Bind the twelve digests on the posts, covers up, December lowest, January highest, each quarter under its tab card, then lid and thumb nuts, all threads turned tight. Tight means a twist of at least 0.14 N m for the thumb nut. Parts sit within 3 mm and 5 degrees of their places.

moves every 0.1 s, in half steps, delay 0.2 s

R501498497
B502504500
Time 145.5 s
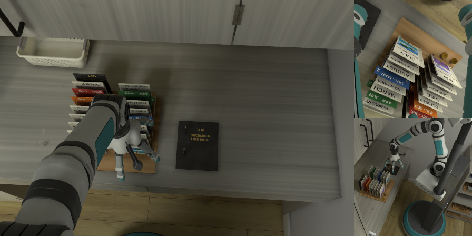C569 R461743320500600500409500542158t500410647i585472647m553573647r447573647l415472647e457613243

B508516500
B515530500
B521541500
B524546499
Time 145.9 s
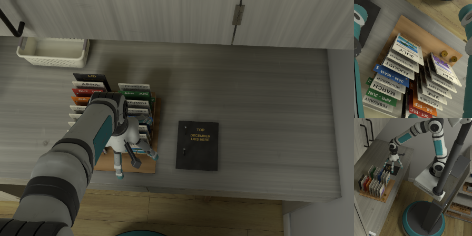C569 R458743325500600500409500542158t500410647i585472647m553573647r447573647l415472647e452613249

B524546499
B521539500
B514527500
B506512500
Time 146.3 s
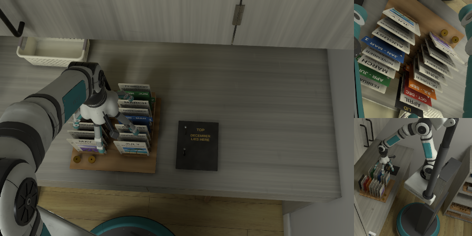C569 R443744344500600499409501542158t500410647i585472647m553573647r447573647l415472647e439613267

hold
hold
hold
hold
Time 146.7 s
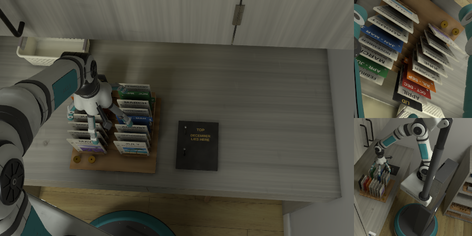C569 R442743345500600500409500542158t500410647i585472647m553573647r447573647l415472647e437613268

hold
hold
hold
hold
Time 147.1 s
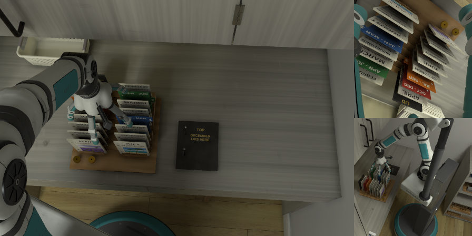C569 R441743346500600500409500542158t500410647i585472647m553573647r447573647l415472647e437613269

R510500493500504500500t500503500i497501500m498498500r502498500l503501500
R522504491500510500500t500506500i494502500m496495500r504495500l506502500
R539508483500520500500t500509500i492503500m495493500r505493500l508503500
R558510477500530500500t500510500i491503500m494492500r506492500l509503500
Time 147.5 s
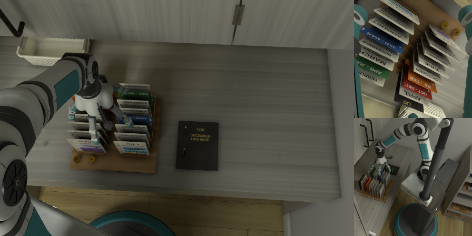C569 R444744345500600500411500545158t500413647i582473647m551570647r449570647l418473647e437613269

R577514471500540500500t500509500i490503500m494491500r506491500l510503500
R590518470500546500500t500507500i490503500m494491500r506491500l510503500
R595520468500548500500t500505500i490503500m494491500r506491500l510503500
R597520467500550500500t500505500i490503500m494491500r506491500l510503500
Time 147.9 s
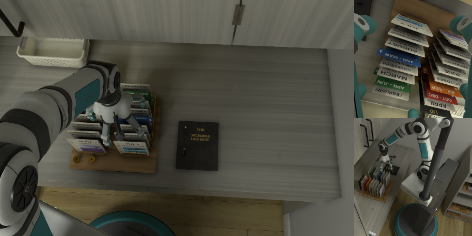C569 R459747340499600500427500568133t500425647i571477647m543560647r457560647l429477647e442614269

R597520467499550498500t500506500i496501500m498497500r502497500l504501500
R597518467499550498500t500507500i496501500m498497500r502497500l504501500
R594518466499550498500t500503500i499500500m499500500r501500500l501500500
R592518467499548498500t500505500i486505499m491488499r509488499l514505499
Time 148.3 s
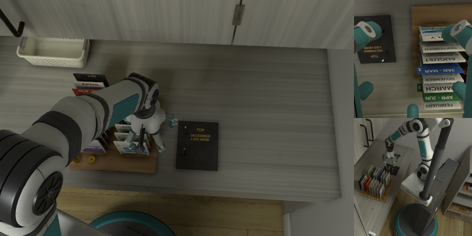C569 R480752333499600499458500591117t500432647i563479647m539553647r461553647l437479647e450615271

R581516472501540497500t500498500i500501500m500500499r500500499l500501500
R564512477501534497500t500502500i500501500m500500499r500500499l500501500
R542506482501524497500t500502500i504499500m503504500r497504500l496499500
R526502489501514497500
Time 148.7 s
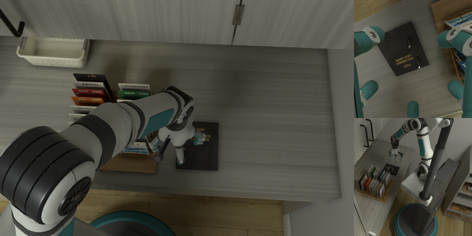C569 R498756327499600500489500599110t500433647i559481647m536550646r464550646l441481647e458618272

R510500493
R503500497
hold
hold
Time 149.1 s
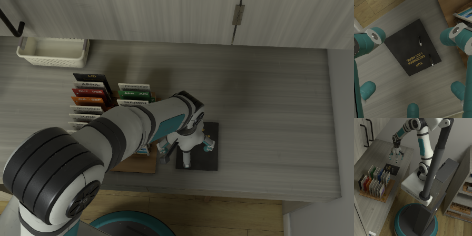C569 R502756326500600500495500600111t500436647i559481647m537551646r463551646l440481647e460618272

hold
hold
R498498496
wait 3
R499502498
R499512498e500514500
R501526497e499532498
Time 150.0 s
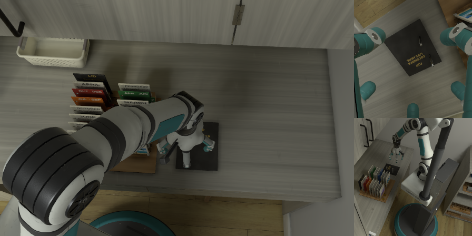C569 R502757326500600500495500600111t500436647i560481647m537551646r463551646l440481647e460618272

R500540496e500542500
R499550498e505546507
R499548498e505544507
R501540497e503540501
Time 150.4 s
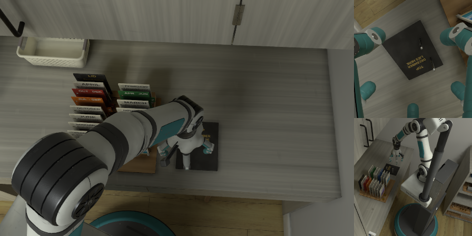C569 R502765326500600500495500600111t500436647i560481647m537551646r463551646l440481647e460626272

R500534496e499538498
R498536496e500540500
R499538498e500540500
R500536500e500540500
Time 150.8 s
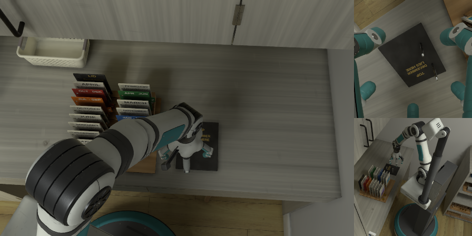C569 R501774326500600500495500600111t500436647i560481647m537551646r463551646l440481647e460635273

R502534499e499538498
R501526497e495536493
Re495522493
hold
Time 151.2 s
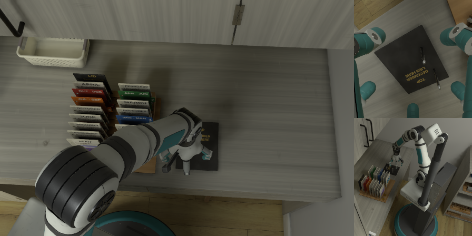C569 R502782326500600500495500600111t500436647i560481647m537551646r463551646l440481647e460643272

hold
R499502498
hold
Ri499500500m499499500r501499500l501500500
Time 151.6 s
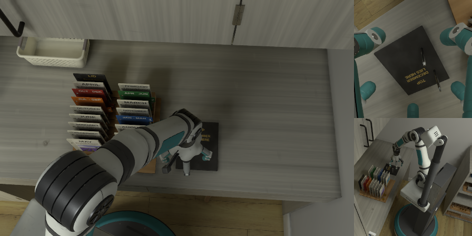C569 R502782326500600500495500600111t500436647i560481647m537551646r463551646l440481647e459644272

R499500498t500504500i496501500m497496500r503496500l504501500
R500502500501502502500t500508500i493502500m495493500r505493500l507502500
R501504502501504502500t500511500i490503500m494491500r506491500l510503500
R501504502500504500500t500511500i489503500m493491500r507491500l511503500
R499504503500504500500t500511500i489503500m493490500r507490500l511504500
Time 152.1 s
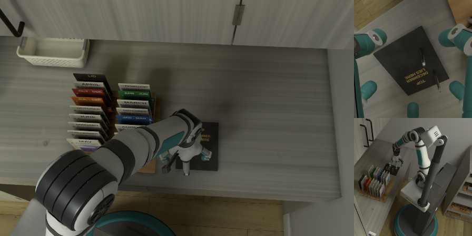C569 R501783326500600500496500600100t500442647i555482647m534547646r466547646l445482647e460645272

R499506503500506500500t500511500i489504500m493490500r507490500l511504500
R499506503500506500500t500511500i488504500m493490500r507490500l512504500
R500506504500504500500t500511500i488504500m493490500r507491500l512504500
R500508504500504500500t500511500i488504500m493491500r507491500l512504500
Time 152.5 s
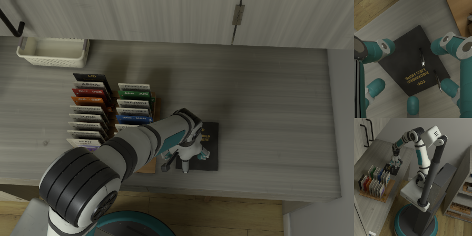C569 R501784327500600500500500600073t500455647i543486647m526536647r474536647l457487647e461645274

R500510504500506500500t500511500i489504500m493490500r507490500l512503500
R500508504500508500500t500511500i489504500m493490500r507490500l512503500
R498508505500508500500t500511500i488504500m493490500r507490500l512504500
R498508505500506500500t500506500i494502500m497496500r503496500l506502500
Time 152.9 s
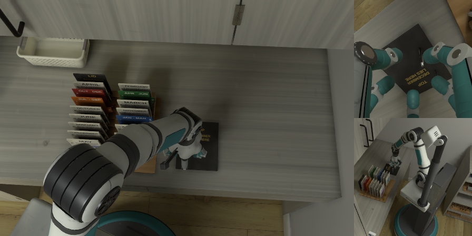C569 R501786329500600500504500600046t500469647i529491647m518525647r482525647l471491647e462647276

R500510504500506500500t500507499i494502499m497495499r503495499l506502499
R500510504502506499500t500504498i495501498m497496498r503496498l505502498
R500508504502506499500t500512494i483505491m490486492r510486492l517506491
R498508505500508500500t500501500i498500500m499499500r501499500l501500500
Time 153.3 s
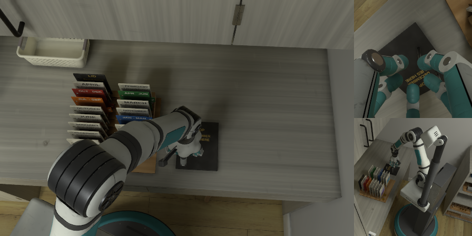C569 R501789330500600500509500600028t500479647i520494647m513518647r487518647l480493647e463648278

R498508505500508500500t500504498i494502497m497496497r503496497l506502497
R500508504500506500500t500494503i507498504m504505504r496505504l493498504
R500508504500506500500t500497502
R500508504500506500500t500497502
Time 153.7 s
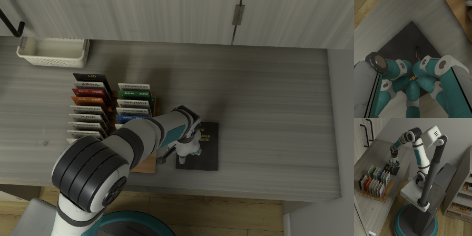C569 R501791332500600500515500599014t500484644i513496644m509512643r491512643l487496644e463649280

R500508504500506500500r499501501
R500506504500506500500
R499506503
R499506503500504500500
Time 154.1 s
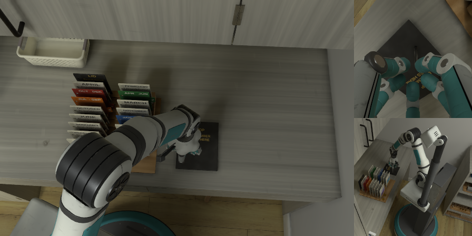C569 R501793333500600500519501598022t500481646i518494646m511515647r489515647l483494646e464651282

R499504503503504501500
R499502503503504501500
R500502500500504500500
R500502500
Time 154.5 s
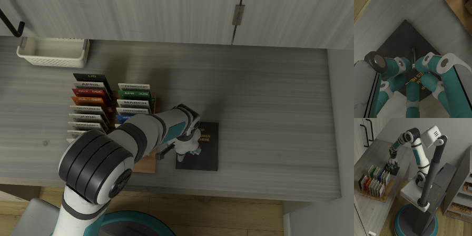C569 R500794334499600500522500598022t500481646i518494646m511515647r489515647l482494646e465651282

hold
hold
R501510497
R501524497
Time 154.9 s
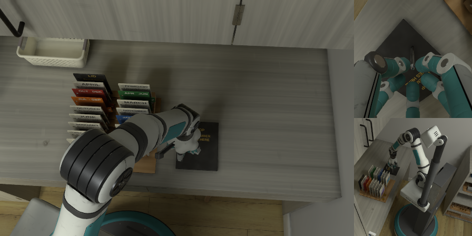C569 R500795335499600500523500597022t500481646i518494646m511515647r489515647l482494646e465652283

R501544497
R501558497
R499564498
R499560498
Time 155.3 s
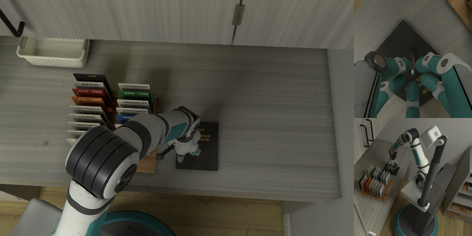C569 R500802334499600500523500597022t500481646i518494646m511515647r489515647l482494646e469657288

R499548498
R501532497
R501518497
R499508498
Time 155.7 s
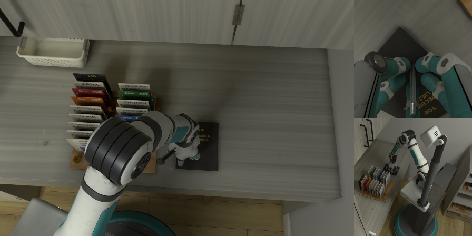C569 R500814335499600500523500597022t500481646i518494646m511515647r489515647l482494647e472663294

hold
hold
Rt500501500i499501500m499499500r501499500l501500500
Rt500505500i496502500m497496500r503496500l505501500
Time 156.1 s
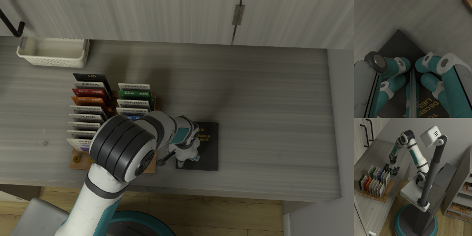C569 R500816335500600500523500597022t500481646i518494646m511515647r489515647l482494647e473664294

hold
Rt500505500i495501500m497496500r503496500l505502500
Rt500505500i495501500m497496500r503496500l505502500
Rt500505500i495501500m497496500r503496500l505502500
Rt500505500i495502500m496495500r503496500l505502500
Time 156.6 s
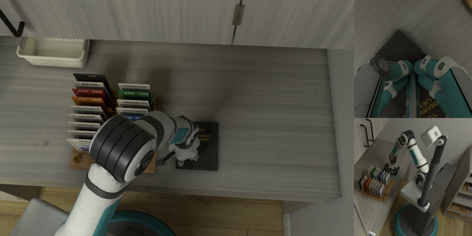C569 R500816335499600500523500597011t500487647i513496647m508511647r492511647l488496647e473664294

Rt500505499i494502499m496495499r504495499l507502500
Rt500506499i493502501m495493501r505494501l508502501
R501500497t500507499i492503501r503497500l505501500
Rt500508495i487504492m493488491r507490492l514504490
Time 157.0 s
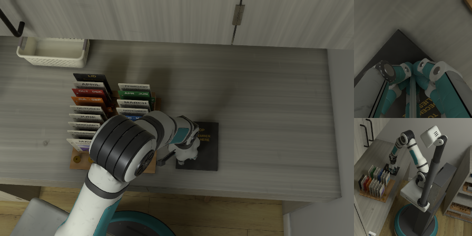C569 R501816335500600500523500597004t500490648i511497649m505509649r494508649l491497650e473664294

Rt500519486i472509474m482474473r517475474l530510473
R499500498t500529475i461512455m475465454r524466457l541513455
Rt500527477i463512460m476467458r523467460l539512459
Rt500529476i461513459m475465456r524466458l541513456
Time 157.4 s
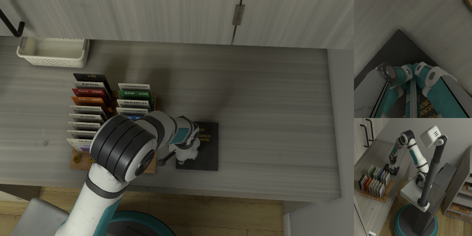C569 R501817335499600500523500597000t500493646i508498647m505507648r495507647l493498647e473664294

R499492498t500524481i466511468m477469465r521470467l535511466
R499482498t500523482i467511469m478470467r520471468l534511467
R500472500t500526479i464512464m476468462r522468463l537512462
R499470498t500529476i462513460m474466457r524466458l540513457
R501474497r524466457l540513456
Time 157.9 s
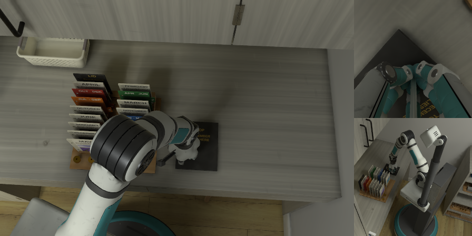C569 R500815334499600500523500597000t500493646i507498647m505507648r496507647l493498647e472663293

R509476490499494498500r524465457
R517482484499486498500
R523490482502482499500
R527494482502480499500
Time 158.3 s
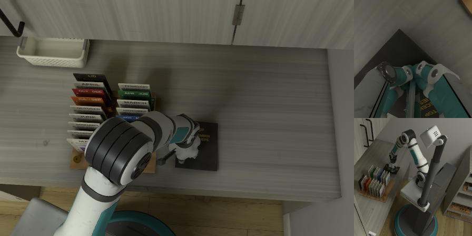C569 R502811333500600500520500598000t500493645i507498646m504507647r495507647l493498647e472661291

R533492480500476500500
R536492478499474498500
R539492479501472497500
R541492480502470499500t500528477i463512462l540514456
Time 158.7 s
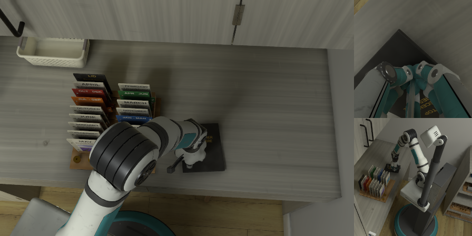C569 R508811329499600500503500600000t500493645i507498646m504507647r495507647l493498647e476661288

R546492480500468500500
R551494482499466498500
R555494485501464497500
R555492487501464497500
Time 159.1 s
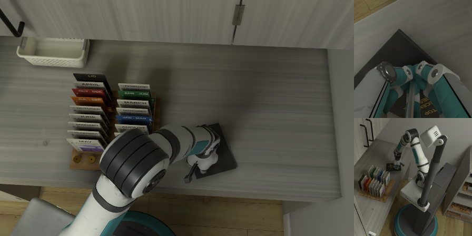C569 R518811325499600500480500598000t500493645i507498647m504507647r495507647l493498647e481663286

R557492491499464498500m475466458r524465456
R559492496500462500500
R562494502502460499500
R561492506501460497500
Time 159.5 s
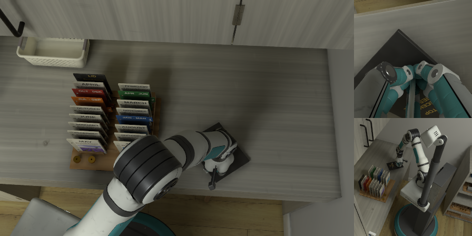C569 R530811323499600499453500588000t500493645i507498647m504507647r495507647l493498647e487666284

R560492509501460497500
R560492513502460499500i463513463r524465455l540515455
R558492519502460499500
R558492523501458497500
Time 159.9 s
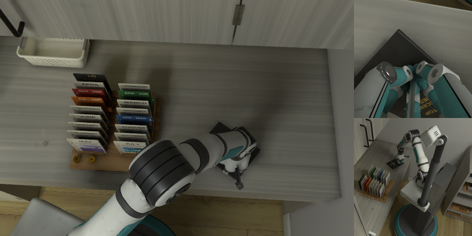C569 R544812324500600500428500570000t500493645i507498647m504507647r495507647l493498647e493672284

R557492526501458497500
R555492527502460499500
R560492518502462499500
R566490507502466499500i464512464m474466458r524464454
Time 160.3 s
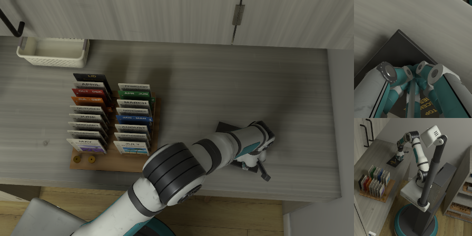C569 R557812330500600500410500544000t500493645i507498647m504507647r495507647l493499647e498680286

R567490493502470499500
R565490485501476497500
R563492484501480497500m474467459r525464453l541514454
R560492483502482499500
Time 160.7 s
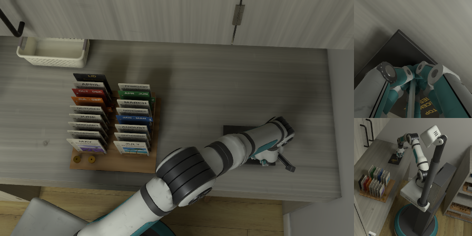C569 R571812331499600500402499520000t500494645i507498646m504507648r495507647l493499647e504689285

R558492482502484499500
R556490483500488500500
R548490486500490500500
R545490487501490497500
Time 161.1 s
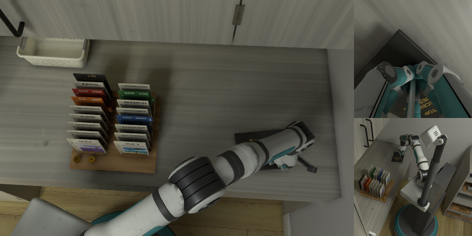C569 R585812327500600500400500507000t500493645i507498647m504508648r495507647l493499647e509699282

R540490487501490497500
R538490488502492499500t500527477i465512465r525464452
R533492490502494499500
R527492493502494499500
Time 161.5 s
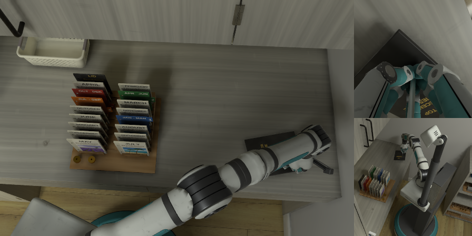C569 R595812325500600500400500499000t500494645i507498647m504508648r495507647l493499647e513709281

R514502496
R503512497
R496514500
R496516500500500500500t500521484i471510476m480472471r521470466l534513467
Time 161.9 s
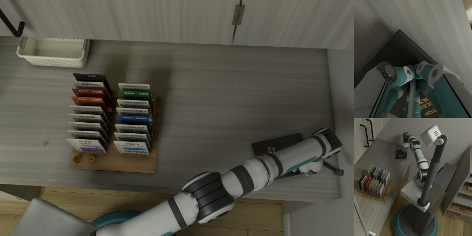C569 R600813323500600500400500496000t500493645i508498647m504508647r495506647l493499647e514717280

R494508502t500508495i489504493m493489492r508488491l513506491
R494500501t500500499i499500500m501500500r500501500l499501500
Rt500500499i500500499l499501500
Rt500500499m500500499r499501500l499500500
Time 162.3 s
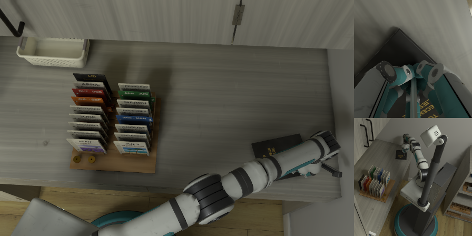C569 R600817323500600500400500496001t500492646i509497647m504508648r495507647l493497647e514719280

Rt500500499i499501498m500500499l499500499
Rt500498499i501500498m501501499r499502499l498500499
Rt500493500i506499499m504505499r498505500l492498499
Rt500488501i509497499m505506499r497507500l490497500
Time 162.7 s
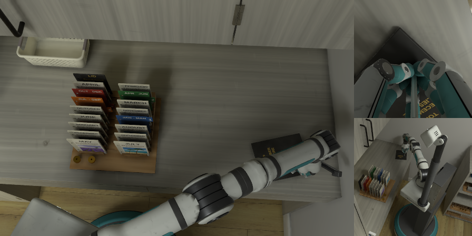C569 R600816323500600500400500496006t500490646i511497647m506510648r493508647l491497647e514719280

Rt500492501m504504499l492498500
Rt500497501i504498500
R497498499
Ri499500501m501500500r499501500
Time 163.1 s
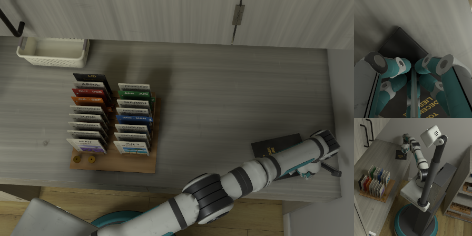C569 R600816323500600500400500496021t500480646i519494646m510515647r491514647l482495647e514719280

Rr499500500l501500500
Ri499500500
Rr499500500
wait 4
R496496500
hold
hold
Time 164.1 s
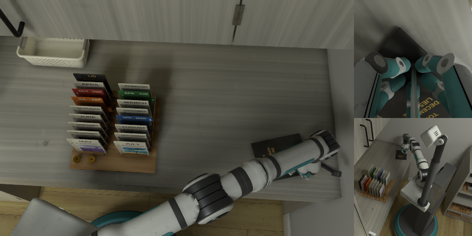C569 R600816323500600500400500496022t500481647i518494646m511515647r489515647l482495647e514719280

hold
R497488499
R497474499
R497454499
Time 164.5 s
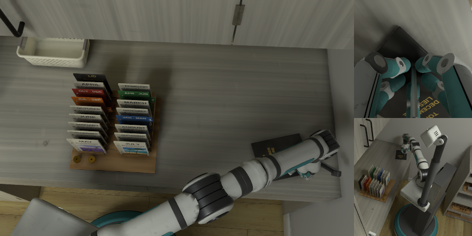C569 R600816324500600500400500496022t500481647i518494646m511515647r489515647l482495647e514718280

R497438499
R497414499
R497398497500502500500
R494390492500510500500
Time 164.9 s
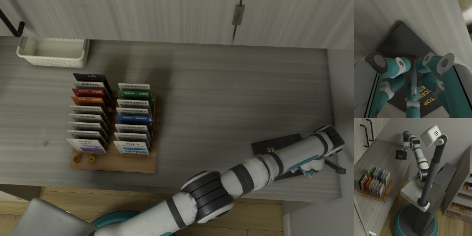C569 R600803324500600500400500496022t500481647i518494646m511515647r489515647l482495647e513708279

R492396486500520500500
R491428478500530500500
R489466474500540500500
R488492472498542501500
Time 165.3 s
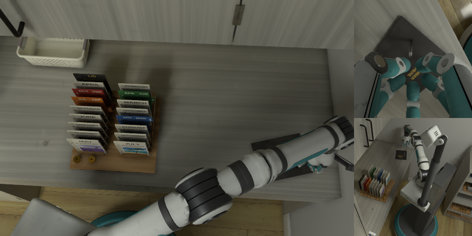C569 R599782321500600501401500510022t500481647i518494646m511515647r489515647l482495647e510693277

R491500473498540501500
R491504478500534500500
R493502483500528500500
R493502488500518500500
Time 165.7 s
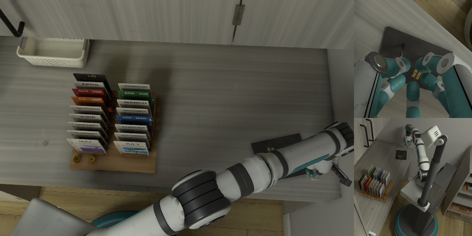C569 R597782315500600500408500539022t500481647i518494646m511515647r489515647l482495647e509688274

R494500492500510500500
hold
hold
hold
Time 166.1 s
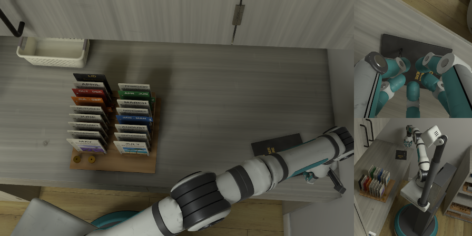C569 R596783314500600500412500548022t500481647i518494646m511515647r489515647l482495647e508687274

Rt500497501i505498502m502503501r498503501l495498502
Rt500480506i525492507m512517505r488517505l471490507
Rt500457507i564479502m527537506r473537506l436479501
Rt500444501i580474488m535548500r464549500l421474487
Rt500449495i571477476m531543495r469543495l436479481
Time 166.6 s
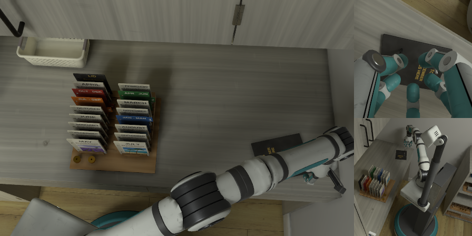C569 R596783314500600500412500548059t500462652i541486654m522530652r479530652l457486654e509687274

Rt500468493i537488481
Ri517494487r491512495
Ri508498493l491497493
Rl493498494
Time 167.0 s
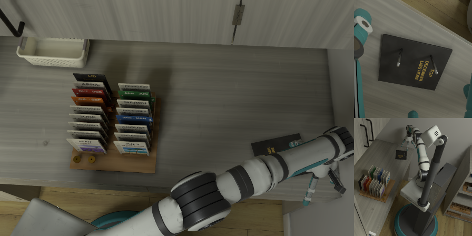C569 R596783314500600500412500548158t500412648i607465635m551570648r449570648l395466636e509687274

Ri503499497
R493496499500502500500l497499497
R483494501
R465490504497504503500
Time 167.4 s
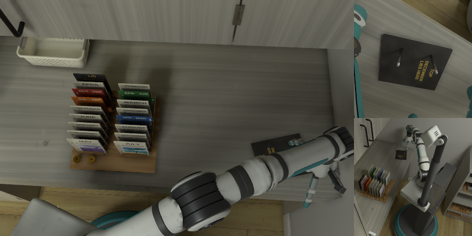C569 R596783314500600500412500548158t500410647i612463629m552572647r447573646l388464630e508686274

R440486508496506506500l498499498
R419480513493508505500
R395474514492510506500
R380472514492512506500l499500499
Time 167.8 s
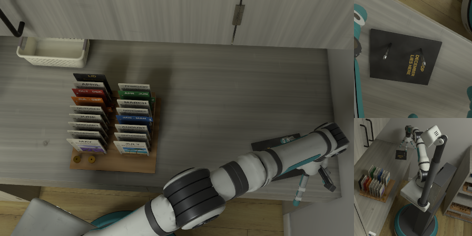C569 R584780316497600497415499552158t500410647i613463629m552572647r447573646l388464630e503677275

R374472515492514506500
R374472515493514503500
R374472515494512502500
R373472513494512502500l498499498
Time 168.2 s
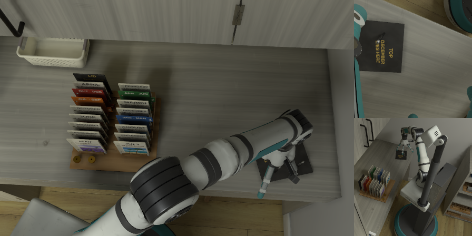C569 R558774319494599492420500560158t500410647i613463629m552572647r447573646l389464631e488661275

R374472510494512502500
R374474510496512502500
R373474509497512499500l499500499
R373474509497510499500
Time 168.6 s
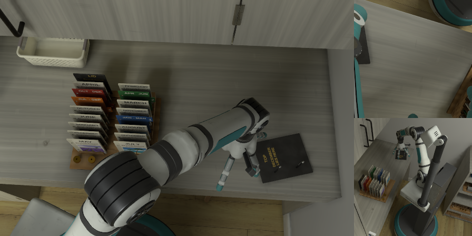C569 R530769322493599489426502567158t500410647i613463629m552572647r447573646l387463629e472649273

R373476509497510499500
R373478509499510498500
R374478506501510497500
R373478504501510497500
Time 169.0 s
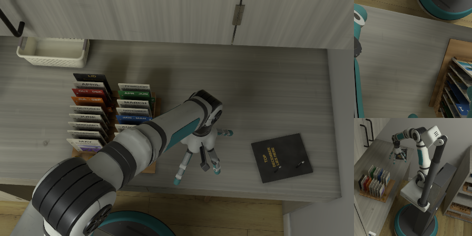C569 R502764324495599488432505573158t500410647i613463629m552572647r447573646l388464630e455641266

R373480502501510497500
R373484502503510497500
R373488502504510498500
R372492501502508499500
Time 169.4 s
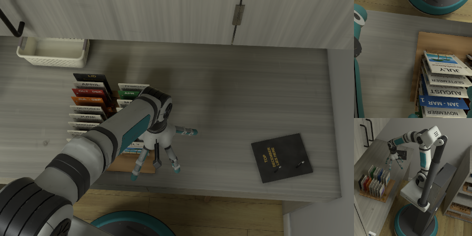C569 R478760324497599489437507577158t500410647i613463629m552572647r447573646l388464630e445637259

R375494497504508498500
R386496497504508498500
R405496497503506501500
R429496498503504501500
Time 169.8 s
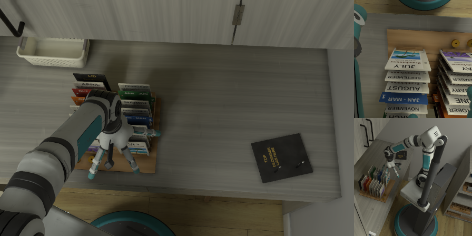C569 R447759324500600492443507582158t500410647i613463629m552572647r447573646l388464630e436635249

R455498497
R476498499
hold
hold
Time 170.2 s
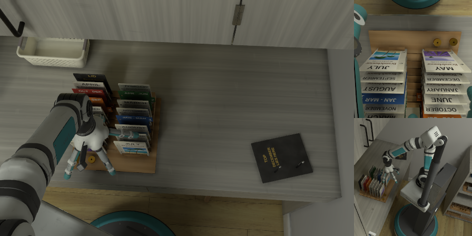C569 R436759324500600493445506583158t500410647i613463629m552572647r447573646l388464630e435635247

hold
hold
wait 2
R504500498
hold
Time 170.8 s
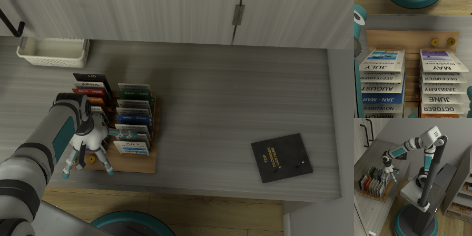C569 R436759324500600493445506583158t500410647i613463629m552572647r447573646l388464630e435635247

R504500498
hold
hold
R500498500502502499500t500503500m499498500r502497500
R500496500t500507500m497495500r504494500
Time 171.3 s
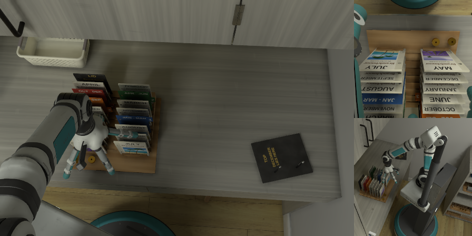C569 R436759324500600493445506583158t500410647i613463629m552572647r447573646l388464630e435635248

R498494501500502500500t500510500m495493500r506492500
R496492502500504500500t500510500m494492500r506492500
R494492502502506499500t500509500m494492500r506492500
R494490502503506501500t500507500m494492500r506491500
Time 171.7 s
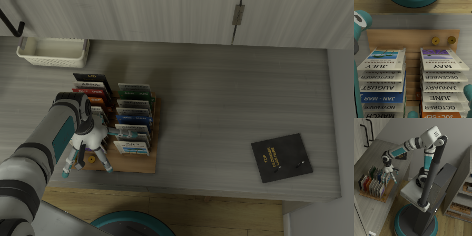C569 R435758325500600493447506584144t500420647i613463629m547565647r453564647l388464630e435635247

R493488505503506501500t500505500m494492500r507491500
R492486506502508499500t500505500m494492500r507491500
R488484507504510498500t500506500m494492500r507491500
R487482510504512498500t500507500m494492500r507490500
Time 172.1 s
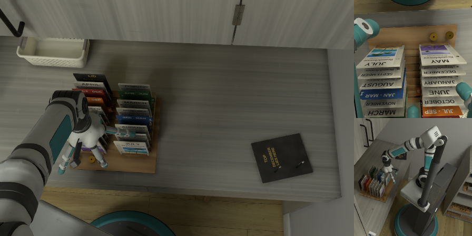C569 R434756326500600495451504587122t500428647i613463629m540555647r461554647l388464630e435635246

R488480512504514500500t500508500m494492500r507490500
R486480513504514500500t500508500m494491500r507490500
R483478512504514500500t500508500m493491500r507491500
R481476512504516500500t500508500m493491500r507491500
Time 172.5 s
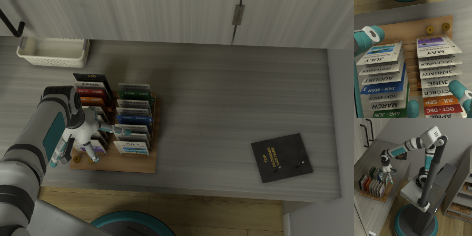C569 R430752329500600498460502592099t500437647i613463629m533546647r469543647l388464630e435635244

R482474514504516500500t500508500m493491500r507490500
R482474514504516500500t500509500m493490500r507490500
R482474514504518500500t500510500m493490500r507490500
R480474515504518500500t500511500m493490500r507490500
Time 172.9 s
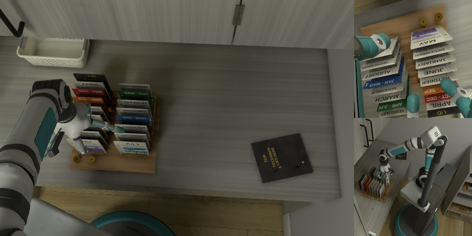C569 R426747332500600501472499596075t500447647i613463629m526535647r477532647l388464630e435635243

R480476515504516500500t500511499m493490499r507490499
R482476514504516500500t500511499m493490499r507490499
R483474516504518500500t500511500m493490500r507490500
R483476516505518502500t500512500m493490500r507491500
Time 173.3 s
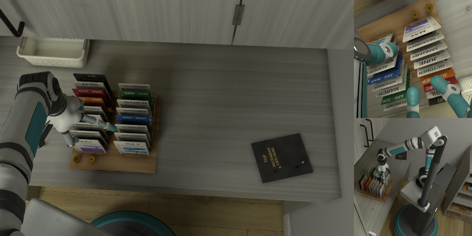C569 R421741336501600504485496599047t500461647i613463629m517524647r485521646l388464630e435635243

R483478516503516503500t500511500m493490500r503496500
R485480515503514501500t500511500m496495500r503496500
R487484516501512502500t500511500m497496499
R489488515501512502500t500511500
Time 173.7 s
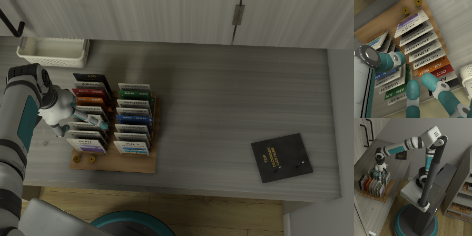C569 R417737340501600507498493600023t500474647i613463629m510514647r490513647l388464630e434635244

R492492517498510501500t500507496i498501502m494492496r505493496l500500499
R496498515496506502500t500501500i500500501m499499500r500500499l499499499
R498506510t500502500
R501512502500502500500t500507497i498501502m497496497r504496497l499499498
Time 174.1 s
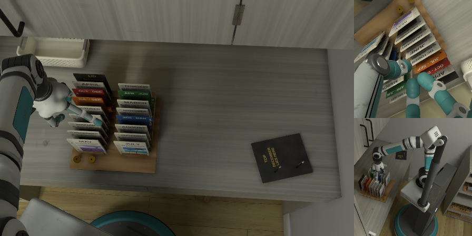C569 R415735344500600505505495600010t500484645i612463630m507509645r493509645l390464632e433635248

R501512497t500499501i499500500m501501501r500501501l498499498
R503510497t500499501i501500499m500501500
R503506497t500505498i502500498m496496497r503497497l501501501
R501504497t500501501m501502501r499502501l500501500
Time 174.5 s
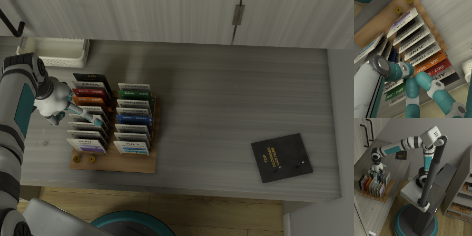C569 R415738345501600505506495600010t500485646i609465633m508510646r493510646l387463629e433635249

Ri503499498m501502501
Ri502499498l498499498
Rt500498501i504498496
hold
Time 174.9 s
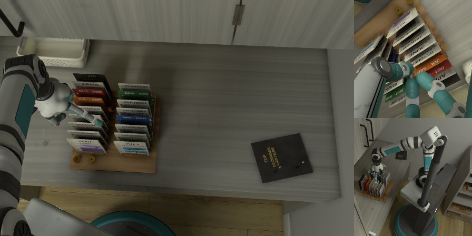C569 R415739345501600505506495600011t500487646i610465632m508511646r492511647l388464630e433635250

hold
R502504499e500508500
R502516499e500520500
R503530497e500532500
R503542497e500538500
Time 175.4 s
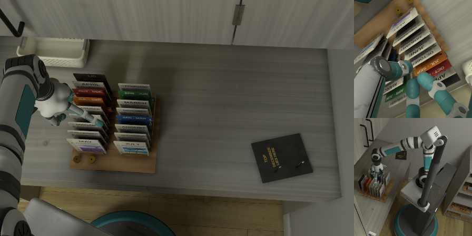C569 R415740345501600505506495600012t500486647i612463630m508511646r492511647l387463629e433637250

R501550497e500542504
R501548497e500542504
R502542499e499540503
R502534499e500540500
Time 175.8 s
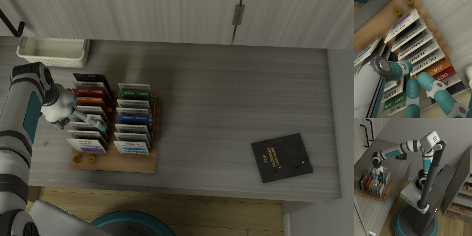C569 R415750344501600505506495600012t500486647i612463629m508511646r492511647l387463629e433646250

R501538497e500540500
R501538497e500540500
R501536497e500540500
R502538499e500540500
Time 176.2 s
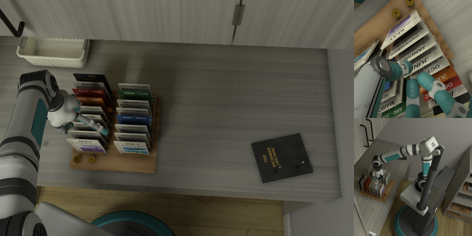C569 R415759344501600505506495600012t500486647i612463629m508511646r492511647l387463629e433655250

R502540499e500540500
R501538497e500540500
R501536497e500540500
R501536497e500540500
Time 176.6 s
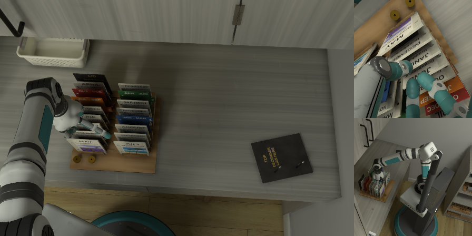C569 R415768345501600505506495600012t500486647i612463629m508511646r492511647l387463629e433664250

R502528499e500540496
R502514499e500530496
hold
hold
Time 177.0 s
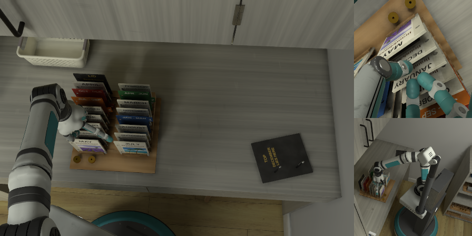C569 R415775345501600505506495600012t500486647i612463629m508511646r492511647l387463629e433672250

R501500497
hold
hold
R499514498
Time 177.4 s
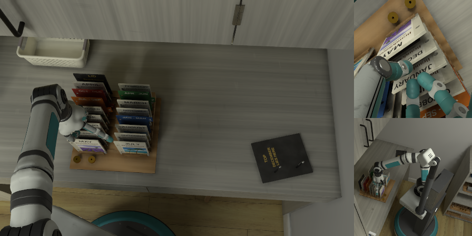C569 R415775344501600505506495600012t500486647i612463629m508511646r492511647l387463629e433672249

R498528496503498501500
R500532496
R501526497
R502520499
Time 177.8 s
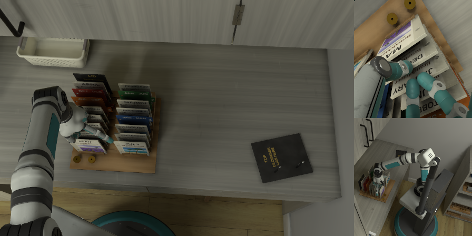C569 R415779344500600506505494600012t500486647i612463629m508511646r492511647l387463629e433672251

R502514499
R501506497500500500500
hold
hold
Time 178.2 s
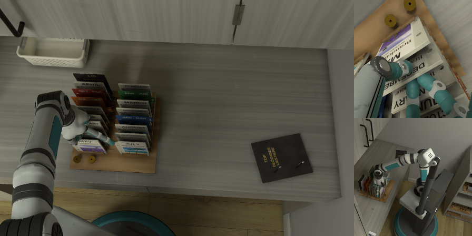C569 R415783344500600506505494600012t500486647i612463629m508511646r492511647l387463629e433672252

hold
Rt500504500m498497500r502497500
Rt500506500m497496500r503496500
Rr503496500
R502500499t500506500m497496500r504495500
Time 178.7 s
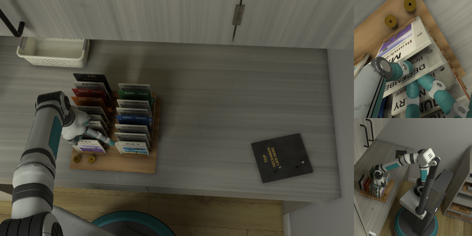C569 R415783344500600506505494600008t500489647i612463629m507510647r493510647l387463629e433672252

Rt500506497m496495497r504495497l501500501
Rt500518487i497501503m490486489r511486488l505502504
Rt500528476i494502505m484478479r517478478l506502505
Rt500531473m482477477r518476476l506502505
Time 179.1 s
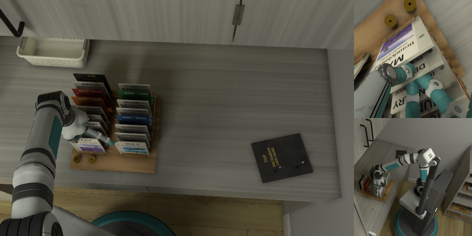C569 R415783344500600506505494600003t500491647i612463630m506508647r494508647l388463630e433672253

R501492497t500530475i494502505r517477478l506502505
R502480499i494502505l506502505
R502460499i494502505l506502504
R501438497i494502504l506502504
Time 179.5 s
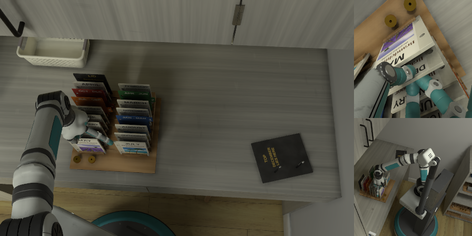C569 R415782344500600506505494600001t500493646i605466636m506507646r494507646l396466636e433672252

R499420494501500497500i495502504l506502504
R498406490504498494500l507502504
R500404485505496491500i496501502l507502504
R506404482506496489500i500500499l507502504
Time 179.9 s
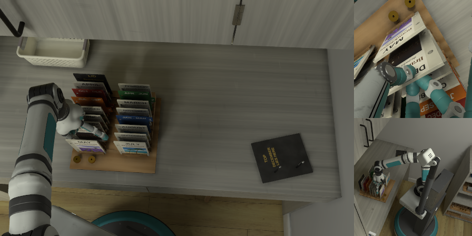C569 R415765344502600508504492600001t500493646i599468640m505507646r494507646l403468641e434671244

R516408482506494484500l506502503
R530416483506492478500
R548434484504490470500
R567454489504488463500
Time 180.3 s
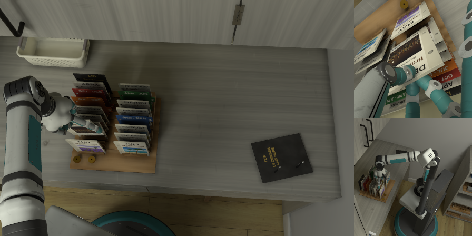C569 R418746340514598513498487599001t500493646i595469643m505507646r494507646l410471645e437672235

R578474495501486462500
R584490497497486462500
R586500498494486461500
R586508498490488461500
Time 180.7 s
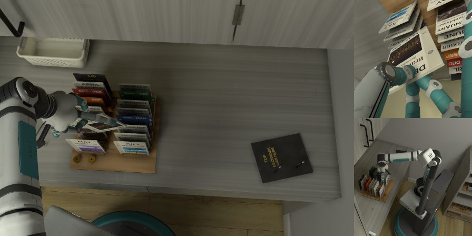C569 R435739339538591516485489598001t500493646i595469643m505507646r494507646l411471645e438672231

R586514498488488462500
R587520500486488462500
R590526501483488461500
R596534500480488459500
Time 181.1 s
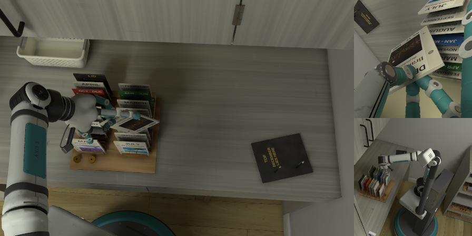C569 R452740339558580514475501597001t500493646i595469643m505507646r494507646l411471645e437672231

R601540498476486460500
R605544496473486462500
R605546496471486462500
R604548495469484463500
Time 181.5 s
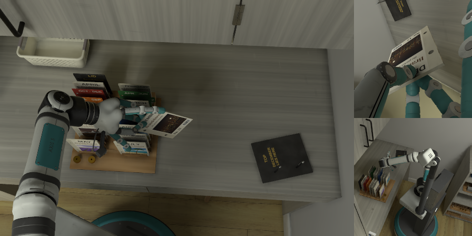C569 R476748339580559509469528591001t500493646i595469643m505507646r494507646l411471645e435671240

R603550493465484465500
R605552492464486467500
R607552491463486470500
R606554489462486473500
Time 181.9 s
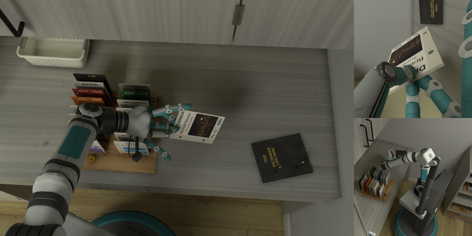C569 R499758338592539506471557577001t500493646i595469643m505507646r494507646l411471645e436672253

R606554487460484473500
R607556485459484474500
R607556485460486478500
R602554485461486480500
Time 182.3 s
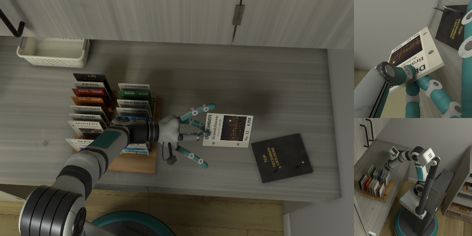C569 R523768336597521508478582553001t500493646i595469643m505507646r494507646l411471645e443676269

R599552482462486482500
R594552481464488483500
R596554481464486483500t500529476r517476477
R602560480463486481500
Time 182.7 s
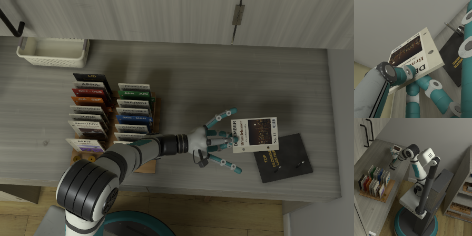C569 R544779334599510513487596526001t500493646i595469643m505507646r494507646l411471645e458684281

R598560480467488484500
R582554484476490489500
R560540487486494493500
R537530489
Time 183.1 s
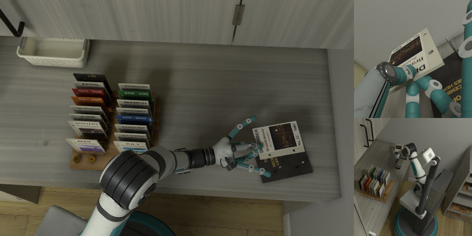C569 R565790331598502521497600502001t500493646i595469643m505507646r494507646l411471645e475696286

R517518493
R506506498
R501502497
hold
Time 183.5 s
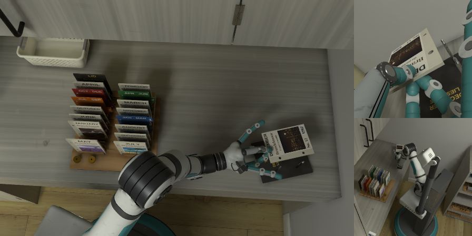C569 R570794331598501522499600500001t500493646i595469643m505507646r494507646l411471645e480700287

hold
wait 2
R497498497
hold
hold
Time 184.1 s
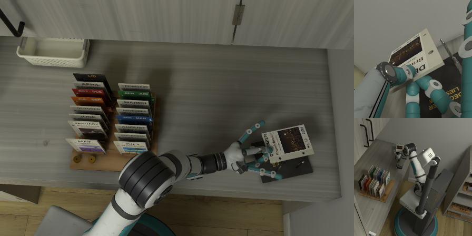C569 R570795330598502522498600500001t500493646i595469643m505507646r494507646l411471645e480700287

hold
R506498484498500505500
R510498472498500510500
R508500473499502507500
R504504483
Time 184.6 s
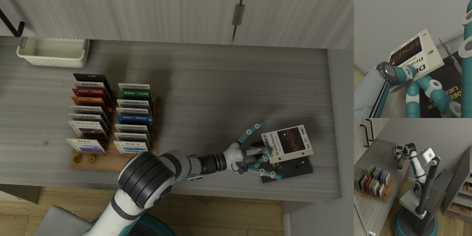C569 R570795328597504522496600498001t500493646i595469643m505507646r494507646l411471645e480698285

R501510491
R500512496
R499514498
R499518498
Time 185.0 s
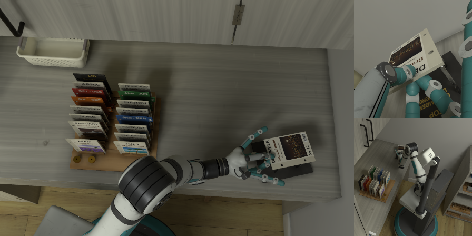C569 R571797325598507521493600498001t500493646i595469643m505507646r494507646l411471645e481699284

R499516498
R500512500
R500506500
hold
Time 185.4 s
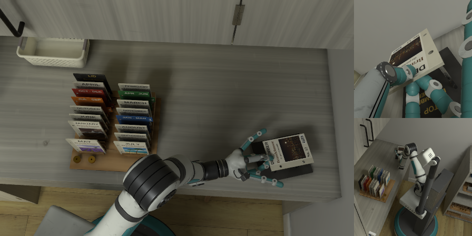C569 R571800325598507521493600498001t500493646i595469643m505507646r494507646l411471645e483702286

R499498498
hold
R499500498499500503500
R499514498498500510500
R501530497495500519500
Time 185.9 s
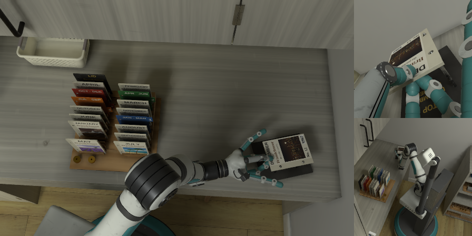C569 R571801325597508521493600498001t500493646i595469643m505507646r494507646l411471645e483702286

R502536499495500528500
R502534499494500533500
R502526499494500531500
R502520499495500524500
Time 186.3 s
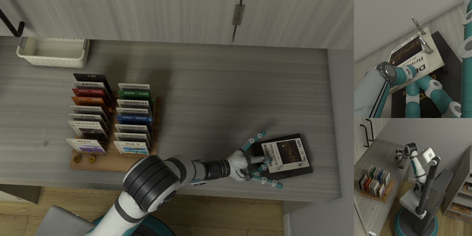C569 R572809325594527520474596494001t500493646i595469643m506507646r495507646l411471645e482699284

R502518499496500521500
R502516499496500521500
R501508497497500514500
hold
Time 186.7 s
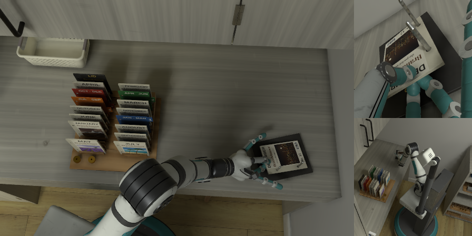C569 R572814326588543519458590490001t500494645i595469643m506508646r495508647l411471645e481697282

Rt500527478m483476478r517474476
hold
Rt500521484i504499498m487481484r514479482
Rt500508495i501500499m495493495r505492495
Rt500499500i499500500m500501500r500501500
Ri499500501
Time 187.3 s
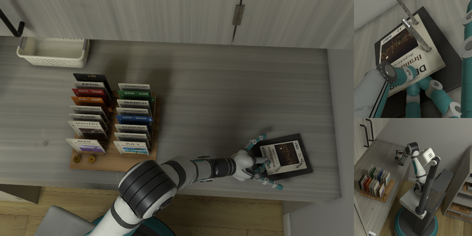C569 R572815325587545519456589490002t500494645i596469643m506508647r494508647l411471645e481697281

Rm500500499r500500499
Rt500499500r500500499
Rt500497500i502499499m501501499r499501499l496499498
Rt500496500i503499498m501501499r499501499
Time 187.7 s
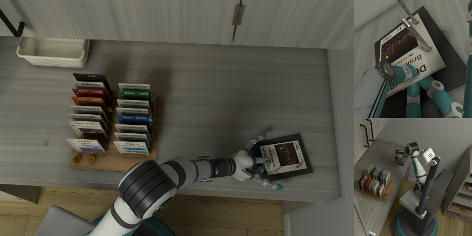C569 R572815325587545519456589490007t500492645i596469643m507511647r493511648l411471645e481697281

Rt500496500
Rt500499500
hold
R496500500
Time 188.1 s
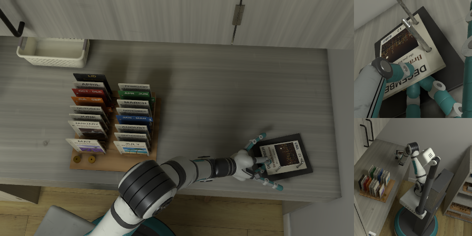C569 R572815325587545519456589490011t500488645i597468642m508512646r492511647l407470643e481697281

R491500499
R487500499r499501501
R483498501m500501501
R478496501
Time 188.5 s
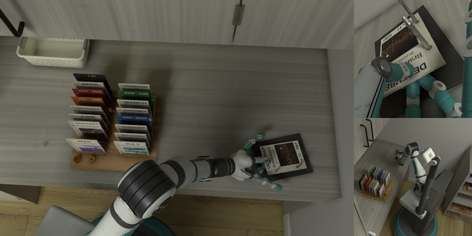C569 R570815326587545519456589490010t500488645i596469642m508511646r492511646l407470643e481696282

R475490498
R467484494i503499498l498499499
R456476495503502501500t500499501i506498496l490497494
R441464499508510503500t500498501i511497492r500500499l488496492
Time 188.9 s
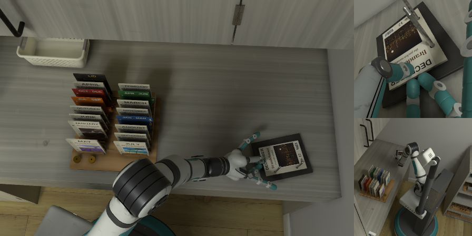C569 R565813325587545519456589490012t500488645i596468642m508512647r491512647l407470643e477694281

R428456509514518507500i508497494l488496491
R420452517519524509500i510497491l490497493
R420452521523526512500t500499500
R423454522525526513500i507498494l495499497
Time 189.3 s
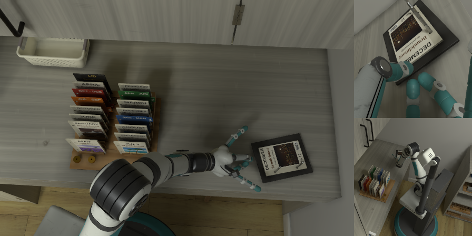C569 R550804327587547513452587504013t500487646i606465636m508512647r491512646l394465634e465686279

R423454524525528513500l497499497
R424454526524528516500
R424454526525528518500l498499498
R424452526525530518500
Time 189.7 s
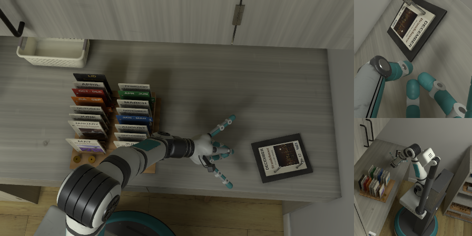C569 R532795332584554505447579530013t500486646i612464630m508512647r491512646l390464632e452680274

R422452527526530519500
R420450526527532523500
R420448526526532526500
R419450528524532527500
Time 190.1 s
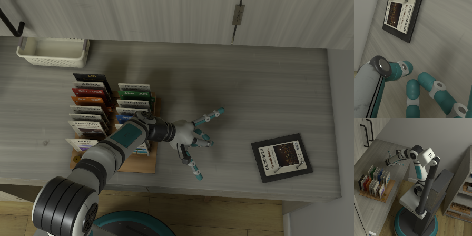C569 R515785338575566499447563557013t500486646i612463630m508512647r491512646l387463629e444676266

R420452528523532529500
R420454528522532532500
R422456527522532532500
R425462528520532533500
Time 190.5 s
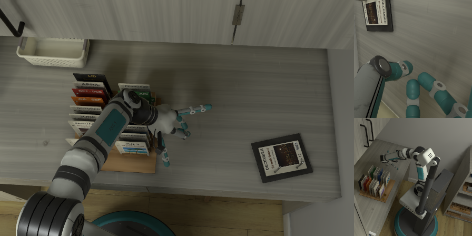C569 R496775344559580496452540578013t500486646i613463630m508512647r491512646l387463629e440674261

R428466529520532533500
R430470530519532533500
R431474532518534532500
R434478533516534532500
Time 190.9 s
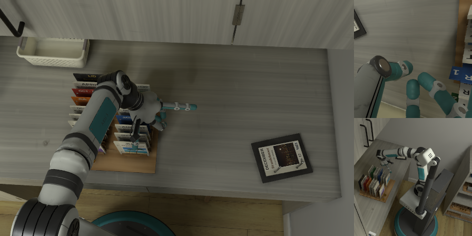C569 R479768350538593497466517593013t500486646i613463630m508512647r491512646l387463629e438673259

R435482532516534532500
R437488531516534532500
R441496530513532531500
R453508527509528527500
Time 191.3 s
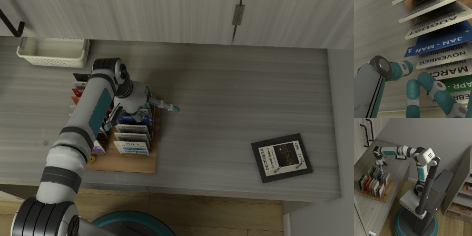C569 R463765358515599501489500599013t500486646i613463630m508512647r491512646l387463629e438674261

R465520519507522521500
R482524510
R497522499502502504500
R503512497
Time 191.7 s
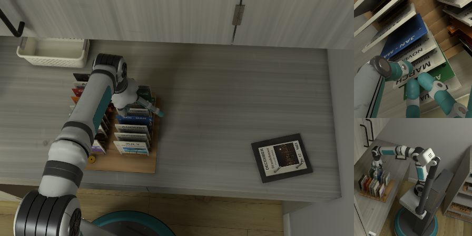C569 R455769363501600505505495600013t500486646i613463630m508512647r491512646l387463629e439675264

hold
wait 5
R503498497
hold
hold
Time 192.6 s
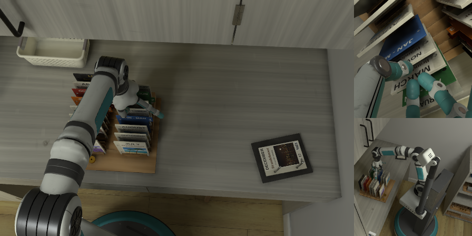C569 R455771363501600505505495600013t500486646i613463630m508512647r491512646l387463629e439675264

hold
R501512497
R500526496502500499500
R500530496
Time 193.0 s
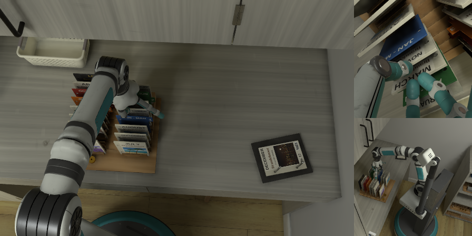C569 R455772362501600505505495600013t500486646i613463630m508512647r491512646l387463629e439675264

R501524497
R501520497
R501512497
R501504497
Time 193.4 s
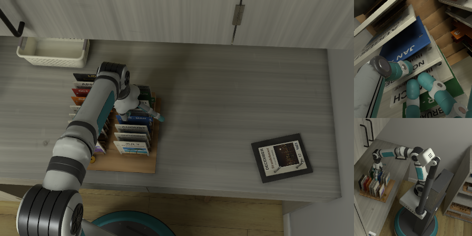C569 R455778362501600506505494600013t500486646i613463630m508512647r491512646l387463629e439675266

hold
Rr500500501
Rm500499500
Rt500501500m499498499r501499500
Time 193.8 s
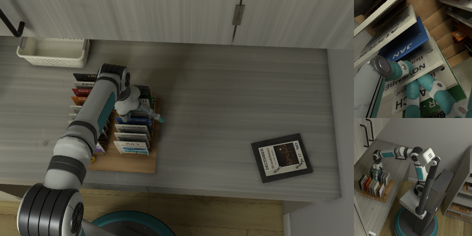C569 R455779362501600506505494600013t500486646i613463630m508512647r491512646l387463629e439675266

Rt500504501m497495500r503497500
Rr503496500
Rt500505500m497496500r503496500
Rt500506499m495494501r504495499
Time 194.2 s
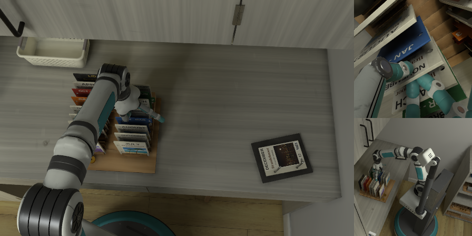C569 R455779362501600506505494600007t500489647i613463630m507509647r493510647l387463629e439675266

Rt500501499m498498499r505494501
Rt500507495m494493494r505494495l501500501
R499500498t500520486i497501502m488484485r512485486l503501503
Rt500530476i494502505m482477477r517478476l506502506
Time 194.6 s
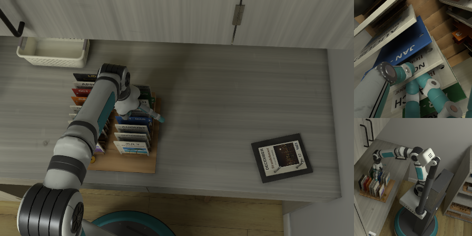C569 R455779362501600506505494600004t500489647i613463630m506507649r494507650l387463629e439675266

R501498497t500531475i494502505m481476476r518477476l508503507
R501496497i494502505m482476476l507502506
R501486497501500502500i494502505l506502505
R501472497i494502505l506502505
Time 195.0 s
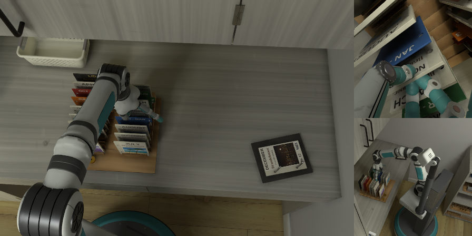C569 R455779362501600506505494600001t500492646i606465635m505507647r494507647l394466635e439675266

R503450497i494502504
R510432498500498496500i494502504
R530430498499494483500
R548440501497490473500i495502503
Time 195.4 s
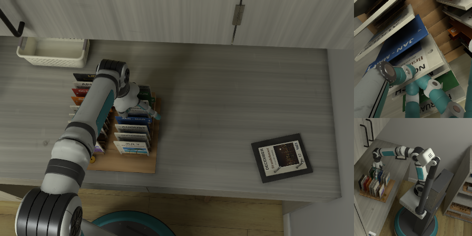C569 R456769362501600506505494600001t500492646i599468640m505507647r494507647l400467640e439674263

R559462501496488469500
R563478499495486467500
R562488497494486466500i497501501m482475476r518477478
R560496494492486466500
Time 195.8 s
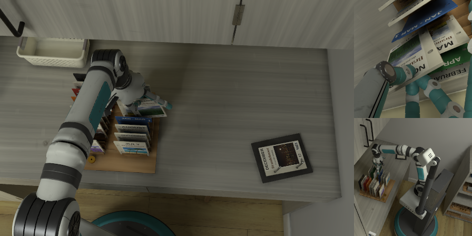C569 R468760363523597504495497600001t500492646i594470643m505507647r494507647l400467640e439674262

R559502490490484467500i497501501
R560504487488484468500i497501501
R559506486486484467500
R560510483484482468500
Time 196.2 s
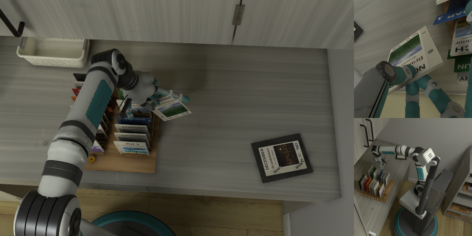C569 R482760361545589502483507598001t500492646i591471644m505506647r494507647l400467640e439675264

R561514480482482468500
R562516478481482467500
R566518476479480466500
R569522473474480465500
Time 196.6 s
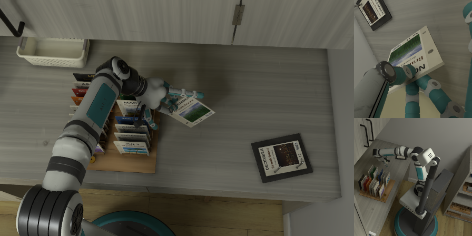C569 R496763358565576498474525593001t500492646i589471645m505506647r494507647l400467640e439675266

R571526472472480466500
R571526472472478466500m482475475r518478479
R571526467471478467500
R573528467469480468500
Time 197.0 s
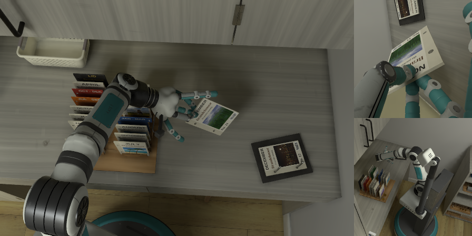C569 R510767353581559496469547583001t500492646i589471645m505506647r494507647l400467640e441677270

R573530467467480468500
R573530467466480471500
R572530465467480473500
R569530464467480473500
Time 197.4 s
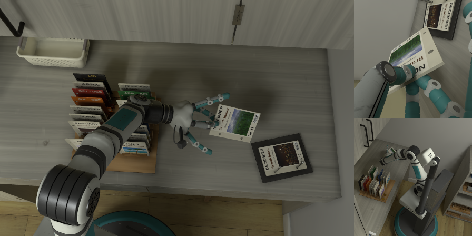C569 R528773346594535499472575560001t500492646i589471645m505506647r494507647l400467640e447680277

R566530465467480475500
R565528468468482477500
R566528467469484478500
R568530466467484479500
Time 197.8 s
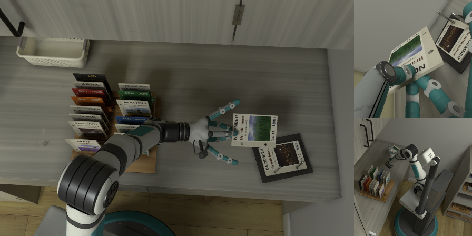C569 R543780339598518507481592535001t500492646i589471645m505506647r494507647l400467640e456685282

R572534465466482477500
R576538465466482477500
R574540468473484483500t499529476m481474474r517479479
R562536478482490488500
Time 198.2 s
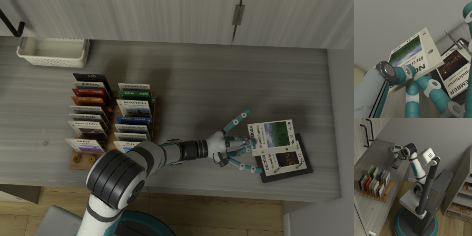C569 R559787333598505517493599509001t500492646i589471645m505506647r494507647l400467640e470693286

R543528488491496493500
R526518495
hold
R501500497
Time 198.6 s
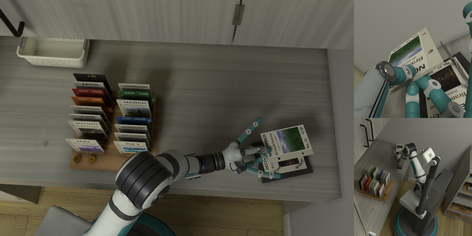C569 R570794330598501521499600499001t500492645i589471645m505506647r494507647l400467640e480700287

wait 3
Rt499529476m481474473r517479480
R497498499
hold
hold
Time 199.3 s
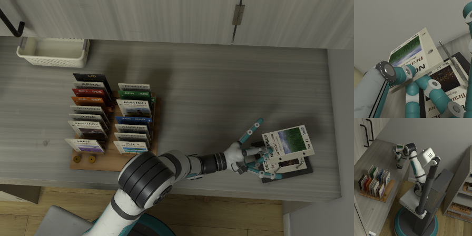C569 R570794330598502521499600499001t500492645i589471645m505506647r494507647l400467640e480700287

hold
R505500487501500506500
R509502476499500513500
R508502477
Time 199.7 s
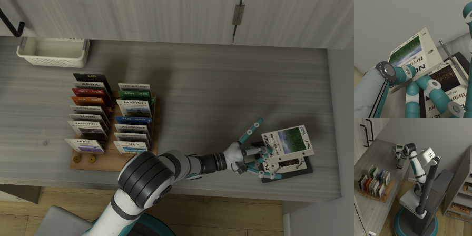C569 R570794329598504521497600499001t500492645i589471645m505506647r494507647l400467640e480699286

R504504485500500504500t499529476r517480481
R502512490t499529476
R499514494t499529476
R499516498t499529476
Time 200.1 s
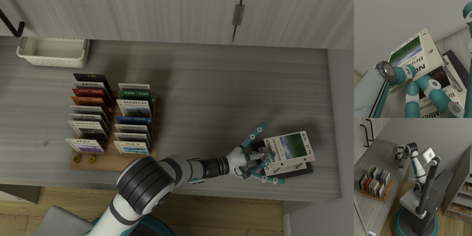C569 R571796326597509521491600499001t500492645i589471645m505506647r494507647l400467640e481698284

R499516498t499529476
R499516498t499529476
R499512498t499529476
R500506500t498529476
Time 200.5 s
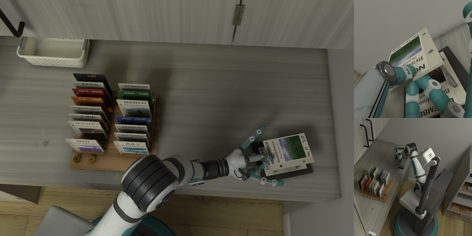C569 R571800325597509521491600499001t500492645i589471645m505506647r494507647l400467640e483701286

Rt498529476
Rt498529476m481473472r517480482
Rt498529476
R499500498t498529476
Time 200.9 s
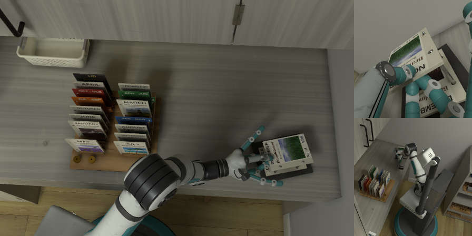C569 R571801325597509521491600499001t500492645i589471645m505506647r494507647l400467640e483701286

R499514498497500508500t498529476
R499528498496500517500t498529476
R502534499496500526500t498529476
R504534498494500531500t498529476
R502532499493500534500t498529476
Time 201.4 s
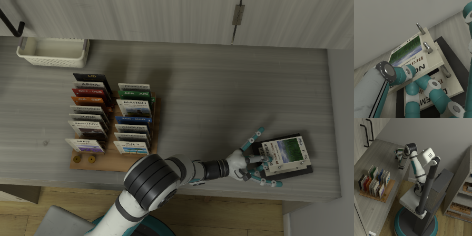C569 R572807326596520520480598496001t500492645i589471645m505506647r494507647l400467640e483701285

R502532499493500534500t498529476
R502520499497500523500t498528477m480473471r516479481
Rt498528478
Rt498527478
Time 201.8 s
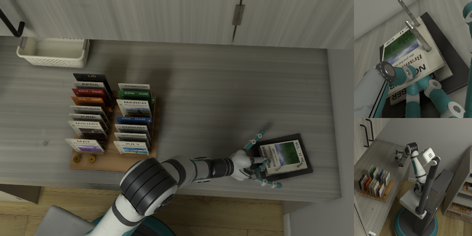C569 R572814326589541519459591492001t500494645i589471645m505508647r494508648l400467640e482698283

Rt498527478m480471470
Rt499521485m484477479r513483486
Rt500508495m494491494r505494496
Rt500499500m500501500r500501500
hold
Rm500500499r500500499
Rt500499500r500500499
Rt500497500m501501499r499501499
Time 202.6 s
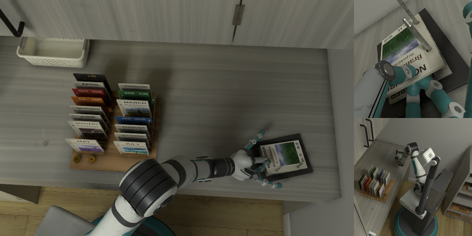C569 R572814326589542519459591492006t500492645i589471645m506510648r493511648l400467640e482697282

Rt500496499m502501499r499501499
Rt500496499
Rt500498501i505498497m502502500r499502500l497499498
Rt500501501m501501500
R495500498r499501500
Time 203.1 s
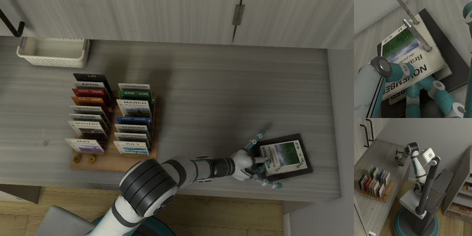C569 R572814326589542519459591492011t500488644i590471645m508511647r492512647l400467640e482697282

R490500498
R487500499i501500500m500501500r499501500
R483498501
R478496501m500502500
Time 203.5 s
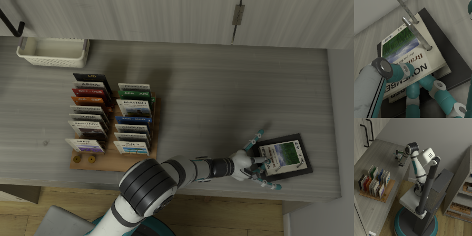C569 R571814326589542519459591492011t500489645i594469642m509512647r491512647l397467638e481697283

R475490498m500501500
R467482494t500499500i502499499l498500499
R456474495503502501500t500498501i510497494m500499500r501499500l495498496
R439462500509510505500t500497501i512496492l492498494
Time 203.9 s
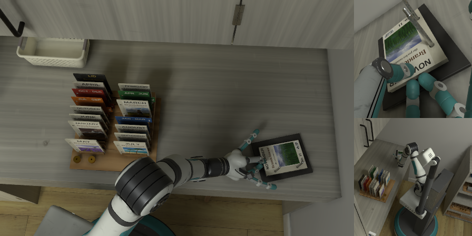C569 R566813326589542519459591492012t500489645i595469642m509513647r490513647l397467638e478695282

R421452508516518506500i512496491l493498494
R411446516522522510500i509497492l494498494
R408444520527526512500i507498494l496499497
R407444522530528513500l496498496
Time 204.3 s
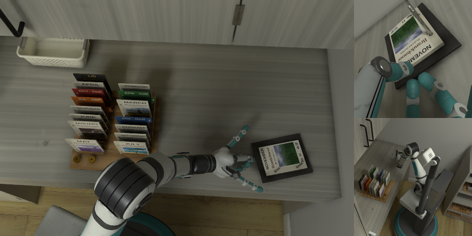C569 R551805326589544515455589504013t500486646i607465634m509512647r491512647l392465634e464686279

R409444522528526514500
R409446522529526516500i501499499l497499497
R408446524531528517500
R406444525529528518500
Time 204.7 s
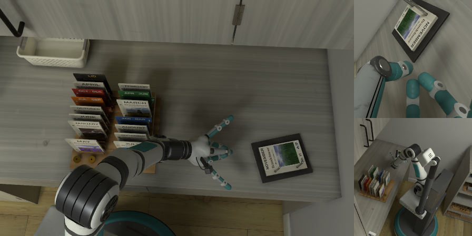C569 R531793331586550508450581532013t500486646i612464629m509512647r491512647l389464630e449678271

R404444524528528520500
R400446525530528524500
R398448526531528526500
R397450529530530529500
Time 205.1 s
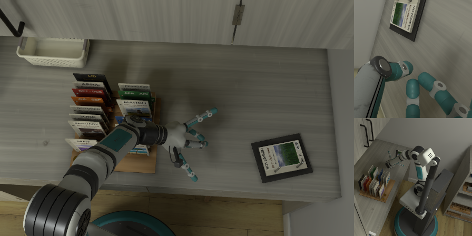C569 R509782336580561503450563559013t500486646i613463629m509512647r491512647l387464629e440674261

R395454530527530532500
R392462531525528533500
R390466532523528534500
R389470535521530534500
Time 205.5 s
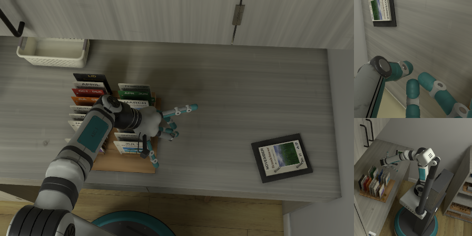C569 R486772343565576502454538580013t500486646i613463629m509512647r491512647l387464629e436672254

R387474535518530536500
R385480536516530537500
R385482536516530537500
R386484538514530538500
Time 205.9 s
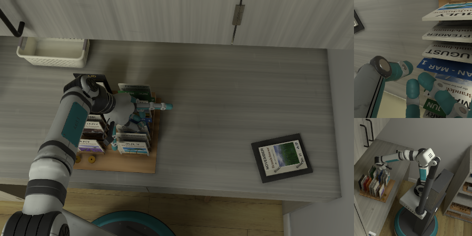C569 R460767350545589502467515593013t500486646i613463629m509512647r491512647l387464629e434673255

R386488538512532538500
R388494537510532539500
R393500535509530535500
R412512529506524530500
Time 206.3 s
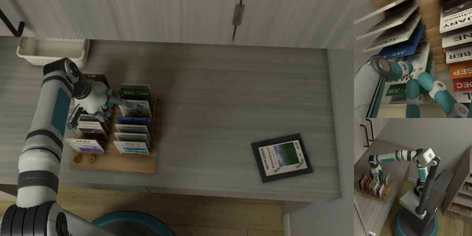C569 R434764359520598503488499599013t500486646i613463629m509512647r491512647l387464629e432674260

R436524523504518524500
R470526511
R494524502
R501512497
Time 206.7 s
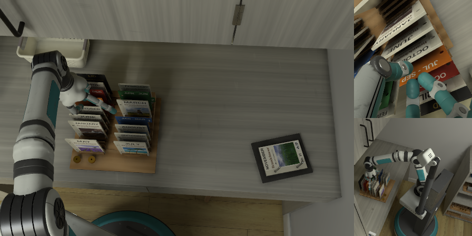C569 R416768365501600505505495600013t500486646i613463629m509512647r491512647l387464629e431675266

hold
R501498497
hold
hold
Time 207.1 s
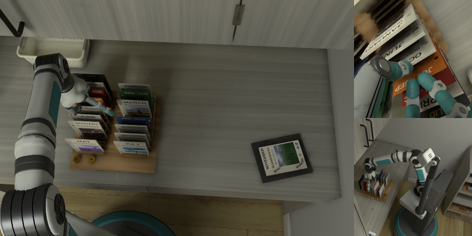C569 R416771365501600505505495600013t500486646i613463629m509512647r491512647l387464629e431675266

hold
R504498498
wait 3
R500512496
R502524495503500501500
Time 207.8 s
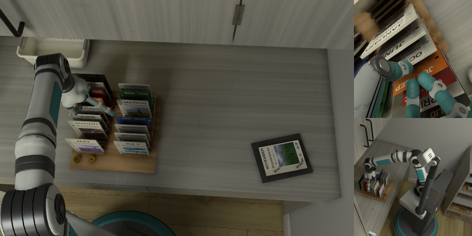C569 R416771365501600505505495600013t500486646i613463629m509512647r491512647l387464629e431675266

R501528497
R501524497
R501520497
R501514497
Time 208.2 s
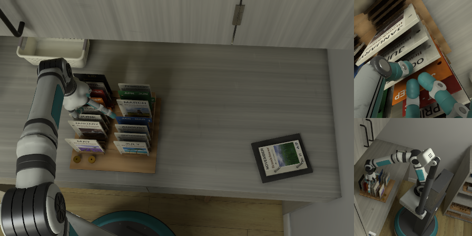C569 R416777365500600506505494600013t500486646i613463629m509512647r491512647l387464629e431676267

hold
R501500497
hold
hold
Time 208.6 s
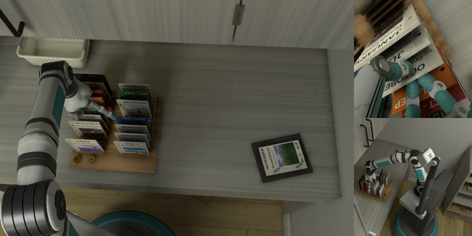C569 R416779365500600506505494600013t500486646i613463629m509512647r491512647l387464629e431676268

Rt500503501m498497500r503496500
Rt500504501m497496500r504495500
Rt500505500m497495500r504495499
Rt500506500m496495500r505493501
Rt500501499m495494501r504495501
Rt500507496i499500501m495494496r505493495l501500501
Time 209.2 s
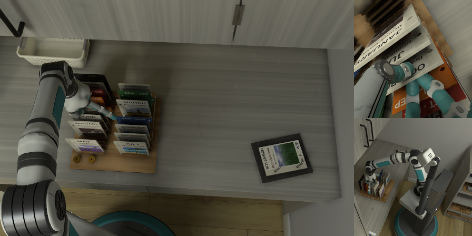C569 R416779365500600506505494600006t500490647i613463629m507509648r493509648l387464629e431676268

Rt500519486i496502504m488485486r512484484l505501504
Rt500530476i494502505m483478476r518477475l506502505
R501492497t500531474i494502505m482477475r519476474l506502505
R501480497i494502505m483476477l506502505
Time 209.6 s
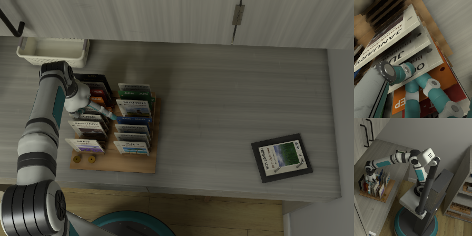C569 R416779365500600506505494600002t500491646i611464631m506507647r494507648l390464631e431676268

R501458497t500529476i494502505l506502505
R500436496i494502504l506502504
R499416492503502497500i494502504r518475476l506502504
R496406486505502491500i494502504l506502504
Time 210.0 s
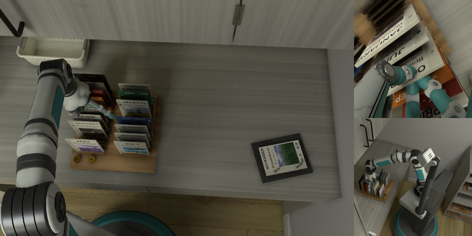C569 R416773364500600506505494600001t500493645i604466637m505507647r495507647l397466637e431675265

R498402481507502486500i493502504l507502504
R503404477510502483500i493502504l507502504
R517412473509498476500i493502504l506502503
R534426472509496470500i494502503l505502503
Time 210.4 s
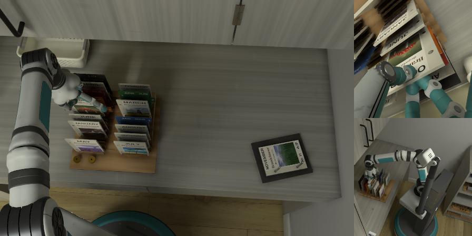C569 R416753362508599511506489599001t500493645i596469641m505507647r494507647l404469642e432673255

R549446477507494466500
R563464480502490464500
R573478482497488462500
R578490484494488461500
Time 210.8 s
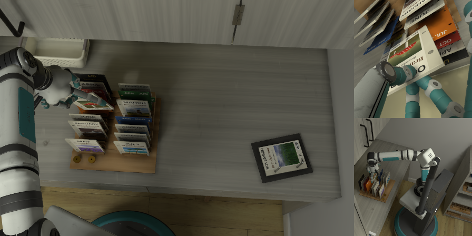C569 R425738357529594518499482598001t500493645i590471645m505507647r494507647l410471645e433672247

R582500484492488462500
R584508483491488463500
R585514485486488462500
R586520487484488463500
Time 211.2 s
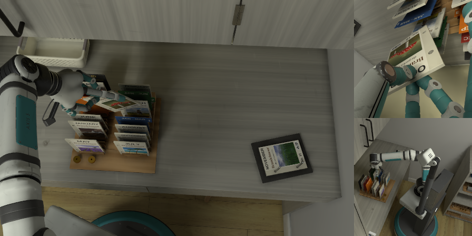C569 R443737354553583517485489598001t500493645i589471645m505507647r494507647l410471645e434671244

R590528487480488463500
R598534484477488462500
R601540483475486463500
R603542482471486462500
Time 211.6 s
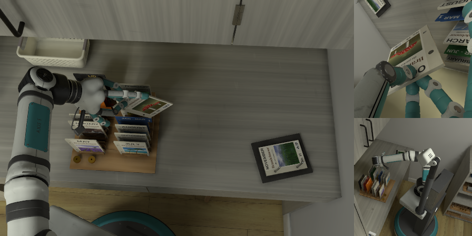C569 R462741351572568513475508597001t500493645i589471645m505507647r494507647l410471645e434672246

R606546483467486464500
R608550482465486465500
R607550480464486467500
R606550478463486470500
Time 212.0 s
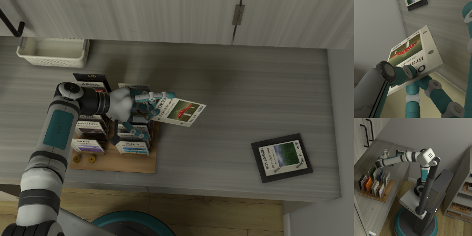C569 R485750348587548509471536589001t500493645i589471645m505507647r494507647l410471645e435672253

R607552476461486471500
R606554474460486472500
R606556474459486474500t500530476m483477478r518476477
R608556473457488477500
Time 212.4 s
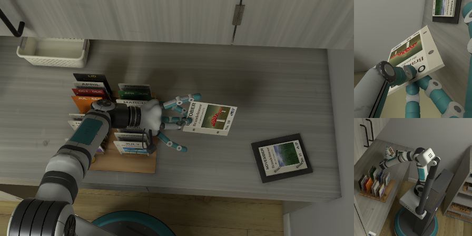C569 R509760343595530508474565571001t500493645i589471645m505507647r494507647l410471645e439675264

R606556472458488479500
R601556472461488480500
R597554472462488482500
R594552471462488483500
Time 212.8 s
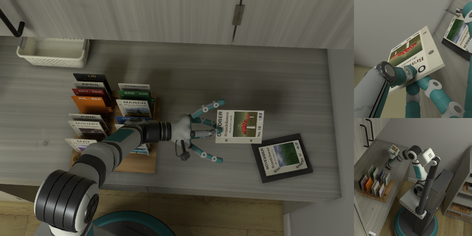C569 R532771339598516510482588544001t500493645i589471645m505507647r495507647l410471645e450681277

R594554471462488483500
R600560470462488482500
R596560470467488484500
R582554473476492489500
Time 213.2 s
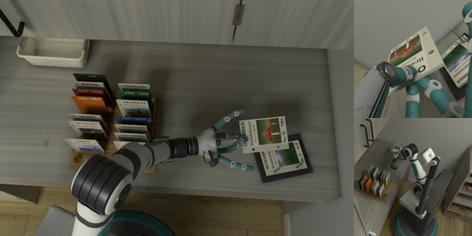C569 R552782334598506516491598516001t500493645i589471645m505507647r495507647l410471645e467690285

R560542483484496494500
R537530491
R517516495
R507504497
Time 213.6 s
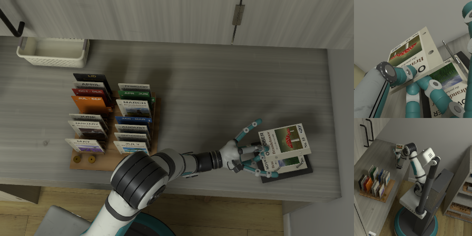C569 R568793330598502521498600500001t500493645i589471645m505507647r495507647l410471645e479699287

hold
hold
hold
hold
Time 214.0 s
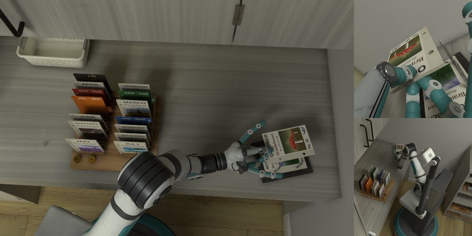C569 R570794330598502521498600500001t500493645i589471645m505507647r495507647l410471645e480700287

hold
R497498499
hold
Rt500530475
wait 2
R504500485498498510500
R508500473494498518500
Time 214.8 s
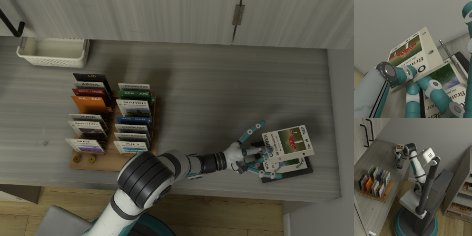C569 R570794330598502521498600500001t500493645i589471645m505507647r495507647l410471645e480700287

R507500475
R503506486500500504500
R501510493
R500512496
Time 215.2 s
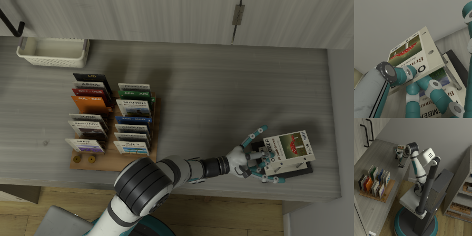C569 R571795326597511522490599497001t500493645i589471645m505507647r495507647l410471645e480696283

R501516497
R499518498
R499516498
R499512498
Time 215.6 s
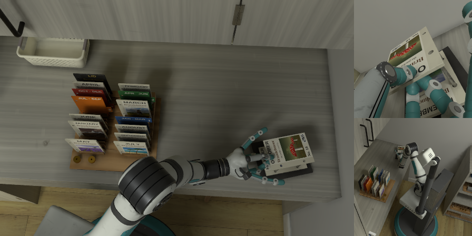C569 R571799325597511521489599497001t500493645i589471645m505507647r495507647l410471645e481699284

R499506498
hold
hold
R499514498498500505500
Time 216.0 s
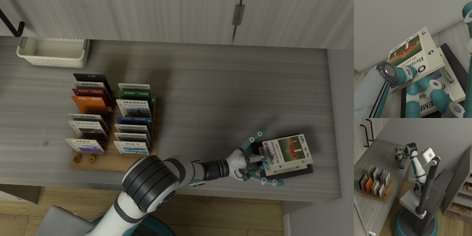C569 R571801325597511522489599497001t500493645i589471645m505507647r495507647l410471645e482700285

R500528500497500512500
R500534500496500517500
R502532499496500521500
R501532497495500524500
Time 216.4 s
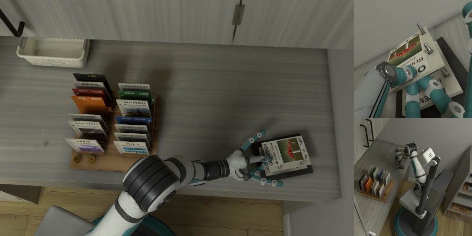C569 R571807325596519521482598495001t500493645i589471645m505507647r495507647l410471645e483701285

R499530498494500522500
R499518498497500514500
R499506498
hold
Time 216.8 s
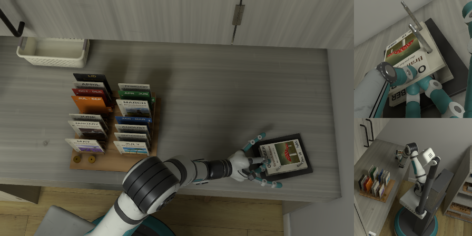C569 R572813325592533520468594492001t500494645i589471645m505508647r495508648l410471645e483700284

hold
Rt500523482m486480484r514480484
Rt500508495m495493495r505493495
Rt500499500m500500499r500500499
Rm500500499r500500499
Rm500500499r500500499
Rt500500499
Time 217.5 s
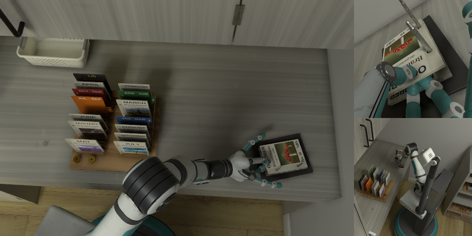C569 R572813325592534520467594492005t500492645i589471645m506510647r493510648l410471645e483699284

Rt500498500m502502500r499502500
Rt500496500m502503500
Rt500496500m503504500r499503500
Rr498503500
Rt500501500m502504501
R496500500r498503501
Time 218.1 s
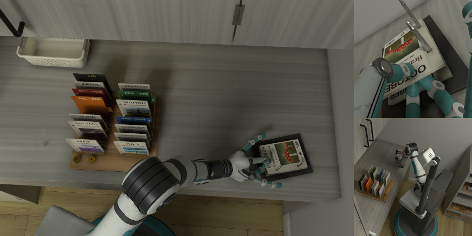C569 R572813325592534520467594492010t500488645i589471645m508511646r492510647l410471645e483699284

R491500499m502504502r498503501
R487500499m502504502
R483498501r499503501
R478496501
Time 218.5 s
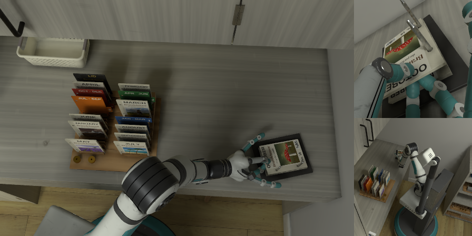C569 R570813326592534520467594492011t500489645i589471645m509512646r491512647l410471645e482699284

R473490498m500502501
R465482495m499499500r501499500
R456472495503502501500t500498500i511497494m498497499r500499499l490497494
R440460506509510505500t500498501i513496492r501498499l484495490
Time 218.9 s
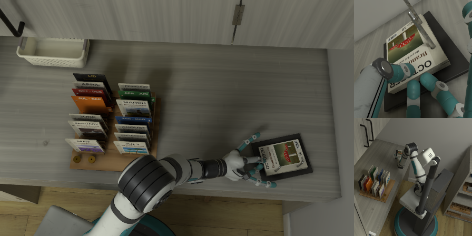C569 R565812326592534520467594492015t500489645i589471645m510515648r491514648l410471645e479697284

R425448519517518508500t500497501i513496492l483494489
R417442529524522509500i512496492l488496491
R415442534526524511500i509497494l491497493
R415442536527526512500i508497494r500499500
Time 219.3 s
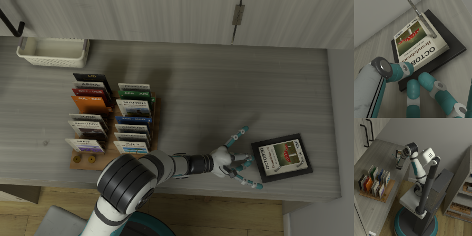C569 R551803328592536515463593504013t500487646i602467638m508512647r491513647l394466636e465688282

R416442538528526514500i505498495l494498494
R415442541529524518500l496499496
R415440541530526520500l496499496
R411440540530526520500i504499496l498499498
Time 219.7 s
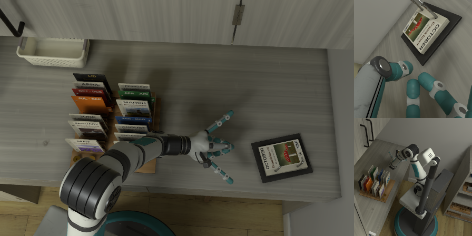C569 R532791336590543506458585530013t500486646i611464631m508512647r491512647l390464632e450681277

R407442542529526522500i504499496
R403442542529528527500
R398442541530530529500l496499496
R394446543529530531500
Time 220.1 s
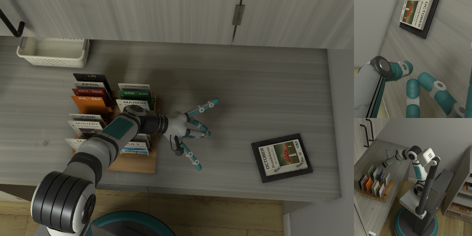C569 R512779345583556500454569556013t500486646i609464632m508512647r491512647l390464632e441676269

R390452543527528532500
R387460542525528533500
R387464540524530535500
R387470540522530536500
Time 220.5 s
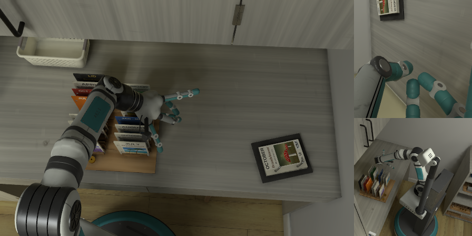C569 R487769354568573497456544578013t500486646i609465633m508512647r491512647l390464632e437675266

R387474540521530534500
R385480541519530535500
R385484541518532538500
R387486540516532537500
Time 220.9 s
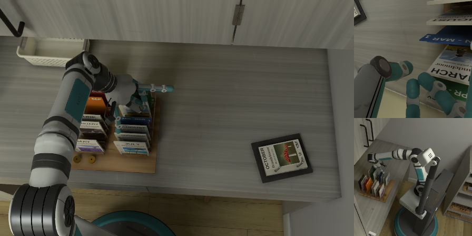C569 R461763363547588497467520592013t500486646i609465633m508512647r491512647l390464631e434676268

R387488540514532538500
R387494540512532538500
R393500539509530537500
R412512533507526532500
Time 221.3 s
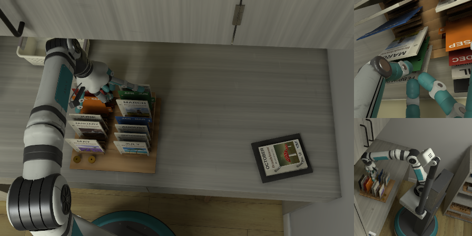C569 R435761372521598500488503599013t500486646i609465633m508512647r491512647l390464631e431678274

R436524523506520524500
R466528512504512514500
R492524501
R504514498
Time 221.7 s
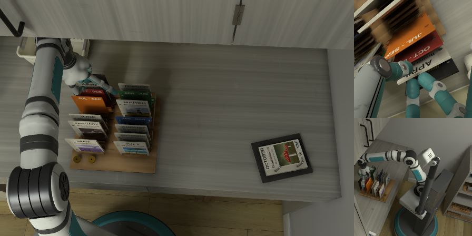C569 R417765379501600502505498600013t500486646i609465633m508512647r491512647l390464631e430680279

hold
R501498497
hold
hold
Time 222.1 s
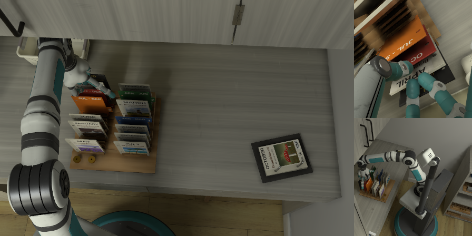C569 R417768379500600503506497600013t500486646i609465633m508512647r491512647l390464631e430681279

hold
hold
R504496498
hold
R501498497
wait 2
R501512493504498498500
R500524489506498499500
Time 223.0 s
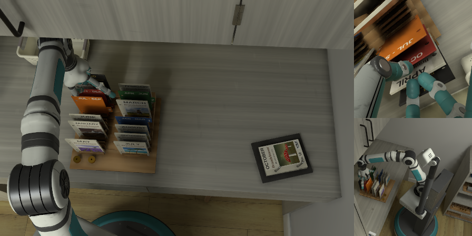C569 R417768379500600503506497600013t500486646i609465633m508512647r491512647l390464631e430681279

R501528491
R502524495
R501520497
R501514497
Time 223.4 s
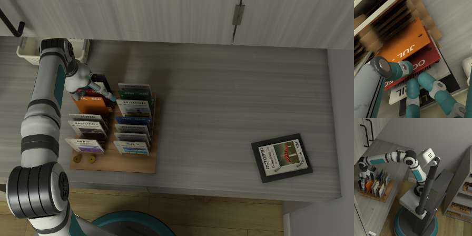C569 R417774378500600505505495600013t500486646i609465633m508512647r491512647l390464631e430680278

hold
hold
hold
hold
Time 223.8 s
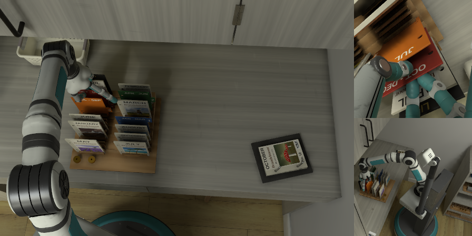C569 R417776378500600505505495600012t500486646i609465633m508511646r492511647l390464631e430680279

Rt500502500m499498500r502498500l498499498
Rt500504500m497496500r503496500
Rt500504500r503496500
Rt500505500m497496500r504495499
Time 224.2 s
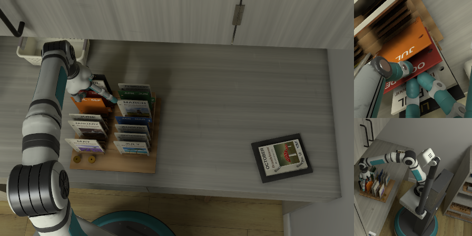C569 R417776378500600505505495600009t500488646i609465633m508510647r493510647l390464631e430680279

R501498497t500504500m496495501r505494502
Rt500505500m495495502
Rt500502498m495496498r504495497
Rt500506496i501500499m494494493r506493492l501500500
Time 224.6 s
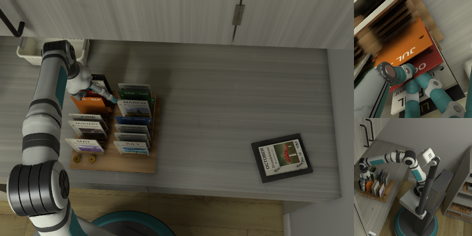C569 R417776378500600505505495600003t500492647i609465633m507507650r493507652l389464631e430680279

Rt500510493i498501502m493492490r508491489l504501503
Ri495502504l506502505
R501494497t500510494i495502504m492491492r509490491l505502504
R501484497t500509495i495501504m492490493l503501502
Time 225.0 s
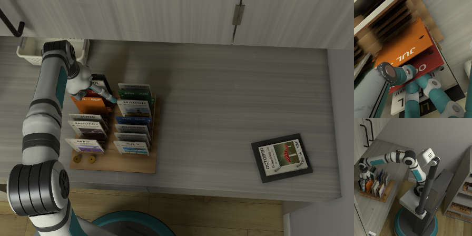C569 R417776378500600505505495600000t500494645i606466635m506507647r494507648l396466637e430680279

R501468497i494502504l502501501
R501446497
R496428495503500497500
R485414489508500492500i496501502l497499498
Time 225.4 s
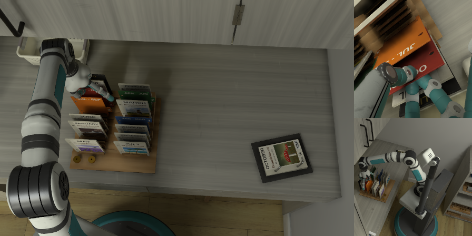C569 R417769378500600505505495600000t500494645i599468640m506507648r494507648l403469642e430680277

R478408483512500486500i496501502
R480408478514498481500
R486414473516498476500i496501502
R501426471514496472500i496501502m491490492
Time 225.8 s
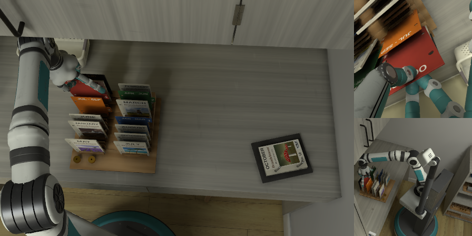C569 R413750376510599513503486599000t500494645i595469642m506507648r494507648l403468642e429676268

R518442471513494468500
R536460472507492466500i497501501
R546474471503490466500
R557482471498488466500
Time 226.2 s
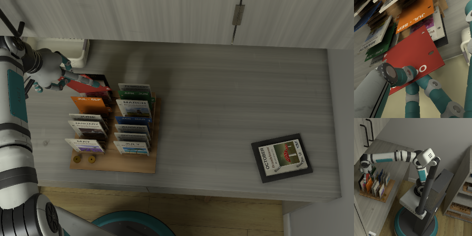C569 R417737370531592523495477597000t500494645i591470644m506507648r494507648l402468642e429673259

R564486471496488465500
R572494469493488464500
R576500470491490463500
R581508472487490464500
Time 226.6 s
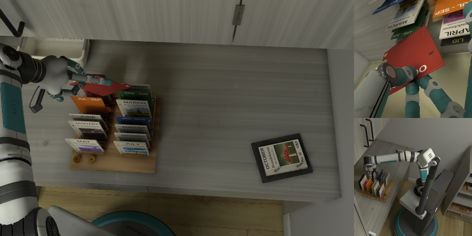C569 R431734364552582525480483597000t500494645i590471645m506507648r494507648l402468642e431672252

R587516474485490465500
R591522474482490464500
R594526475480490463500
R601534476478488464500
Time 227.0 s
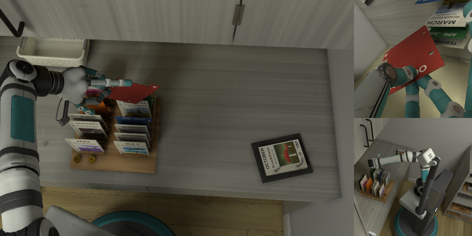C569 R450737358570568522470501595000t500494645i590471645m506507648r494507648l402468642e433672249

R607540476473488463500
R611544474469490463500
R610546477468490466500i499500501r509490493
R611548474468490466500
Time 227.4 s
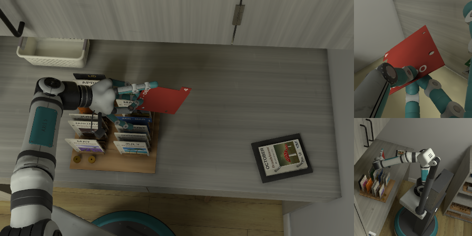C569 R474745353585550517466529589000t500494645i590471645m506507648r494507648l402468642e434672251

R613550473466490467500
R612552472463490470500
R612554472462490473500
R612554472461490475500
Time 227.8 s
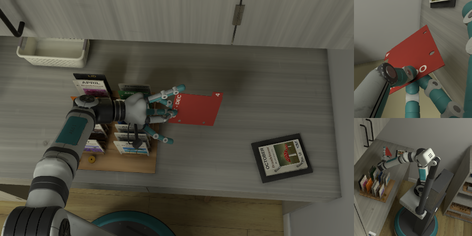C569 R498755348594532513470558575000t500494645i589471645m506507648r494507648l402468642e436673259

R611554470459490476500
R612554467460492478500
R610554468461492480500
R605552470463492481500
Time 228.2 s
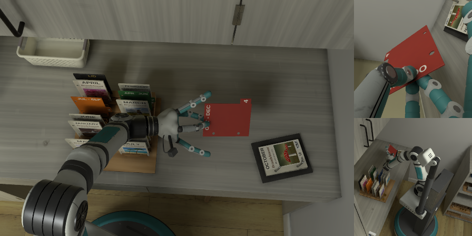C569 R522767342597518513478583551000t500494645i589471645m506507648r494507648l402468642e444677271

R598550469464492483500
R594550471465492485500
R592552471467492484500
R596556470467490484500
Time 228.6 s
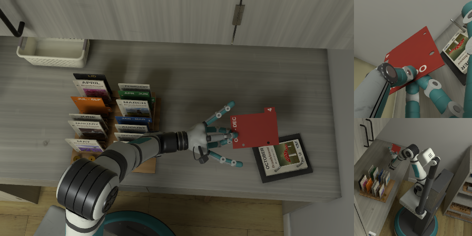C569 R544778336598509515487596525000t500494645i589471645m506507648r494507648l402468642e457684281

R596558470470490485500
R582552473477494488500
R562542482486496493500
R542528491494498496500
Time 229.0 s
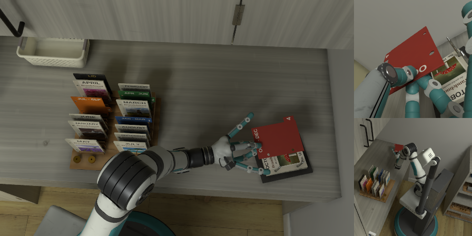C569 R564790331598503520497600502000t500494645i589471645m506507648r494507648l402468642e475695286

R524516494
R509506496
R501502497
hold
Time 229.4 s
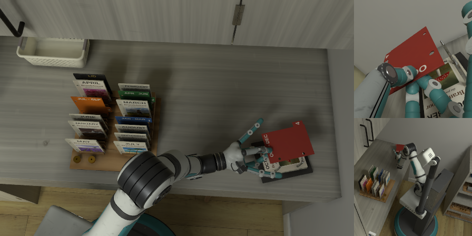C569 R570794330598501521499600500000t500494645i589471645m506507648r494507648l402468642e480700287

hold
hold
hold
hold
hold
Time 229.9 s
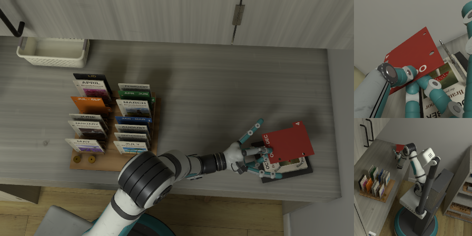C569 R570794330598502521499600500000t500494645i589471645m506507648r494507648l402468642e480700287

R505498487498500512500
R509500476497500519500
R507500475497500514500
R504506483
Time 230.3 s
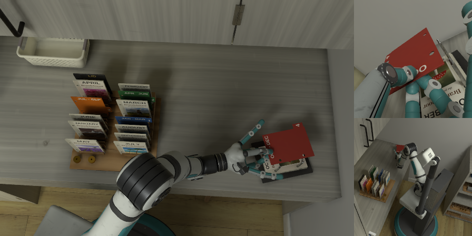C569 R571794328597509521491600499000t500494645i589471645m506507648r494507648l402468642e479697284

R501510491
R500514496
R499514498
R499516498m490490492
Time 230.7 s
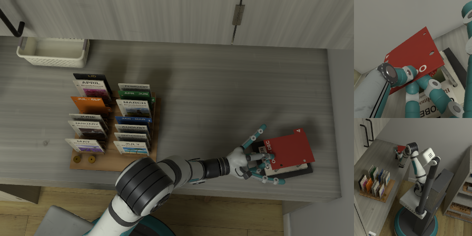C569 R571797325597511521489599498000t500494645i589471645m506507648r494507648l402468642e480697283

R499516498
R499514498
hold
hold
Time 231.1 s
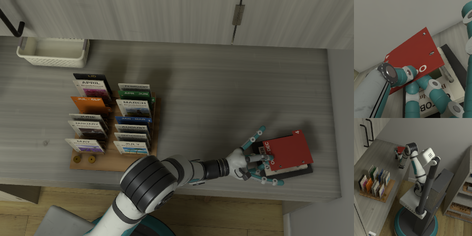C569 R571801325597511521489599498000t500494645i589471645m506507648r494507648l402468642e482700285

hold
R500512500499500503500
R500526500499500507500
R500532500498500512500
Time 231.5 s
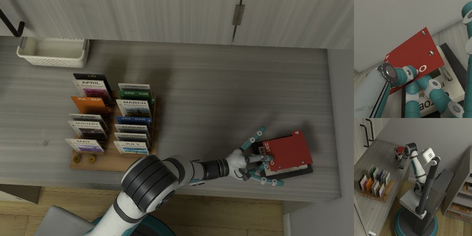C569 R571802325597512521488599497000t500494645i589471645m506507648r494507648l402468642e482700285

R501530497497500512500
R499532498497500514500
R499530498497500514500
R499516498498498510500
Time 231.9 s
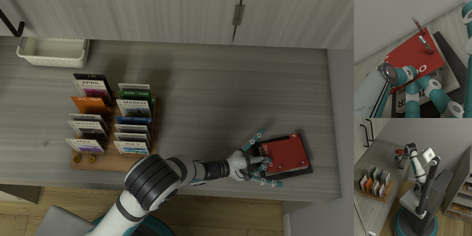C569 R571810326595522521479598496000t500494645i589471645m506507648r494507648l402468642e484702286

hold
hold
hold
Rt500506496m492493494r507492494
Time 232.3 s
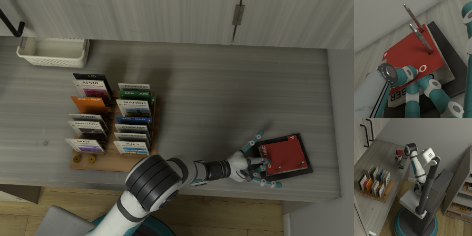C569 R571812326594526521475597494001t500494645i589471645m506508648r494507649l402468641e484702286

Rt500502499m497497498r502497498l499500500
Rt500499500m500501500r500501500
Rr500501500
Rt500499500m500501500r500500499
Rm501501499r500501499l501500501
Rt500497499m502502499r499502499l500500501
Rt500493500i508498496m503504499r497505499l495498497
Rt500492500i513496492r498504499l492497494
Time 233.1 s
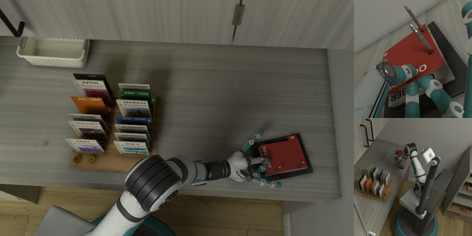C569 R571812326594526521475597494004t500492646i589471645m507509647r492509648l402468641e484702286

R499500498t500495501i515495491m502505500l491497493
Rt500499501i513496491r499504500
R496500500i512496491l495499496
R491500499i508497493m501504502
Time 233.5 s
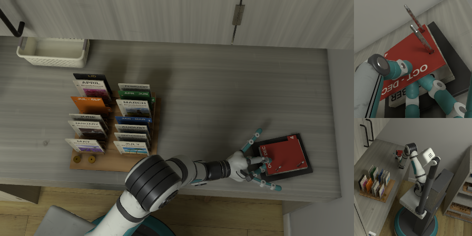C569 R571812326594526521475597494012t500485646i604466637m509510645r491510646l394466636e484702286

R487500499i506498495r499503501l496499497
R483500501r500502501l496498496
R478496501i503500498r500501501
R475490498i502500498m499500500r501499500l496499496
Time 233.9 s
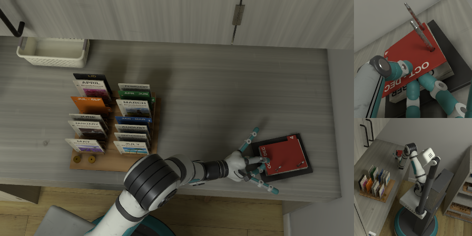C569 R569812326594526521475597494015t500486646i611464631m509513647r491513646l391465633e483701286

R467484494502502499500m499498500
R458476494503504501500l496499496
R442466497509510507500r500499500l498499498
R429458502519518514500
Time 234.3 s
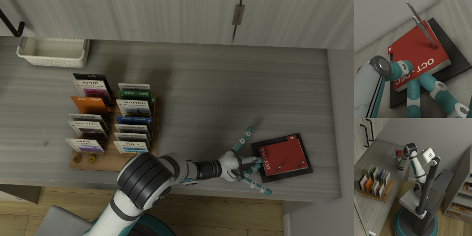C569 R561809325594526520474597496014t500486646i613464629m509513647r492513646l390465632e478698286

R423456509527524517500
R422456512529528518500l496499496
R423458513530528520500
R426460514531528522500
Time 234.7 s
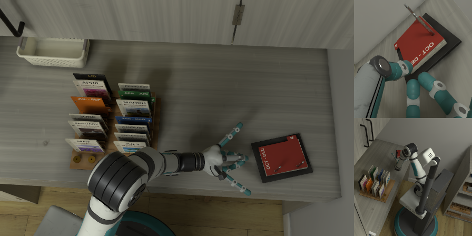C569 R545800326594534510465592518013t500486646i613464629m508512647r492512646l390464632e463687283

R426462514531530522500
R426462514531530522500l498499497
R426462514532530523500
R426464514532530523500
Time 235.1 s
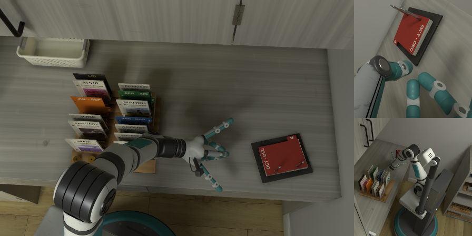C569 R528793329588547500459578546013t500486646i613464629m508512647r492512646l390465632e450680275

R428464514530530524500l498499498
R428464514531530526500l498499498
R426464514529530527500l495499496
R425466513527528528500l497499498
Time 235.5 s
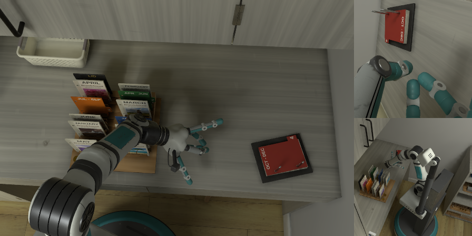C569 R512785332578563494460557572013t500486646i613464629m508512647r492512646l392465634e442675266

R427466512526528530500l496499496
R429466511524528531500l497499497
R428468514523528534500
R427468512523528534500
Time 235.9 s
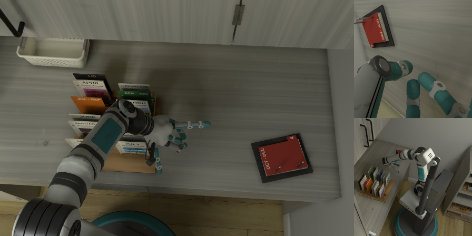C569 R495779335561579493467533588013t500486646i613464629m508512647r492512646l389464630e439673257

R427468512521528534500
R424472511520528537500
R425474513518526538500
R425478513517526539500
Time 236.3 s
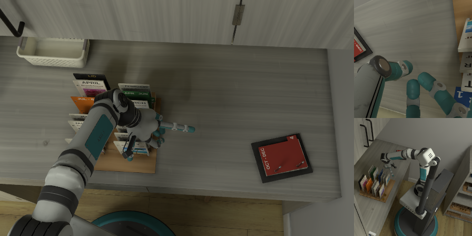C569 R477773338538592496481512598013t500486646i613464629m508512647r492512646l387464629e437672250

R427482512515524539500
R430490510512522538500
R443504509510520533500
R458518509508516525500
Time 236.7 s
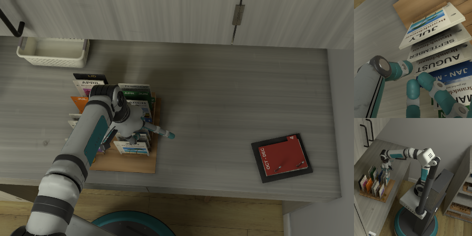C569 R460770341511599502498498600013t500486646i613464629m508512647r492512646l387464629e436672246

R480526504
R497524499
R501512497
hold
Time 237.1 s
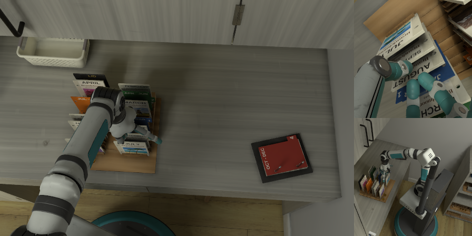C569 R454775342501600505506495600013t500486646i613464629m508512647r492512646l387464629e436672247

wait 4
R504500498
hold
hold
R503498497
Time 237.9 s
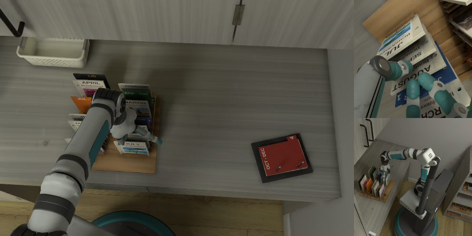C569 R454776342501600506505494600013t500486646i613464629m508512647r492512646l387464629e436672247

hold
R501500497
R501512497
R501524497
R501528497
R501526497
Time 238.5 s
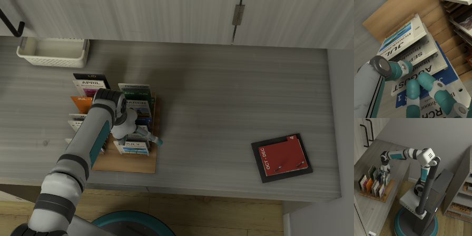C569 R454777342501600505505495600013t500486646i613464629m508512647r492512646l387464629e437672248

R501520497
R501512497
R501506497
hold
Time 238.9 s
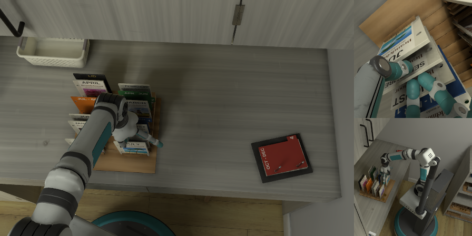C569 R454783342501600505505495600013t500486646i613464629m508512647r492512646l387464629e437672250

hold
hold
Rt500503500m498497499r502498500
Rt500505500m497495499r503497500
R502498499m497496500r503497500
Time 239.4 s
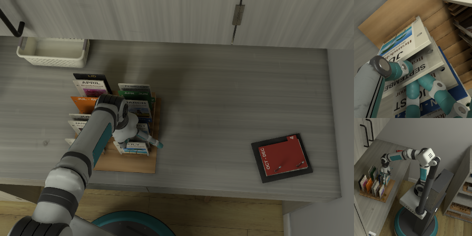C569 R454783342501600506505494600013t500486646i613464629m508512647r492511646l387464629e437672251

Rt500505500m497496500r503496500
Rt500500499m499500500r503496500
Rt500501500m498498499r502497500
Rt500513492i497501503m492490492r507491492l503501502
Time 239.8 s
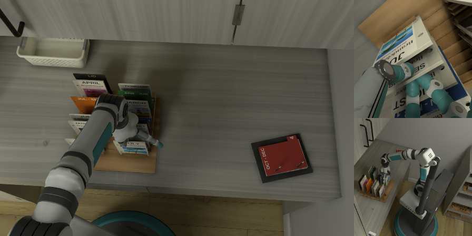C569 R454783342501600506505494600005t500490647i613464629m507509648r493509647l387464629e437672251

Rt500525483i494502505m485481484r513483484l506502505
Rt500531474m481476476r518477476l506502505
Ri494502505m482476477l506502505
R501492497501500502500t500529476i494502505r517477478l506502505
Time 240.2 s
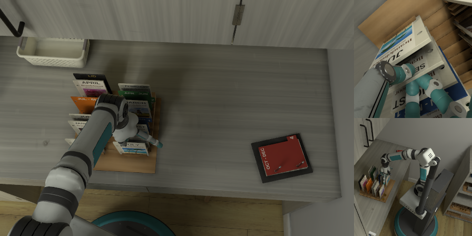C569 R454783342501600506505494600002t500492646i609465632m506507646r494507646l391465632e437672251

R501482497t500528477i494502505l506502505
R504462498i494502504l506502504
R506440498501500497500i494502504l506502504
R516432497498496490500i493502504l507502504
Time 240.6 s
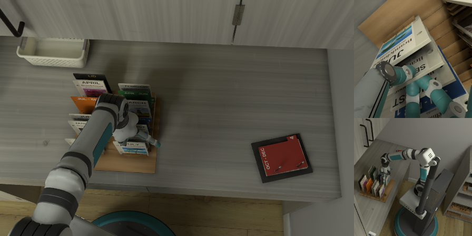C569 R454781342500600506506494600001t500493645i603467638m505507646r494507646l398467638e437672249

R537438499495490478500i493502504l507502504
R553456501492488471500i493502504r517478479l507502504
R559474501491486469500i494502503l506502503
R559490501491484469500
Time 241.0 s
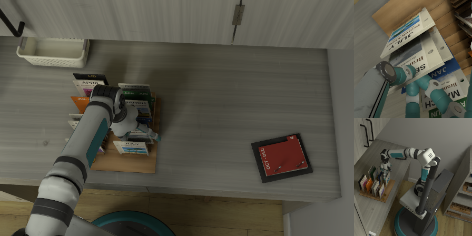C569 R460768342511599504500496600001t500493645i595469642m505507646r494507646l405469642e436671246

R559498501490484467500
R558502499488486468500
R559504496488484468500
R561508496487482469500
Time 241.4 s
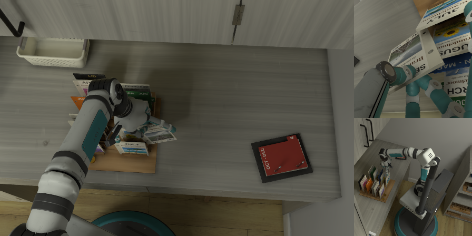C569 R473766343534594499489505599001t500493645i590471644m506507646r494507646l410471645e437672249

R559510494485484470500
R560512492485484470500
R561514491482482468500
R565516490480480467500
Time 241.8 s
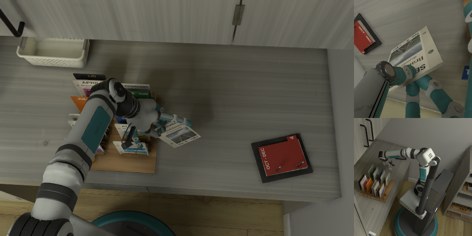C569 R487767342555584495479519596001t500493645i590471644m506507646r494507646l410471645e437672254

R570518490477478466500
R571520489475478467500
R573520488473476468500
R575522487471476469500i499500501m482476476l501500500
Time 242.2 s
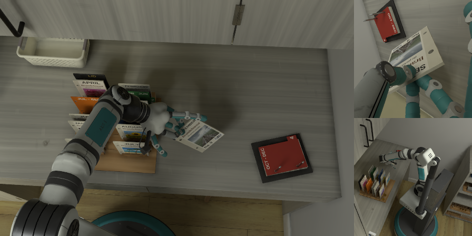C569 R502771340574567493472541587001t500493645i590471644m506507646r494507646l410471645e439674262

R574522486471476469500
R574522484470478470500
R574522484468478470500
R575524483466478471500
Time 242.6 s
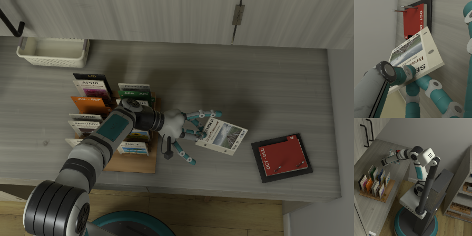C569 R519775338588547495470565570001t500493645i590471645m505507646r494507646l411471645e444677270

R575524483467478473500
R573522482467478475500
R568522482468480477500
R566522482471482478500
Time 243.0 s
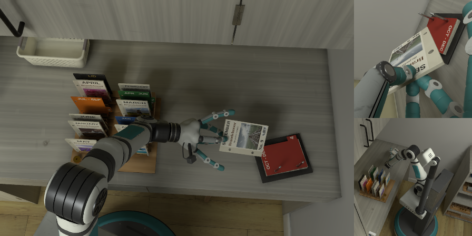C569 R535780336596527501475585546001t500493645i589471645m505507646r494507646l411471645e452682279

R566524482471482478500
R573526482469482478500
R581530481466480477500
R579532481470482480500
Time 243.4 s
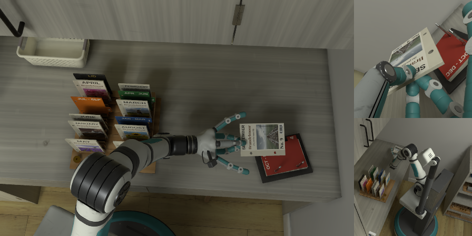C569 R550784333599512510486597521001t500493645i589471645m505507646r494507646l411471645e464689285

R571536483478488485500
R554530488487492490500
R534524492
R517512495
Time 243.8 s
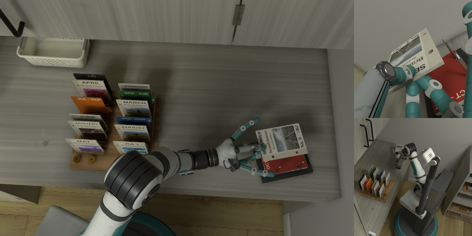C569 R567792330598503520497600501001t500493645i589471645m505507646r494507646l411471645e478698287

hold
hold
Rt499528477m481476476r516479480
hold
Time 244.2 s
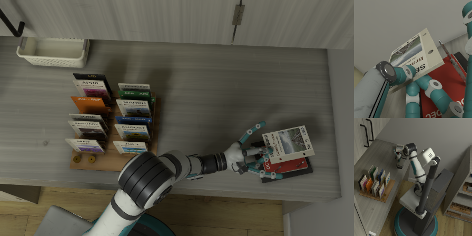C569 R570794330598502521498600500001t500493645i589471645m505507646r494507646l411471645e480700287

hold
hold
R497498499
hold
hold
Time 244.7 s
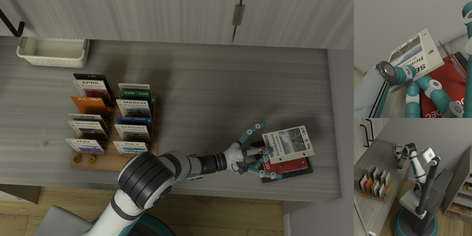C569 R570794330598502521498600500001t500493645i589471645m505507646r494507646l411471645e480700287

hold
R503500488500500504500
R507502475498500510500
R507502475499500507500
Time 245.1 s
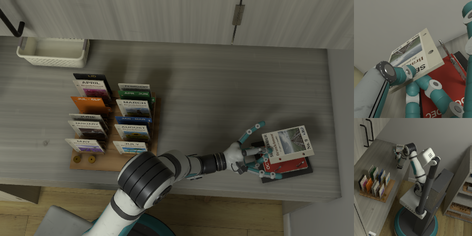C569 R570795329598504521497600499001t500493645i589471645m505507646r494507646l411471645e480699286

R504504483
R502510490
R500514496
R499516498500500500500
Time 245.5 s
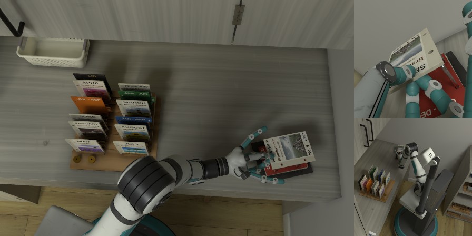C569 R571796325598507521493600499001t500493645i589471645m505507646r494507646l411471645e481698284

R499516498
R499516498
R500512500
R500506500t499528477m481475475
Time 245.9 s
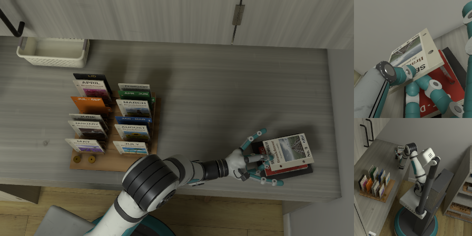C569 R571800325598507521493600498001t500493645i589471645m505507646r494507646l411471645e483701286

hold
hold
R499512498500500504500t499528477r516479481
R499524498499500509500t499528477
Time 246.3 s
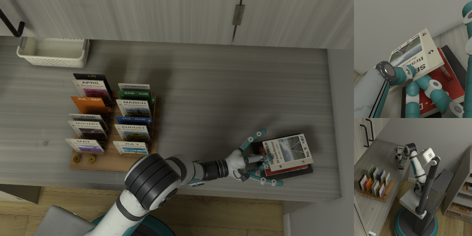C569 R571801325598507521493600498001t500493645i589471645m505507646r494507646l411471645e483702286

R499528498498500510500t499528477
R499528498497500512500t499528477
R499528498497500514500t499528477
R499526498497500514500t499528477
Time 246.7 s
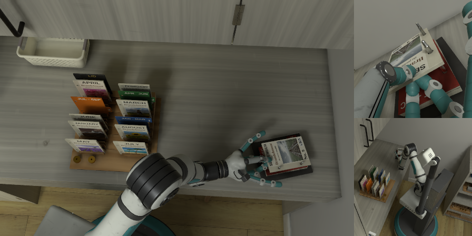C569 R571808325597515521485599497001t500493645i589471645m505507646r494507646l411471645e484703287

R499516498t499528477
Rt499528477
Rt498528477m480475474
Rt498528477r517480481
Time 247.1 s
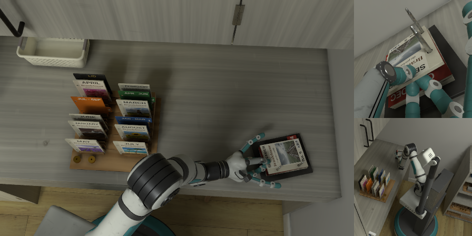C569 R571812325596521521479598496001t500493645i589471645m505507646r494507646l411471645e485703287

Rt499522484m484480482r513484486
Rt500508495m494493495r505494496
Rt500499500m501500500r499500500
hold
Rt500500499m500500499r500501499
Rt500500499m500501499r500501499
Rt500498499i502500499m501502499r499502499l498500499
Rr499502500
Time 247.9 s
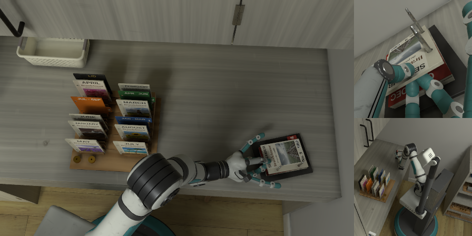C569 R571812325596521521479598496005t500490646i589471645m507508646r493508646l411471645e485703287

Rm501502500r499503500
Rm501503501r499503501
hold
R496500500
R491500499r498503502
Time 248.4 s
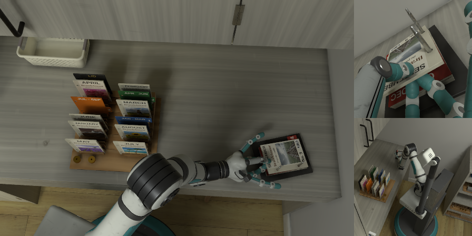C569 R571811325596521521479598496008t500488645i591471645m507509645r492509645l409471644e485703287

R487500501m501503502r499503502
R483498501
R480494498m500501500r499502501
R475492498m500500499r500501500
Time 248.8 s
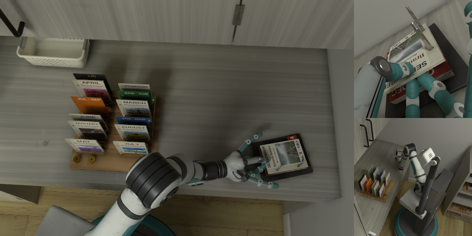C569 R569812326596521521479598496012t500488645i591471645m509512647r491512647l409471644e483703288

R468484496m499499499r500499499
R457474492503502503500t500499501i509497495m500499500l491497496
R442464497510510509500i513495492l488496493
R428456505520518515500t500498501i516494489l484495490
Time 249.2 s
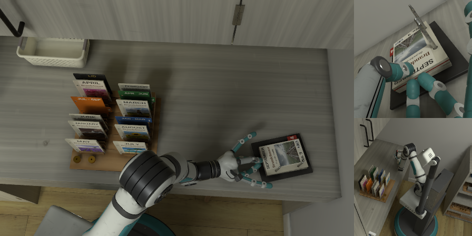C569 R561809325595522520478598496012t500488645i593470644m508512646r491512647l408470643e479699287

R421452510526524519500l488496491
R420452512531526522500i509497492l490496492
R421454514532526523500i506498495l494498495
R424458515532528523500i505499496l496498496
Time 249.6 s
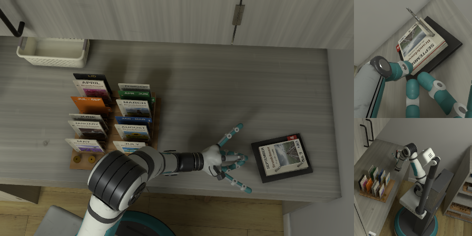C569 R545799326594532510467592519012t500486646i608465633m508511647r491511646l392465633e462687283

R424460515532528523500
R423462518532528523500
R423462518530528524500
R423464518531528526500
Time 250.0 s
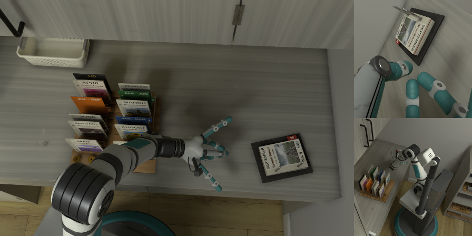C569 R528791330589546501459578547012t500486646i613464629m508511647r491511646l388463629e449679274

R425464517531528526500
R425462517529528527500
R425464517528528529500
R425464517526528530500
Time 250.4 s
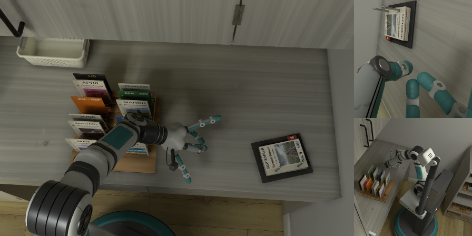C569 R510784333578563495459557571012t500486646i613464629m508511647r491511646l388463629e442675265

R425466517524528531500
R425466517523528534500
R425468519523528534500
R427468518521528534500
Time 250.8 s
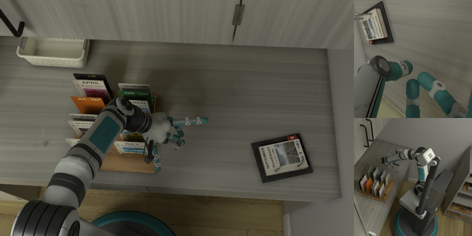C569 R492777337560580494465533588012t500486646i613464629m508511647r491511646l388463629e438673256

R428470520519528535500
R428474520518528538500
R431476521517528539500
R431478523516526537500
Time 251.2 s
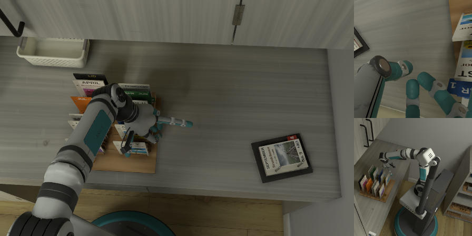C569 R475772342537593497479511597012t500486646i613464629m508511647r491511646l388463629e437672252

R433484522514526538500
R437490520514526538500
R449504518511522530500
R464516513508516523500
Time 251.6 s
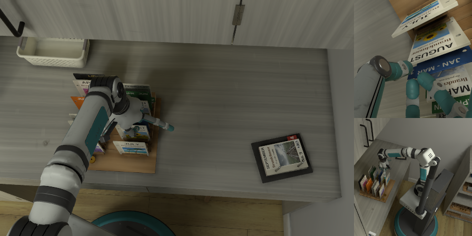C569 R459769347511599503498498600012t500486646i613464629m508511647r491511646l388463629e437672251

R483524507504508514500
R498522501
R501512497
hold
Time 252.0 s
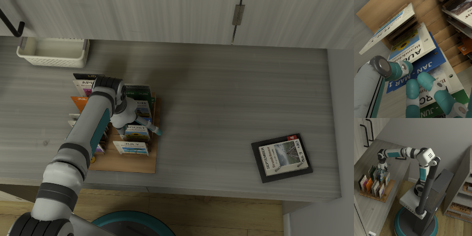C569 R454773349500600505506495600012t500486646i613464629m508511647r491511646l388463629e437672253

hold
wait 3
R504500498
R506500498
hold
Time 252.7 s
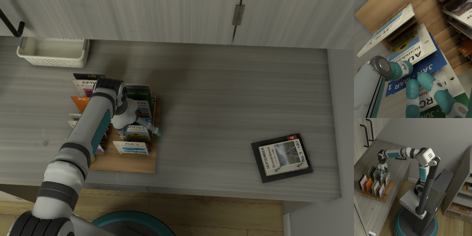C569 R454774349500600505505495600012t500486646i613464629m508511647r491511646l388463629e437672253

hold
hold
R498512496
R498524494502500499500
R500528496
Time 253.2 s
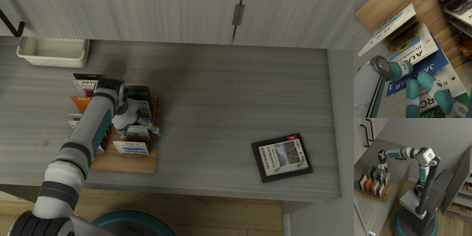C569 R454774349500600506505494600012t500486646i613464629m508511647r491511646l388463629e437672253

R501526497
R501520497
R501514497
hold
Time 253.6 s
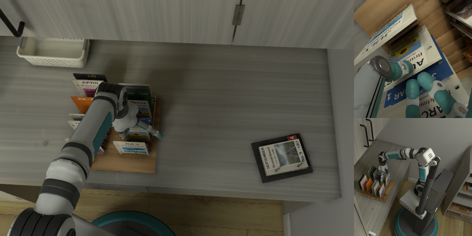C569 R454781349501600506505494600012t500486646i613464629m508511647r491511646l388463629e438673255

hold
hold
hold
Rt500503500m498497500r502498500
Rt500504500m497496500r503497500
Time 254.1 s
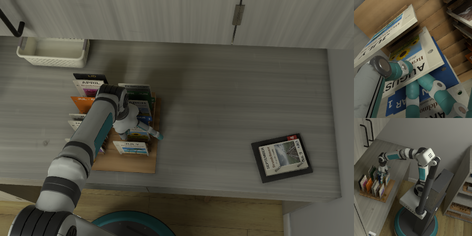C569 R454782349501600506505494600012t500486646i613464629m508511647r491511646l388463629e438673256

Rt500504500m497496500r503497500
Rt500505500m497496500r503496500
Rt500503500m497496501r503496500
Rt500499500m499499499r504495501
Rt500507496m495493495r505495496l500501501
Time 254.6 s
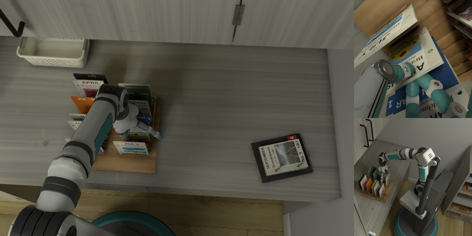C569 R454782349501600506505494600005t500490647i613464629m507508648r493509647l388463629e438673255

Rt500520487i497501503m488484486r511486487l503501503
Rt500530477i494502505m482477478r517479477l506502505
Rt500531475i492502506m481475476r518477476l506502505
R502492499i493502505l506502505
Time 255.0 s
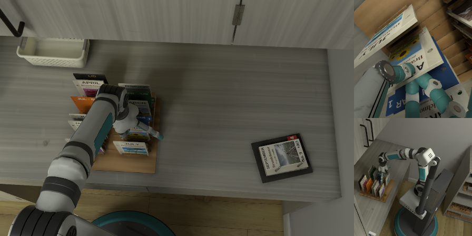C569 R454782349501600506505494600002t500491646i612464630m506507647r494507647l389464630e438673256

R500480500501500502500t500529476i494502505l506502505
R501460497500500500500i494502504l506502505
R507436495i494502504m482475476l506502504
R521428493498494490500i494502504l506502504
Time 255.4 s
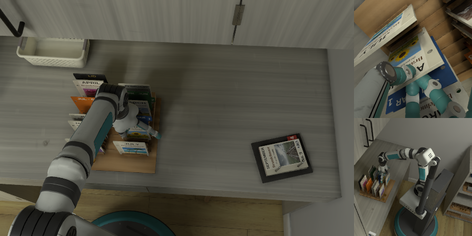C569 R454779349500600506505494600001t500492646i604466637m505507647r494507647l396466637e437672254

R542438491492488477500i493502504l506502504
R554458488488484468500i493502504r517477478l507502504
R563478488487482464500
R564492488487482464500i496501502
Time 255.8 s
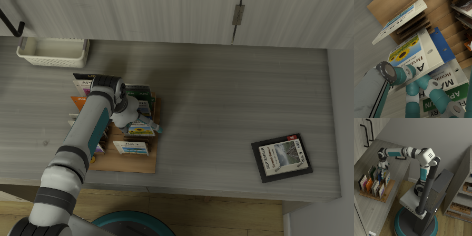C569 R460766347512599503499497600001t500492646i596469642m505507647r494507647l403468641e437672250

R564500488487482464500i496501502l503501501
R564506488485482465500l503501501
R567510489483480466500
R567512489483480466500m481475475l502501501
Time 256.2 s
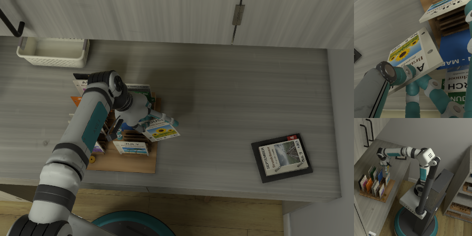C569 R475764345537593496486509599001t500492646i590470645m505507647r494507647l408470644e437672253

R564514488481480467500
R566516487481480467500
R571520487479478466500
R574522486476478465500
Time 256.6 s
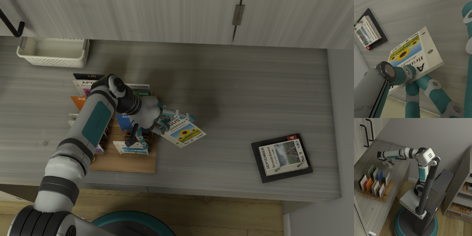C569 R490767343560580492476528593001t500492646i589471645m505507647r494507647l411471645e438673258

R576524485474476465500
R577524487472476466500
R579526486471476467500
R580526483469476468500
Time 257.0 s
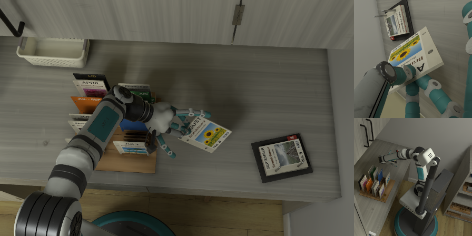C569 R507771340579560491470551581001t500492646i589471645m505507647r494507647l411471645e441675265

R579526481467476468500
R579528481466476471500
R581528481467476473500
R578528480467476473500m481474475r517478479
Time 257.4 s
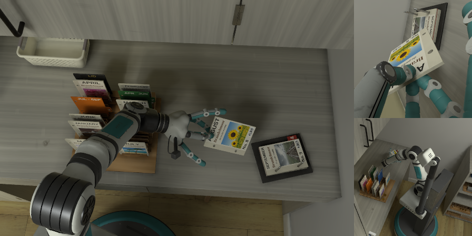C569 R524776338592538495473575560001t500492646i589471645m505507647r494507647l411471645e446679275

R573526482467478475500
R570526481469480478500
R572526480469480478500
R576530478466480477500
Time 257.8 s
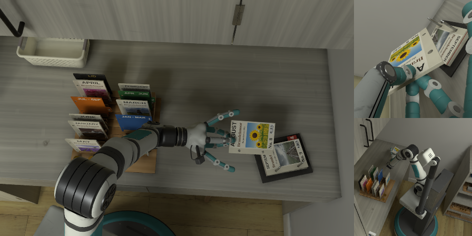C569 R541781335598520504480592535001t500492646i589471645m505507647r494507647l411471645e456685282

R582534478466480477500
R583536480470480480500
R575540481476484484500
R559534486486492488500
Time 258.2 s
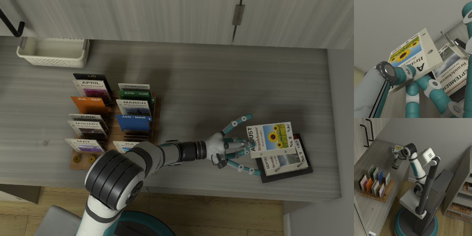C569 R558787332599506516492599509001t500492646i589471645m505507647r494507647l411471645e471693286

R537526491
R517514495
R506504498
R501500497
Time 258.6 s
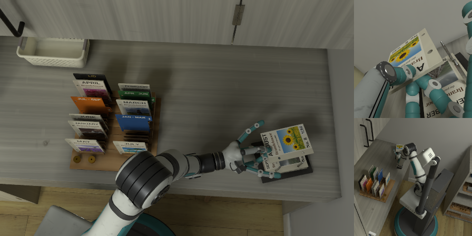C569 R570794330598501521499600500001t500492646i589471645m505507647r494507647l411471645e480700287

hold
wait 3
R497498499t499529476m481474474r517479480
hold
hold
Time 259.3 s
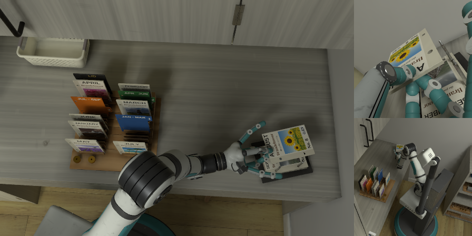C569 R570794330598501520499600500001t500492646i589471645m505507647r494507647l411471645e480700287

hold
R503500486499502507500
R507502475499502513500
R507502475499502509500
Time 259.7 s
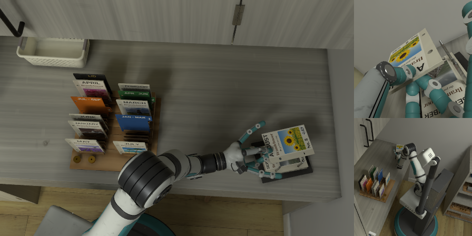C569 R570795329598504520496600499001t500492646i589471645m505507647r494507647l411471645e480699287

R504504485
R503510492
R500514496
R498516496
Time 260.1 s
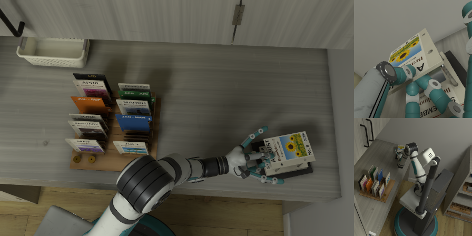C569 R571796325598508519492600499001t500492646i589471645m505507647r494507647l411471645e480698285

R499516498
R499516498t499529476m480474473r517479481
R499512498t499529476
R499506498t499529476
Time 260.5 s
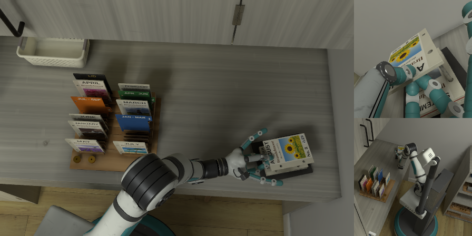C569 R571800325598508519492600499001t500492646i589471645m505507647r494507647l411471645e482701286

Rt499529476
Rt499529476
Rt499529476
R500502500t499529476
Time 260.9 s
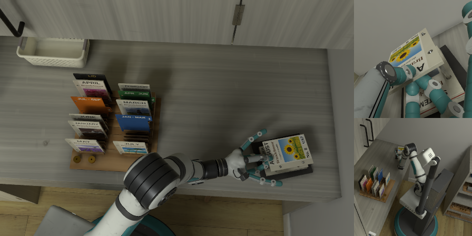C569 R571801325598508519492600499001t500493646i589471645m505507647r494507647l411471645e483702287

R500516500501500506500t498529476
R499530498498500512500t498529476m480473473
R499536498496500517500t498529476
R499534498496500517500t498529476r517480481
R499520498498500512500t498529476
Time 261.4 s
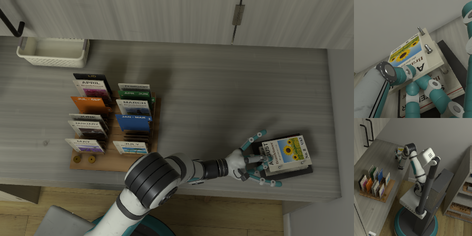C569 R571806325597514519486599498001t500493646i589471645m505507647r494507647l411471645e484703287

Rt498529476
Rt498529476
Rt498529476m480473472
R499498498t499523483m484479480r513484486
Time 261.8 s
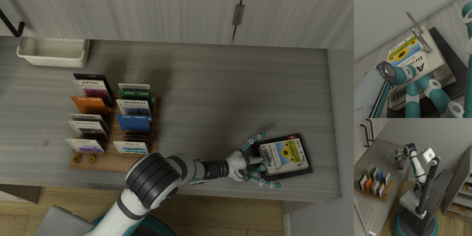C569 R571810325596521519479598497001t500492646i589471645m505507647r494507647l411471645e484703287

Rt500508495m494492494r505494496
Rt500499500m500501500r500501500
hold
Rt500500499m500500499r500501499
Rt500500499m500500499r500501499
Rt500498499m501502499r498502499
Rt500497499m501503500r498503500
Rr498504500
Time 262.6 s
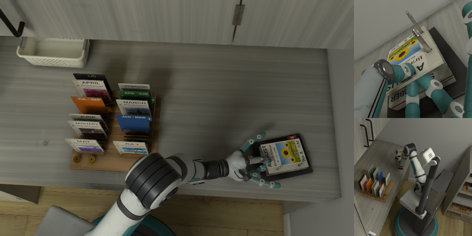C569 R571810325596521519479598497006t500489646i589471645m507508647r493509647l411471645e484703287

Rt500499500m501503501r498504501
Rt500501501r498504502
R496500500m502503501r498504502
R491500499t500501500
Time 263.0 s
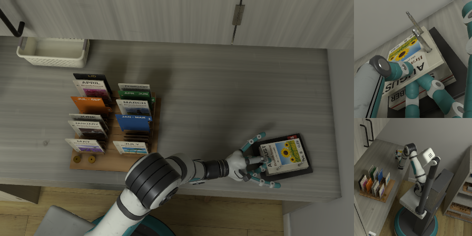C569 R571810325596521519479598497009t500487645i589471645m507509646r492510645l411471645e484703287

R487500499m501503501r499504502
R485498500r499504502
R480494500
R473492498
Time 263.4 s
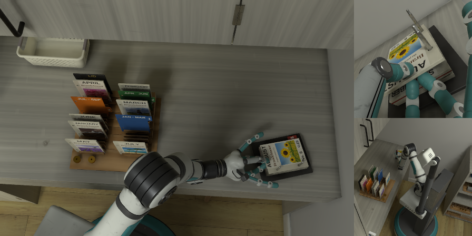C569 R569810325596521519479598497012t500488646i589471645m509512647r490512647l411471645e483702288

R467484494m500499500r501498500
R459476491503502501500t500499500i508498496r501498499l492497496
R444466496512508508500t500498501i513496492r501497499l485495491
R428460498520516515500i517495489l482494489
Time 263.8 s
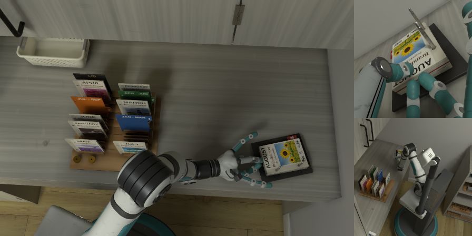C569 R561807325596521519479598498013t500488645i590470645m509512647r491513648l410471645e478698287

R420456502526522519500i515495489m500500499l486496490
R420458506531526522500i511497492l490497492
R423460507532528523500t500499500i507498494
R424464506532528523500i504499496l498499498
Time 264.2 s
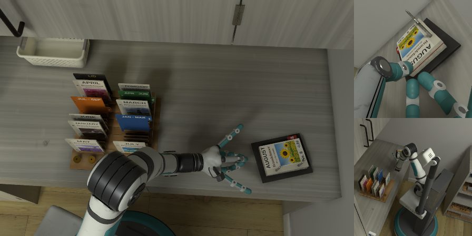C569 R545799325595531509467592520012t500486646i608465633m508512646r491511647l392465634e462687283

R423466509532528523500l498499498
R424466511532528523500l497499498
R424468511532528523500i501499499l495498495
R423468509530528524500l496499497
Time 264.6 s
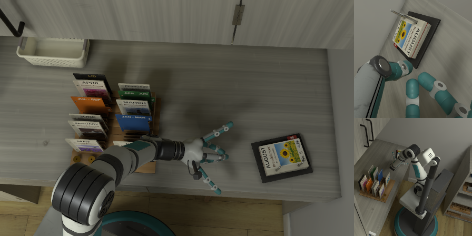C569 R528792327589546499460578548013t500486646i612464629m509512646r491511647l392465634e449679274

R423468509531528526500l497499497
R426470510529528527500
R425470508528528529500l499500499
R425470508528530529500l497499497
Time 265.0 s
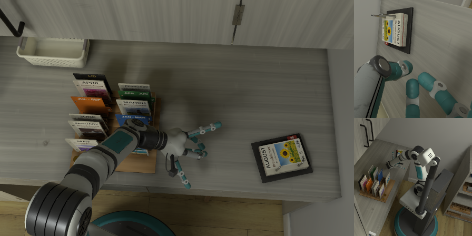C569 R510786329578562494460557572013t500486646i613463629m509512646r491511647l389464631e442675263

R425470508526530530500
R425472508524528531500
R428470509522526532500
R427470507521526534500
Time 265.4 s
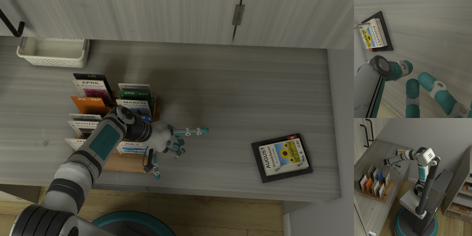C569 R493780331561579493468532589013t500486646i613463629m509512646r491511647l389464631e438672253

R427472507520528537500
R427474507518528538500
R428474509517526539500
R428476509517524539500
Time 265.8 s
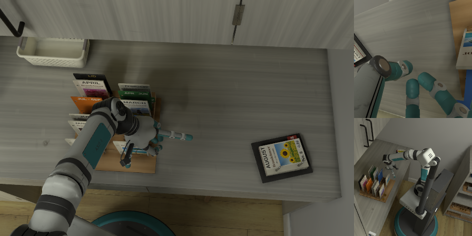C569 R476775333538593496482511598013t500486646i613463629m509512646r491511647l389464631e436671245

R430482508514524538500
R435488506513524536500
R446502506512520532500
R460518504508514525500
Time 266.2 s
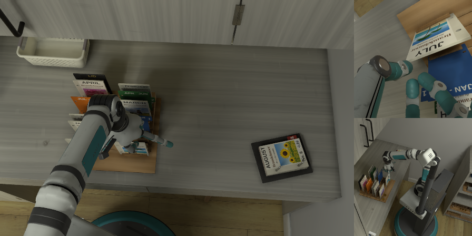C569 R459772335511599502499498600013t500486646i613463629m509512646r491511647l389464631e435671240

R481524502504508514500
R497522499500502504500
R504514498
hold
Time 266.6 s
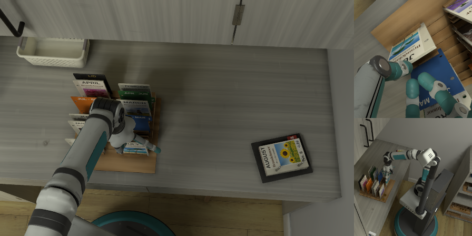C569 R453776335500600505506495600013t500486646i613463629m509512646r491511647l389464631e435671241

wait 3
R502498499
R504498498
hold
hold
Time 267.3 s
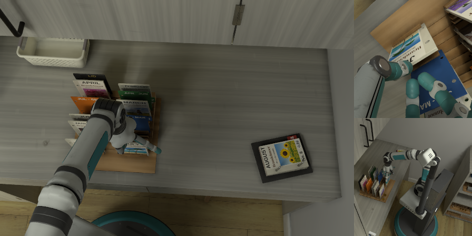C569 R453777336500600505505495600013t500486646i613463629m509512646r491511647l389464631e435671242

hold
R499512498502500499500
R497526497
R498530496
R501526497
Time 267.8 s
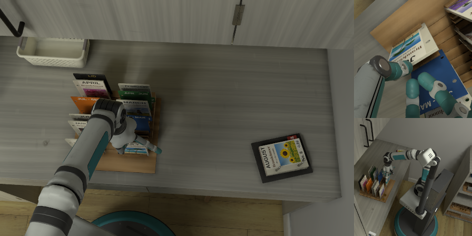C569 R453779336501600506505494600013t500486646i613463629m509512646r491511647l389464631e435671242

R502520499
R502514499
R501506497
hold
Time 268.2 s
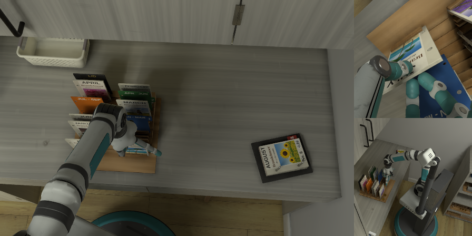C569 R453784336501600506505494600013t500486646i613463629m509512646r491511647l389464631e436671245

hold
Rt500503500m498498500r503497499l499500498
Rt500504500m497496500r504496499
Rt500504500
Rt500505500m497496500r503496500l497499497
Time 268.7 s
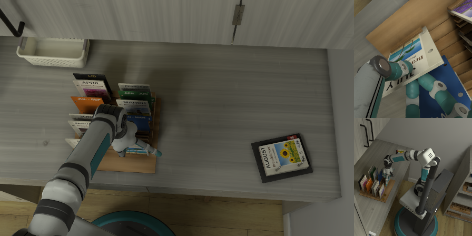C569 R453785335501600506505494600011t500487646i613463629m508511646r492510647l389464631e436671245

Rt500505500m496496499r503496500
Rt500499500m496495501r501500500
Rt500506496i500500501m495495496r505494496l497499497
Rt500519487i498501503m489485488r511485488l500500499
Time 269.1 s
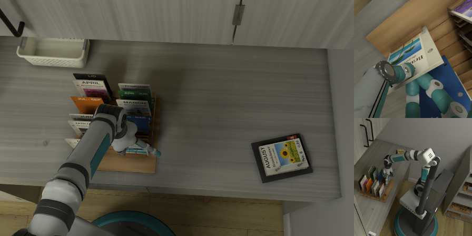C569 R453785335501600506505494600005t500490648i613463629m507509648r493508648l391465632e436671245

Rt500530477i495502505m483478477r517478479l503501502
Rt500531474i494502505m482476475r519476476l505501504
R501492497501500502500t500530475i492503507m482476476l504501503
R499482498i494502505m482477477r518476477l503501502
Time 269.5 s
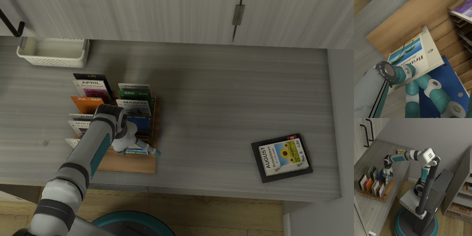C569 R453785335501600506505494600001t500492646i609464632m506507647r494507647l395466636e436671245

R502462499t500529476i496501503l502501501
R506438498499498498500i497501502
R522428495497494488500
R548436495493486473500
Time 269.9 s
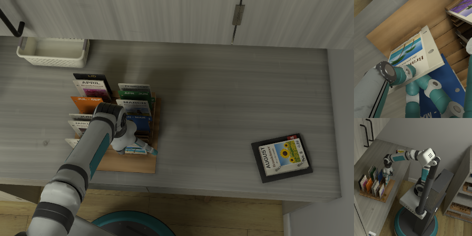C569 R453779335500600506505494600001t500492646i602467639m505507647r494507646l403468642e435671241

R568454497486482462500i498501501l496499497
R575476498485480459500i497501502
R577496497483478460500
R577506497483478460500i496501502
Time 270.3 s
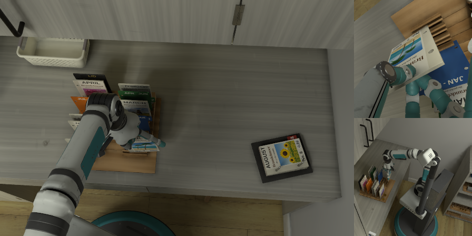C569 R465767335521598500494501600001t500492646i599468640m505507647r494507646l404469643e435671241

R579510497480478459500
R579514497478476459500
R577516497479476461500i497501501l496498497
R577518497477476462500
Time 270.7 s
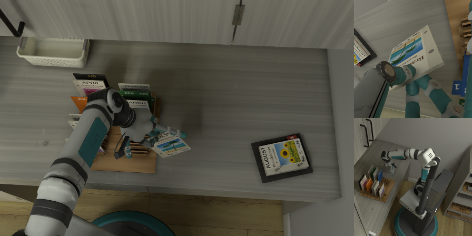C569 R482768334549587493480519596001t500492646i595469643m505507647r494507646l405469643e436672248

R578520495475476463500i496501502
R578522495474476465500
R578522495472474466500
R578522495471474467500
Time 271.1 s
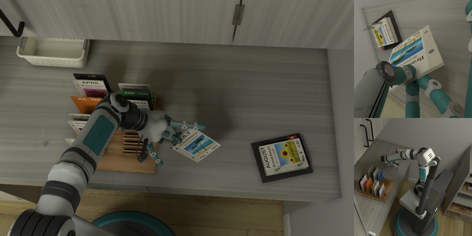C569 R500771334572568490472542586001t500492646i591470644m505507647r494507646l405469643e439673257

R578524495471474469500
R580524494470476470500
R579524492468476470500
R579524492466476471500
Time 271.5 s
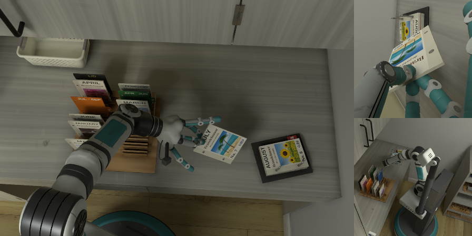C569 R518775333588547493470566569001t500492646i590470645m505507647r495507646l405469643e443676268

R579526492466474471500
R580528490465474474500
R580528490465476474500i499501500r519476476
R582528489465476474500
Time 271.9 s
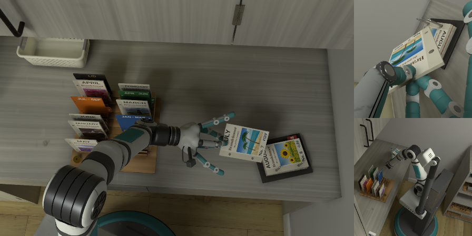C569 R535780333596526500476587544001t500492646i590470645m505507647r495507646l405469643e452682278

R584532488463476475500
R588536486464478476500
R584538488469480478500
R575540487478486483500
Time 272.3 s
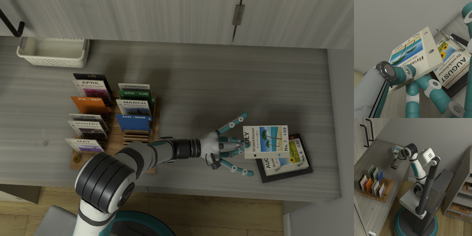C569 R554785332599510513489598515001t500492646i589471645m505507647r495507646l405469643e467691285

R557534491487492490500
R536526493494496496500
R517516495
hold
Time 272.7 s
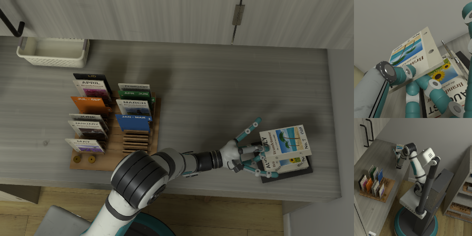C569 R569793330598502520498600500001t500492646i589471645m505507647r495507646l405469643e479699287

R501500497
hold
hold
hold
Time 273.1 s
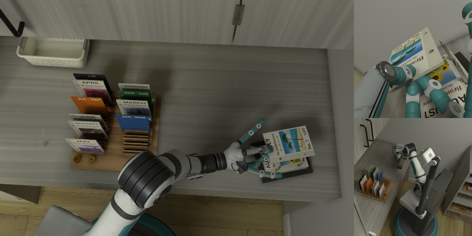C569 R570794330598502521498600499001t500492646i589471645m505507647r495507646l405469643e480700287

hold
R497498497
Rm482478478r519475475
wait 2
R503500486499498507500
R506502473498496512500
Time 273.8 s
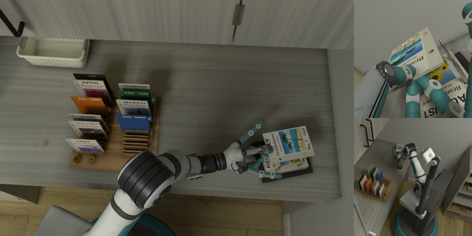C569 R570794330598502521498600500001t500492646i589471645m505507647r495507646l405469643e480700287

R504504474499496509500
R504506483
R503510492
R501512497
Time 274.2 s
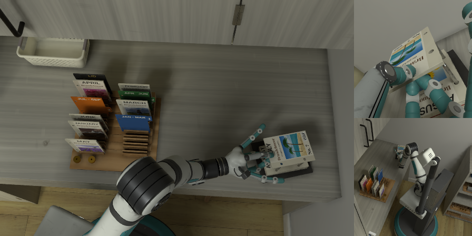C569 R571796326597508523492600498001t500492646i589471645m505507647r495507646l405469643e481697283

R499514498
R497516499
R497516499
R499514498
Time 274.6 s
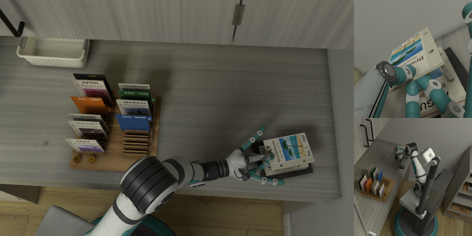C569 R571799325597508523492600499001t500492646i589471645m505507647r495507646l405469643e482700285

R499506498
hold
hold
R499514498498500505500
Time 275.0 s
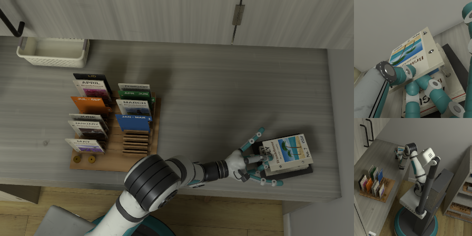C569 R571801325597508523492600499001t500492646i589471645m505507647r495507646l405469643e483701286

R502528499497500512500
R502532499496500517500
R499528498496500517500
R497516497
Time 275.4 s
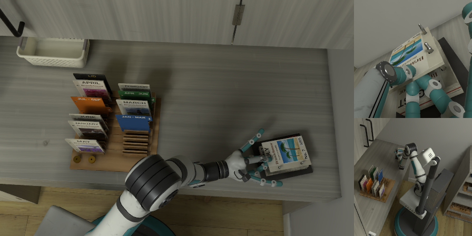C569 R571807325596516523484599496001t500492646i589471645m505507647r495507646l405469643e484702286

hold
R499500498501500502500t501529477m482478479r519475474
hold
hold
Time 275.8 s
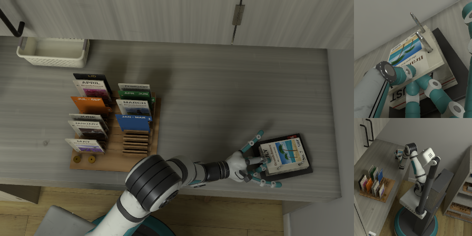C569 R571809325595521523480598496001t500492646i589471645m505507647r495507646l405469643e484702286

Rt501522484m486483485r515480482l496499498
Rt500508496m495494496r506493495l499500499
Rt500499500m500501500r500501500l501500500
Rl501500501
Rt500500499m500500499r500500499
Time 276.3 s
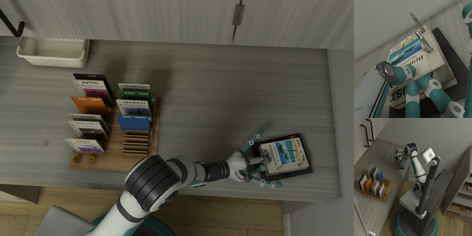C569 R571809325595521523480598496002t500491646i589471645m506507647r494507647l404469642e484701285

Rt500500499m500500499r500500499
Rt500497499i504499498m502503499r499502499l498499499
Rt500496500r498502500l497499498
Rm502503500
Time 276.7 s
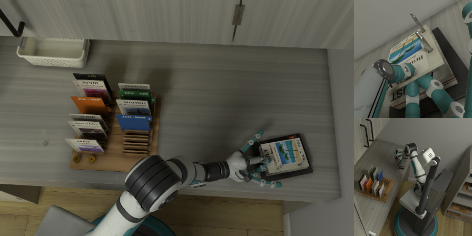C569 R571809325595521523480598496007t500489646i589471645m507509647r493509647l404468642e484701285

Rt500499500i502499499m502503501r499502500
Rt500501500m502504501
R496500500r499502500
R491500499r499502501
R487498501m502504502r499502501
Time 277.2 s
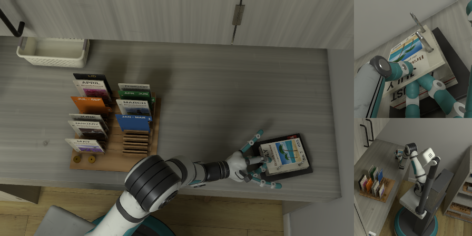C569 R571809325595521523480598496010t500487646i593470643m509510646r492510646l403468642e484701286

R483498501
R478494501r500499500
R475490498m499500501
R467482494i502500499m499498500
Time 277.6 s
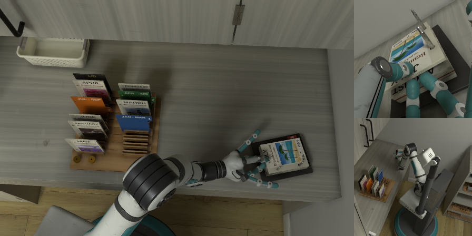C569 R567809326595521523479598496014t500487646i593470643m510514647r491512647l403468642e482700286

R455474496503502501500t500499500i510497494m498498499l491497493
R438460507513510505500i515495490l492498494
R423450518524518509500i515495490l487496490
R416446527530522513500i511496492r500501500
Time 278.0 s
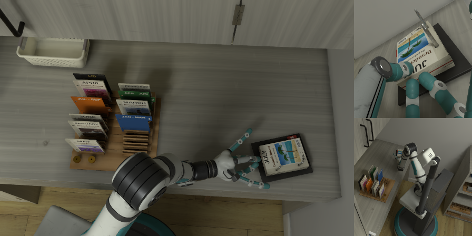C569 R557803326595522521478597500012t500487646i601468639m509512647r491511647l400467640e474695286

R414444533536526517500t500499501i506498495l492498494
R415444536538526518500i503499497l496499496
R416446538538526518500l496499496
R416446538537528521500i503499497
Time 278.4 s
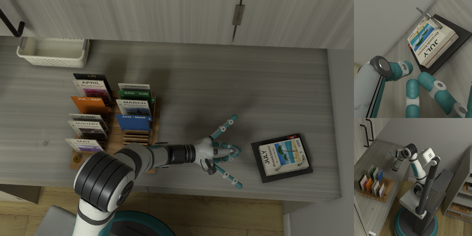C569 R538792332595529510469591529013t500486647i611464631m509512647r491512647l391465633e456685282

R415446536538528523500
R415448536536526524500
R415450534534526524500
R411452536535526526500
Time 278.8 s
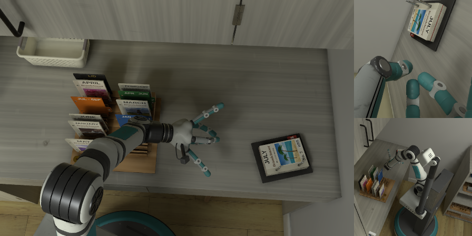C569 R519781340591542501465573559013t500485647i611464631m509512647r491512647l388464629e444679274

R409452537534526529500
R407456536530526530500
R401460534529526533500
R395464534528526534500
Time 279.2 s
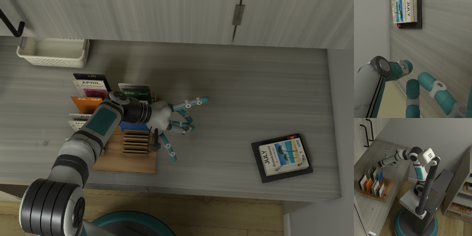C569 R499772348580560497467548581013t500485647i612464630m509512647r491512647l387464629e438676267

R389468535525526537500
R385474536523524538500
R382478535521524539500
R380480534517524540500
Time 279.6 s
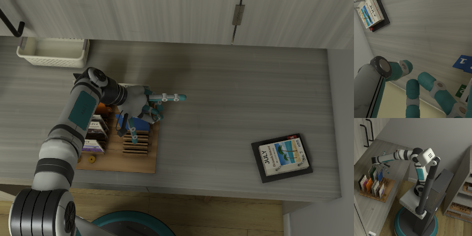C569 R474766356561580497474523594013t500485647i612464630m509512647r491512647l387464629e435675265

R380482534515524541500
R381486536514522542500
R381490536512522543500
R382494533510522544500
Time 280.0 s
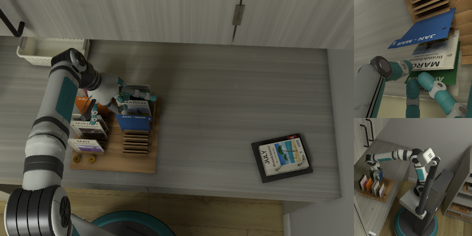C569 R446763364534594499487506599013t500485647i612464630m509512647r491512647l387464629e433675267

R387500531509522542500
R407510527508518534500
R431522521505512526500
R463528511502508514500
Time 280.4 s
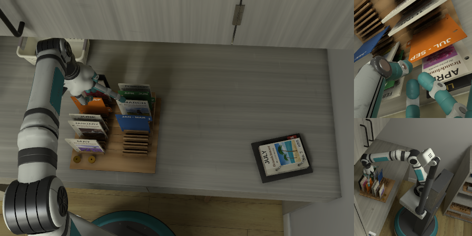C569 R421764371507600502502498600013t500485647i612464630m509512647r491512647l387464629e431677271

R492526501
R503514497501500502500
hold
hold
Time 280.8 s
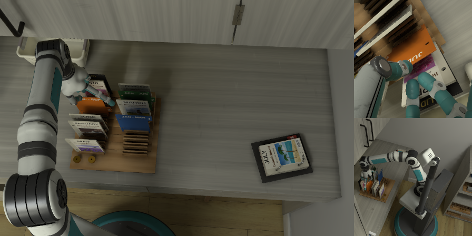C569 R416769372500600502506498600013t500485647i612464630m509512647r491512647l387464629e430678274

hold
hold
hold
R504498498
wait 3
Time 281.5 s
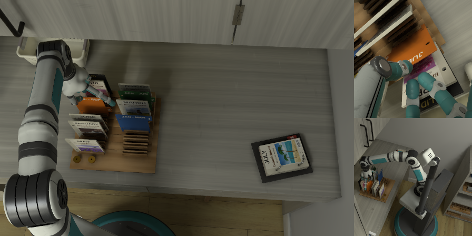C569 R417769373500600503506497600013t500485647i612464630m509512647r491512647l387464629e430678274

R498512496
R498524496
R498528496
R501524497
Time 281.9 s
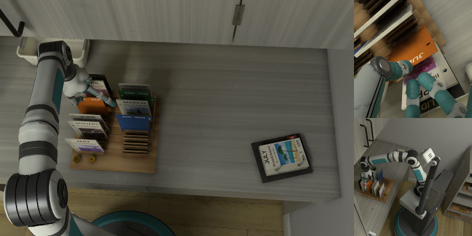C569 R416772372500600503506497600013t500485647i612464630m509512647r491512647l387464629e430678274

R501520497
R501514497
R501506497
hold
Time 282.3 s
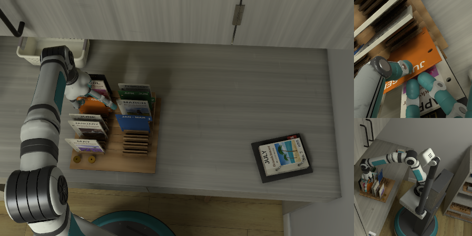C569 R416777372500600503506497600013t500485647i612464630m509512647r491512647l387464629e430679276

hold
Rt500502500i501499499m499498500r501499500
Rt500506500m497496500r503496500
Rm497496500
Rt500506500i501500499m497495500r503496500
Rt500506500m496495501r504495500
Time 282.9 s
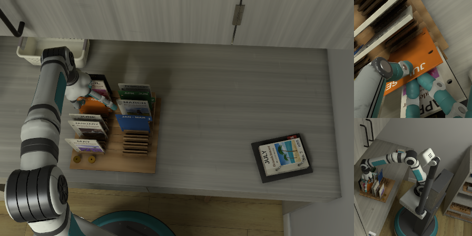C569 R416777372500600503506497600008t500489647i612463630m507510647r492510647l387464629e430679276

Rm495494501r505495501
Rt500503499m497497499r505494501
Rt500506495i500500499m495494494r504495495l502500502
Rt500510492i498501502m493492491r507492491l505502505
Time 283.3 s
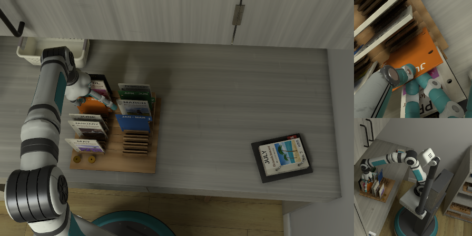C569 R416777372500600503506497600002t500493648i611464631m506507650r493508650l387464629e430679276

Rt500513492i495502505m492490491r508492490l506502505
R501496497t500511493i494502505m492491492r507492492l506502505
R502486499i494502505l506502505
R502472499t500510494i495502504l506502505
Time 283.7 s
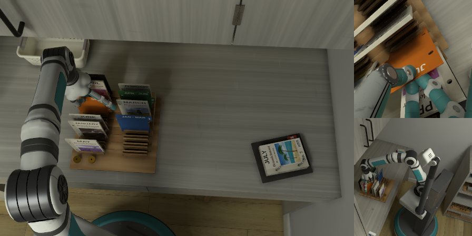C569 R416777372500600503506497600000t500494646i607465635m506507648r494507648l392465634e430679276

R500448496i496501503m493490493l506502504
R496426491501502497500l506502504
R491406478505506491500l505502503
R488398466509508485500i499500501l507502504
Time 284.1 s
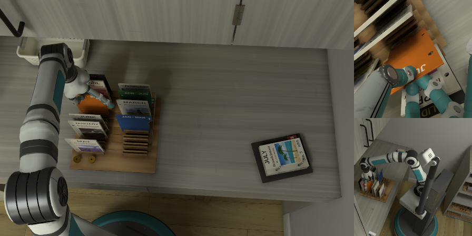C569 R416769372500600503506497600001t500495646i601467639m506507647r493508648l399467639e430678272

R492398456513510479500
R502406449513510475500r507492494l505502503
R522424449513504470500l504501502
R544444455513498464500
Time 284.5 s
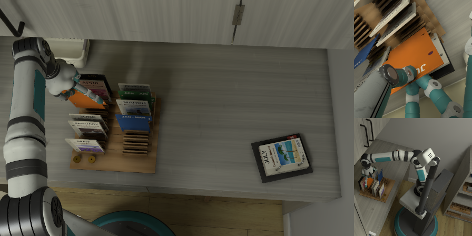C569 R415748365513599510511488599001t500495646i600468640m506507647r493508648l406469643e430673258

R562466462509492461500
R574482468503488462500m492489492l502501501
R580494474499488461500
R585502479494488461500
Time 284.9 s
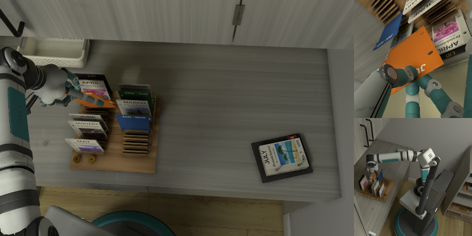C569 R426737356538590519504478597001t500495646i600467640m506507647r493508648l409470644e433672246

R585510481488488462500
R584514483486488462500
R583520486484488463500
R585524485481488465500r506493495l501500500
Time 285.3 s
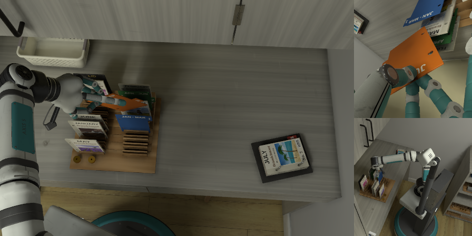C569 R444738352560577519489484598001t500495646i600467640m506507647r493508648l410471645e434671243

R590530486478488464500
R597536487473488463500
R600540485470488465500
R602542485468486466500
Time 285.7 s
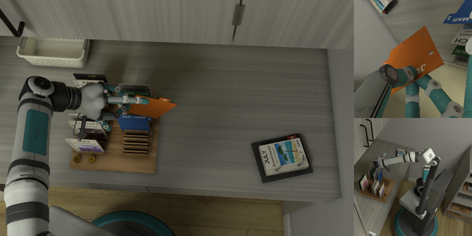C569 R464743349578561516478504597001t500495646i600467640m506507647r493508648l411471645e434671245

R604546484465486465500
R603548482464488467500
R603548482463488470500
R603548482460488472500
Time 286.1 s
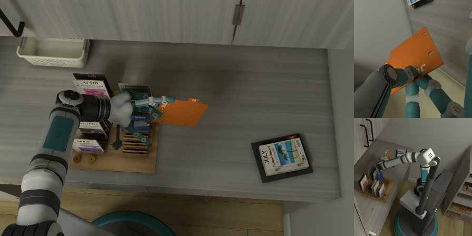C569 R487751346590542511473534590001t500495646i600467640m506507647r493508648l411471645e435672253

R602550480459488474500t499511493r506494495
R603552477459488474500
R605552477457490477500
R605554477456490478500
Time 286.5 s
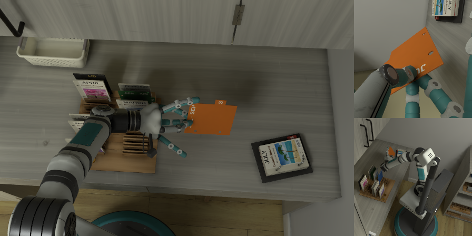C569 R509761342596526510475564573001t500495646i600467640m506507647r493508648l411471645e439675265

R605554475456488480500
R606554472455488480500
R607556471455488480500t499510494m491488492
R610558472455488482500
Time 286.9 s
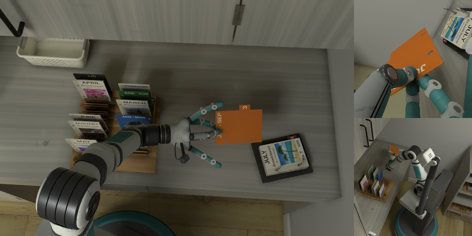C569 R532772338598513512483587546001t500495646i600467640m506508647r493508648l411471645e451681278

R609558471458490483500
R607558470460490482500
R594554475468492487500
R574548479477494492500t499511494m492488491r508490493
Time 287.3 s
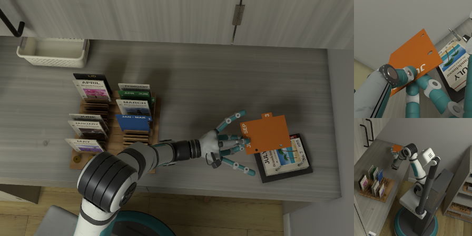C569 R555784333598504517493599514001t500495646i600467640m505507648r493508648l411471645e469692285

R549534488
R528522494
R512510497
hold
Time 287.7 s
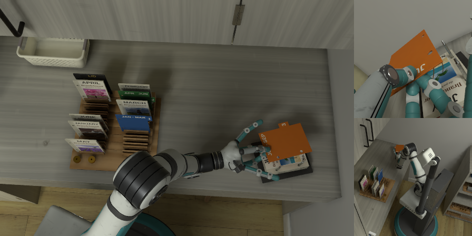C569 R569793330598502521498600500001t500495646i600467640m506507648r494508648l411471645e480699287

hold
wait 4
R497498499
hold
R499498498t499510493m493489492r509490492
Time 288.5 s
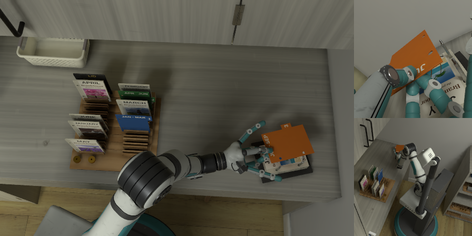C569 R570794330598502521498600500001t500495646i600467640m506507648r494508648l411471645e480700287

hold
R500498496
R503500486505504507500
R507500475509506511500
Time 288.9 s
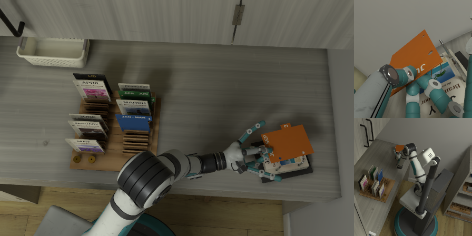C569 R570794330598502521498600500000t500495646i600467640m506507647r494508647l411471645e480700287

R507500475508504508500
R504504483
R501510493
R500514496
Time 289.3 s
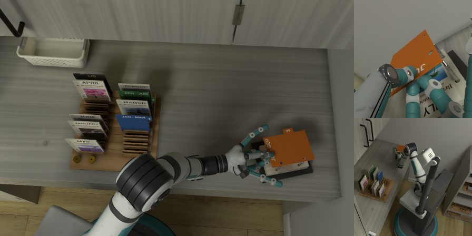C569 R571795326598506518493600505000t500495646i600467640m506507647r494508647l411471645e480698285

R499514498
R499516498
R499516498
R499514498
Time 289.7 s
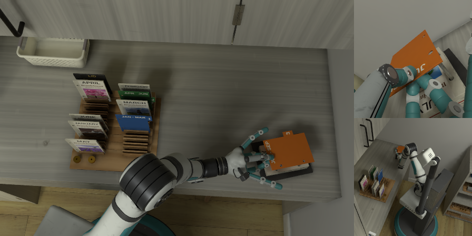C569 R571798325598506518493600505000t500495646i600467640m506507647r494508647l411471645e482701286

hold
hold
R499498498
hold
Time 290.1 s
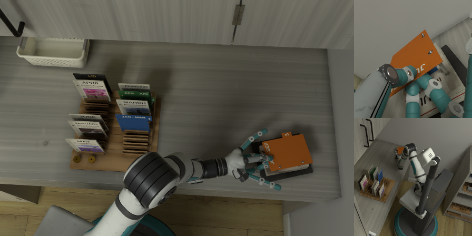C569 R571801325598506518493600504000t500495646i600467640m506507647r494508647l411471645e483702287

R499500498m493489493r510490492
R499510498499500507500
R501522497497500514500
R501528497496500517500
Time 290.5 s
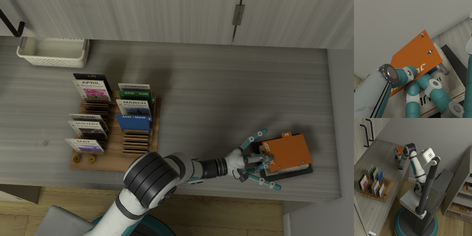C569 R571802325598509518491599504000t500495646i600467640m506507647r494508647l411471645e483702287

R499528498497500519500
R497516499499500513500
hold
hold
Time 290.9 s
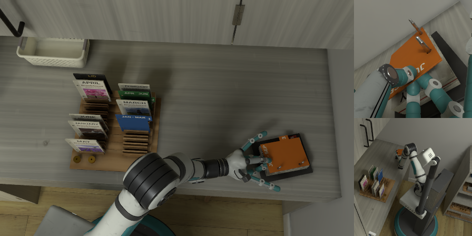C569 R571808325596520518479598502001t500495646i600467640m507507648r495508647l411471645e483701286

Rt500509495m492489492r509489491
Rt500507496m494491494r507492493
Rt500502499m498497498r502497498
Rt500500499m500501500r500501500
Rr500501500
Rt500499500m500501500r500501500
Rt500499500m500501500r499501500
Rt500497500m502502500r498503500
Rt500494499i504499497m502504499r496505499l492497496
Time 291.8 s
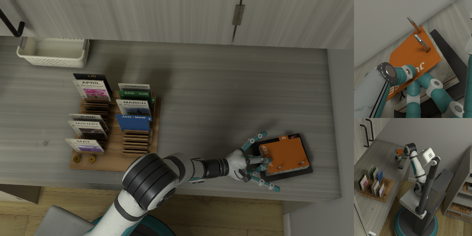C569 R571808325596521518479598502004t500492646i600467640m508508648r494510647l411471645e482701286

Rt500494500i507498495m501504499l487496492
Ri507498494l487496492
Ri507498494m500504500r497504501l487496491
R497500499i507498494l491497493
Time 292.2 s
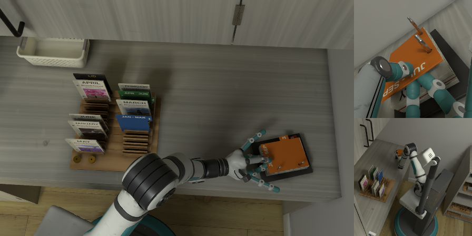C569 R571808325596521518479598502011t500486646i605466636m509510646r492511645l401468639e482701286

R494500501i506498495m500504501r498504502l493498494
R487500501i504499496l495498496
R483498501i502499498m500503501r499503502l497499498
R480496500
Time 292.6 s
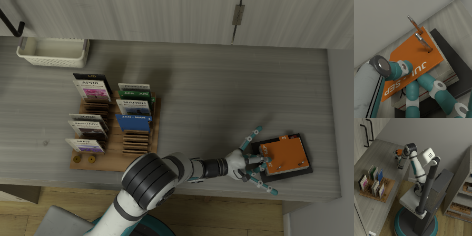C569 R569808325596521518478598502014t500486646i612464630m508512646r490513646l391465632e482701287

R475492498i503499497m500501501r500500501l498499498
R465482495m500499500r501498499l498499498
R456474493503500501500i502499498m500498500r502497499
R434468498509508505500
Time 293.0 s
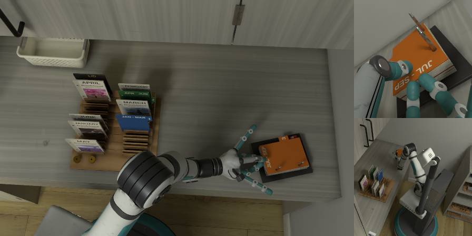C569 R564806325596521518479598502016t500485646i611464630m508514647r490514647l388464630e478698287

R415462506517514510500
R401458512524518516500
R395456514528522519500
R394458517530524520500
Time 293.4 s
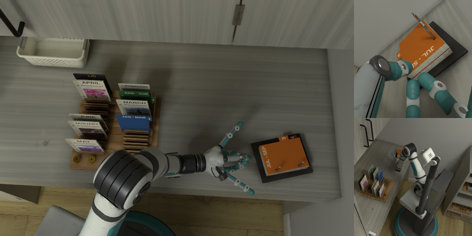C569 R546799326596526512472595516013t500485646i613463629m508512647r491512646l388463629e464689285

R395460519530524520500
R395460519531524522500
R395460519532524523500
R395460519533524525500
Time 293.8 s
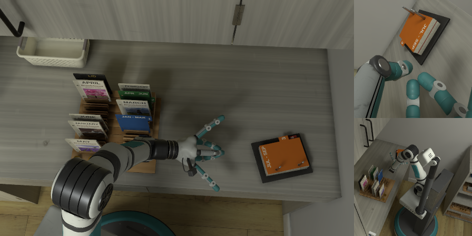C569 R523790330592538503464583542013t500485646i613463629m508512647r491512646l388463629e447680277

R393460520532524528500
R393460520530524530500
R392460522530526530500
R394462522529526531500
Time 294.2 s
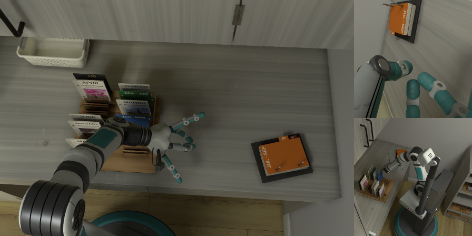C569 R499782334583555498459563566013t500485646i613463629m508512647r491512646l388463629e438675264

R394464522526526535500
R395464523525526537500
R394466528525526537500
R396468527522526536500
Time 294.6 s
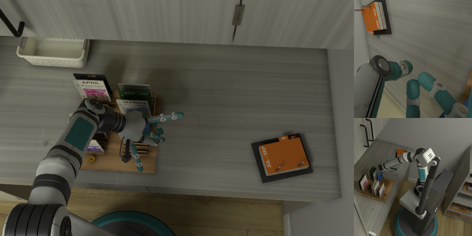C569 R475775339567574497462538584013t500485646i613463629m508512647r491512646l388463629e435673256

R397470529520526537500
R398474531518526538500
R399476533517528539500
R399478534515528541500
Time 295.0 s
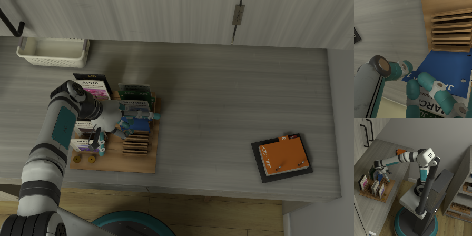C569 R451770345544590499473515595013t500485646i613463629m508512647r491512646l388463629e434672254

R402482535515528539500
R404488535512528538500
R408494533511528537500
R425508528510524533500
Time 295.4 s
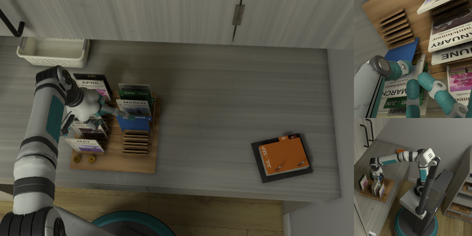C569 R429767353518598502492500600013t500485646i613463629m508512647r491512646l388463629e433673256

R444520522507518525500
R472524512
R494524502
hold
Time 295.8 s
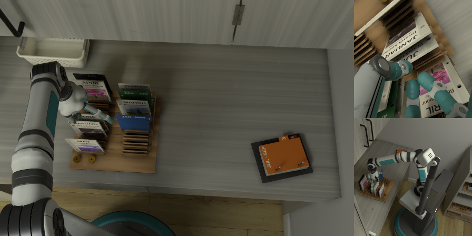C569 R415770358501600505505495600013t500485646i613463629m508512647r491512646l388463629e432674260

R502502499
hold
hold
R501512497
R503526497
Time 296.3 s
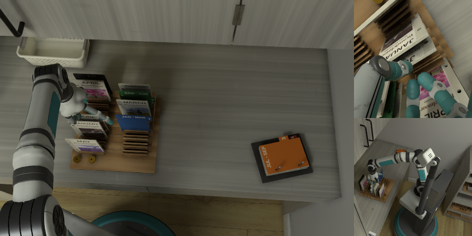C569 R415772358501600505505495600013t500485646i613463629m508512647r491512646l388463629e431674261

R501528497
R501524497
R501520497
R502514499
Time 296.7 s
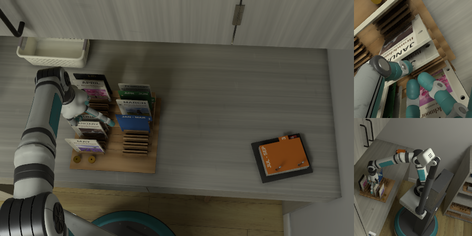C569 R415777358501600505505495600013t500485646i613463629m508512647r491512646l388463629e431674263

R501506497
R501500497
hold
hold
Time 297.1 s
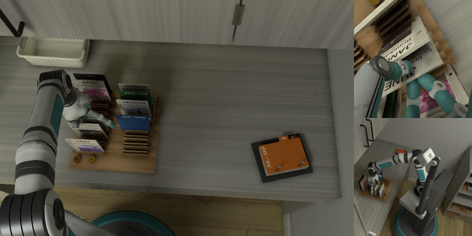C569 R416780358501600505505495600013t500485646i613463629m508512647r491512646l388463629e431675263

Rt500503500m498497500r502498500
Rt500504500m497496500r503496500
Rt500504500m497496500
Rt500504500m497495500r503496500
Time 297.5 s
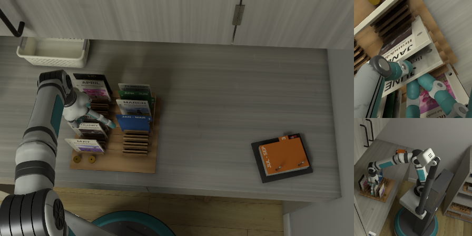C569 R416780358501600505505495600011t500487646i613463629m508511647r492511647l388463629e431675263

Rt500504500m496494501r504496499
Rt500499500m497497500r504495501
Rt500506497i499501501m495494495r505494497l500500501
Rt500519488i497501503m488485486r511486488l503501503
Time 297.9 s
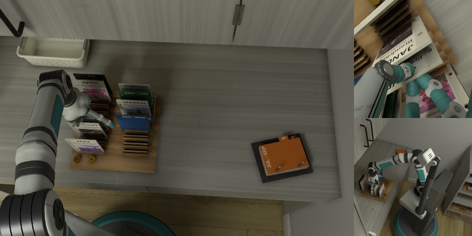C569 R416780358501600505505495600005t500490647i613463629m507508650r493508648l388463629e431675263

Rt500529478i494502505m482477477r517479478l505502505
Rt500531474i494502505m480475475r518477475l506502505
R501492497t500530475i494502505r518476476l506502505
R501480497i494502505l506502505
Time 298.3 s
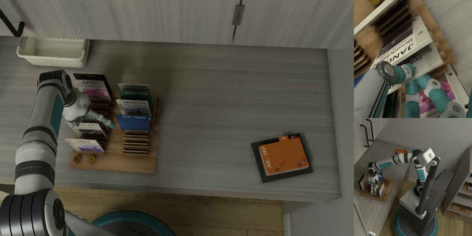C569 R416780358501600505505495600001t500492646i609464633m506506647r494507647l391464632e431675263

R501458497t500529476i494502505m481474475l506502505
R501434497i494502504r518476477l506502504
R499416494503494497500i495502504l506502504
R499404492506486493500l506502504
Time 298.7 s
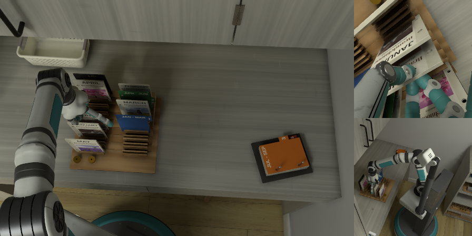C569 R416774358501600506505494600000t500492645i602467638m505506647r494507647l397466638e432674260

R500400489507480486500i496501502l506502504
R506402489507478482500i499500500
R516410487508476477500
R530424485505478472500i498501501
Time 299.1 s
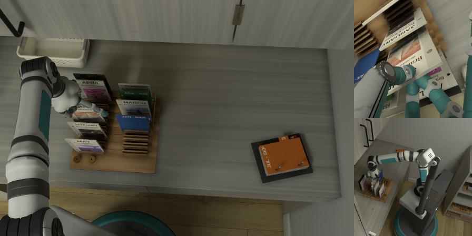C569 R416753357507599511493490599000t500492645i597468642m505506647r494507647l404469642e433672251

R546442485504480468500i495502503
R562460487500482465500
R573474488499484461500
R580488488496486460500
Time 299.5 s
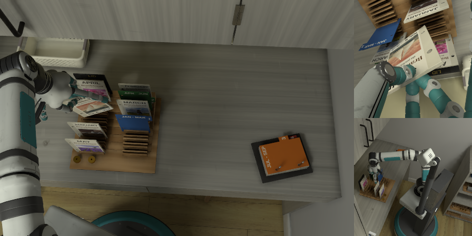C569 R424738354526595517475490596000t500492645i595469643m505506647r494507647l406469643e434671245

R584498488492488460500
R589508488490490461500
R589518490488490462500
R590526487486490462500
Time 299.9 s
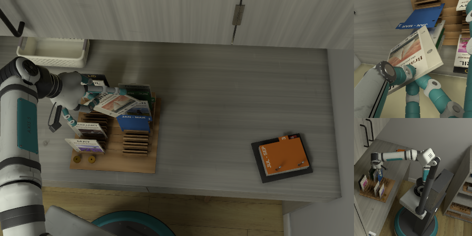C569 R442736352551585517463503593000t500492645i593470644m505506647r494507647l406469644e434671243

R597532487483490461500
R605540486480488459500
R611546485476488458500
R613550484474488459500
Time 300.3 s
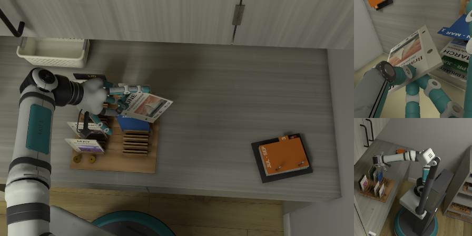C569 R463741350572569513460525588001t500492645i593470644m505506647r494507647l406469644e434671245

R615554483470488461500i499500500m480474474r518477478
R616556481469488463500
R617558478467488464500
R618560476466486467500i498501501
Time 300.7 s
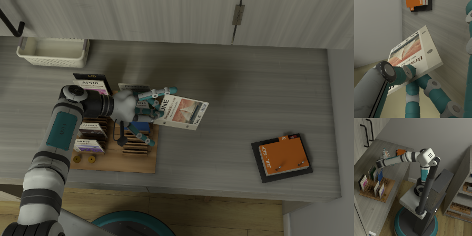C569 R488752346588547508464554576001t500492645i592470644m505506647r494507647l406469644e435672254

R618560476463486470500
R617560474462488473500
R616562472462488473500
R616562470463486475500
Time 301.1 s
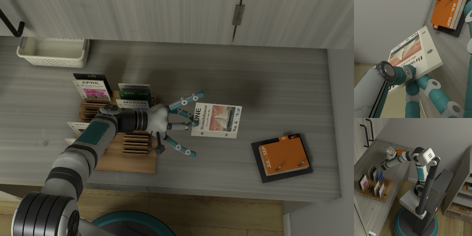C569 R514763342596527508473580555001t500492645i590471645m505506647r494507647l406469644e441676268

R615562468462486477500
R614562466463488479500
R614564466463488481500
R612564467466486482500
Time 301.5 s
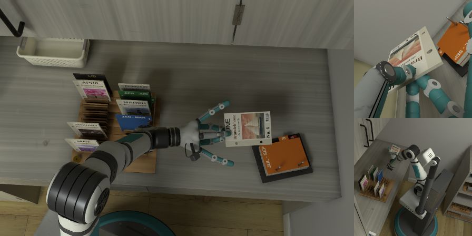C569 R539776337599511512486595527001t500492645i590471645m505506647r494507647l406469644e456684281

R600560470472488486500
R585552475480492489500
R562542482489494494500
R539530490495498498500
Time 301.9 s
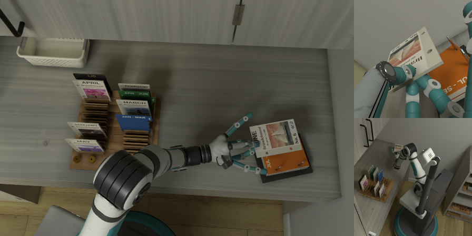C569 R562788332598503520496600503000t500492645i590471645m505506647r494507647l406469644e475696286

R519516494
hold
hold
hold
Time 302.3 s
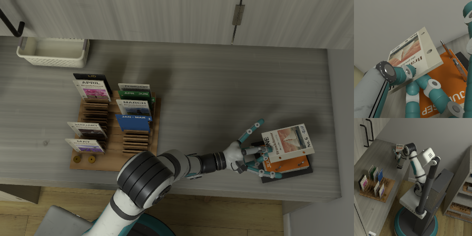C569 R570794330598502521498600499000t500492645i590471645m505506647r494507647l406469644e480700287

R504502485501500508500
R508504473501502517500
R506504473499502513500
R502504484
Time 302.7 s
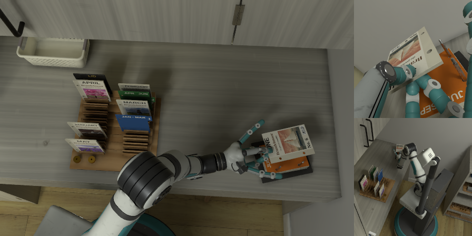C569 R570795328598506521494600500000t500492645i590471645m505506647r494507647l406469644e479697284

R501510491
R500512496t499529476i499500500m480474473r517478479
R501516497
R499518498
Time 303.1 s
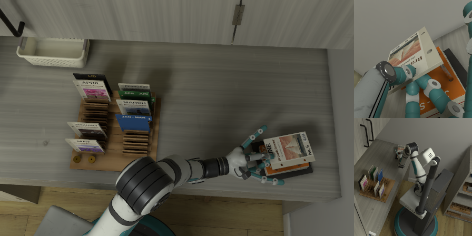C569 R571797325597510520490599499000t500492645i590471645m505506647r494507647l406469644e480698284

R499516498
R499512498
R499506498
hold
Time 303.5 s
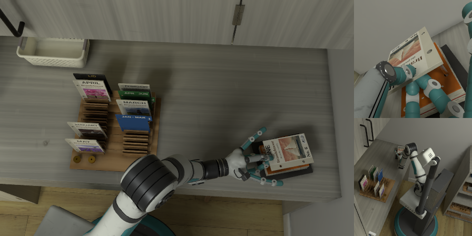C569 R571801325597510520490599499000t500492645i589471645m505506647r494507647l406469644e482700286

hold
R499510498500500504500
R502520499499500509500
R502524499497500514500
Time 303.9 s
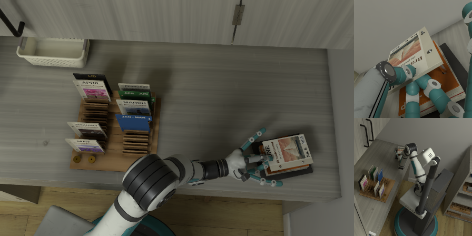C569 R571801325597510520490599499000t500492645i589471645m505506647r494507647l406469644e482701286

R499522498497500514500
R497512497498498510500
R499504498
R499498498500500500500
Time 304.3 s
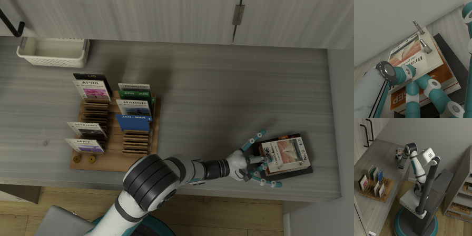C569 R571807325596520520480598498000t500492645i589471645m505506647r494507647l406469644e483700285

hold
Rt499523483m484479481r514483485
Rt500508495m494492495r505494496
Rt500499500m500501500r500501500
hold
Rt500500499m500500499r500500499
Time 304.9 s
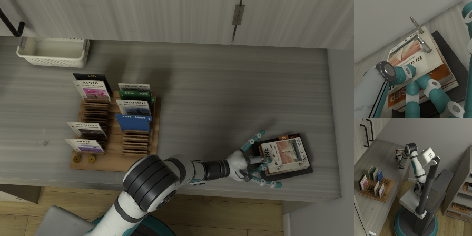C569 R571807325596521520479598497002t500491646i589471645m506507648r494507647l406469644e483700285

Rt500500499m500500499r500500499
R500500500t500498499m501502499r499502499
Rt500497500m502502500r498503500
Rt500497500m502503500
hold
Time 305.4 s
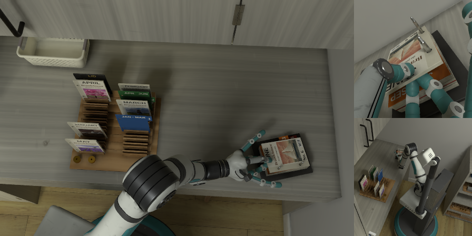C569 R571807325596521520480598497006t500488646i589471645m507508647r493509646l406469644e483700285

Rt500501500m501504501r498503501
R495500498
R491500499m501504501r498503501
R487498501r499503501
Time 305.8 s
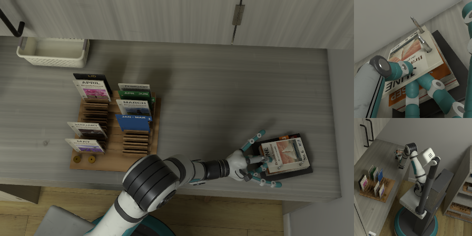C569 R571807325596521520479598497010t500487646i589471645m508510647r491510646l406469644e483700285

R485498500m501503501
R480494498
R474490496m500500501r501500500
R465484495m499498500r501499500
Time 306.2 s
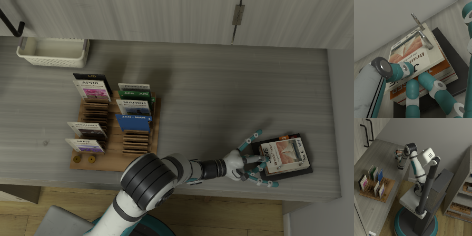C569 R567807325596521520479598497013t500488646i589471645m509513648r490513647l406469644e481700286

R456478493503502501500t500499500i510497495m500499499l492498495
R435470495512508508500i516495491l487496491
R413464500521516513500i516495490m500500499r500499499l486496490
R398462507529522516500t500499501i512496491l488496491
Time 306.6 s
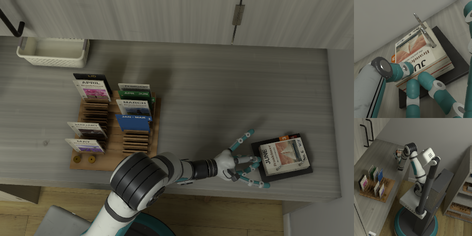C569 R557803325596522519477597501012t500487646i597469641m509512647r491512647l400468640e473694285

R393464509532524519500t500499501i510497492l492497493
R390466508535526520500
R392468507535526522500i505498496l497499497
R395470508536526524500
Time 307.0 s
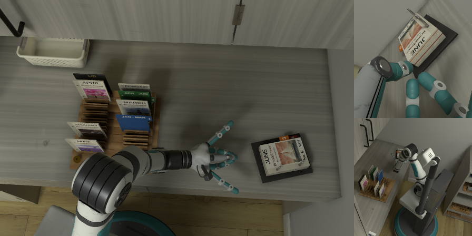C569 R534795326594532509467590528013t500486647i611464631m509512647r491511646l390464632e455684281

R395470510536526524500
R395470510534526524500
R397472509533526525500
R399472508532526528500
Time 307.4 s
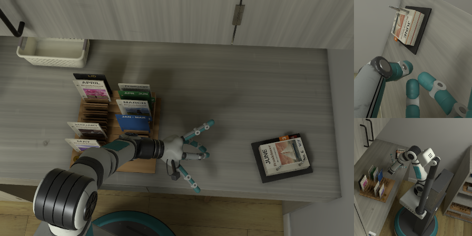C569 R510789328589546501462572557013t500486647i613463629m509512647r491511646l389464631e442677270

R399470508532526528500
R397470509530526530500
R397472509529526531500
R397472509526526535500
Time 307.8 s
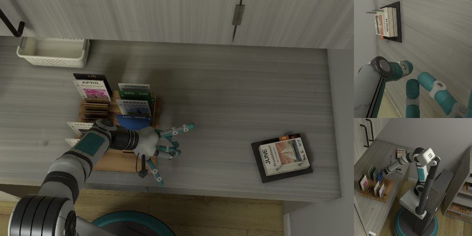C569 R487784330578563498462548579013t500486647i613463629m509512647r491511646l389464631e436673258

R397472509524526535500
R398472511522526536500
R396474512521526539500
R396474512519526540500
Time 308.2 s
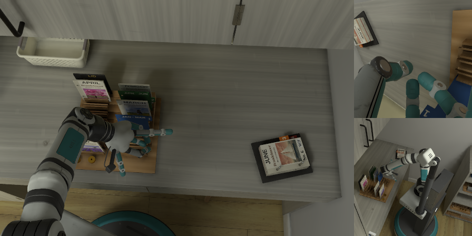C569 R464779332559581498470524592013t500486647i613463629m509512647r491511646l389464631e434672248

R396472512517526540500
R396474512514526542500
R396476512514524542500
R399482513511524541500
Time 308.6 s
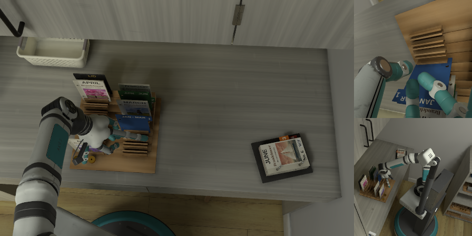C569 R440774334533594501485505599013t500486647i613463629m509512647r491511646l389464631e435671243

R403488511508524540500
R420502510508520534500
R440516508506514528500
R469522504503508516500
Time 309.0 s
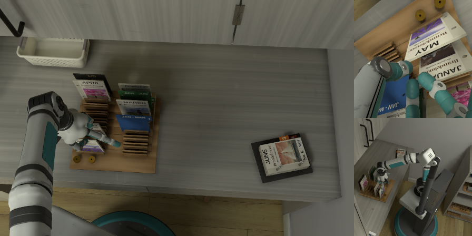C569 R418772337507600504502495600013t500486647i613463629m509512647r491511646l389464631e435671242

R494522501
R502514499
hold
hold
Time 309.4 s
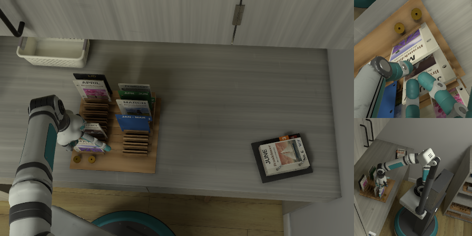C569 R414777338500600505506495600013t500486647i613463629m509512647r491511646l389464631e434671244

hold
hold
R504498498
R504498500
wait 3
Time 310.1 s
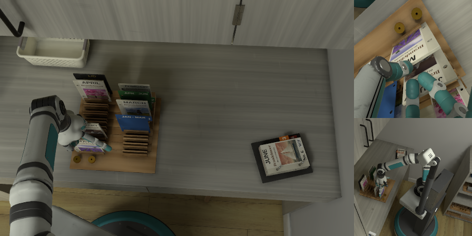C569 R415777338500600505506495600013t500486647i613463629m509512647r491511646l389464631e434671244

R495512498
R490526498
R493530499
R499526498
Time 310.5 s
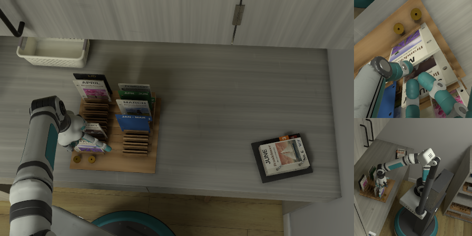C569 R413780338500600505506495600013t500486647i613463629m509512647r491511646l389464631e434671246

R501520497
R501514497
hold
hold
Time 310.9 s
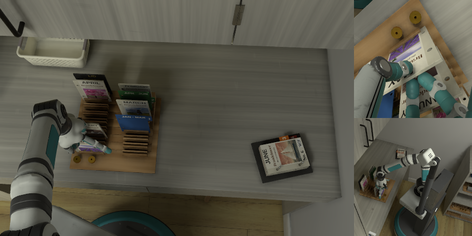C569 R413785338500600505506495600013t500486647i613463629m509512647r491511646l389464631e433672248

hold
Rt500504500m498497500r502498500
Rt500505500m497496500r503497500
Rt500505500m497496500r503497500
Rt500505500m496495500r503496500
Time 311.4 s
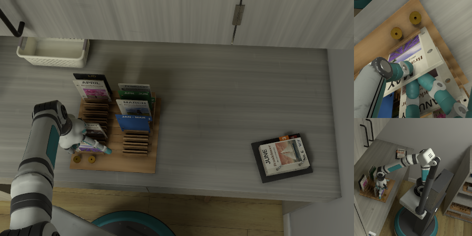C569 R413785338500600505506495600008t500489647i613463629m508510647r492510647l389464631e433672248

Rt500501500m496495501r503496500
R502500499t500512492i499501501m493490492r507491493l499500499
Rt500524482i496501504m486482483r513483485l502501502
Rt500532472i493502506m482476474r518477476l505502504
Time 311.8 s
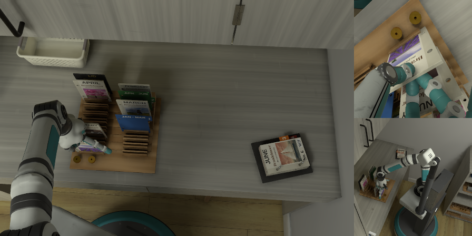C569 R413785338500600505506495600004t500491647i612463630m506507649r493508648l389464631e433672248

R501492497t500530474m483477476r517478478l507502506
R499482498t500530475i494502505m483476477l507502505
R502462499t500529476i494502505r516477479l506502505
R506440498502498499500i494502505m483476478l505502504
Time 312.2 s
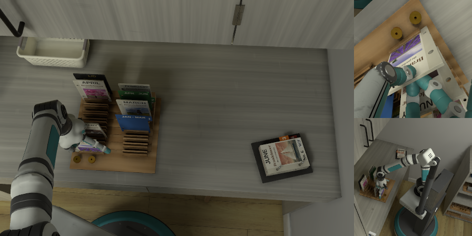C569 R413783338500600505506495600001t500493645i606465635m506507647r494508646l396466637e433672247

R527430497500494489500i494502504l505502504
R561438496493488475500i497501502l502501501
R588456497491482465500
R601478498490480461500i497501502
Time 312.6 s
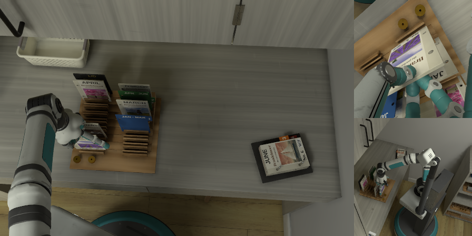C569 R420770337509600504500496600001t500493645i599468640m506508647r494508646l401468641e435671242

R605496496488480457500
R605506496486478456500
R605510496484478457500
R608514497483478460500
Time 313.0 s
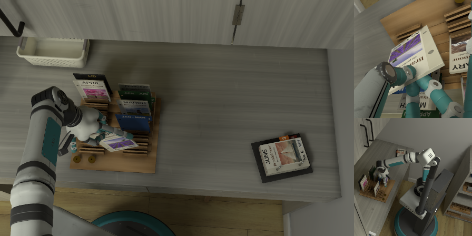C569 R443768337538593500484507599001t500493645i597468642m506508647r494508646l405470643e434671244

R605516496483478460500
R602518495481478460500
R601518496480478463500
R596518496478480464500
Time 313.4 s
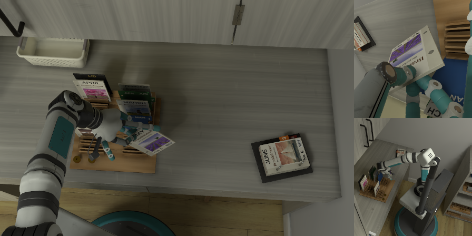C569 R466771336563577496473526593001t500493645i596469642m506507647r494508646l405470643e434672250

R593518495477480466500
R593518495476480469500m483477479l495498497
R593518495474480470500
R595520494472478471500
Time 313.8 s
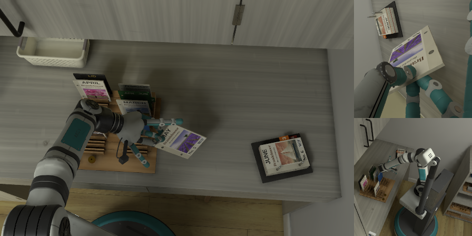C569 R487774336581559495469549582001t500493645i596469642m506508647r494508646l405469643e435673259

R597520493472478471500
R596520491470480471500
R598520491468480472500
R600522490467480475500
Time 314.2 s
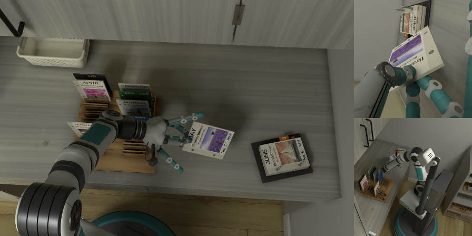C569 R509777335592540498471571564001t500493645i596469642m505508647r494508646l401468641e440677270

R604522488466478476500
R606524487465478474500
R607526487465478474500
R607526487463480475500
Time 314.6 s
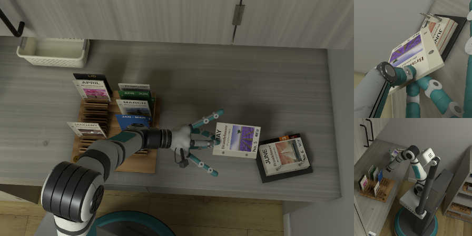C569 R531781334598522505478589539001t500493645i596469642m505508647r494508646l401468641e450682280

R609528486464480476500
R610532483465480478500t500529475r516476478
R602534485470482480500
R583536486478488485500
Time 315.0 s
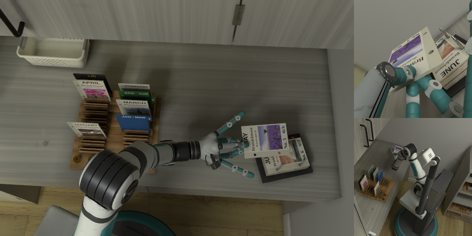C569 R555787332599507515491599511001t500493645i596469642m505508647r494507646l401468641e467691286

R559532490488492492500
R536524493
R517516495
Rm484478480
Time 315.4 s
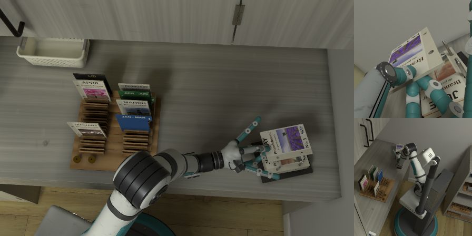C569 R569793330598502521498600500001t500493645i596469642m505508647r494507646l401468641e479699287

hold
hold
hold
hold
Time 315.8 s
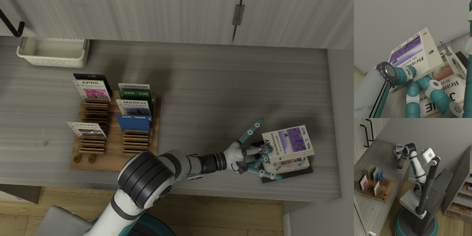C569 R570794330598502521498600500001t500493645i596469642m505508647r494507646l401468641e480700287

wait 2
R502500484499500507500
R508500473495498513500
R507500475496498511500
R504504483
R501510491
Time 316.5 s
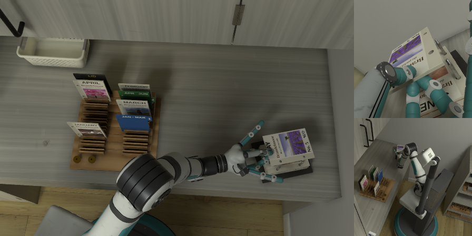C569 R571794327597508522492600498001t500493645i596469642m505508647r494507646l401468641e480697283

R500514496
R499516498
R499518498
R499516498
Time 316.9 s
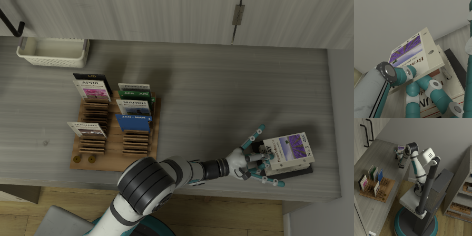C569 R571798325597509522491600497001t500493645i596469642m505508647r494507646l401468641e481698284

R499512498
R499506498
hold
hold
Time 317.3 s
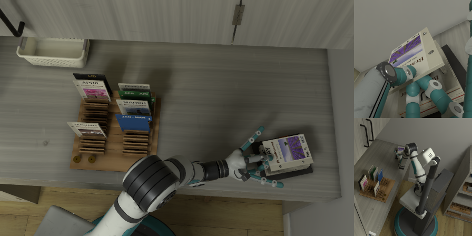C569 R571801325597509522491600497001t500493645i596469642m505508647r494507646l401468641e483701285

hold
R500508500500500504500
R500516500498500512500t501530475m484479481r516475477
R499520498497500514500
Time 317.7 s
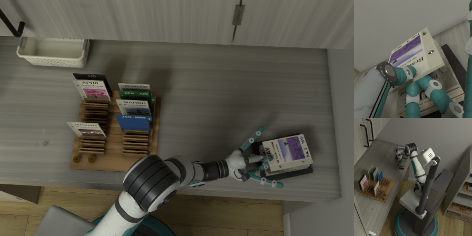C569 R571801325597510522491600497001t500493645i596469642m505508647r494507646l401468641e483701285

R499518498497500514500
R499510498498500510500
hold
hold
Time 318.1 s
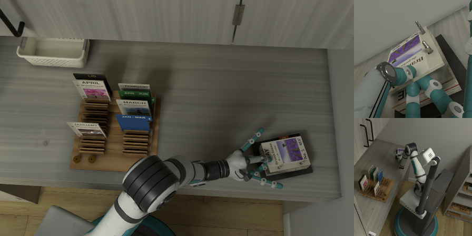C569 R571806325596520522481598495001t500493645i596469642m505508647r494508646l401468641e482700285

Rt501524482m488483487r512480484
Rt500509495m496494496r505493495
Rt500499500m500501500r500501500l499500500
hold
Rt500500499m500500499r500500499
Rt500500499m500501499r500500499
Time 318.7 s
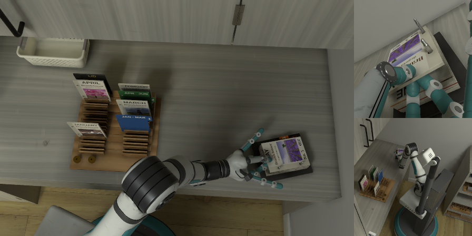C569 R571806325595520522480598495005t500491646i596469642m507509647r493509647l401468641e482699284

Rt500498499m501502499r499502499l501500501
Rt500498499m502503500r499501500
Rt500498499l501500501
Rt500499500m502503501
Rm502504501
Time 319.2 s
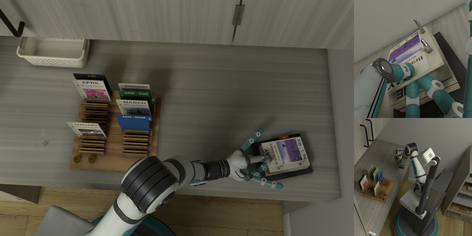C569 R571806325595520522480598495008t500489645i596469642m507509646r492510646l401468641e482699284

R496500500t500501500r500501500
R491500499t500501500
R487498501m501504502r500501500
R485498500
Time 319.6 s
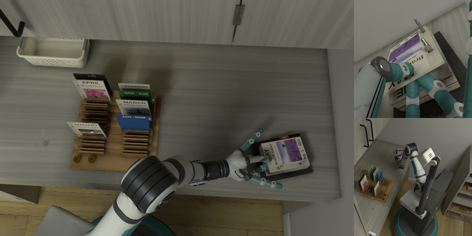C569 R570806325595521522480598495010t500489645i596469642m509511646r492510646l402468641e482699285

R480496498m500501501l499500500
R475490498
R466480497m499498500
R455474496503502503500t500499500i507498495m499499499l493498495
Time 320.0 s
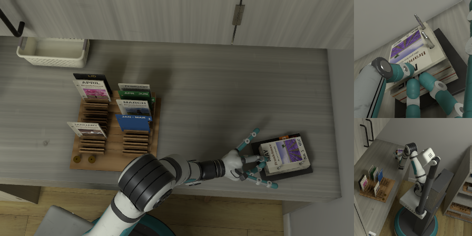C569 R566806326595521522480598495011t500489645i596469642m509513647r492511646l402468641e480698285

R437464505513508505500t500498501i509497494l490496492
R423452522521516508500i509497493m500499499l491497493
R414446533527522512500t500498501i509497493r499500501l492497493
R412446538533524516500i508498493l494498495
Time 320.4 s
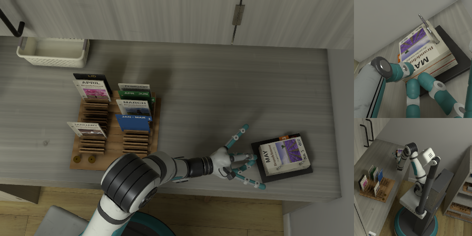C569 R553798327596522518476597505011t500487646i603466637m508512646r492511646l394465635e468690284

R411448542536524517500i507498494
R412448544536524517500l497499497
R412448544537526519500i504499496
R411446542538526523500
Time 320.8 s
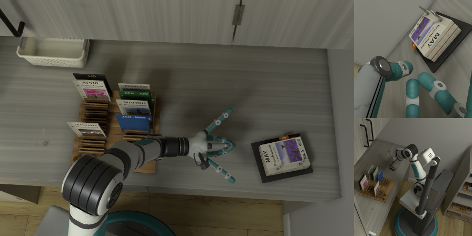C569 R533787336595531508469589534012t500486646i610464632m509512646r491511647l388464630e452682280

R410448543536526524500
R408448544535526526500i503499497
R408452544534526529500i502499498
R405454543534524529500
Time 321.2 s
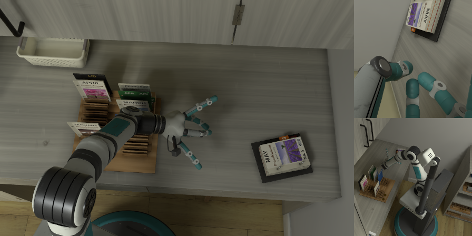C569 R513777345589546500464569563012t500486646i610464632m509512646r491511647l387463629e442678273

R403456544530524530500i503499497
R399460543529526533500
R394464543527526537500
R393468544525526537500
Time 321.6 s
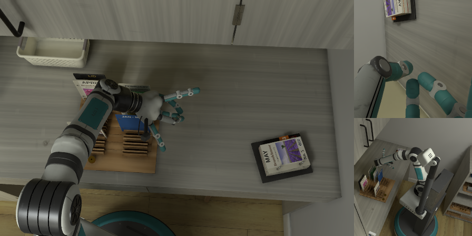C569 R490768355576565497465544583012t500486646i611464631m509512646r491511647l387463629e437676269

R391472545523524538500
R387476546521524539500
R384476545519526540500
R385480547517526540500
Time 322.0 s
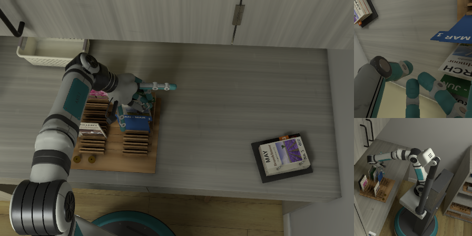C569 R465763365555584498473519594012t500486646i611464631m509512646r491511647l387463629e434676270

R387484546516524543500
R388488548516524543500
R388492548514524542500
R392498546511524541500
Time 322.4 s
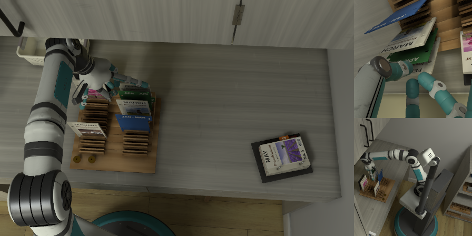C569 R439760375527596501489502599012t500486646i611464631m509512646r491511647l387463629e432679275

R410512539509520535500
R436524529505514526500
R468528516502508514500
R493524503
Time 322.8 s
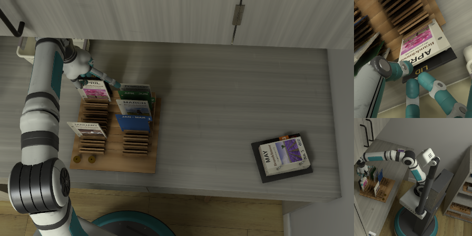C569 R418763384503600505504495600012t500486646i611464631m509512646r491511647l387463629e430682282

R503514497
hold
hold
hold
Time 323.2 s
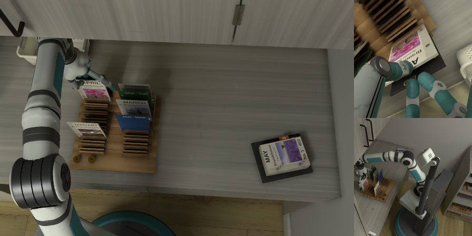C569 R417766385501600505505495600012t500486646i611464631m509512646r491511647l387463629e429682283

hold
hold
R503498497
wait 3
R502510504
R502524506
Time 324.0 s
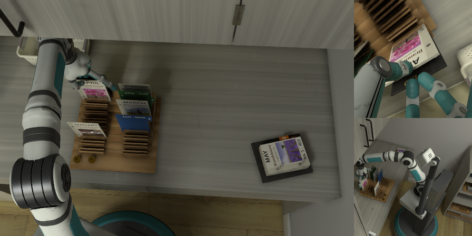C569 R417766385501600505505495600012t500486646i611464631m509512646r491511647l387463629e430682283

R502526504
R502520499
R501516493
R500512489
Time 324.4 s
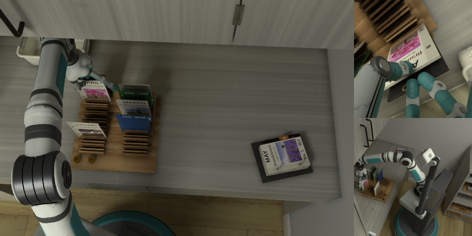C569 R417771386501600505505495600012t500486646i611464631m509512646r491511647l387463629e429684285

R501508491
hold
R502500499
hold
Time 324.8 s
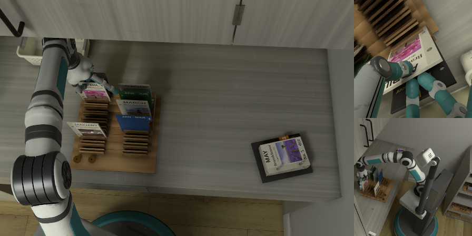C569 R417774385501600505505495600012t500486646i611464631m509511646r491511647l387463629e429683284

Rm500501501r500501500
hold
hold
Ri501499498m499501501r501501500
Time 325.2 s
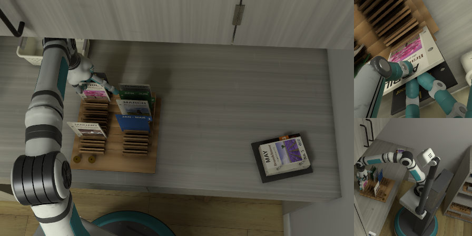C569 R417774385501600505505495600012t500486646i611464631m509511646r491511647l387463629e429683284

Rt500503500m497498500r503497500
Rt500505500m496496500
Rm496495499r503496500
Rt500505500m496495500r504496499
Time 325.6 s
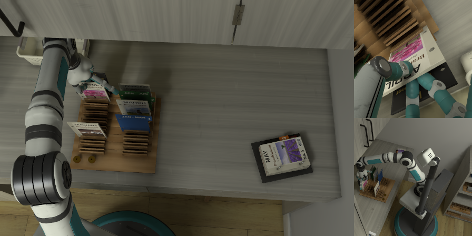C569 R417774385501600505505495600009t500487646i609464632m508510647r492510647l387463629e429683284

Rt500501499i504499496m496495501r502498499
Rt500513491i503500498m491489491r508490492l503501503
Rt500524481i500501500m485480481r515481483l506502505
Rt500531474i497501503m482476473r518477476l506502505
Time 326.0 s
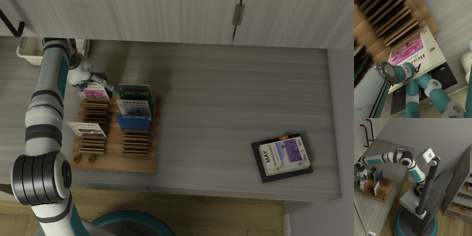C569 R417774385501600505505495600005t500490647i608464633m506508650r493508648l387463629e429683284

R501490497t500529476i494502505m482477476r517478478l506502505
R501480497501500502500i494502505l506502505
R501460497i494502505l506502505
R499438494502500499500i495501504r517477479l506502504
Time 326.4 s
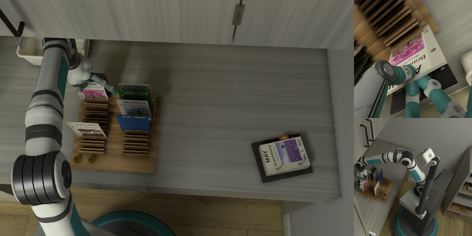C569 R417773385501600505505495600001t500492645i606466636m505507647r495507646l394465635e430683284

R495420483504494494500l506502504
R488410468503484488500l506502504
R487408454505478481500m483477478r517477478l507502504
R491412443509474475500
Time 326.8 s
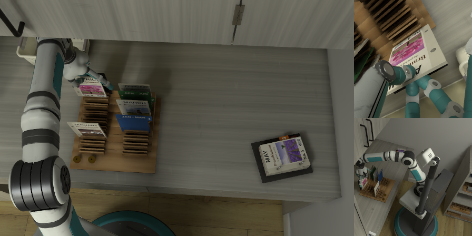C569 R416759383503600507502493600001t500492645i600467640m505507647r494507646l401468640e429680277

R503424440507474471500l505502503
R515442444506476469500l504501502
R531462450504478468500
R546472454501480467500
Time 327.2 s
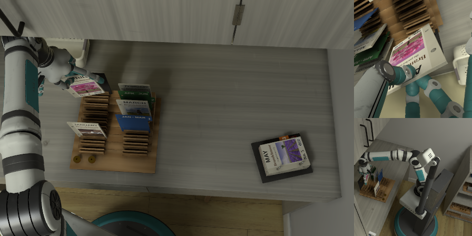C569 R416742371520597515481489598001t500492645i600467640m505507647r494507646l407470644e429674262

R558482458498482464500l502501501
R565490459498484464500
R574498464495486463500
R580506468493486464500
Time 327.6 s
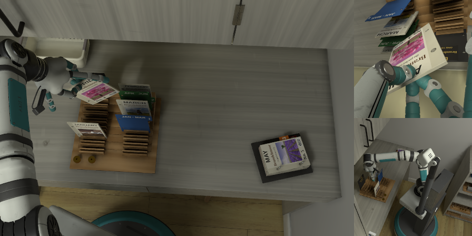C569 R427737362542589520464496593001t500492645i600467640m505507647r494507646l410471645e432672251

R584516473489488463500
R587522474487490464500
R590528477487492464500
R595532479484492463500m483478479r517476477
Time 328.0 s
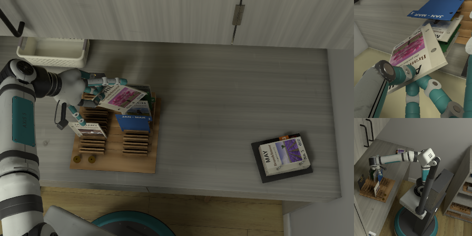C569 R445739356562576520456513589001t500492645i600467640m505507647r495507646l411471645e433672246

R602538478480490463500
R609544480477490462500
R612546478475490461500
R614550477473490463500
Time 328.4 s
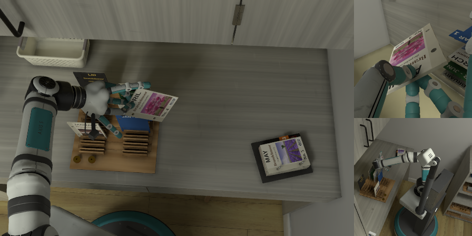C569 R467746351579559517456537582001t500492645i600467640m505507647r494507646l411471645e434672248

R614550477472492466500
R614552477469492468500
R613552475468492470500
R613552475468492472500
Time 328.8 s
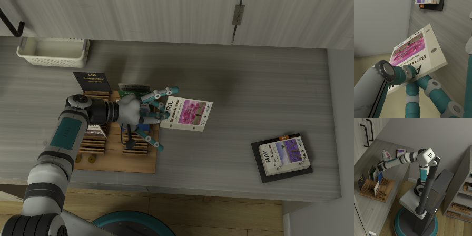C569 R492756347591539513464563568001t500492645i600467640m505507647r494507646l411471645e435673257

R613552473467490473500
R612554472466490476500
R614552471466492477500m484479480r518476476
R614554471467492479500
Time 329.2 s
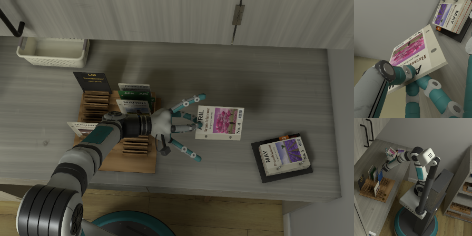C569 R517767342597522512475585547001t500492645i600467640m505507647r494507646l411471645e443677270

R614554471467490479500
R613554469468490481500
R610554468471490482500
R608554469471490484500
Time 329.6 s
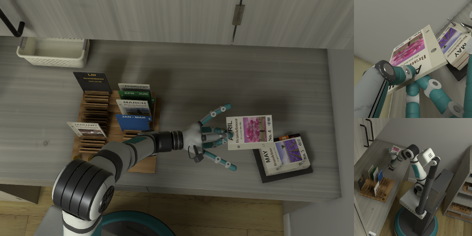C569 R541778336598510515487597522001t500492645i600467640m506507647r495507646l411471645e458685282

R597550473477492486500
R580544479485494489500
R555536485491498495500
R534524492
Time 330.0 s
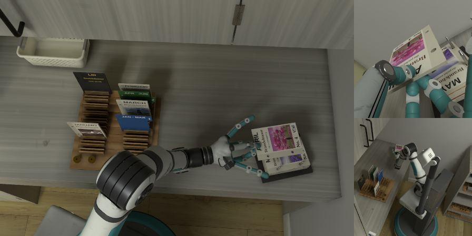C569 R563789331598503520497600502001t500492645i600467640m506507647r495507646l411471645e476696286

R516512497
R506502498502500499500t501528477m484479481r518475475
hold
hold
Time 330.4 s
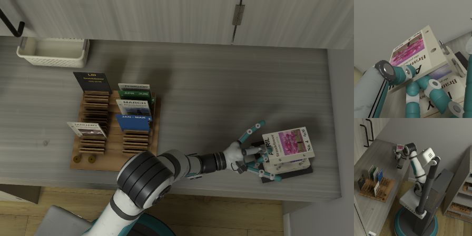C569 R570794330598502521498600499001t500492645i600467640m506507647r495507646l411471645e480700287

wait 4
R497498499
hold
hold
R501498497t501529477m484480482
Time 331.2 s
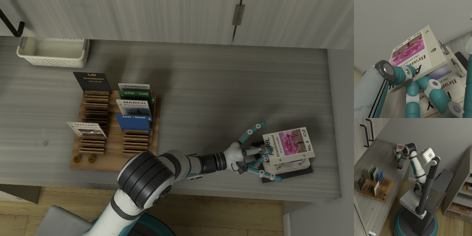C569 R570794330598502521498600500001t500492645i600467640m506507647r495507646l411471645e480700287

R504500489499496507500t501529477
R507502482497494514500t501528477
R507504480498496512500t501528476r518474474
R503506486t501528476
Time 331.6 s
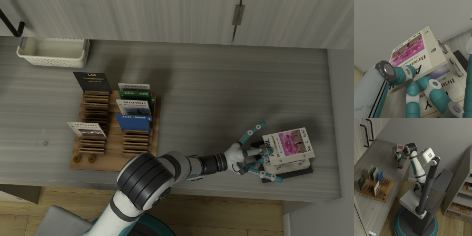C569 R571795328597507523493600499001t500493645i600467640m506507647r495507646l411471645e480697284

R501510493t501528476
R500512496t501528477
R499516498t501528477
R499518498t501528477
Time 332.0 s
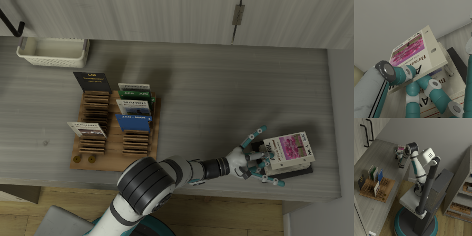C569 R571797326597509524491600498001t500493645i600467640m506507647r495507646l411471645e481698284

R499516498t501528477
R499512498t501528477
Rt501528477
R500500500t501528476
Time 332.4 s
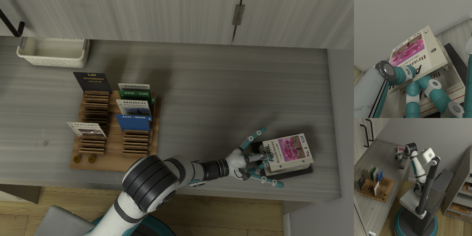C569 R571801326597509523491600498001t500493645i600467640m506507647r495507646l411471645e483701285

Rt502528476
R499498498t502528476r518473473
R499500498498500501500t502528476
R499510498497500512500t502528476
R499520498496500521500t502528476m485480482
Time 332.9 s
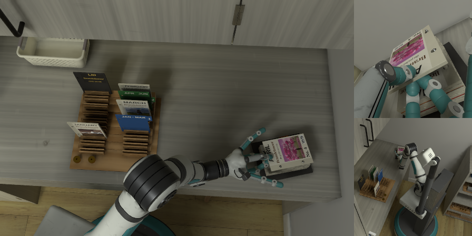C569 R571801326597510523491600498001t500493645i600467640m506507647r495507646l411471645e483701285

R499514498496500515500t502528476
R499504498498500505500t502528477
R499498498501500502500t502528477m485480483
R499498498t502528477
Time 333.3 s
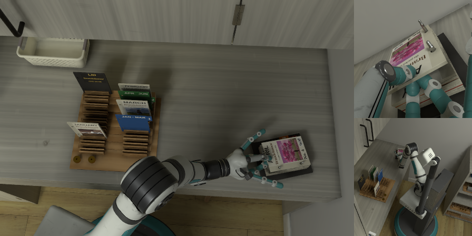C569 R571805326595520523480598495001t500493645i600467640m506507647r495507646l411471645e482699284

Rt501522484m488485488r514479481
Rt500508495m496495496r505492494
Rt500499500m500500499r499500500
Rm500501500
Rr500500499
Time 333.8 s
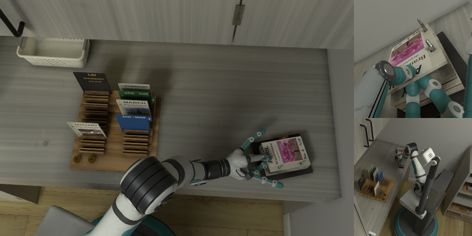C569 R571805326595521523480598495002t500492645i600467640m506508648r494508646l411471645e482699284

Rt500500499m500501500r500500499
Rt500498499m502502499r499502499
Rm502503499
hold
Rm502504501
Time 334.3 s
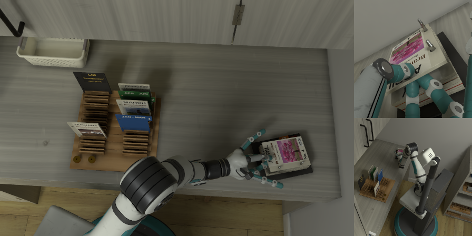C569 R571805326595521523480598495007t500489645i600467640m507508647r493509646l411471645e482699284

Rt500501500r500501501
R496500500
R491500499m502504502r500501501
R487498501m501504502r500501501
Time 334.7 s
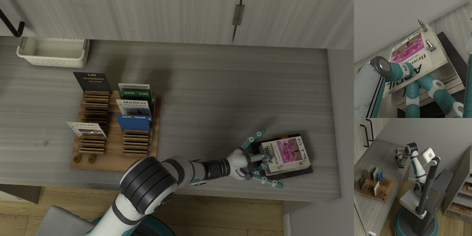C569 R571805326595521523480598495008t500489645i600467640m508509646r492510646l411471645e482698284

R483498501m501504502
R478496499m500502501
R475490498m499500500r500499499
R467482494m499498500
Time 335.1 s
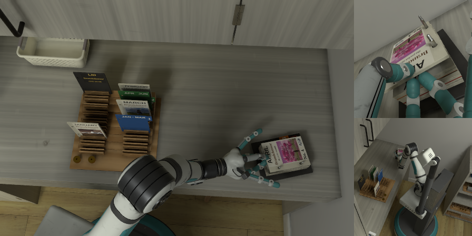C569 R567805327595521523480598495011t500489645i600467640m509513648r492511647l411471645e480698285

R456476495503502501500t500499501i505498496m500499499l490497495
R441466506511510506500t500498501i507498495r499501500l487496492
R430462519520518511500t500498501i507498494m500500499r499501501l487496492
R423460529525522513500t500498501i507498494l489496492
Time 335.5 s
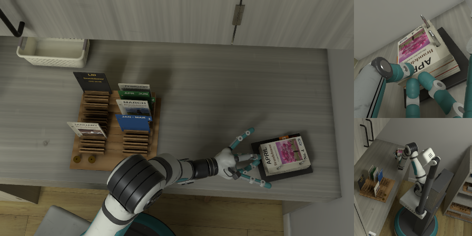C569 R558800327595522521478597500010t500488646i603466638m509512647r492510646l404469642e472692284

R421462534529524516500i507498494r500501501l488496491
R422462536530526520500i506498495
R424462537530526520500l494498495
R425462539533526521500t500499500
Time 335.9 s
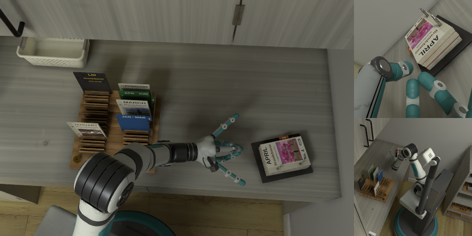C569 R540792334595530509469592524012t500486646i611464631m509512647r492512647l390464632e457685282

R426462540534528523500
R425460539532528523500
R425460539530528524500
R425460539529528527500
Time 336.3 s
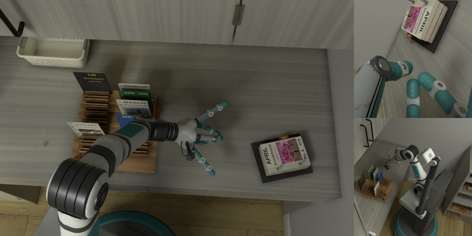C569 R523784342590544499463577553013t500486646i612463629m509512647r492512647l387464630e447680278

R427462538528528529500
R426462536529528531500
R428462535527528532500
R430460534525528533500
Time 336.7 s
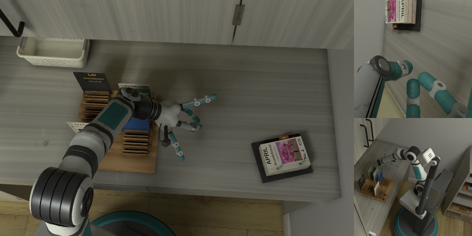C569 R506777350577563493463554575013t500485646i612463629m509512647r492512647l387464630e441678273

R430462534523528534500
R430464534521528534500
R431466536521526534500
R433468535520526537500
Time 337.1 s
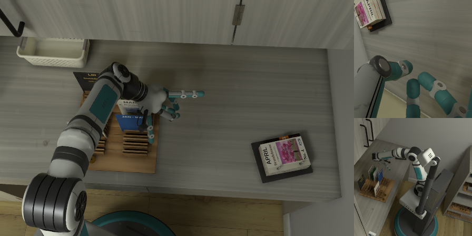C569 R489770359558581492470531590013t500485646i612463629m509512647r492512647l387464630e440677271

R433470535518528538500
R435474536518528538500
R435478536517528539500
R438484538514528538500
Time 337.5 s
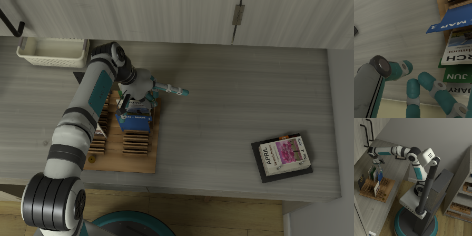C569 R472764367532595496483510598013t500485646i612463629m509512647r492512647l387464630e439677272

R441492536513526536500
R454508529512522532500
R467520520508518525500
R485526511504510514500
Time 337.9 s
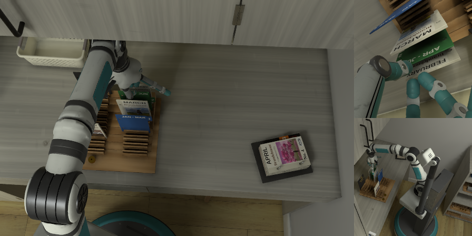C569 R458763375506600501501498600013t500485646i612463629m509512647r492512647l387464630e440679276

R499524503
R505514496
hold
hold
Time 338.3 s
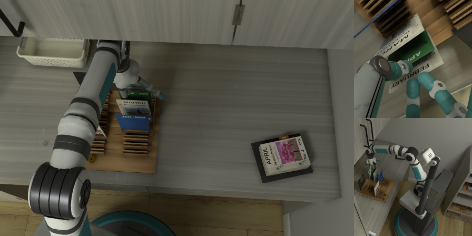C569 R455768377500600503506497600013t500485646i612463629m509512647r492512647l387464630e441680278

R501498497
hold
hold
hold
R503498497
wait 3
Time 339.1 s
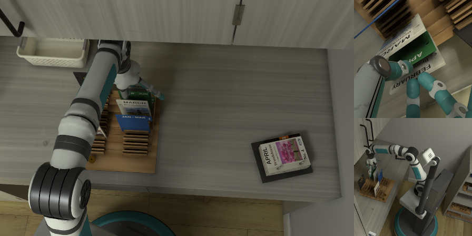C569 R456768377500600503505497600013t500485646i612463629m509512647r492512647l387464630e441680277

R499512494502500499500
R501524491506500499500
R501528493
R502524495
R501520497
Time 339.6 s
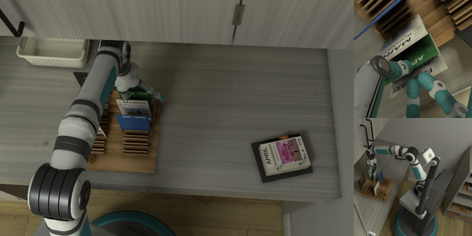C569 R456771376500600505505495600013t500485646i612463629m509512647r492512647l387464630e441679276

R501514497
hold
hold
Rr499501500
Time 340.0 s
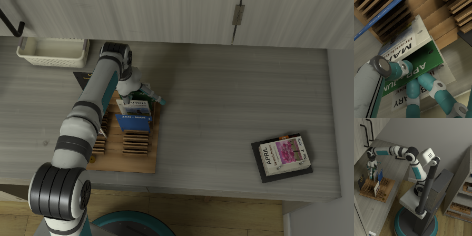C569 R456775376500600506505494600012t500485646i612463629m509511646r492511647l387464630e441680277

hold
hold
Rm500501500
Rt500503500m498498500r502498500
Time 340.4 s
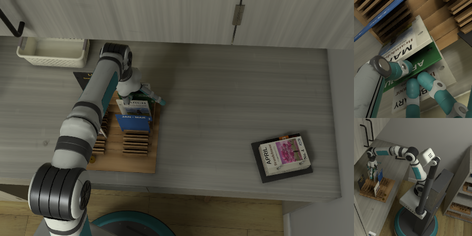C569 R456776376500600506505494600012t500485646i612463629m508511646r492511646l387464630e441680277

Rt500505500m497497500r502497500
Rr503497500
Rt500505500m497496500r503496500
Rt500505500m497496500r503496500
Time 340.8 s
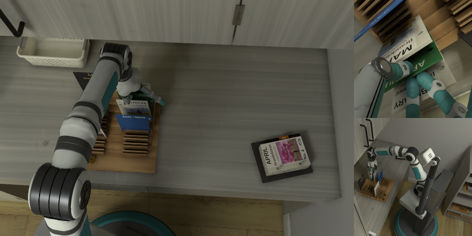C569 R456776376500600506505494600007t500489647i612463629m507509647r493509647l387464630e441680277

Rt500505500m495495502r504495502
R499492498t500501499m495495501r505495501
R499482498t500505496i499501501m495495495r505495495l501500501
R501460497t500509493i496502504m493492491r507492491l504501504
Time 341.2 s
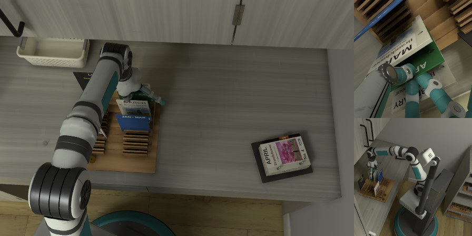C569 R456775376500600505505495600003t500492648i612463629m507508650r493508650l387464630e441680277

R506436498499500498500t500512492i493502506m492492490r508492490l507502506
R521428498500496489500t500512494m492491492r508491492l507502506
R540436498499490478500t500510495i494502505l506502505
R553454497498488470500i494502505l506502505
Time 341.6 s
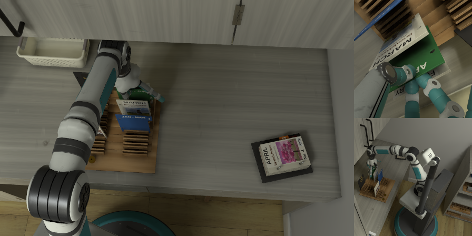C569 R457766376502600505505495600000t500494645i608465634m506507648r494507647l392465634e440678274

R559472496497486467500i494502505m492490492l506502504
R560486492494486466500
R559492490494486466500
R559498486492484466500l504502503
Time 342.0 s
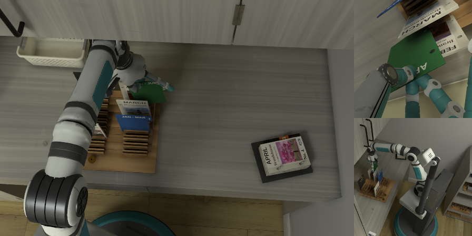C569 R469757376523597504494497600000t500494646i601467639m506507648r494507648l399467639e440678274

R560504478488482468500l506502503
R561508476486482467500
R563510473483482466500l502501501
R560512472482482468500l504501502
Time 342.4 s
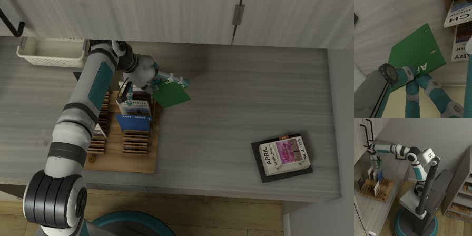C569 R483757373546589502482507598000t500494646i600468640m506507648r494507648l405469643e440678273

R560514472480484469500
R561516470480482467500
R565520468478480468500
R567524465475480467500
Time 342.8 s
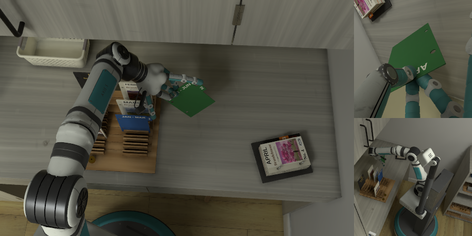C569 R497760367566575498473527592000t500494646i600468640m506507648r494507648l409470644e440678274

R570528461472480466500
R571528459471480467500
R571530459469480468500
R571532459469480468500
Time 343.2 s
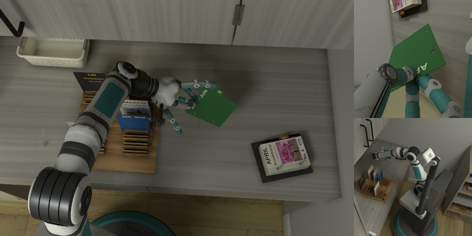C569 R512765359583556497469551580000t500494646i600468640m506507648r494507648l410471645e443679276

R571532459468480470500
R571532457467480473500
R570534455467480473500
R569532457467482475500
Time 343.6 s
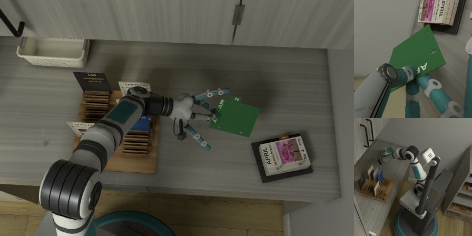C569 R528772351594535499472576559000t500494646i600468640m506507648r494507648l410471645e448682280

R565530459468482477500m491491493r509490492l501501500
R565530459468482477500
R568532456468482477500
R574538455466482477500
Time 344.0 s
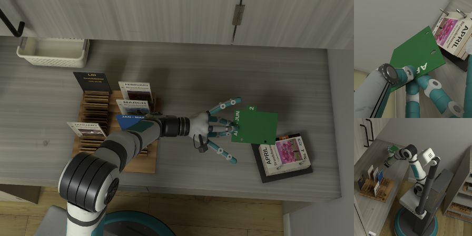C569 R543779342598518506481592534000t500494646i600468640m506507648r494507648l411471645e457686284

R578540454465482478500
R576542459471484482500
R566542467479488487500
R550534481488492492500
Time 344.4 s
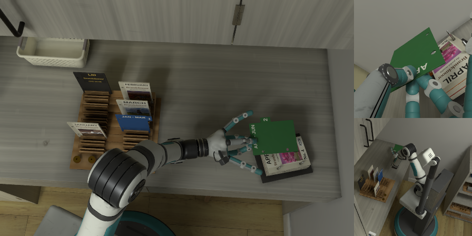C569 R560787333599505517494600507000t500494646i600468640m506507648r494507648l411471645e472694286

R531522491
R514510498
R504502500
hold
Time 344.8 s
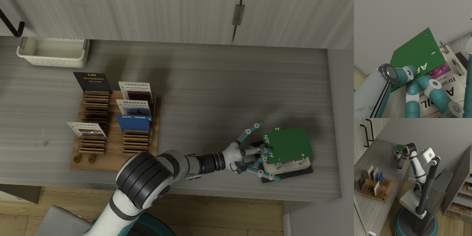C569 R570794330598501521499600500000t500494646i600468640m506507648r494507648l411471645e480700287

hold
hold
hold
hold
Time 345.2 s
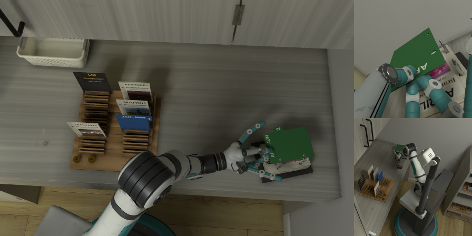C569 R570794330598502521498600500000t500494646i600468640m506507648r494507648l411471645e480700287

R497498499
hold
hold
R500498496
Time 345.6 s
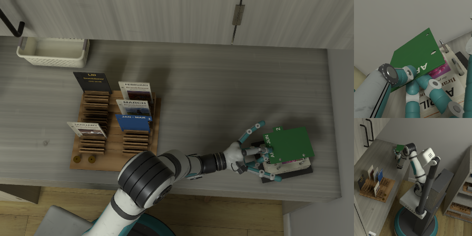C569 R570794330598502521498600500000t500494646i600468640m506507648r494507648l411471645e480700287

R503498486498498505500
R506500478498496510500
R506502478499496507500
R504506483
R501510491
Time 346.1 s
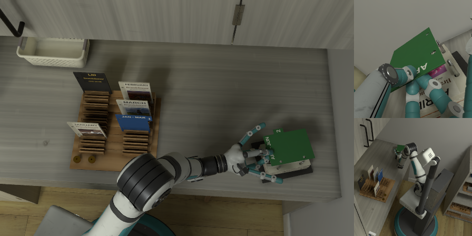C569 R570794327597506523494600499000t500494646i600468640m506507648r494507648l411471645e480697284

R498512496
R499514498
R499516498
R499516498t500510493m491491493r509491492
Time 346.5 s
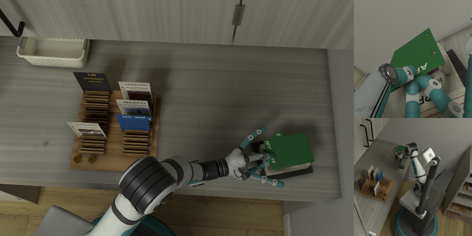C569 R571797326597507523494600498000t500494646i600468640m506507648r494507648l411471645e482699284

R499514498
R499508498
hold
hold
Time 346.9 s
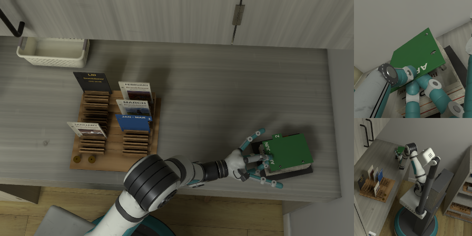C569 R571801326597507523494600498000t500494645i600468640m506507648r494507647l411471645e484702286

hold
R500506500496500517500
R500514500495500528500
R499508498495500519500
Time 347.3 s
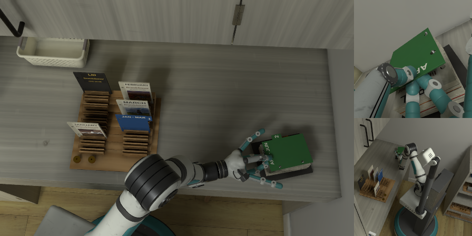C569 R571802326597512523489599497000t500495645i600468640m506507648r494507647l411471645e483700285

Rt500509495m492490493r508491494
hold
R499498498m491490492r509490493
Rt500507496m493492494r507492494
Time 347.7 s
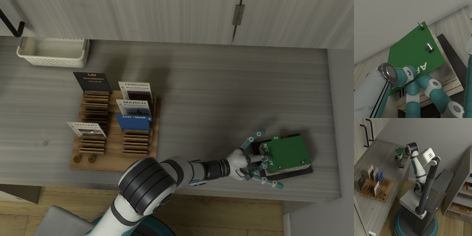C569 R571804326595520523480598495001t500495645i600468640m506507648r494508648l411471645e481698283

Rt500503498m498497498r502497498
Rt500500499m500501500r500501500
Rt500499500r500501500
Rm500501500r499501500
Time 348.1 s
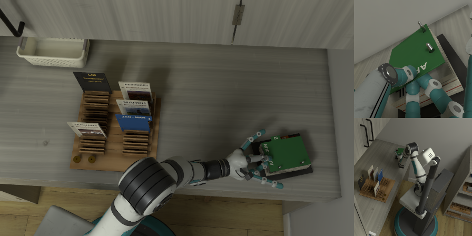C569 R571804326595520523480598495003t500494646i600468640m507508648r494508648l411471645e481698283

Rt500499499m500500499
Rt500497499m502502499r498502499
Rt500494500i504499497m502504499r498503499l492497496
Rt500494501i507498495m502503499l487495492
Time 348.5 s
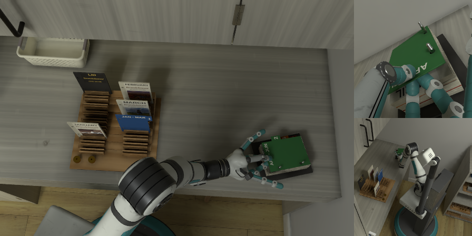C569 R571803326595520523480598495005t500492645i600468640m508509648r492509648l411471645e481698283

Rm501503500r499503500l487495492
Ri507498494m501503500r499502500l487496491
R496500500i506498495l491497493
R491500499t500500501i506498494r500502500l492498494
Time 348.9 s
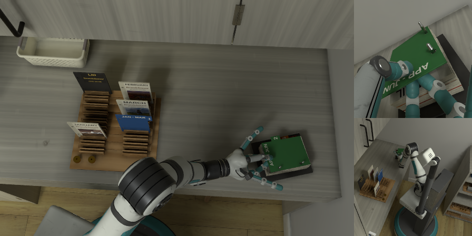C569 R571803326595520523480598495012t500486646i606466635m508510646r491511646l397467637e481698283

R487498499m500503501l494498496
R485498500i502499498
R480494500i502499498m500500501r500499500l497499498
R475492498m500499500
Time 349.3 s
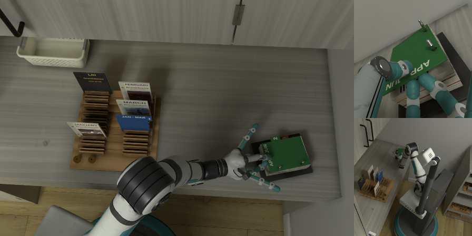C569 R568804326595520523480598495014t500486647i609465633m509513646r491513646l388464630e480697284

R465484495501500502500i503499497m500498500
R456474495503502503500
R441468504511510506500
R429464517522516510500
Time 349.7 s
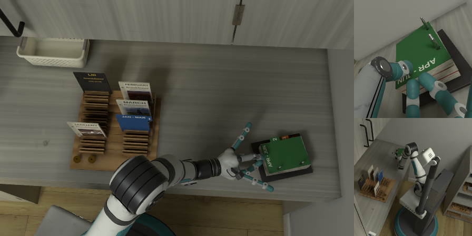C569 R561800325595521522479598496013t500486647i611464631m509512647r491512646l388464630e475693283

R422462527529522516500
R422462531532526519500
R423464533535526520500
R424464535535526520500
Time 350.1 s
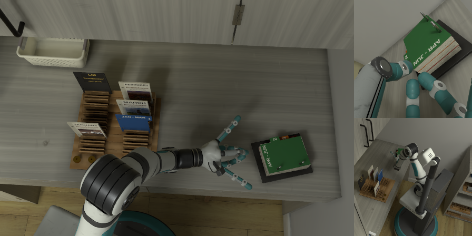C569 R544793330595528513470593519013t500486647i611464631m509512647r491512646l388464630e460685281

R426466536534528523500
R428466535534528524500
R428466535534526524500
R429466533533526525500
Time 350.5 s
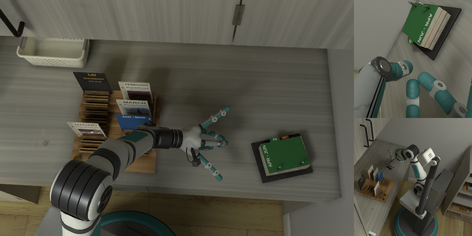C569 R527786338591541502463579549013t500486647i611464631m509512647r491512646l388464630e449680277

R429466533529528527500
R429466533529528527500
R431466532530528529500
R432466529528528529500
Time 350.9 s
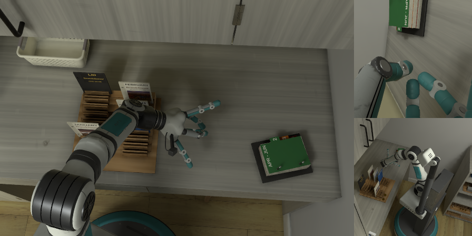C569 R511779346581558496463557573013t500486647i611464631m509512647r491512646l388464630e442677272

R430466530525526533500
R430468530523526534500
R430466530523526534500
R430468530522526536500
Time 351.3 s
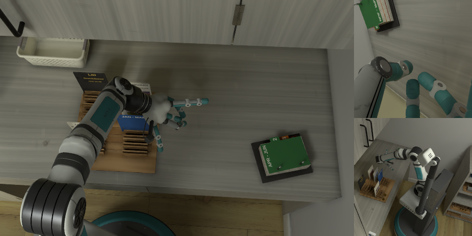C569 R494773353564576495469532589013t500486647i611464631m509512647r491512646l388464630e440676268

R431470527518526538500
R431472527517526539500
R432474529517526539500
R432476529517526540500
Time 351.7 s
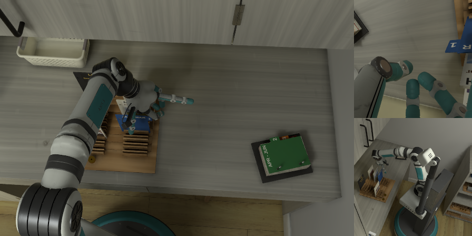C569 R477767360540592497481511598013t500486647i611464631m509512647r491511646l388464630e439675266

R434482528515524541500
R437488527512522538500
R449502524508518534500
R464518518507514525500
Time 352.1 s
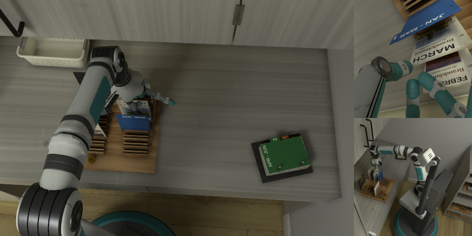C569 R460764367512599503498497600013t500486647i611464631m509512647r491511646l388464630e439676267

R483524507504508514500
R497522499
R503514497
hold
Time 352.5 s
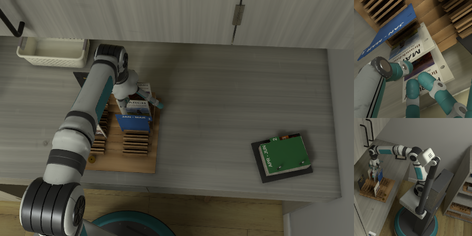C569 R455768370501600505506495600013t500486647i611464631m509512647r491511646l388464630e440676269

hold
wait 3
R503498497
R505498496
hold
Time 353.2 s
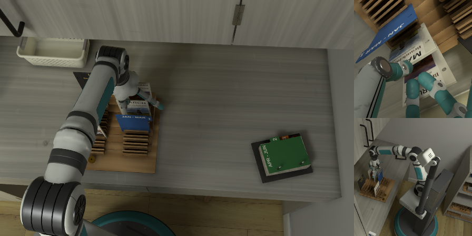C569 R455769369500600505505495600013t500486647i611464631m509512647r491511646l388464630e440676270

hold
hold
R497512497
R497526497
R497530497
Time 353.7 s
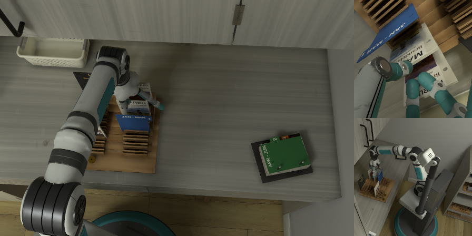C569 R455769369501600505505495600013t500486647i611464631m509512647r491511646l388464630e440677270

R499524498
R501518497
R501514497
R501506497
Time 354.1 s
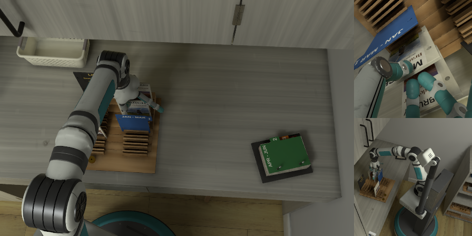C569 R455776369501600505505495600013t500486647i611464631m509512647r491511646l388464630e440677272

hold
hold
Rt500504500m498497500r502498500
Rt500506500m497496500r503496500
Rm497496500
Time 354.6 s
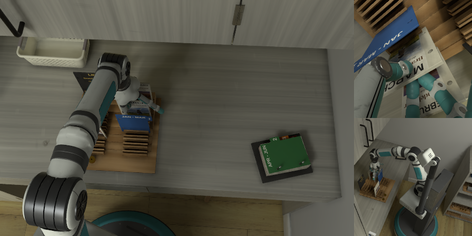C569 R455777369501600505505495600013t500486647i611464631m509512647r491511646l388464630e440677272

Rt500506500m496495500r503496500
Rt500502499m498498499r501499499
Rt500514491i500500499m492490492r508490492l501500500
Rt500525480i497501502m486481482r514481483l503501503
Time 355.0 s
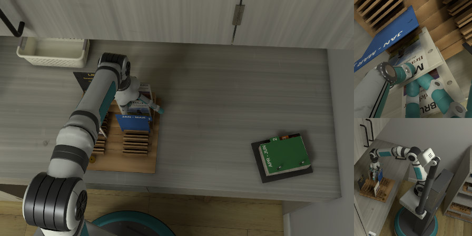C569 R455777369501600505505495600005t500491648i611464631m507509648r493509648l388464630e440677272

Rt500532473i495502505m482476476r518476477l506502505
R501492497t500530474i494502505r517477478l506502505
R499480498t500529475i496501503l506502505
R501460497i496501503l506502505
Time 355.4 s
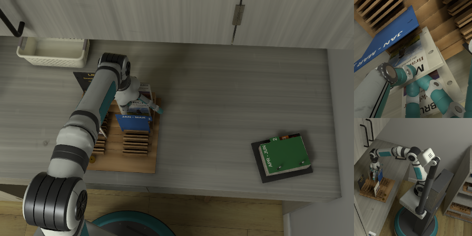C569 R455777369500600505505495600001t500493646i606466636m506508646r494508646l393465635e440677272

R505436496501500497500i496501503
R523426492499494487500
R550434490495488474500
R568452486493484464500
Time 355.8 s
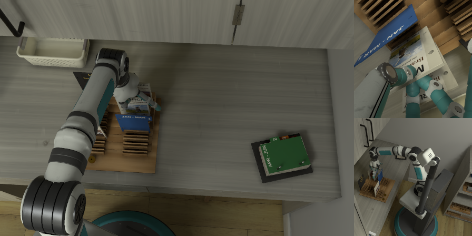C569 R456767369502600506505494600001t500494646i601467639m505508646r494508646l400467640e439676268

R572474485492482460500
R569492483489482459500
R566502482488484462500
R566506481485484465500
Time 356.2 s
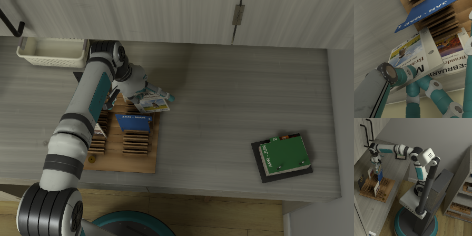C569 R470759366528596502492500600001t500494646i600467640m505508646r494508646l400468640e439675267

R567510480485482465500
R565514479483482466500
R563516475481482467500
R565520474479482466500
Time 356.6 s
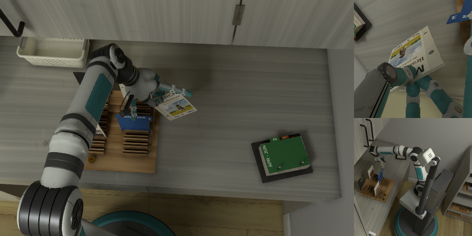C569 R486760362552585498481515597001t500494646i600467640m505508646r494508646l400468640e439676268

R569522473478480464500
R572524471476478465500
R574528468472478464500
R575530466470478465500
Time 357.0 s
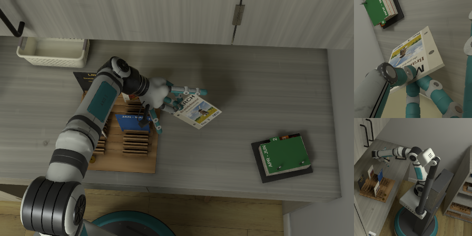C569 R501764357573568494473536589001t500494646i600467640m505508646r494508646l400468640e440677271

R575530466469478468500
R576530465470478470500
R576530463468478470500t500528476m483476477
R576532463466478471500
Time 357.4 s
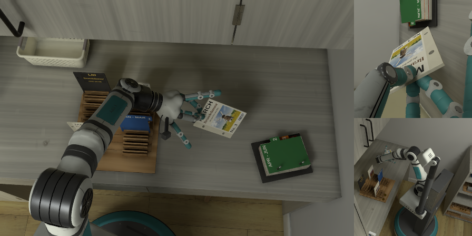C569 R518770351588547495472562573001t500494646i600467640m505508646r494508646l400468640e444679276

R573532462464478472500
R571532463465478474500
R569530464468480477500
R569530464469482478500
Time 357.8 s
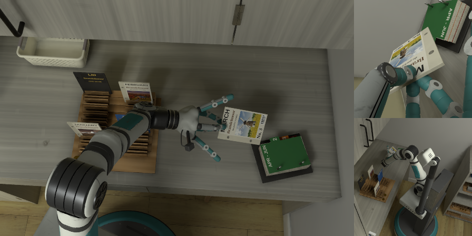C569 R534776344596527501477584550001t500493646i600467640m505508646r494508646l400468640e451683281

R571530463466482477500
R577534461464480476500
R580538459462480477500
R578540464468482481500
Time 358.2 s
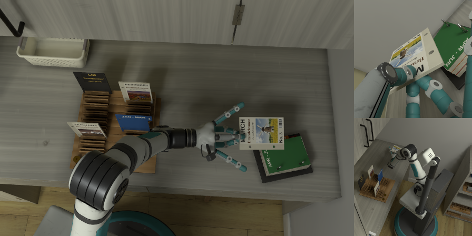C569 R550782337599511510487596524001t500493646i600467640m505508646r494508646l400468640e463689285

R572540471477486486500
R557534480485492491500
R535524490
R516512497
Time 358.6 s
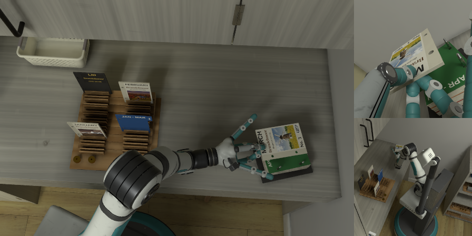C569 R566791330598503520497600501001t500493646i600467640m506508646r494508646l400468640e478698286

R506504499
R501500497
hold
hold
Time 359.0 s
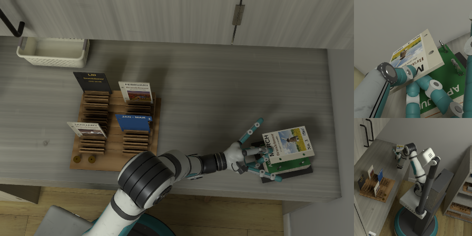C569 R570794330598502521498600499001t500493646i600467640m506508646r494508646l400468640e480700287

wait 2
R498498501
hold
R497498499
hold
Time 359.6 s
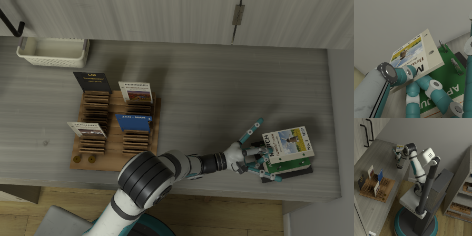C569 R570794330598502521498600500001t500493646i600467640m506508646r494508646l400468640e480700287

hold
R504500485502498504500
R509502475501498506500
R507502475
R504504483
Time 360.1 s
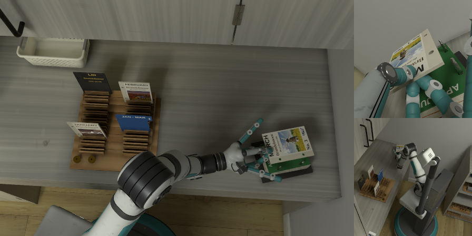C569 R570795328598504522496600500001t500493646i600467640m506508646r494508646l400468640e481698285

R501508491
R500512496
R499516498t499528477m483475476
R499518498
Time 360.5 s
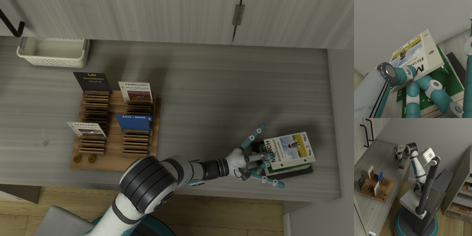C569 R571796325597505522495600500001t500493646i600467640m506508646r494508646l400468640e482699284

R499516498
R499512498
R499506498
hold
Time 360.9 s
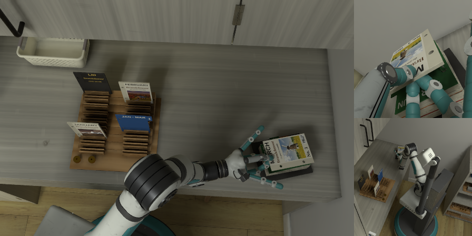C569 R571800325598505522495600500001t500493646i600467640m506507646r494508646l400468640e484702287

hold
R500502500499500507500
R500504500497500514500
R499504498497498519500
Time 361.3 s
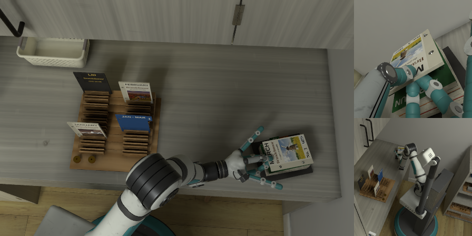C569 R571801325597506522494600499001t500493646i600467640m506507646r494508646l400468640e484702286

R499506498496498521500
R499502498497500514500
hold
hold
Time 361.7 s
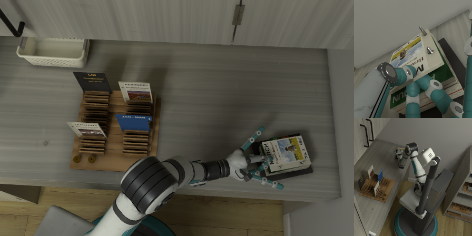C569 R571803325596519522481598497001t500493646i600467640m506507646r494508646l400468640e481697283

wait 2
Rt500515490m491486490r509488491
Rt500500499m500499500r500499500
Rt500499500m500501500r500501500
Rr500501500
Rt500501499m500501499r500501499
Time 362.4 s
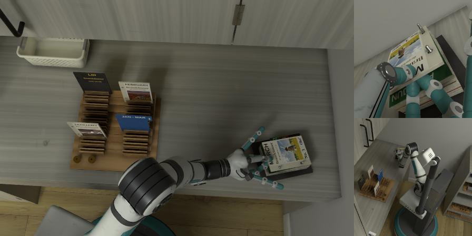C569 R571803325595520522480598497004t500491646i600467640m506508647r494508646l400468640e481697283

Rt500500499r500501499
Rt500498499m502502499r499502499
Rt500498499m502503500r500501500
hold
Rm502503501
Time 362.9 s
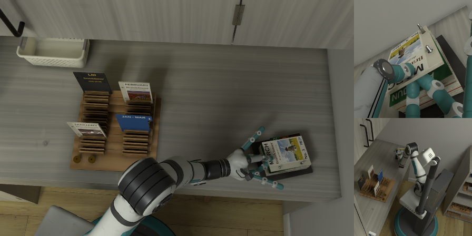C569 R571803325595520522480598497008t500489646i600467640m508509645r493510645l400468640e481697283

R497500499m501504501
R493500499
R489498500
R487498501500500500500
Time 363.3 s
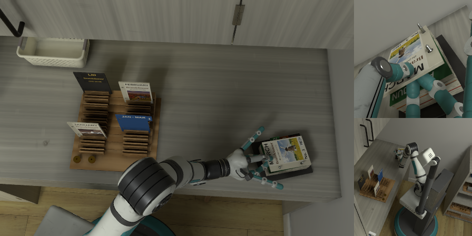C569 R570803325595520522480598497009t500488645i600467640m508510645r493510646l400468640e481697283

R483496501m500501501
R478492499m500499501
R470486496r499500500
R462480492t500499501i503499498m499498500l497499498
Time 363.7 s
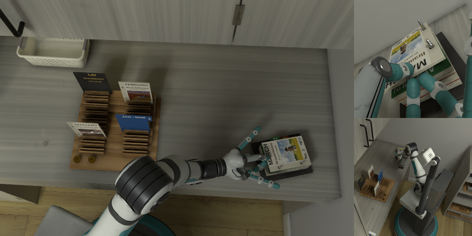C569 R567803326595520522480598496011t500488645i600467640m509513647r493511646l400468640e479696284

R450472500506506504500t500498501i506498495l493498495
R435462515515514509500i509497493
R425460528523518512500i507498495r499501501
R422460536528522514500m500501500l496499497
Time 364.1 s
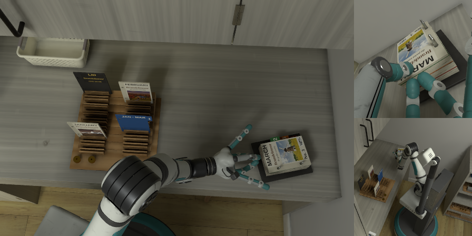C569 R556797326596522518477597503011t500487646i603466638m508511647r492511646l396466637e469690282

R423460539531524517500i504499496l496499497
R426460540532526519500i506498495l496498497
R426460540530526520500t500499500l496498496
R425462543531526522500l496498496
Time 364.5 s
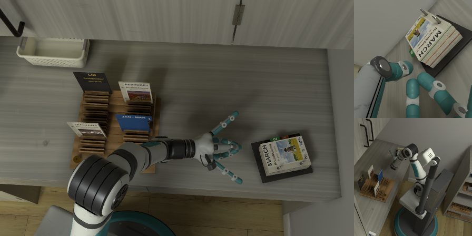C569 R539789334595531507468590529012t500486646i609465632m508512647r492511647l392465634e455683280

R425462543532526523500l496499496
R427460542533528525500
R427458542532528528500
R427458542530528529500
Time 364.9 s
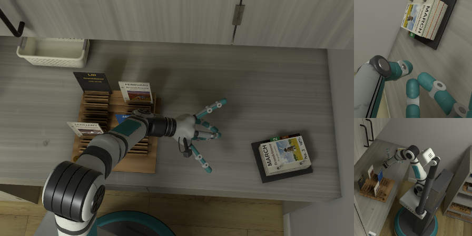C569 R521781344589546498463574556013t500485646i612463629m508512647r491511647l388464630e446680276

R427460542528528529500
R427462542526528530500
R429462541525526533500
R430460539526526535500
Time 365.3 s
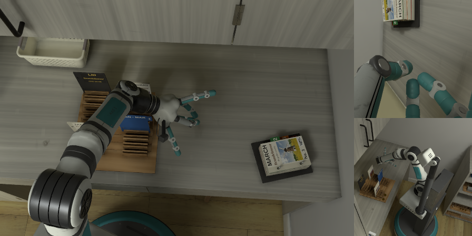C569 R504773354575565493463551578013t500485646i613463629m508512647r491511647l388464629e441678273

R431462538524526535500
R431466538522526536500
R430470541520528537500
R433472542520528537500
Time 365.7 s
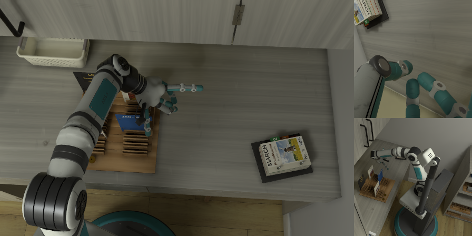C569 R487766363554584494470526592013t500485646i613463629m508512647r491511647l387464629e440677272

R435476541518528538500
R435480541518528538500
R437484542516526537500
R439490541514526538500
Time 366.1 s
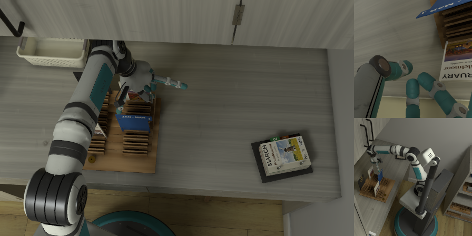C569 R470761373528596498485506599013t500485646i613463629m508512647r491511647l387464629e440679275

R447502538512524534500
R459516531510520528500
R477526518506514519500
R495526504
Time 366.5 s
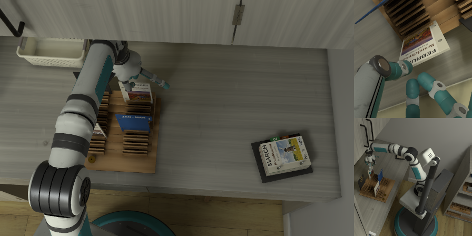C569 R457762382504600504502496600013t500485646i613463629m508512647r491511647l387464629e441681280

R503520497
R503508497
hold
hold
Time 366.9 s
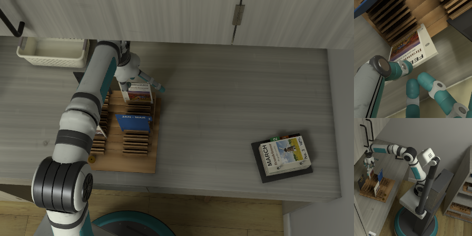C569 R456766383501600505505495600013t500485646i613463629m508512647r491511647l387464629e441681281

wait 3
R503498497
hold
R503498497
hold
hold
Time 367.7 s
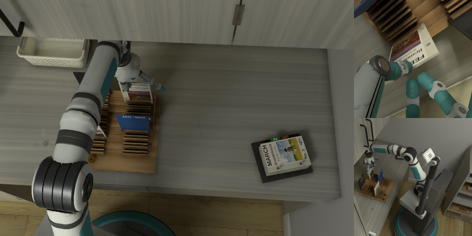C569 R456766383501600505505495600013t500485646i613463629m508512647r491511647l387464629e441681281

R502512504496500500500
R502526510492500501500
R501530508494500501500
R500526500
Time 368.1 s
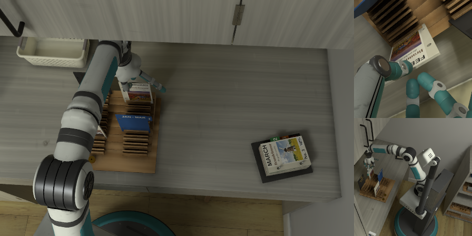C569 R456769384500600502505498600013t500485646i613463629m508512647r491511647l387464629e442683284

R500518496
R501512497
hold
R501500497
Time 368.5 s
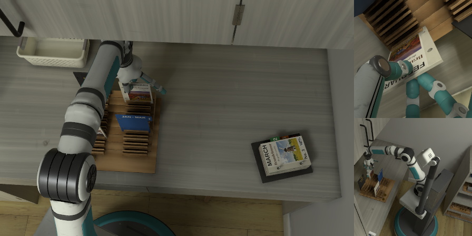C569 R456774384501600501505499600013t500485646i613463629m508512647r491511647l387464629e442684286

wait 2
Rt500501500m499498500r501498500
Rt500504500m497496500r503496500
Rm497496500
Rt500504500m497495499r504495499
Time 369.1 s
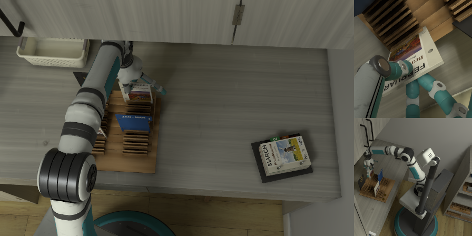C569 R456774384501600501505499600012t500486646i613463629m508511647r492511647l387464629e442684286

Rt500504500m496494501r505494501
Rt500499500m495494502r504496502
Rt500506496m494494496r505495495l500500501
Rt500518488i497501503m488485485r512485485l503501503
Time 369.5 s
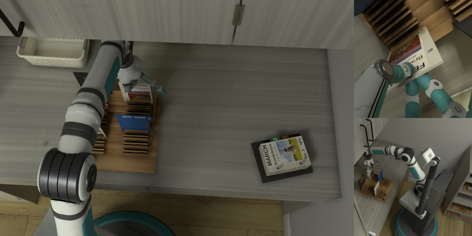C569 R456774384501600501505499600005t500489647i613463629m507508649r493508650l387464629e442684286

Rt500529478i494502505m483478475r518478475l506502505
Rt500530476m482477474r519476475l506502505
R501496497i494502505m482476475r519475475l506502505
R501486497i494502505l506502505
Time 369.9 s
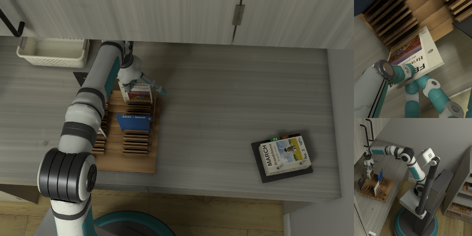C569 R456774384501600501505499600001t500492645i609465633m505506647r494506647l391465632e442684286

R499472498t500528478i494502505l506502505
R501450497i494502504l506502504
R508434494498498496500i495502504m482476476l506502504
R533432481495490483500i496501503l507502504
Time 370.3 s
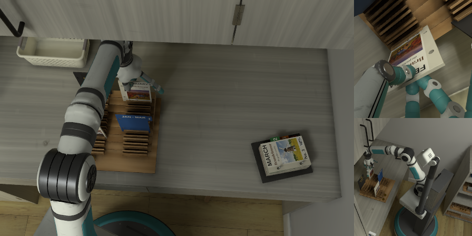C569 R456770384501600501505499600000t500492645i602467638m505507647r495506647l398467638e442684285

R556446469491484469500i496501502l507502504
R567468463490480461500i500500499l506502504
R571490459486478458500i501500499l505502503
R574502460485478459500i497501501
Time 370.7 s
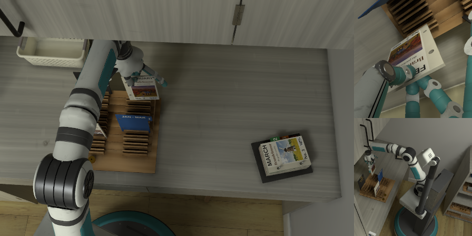C569 R463759381513599498499502600000t500493645i598468641m505507647r495507647l404469642e441682282

R574510460483478460500i494502503l501500500
R570514461481478460500l501500500
R567516463482480464500i495502503l501500500
R564518466481480467500
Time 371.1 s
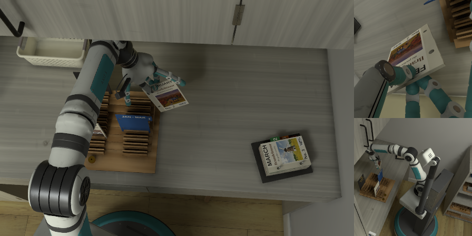C569 R482759372546589492483518597000t500493645i594470643m505507647r495507647l409471645e440680278

R564520466480480469500
R566522465480480467500
R569524462477478466500
R572526460475476467500
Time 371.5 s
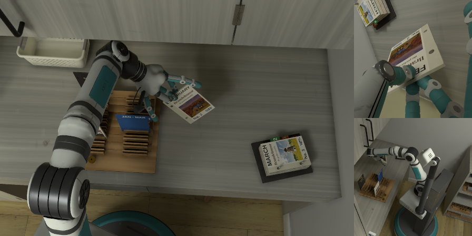C569 R496762365567573489475536590000t500493645i590471645m505507647r495507647l410471645e441680277

R576528459473476468500
R576530459473476468500
R575530457471476469500
R575530457470476470500
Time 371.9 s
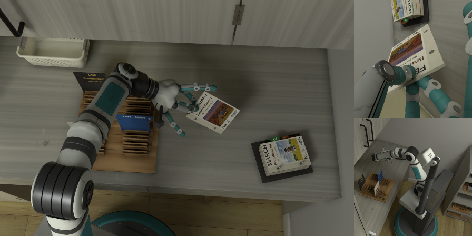C569 R513768356584553490472559576000t500493645i590471645m505507647r495507647l410471645e443680278

R577530456468478472500
R575530457467478475500
R571530459467478475500
R567530458469480478500m482476477r519474474l501500500
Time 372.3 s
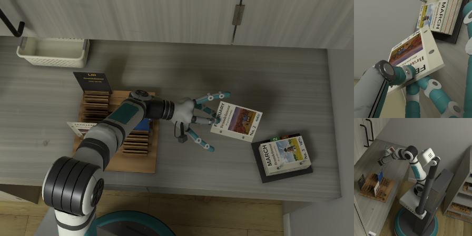C569 R530774348595532496475580554000t500493645i590471645m505507647r495507647l410471645e449683281

R566528461472482480500
R568530460469480478500
R571534459467480479500
R577536456467480479500
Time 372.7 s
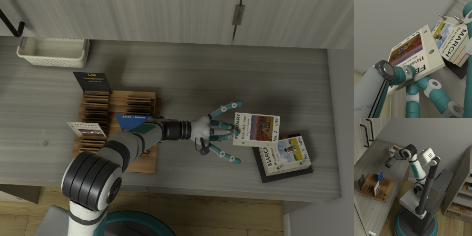C569 R545780340599516506483594530000t500493645i590471645m505507647r495507647l411471645e459687285

R578540458470480480500
R571540467476484484500
R560538477484490487500
R542528486
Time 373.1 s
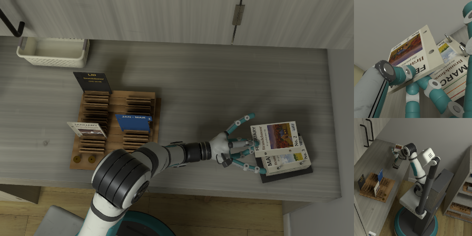C569 R562788332598504518495600505000t500493645i590471645m505507647r495507647l411471645e474695286

R525518493
R510506498500500500500
hold
hold
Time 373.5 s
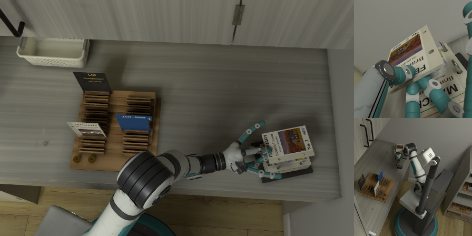C569 R570794330598501521499600500000t500493645i590471645m505507647r495507647l411471645e480700287

hold
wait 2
R498498501
hold
Rt501527478m482477478r520474474
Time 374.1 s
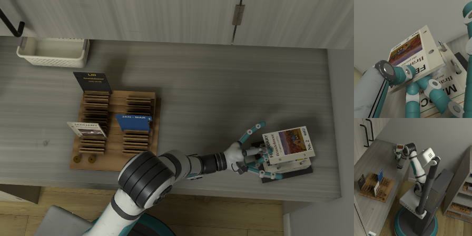C569 R570794330598502521498600500000t500493645i590471645m505507647r495507647l411471645e480700287

hold
hold
R504498485498496512500
R509500475495494519500
R507500475496496515500
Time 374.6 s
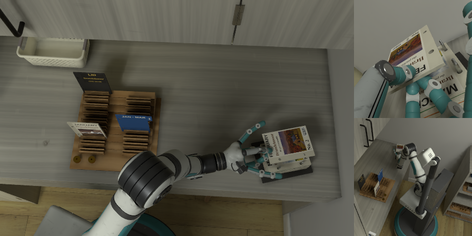C569 R570794329597505522495600499000t500493645i590471645m505507647r495507647l411471645e480698285

R504506483
R501510493
R500514496
R499516498
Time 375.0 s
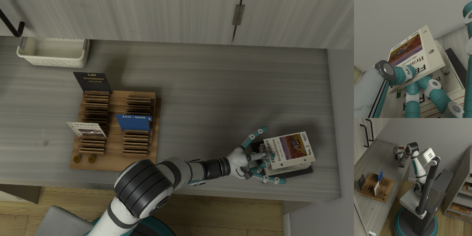C569 R571796325596512523488599497000t500493645i590471645m505507647r495507647l411471645e480696282

R499516498
R499516498
R499512498501500502500
R499508498499500509500
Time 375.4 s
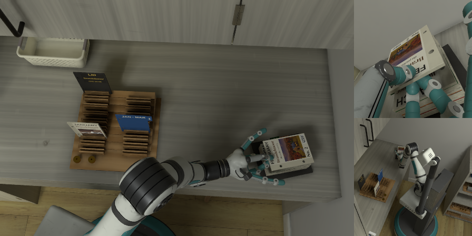C569 R571800325597512523488599497000t500493645i590471645m505507647r495507647l411471645e482699284

R499504498496500515500
R497500499497500512500t501527478r520474473
hold
Rt501527478m481478478
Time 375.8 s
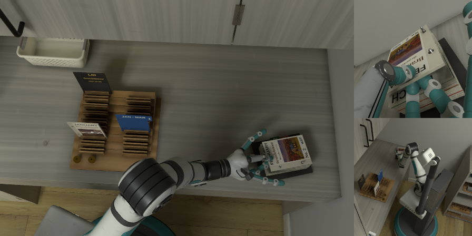C569 R571802325595520523480598495000t500493645i590471645m506507647r495507647l411471645e480696282

Rt501527478
Rt501521485m485483485r516479481
Rt500508496m495494496r506492495
Rt500499500m501500500r500501500
R499498498
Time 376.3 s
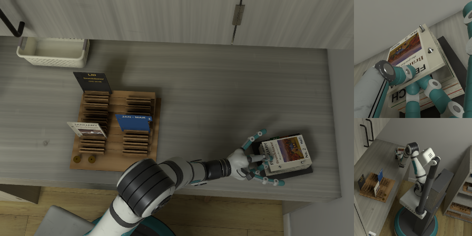C569 R571802325595521523480598495002t500492645i590471645m506507648r494507648l411471645e480696282

Rt500499499m500500499r500500499
Rm500500499r500500499
Rt500498499i501499499m501502499r499502499l498500499
Rt500498499m502503499
Rt500498500m502504500r499502500
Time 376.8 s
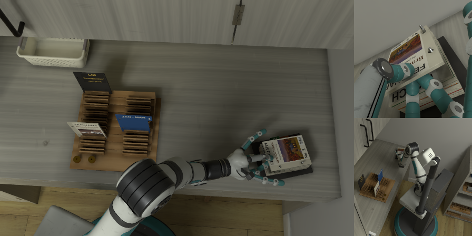C569 R571802325595521523480598495006t500489645i590471645m507508647r493508648l411471645e480696282

Rt500499500i501500500
R499500498t500501500m502504501r499502500
R497500497t500502500m502505502r499502501
R493500499r499503501
R487500501
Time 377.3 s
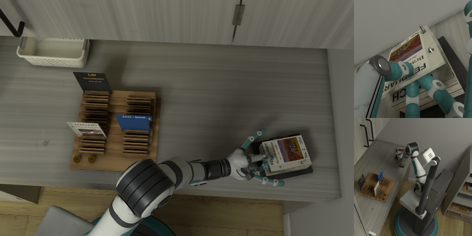C569 R571802325595521523480598495009t500488645i591470645m508509646r492509646l409471644e480696282

R483498501m501504502
R478494501
R475490498r500499500
R467484494m499499500
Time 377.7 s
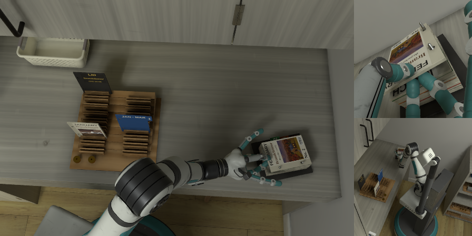C569 R568802326595521523480598495012t500489645i591470645m510513648r492512648l409471644e478695283

R454476494503502501500t500499500i507498496m500499499r500500499l493497496
R432470499512508508500t500498501i512496493m499498499l489496493
R412466507521516513500t500497501i513496492l483494489
R399464513527520517500i510497492l486496491
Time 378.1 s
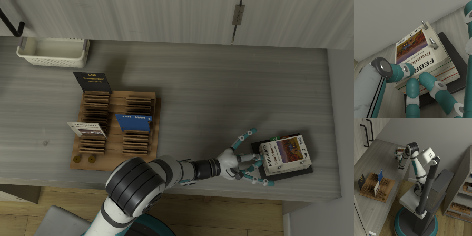C569 R559798325595521522479598497011t500489645i594470643m509513647r492511647l406470642e471690281

R394466517532522519500t500498501i506498495l492497494
R394468517535524522500i504499497l494498495
R397470518535526522500i504498496
R397472518534526523500i505498496l496499497
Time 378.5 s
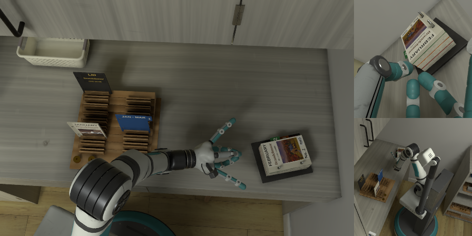C569 R537791328595530513468592522013t500486646i604466637m509512647r491512647l392465633e453681277

R395472519534524524500r500499500
R395470519535524526500i504499496
R397470518534526529500i504499497
R397470518532526530500i504499497
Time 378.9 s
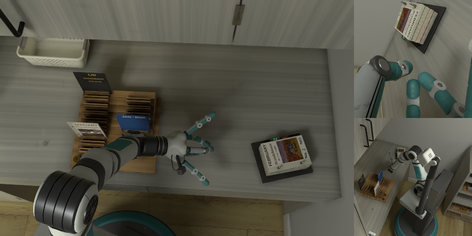C569 R514785332590543506460576551013t500486646i607465634m509512647r491512647l387463629e441676268

R397470518530526530500
R397472518529528531500
R397472518528528534500i503499497
R397472518524526535500
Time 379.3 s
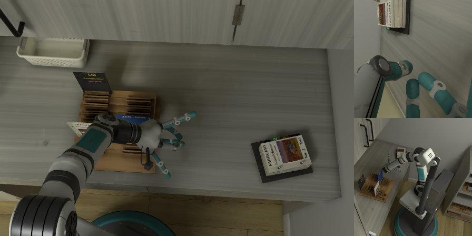C569 R490780336579561502459552575013t500486646i610464632m509512647r491511647l387463629e436673258

R398472520523526538500
R398474520523528538500
R398476520520528537500
R398476522517526539500
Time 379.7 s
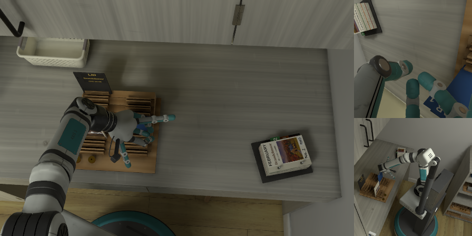C569 R467775340561579500465527590013t500486646i612464629m509512647r491511647l387463629e434672252

R398478522515526541500
R399480524515528541500
R399480524514528542500
R401484523511528541500
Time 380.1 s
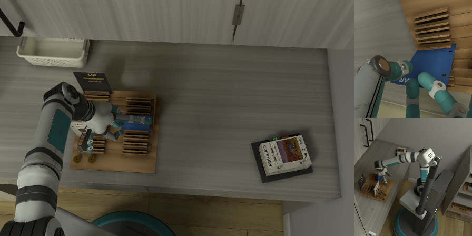C569 R443771345537593502480506598013t500486646i613464629m509512647r491511647l387463629e433672251

R405490523508526540500
R419506519506522534500
R441518514505518526500
R471522508503510516500
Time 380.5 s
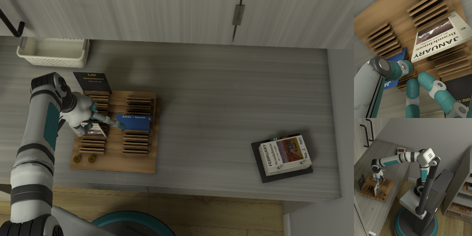C569 R421768350509599504499496600013t500486646i613464629m509512647r491511647l387463629e433672253

R494522502
R504514498
hold
hold
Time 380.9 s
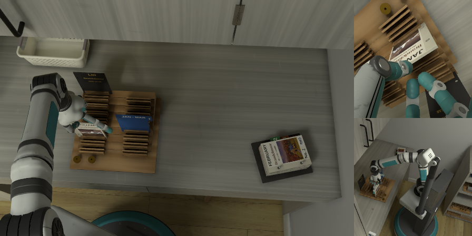C569 R415774351500600505506495600013t500486646i613464629m509512647r491511647l387463629e432673255

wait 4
R504500498
hold
hold
hold
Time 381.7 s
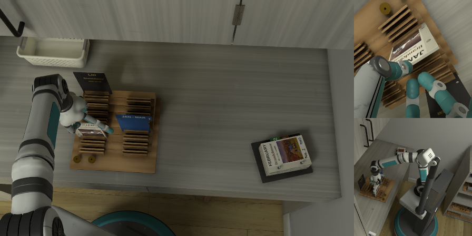C569 R416774351500600505506495600013t500486646i613464629m509512647r491511647l387463629e432673255

R497512497
R492524497502498499500
R495528498
R499526498500500500500
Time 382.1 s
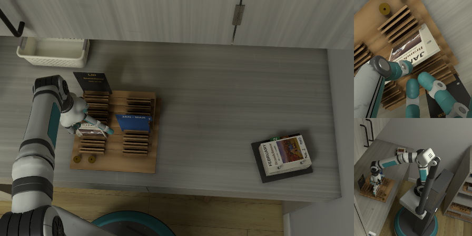C569 R415777351500600506505494600013t500486646i613464629m509512647r491511647l387463629e432673256

R501520497
R501514497
hold
hold
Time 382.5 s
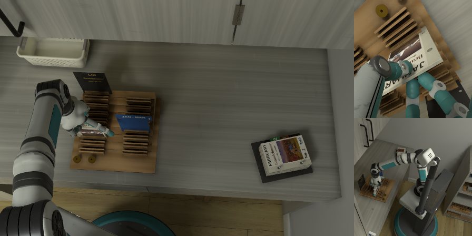C569 R414782351500600505505495600013t500486646i613464629m509512647r491511647l387463629e432673258

hold
Rt500503500m497497500r502497500
Rt500505500m496495500r503496500
Rr503496500
Rt500505500m496494500r504496499
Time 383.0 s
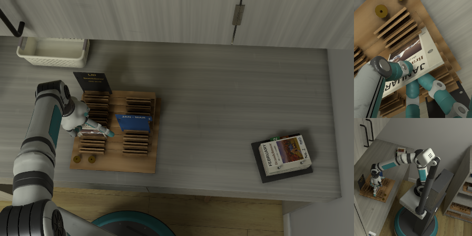C569 R414782351500600505505495600009t500488647i613464629m507510648r492510647l387463629e432673258

Rt500499500m495494501r505495501
Rt500512493i498501502m492489492r508491493l501500501
Rt500523482i494502505m485481481r514482483l504501504
Rt500531474m481475472r519477474l507502506
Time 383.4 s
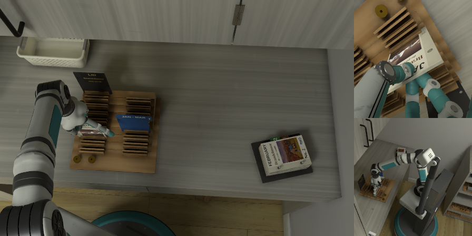C569 R414782351500600505505495600003t500489647i613464629m506506650r494507649l387463629e432673258

R502492499i494502505m482476474r518477476l507502506
R500482500t500529477i494502505m482475476l506502505
R501464497t500528478i494502505l506502505
R504442494i494502504l506502505
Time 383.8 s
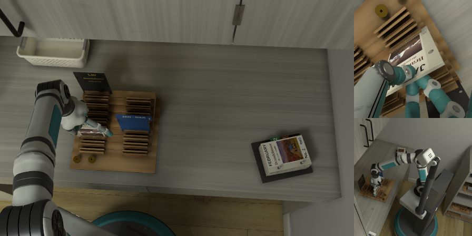C569 R414780351500600506505494600000t500492645i606466635m505507647r495507646l394466635e432673258

R523432488498498490500i494502504
R555438476493494479500i493502504
R577458471489490470500i493502504
R585478475490486465500i493502504m482476476
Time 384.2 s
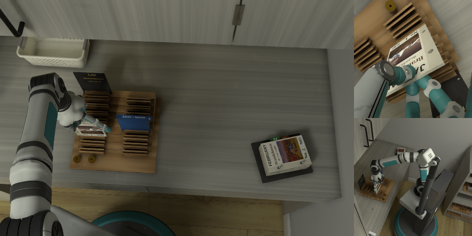C569 R420768349508600503503496600000t500492645i598468640m505507647r495507646l400467640e433672252

R586494478489484465500t500528477i494502503
R587502480489482465500
R589508484487482464500
R590510486487480464500
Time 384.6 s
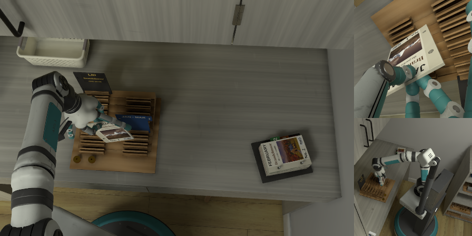C569 R439765344532595498491505599000t500492645i591471644m505507647r495507647l400467640e434672250

R590514486484480463500
R594516486482480464500
R597518487481478465500
R595518488481476465500
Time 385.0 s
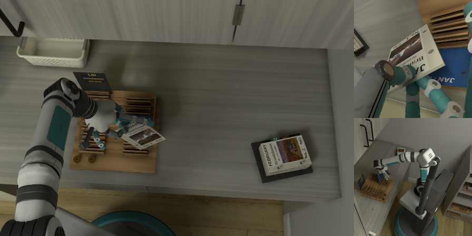C569 R460768341556583494480520596000t500492645i590471644m505507647r495507647l400467640e434672253

R590518487479478466500
R588518486480480467500
R587518489479480472500
R583518491477480473500
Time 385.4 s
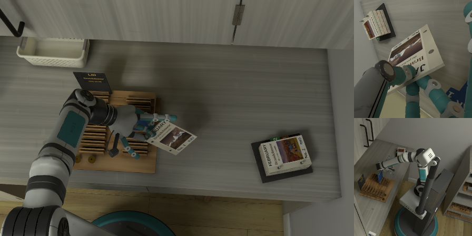C569 R480771339575565494472540587000t500492645i590471644m505507647r495507647l400467640e435673258

R584520488475480472500
R589520488475480472500
R593522488473480472500i499500501m482476477r518476476
R593522488471480473500
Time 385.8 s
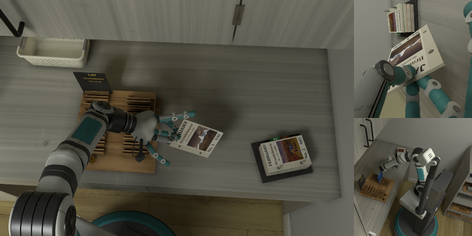C569 R499774337588548496471561574000t500492645i590471644m505507647r495507647l400467640e437675265

R595522488469480474500
R598524486467478475500
R602526485466478476500
R602526485464480476500
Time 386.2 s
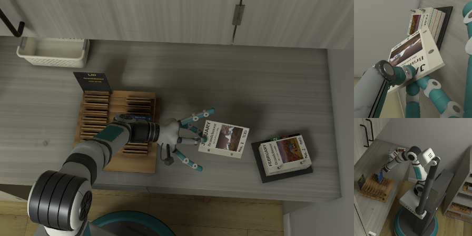C569 R521778335596529501475581553000t500492645i590471645m505507647r495507646l400467640e444679275

R604526484464480476500
R606528483463478475500
R608532482464478476500
R610534483464480476500
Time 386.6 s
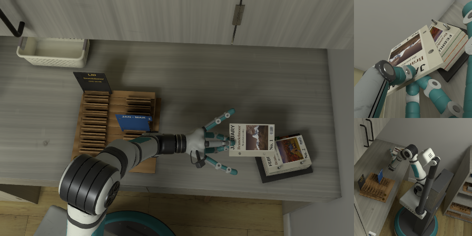C569 R543783333599513510485596525000t500492645i589471645m505507647r495507646l400467640e458686283

R601536483470484480500m482477478
R582538484477488486500
R558532488486492493500
R536526493
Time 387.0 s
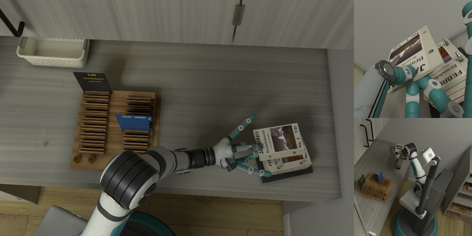C569 R565790330598502520497600502000t500492645i589471645m505507647r495507646l400467640e475696286

R518516497500500500500
hold
hold
hold
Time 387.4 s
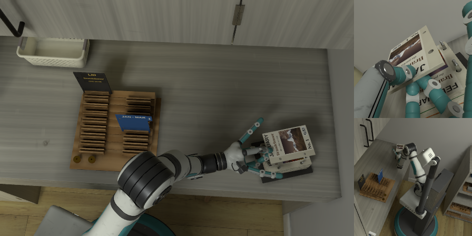C569 R570794330598502521498600500000t500492645i589471645m505507647r495507646l400467640e480700287

hold
hold
R497500497
hold
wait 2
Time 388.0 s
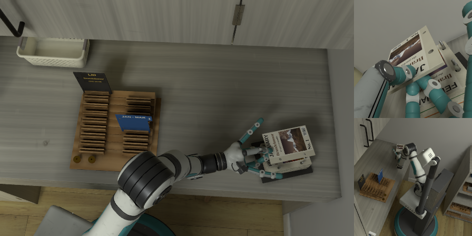C569 R570794330598502521498600499000t500492645i589471645m505507647r495507646l400467640e480700287

R505500487499498509500
R509500476497496519500
R509500476497498514500t501529476m482478479r518475476
R504506483
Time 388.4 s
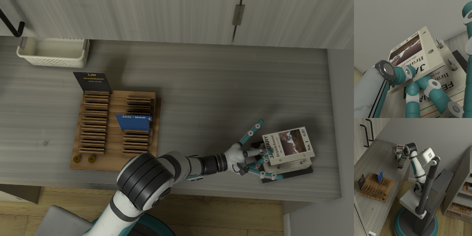C569 R571795327597509522491600498000t500492645i589471645m505507647r495507646l400467640e479697283

R501512493
R500512496
R499514498
R499516498500500500500
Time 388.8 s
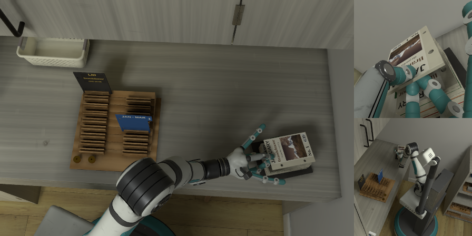C569 R572797325597511522489599498000t500493645i589471645m505507647r495507647l400467640e480697283

R500512500499500507500
R501504497497500514500
R499500498495500519500
R499502498494500522500
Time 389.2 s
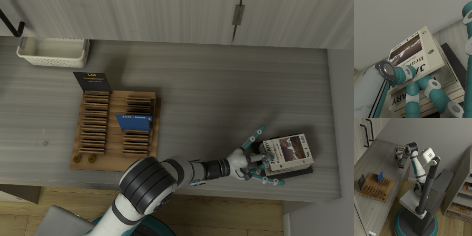C569 R572800325596517522484599497000t500493645i589471645m505507647r495507647l400467640e481697283

R499500498497500514500
hold
hold
hold
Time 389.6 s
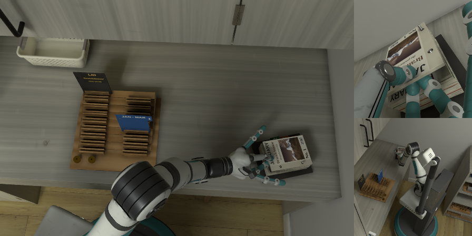C569 R572801325594527521474596494001t500493644i589471645m505507648r495507647l400467640e478694280

Rt501522483m486483485r514480482
Rt500508495m495494496r505492495
Rt500499500m500501500r499500500
hold
Rm500500499r500500499
Rt500500499m500500499r500500499
Rt500498499m502502499r499502499
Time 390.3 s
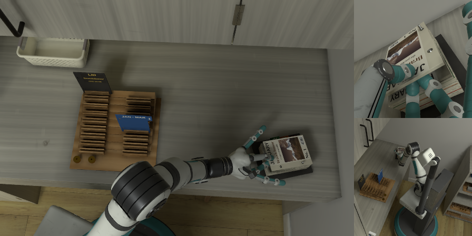C569 R571801325594527521474596494005t500490645i589471645m507508648r493509647l400467640e478693280

Rt500497499m502503499
Rm502504500
Rr499502501
R499500498t500501500r499503501
R496500500t500502500m502504502
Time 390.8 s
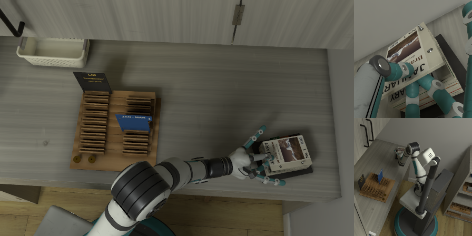C569 R571801325594527521474596494008t500488644i589471645m508509646r492509646l400467640e478693280

R491500499m502505502r499503501
R487500501
R483498501t500501500m501504502
R478496501
R475492498m500503502
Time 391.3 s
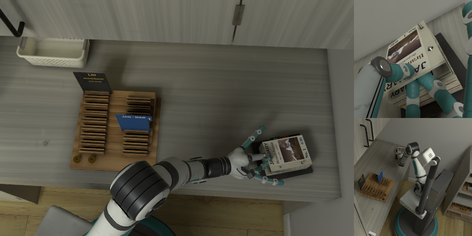C569 R569801326594527521474596494010t500489644i589471645m509511647r492511647l400467640e477693280

R472484495500500500500m499499500r500499500
R466478493t500498501i509497495m500499499l495498496
R468470492t500497502i513496492m499498498l493498495
R473464492t500497502i513496492l490497492
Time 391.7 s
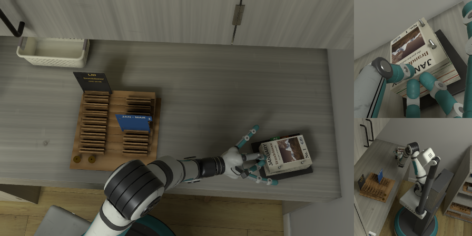C569 R564799325594527521473596494012t500490644i590471645m509514649r491512647l400467640e473690279

R485474496t500497501i513496491
Ri512496491l494498495
Rl496499496
Ri505498495l497499497
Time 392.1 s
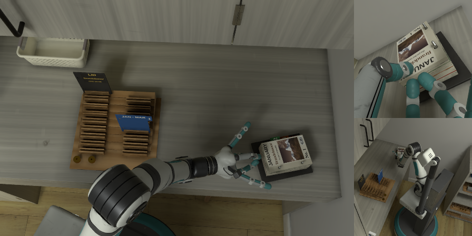C569 R559793324594527521474596494012t500487646i605466636m508512647r491511647l391465633e468686276

R499498498l497499497
R494496501503502503500i502500498
R485494504506506504500i504499496
R471490508512510508500i504499496
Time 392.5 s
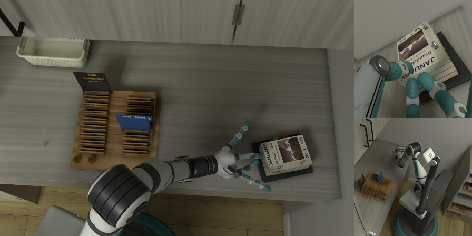C569 R559794324594527521473596494013t500486646i610464632m508512647r491511647l389464631e468686276

R458486514517514510500
R445480519523520514500i504499496
R434476524529524516500
R429474526532526519500
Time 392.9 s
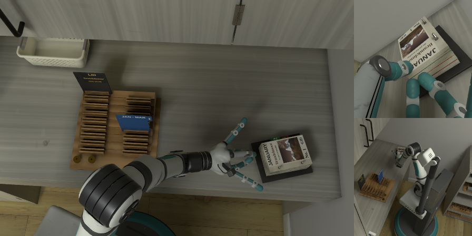C569 R551791327594531516467594507013t500486646i610464632m508512647r491511647l389464631e461683276

R427474527533528521500
R426474525531528522500
R424474526531528522500
R423472524532528523500
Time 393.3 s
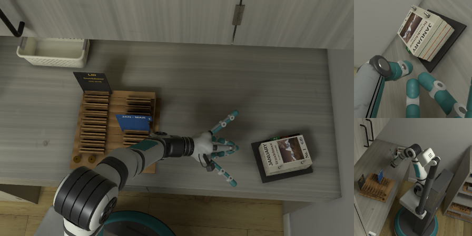C569 R535786333591542506459583537013t500486646i611464631m508512647r491511647l389464631e450679272

R425472523530528524500
R427472523528528525500
R427472523529528527500
R426472521527530528500
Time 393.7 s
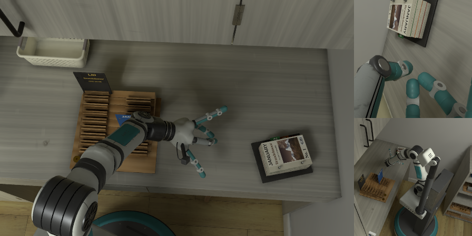C569 R518781338583556499457564563013t500486646i611464631m508512647r491511647l389464631e443676267

R426472521523530529500
R426472521524528531500
R428472520522528532500
R428472520520528533500
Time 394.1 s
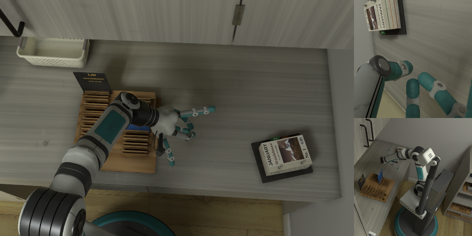C569 R501776344568573495462541583013t500486646i611464631m508512647r491511647l389464631e440674262

R428474520519530533500
R428474520518528536500
R430476519518528536500
R430478519516528537500
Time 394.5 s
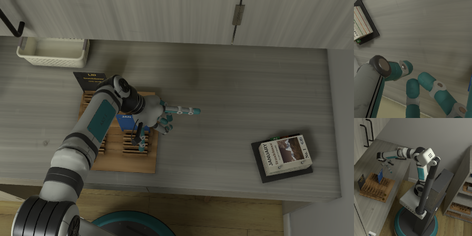C569 R483771348547588495474519595013t500486646i611464631m508512647r491511647l389464631e438674259

R430482519514528538500
R432486518512526538500
R435492517509524537500
R449506513507520532500
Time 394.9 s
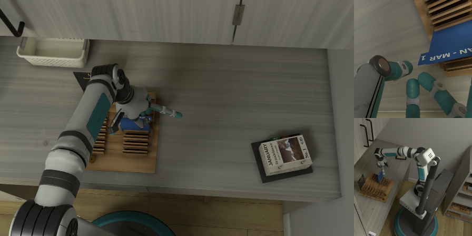C569 R466767353521598499491503600013t500486646i611464631m508512647r491511647l389464631e438673258

R463520511506516524500
R484526503504510514500
R498524496
R503514497500500500500
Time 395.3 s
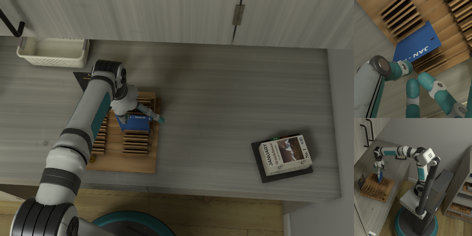C569 R454770357501600503505497600013t500486646i611464631m508512647r491511647l389464631e438674260

hold
hold
hold
hold
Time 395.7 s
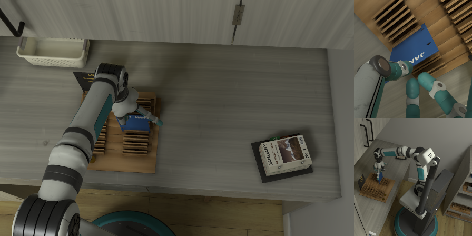C569 R454772357500600503506497600013t500486646i611464631m508512647r491511647l389464631e439674261

hold
R503498497
hold
R503498497
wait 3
R498512501
R496524502498500501500
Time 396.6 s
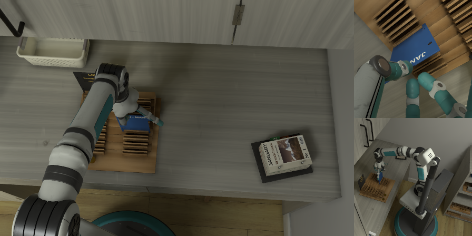C569 R455772357500600503506497600013t500486646i611464631m508512647r491511647l389464631e439674261

R498528501
R500526500
R501520497
R501512497
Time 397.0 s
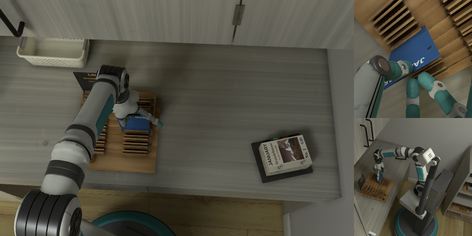C569 R454778357500600501506499600013t500486646i611464631m508512647r491511647l389464631e439675264

R501506497
hold
hold
hold
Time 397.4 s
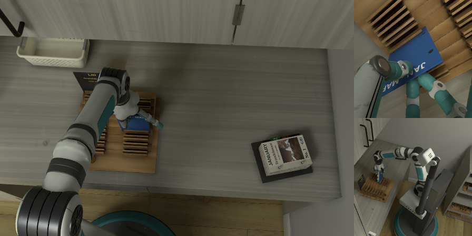C569 R454780357500600502506498600013t500486646i611464631m508512647r491511647l389464631e439675265

Rt500502501i501499498m498497500r503497500
Rt500504501m497495500r504495500
Rt500504500
Rt500506500m496495499r505494501
Rt500506500m495494502r505494501
Rm495494501
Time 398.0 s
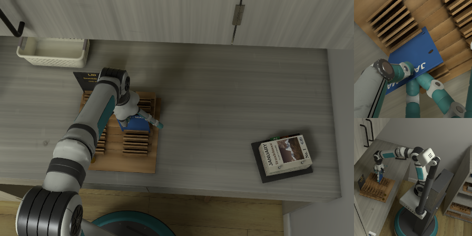C569 R454780357500600502506498600005t500489647i609464633m507508648r494508648l389464631e439675265

Rt500502498m495495497r505495496l499500499
Rt500506495i502500498m494494491r507491493l501500501
Rt500511492i499501501m492492489r509489490l504501504
Ri496501503m492492490r510490491l507502505
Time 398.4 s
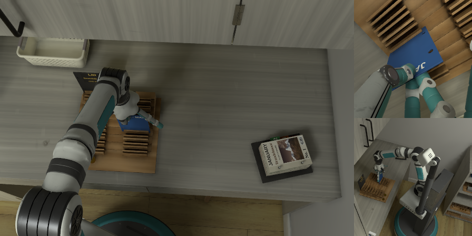C569 R454780357500600502506498600001t500491648i608465633m506506651r494506651l389464631e439675265

R501492497t500510494i495501504l507502506
R499480498i496501503m492492493r509489492l506502505
R501460497i498501501l506502504
R506438498499498498500i499501501l504501503
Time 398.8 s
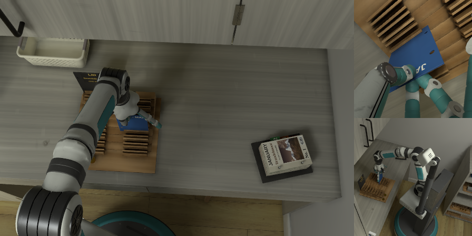C569 R454779357500600502506498600000t500493646i602467639m507506647r495506649l395466636e439675264

R521430493497494488500i498501501
R546438487491486473500i496501502l504501502
R566458482489480463500i498501501l501501501
R575480481487478460500i496501502r508489492
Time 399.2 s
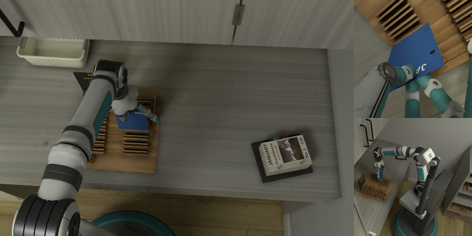C569 R458767356506600500502500600000t500493646i600468640m507506647r495506649l399467640e438674260

R576498478484478457500i495501503l502501501
R575508481482478458500l501500500
R576514480483478460500
R578518480481476460500i498501501l502500501
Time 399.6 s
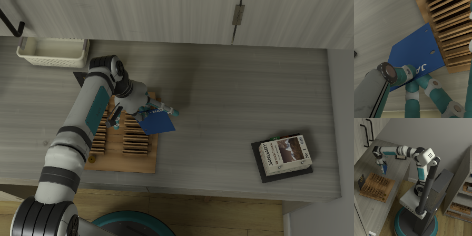C569 R474763352536593493487513598000t500493646i595469643m506506647r495506649l403469642e438674261

R578520480479476461500t500509495l504501502
R576522480477476462500
R576524478475476463500
R577524478473474463500i499500500m491491493l503501502
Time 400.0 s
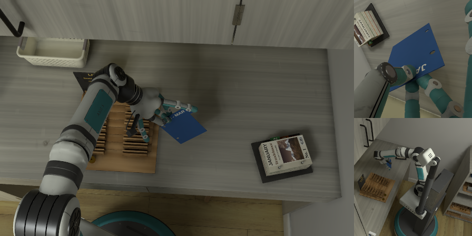C569 R492767349563577489477532592000t500493646i592470644m506506647r494506649l405469643e439675265

R577524478472474466500
R579526477471476467500
R579528477471476469500i498501501r508489493l501500500
R579528477470474470500
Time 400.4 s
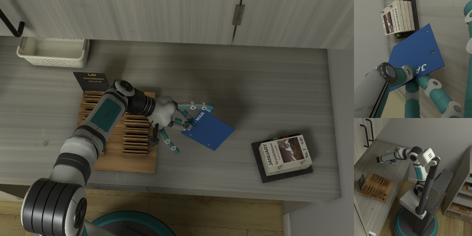C569 R509771344582556489472556578000t500493646i591470645m506506647r494506649l408470644e442677271

R579528475468474470500
R579528475467474473500t500508495m491491492l501501500
R579528475465476474500
R580530472465476474500
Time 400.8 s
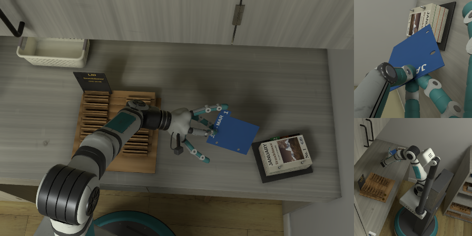C569 R527776340594534495475578557000t500493646i589471645m506506647r494506649l409470644e448681278

R581530472464476476500
R583532471464476476500
R584534473464476476500
R586538472465476478500
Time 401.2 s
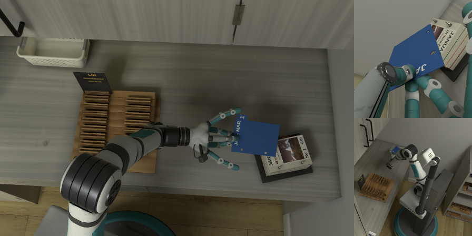C569 R545781336599516505483594530000t500493646i589471645m506506647r494505649l410471645e459687284

R582538473468480481500
R573540477477486486500
R556536485485492491500
R537526491494496496500
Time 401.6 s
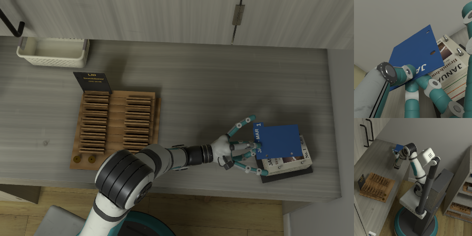C569 R563789331598503518496600504000t500493646i589471645m506506647r494505649l410471645e475696286

R517514495
R505504496
hold
hold
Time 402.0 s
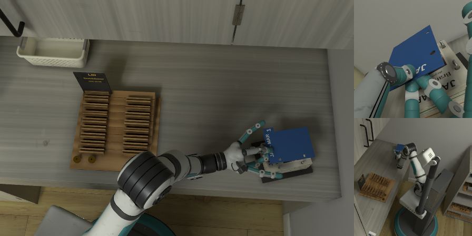C569 R570794330598502521498600499000t500493646i589471645m506506647r494505649l410471645e480700287

hold
hold
hold
R498498501
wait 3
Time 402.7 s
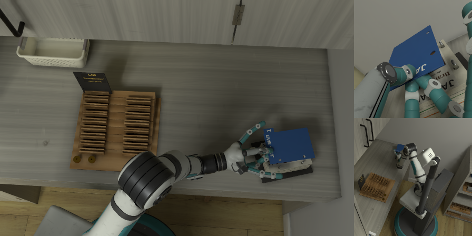C569 R570794330598502521498600499000t500493646i589471645m506506647r494505649l410471645e480700287

R504500485497492508500
R508502473492486517500
R506504473494490511500
R503506481
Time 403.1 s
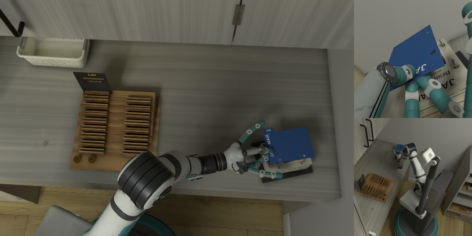C569 R571795328597506525494600497000t500493646i589471645m506506647r494505649l410471645e480696282

R501510491
R500512496m491490492l501500500
R499516498
R499516498499500503500
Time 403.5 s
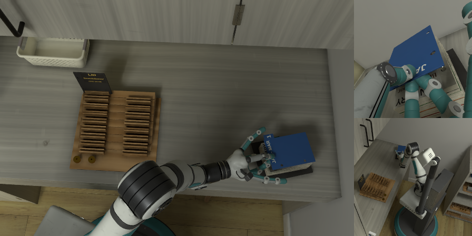C569 R571797325596510527491599495000t500493646i589471645m506506647r494505649l410471645e482697282

R500510500496500511500
R502502499495500519500
R499498498494500522500
R499498498493500520500
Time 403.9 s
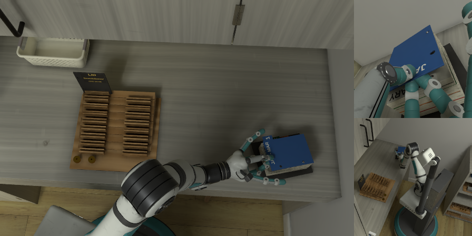C569 R571800325595516527486599493000t500492646i589471645m506506647r494505649l411471645e481696281

R500498500495502519500
R500498500497502519500
R500498500498500512500
hold
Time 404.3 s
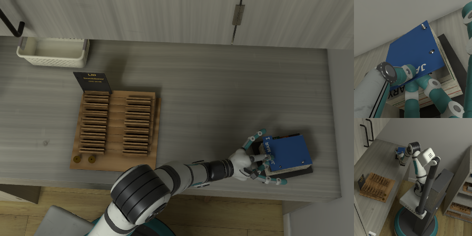C569 R571800325592531525471595490000t500493646i589471645m506506647r494505649l411471645e477691277

hold
Rt499506497m493493494r506492495
Rt500502499m497497498r502497498
Rt500499500m500501500r500500499
Rr499501499
Rt500499500m501501500
Rr500501499
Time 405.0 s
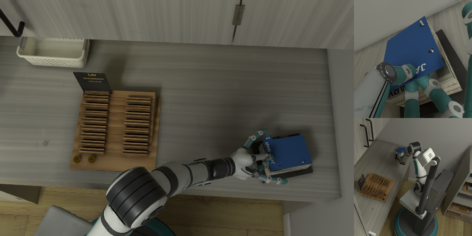C569 R571800325590534525468594489002t500491646i589471645m506507647r493506649l411471645e477690276

Rt500497500i503499499m502503500r499503499l497499499
Rt500494500i510497495m503506500r497506499l490497495
Rt500493500i513496492m503507500r498506499l487496493
Rt500496500i516495489m503508500r499506499l487496492
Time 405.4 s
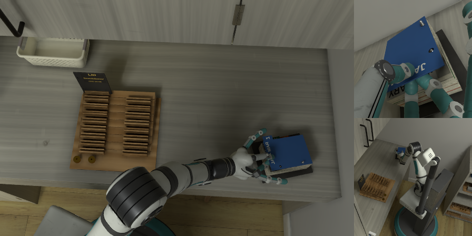C569 R571800325590534525468594489006t500488646i592470644m507507646r492507647l408470644e476690276

R499500498t500500501i514495489m503507501r499506500l488496491
R495500498t500502500i511496491m503507502r500506501l490497492
R491502499m502507503l492497494
R487502499i504499497m502506504r499505502l494498496
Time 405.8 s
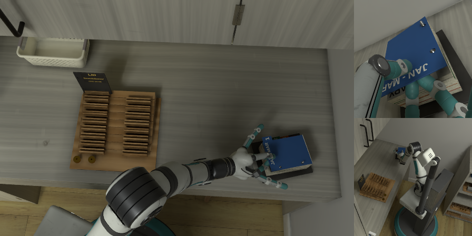C569 R571800325591534525468594489012t500485647i609465632m509510644r492511645l393465634e476690276

R482502499
R478500499m500506503
R475494498m500505503r499503502l499500499
R470484496m499500500r500499500
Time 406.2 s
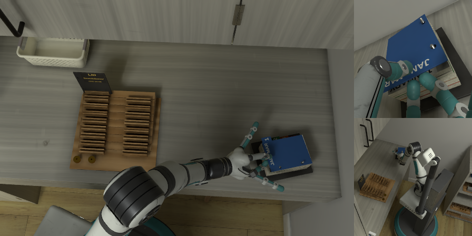C569 R567800326590534525468594489017t500486646i613463629m510515647r491514647l389464631e475689276

R466478493m499496499r501497500
R468470492r501496499
R473464492m499496499
R484474494
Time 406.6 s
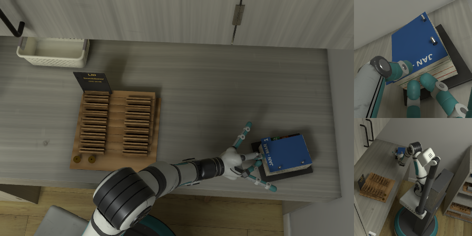C569 R561796325590534526468594489015t500486646i613463629m509514647r491513647l389464631e469685274

hold
R500500500
hold
hold
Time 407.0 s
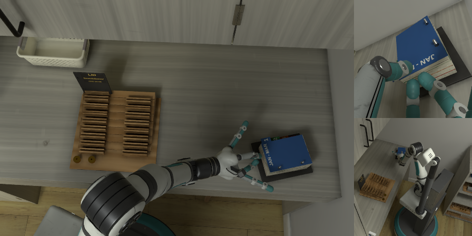C569 R559793324590534525468594489013t500486646i613463629m509512647r491512647l389464631e466683272

R493496503503502501500
R482494510505506502500
R463490520511510506500
R447486529519514509500
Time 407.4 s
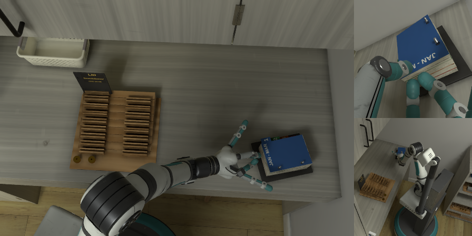C569 R557792325591534524467594491013t500486646i613463629m509511647r491512647l389464631e465683272

R430480539524518511500
R416478547530522513500
R408476550533524516500
R405474552532524519500
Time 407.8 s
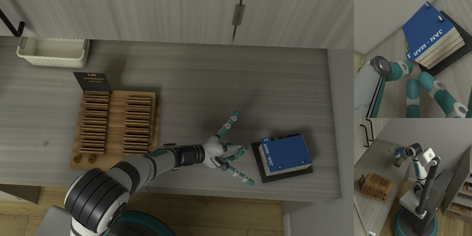C569 R542789334591538519459590513013t500486646i613463629m509511647r491512647l389464631e456680274

R403472553533526521500
R401472553533528521500
R398470552534528523500
R397468553533528525500
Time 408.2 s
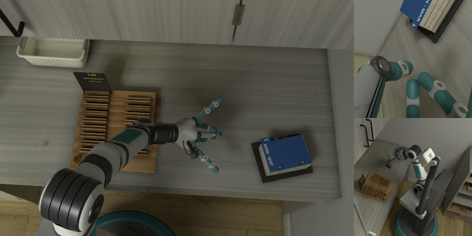C569 R520784345587547512453577543013t500486646i613463629m509511647r491512647l389464631e445678273

R396466551531528526500
R396468551529530527500
R398468550528530529500
R398468550527530532500
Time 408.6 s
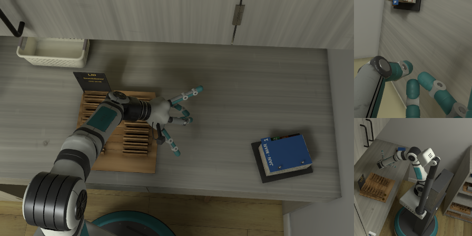C569 R497777357579561506453554570013t500486646i613463629m509511647r491512647l389464631e438677272

R399466548525530533500
R398464546521530534500
R398464546519530535500
R398466546520530537500
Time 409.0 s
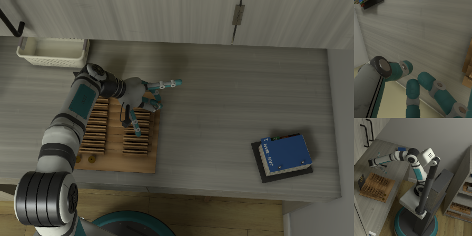C569 R473771368563578502461529587013t500486646i613463629m509511647r491512647l389464631e435678274

R400468545518528538500
R402466544515528539500
R402468544513530540500
R402472544513530540500
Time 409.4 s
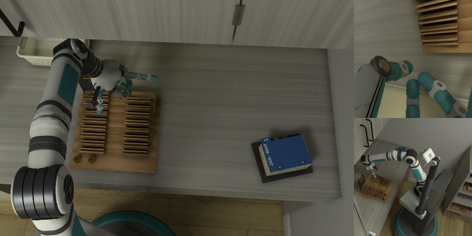C569 R449764378540592502476508597013t500486646i613463629m509511647r491512647l389464631e432680278

R404474545510528539500
R407480542508526540500
R424498535506522534500
R446514527505518526500
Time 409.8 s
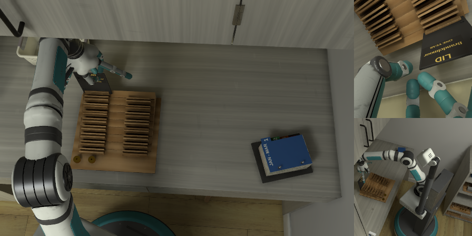C569 R428760387515599503494497600013t500486646i613463629m509511647r491512647l389464631e430683283

R474522515
R496522502
R505514496
hold
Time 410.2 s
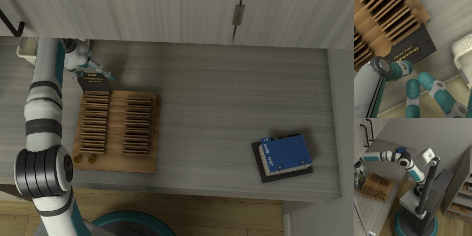C569 R417764392501600505505495600013t500486646i613463629m509511647r491512647l389464631e429686288

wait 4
R503498497
hold
R503496497
hold
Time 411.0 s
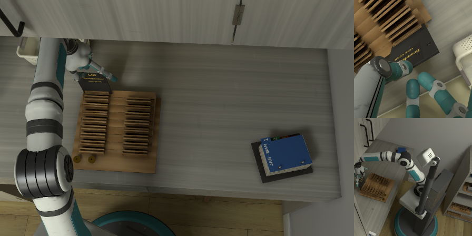C569 R418765392501600505505495600013t500486646i613463629m509511647r491512647l389464631e429686288

hold
R502512504496500502500
R499526509494500501500
R501530506494500501500
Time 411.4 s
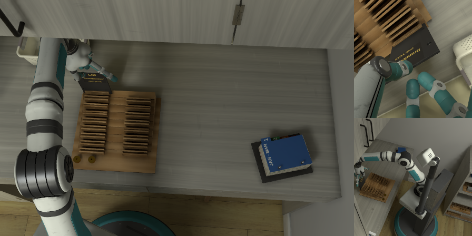C569 R418766392500600504505496600013t500486646i613463629m509511647r491512647l389464631e429686289

R500524500
R500518496
R500514496
hold
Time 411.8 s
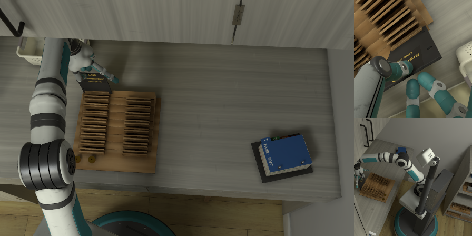C569 R418772393500600501505499600013t500486646i613463629m509511647r491512647l389464631e429689293

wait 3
Rt500501500m499498500r501499500
Rt500505500m497496500r503496500
Rm496496500
Rt500505500m496495500r503496500
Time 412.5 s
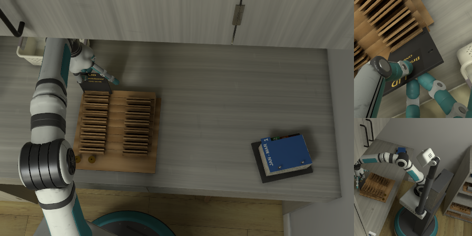C569 R418773393500600501505499600012t500486647i613463629m508511647r492511647l389464631e429689293

Rt500505500m495494502r504495500
Rt500500499m496495501r505494501
Rt500502499m496496497
Rt500514491i498500501m489486487r509489490l500499500
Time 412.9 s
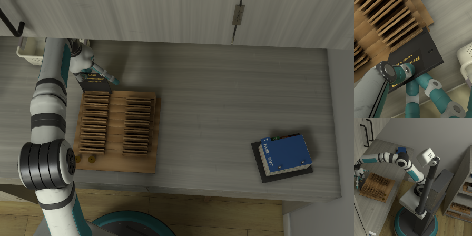C569 R418773393500600501505499600004t500491648i613463629m507508651r493508649l389464631e429689293

Rt500526481i496501504m483478478r515482480l503501502
Rt500533473i494502505m479473472r519477472l506502505
R501496497t500530475i494502505r519476475l506502505
R501486497i494502505m480472474l506502505
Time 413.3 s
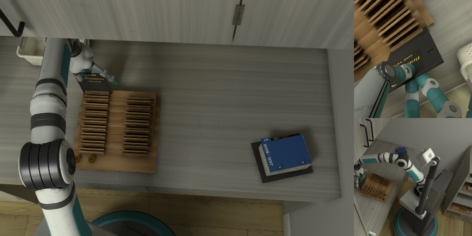C569 R418773393500600501505499600000t500492646i610464631m505506649r494506648l391464632e429689293

R499474498i494502505r518476476l506502505
R501452497i494502504l506502504
R511436495500498496500i494502504l505502504
R544438481504492483500i495502504l503501502
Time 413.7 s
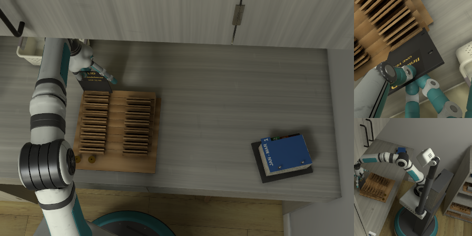C569 R417769393500600501505499600000t500493645i603466637m505506649r494506647l397467638e429688292

R575454468504484470500t500528477i494502504l503501502
R594474460499480461500m479472473l500500499
R597496458493480457500i499500500r518476477
R597510458488480457500i500500499
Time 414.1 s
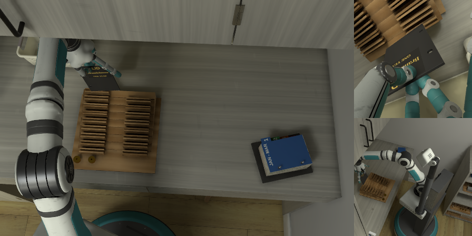C569 R429758389515599504496496600000t500493645i597469642m505506649r494507647l404469643e431683284

R599516457486480458500i499500500
R599520457484480457500i497501502
R599522457484480457500i495502503m479471473
R599524457481480460500
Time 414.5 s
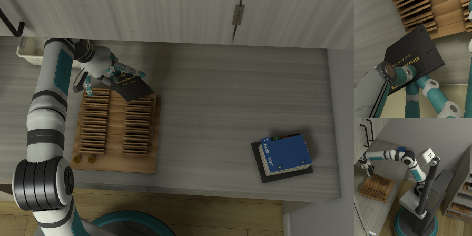C569 R452760380544590500482509598000t500493645i595469642m505506649r494507647l405469643e432681280

R599524457479480461500i499501500r518477477
R599526457477480462500i499500500m479471472
R597526456475480463500
R597526456473480463500i498500501
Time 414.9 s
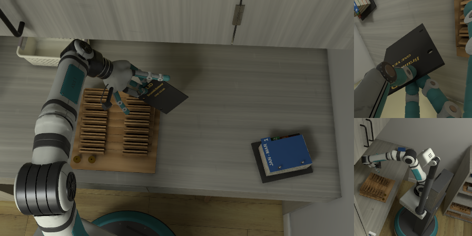C569 R474765371569573497473529592000t500493645i591471645m505506649r494507647l405469643e434680279

R598528456474478465500
R600528453472478466500
R599528451469480468500
R598528454468480470500
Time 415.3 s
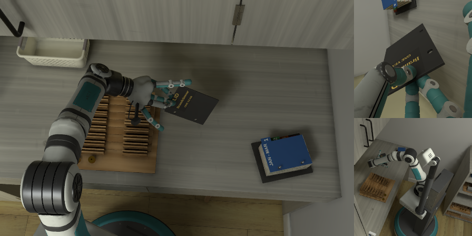C569 R496770362586552497470554579000t500493645i589471645m505506649r494507647l405469643e438681280

R598530454468480470500
R599530451466480471500
R600530449465480474500
R600530449463480475500
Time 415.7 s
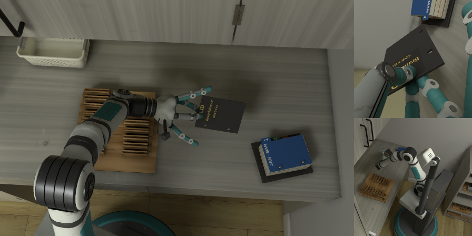C569 R518775353595531501474577558000t500493645i589471645m505506649r494507647l405469643e445683283

R602530448461482475500t499528477m479471471r518478478
R602532448462482477500
R603532445463482479500
R601536446465482480500
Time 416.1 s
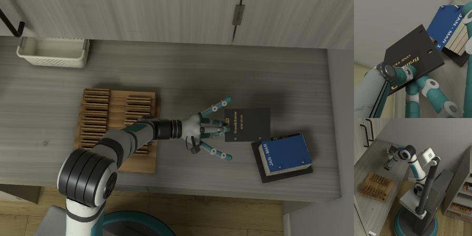C569 R537780344598516507482592535000t500493645i589471646m505506649r494507647l405469643e454686286

R599538451468484481500
R586538461474488485500
R566534472483492490500
R543526484t499528477m478470470
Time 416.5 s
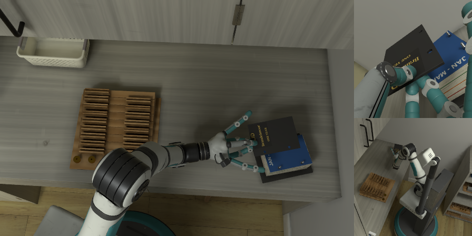C569 R562788332598503518496600505000t500493645i589471646m505506649r494507647l405469643e474695287

R524518494
R510508498
hold
R499500498
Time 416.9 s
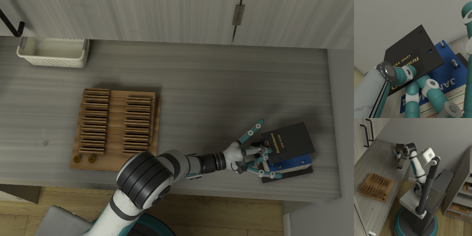C569 R570794330598501521499600500000t500493645i589471646m505506649r494507647l405469643e480700287

Rt499528477r518478479
Rt499528477
Rt499528477m478470469
Rt499528477r518479479
R497498499t499528477
Rt499528477
Rt498528477
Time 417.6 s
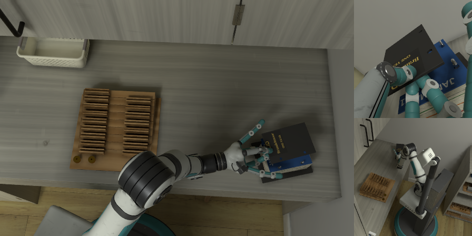C569 R570794330598502521498600500000t500493645i589471646m504506649r494507647l405469643e480700287

Rt498528478
Rt498528478r518479480
R500498496500500504500t498528478
R502498490497502512500t498528478
R504498485494504518500t498528477
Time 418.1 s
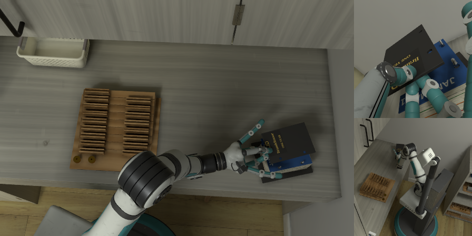C569 R570794330598503521497600499000t500493645i589471646m504506649r494507647l405469643e480699287

R506498484495504519500t498528477m477469468
R504500485496502517500t498528477
R503502486t498528477
R502506488t498528477
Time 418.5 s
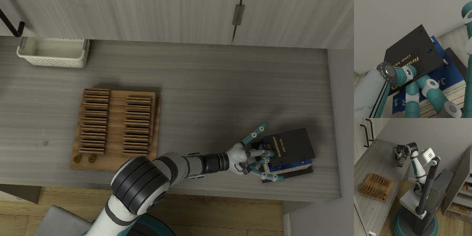C569 R571795327597517518484599496000t500494645i589471646m504506649r494507647l405469643e477694282

R501512493t498528477
R500512496500502504500t498528477
R501508497498502512500t498528477
R500506500497500519500t498528477
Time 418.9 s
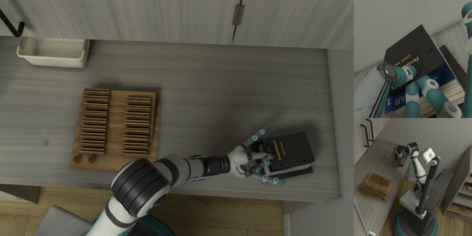C569 R571797325597519517482598496000t500494645i589471646m504506649r494507647l405469643e478695282

R501508497497500523500t498528477
R499506498497500519500t498528477m477469467r518480480
R500500500498500510500t498528477
Rt498527477
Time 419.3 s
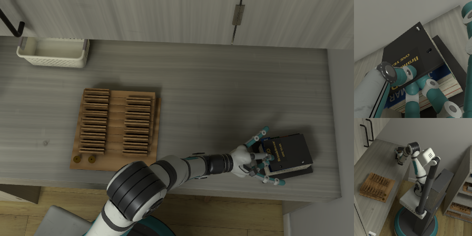C569 R572799325593533517468595494000t500494645i589471646m504506649r494507647l405469643e476691279

R499500498t498527478
Rt498527478
Rt499515490m487482486r510489491l498499499
Rt500500501m500499500r501500500l499500500
Rt500499500m500501499r500501500
Rm500501498
Rt500500499m500500498r500501499
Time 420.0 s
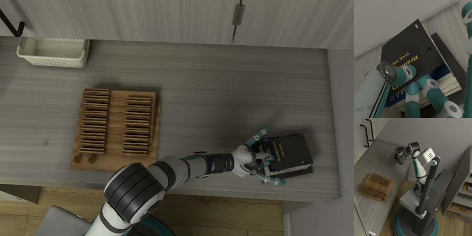C569 R571799325593534516467594493003t500492646i589471646m506508650r493508648l405469643e475691278

Rt500500499i502500499m500501498r499502499l498499499
Rt500495499i506498497m502504499r497505499l495498496
Rt500493500i513496492m503505499r497506500l490497493
Rt500493500i516495490m503506499r497506500l486495490
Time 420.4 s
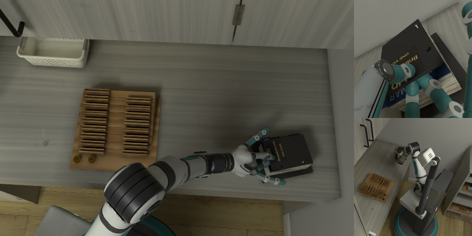C569 R572799325593534516467594493005t500490645i590471645m507508647r493508646l405469643e475691278

Rt500496501i515495490r498507501l487496490
R497502499t500500501i511496492m502506501r498507502
R493502499t500502501i507498494
R489502500i504499496m501505502r498506503l496499496
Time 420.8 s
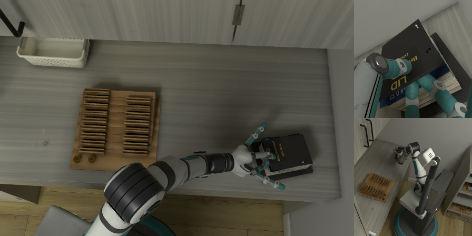C569 R571799325593534516467594493013t500483646i608465633m509510645r492510644l391465633e475691279

R485500500m501505502r498506503
R480500500i504499496m500505503r498506504l496499496
R475496498i504499496
R472488497m499500501r500502502
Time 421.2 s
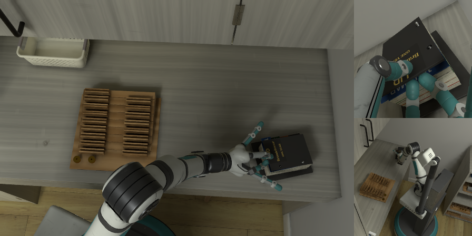C569 R568800326592534516466594493016t500485647i609465633m509514646r491514646l391465633e474690279

R469482494m499497499r501497499
R463472490m499496499r502495498l496498496
R456456488
R457448490
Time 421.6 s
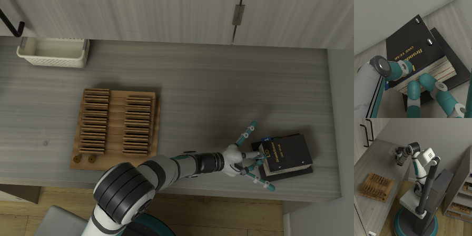C569 R561796325592534516466594493016t500485647i609465632m509513647r491514648l390465632e469686277

R468448492l499499498
R482462494
R494482496l499500499
Rl498500498
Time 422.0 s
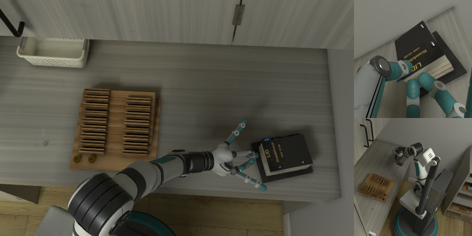C569 R554786323592534517467594493013t500485647i609465633m508512647r491512647l389464631e460680269

Rl498500498
Rl496499496
Rl496499496
R499498498l496499496
R499492498l496499496e500492500
R499480498e500480500
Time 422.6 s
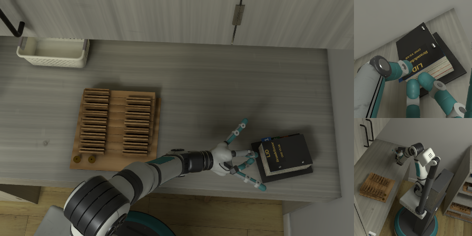C569 R554785323593534516467594493013t500485647i609465633m508512647r491512647l390464632e459680269

R499466498e500468500
R498456496e498460496
R500446496e494454492
R501450497e496456495
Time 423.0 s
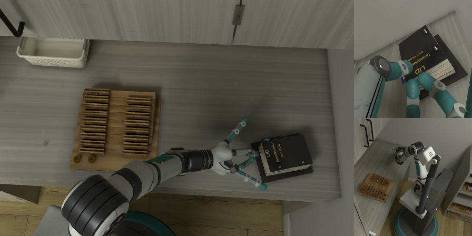C569 R554780323593534516467594493013t500485647i609465633m508512647r491512647l389464631e459673269

R499458498e500460500
R499462498e501462502
R499460498e500460500
R501458497e500460500
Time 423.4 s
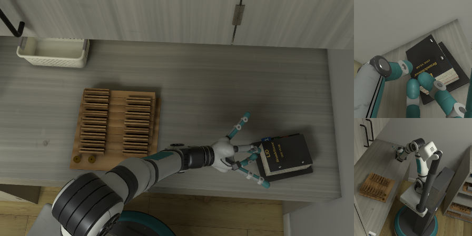C569 R554770323593534516467594493013t500485647i609465633m508512647r491512647l389464631e458664268

R499458498e500460500
R499460498e501460502
R499458498e501460502
R501456497e500458500
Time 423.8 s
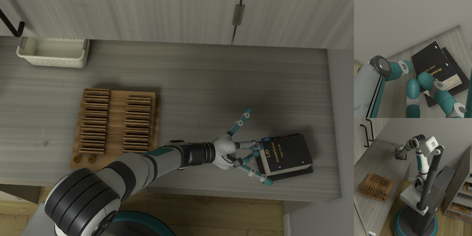C569 R554761323593534516467594493013t500485647i609465633m508512647r491512647l389464631e458655268

R501456497e500458500
R499460498e503460503
R499470498e508464509
R499482498e508476508
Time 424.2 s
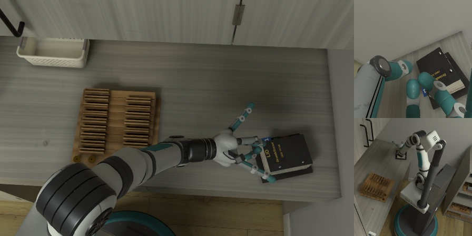C569 R554752323593534516467594493013t500485647i609465633m508512647r491512647l389464631e458646268

R501494497
hold
hold
hold
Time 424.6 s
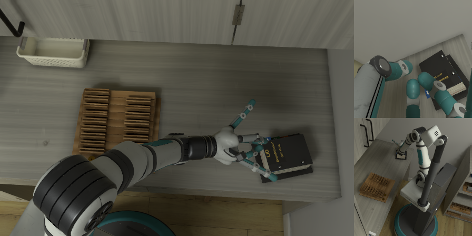C569 R554749323592534516466594493013t500485647i609465633m508512647r491512647l389464631e460643269

hold
Rt500497501i501499499m502502501r498502501l499499499
Rt500481506i496501503m512516506r489515506l505501504
Rt500455507i487504509m527537507r473537507l514504510
Rt500435501i480507512m538552501r462552501l522507514
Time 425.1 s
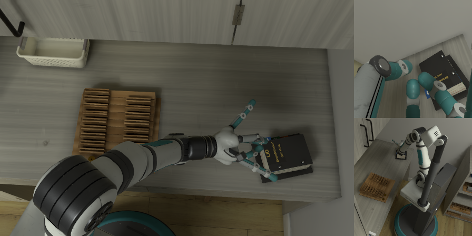C569 R554749323593534516467594493022t500481648i608465634m511515648r489515648l390464632e459643269

Rt500447496i482506509m534547494r465548494l520507511
Rt500464492r478531492
hold
Rt500493497
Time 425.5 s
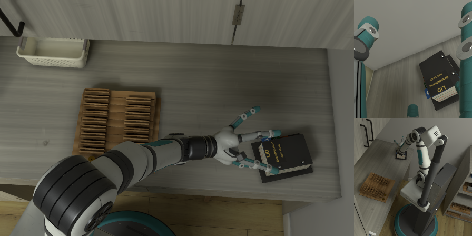C569 R554749323593534516467594493152t500415649i585473648m549567649r451568649l412472645e459643269

hold
R497498497t500509500i498501500m498498500r501498500l504501501
R493500499503502503500t500513500i494502500m496494500r504495500l508502501
R484504498506504504500t500513500i491503500m494492500r505492500l510503500
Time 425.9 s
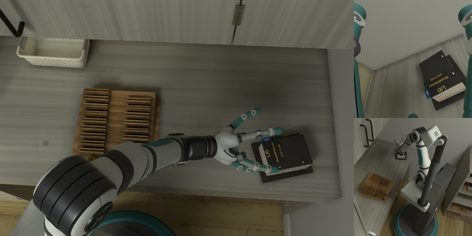C569 R554749323593534516467594493158t500410647i584473647m552572646r448572647l414472646e459643269

R473508498509506507500t500509500i490503500m494491500r506491500l511503500
R461512499512510512500t500506500i490503500m494491500r506491500l510503500
R447516499515514515500t500505500i490503500m494491500r506491500l510503500
R435520500520516517500t500504500i490503500m493491500r506491500l511504500
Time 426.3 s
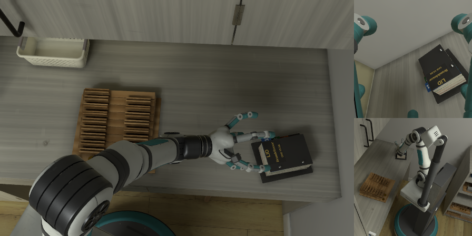C569 R548751323591539514461592501135t500425647i573476647m545561647r455562647l427476647e457642269

R428524500521518519500t500505500i490503500m493491500r506491500l510504500
R424526500522520521500t500506500i490503500m493491500r507492500l510504500
R422524501523520523500t500507500i490503500m493491500r507491500l511503500
R421524499523520523500t500508500i489504500m493490500r507491500l511503500
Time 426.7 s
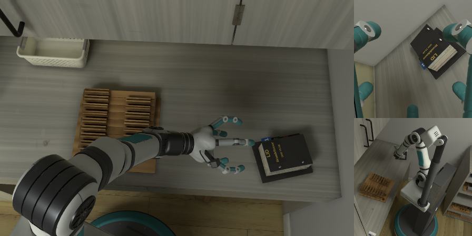C569 R535756323587548510451585518117t500430647i563480647m538552647r461553647l438480647e453641269

R420526497520522522500t500508500i489504500m493490500r507491500l511503500
R421526499520524522500t500509500i489504500m493490500r507491500l511504500
R421526499521524524500t500508500i489503500m493490500r507491500l511504500
R421526499519524524500t500509500i489503500m497496500r507490500l511504500
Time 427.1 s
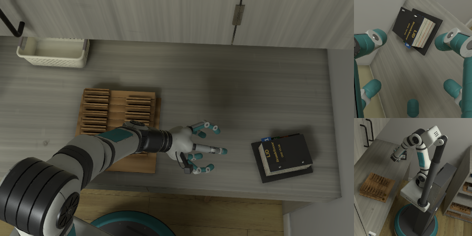C569 R514763324579561504443570543090t500441647i549484647m529539647r470541647l452484647e445640268

R420526497518524523500t500510500i494502500m497496500r503495500l505502500
R420526497518524523500t500511500i494502500m498497500r503496500l505501500
R420526497517524523500t500511500
R419526498515526524500t500507498i488504497m493491497r507490497l512504497
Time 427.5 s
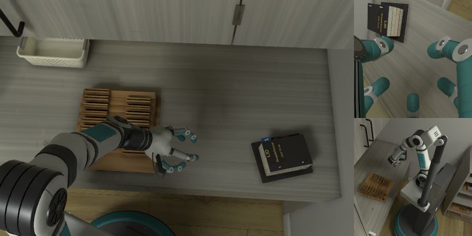C569 R496769323568573501443552563070t500453647i539487647m524533647r476533647l461487647e441639267

R419526498515526524500t500501500i499500500m499499500r501499500l501500500
R419526500515526524500t500502500
R419526498513526525500
R419524498513526525500
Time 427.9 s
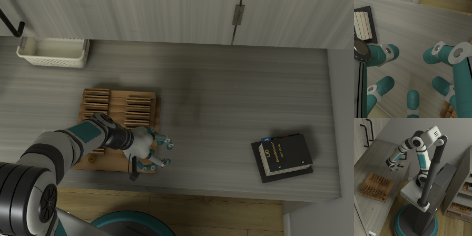C569 R477776323554584498449535579060t500459646i535489646m521530646r479530646l466489646e438639267

R419524498513526525500i501500500m501501500r499501500l499500500
R419526498511528526500
R417528499509528527500
R417528499509528527500
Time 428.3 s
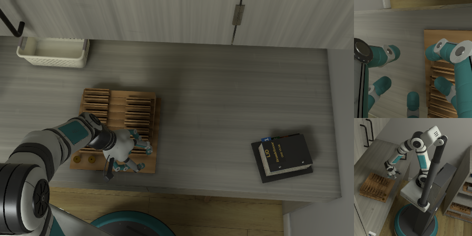C569 R458782323538593497462519591062t500461647i537488647m523531647r477531647l463488647e435639268

R417528499509528527500
R416530497508528525500
R416532497508528525500
R417536499507528525500
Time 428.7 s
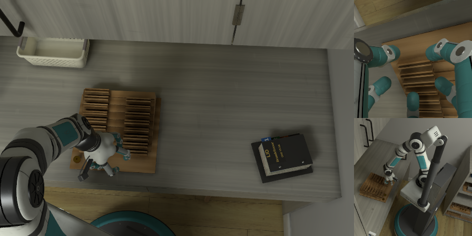C569 R439788323520598497480507598062t500461647i537488647m523532647r477532647l463488647e432640272

R419542498506528524500
R428550500506526519500
R449560498504518514500
R471562499503510507500
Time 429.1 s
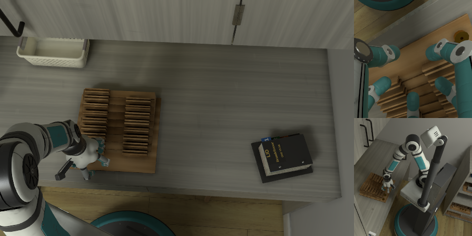C569 R420798323504600499501501600062t500461647i537488647m523532647r477532647l463488647e427644279

R491554499502504504500
R501542497
R503526497
R501514497
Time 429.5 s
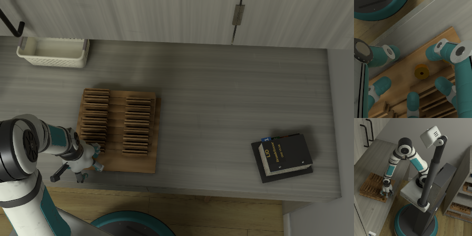C569 R417810323500600500506500600062t500461647i537488647m523532647r477532647l463488647e424651290

hold
hold
hold
hold
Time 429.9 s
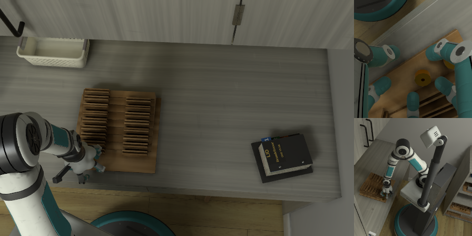C569 R417812323500600500505500600062t500461647i537488647m523532647r477532647l463488647e424652292

hold
hold
R503498497
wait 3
R500504500
R500512500
R502518499
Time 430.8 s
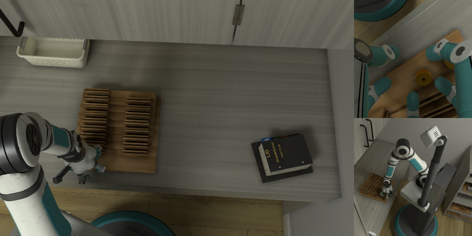C569 R417812323500600500505500600062t500461647i537488647m523532647r477532647l463488647e424653293

R502518499
R502514499
R501510497
hold
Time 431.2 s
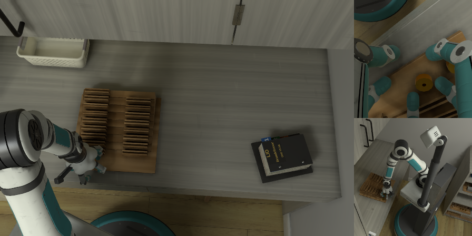C569 R417816323500600500505500600062t500461647i537488647m523532647r477532647l463488647e423655296

hold
hold
Rt500502500i498501500m499499500r501499500l502501500
Rt500505500i495502500m497497500r503496500l505502500
Ri495502500
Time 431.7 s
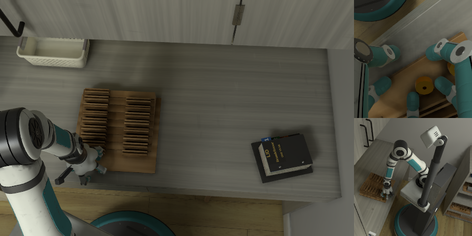C569 R417817323500600500506500600061t500461647i537488647m523531646r477531647l463488647e423656296

Rt500505500i495502500m497497500r503496500l505502500
Rt500505500i495501500m497496500r503496500l505501500
hold
Rt500502499i496501499m498497499r502497499l504501499
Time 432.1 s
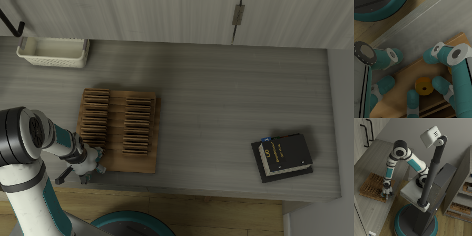C569 R417817323500600500505500600050t500468647i531490647m520527646r480527647l469490647e423656297

Rt500501499i496501498m498497498r503497498l504501498
Rt500501500i500501500m498498500r502499500l500501500
R500498489t500500501i501500501l499500501
R499498478
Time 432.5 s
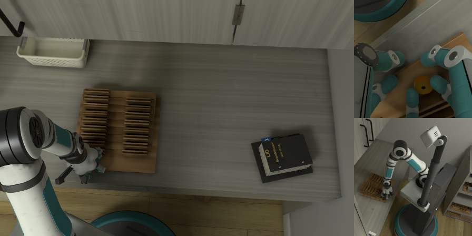C569 R417817323500600500505500600045t500470646i527491646m519524646r481524646l473491646e423656297

R500498474m497499500
R501498476t500498500i502499500m498501500r501501500l498499500
R499500483t500497500i503499500m499502500r501502500l497499500
R500500489t500499500i501499500m499501500r501501500l499500500
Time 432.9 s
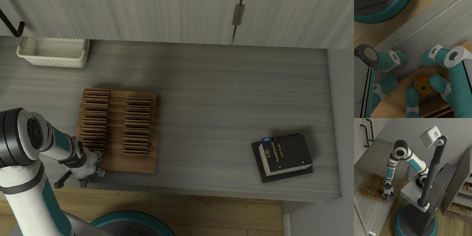C569 R417817319500600500505500600046t500470647i529491647m519525647r481525647l471491647e422655295

R501500491t500497500i503499500m501503500r500503499l497499500
R501498493t500499500i501500500m500502500r501502499l499500500
R499496494t500496500i504499500m502505500r498504499l496498500
R500492496t500499500i501500500m501502499r500502499l499500500
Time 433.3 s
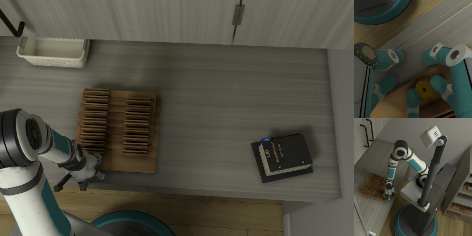C569 R417817317500600500505500600051t500466647i531490647m519527647r481528647l469490647e422655295

R502484499t500499500i502499500r499502500l498499500
R502478506t500503500i497501500m499497500r500499501l503501500
R501478517t500504500m498496500r501496501
R503484527t500505500i495502500m497495500r503494500l505502500
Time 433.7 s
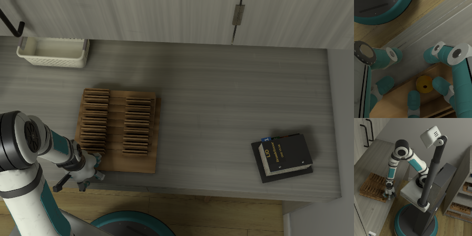C569 R417814317500600500505500600055t500465647i533489647m520529646r480530646l467489647e423653292

R503492532t500505500i494502500m497495500l506502500
R503496527t500505500i494502500m497496500r504495500l506502500
R502498514t500504500m497496500r503496500
Rt500504499i495501498m497496498r503496498l505502498
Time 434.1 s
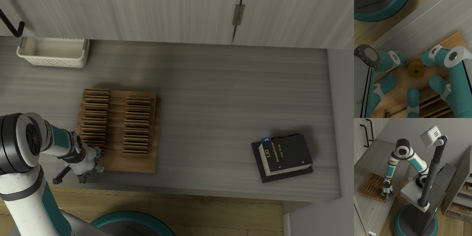C569 R417812324500600500505500600042t500472647i527492647m517524647r483524647l473491647e424653293

Rt500501500i499500500m499499500r501499500l501500500
Rm500499500r501499500
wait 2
R502512499
R501526497
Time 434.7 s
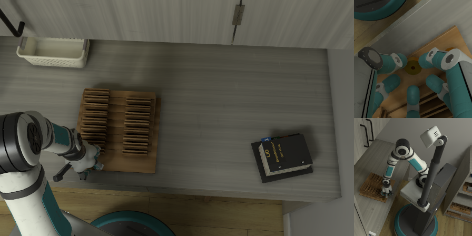C569 R417812324500600500505500600036t500474647i524492647m515521646r485521647l476492647e424653293

R501526497
R499516498
R501508497
hold
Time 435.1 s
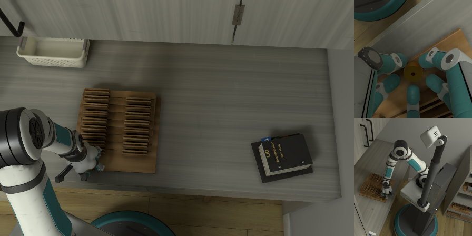C569 R417817324500600500505500600035t500474647i525492647m515521646r485521647l476492647e423656297

hold
Rt500502500i497501500m499499500r501499500l502501500
Rt500505500i494502500m497496500r503496500l506502500
Rt500505500
Rt500505500i494502499m497496500r503496500l506502499
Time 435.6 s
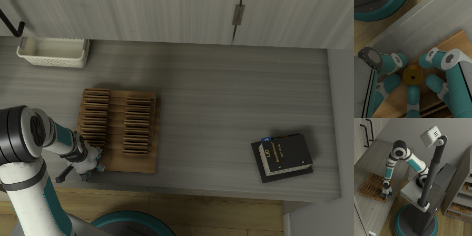C569 R417818324500600500505500600034t500475647i524492647m515520646r486520647l476492647e423657298

Rt500505500i494502499m497496500r503496500l506502499
Rt500505500i496501500m497496500r503496500l503501500
Rt500505500i499500500m497496500r503495500l501500500
Rt500502498i495502497m498497498r502497498l505501497
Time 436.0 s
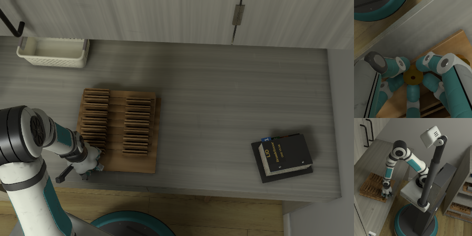C569 R417818324500600500505500600023t500481647i518494647m512516647r489516647l482494647e423657298

Rt500505497i490503495m495494496r505493495l510503495
Rt500509494i486505492m493490493r507490492l514504492
Ri486504492r508490493
Rl513504493
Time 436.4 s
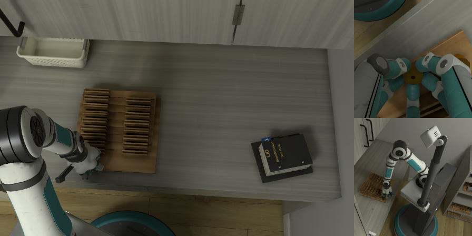C569 R417818324500600500505500600020t500482647i518494647m511515647r489515647l482494647e423657298

Rt500508496m493491494
hold
Rm492491494
R499496498
R499486498
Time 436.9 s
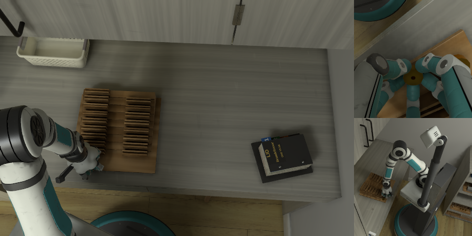C569 R417818324500600500505500600020t500483646i517495647m511514646r490515646l483495647e423657298

R501474497
R507456497500498500500
R520438500500494500500
R553434501497484499500
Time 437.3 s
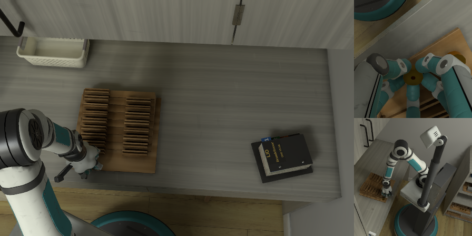C569 R417812324500600500505500600020t500483646i517495647m511514646r490515646l483495647e424653293

R586438502494474501500
R606450504494468501500
R615462505494464501500
R621470503494464501500
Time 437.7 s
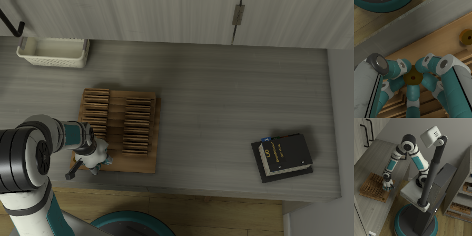C569 R434799325500600497488503599020t500483646i517495647m511514646r490515646l483495647e435645282

R623474502494464502500
R622476500494462502500
R624478499496462502500
R624480499497462503500i486502493l513502494
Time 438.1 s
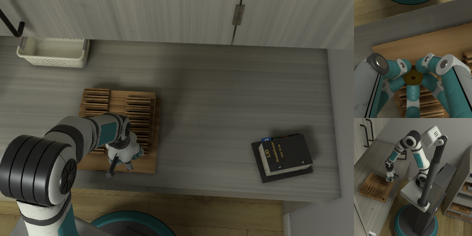C569 R460793326499600493461506592020t500483646i517495647m511514646r490515646l483495647e446644279

R625482497497462503500
R625482497499462503500
R624482495500462504500
R624482495502462504500
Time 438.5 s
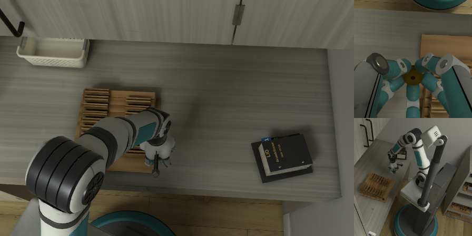C569 R487789326497600491436506577020t500483646i517494647m511514646r489514646l483494647e457646278

R623484493502462504500
R623484493501462502500
R622484491503462501500
R622484491505460502500
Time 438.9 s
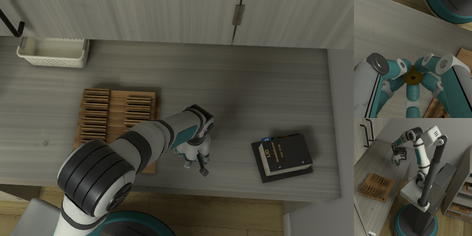C569 R514786324496599491417502556020t500483646i517494647m511514646r489514646l483494647e469650277

R622484489505460502500l514503493
R622484489504460500500
R620486490504460500500
R619488488506460499500
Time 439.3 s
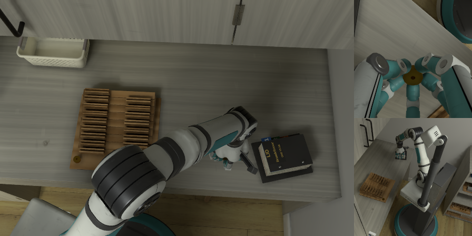C569 R541782323496600493404498528020t500483646i517494647m511514646r489514646l483494647e481657277

R620490486508458499500
R617496485507458497500
R609506486507460495500
R585520490507468495500
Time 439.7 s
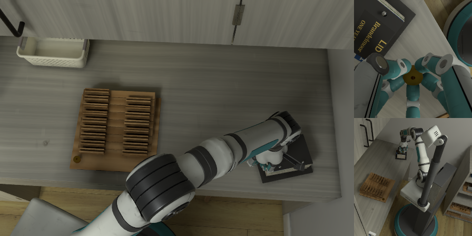C569 R567781320498600497400498497020t500483646i517494647m511514646r489514646l483494647e493667276

R555532492505478496500
R524532496
R504524498
R496510500
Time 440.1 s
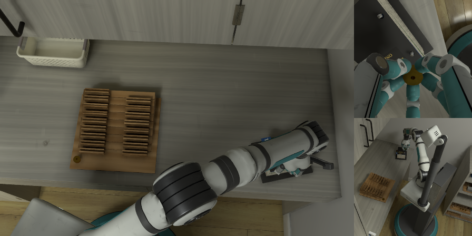C569 R581786318500600500402500480020t500483646i517494647m511514646r489514646l483494647e501675276

hold
hold
hold
hold
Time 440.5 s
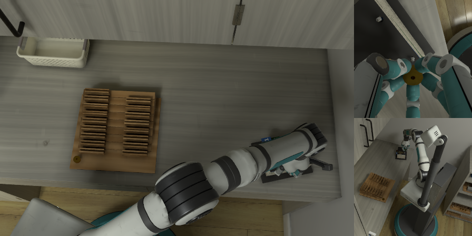C569 R581789319500600500402500480020t500483646i517494647m511514646r489514646l483494647e502677276

hold
R496498500
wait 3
R497512499
R498526501
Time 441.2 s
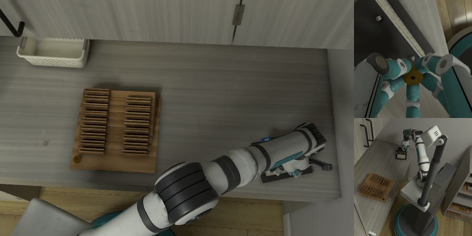C569 R581789319500600500402500480020t500483646i517494647m511514646r489514646l483494647e502677276

R498530501
R499524498
R499516498
R497510499
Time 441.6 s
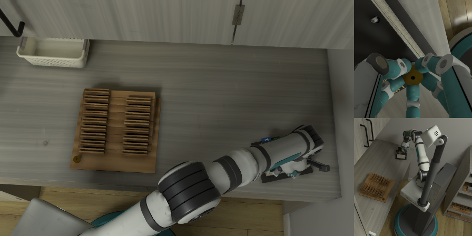C569 R581795319500600500402500480020t500483646i517494647m511514646r489514646l483494647e503680277

R497508499
R497508499
R499504498
R499502498
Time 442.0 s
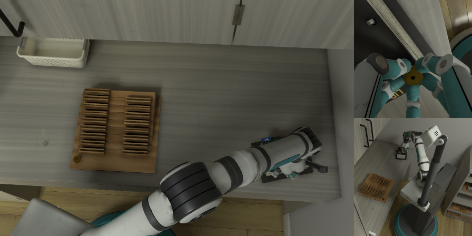C569 R581798319500600500402500480020t500483646i517494647m511514646r489514646l483494647e504681277

hold
hold
R497498499500542500500
R497498499500586500500
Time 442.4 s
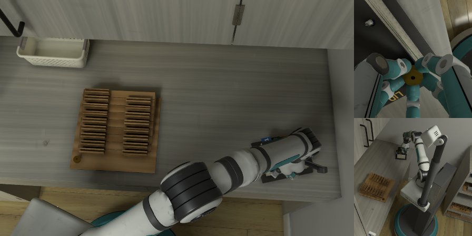C569 R581798319500600500402500480020t500483646i517494647m511514646r489515646l483494647e504682277

R497498499500602500500m492491493r507491494
R499498498500602500500
R499498498500602500500
R497496499500602500500
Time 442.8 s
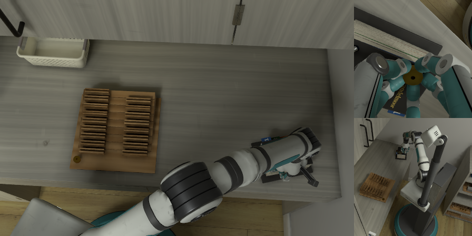C569 R581798319500600500412500548020t500483646i517494647m511514646r490515646l483494647e504682277

R497496499500602500500
R499498498500602500500
R499498498500602500500
R497496499500604500500
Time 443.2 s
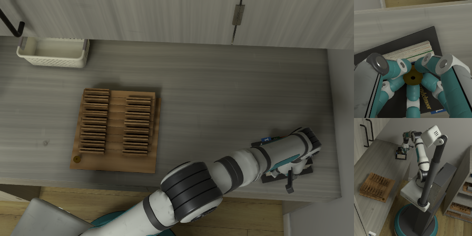C569 R581798319500600500471500596020t500483646i517494647m511514646r490515646l483494647e504682277

R497496499500604500500
R499498498502602499500
R499496498502602499500
R499496498500602500500
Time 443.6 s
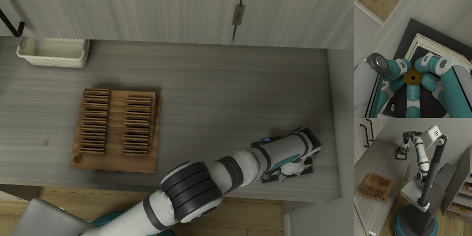C569 R581798319500600500547500588020t500483646i517494647m511514646r490515646l483494647e504682277

R500498500500602500500
R498496501500602500500i487504493m491492494r506491495l514503492
R497496499500602500500
R499496498500602500500
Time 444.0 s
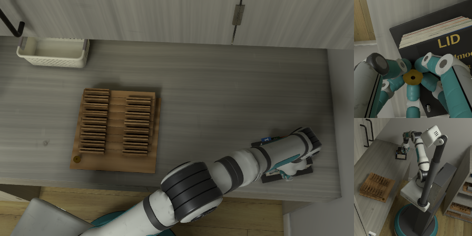C569 R580798319500600500595500531020t500483646i517494647m511514646r490515646l483494647e504682277

R499496498502604499500
R499496498502604499500
R499496498500602500500
R499496498500602500500
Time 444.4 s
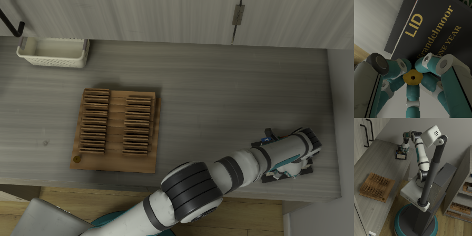C569 R580798319500600500589501455020t500483646i517494647m511514646r490515646l483494647e504682277

R499496498500602500500
R499496498500602500500
R499496498499602498500
R497496499499602498500
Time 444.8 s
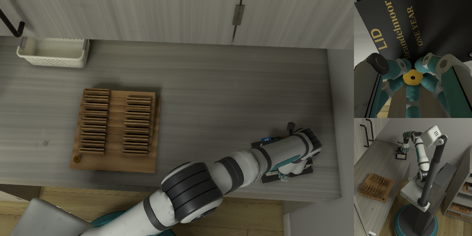C569 R581798319499600500532501405020t500483646i517494647m511514646r489514646l483494647e504682277

R497496499500602500500
R499496498500602500500
R499496498500602500500
R497496499500576500500
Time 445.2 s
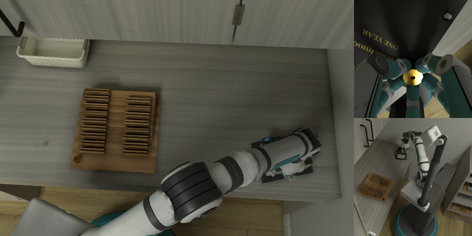C569 R581798319500600500457500410020t500483646i517494647m511514646r489515646l482494647e504682277

R497496499500534500500
R497496499500508500500
hold
Ri487503493m492492495l514503493
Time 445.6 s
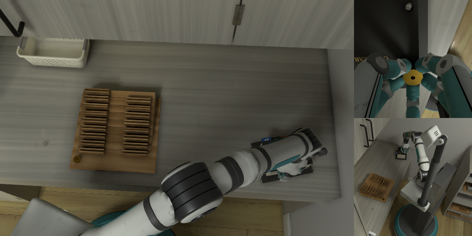C569 R581798319500600500429500430020t500483646i517494647m511514646r489515646l483494647e504682277

Rt500504498i494501497m496496498r503496498l507501497
Rt500499500i500500501m500500499r500500501l500500501
Ri501500500m500501500r500501500l499500500
Rt500499500m500501500r500501500
Ri501500499m500501500r499501499l499500499
Rt500499499m501501499r499501499l499499499
Rt500497499i503499499m502503499r498502499l497499499
Rt500497500
Rm501501500r499502500
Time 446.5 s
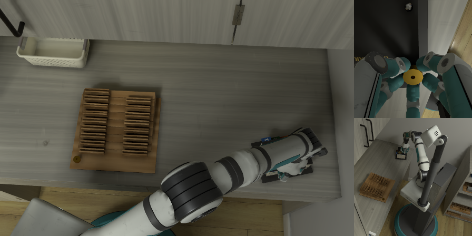C569 R581798319500600500429500430024t500480646i520494647m512516646r488516646l480493647e504682277

Rm500500501
R499498498500474500500m500500501
R499500498500432500500
R497500499500406500500
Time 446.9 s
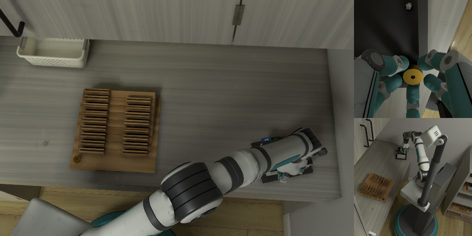C569 R580798319500600500431500428029t500478646i522493646m513518646r487518646l478493646e504682277

R497498499502398499500
R497498499502398499500
R497498499499398498500
R498498501499396498500
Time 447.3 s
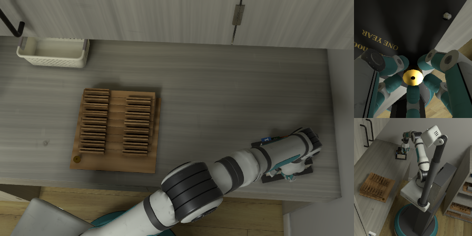C569 R581798319500600501493500400029t500477647i522493646m513518646r487518646l478493646e504682277

R500496500500398500500
R499498498500398500500
R497498499500398500500
R497498499500398500500
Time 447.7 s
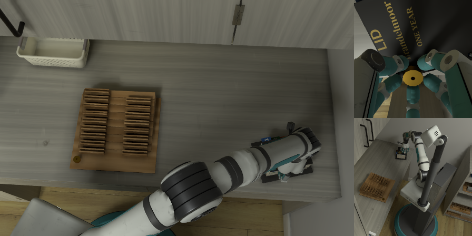C569 R581798319500600500565500424029t500477647i522493646m513518646r487518646l478493646e504682277

R497496499500398500500
R499498498500398500500
R499498498500398500500
R497498499500398500500
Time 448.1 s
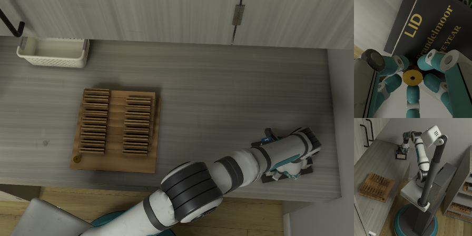C569 R581798319500600500600500491029t500477647i522493646m513518646r487518646l478493646e504682277

R497498499500398500500
R497498499500396500500
R497498499500396500500
R497496499500398500500
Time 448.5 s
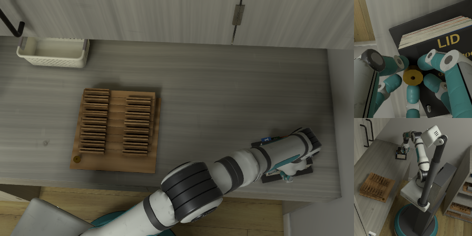C569 R581799319500600500577500564029t500477647i522493646m513518646r487518646l478493646e504682277

R499496498500398500500
R500498500500398500500
R497498499500398500500
R497498499500398500500
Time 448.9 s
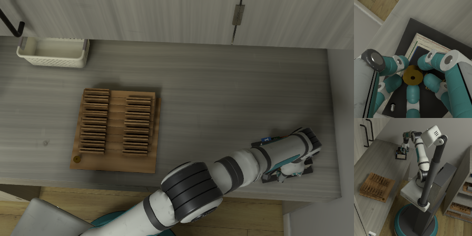C569 R581798319500600500510500600029t500477647i522493646m513518646r487518646l478493646e504682277

R497498499502398499500
R497498499502398499500
R497498499499398498500
R499496498499398498500
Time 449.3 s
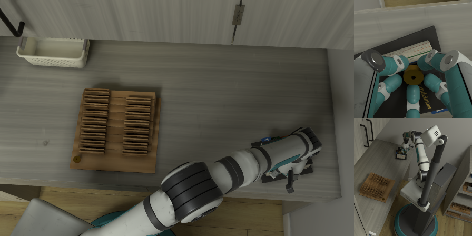C569 R581799319500600500437499578029t500477647i522493646m513518646r487518646l478493646e504682277

R497496499500398500500
R497498499500398500500
R497498499500410500500t500502500i498500500m499498500r501499500l501501500
R499498498500448500500t500505500i496501500m497496500r502496500l504501500
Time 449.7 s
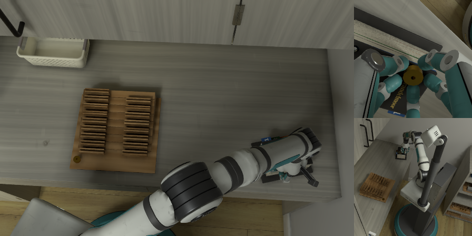C569 R580798319500600500401500512029t500477647i522493646m513518646r487518646l478493646e504682277

Ri496501500
Rt500505500i496502500m497496500r503496500l504501500
Rt500500499i495502500m498498500r500501500l504501500
Rm500500499l504501500
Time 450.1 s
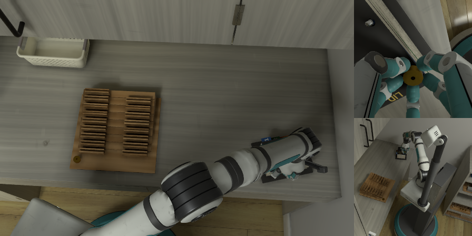C569 R581799319500600500402500479023t500481647i519494647m511516647r488516647l481494646e504682277

Rt500503499i498501499m498497498r502497498l501501499
Rt500507498i494502496m495493496r505493496l506502496
Rt500510496i489503493m492489494r508489494l510503494
Rt500510495i488504493m492488493r509488493l512504493
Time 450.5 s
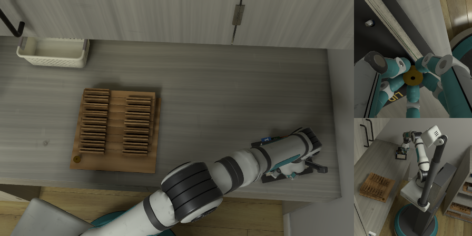C569 R581798319500600500402500480023t500482646i518494647m511515647r488517647l482494647e504682277

R497498499502512499500
R498498501502550499500l511503494
R498496501500586500500r508490494
R498496501500600500500
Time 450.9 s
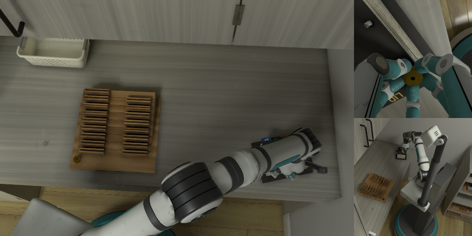C569 R581799319500600500401500488020t500483646i516494646m511514646r489515646l483495646e504682277

R498498501500602500500
R497496499500604500500i490506494m491490493r507489494l511501495
R498496501500604500500
R498498501500602500500
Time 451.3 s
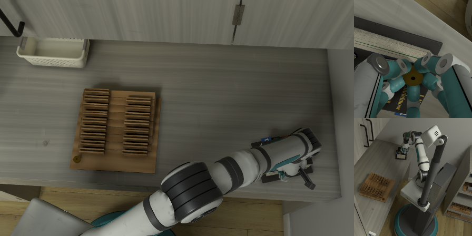C569 R581799319500600500419500559020t500483646i517493646m511514646r489516646l483495646e504682277

R498496501500602500500
R498496501500602500500
R500498500500602500500
R500496500500602500500
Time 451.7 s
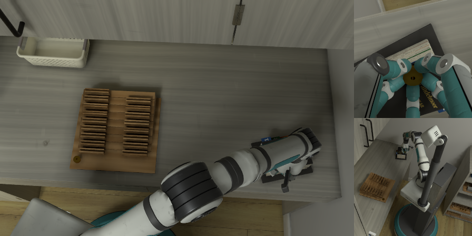C569 R580799319500600500484500599020t500483646i517494646m511514646r489515646l483494646e504682277

R500496500500602500500
R500498500502602499500
R499496498502602499500
R499496498500604500500
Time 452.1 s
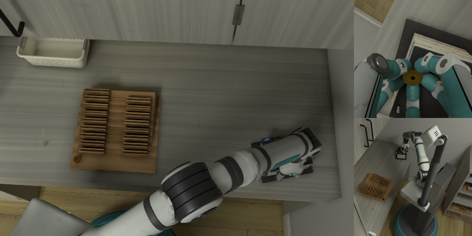C569 R580799319499600500557500582020t500482647i517494646m511514646r489515646l483494646e504682277

R500496500500604500500
R499496498500602500500
R499496498500602500500t500511494i491506495m491490493l510502495
R499496498500602500500
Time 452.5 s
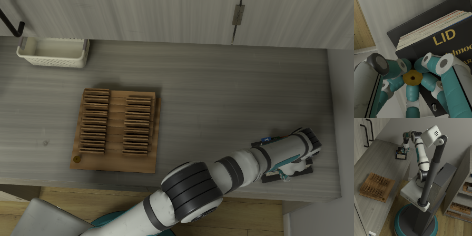C569 R580799319500600500598500518020t500483647i517494646m511514646r489515647l483494646e504682277

R499496498500602500500
R499496498500602500500
R497496499500602500500
R497496499500602500500
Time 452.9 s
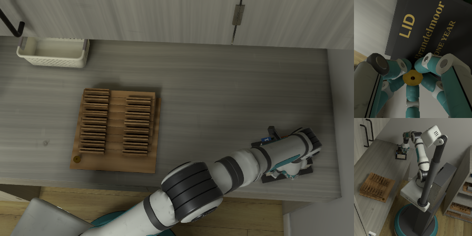C569 R581799319499600500583501444020t500483646i517494646m510514646r489515647l483494646e504682277

R497496499500604500500
R497496499499604498500
R497496499499602498500
R497496499500602500500
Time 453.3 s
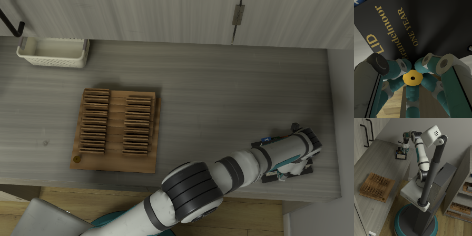C569 R581799319499600500519500402020t500483646i517494646m510514646r489515647l483494646e504682277

R497496499500602500500
R497496499500600500500
R497496499500568500500i491505495r509489493l510501495
R497496499500526500500
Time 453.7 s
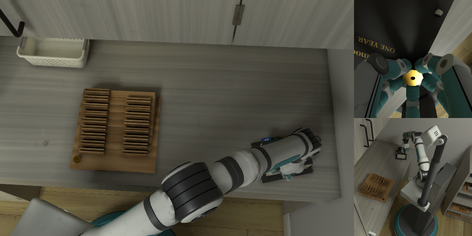C569 R581799319500600500445500416020t500483646i517494646m510514646r489515647l483494646e504682277

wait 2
Rt500507496i495503497m495493496r505493496l506501497
Rt500501500i499501500m499499500r501499500l501500500
Rt500499500i501500500m500501500r500501500l499500500
Rm500501500r500501500
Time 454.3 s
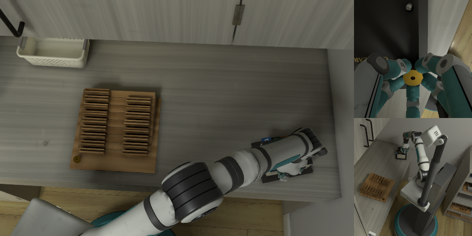C569 R581799319500600500429500429022t500482647i518494647m511515647r488516647l482494647e504682277

Rt500499499i501500499m500501499r499501499l499500499
Rm500501499
Rt500497500i503499500m502502500r498502500l497499500
Ri503499500m502502500
Rl498499500
Rt500499500i501500500
R499498498502484499500t500499500
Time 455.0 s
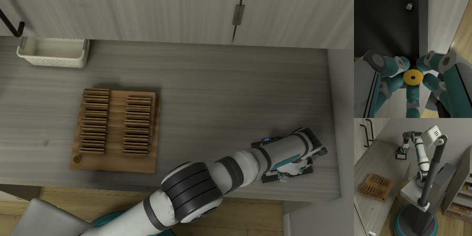C569 R581798319500600500429500429028t500478647i521493646m513518647r486518647l479493646e504682277

R499498498502446499500l500500501
R497498499500412500500
R497496499499400498500
R497498499499398498500
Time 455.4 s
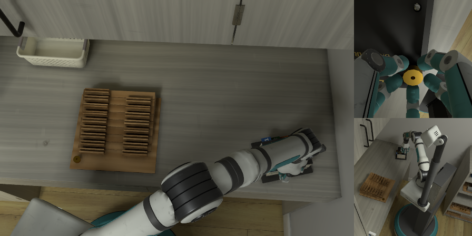C569 R581799319500600501451500413030t500477647i522493646m513518647r486519647l478493646e504682277

R497498499500398500500
R500498500500398500500
R499496498500398500500
R497498499500398500500
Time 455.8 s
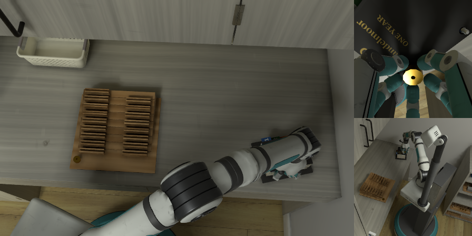C569 R580799319500600500526500403030t500477647i522493646m513518647r486519647l479493647e504682277

R497498499500398500500
R497498499500396500500
R499496498500396500500
R499496498500398500500
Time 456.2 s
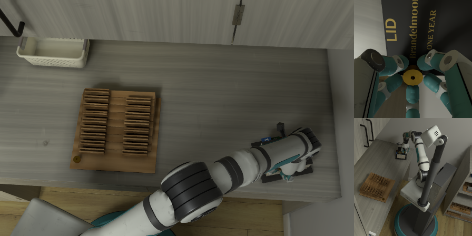C569 R581799319500600500586500450030t500477647i522493646m513518647r486519647l479493647e504682277

R497498499500398500500
R497498499500398500500
R498498501500398500500
R500498500500398500500
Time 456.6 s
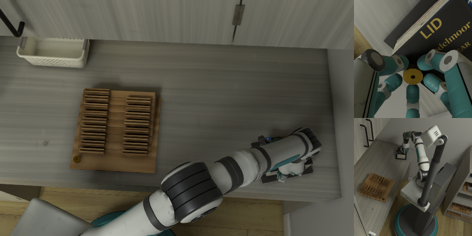C569 R580799319500600500597500525030t500477647i522493646m513518647r486519647l479493647e504682277

R497498499500398500500
R497498497500398500500
R497498499500398500500
R499498498500398500500
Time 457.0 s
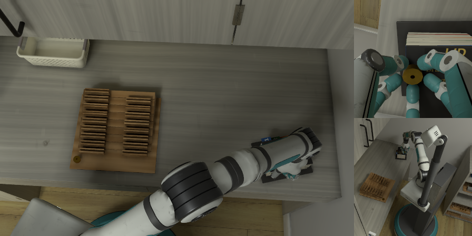C569 R581799319500600500552500586030t500477647i522493646m513518647r486519647l479493647e504682277

R497498499500398500500
R497496499500398500500
R497496499502398499500
R497498499502398499500
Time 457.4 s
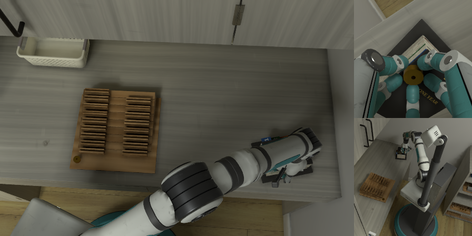C569 R581799319500600500477500597030t500477647i522493646m513518647r486519647l479493647e504682277

R499498498499398498500
R500498500499398498500
R498498501500398500500
R497498499500398500500
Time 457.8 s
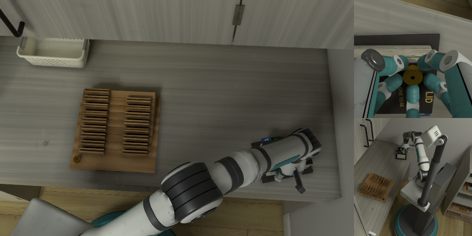C569 R581799319500600500415500553030t500477647i522493646m513518647r486519647l479493647e504682277

R497496499500402500500t500502500i499500500m499499500r501498500l502501500
R497496499500436500500t500505500i496501500m497496500r504496500l505502500
R499498498502476499500t500505500r504495500l506502500
Rt500505500i496502500m497496500r504495500l506502500
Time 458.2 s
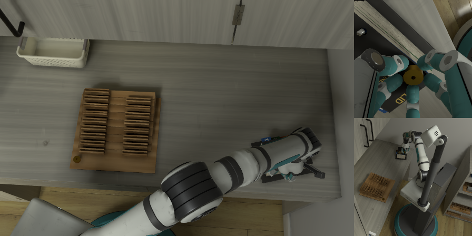C569 R581798319500600500401500484029t500478647i521493646m513518647r486518647l479493647e504682278

Rt500500499i495502500m499499499r501499499l506502499
R497498499t500500499i498501500l501500499
Rt500505497i496501497m496494496r504494496l507502496
Rt500509497i492503495m493490495r507490495l511504494
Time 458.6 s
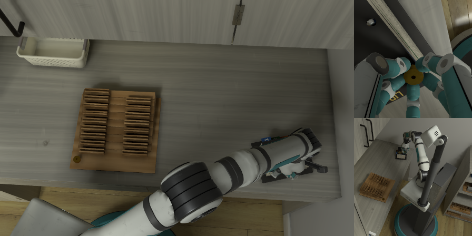C569 R581798319500600501402500479024t500480647i518494647m512516647r489516647l483494648e504682277

R497498499500504500500t500508497m493491495
R499498498500538500500i492503496
R499498498500580500500
R497498499500598500500i491503495r505490494
R497498499500602500500t500509496i490504495m493490494r506489494l512504494
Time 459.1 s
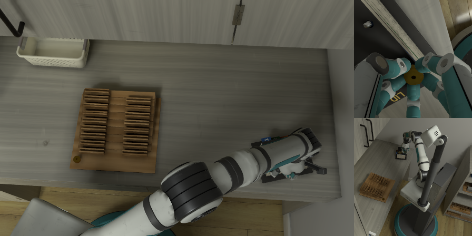C569 R581799319500600501400500499021t500482647i518494646m511515647r490515647l484495647e504682277

R497498499500602500500i488504494m492489494r507488493l513504493
R497498499500602500500t500510495m492489493
R497498499500602500500r507488493l513504492
R497498499500602500500
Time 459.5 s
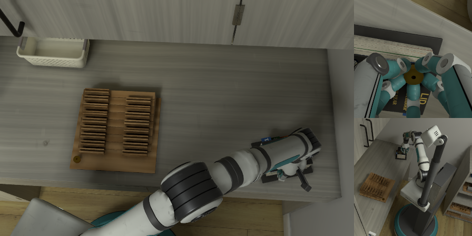C569 R581799319500600500428500569020t500482647i517494646m511515647r490515647l484495647e504682277

R497498499501604502500i489505493
R497496499501604502500
R497496499500602500500
R497496499500602500500
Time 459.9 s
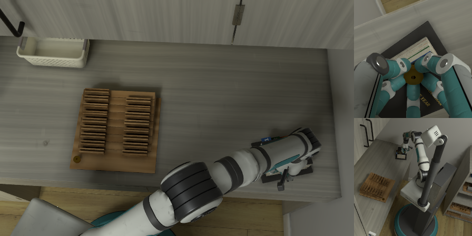C569 R581799319500600500498500600020t500482647i517494646m511515647r490515647l484495647e504682277

R498496501500602500500
R498496501500602500500
R498496501500602500500
R498496501500602500500
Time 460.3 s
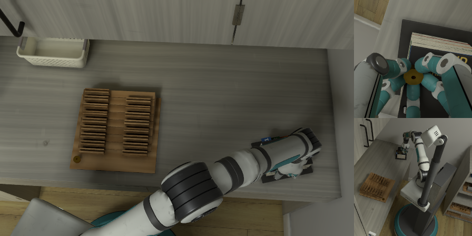C569 R581799319500600500568500573020t500482647i517494646m511515647r490515647l484494647e504682277

R498496501502602499500
R498496501502604499500
R498496501500604500500
R500496500500602500500i489504494r506488493l513505493
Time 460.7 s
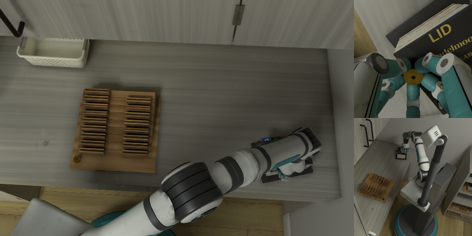C569 R580799319500600500600500505020t500482647i517494646m511515647r490515647l484494647e504682277

R500496500500602500500
R500496500502602499500
R500496500501602497500
R499496498500602500500
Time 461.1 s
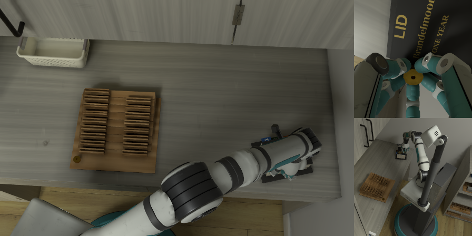C569 R580799319499600500574500433020t500482647i517494646m510515647r489515647l484494647e504682277

R500496500500602500500
R500496500500604500500
R499496498499604498500
R499496498499602498500m494488494r507487493
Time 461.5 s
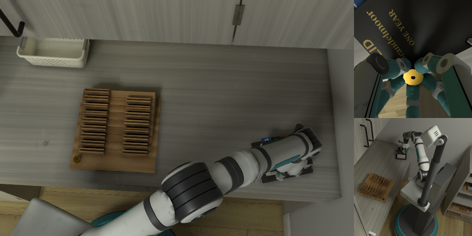C569 R580799319499600500506500400020t500482647i517494646m510515647r489515647l484495647e504682277

R499496498500602500500
R499496498502580499500
R499496498499538498500
hold
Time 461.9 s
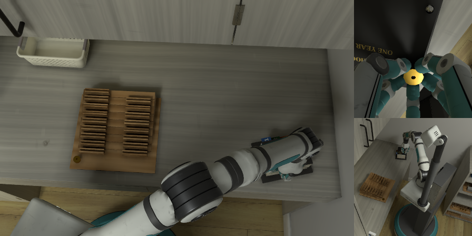C569 R581799319499600500436500423020t500482647i517494646m511515647r489515647l484495647e504682277

R499496498500500500500
hold
hold
Rt500505498i495502498m497494497r503493497l507503497
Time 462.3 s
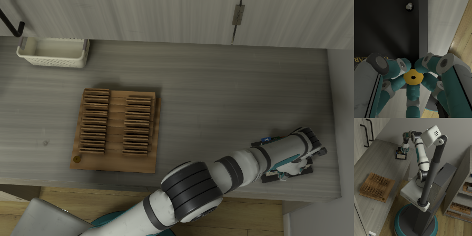C569 R581799319500600500429500429020t500482647i517494646m511515647r489515647l484495647e504682277

Rt500500501i499500500m500499500r500499500l501500500
Rt500499500i501500500m500501500r500501500l499500500
hold
Rt500499499i501500499m501501499r500500499l500500499
R497498499r499501499l499500499
Rt500496499i504499500m503503499r498503499l497499499
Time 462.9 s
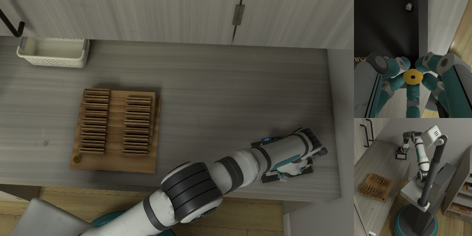C569 R581798319500600500429500429024t500480647i518494646m511517647r488516648l481494648e504682277

Ri503499500m502503500r498503499l496499499
Rt500498500i502499500l497499500
Rm501501500r499501500
R497498499500476500500
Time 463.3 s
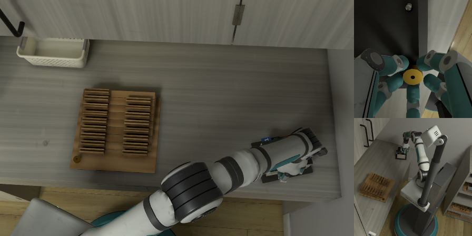C569 R581798319500600500429500429031t500477646i521493646m513519647r486519647l478493647e504682277

R497498499500436500500i501500501m500499500
R497498499500408500500
R497498499502398499500
R499498498502398499500
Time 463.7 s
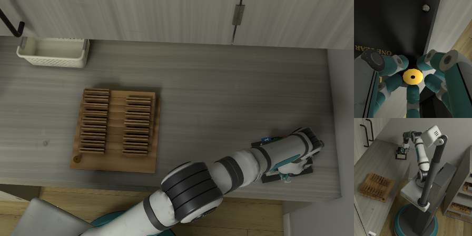C569 R581798319500600500464500407031t500477647i522493647m514519647r486519647l478493647e504682277

R499498498500398500500
R497498499500398500500
R498498501500398500500
R499496498500398500500
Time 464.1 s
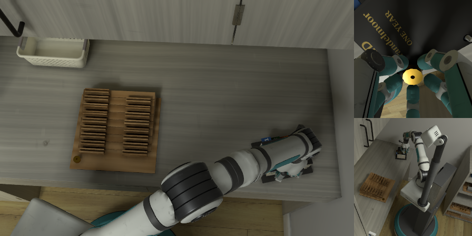C569 R580799319500600500539500408031t500477647i522493647m514519647r486519647l478493647e504682277

R499498498500398500500
R497498499500398500500
R497498499500398500500
R497498499502398499500
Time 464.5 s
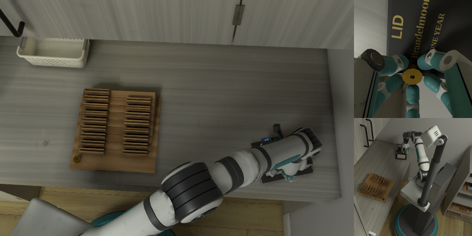C569 R581799319500600500593500462031t500477647i522493647m514519647r486519647l478493647e504682278

R497498499502396499500
R497496499500396500500
R499496498499398498500
R500498500499398498500
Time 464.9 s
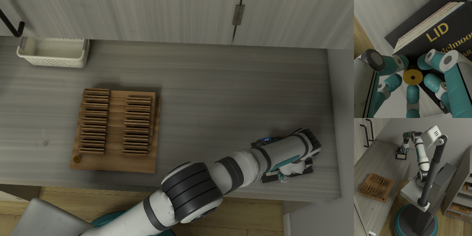C569 R580798319500600500592500538031t500477647i522493647m514519647r486519647l478493647e504682277

R497498499500398500500
R497498499500398500500
R497498499500398500500
R497496499500398500500
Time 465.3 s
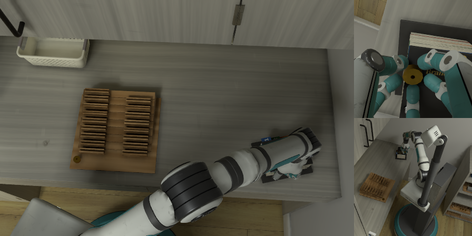C569 R581799319500600500539500592031t500477647i522493647m514519647r486519647l478493647e504682277

R497498499500398500500
R499498498500398500500
R499498498500398500500
R497498499499398498500
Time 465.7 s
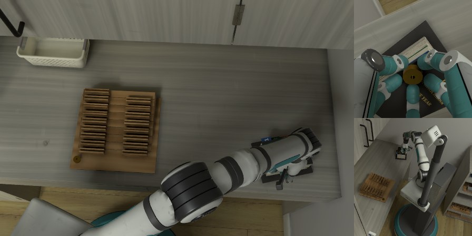C569 R581799319500600500464500593031t500477647i522493647m514519647r486519647l478493647e504682277

R497498499499398498500
R498496501500398500500
R499496498500398500500
R497498499502398499500
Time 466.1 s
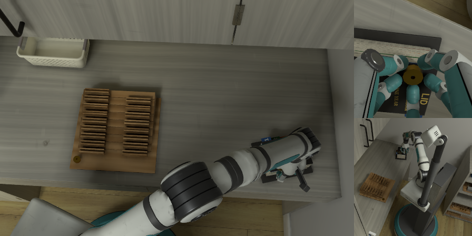C569 R581798319500600500409500541031t500477647i522493647m514519647r486519647l478493647e504682278

R497498499502406499500t500503500i498501500m499498500r501498500l503501500
R499498498500444500500t500505500i495502500m497496500r503496500l506502500
Rt500505500i495502500m497496500r503496500
R497498499500498500500t500505500i495502500m497496500r503496500l506502500
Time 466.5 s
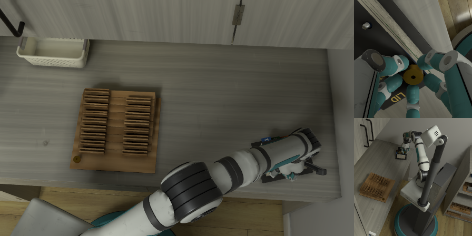C569 R581799319500600500402500479027t500479647i521493647m513517647r487518647l480494647e504682277

Rt500506500i494502500m499500500r503495500l501500499
Rt500502499i497501499m498497499r501498499l504501498
Rt500505497i493502496m495493496r504495496l509503495
Rt500508495i489504493m492489493r507491493l513505493
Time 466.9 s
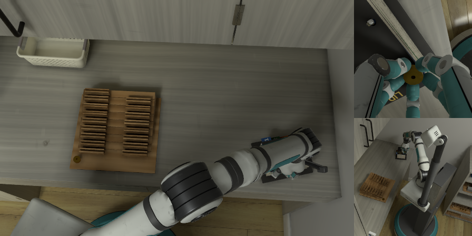C569 R581798319500600500402500478022t500482648i517494648m512516648r489515648l482494648e504682277

R497498499500510500500t500510494i487504492m491488492r508489493l515505492
R497496499500548500500t500509495l514505493
R497496499500584500500m491490493r507490494
R497496499500600500500l513505493
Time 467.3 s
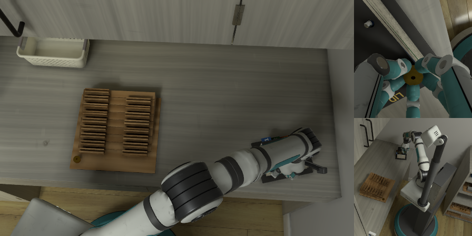C569 R581799319500600500400500494020t500483647i517495647m512514647r489515646l483494647e504682277

R497496499500602500500
R497496499500602500500
R498496501500602500500
R498496501500602500500
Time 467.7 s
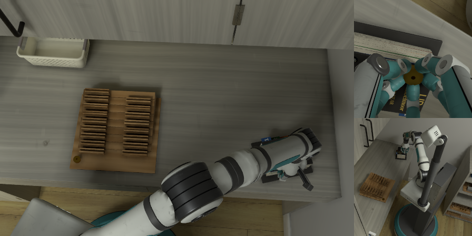C569 R581799319500600500424500565020t500483647i517495647m512515647r489515646l483494647e504682277

R498496501500602500500
R498496501500602500500
R498496501500602500500
R498496501500604500500
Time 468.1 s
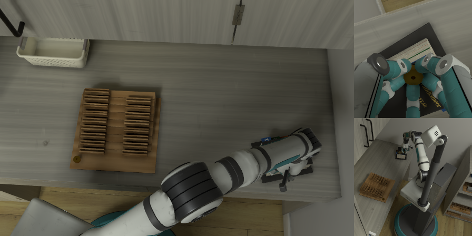C569 R581799319500600500491500600020t500483647i517495647m512515647r490515646l483494647e504682277

R498496501500604500500
R498496501500602500500
R500496500500602500500
R500496500500602500500
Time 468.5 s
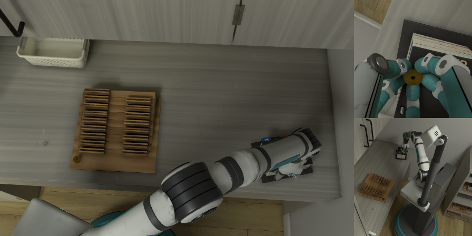C569 R580799319500600500563500577020t500483647i517495647m512515647r489515646l483494647e504682278

R500496500502602499500
R500496500501602497500
R500496500500602500500
R500496500500602500500
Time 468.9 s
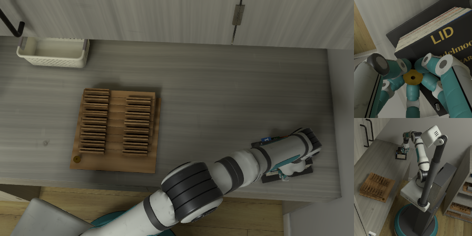C569 R580799319500600500599500511020t500483647i517494647m512514647r489514646l483494647e504682277

R499496498500604500500
R499496498500604500500
R499496498500602500500m490491493l513506493
R499496498499602498500
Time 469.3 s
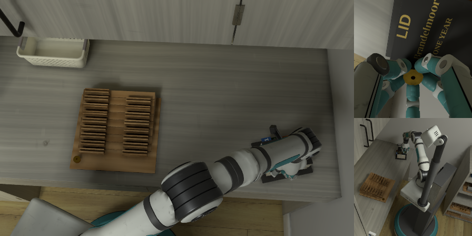C569 R580799319499600500578501438020t500483647i517495647m512514647r489515646l483494647e504682278

R499496498499602498500
R499496498502602499500
R499496498502602499500
R497496499500602500500
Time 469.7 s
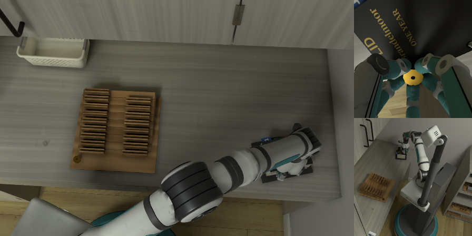C569 R581799319500600500513500401020t500483647i517495647m511515647r489515646l483494647e504682277

R497496499500602500500
R497496499500602500500
R497496499500572500500
R497496499500530500500
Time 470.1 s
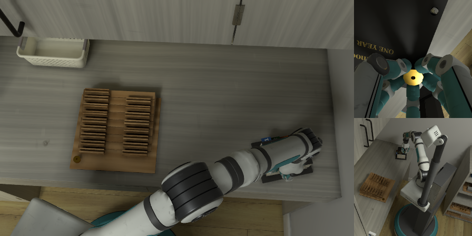C569 R581799319500600501440500420020t500483647i517495647m511515647r489515646l483494647e504682277

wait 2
Rt500506497i492502496m493494496r504493496l508504496
Rt500501499i498500499m498498499r501498499l502501499
Rt500499500i501500500m500501500r500501500l499500500
Rr500501500
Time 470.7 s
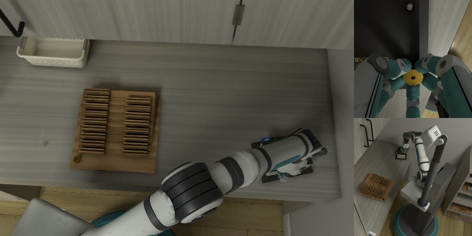C569 R581799319500600501430500429023t500481647i518494647m512516647r489516647l482494648e504682277

Rt500499500m500501500r500501500l499500500
Ri501500500m500501500r499501500
Rt500496499i503499499m502503499r498503499l496499499
Ri504498499m502503499
Rt500497500i503499500r499502500
Rm500501500
R499496498499488498500
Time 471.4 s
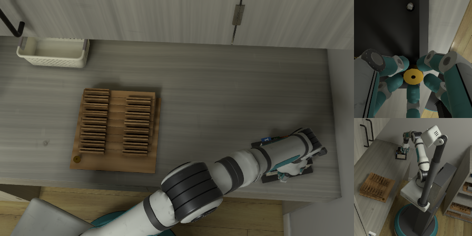C569 R580799319500600501430500429030t500477646i522493646m514519646r487519646l478493647e504682277

R499496498499450498500
R497496499500414500500m500499500
R497498499500400500500l501500500
R497498499500398500500
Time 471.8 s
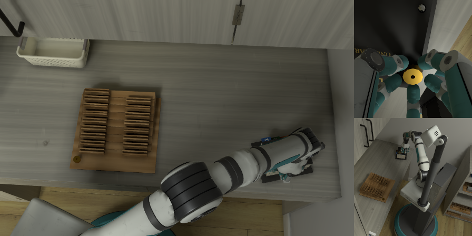C569 R581798319500600500459500409031t500477647i522493647m514519647r487519647l478493647e504682277

R497498499500398500500
R499496498500398500500
R499498498500398500500
R497498499500398500500
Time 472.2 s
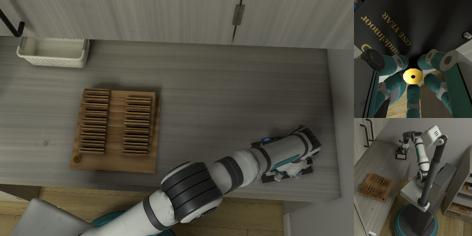C569 R581798319500600500534500406030t500477647i522493647m514518646r487519647l478493647e504682277

R498498501500398500500
R498496501500398500500
R497498499500398500500
R497498499500398500500
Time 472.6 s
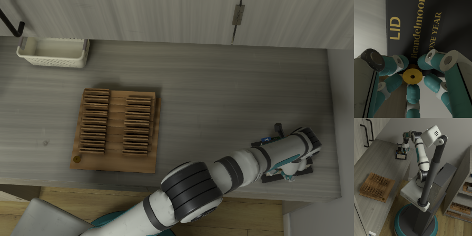C569 R581798319500600500590500457030t500477647i522493647m514518646r487519647l478493647e504682278

R499498498500398500500
R499498498500398500500
R497498499500398500500
R497498499500398500500
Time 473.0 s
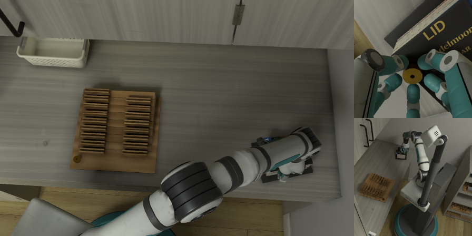C569 R581798319500600500595500532030t500477647i522493647m514518646r487519647l478493647e504682277

R497496499500398500500
R499496498500410500500t500503500i497501500m498498500r501498500l502501500
R499498498500448500500t500505500i494502500m497496500r503496500l505502500
Rt500505500r503495500
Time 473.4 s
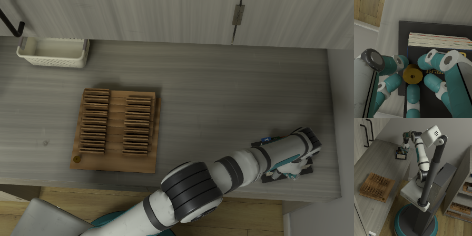C569 R581798319500600500548500588030t500477647i522493647m514518647r487519647l479493647e504682277

R497498499t500505500i494502500m497496500r503495500l505502500
Rt500501500i499500499m497496500r502497500l505502500
Rt500504498i494502497m497497498r503496497l505501497
Rt500508495i488504493m494492494r507491493l510503493
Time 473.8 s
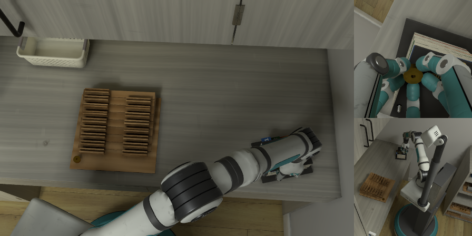C569 R581798319500600500542500591022t500481648i519494648m511515648r489516648l483494648e504682277

Rt500510494i485505492m492490492r508489492l512504492
R497498499500512500500t500508496i487504493m494491494r507491494l511503494
R497496499500550500500i488504494m494492495l510503495
R497496499500586500500
R497496499500600500500r507491494l511502494
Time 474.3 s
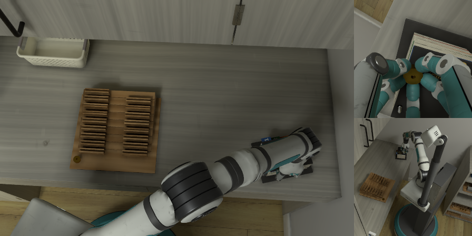C569 R581799319500600500550500587020t500482646i518494647m511514646r489515646l483495646e504682277

R497496499500600500500t500509495i487506492m493491493r508489493l513502493
R497496499500600500500t500510495i485506492m492489493r509488492l514503492
R498496501499600498500i484507491m491488492r509487492l515503492
R498496501499600498500
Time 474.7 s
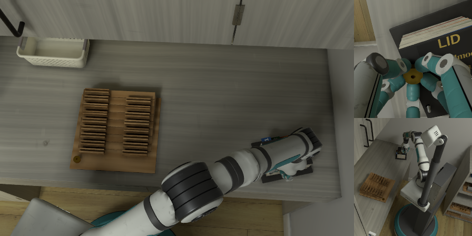C569 R581799319499600500595501531020t500482646i517494647m511514646r489515646l483495646e504682277

R497496499502602499500
R499496498502602499500r510488491
R499496498500600500500
R500496500500600500500
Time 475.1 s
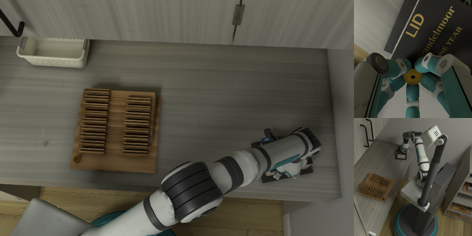C569 R580799319500600500590500456020t500482646i517494647m510514646r489514646l483495646e504682277

R498496501500602500500
R498496501500602500500
R499496498500600500500i485509491m489490492l516499492
R499496498499600498500t500510495i486510491m487492492r505485492l517496492
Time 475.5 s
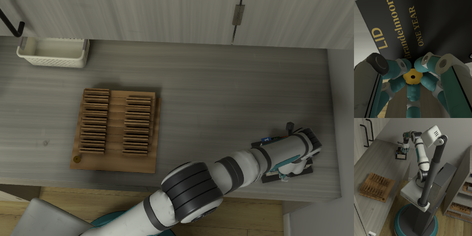C569 R580799319499600500535500406019t500483646i517493647m513513646r492516646l482498646e504682277

R499496498499602498500i487511491m485493492l518494491
R499494498500602500500i487512492r502484493l518492492
R497496499500590500500i490512493m483496493r500482493l517497492
R495496498500552500500m481498493r497480492l518496491
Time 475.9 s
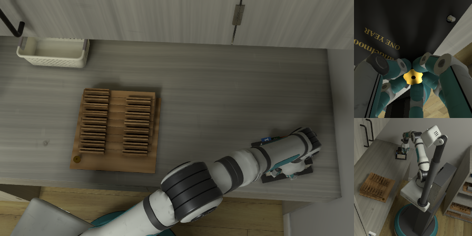C569 R581799319500600500461500408019t500483646i514492646m515510645r495518646l482496646e504682277

R496496500500518500500i493516494r494479493l520494491
hold
hold
Rt500507496i494509495m491496495r497486495l513499494
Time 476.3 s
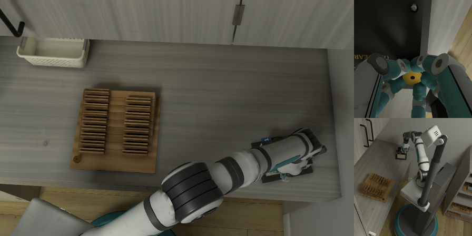C569 R581799319500600500434500425019t500483646i513489646m513511645r498518645l481498647e504682277

Rt500502499i499503499m497499499r499497499l503499499
Rt500499500i501500500m501500500r499500500l500499500
Rm500501500r499500500l499499500
R497496499t500499500i501501500r498500500l499498500
Ri501501500m499501500r498500500
Rt500496500i504500500m501503500r497502500l496498500
Rt500493500i510501500m502508500r492505500l495496500
Ri511502500m502510500r488504500
R497498499i507503501m500506501r490501501l498497500
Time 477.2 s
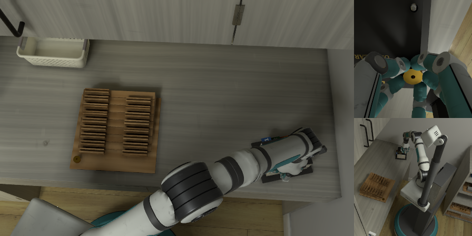C569 R581798319500600500434500425026t500479647i516488646m515513646r496521646l478496647e504682277

Rr494498501
Rl500499500
Ri500501500
Rl500499500
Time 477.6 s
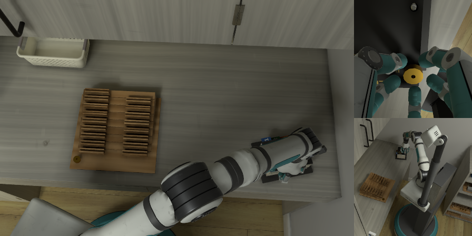C569 R581798319500600500433500425037t500474647i525491647m516521647r485522646l475493647e504682277

hold
Rr499500500
hold
R499494498t500501500i499500500r500499500
R499484498
R496470500
R481456502500492500500
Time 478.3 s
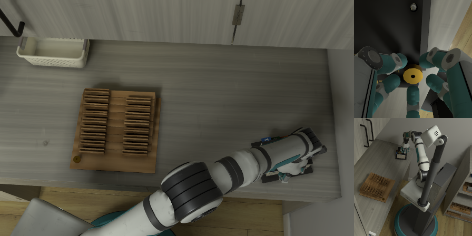C569 R581797319500600500433500425035t500475647i524492647m516521647r485521646l475492647e504681277

R463452505498480501500
R440460508495466504500
R422474512495456504500
R414484513495452504500
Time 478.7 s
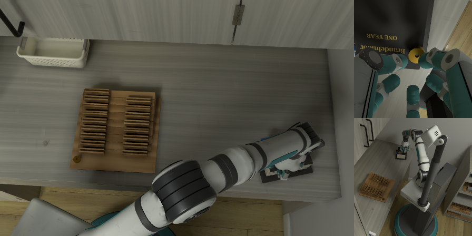C569 R573788320499600499445498416035t500475647i524492647m516521647r485520646l475492647e498673277

R410488513496452506500
R409494511496452506500
R406498510496452506500
R404500510498452505500
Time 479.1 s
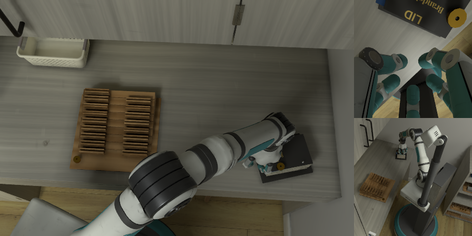C569 R554786323497600495479494402035t500475647i524492647m516521647r485520646l475492647e489664278

R406500510498452505500
R404500511498452505500
R404502510499452507500
R404502509499452507500
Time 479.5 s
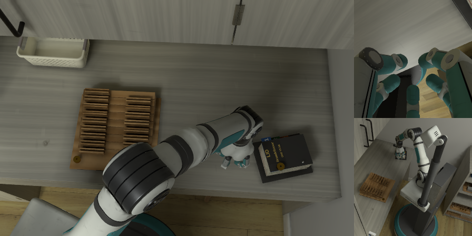C569 R533787325496600491516492402035t500475647i524492647m516521647r485520646l475492647e479657279

R404504509498452505500
R403504507500452504500
R403504507501452506500
R403504507501452506500
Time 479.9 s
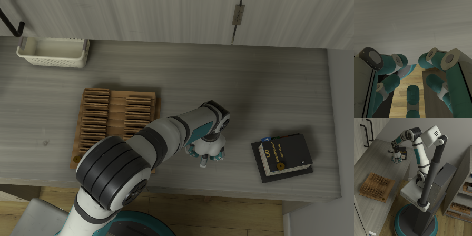C569 R512788327496599489551492415035t500475647i524492647m516521647r485520646l475492647e469652280

R403506507501452506500
R402504505501452506500
R402504505502452506500
R403506502502452506500
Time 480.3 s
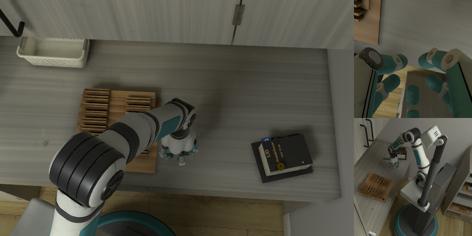C569 R490789329497599487579495439035t500475647i524492647m516521647r485520646l475492647e459648281

R403506502502452504500
R405506502502452504500
R405506502502452506500
R407506501502452506500
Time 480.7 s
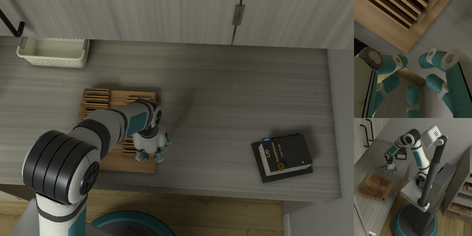C569 R469791330500599488596497472035t500475647i524492647m516521647r485520646l475492647e449646281

R407506501504452505500
R408506498504452505500
R409506500504452505500
R410506499504452505500
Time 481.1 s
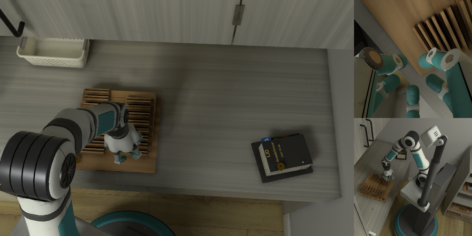C569 R448792331501599490600500509035t500475647i524492647m516521647r485520646l475492647e440645281

R412508498504452505500
R411510497506452504500
R413512496507452506500
R415514495507452506500
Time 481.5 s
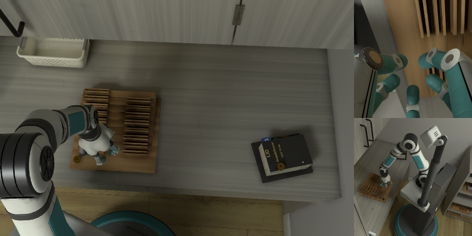C569 R428795331502600494589501545035t500475647i524492647m516521647r485520646l475492647e431645282

R418518496506452504500
R420526497506454504500
R431536497506460504500
R459554496503474503500
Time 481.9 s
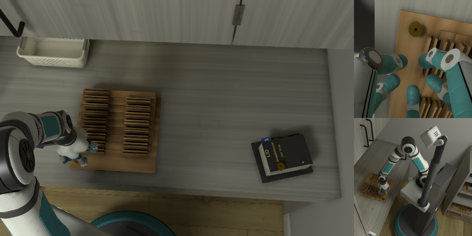C569 R409799331501600499567500574035t500475647i524492647m516521647r485520646l475492647e422647284

R486562497501490502500
R497550499
R500528500501500502500
R501510497
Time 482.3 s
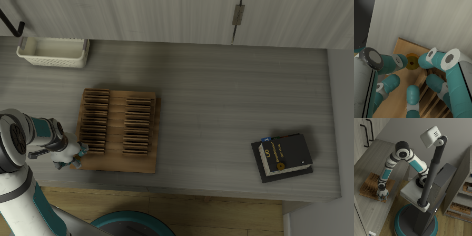C569 R403811331500600500558500582035t500475647i524492647m516521647r485520646l475492647e416655293

hold
hold
hold
hold
hold
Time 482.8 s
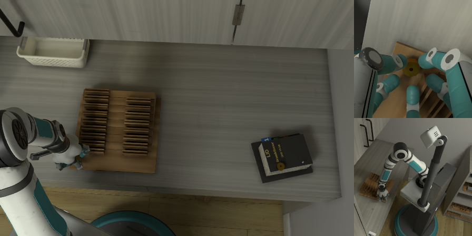C569 R403813331500600500558500582035t500475647i524492647m516521647r485520646l475492647e416655294

R503498497
R506498498
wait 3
R500510496
R500522496
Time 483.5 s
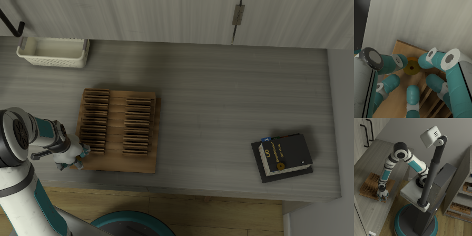C569 R404813331500600500558500582035t500475647i524492647m516521647r485520646l475492647e417655294

R498522496
R499516498
R502508499
hold
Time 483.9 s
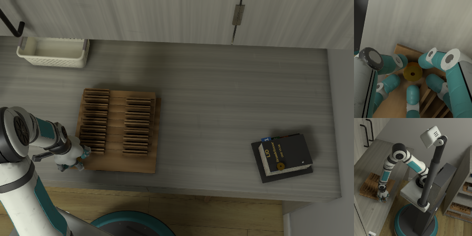C569 R404817330500600500558500582035t500475647i524492647m516521647r485520646l475492647e415659297

hold
Rt500502500i498501500m498498500r501500501l502501500
Rt500505500i495502500m496496500r503497501l505502500
Rt500505500i495502500r503497500l505502500
Rt500505500i494502500m496495500r504495500l506502500
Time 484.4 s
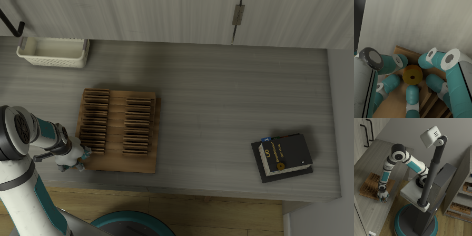C569 R404818330500600500558500582033t500476647i523492647m515520647r485520647l476492647e415659298

Rt500505500i494502500m497495500r504495500l506502500
Rt500505500i494502500m497495500r503495500l506502500
Rt500500499i494502499m500499499r501499499l501500499
Rt500504497i495502496m496495496r504495496l506502496
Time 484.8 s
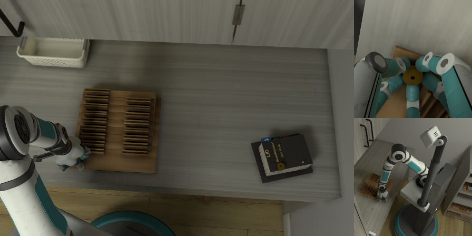C569 R404818330500600500558500582023t500481647i517494648m511516648r488516648l482494648e415659298

Rt500508496i490503494m493491494r507491494l510503494
Rt500511495i487504492m491488492r509488492l514505492
Rm492488493
Rt500509495r508488493l513504493
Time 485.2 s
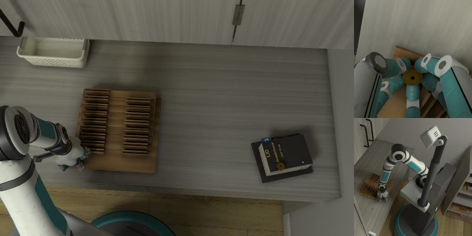C569 R404818330500600500558500582021t500482647i516495647m511515647r489515647l482494647e415659298

hold
Rr507488493
hold
R501496497
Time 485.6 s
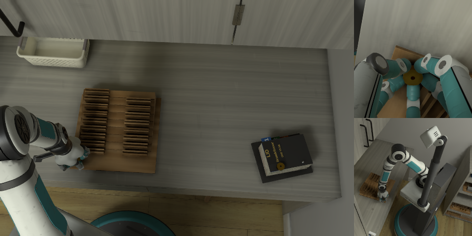C569 R404818330500600500558500582020t500482647i516494647m511515647r490515647l483495647e415659298

R499486498
R499472498
R510452498500496500500
R528436499497492499500
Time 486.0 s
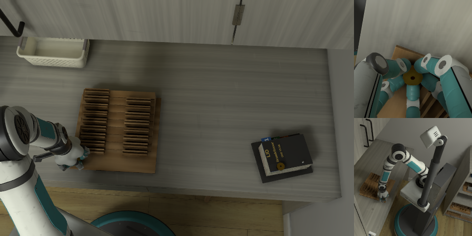C569 R404816330500600500558500582020t500482647i516494647m510515647r489515647l483494647e416657296

R564436501495480498500
R596444507491468499500
R616456507489462500500
R623466508490460502500
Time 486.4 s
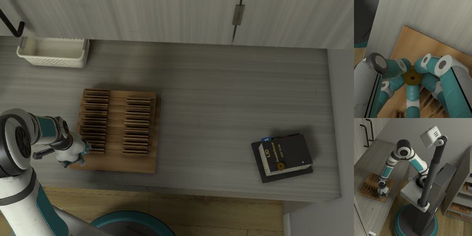C569 R413803331501600498548502588020t500482647i516494647m510515647r489515647l483494647e426649287

R627472507491458504500
R628476504493458503500
R627478502493458505500
R629480501494458507500
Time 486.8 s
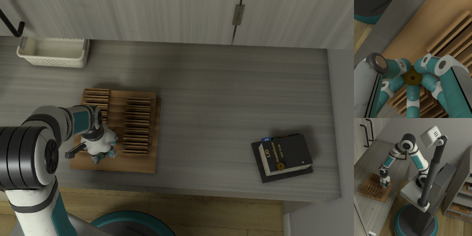C569 R440796333499600490519510598020t500482647i516494647m510515647r489515647l483494647e439647285

R629482501496460506500
R631484501497460508500
R630484499497458508500
R629486497499458507500
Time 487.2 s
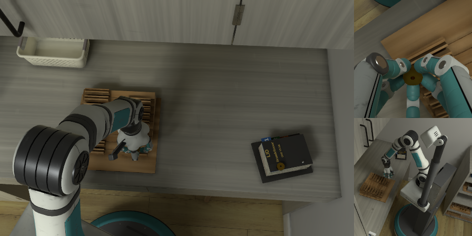C569 R468792333497599486488513598020t500482647i516494647m510515647r489515647l483494647e452648284

R629486497499458509500i487505492r506488493l512505493
R631486496501458508500
R630486494501458508500
R628486493503458507500
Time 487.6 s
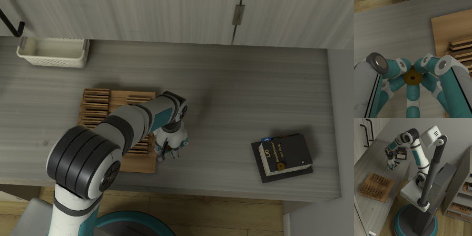C569 R496789333494599484457512590020t500482646i516495647m510515647r489515647l483494647e465652284

R627486491505458507500
R629484491505458507500
R628484489505458507500
R626486490506458504500
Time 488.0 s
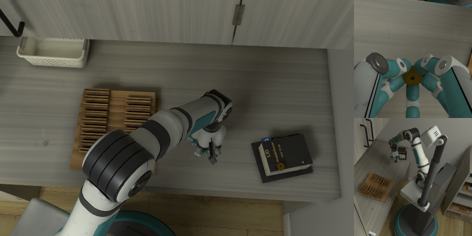C569 R524786331492599485431505572020t500482646i516495646m510515647r489515647l483494647e478659284

R625488488508456503500
R625488488508456503500
R624488486510456502500
R624488484511454500500
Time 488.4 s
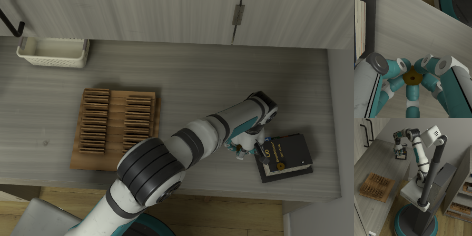C569 R552783329492599487411499546020t500482646i516495646m510515647r489515647l483494647e491669283

R619490484512454497500
R613494484512456497500
R604498484511458495500
R595506483510460493500
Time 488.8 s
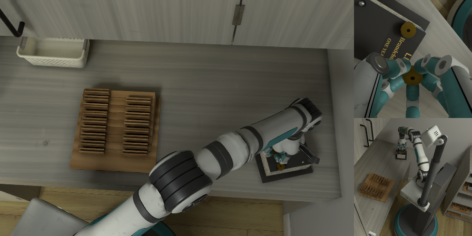C569 R580781326495600493401496513020t500482646i516495646m510515647r489515647l483494647e503684281

R574518486510468493500
R550530490508476494500
R522528495
R502522499i488504493m494488493r507488493l512506493
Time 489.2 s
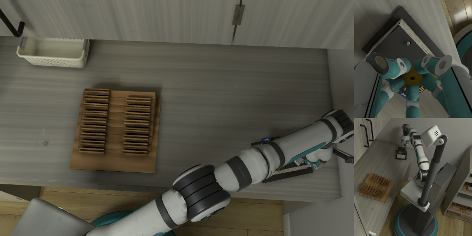C569 R599784323499600499401499486020t500482646i516495646m510515647r489515647l483494647e511699278

R496512500
hold
hold
hold
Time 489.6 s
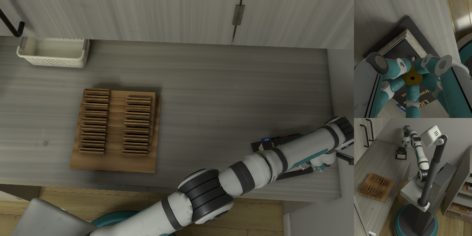C569 R600789323500600500401500483020t500482646i516495646m511515647r489515647l483495647e512701278

hold
R496496500
R494496501
hold
R496496500
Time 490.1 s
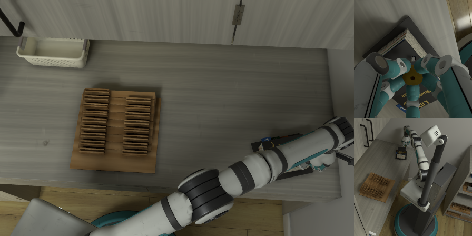C569 R600789323500600500401500483020t500482646i516495646m511515647r489515647l483495647e512701278

hold
Rm493489494l512505494
R497498499
R499512498
R498526496
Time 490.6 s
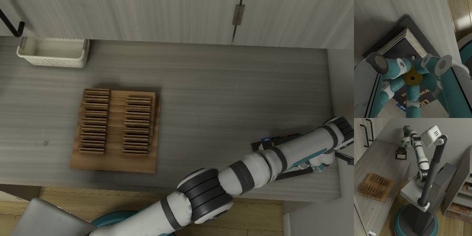C569 R600789323500600500401500483020t500482646i516495646m511515647r489515647l482495647e512700279

R498530496
R499522498
R498514501
R497510499
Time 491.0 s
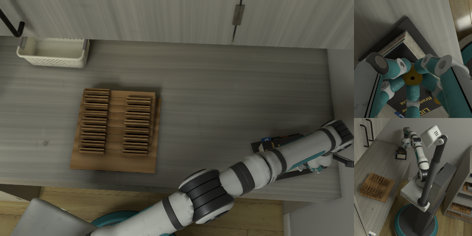C569 R600795323500600500401500483020t500482646i516495646m511515647r489515647l482495647e512704279

R497508499
R497506499
R497504499
R497502499
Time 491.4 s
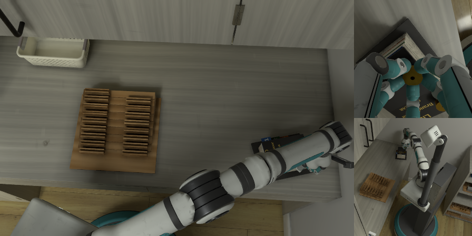C569 R600798323500600500401500483020t500482646i516495646m511515647r489515647l482495647e513705279

R497500499
hold
hold
R497498499500542500500i488505493m492489493l513504493
R497498499500586500500
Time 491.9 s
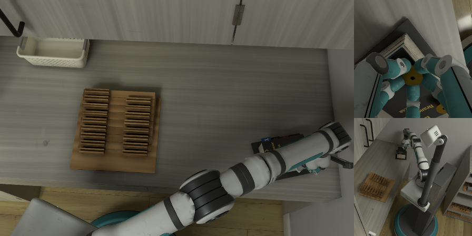C569 R600798323500600500401500483021t500482646i516495646m511515647r489515647l483495647e513706279

R497498499500602500500
R497498499500602500500
R497498499500602500500
R497498499500602500500
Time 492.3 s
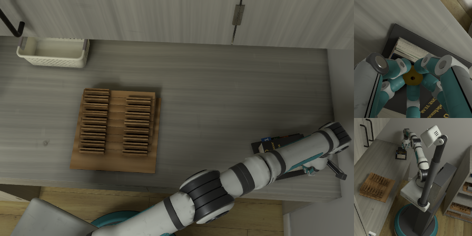C569 R600798323500600500409500542021t500482646i516495646m510515647r489515647l483495647e513706279

R497496499500602500500
R498496501500602500500
R498498501500604500500
R498496501500604500500
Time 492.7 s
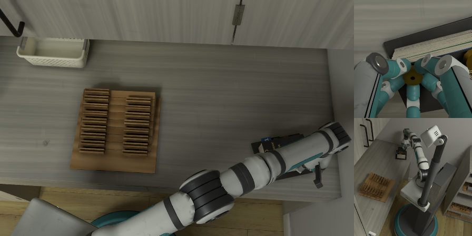C569 R600798323500600500465500594020t500482646i516495647m510515647r489515647l483495647e513706279

R498496501500602500500
R498498501500602500500
R498496501500602500500
R498496501500602500500
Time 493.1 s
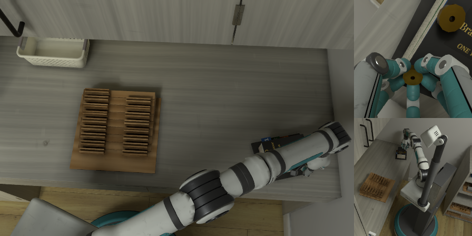C569 R600798323500600500541500591020t500482647i516494647m510515647r489515647l483494647e513706279

R498496501500602500500
R497496499500602500500r505487493
R497496499500602500500
R497496499500602500500
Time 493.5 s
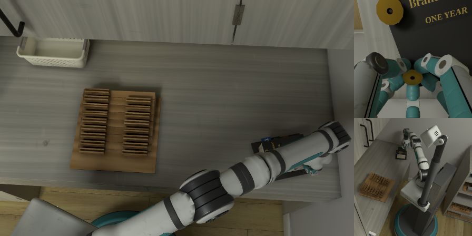C569 R600798323500600500593500537020t500482647i516494647m510515647r489515647l483494647e513706279

R497496499500602500500
R497496499500604500500
R497496499500604500500
R497496499499602498500
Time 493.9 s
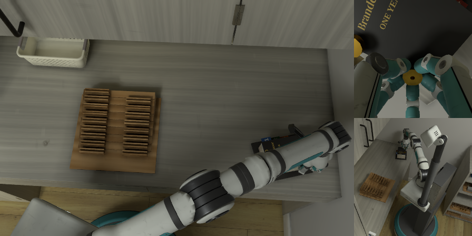C569 R600798323499600500592500461020t500482647i516495647m510515647r489514647l483494647e513706279

R497496499499602498500
R497496499502602499500
R499496498502602499500
R497496499500602500500
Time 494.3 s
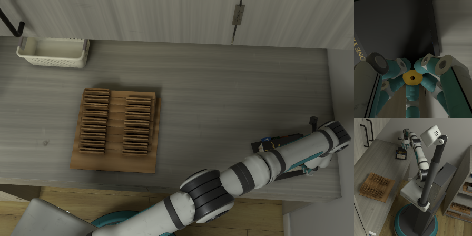C569 R600798323500600500538500408020t500482646i516495647m510515647r489514647l483494647e513706279

R497496499500602500500
R497496499500602500500
R497496499500602500500
R497496499500576500500
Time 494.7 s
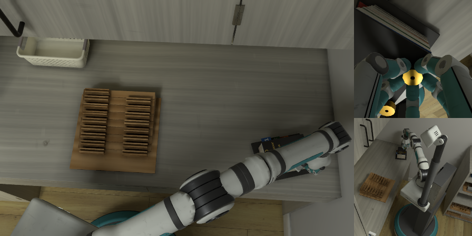C569 R600798323500600500463500407020t500482647i516495647m510515647r489514647l483494647e513706279

R497496499500534500500
hold
hold
Rt500507497i492503496m495492496r505491496l509504496
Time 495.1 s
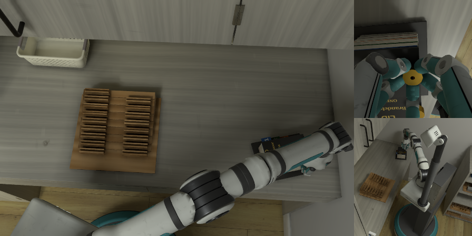C569 R600798323500600500427500432020t500482646i516495647m510515647r489514647l483494647e513706279

Rt500502499i498501499m499498499r501497499l503501499
Rt500499500i501500500m500501500r499500500l499500500
hold
Rt500499499m500500499r499500499l499500499
Ri501500499m501500499r499501499
Rt500497499i503499499m502502499r498503499l497499499
Rt500497501i504499500m502503500l497499500
Rt500498500i503499500
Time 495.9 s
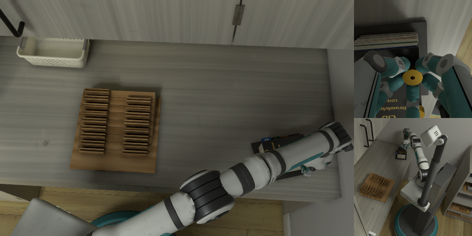C569 R600798323500600500427500432025t500480646i518494647m512517647r487517647l481494647e513706279

Rm501501500
R497498499500492500500
R497498499500454500500i501500500
R496500500500416500500r501500500
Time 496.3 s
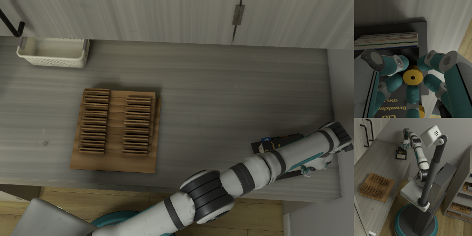C569 R600798323500600500427500431030t500477646i521493646m513519647r486519646l478493647e513706279

R496500500502400499500t500500501
R497498499502398499500
R497496499499398498500
R497496499499398498500
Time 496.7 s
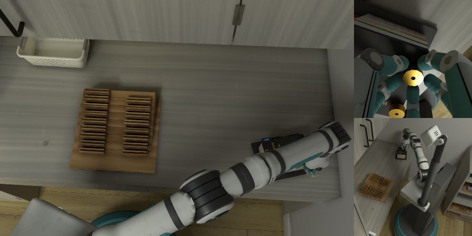C569 R600799323500600500481500402030t500477646i522493646m513519646r486519646l478493647e513706279

R497496499500398500500
R497498499500398500500
R497498499500398500500
R497496499500396500500
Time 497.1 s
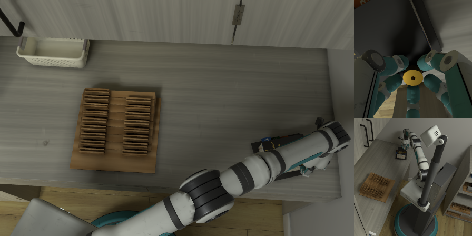C569 R600798323500600500555500416030t500477647i522493646m513519646r487519646l478493647e513706279

R497496499500396500500
R497498499500398500500
R497498499500398500500
R497498499500398500500
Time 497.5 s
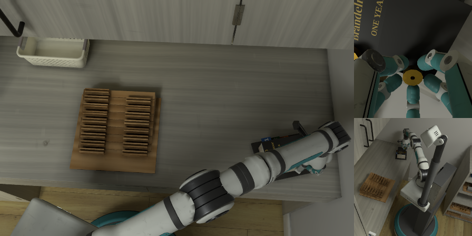C569 R600798323500600500598500479030t500477647i522493646m513519646r487519646l478493647e513706279

R497498499500398500500
R497498499500398500500
R497496499500398500500
R497496499500398500500
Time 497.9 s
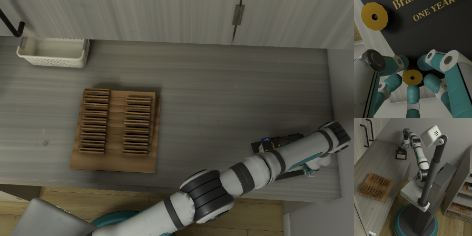C569 R600799323500600500584500554030t500477647i522493646m513519646r487519646l478493647e513706279

R497496499500398500500
R497498499500398500500
R497498499500398500500
R497498499500398500500
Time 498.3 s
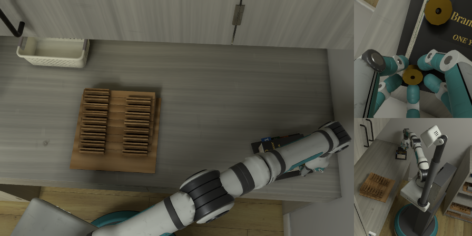C569 R600798323500600500523500597030t500477647i522493646m513519646r487519646l478493647e513707279

R497496499500398500500
R497496499501396497500
R497498499501396497500
R497498499500398500500
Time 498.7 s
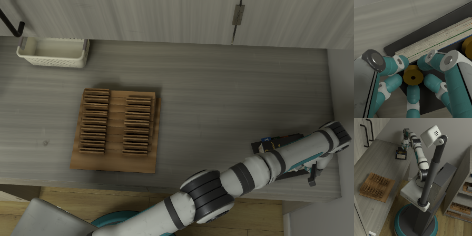C569 R600799323500600500448500585030t500477647i522493646m513519646r487519646l478493647e513706279

R497498499500398500500
R497496499500398500500
R497496499500400500500t500502500l501500500
R497498499500428500500t500505500i496501500m498497500r502497500l504501500
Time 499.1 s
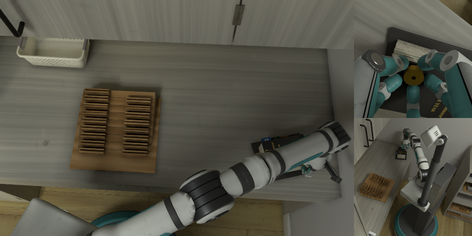C569 R600799323500600500403500524030t500477647i522493646m513519646r487519646l478493647e513706279

R497498499500470500500t500506500m498496500r502496500l505502500
Rt500506500i496501500m497496500r503496500l505502500
Ri495501500m497496500r503496500l505502500
Rt500500499i499500500m500500499r503496500l501500500
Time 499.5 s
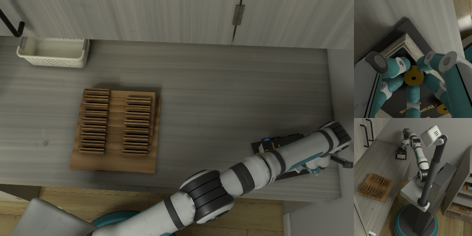C569 R600799323500600500402500482024t500482647i519494647m512517647r488516647l481494647e513707279

Rt500505497i496501498m497495497r503496498l505502497
Rt500509496i491503495m494492495r505493495l510503494
Rt500512494i487504492m492489493r507490492l513505492
R497496497500530500500i488504493l512504493
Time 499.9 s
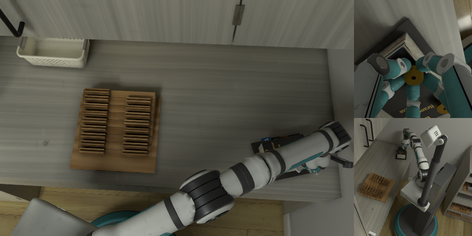C569 R600799323500600500402500483021t500483647i518494647m512516647r489515647l483494647e513707279

R495496498500572500500t500510495
R496496500500596500500i489503494m492490494
R496496500500604500500
R496496500500604500500
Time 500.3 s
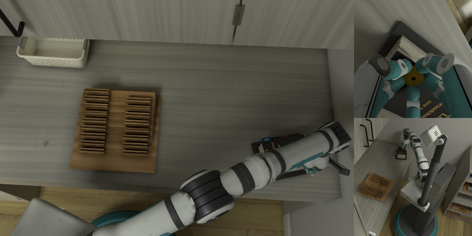C569 R600799323500600500404500526020t500484647i517495646m512515646r490515646l483494646e513706279

R496496500500604500500
R496496500500604500500
R496496500500602500500
R496496500500602500500
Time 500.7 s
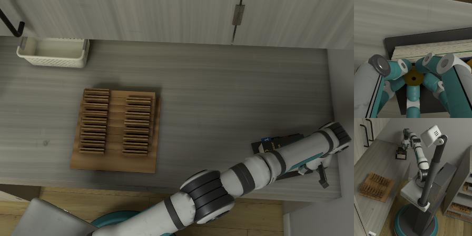C569 R600799323500600500450500587020t500483647i517494646m512515646r490515646l483494646e513706279

R496496502500604500500
R496496502500604500500
R496496502500602500500
R496496502500602500500
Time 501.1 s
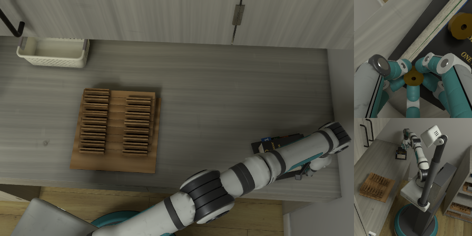C569 R600799323500600500525500597020t500483647i517494646m512515646r490515646l483494646e513706279

R498496501502602499500m491491494r506490494
R498496501502602499500
R498494501500604500500
R498496501500604500500
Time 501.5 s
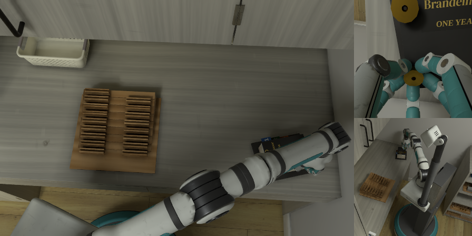C569 R600799323500600500586500552020t500483647i517495646m511515646r489515646l483494646e513706279

R498496501499602498500
R498494501499602498500
R500494500502602499500
R500496500502602499500
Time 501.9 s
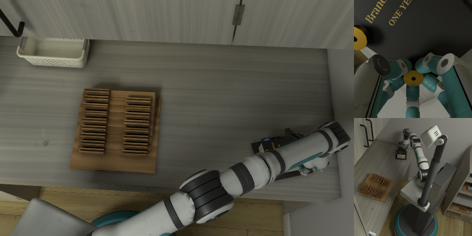C569 R600799323500600499597500476020t500483647i517495646m511515646r489515646l483494646e513706279

R500494500500602500500
R499494498500602500500r507491494l511506494
R499496498499604498500
R499494498499604498500
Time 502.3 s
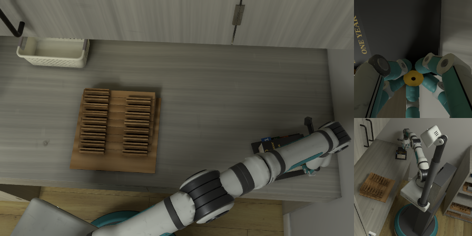C569 R600799323499600500553501415020t500483647i517495646m511515646r489515646l483494646e513707279

R499494498500602500500
R499496498500602500500
R497494499499602498500
R497494497499602498500
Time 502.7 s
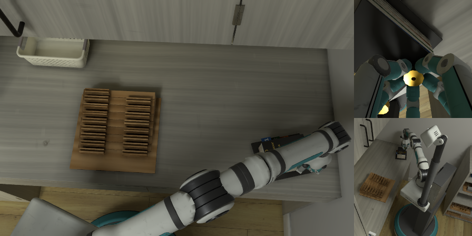C569 R600799323499600500478500402020t500484647i517495646m511516646r489515646l483495647e513707279

R497496497500586500500
R497494497500546500500
R497494497500514500500
hold
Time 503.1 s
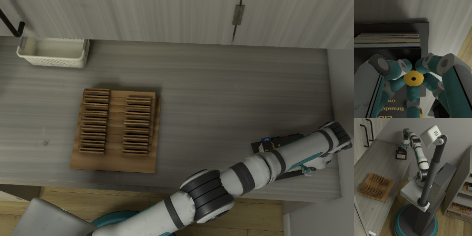C569 R600799323500600500428500431020t500484647i517495646m511516646r489515646l483495647e513706279

hold
Rt500506497i494501497m495494496r504494496l507503496
Rt500501499i499500499m499499499r501499499l501500499
Rt500499500i501500500m500501500r500501500l499500500
Rm500501500r500501500
Rt500499500i501500500m500501500r500501500
Rm501501500r499501500l499500500
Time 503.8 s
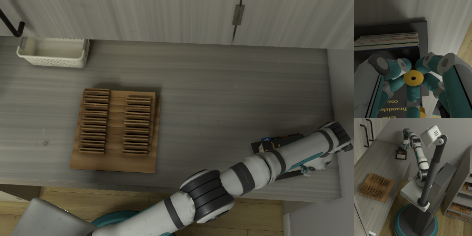C569 R600799323500600500427500432023t500482647i519494646m512517647r488516646l481494647e513706279

Rt500497500i504499500m503503500r498503500l496499500
Rt500496499i503499500m502503500l496499499
Rt500497499i502499500m501501500r499501500
Rt500498499l499500500
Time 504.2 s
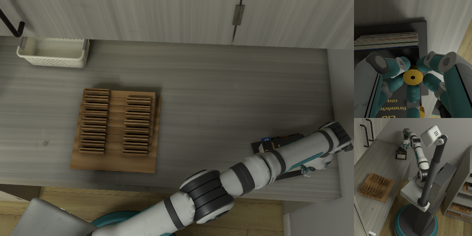C569 R600798323500600500427500432029t500479647i521494646m514519647r487518646l478493647e513706279

R497498499500484500500t500499500
R497498499500444500500l501500500
R497496499500412500500
R497496499502400499500
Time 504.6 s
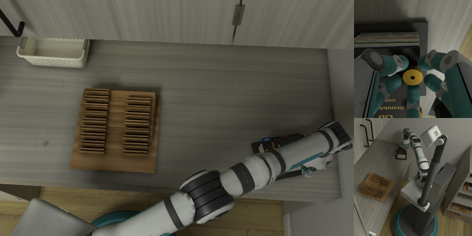C569 R600799323500600500441500419030t500477647i522493646m514519647r487518646l477493647e513706279

R497496499502398499500
R497496499500398500500
R497498499500398500500
R497498499500396500500
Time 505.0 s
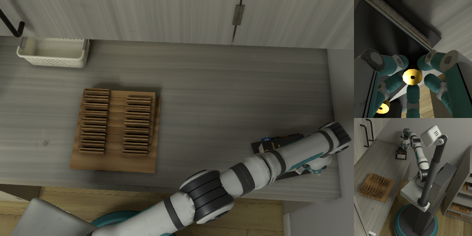C569 R600798323500600500514500401030t500477647i522493646m514519647r487518646l478493646e513706279

R497498499500396500500
R497496499500398500500
R497496499500398500500
R497496499502398499500
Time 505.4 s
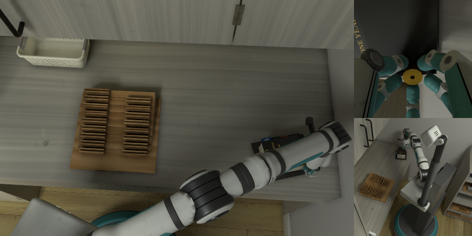C569 R600798323500600500580500439030t500477647i522493646m514519647r487518646l478493646e513707279

R496498500502398499500
R497498499500398500500
R497498499499398498500
R497498499500398500500
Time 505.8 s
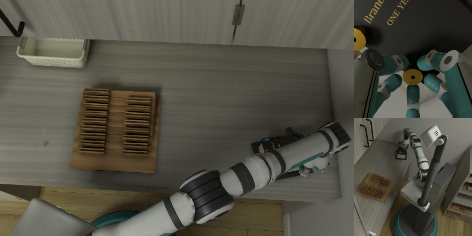C569 R600798323500600500599500513030t500477647i522493646m514519647r487518646l478493646e513706279

R497496499500398500500
R497496499500398500500
R497496499500398500500
R497498499500398500500
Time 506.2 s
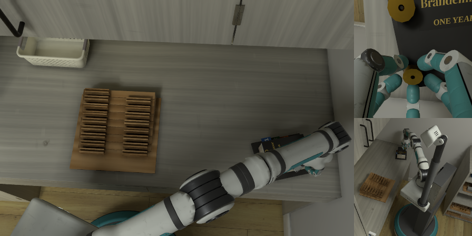C569 R600798323500600500562500578030t500477647i522493646m514519647r487518646l478493646e513706279

R497498499500398500500
R497498499500396500500
R497498499499396498500
R497496499501398497500
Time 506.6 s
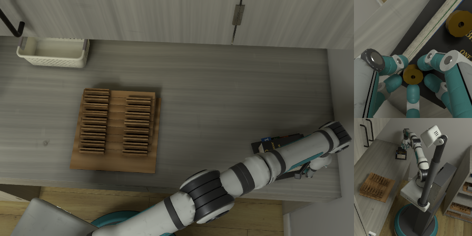C569 R600798323499600500489500599030t500477647i522493646m514519647r487518646l478493646e513707279

R497496499500398500500
R497496499500398500500
R497498499500398500500
R497498499500398500500
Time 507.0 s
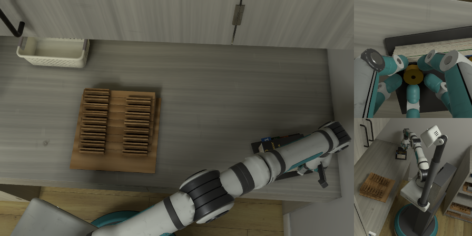C569 R600798323500600500422500563030t500477647i522493646m514519647r487518646l478493646e513706279

R497498499500398500500
R497496499500402500500t500502500m499499500r500499500l501500500
R497496499500436500500t500505500i496501500m497496500r503496500l504501500
Rt500505500l504501500
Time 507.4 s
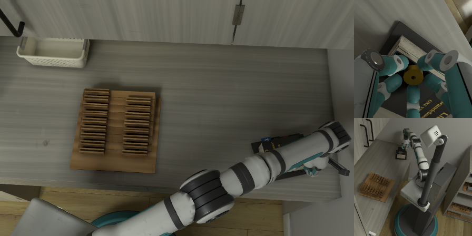C569 R600798323500600500400500492030t500477647i522493646m514519647r487518646l478493646e513706279

R497498499502496499500t500506500m497496500r503496500l505501500
Rt500506500i496501500m497495500r500499500l505502500
Rt500501500i501500500m500499500l505502500
Rt500503498i496501498m497496497r503495497l504501498
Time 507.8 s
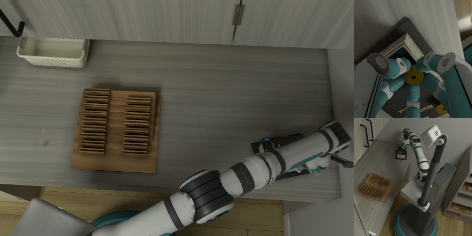C569 R600798323500600500402500481022t500482648i519494647m511516648r488516647l482494647e513706279

Rt500507496i492503495m494492494r507491495l508502495
R497498499500506500500t500510494i487504493m491488492r509488493l512503492
R497498499500540500500r508490493
R497496499500578500500
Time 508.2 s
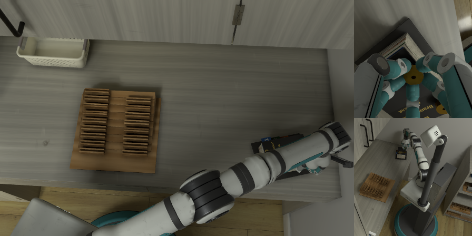C569 R600798323500600500401500483020t500483647i518494646m511515647r489514647l483495646e513706279

R497496499500598500500l511503494
R497496499500602500500m491490493
R497496499500602500500
R497496499500602500500
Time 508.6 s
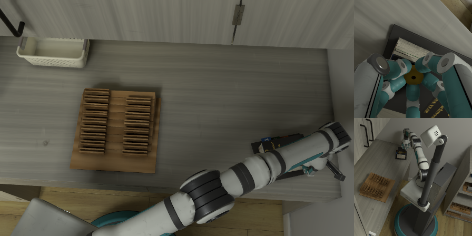C569 R600799323500600500412500548020t500483646i518494646m511514647r489514646l483495646e513706279

R496496500500602500500
R496496500500602500500
R497496499500604500500
R497496499500604500500i489505494r508491494l511502494
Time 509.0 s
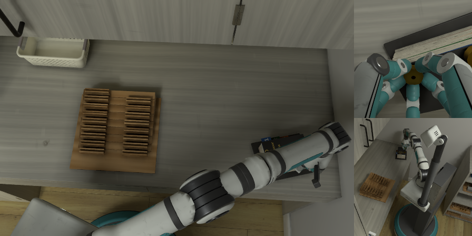C569 R600799323500600500471500596019t500483647i518494646m511514646r489514646l483495646e513706279

R497496499500602500500
R498496501500602500500
R498496501500602500500
R498496501500602500500
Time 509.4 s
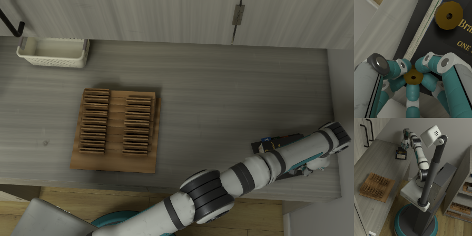C569 R600799323500600500547500589019t500483647i518494646m511514646r489514646l483495646e513706279

R498496501500602500500
R498496501500602500500
R498496501502602499500
R498496501501602497500
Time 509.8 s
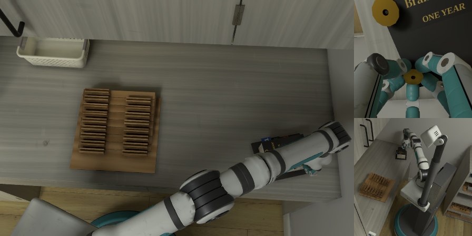C569 R600799323499600500595501531019t500483647i518494646m511514646r489514646l483494646e513707279

R497496499500604500500m492491494l512501494
R498496501500604500500
R498496501500602500500
R497496499500602500500
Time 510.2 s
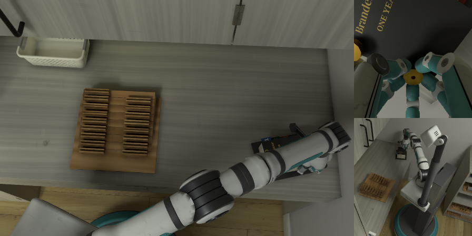C569 R600799323500600500589500455019t500483647i518494646m511514646r489514646l483494646e513706279

R497496499500602500500
R497496499499602498500
R497496499499602498500
R497496499502602499500
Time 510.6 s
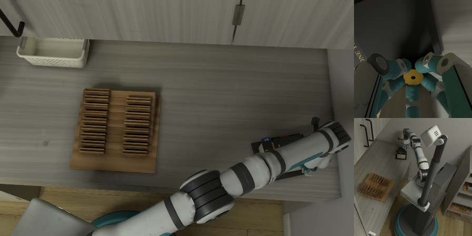C569 R600799323500600500532500405020t500483647i518494646m510515646r489514646l483494646e513706279

R497496499502602499500
R497496499500604500500r509492494
R497494499500604500500
R497494499500578500500
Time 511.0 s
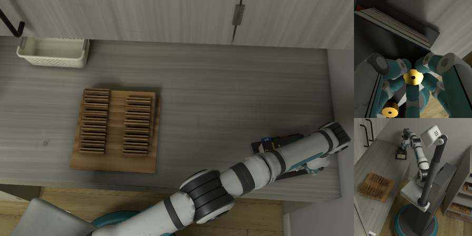C569 R600799323500600500457500410020t500483646i518494646m511515646r489514646l483494646e513706279

R497496499500538500500
hold
hold
Rt500507496i492504496m494492495r507494496l509502495
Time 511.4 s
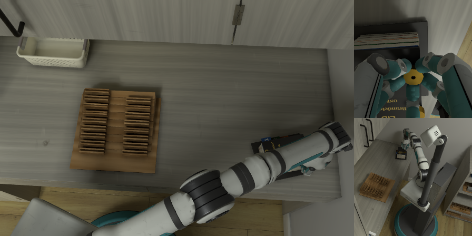C569 R600799323500600500427500431020t500483646i518494646m511515647r489514646l483494646e513706279

Rt500502499i497501499m498497499r502498499l503501499
Rt500499500i501500500m500501500r500501500l499500500
hold
R497496499t500499500m500501500r500501500
Ri501500499m500501499r500501499l499499499
Rt500497499i503499499m502502499r498502499l497499499
Rm502502499r498503499
Rt500497500i502499500r499502500l498499500
Ri501500501
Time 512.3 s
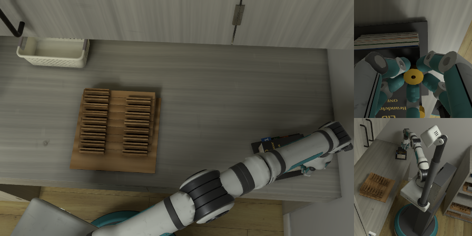C569 R600798323500600500427500431026t500480646i521493645m512517646r487517646l480493646e513706279

R497498499500492500500i500500501l499500501
R497498499500456500500
R497498499500418500500
R497496499500402500500
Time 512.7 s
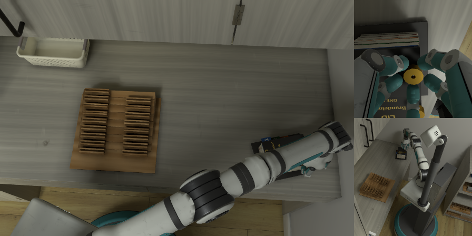C569 R600798323500600500432500426030t500477647i522493646m514518646r487519646l478493646e513706279

R497496499500400500500
R497498499502398499500
R497498499502398499500
R497496499499398498500
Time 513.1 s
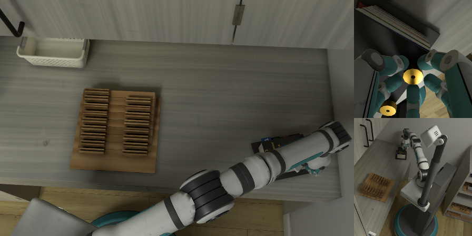C569 R600798323499600500499500400030t500477647i522493646m514518646r487519646l478493647e513706279

R497496499499398498500
R497498499500398500500
R497498499500398500500
R497498499500398500500
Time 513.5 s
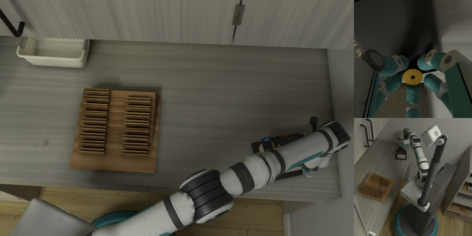C569 R600798323500600500569500428030t500477647i522493646m514518646r487519646l478493647e513706279

R497496499500398500500
R497496499500398500500
R497496499500396500500
R497498499500396500500
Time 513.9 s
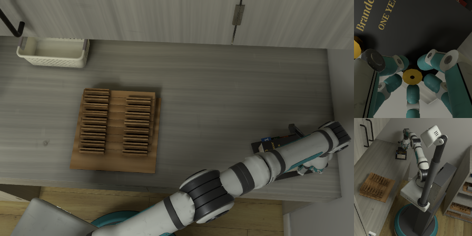C569 R600798323500600500600500497030t500477647i522493646m514518646r487519646l478493647e513706279

R497498499500398500500
R497498499500398500500
R497498497500398500500
R497498497500398500500
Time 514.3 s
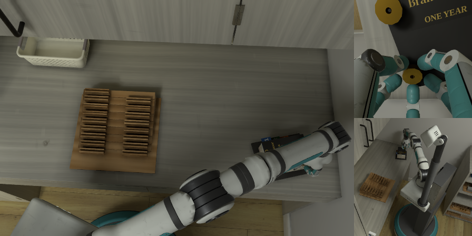C569 R600798323500600500573500568030t500477647i522493646m514518646r487519646l478493647e513706279

R497496499500398500500
R497496499500398500500
R497498499499398498500
R497498499499398498500
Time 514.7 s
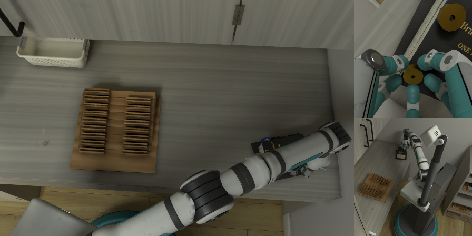C569 R600798323500600500504500600030t500477647i522493646m514518646r487519646l478493647e513706279

R496496500500398500500
R497496499500398500500
R497496499500398500500
R497498499500398500500
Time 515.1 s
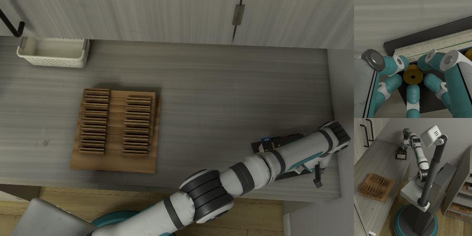C569 R600798323500600500433500574030t500477647i522493646m514518646r487519646l478493647e513706279

R497498499502398499500
R497498499502398499500m500501500
R497496499500424500500t500504500i497501500m498498500r502498500l504501500
R497496499500466500500t500505500i496501500m498497500r502497500l505501500
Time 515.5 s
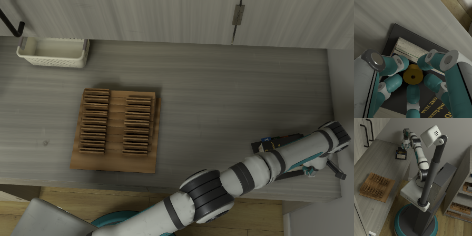C569 R600798323500600500400500506030t500477647i522493646m514518646r487519646l478493647e513706279

Rt500505500i496501500r502497500l505502500
Rt500501500i495502500m498497500r502496500l505502500
R497498499t500500499i495502500m497497500r502496500l505502500
Ri500500499m497496500r499500500l501500499
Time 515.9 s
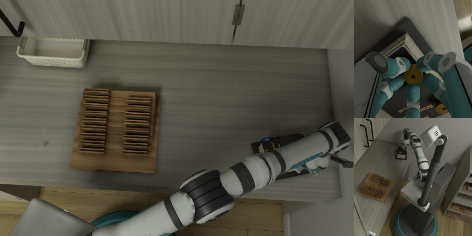C569 R600798323500600500402500481024t500481647i519494647m512516646r488516646l482494647e513706279

Rt500505498i496501497m498497498r502497498l505502497
Rt500509497i491503495m496494495r505493495l509503494
Rt500511495i487504493m494491493r508489493l514505492
Rm493491494l513504493
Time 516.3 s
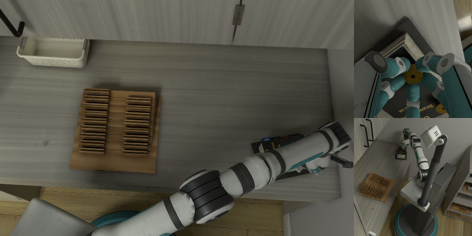C569 R600798323500600500402500482021t500482647i517494646m511515646r489516646l483495647e513706279

R497496499500526500500t500509496
R497496499500568500500i489504494
R497496499500594500500
R497496499500602500500
R496496500500602500500
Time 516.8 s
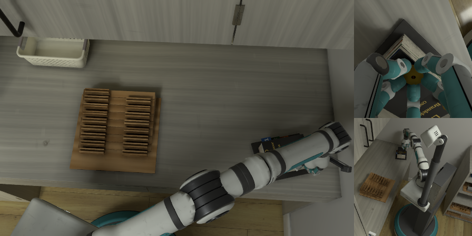C569 R600798323500600500401500515021t500483647i517494646m511515646r490516646l484496646e513706279

R496496500500602500500
R496496500500604500500
R497496499500604500500
R498496501500602500500i489506494r506489493l513502493
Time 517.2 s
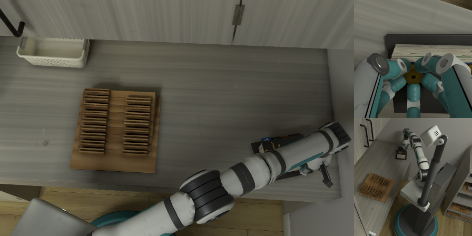C569 R600798323500600500440500580021t500482647i517494646m511515646r490516646l483496646e513705279

R498496501500602500500
R498496501500602500500
R498496501500602500500
R498496501500602500500
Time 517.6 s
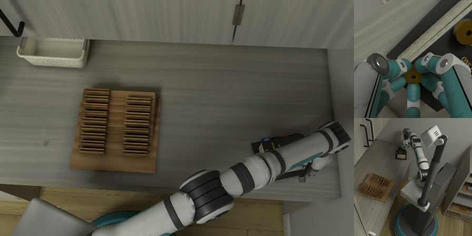C569 R600798323500600500513500599021t500482647i517494646m511515646r490515646l484495646e513706279

R498496501502602499500
R498496501502602499500r505489494l513502494
R498496501500602500500
R498496501500602500500
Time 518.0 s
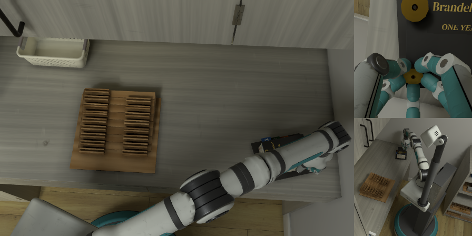C569 R600798323500600500579500562020t500482647i517494646m511515646r489515646l484495646e513706279

R498496501501604497500
R497496499501604497500
R497496499500602500500
R500496500500602500500
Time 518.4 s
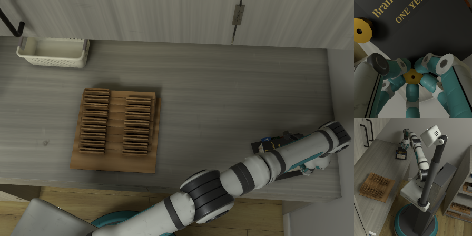C569 R600798323500600500599500488021t500482647i517494646m510515646r489515646l483494647e513706279

R497496499502602499500
R497496499502602499500
R497496499500602500500
R497496499500602500500
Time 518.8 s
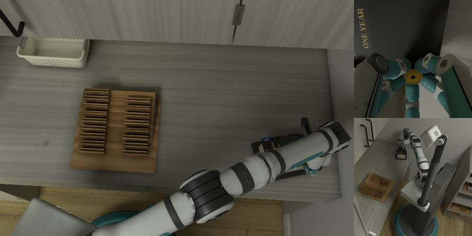C569 R600798323500600500563501422021t500482647i517495646m510515646r488515646l484495647e513706279

R497496499499602498500
R497496499499604498500
R497496499500604500500i490505494m494490494r507490494l513503493
R497496499500602500500
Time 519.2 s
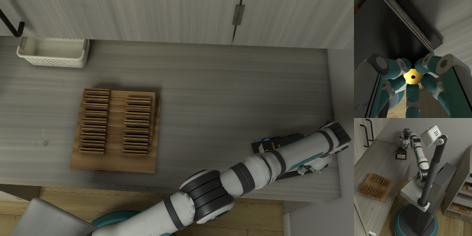C569 R600799323500600500490500400021t500482647i517495646m510515646r488515646l484495647e513706279

R497496499500588500500
R497496499500550500500
R497496499500516500500
hold
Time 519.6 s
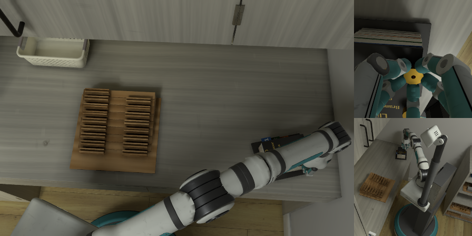C569 R600799323500600500430500429021t500482647i517495646m511515646r489515646l484495647e513706279

hold
Rt500506497i493503496m496494496r504493496l508502495
Rt500501499i498501499m499498499r501498499l502500499
Rt500499500i501500500m500501500r500501500l499500500
hold
Rt500499500i501500500m500501500r499501500l499500500
Rt500499500m501500500l499499500
Rt500496500i503499500m502502500r498502500l497498500
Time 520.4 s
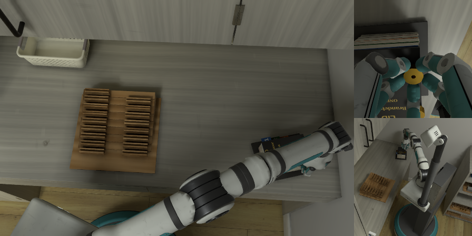C569 R600798323500600500428500431025t500480647i519494647m512517647r488517647l481494647e513706279

Rt500497500l497499500
hold
Rl498499500
R497498499500488500500r500499500
R497498499500450500500r500499500
R497498499500414500500
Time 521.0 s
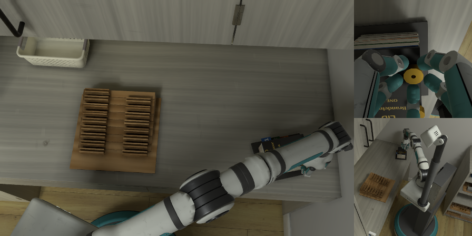C569 R600798323500600500429500430030t500477647i522493647m514518647r486519647l479493647e513706279

R497498499500400500500
R497498499500398500500
R497498499502398499500
R497496499502398499500
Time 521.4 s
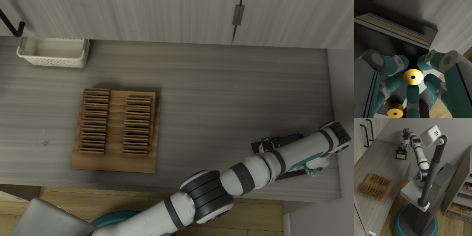C569 R600799323499600500484500401030t500477647i522493647m514519647r487518647l478493647e513707279

R497496497500398500500
R497498499499398498500
R497498499500398500500
R497496499500398500500
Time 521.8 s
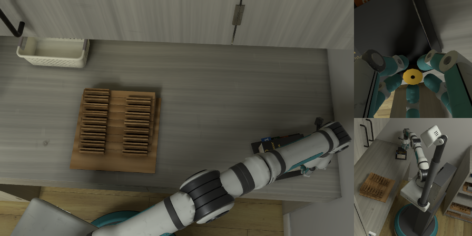C569 R600799323500600500557500418030t500477647i522493647m514519647r487518647l478493647e513706279

R497498499500398500500
R497496499500398500500
R497498499500398500500
R497496499500398500500
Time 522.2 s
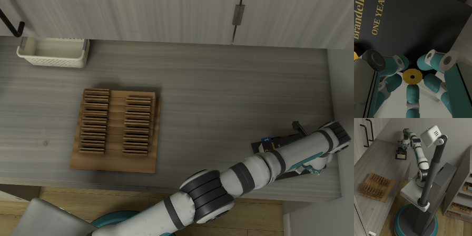C569 R600799323500600500598500482030t500477647i522493647m514519647r487518647l478493647e513706279

R497498499500398500500
R497498499500398500500
R497498499500398500500
R497496499500410500500t500503500i497501500m499498500r502498500l503501500
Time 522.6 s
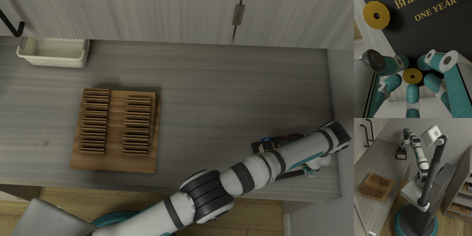C569 R600799323500600500583500556030t500477647i522493647m514519647r487518647l478493647e513707279

R497496499500448500500t500506500i495502500m497496500r503496500l506502500
Rr503496500
Ri495502500m497496500r503496500l506502500
Rt500500499i499500500m499500500r503496500l501501499
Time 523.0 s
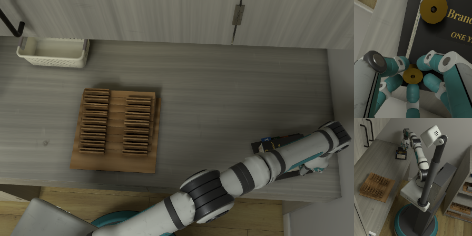C569 R600798323500600500544500590024t500480647i519494647m512517647r488516647l481494647e513707279

Rt500505498i495501498m497496498r502497498l506502497
Rt500510496i489503494m494492495r506492495l511504494
Rt500514493i484505490m491487491r509488491l517505490
R497498499502512499500i483505490m490487491r509488491l517506490
R497498499502550499500r509487491
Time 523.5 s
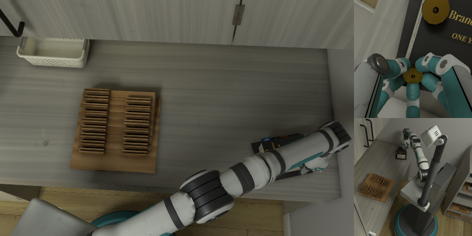C569 R600799323500600500545501590020t500482647i517495647m511515647r490514647l483494647e513707279

R497496499500586500500i484504491
R498496501500600500500l516505491
R498496501500600500500
R497496499500600500500
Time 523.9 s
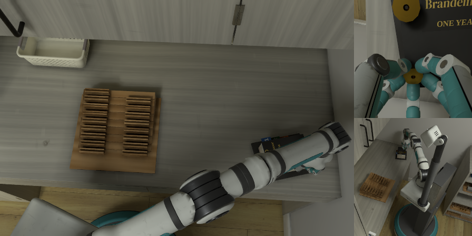C569 R600799323500600500584500554019t500483647i517495647m511515646r490514646l483494647e513706279

R498496501500600500500
R498496501499602498500
R498496501499602498500
R498496501502600499500
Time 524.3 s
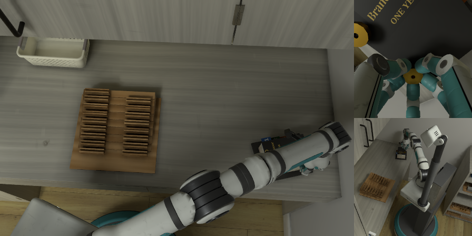C569 R600799323500600500598500480019t500483647i517495647m511515646r490514646l483494647e513707279

R497496499502600499500
R497496499500600500500
R498496501500600500500
R498496501500602500500
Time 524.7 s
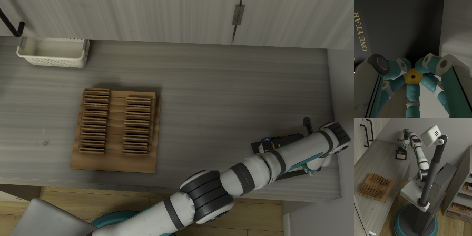C569 R600799323500600500558500418020t500483647i517494647m512515646r491515646l483495647e513706279

R500496500499602498500i485506491r506485491l516503491
R499496498499602498500i487509492m487489491r504483491l516499492
R497496499502602499500i490512493m486492492r501482491l518495492
R497494499502602499500i491515493m485494492r499480491l518492492
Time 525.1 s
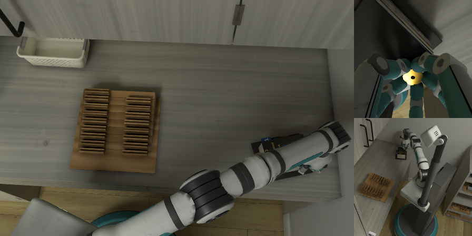C569 R600799323500600500485500401019t500483647i513490646m514511646r495517646l482501646e513706279

R497494499500590500500i492517492m484495492r497479491l519491491
R497494499500552500500i493519493m483497493l519488492
Rm478497492
Rm479498493l516499492
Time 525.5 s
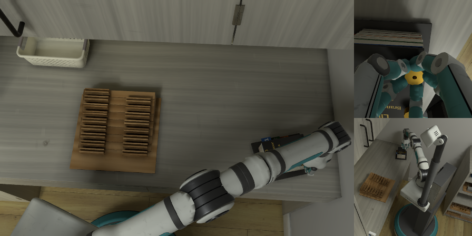C569 R600799323500600501432500426020t500484646i514492646m516509645r493518646l485493646e513706279

hold
Rt500507496i493505496m489497495r503488494l512501494
Rt500502499i498501499m497500499r500497499l503500499
Rt500499500i500499500m501500500r500501500l500499500
Ri501500500m500501500r499500500l500499500
Rt500499500m500501500r499500500l500499500
Ri501501499m500502499l499499499
Rt500497499i503500499m501504499r497503499l496498499
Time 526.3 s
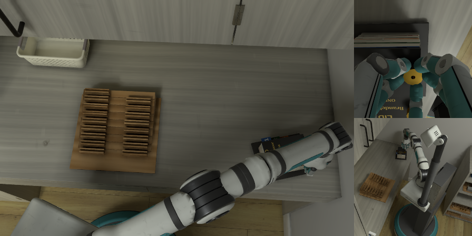C569 R600798323500600501431500427023t500481647i517493647m517510646r492519647l482492648e513706279

Rt500492499i508499499m502509500r494505500l493498499
Rt500492499i509498500m500511501r494503500l494500500
R497498499t500495500i505499501m499508501
Rt500499500i502499501m498503501r498499500
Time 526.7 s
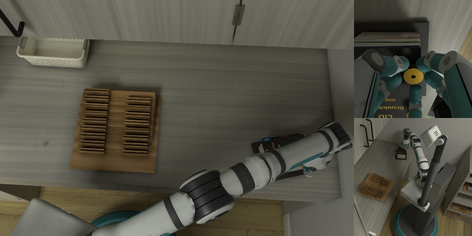C569 R600798323500600501431500427032t500476646i521493645m518515645r488522646l478490646e513706279

Rl499501500
hold
Rm499500500
hold
R497494499t500497500i503499500m501503500r498502500l497499500
R497484499500502500500t500494500i506498500m504506500r496505500l493498500
R497470499500500500500t500491500i509497500m506508500r494508500l490497500
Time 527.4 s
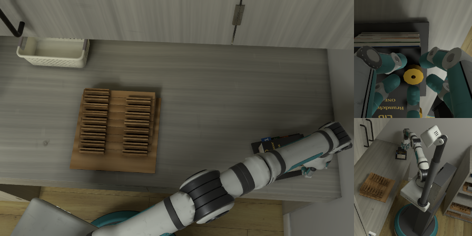C569 R600798323500600501431500427037t500473646i525492646m516521646r485522647l475492647e513706279

R496456500499490498500t500491500i509497500m506508500r494508500l491497500
R494450501499478498500
R493458503500466500500
R493472503498458501500
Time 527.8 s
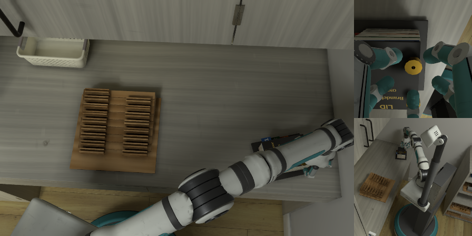C569 R600790323501600500437501422058t500463646i535489646m522530646r479530647l465489647e512700279

R493480503498454501500l499500500
R493486503500452500500
R493490503500452500500
R491490504500452500500
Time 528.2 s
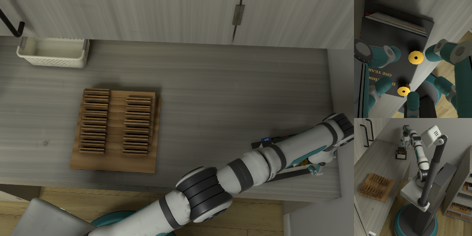C569 R599786324500600500467500406060t500462646i536488646m522531646r478531647l464488647e511698279

R491492504500452500500
R493494503500452500500
R493496503500452500500
R493496503500452500500
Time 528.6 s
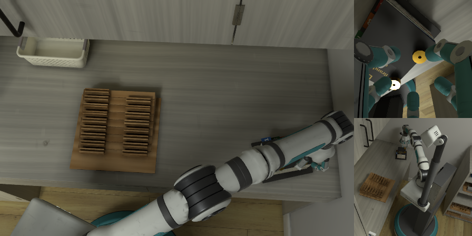C569 R598785325500600499503499400060t500462646i536488646m522531646r478531647l464488647e510697279

R493496503500452500500
R493498503500452500500
R493498503500452500500
R493498503500452500500
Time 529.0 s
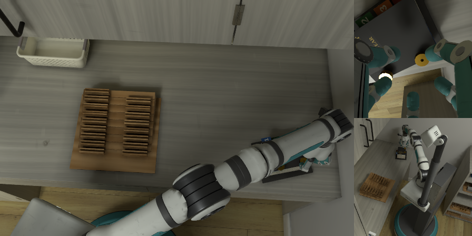C569 R596785326500600499539499408060t500462646i536488646m522531646r478531647l464488647e509696280

R493500503500452500500
R493500503500452500500
R493498503500452500500
R493498503500452500500
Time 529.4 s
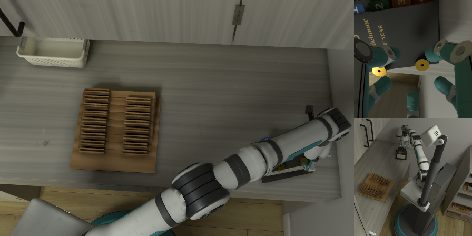C569 R595785327500600499570499429060t500462646i536488646m522531646r478531647l464488647e509695280

R493500503500452500500
R493500503500452500500
R493500503500452500500
R491500504500450500500
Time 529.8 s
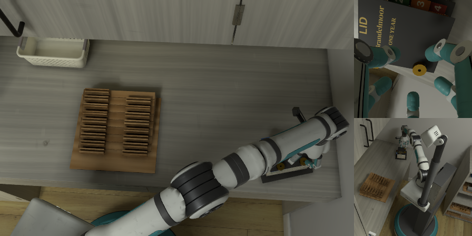C569 R594786328500600499591499459060t500462646i536488646m522531646r478531647l464488647e508694281

R491500504500450500500
R493500503500452500500
R493502503501452502500
R493502503501452502500
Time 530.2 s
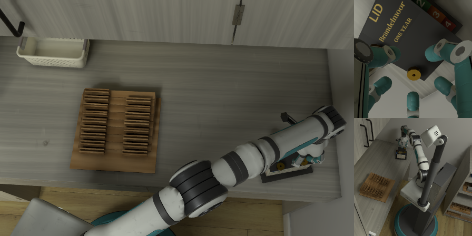C569 R593786329500600500600500495060t500462646i536488646m522531646r478531647l464488647e508694281

R493500503500452500500
R493500503500452500500
R493500503500452500500
R493502503500452500500
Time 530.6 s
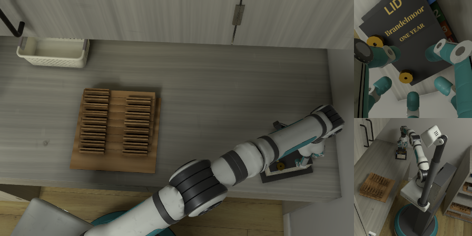C569 R592787330500600500595500532060t500462646i536488646m522531646r478531647l464488647e508694282

R493500503502452499500
R493500503502452499500
R493500503500452500500
R493502503500452500500
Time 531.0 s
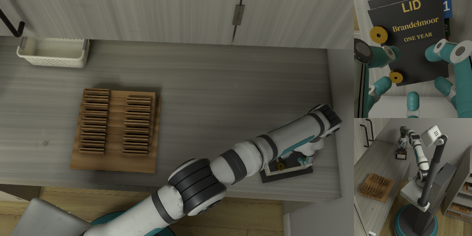C569 R591788331500600500577500564060t500462646i536488646m522531646r478531647l464488647e507693282

R493502503500452500500
R493500503500452500500
R491500504500452500500
R491502504500452500500
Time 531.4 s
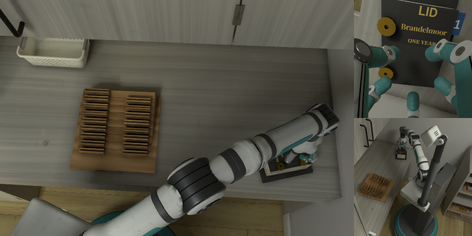C569 R590788332500600500548500588060t500462646i536488646m522531646r478531647l464488647e507693283

R493502503500452500500
R493500503500452500500
R493500503502454499500
R493500503501456497500
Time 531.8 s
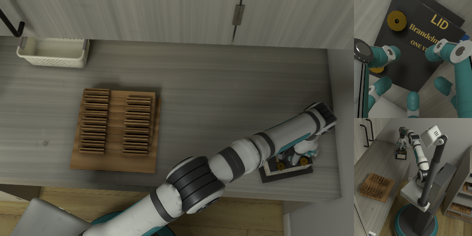C569 R588789333499600500513500599060t500462646i536488646m522531646r478531647l464488647e506693283

R494500501499462498500
R496498500500470500500
R496498500500480500500
R497498499500490500500
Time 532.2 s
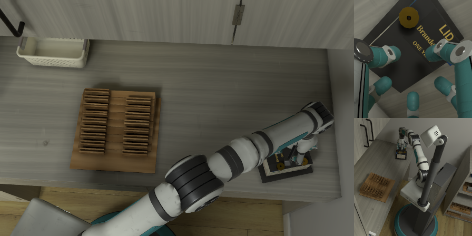C569 R588790334500600500484500599060t500462646i536488646m522531646r478531647l464488647e506692283

R497498499500496500500
hold
hold
hold
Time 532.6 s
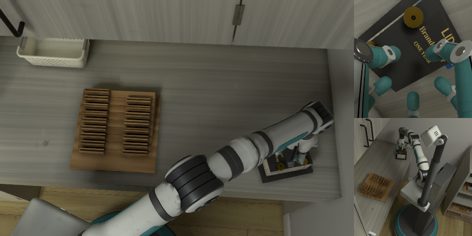C569 R587790334500600500479500598060t500462646i536488646m522531646r478531647l464488647e506692284

Rt500496502i507498502m502503502r497503502l494498502
Rt500481505i527491504m511515504r489515504l473491504
Rt500467504i555482497m521529503r479529503l446482497
Rt500456499i563480485m524533500r476533500l437479485
Rt500467496i551484479m521529496r479529496l449484479
Rt500479496i528491483
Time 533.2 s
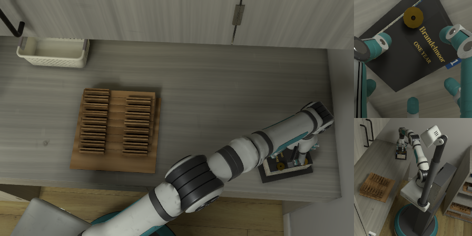C569 R587790334500600500479500598122t500430651i583473647m540555651r460555651l417473648e506692284

Rt500491497i513496490l486496490
Ri505498495
Rt500500499
R497518499
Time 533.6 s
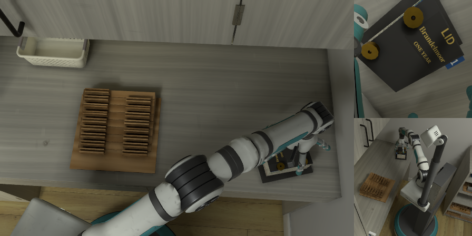C569 R587790334500600500479500598158t500409647i611464630m552572647r448572647l388464630e506692284

R498546501i501500500
R498566501i500500501
R499572498i500500501
R499566498
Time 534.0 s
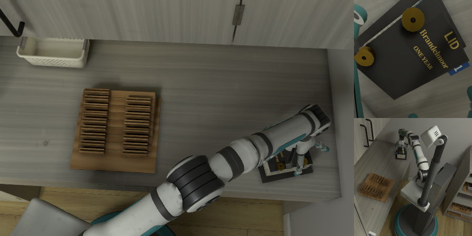C569 R587799334500600500479500598158t500410646i613463629m553572647r447572647l387464629e507697285

R497554499
R497540499
R497526499
R497514499
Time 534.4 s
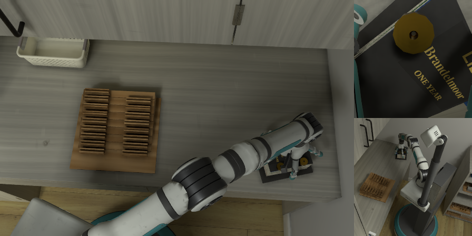C569 R587812334500600500479500598158t500410646i612464630m553572647r447572647l387464629e509705286

Ri501499498
hold
Rt500504500r501498500
Rt500506500r503496500
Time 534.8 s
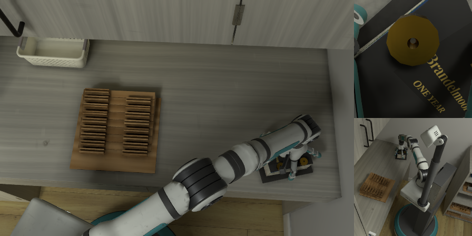C569 R587814334500600500480500598158t500410646i611464631m553573646r447572647l387464629e509706286

Rt500506500
Rt500504500i503499497r502497499
Rt500503500r502497499
Rr503497499
Rt500502500r503496500
Rt500502500r504495500
Rt500502500r504495500
Rt500502500r503495500
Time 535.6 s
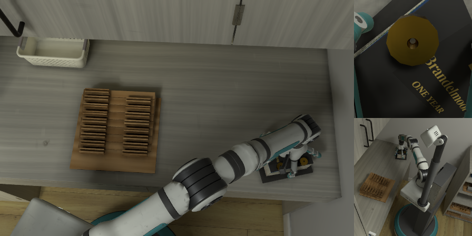C569 R587814334500600500480500598151t500420646i610464632m553573646r453564646l387464629e509706286

Rt500502500r503495500
Rr504495500
Rt500502500r504495500
Rt500502500r501499500
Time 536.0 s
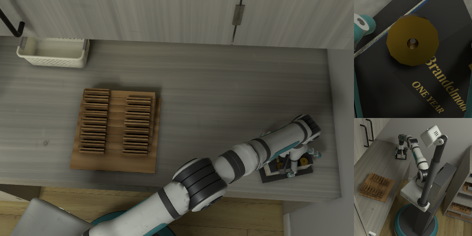C569 R587814334500600500480500598143t500423646i610464632m553573646r458558646l387464629e509706286

Rt500502500
Rt500502500
Rt500502500
hold
Rt500501500
Rt500501500
Rt500501500
Rt500501500
Rt500501500
hold
Rt500498501m499498501r502497501
Rt500509502i501500499m493490504r508489501l502500502
Rt500523500i498501501m485479506r515480499l504501504
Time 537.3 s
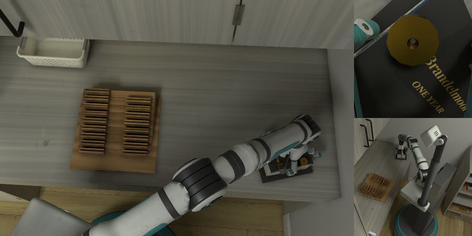C569 R587814334500600500480500598140t500427647i610464632m553573646r458557646l387464629e509706286

Rt500537496i496502504m477469506r522471496l506502505
R498500496500500500500t500535495i494502505m481472504l507502506
Rt500537493i494502505m487474501r519476494l506502505
Rt500538493i494502504m493478501r518476495l506502505
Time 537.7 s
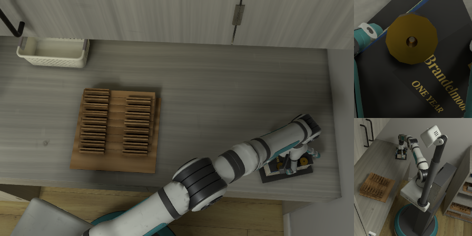C569 R588813334500600500481500598118t500432648i607465635m540562650r464548647l392465633e509707286

Ri495502504m496480502r517475495l506502505
R497500497t500535494i495502504m498482502r516474495
Rt500535494i494502504m497481502r514473494
Ri494501504m496479502l508502506
R495500498503500501500r513472494
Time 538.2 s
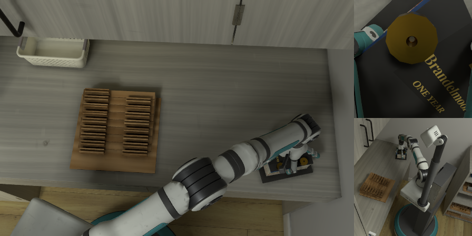C569 R588813334501600499481501598116t500433647i605467636m540560649r465549647l391466633e509706286

R487496499503506501500i493501504m496480502r512472494
R477494501503512501500
R467494503501518502500i494502504r511471494l507500505
R460494504501524502500i494503504r510470494
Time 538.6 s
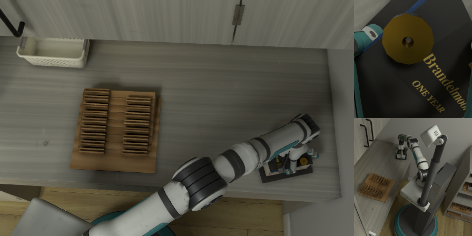C569 R587813334501600500485500599116t500432647i600467639m542557649r465548647l394468635e509704286

R459494507503528501500
R458496509503532501500m495483502r509470494
R456494510501536502500
R452494510501538502500i494503504m496484502r508470494
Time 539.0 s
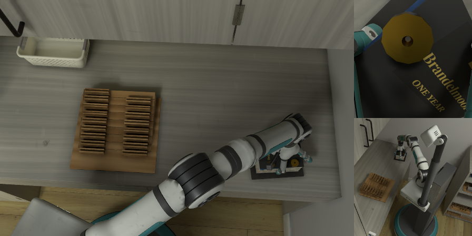C569 R580813335501600500503500600116t500432647i600467639m542556649r465548647l392467634e506698287

R450496511503540501500
R447496509503540501500m497485502r508469494
R447496509503542501500
R446496510503544501500i493502504m498485502r507469494
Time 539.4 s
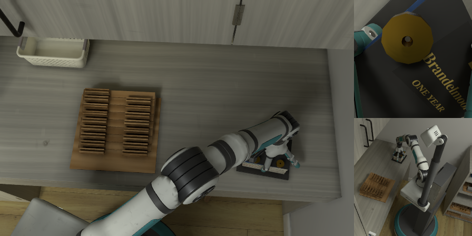C569 R571813337501600499529501596116t500432647i599468640m542557649r464548647l392467634e502691288

R444496511503546501500
R442496512503546501500
R441496510503546501500i493502504m499485501r507468493
R441496510503548501500
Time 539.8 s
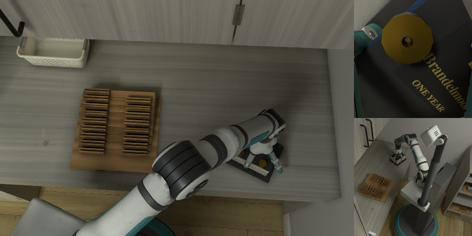C569 R560813338500600499556501583117t500432647i598468640m543557649r464547647l392467634e498686290

R443496509502548499500
R444496511502546499500i493502504m500487501r507467493
R444496511503544501500
R446496510504544498500t500537494
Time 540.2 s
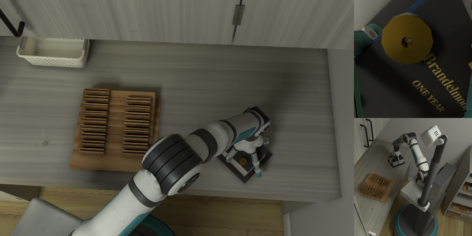C569 R550813340500600499579501561117t500432647i597468641m543557649r464547647l392467634e493681291

R446494510504544498500
R446496510502542499500
R449496509502540499500i493502504m500488502r506466493
R451494508504538498500
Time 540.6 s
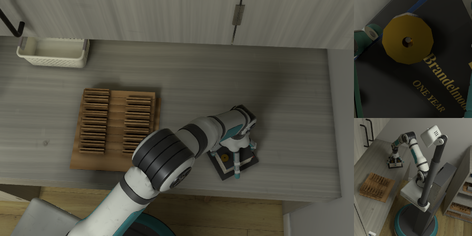C569 R539813341499600499594501535117t500432647i597468641m544558649r463547647l392467634e489677293

R453496507504534498500t500538494m501488502
R451496508501532497500t500539493
R452496510501532497500
R454496509504528498500t500538494
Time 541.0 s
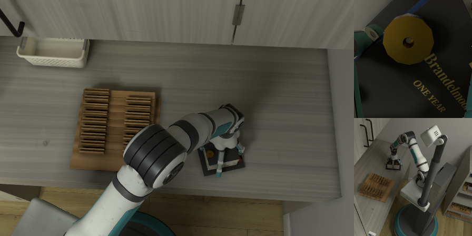C569 R531813342499600499599501513119t500433647i597469641m545560649r463548647l393468635e485674294

R455496506503524497500
R459496505501520497500
R463496505
R467496503
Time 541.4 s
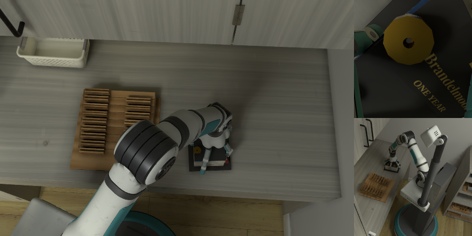C569 R523813343499600499600501496120t500433647i597469641m546560649r463548647l393468635e481671295

R468496503m500487501r507465492
R468496503
R468496503
R472496501
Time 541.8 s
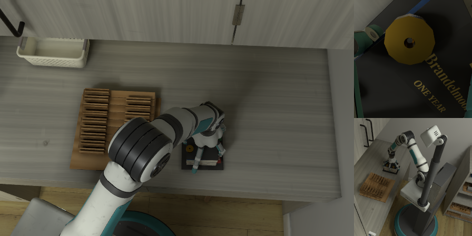C569 R517813344499600499600501495119t500434647i597470641m546560648r463548647l393468635e479670295

R477496501
R483496501
R487496499
R491496499
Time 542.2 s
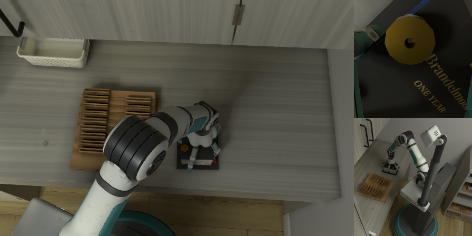C569 R514813344499600499600501495119t500433647i597470641m546560648r463548647l393468635e477669296

Rm500489502r508464492
hold
hold
R500496500t500534496i495500503m498491502r511468493l507500505
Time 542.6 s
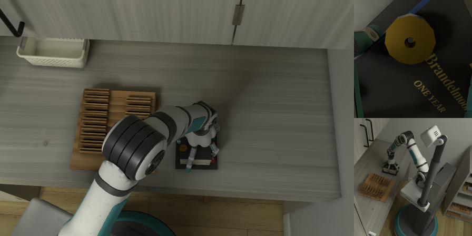C569 R513813344499600499600501495119t500433647i597470641m546560648r463548647l393467635e477669296

R504496498t500515500i497500502m500495501r504485499l503500502
Rt500501500i499500500m501500500r500501500l500501500
Rt500500499i499500501m501501500r499501500l500501500
R502496499t500501500i498501501r499501500l501500501
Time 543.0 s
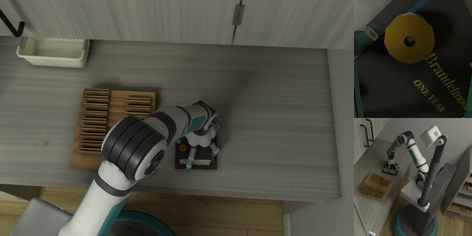C569 R513813344499600499600501494121t500431647i599469640m546561648r463548647l392467634e477669296

Rt500501500m501500500
R502498499t500500501m501501500r498501500
Rt500496500i501499500m504505500r495506500l500499500
Rt500490499i507497495m506510499r491514499l499498499
Rt500486499i506497496m506509499r490516499l499497498
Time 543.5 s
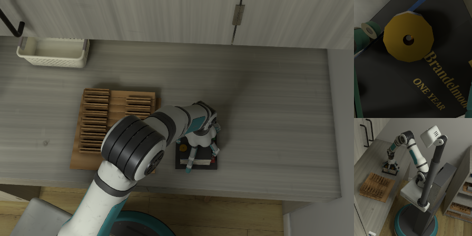C569 R514813344500600500600500494128t500428647i599469640m548564648r461551647l392467634e477668296

Rt500488499i507496494m502505499r492514499l498497498
Rt500493501i510496492r493511500l497497497
Rt500494501i508497493r495508500l494497493
Rt500496500
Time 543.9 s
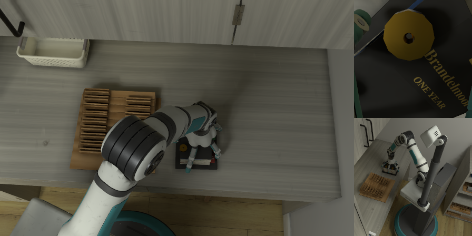C569 R514813344500600500600500494158t500414646i608465633m553572647r450568647l391464633e477668296

Rl497499497
R499496498l499500499
R499484498i502499498l500501501
R499468498
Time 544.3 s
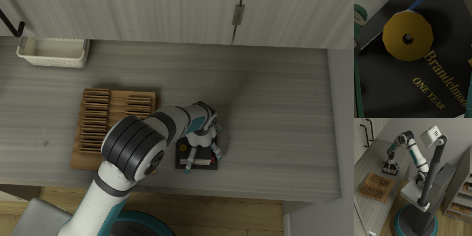C569 R514813345500600500600500494158t500410646i610464632m553572647r447573647l386462628e477668296

R499444498
R499426498i504499496
R501414497
R501412497
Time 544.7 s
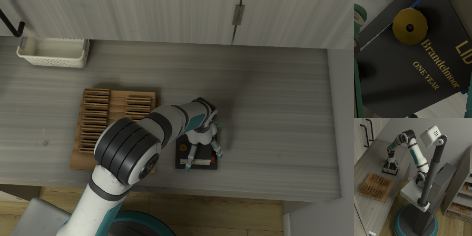C569 R514802345500600500600500494158t500410646i610464632m553572647r447573647l387463629e474662291

R499418498
R499432498
R500460500
R502486499
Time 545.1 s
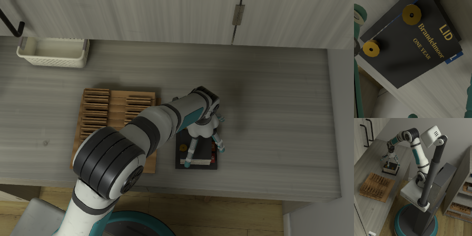C569 R514784344500600500600500494158t500410646i610464632m553572647r447573647l387463629e468653284

hold
hold
hold
hold
R501500497
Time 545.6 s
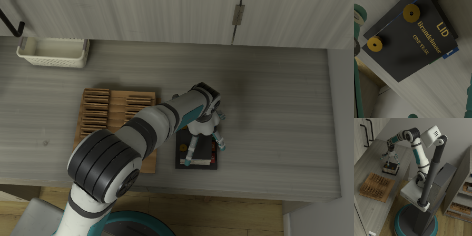C569 R514783344500600500600500494158t500410646i610464632m553572647r447573647l387463629e468653283

R503500497
hold
hold
hold
hold
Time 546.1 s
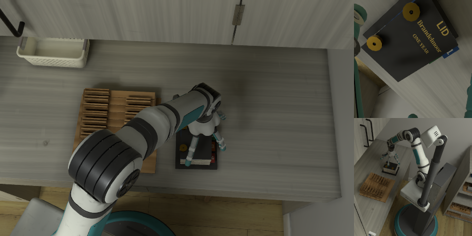C569 R514783344500600500600500494158t500410646i610464632m553572647r447573647l387463629e468653283

hold
hold
hold
hold
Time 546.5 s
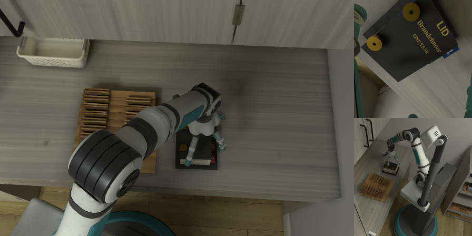C569 R514783344500600500600500494158t500410646i610464632m553572647r447573647l387463629e468653283

hold
hold
hold
hold
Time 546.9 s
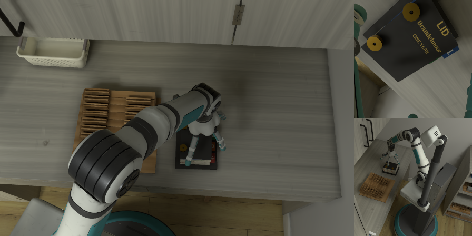C569 R514783344500600500600500494158t500410646i610464632m553572647r447573647l387463629e468653283

done
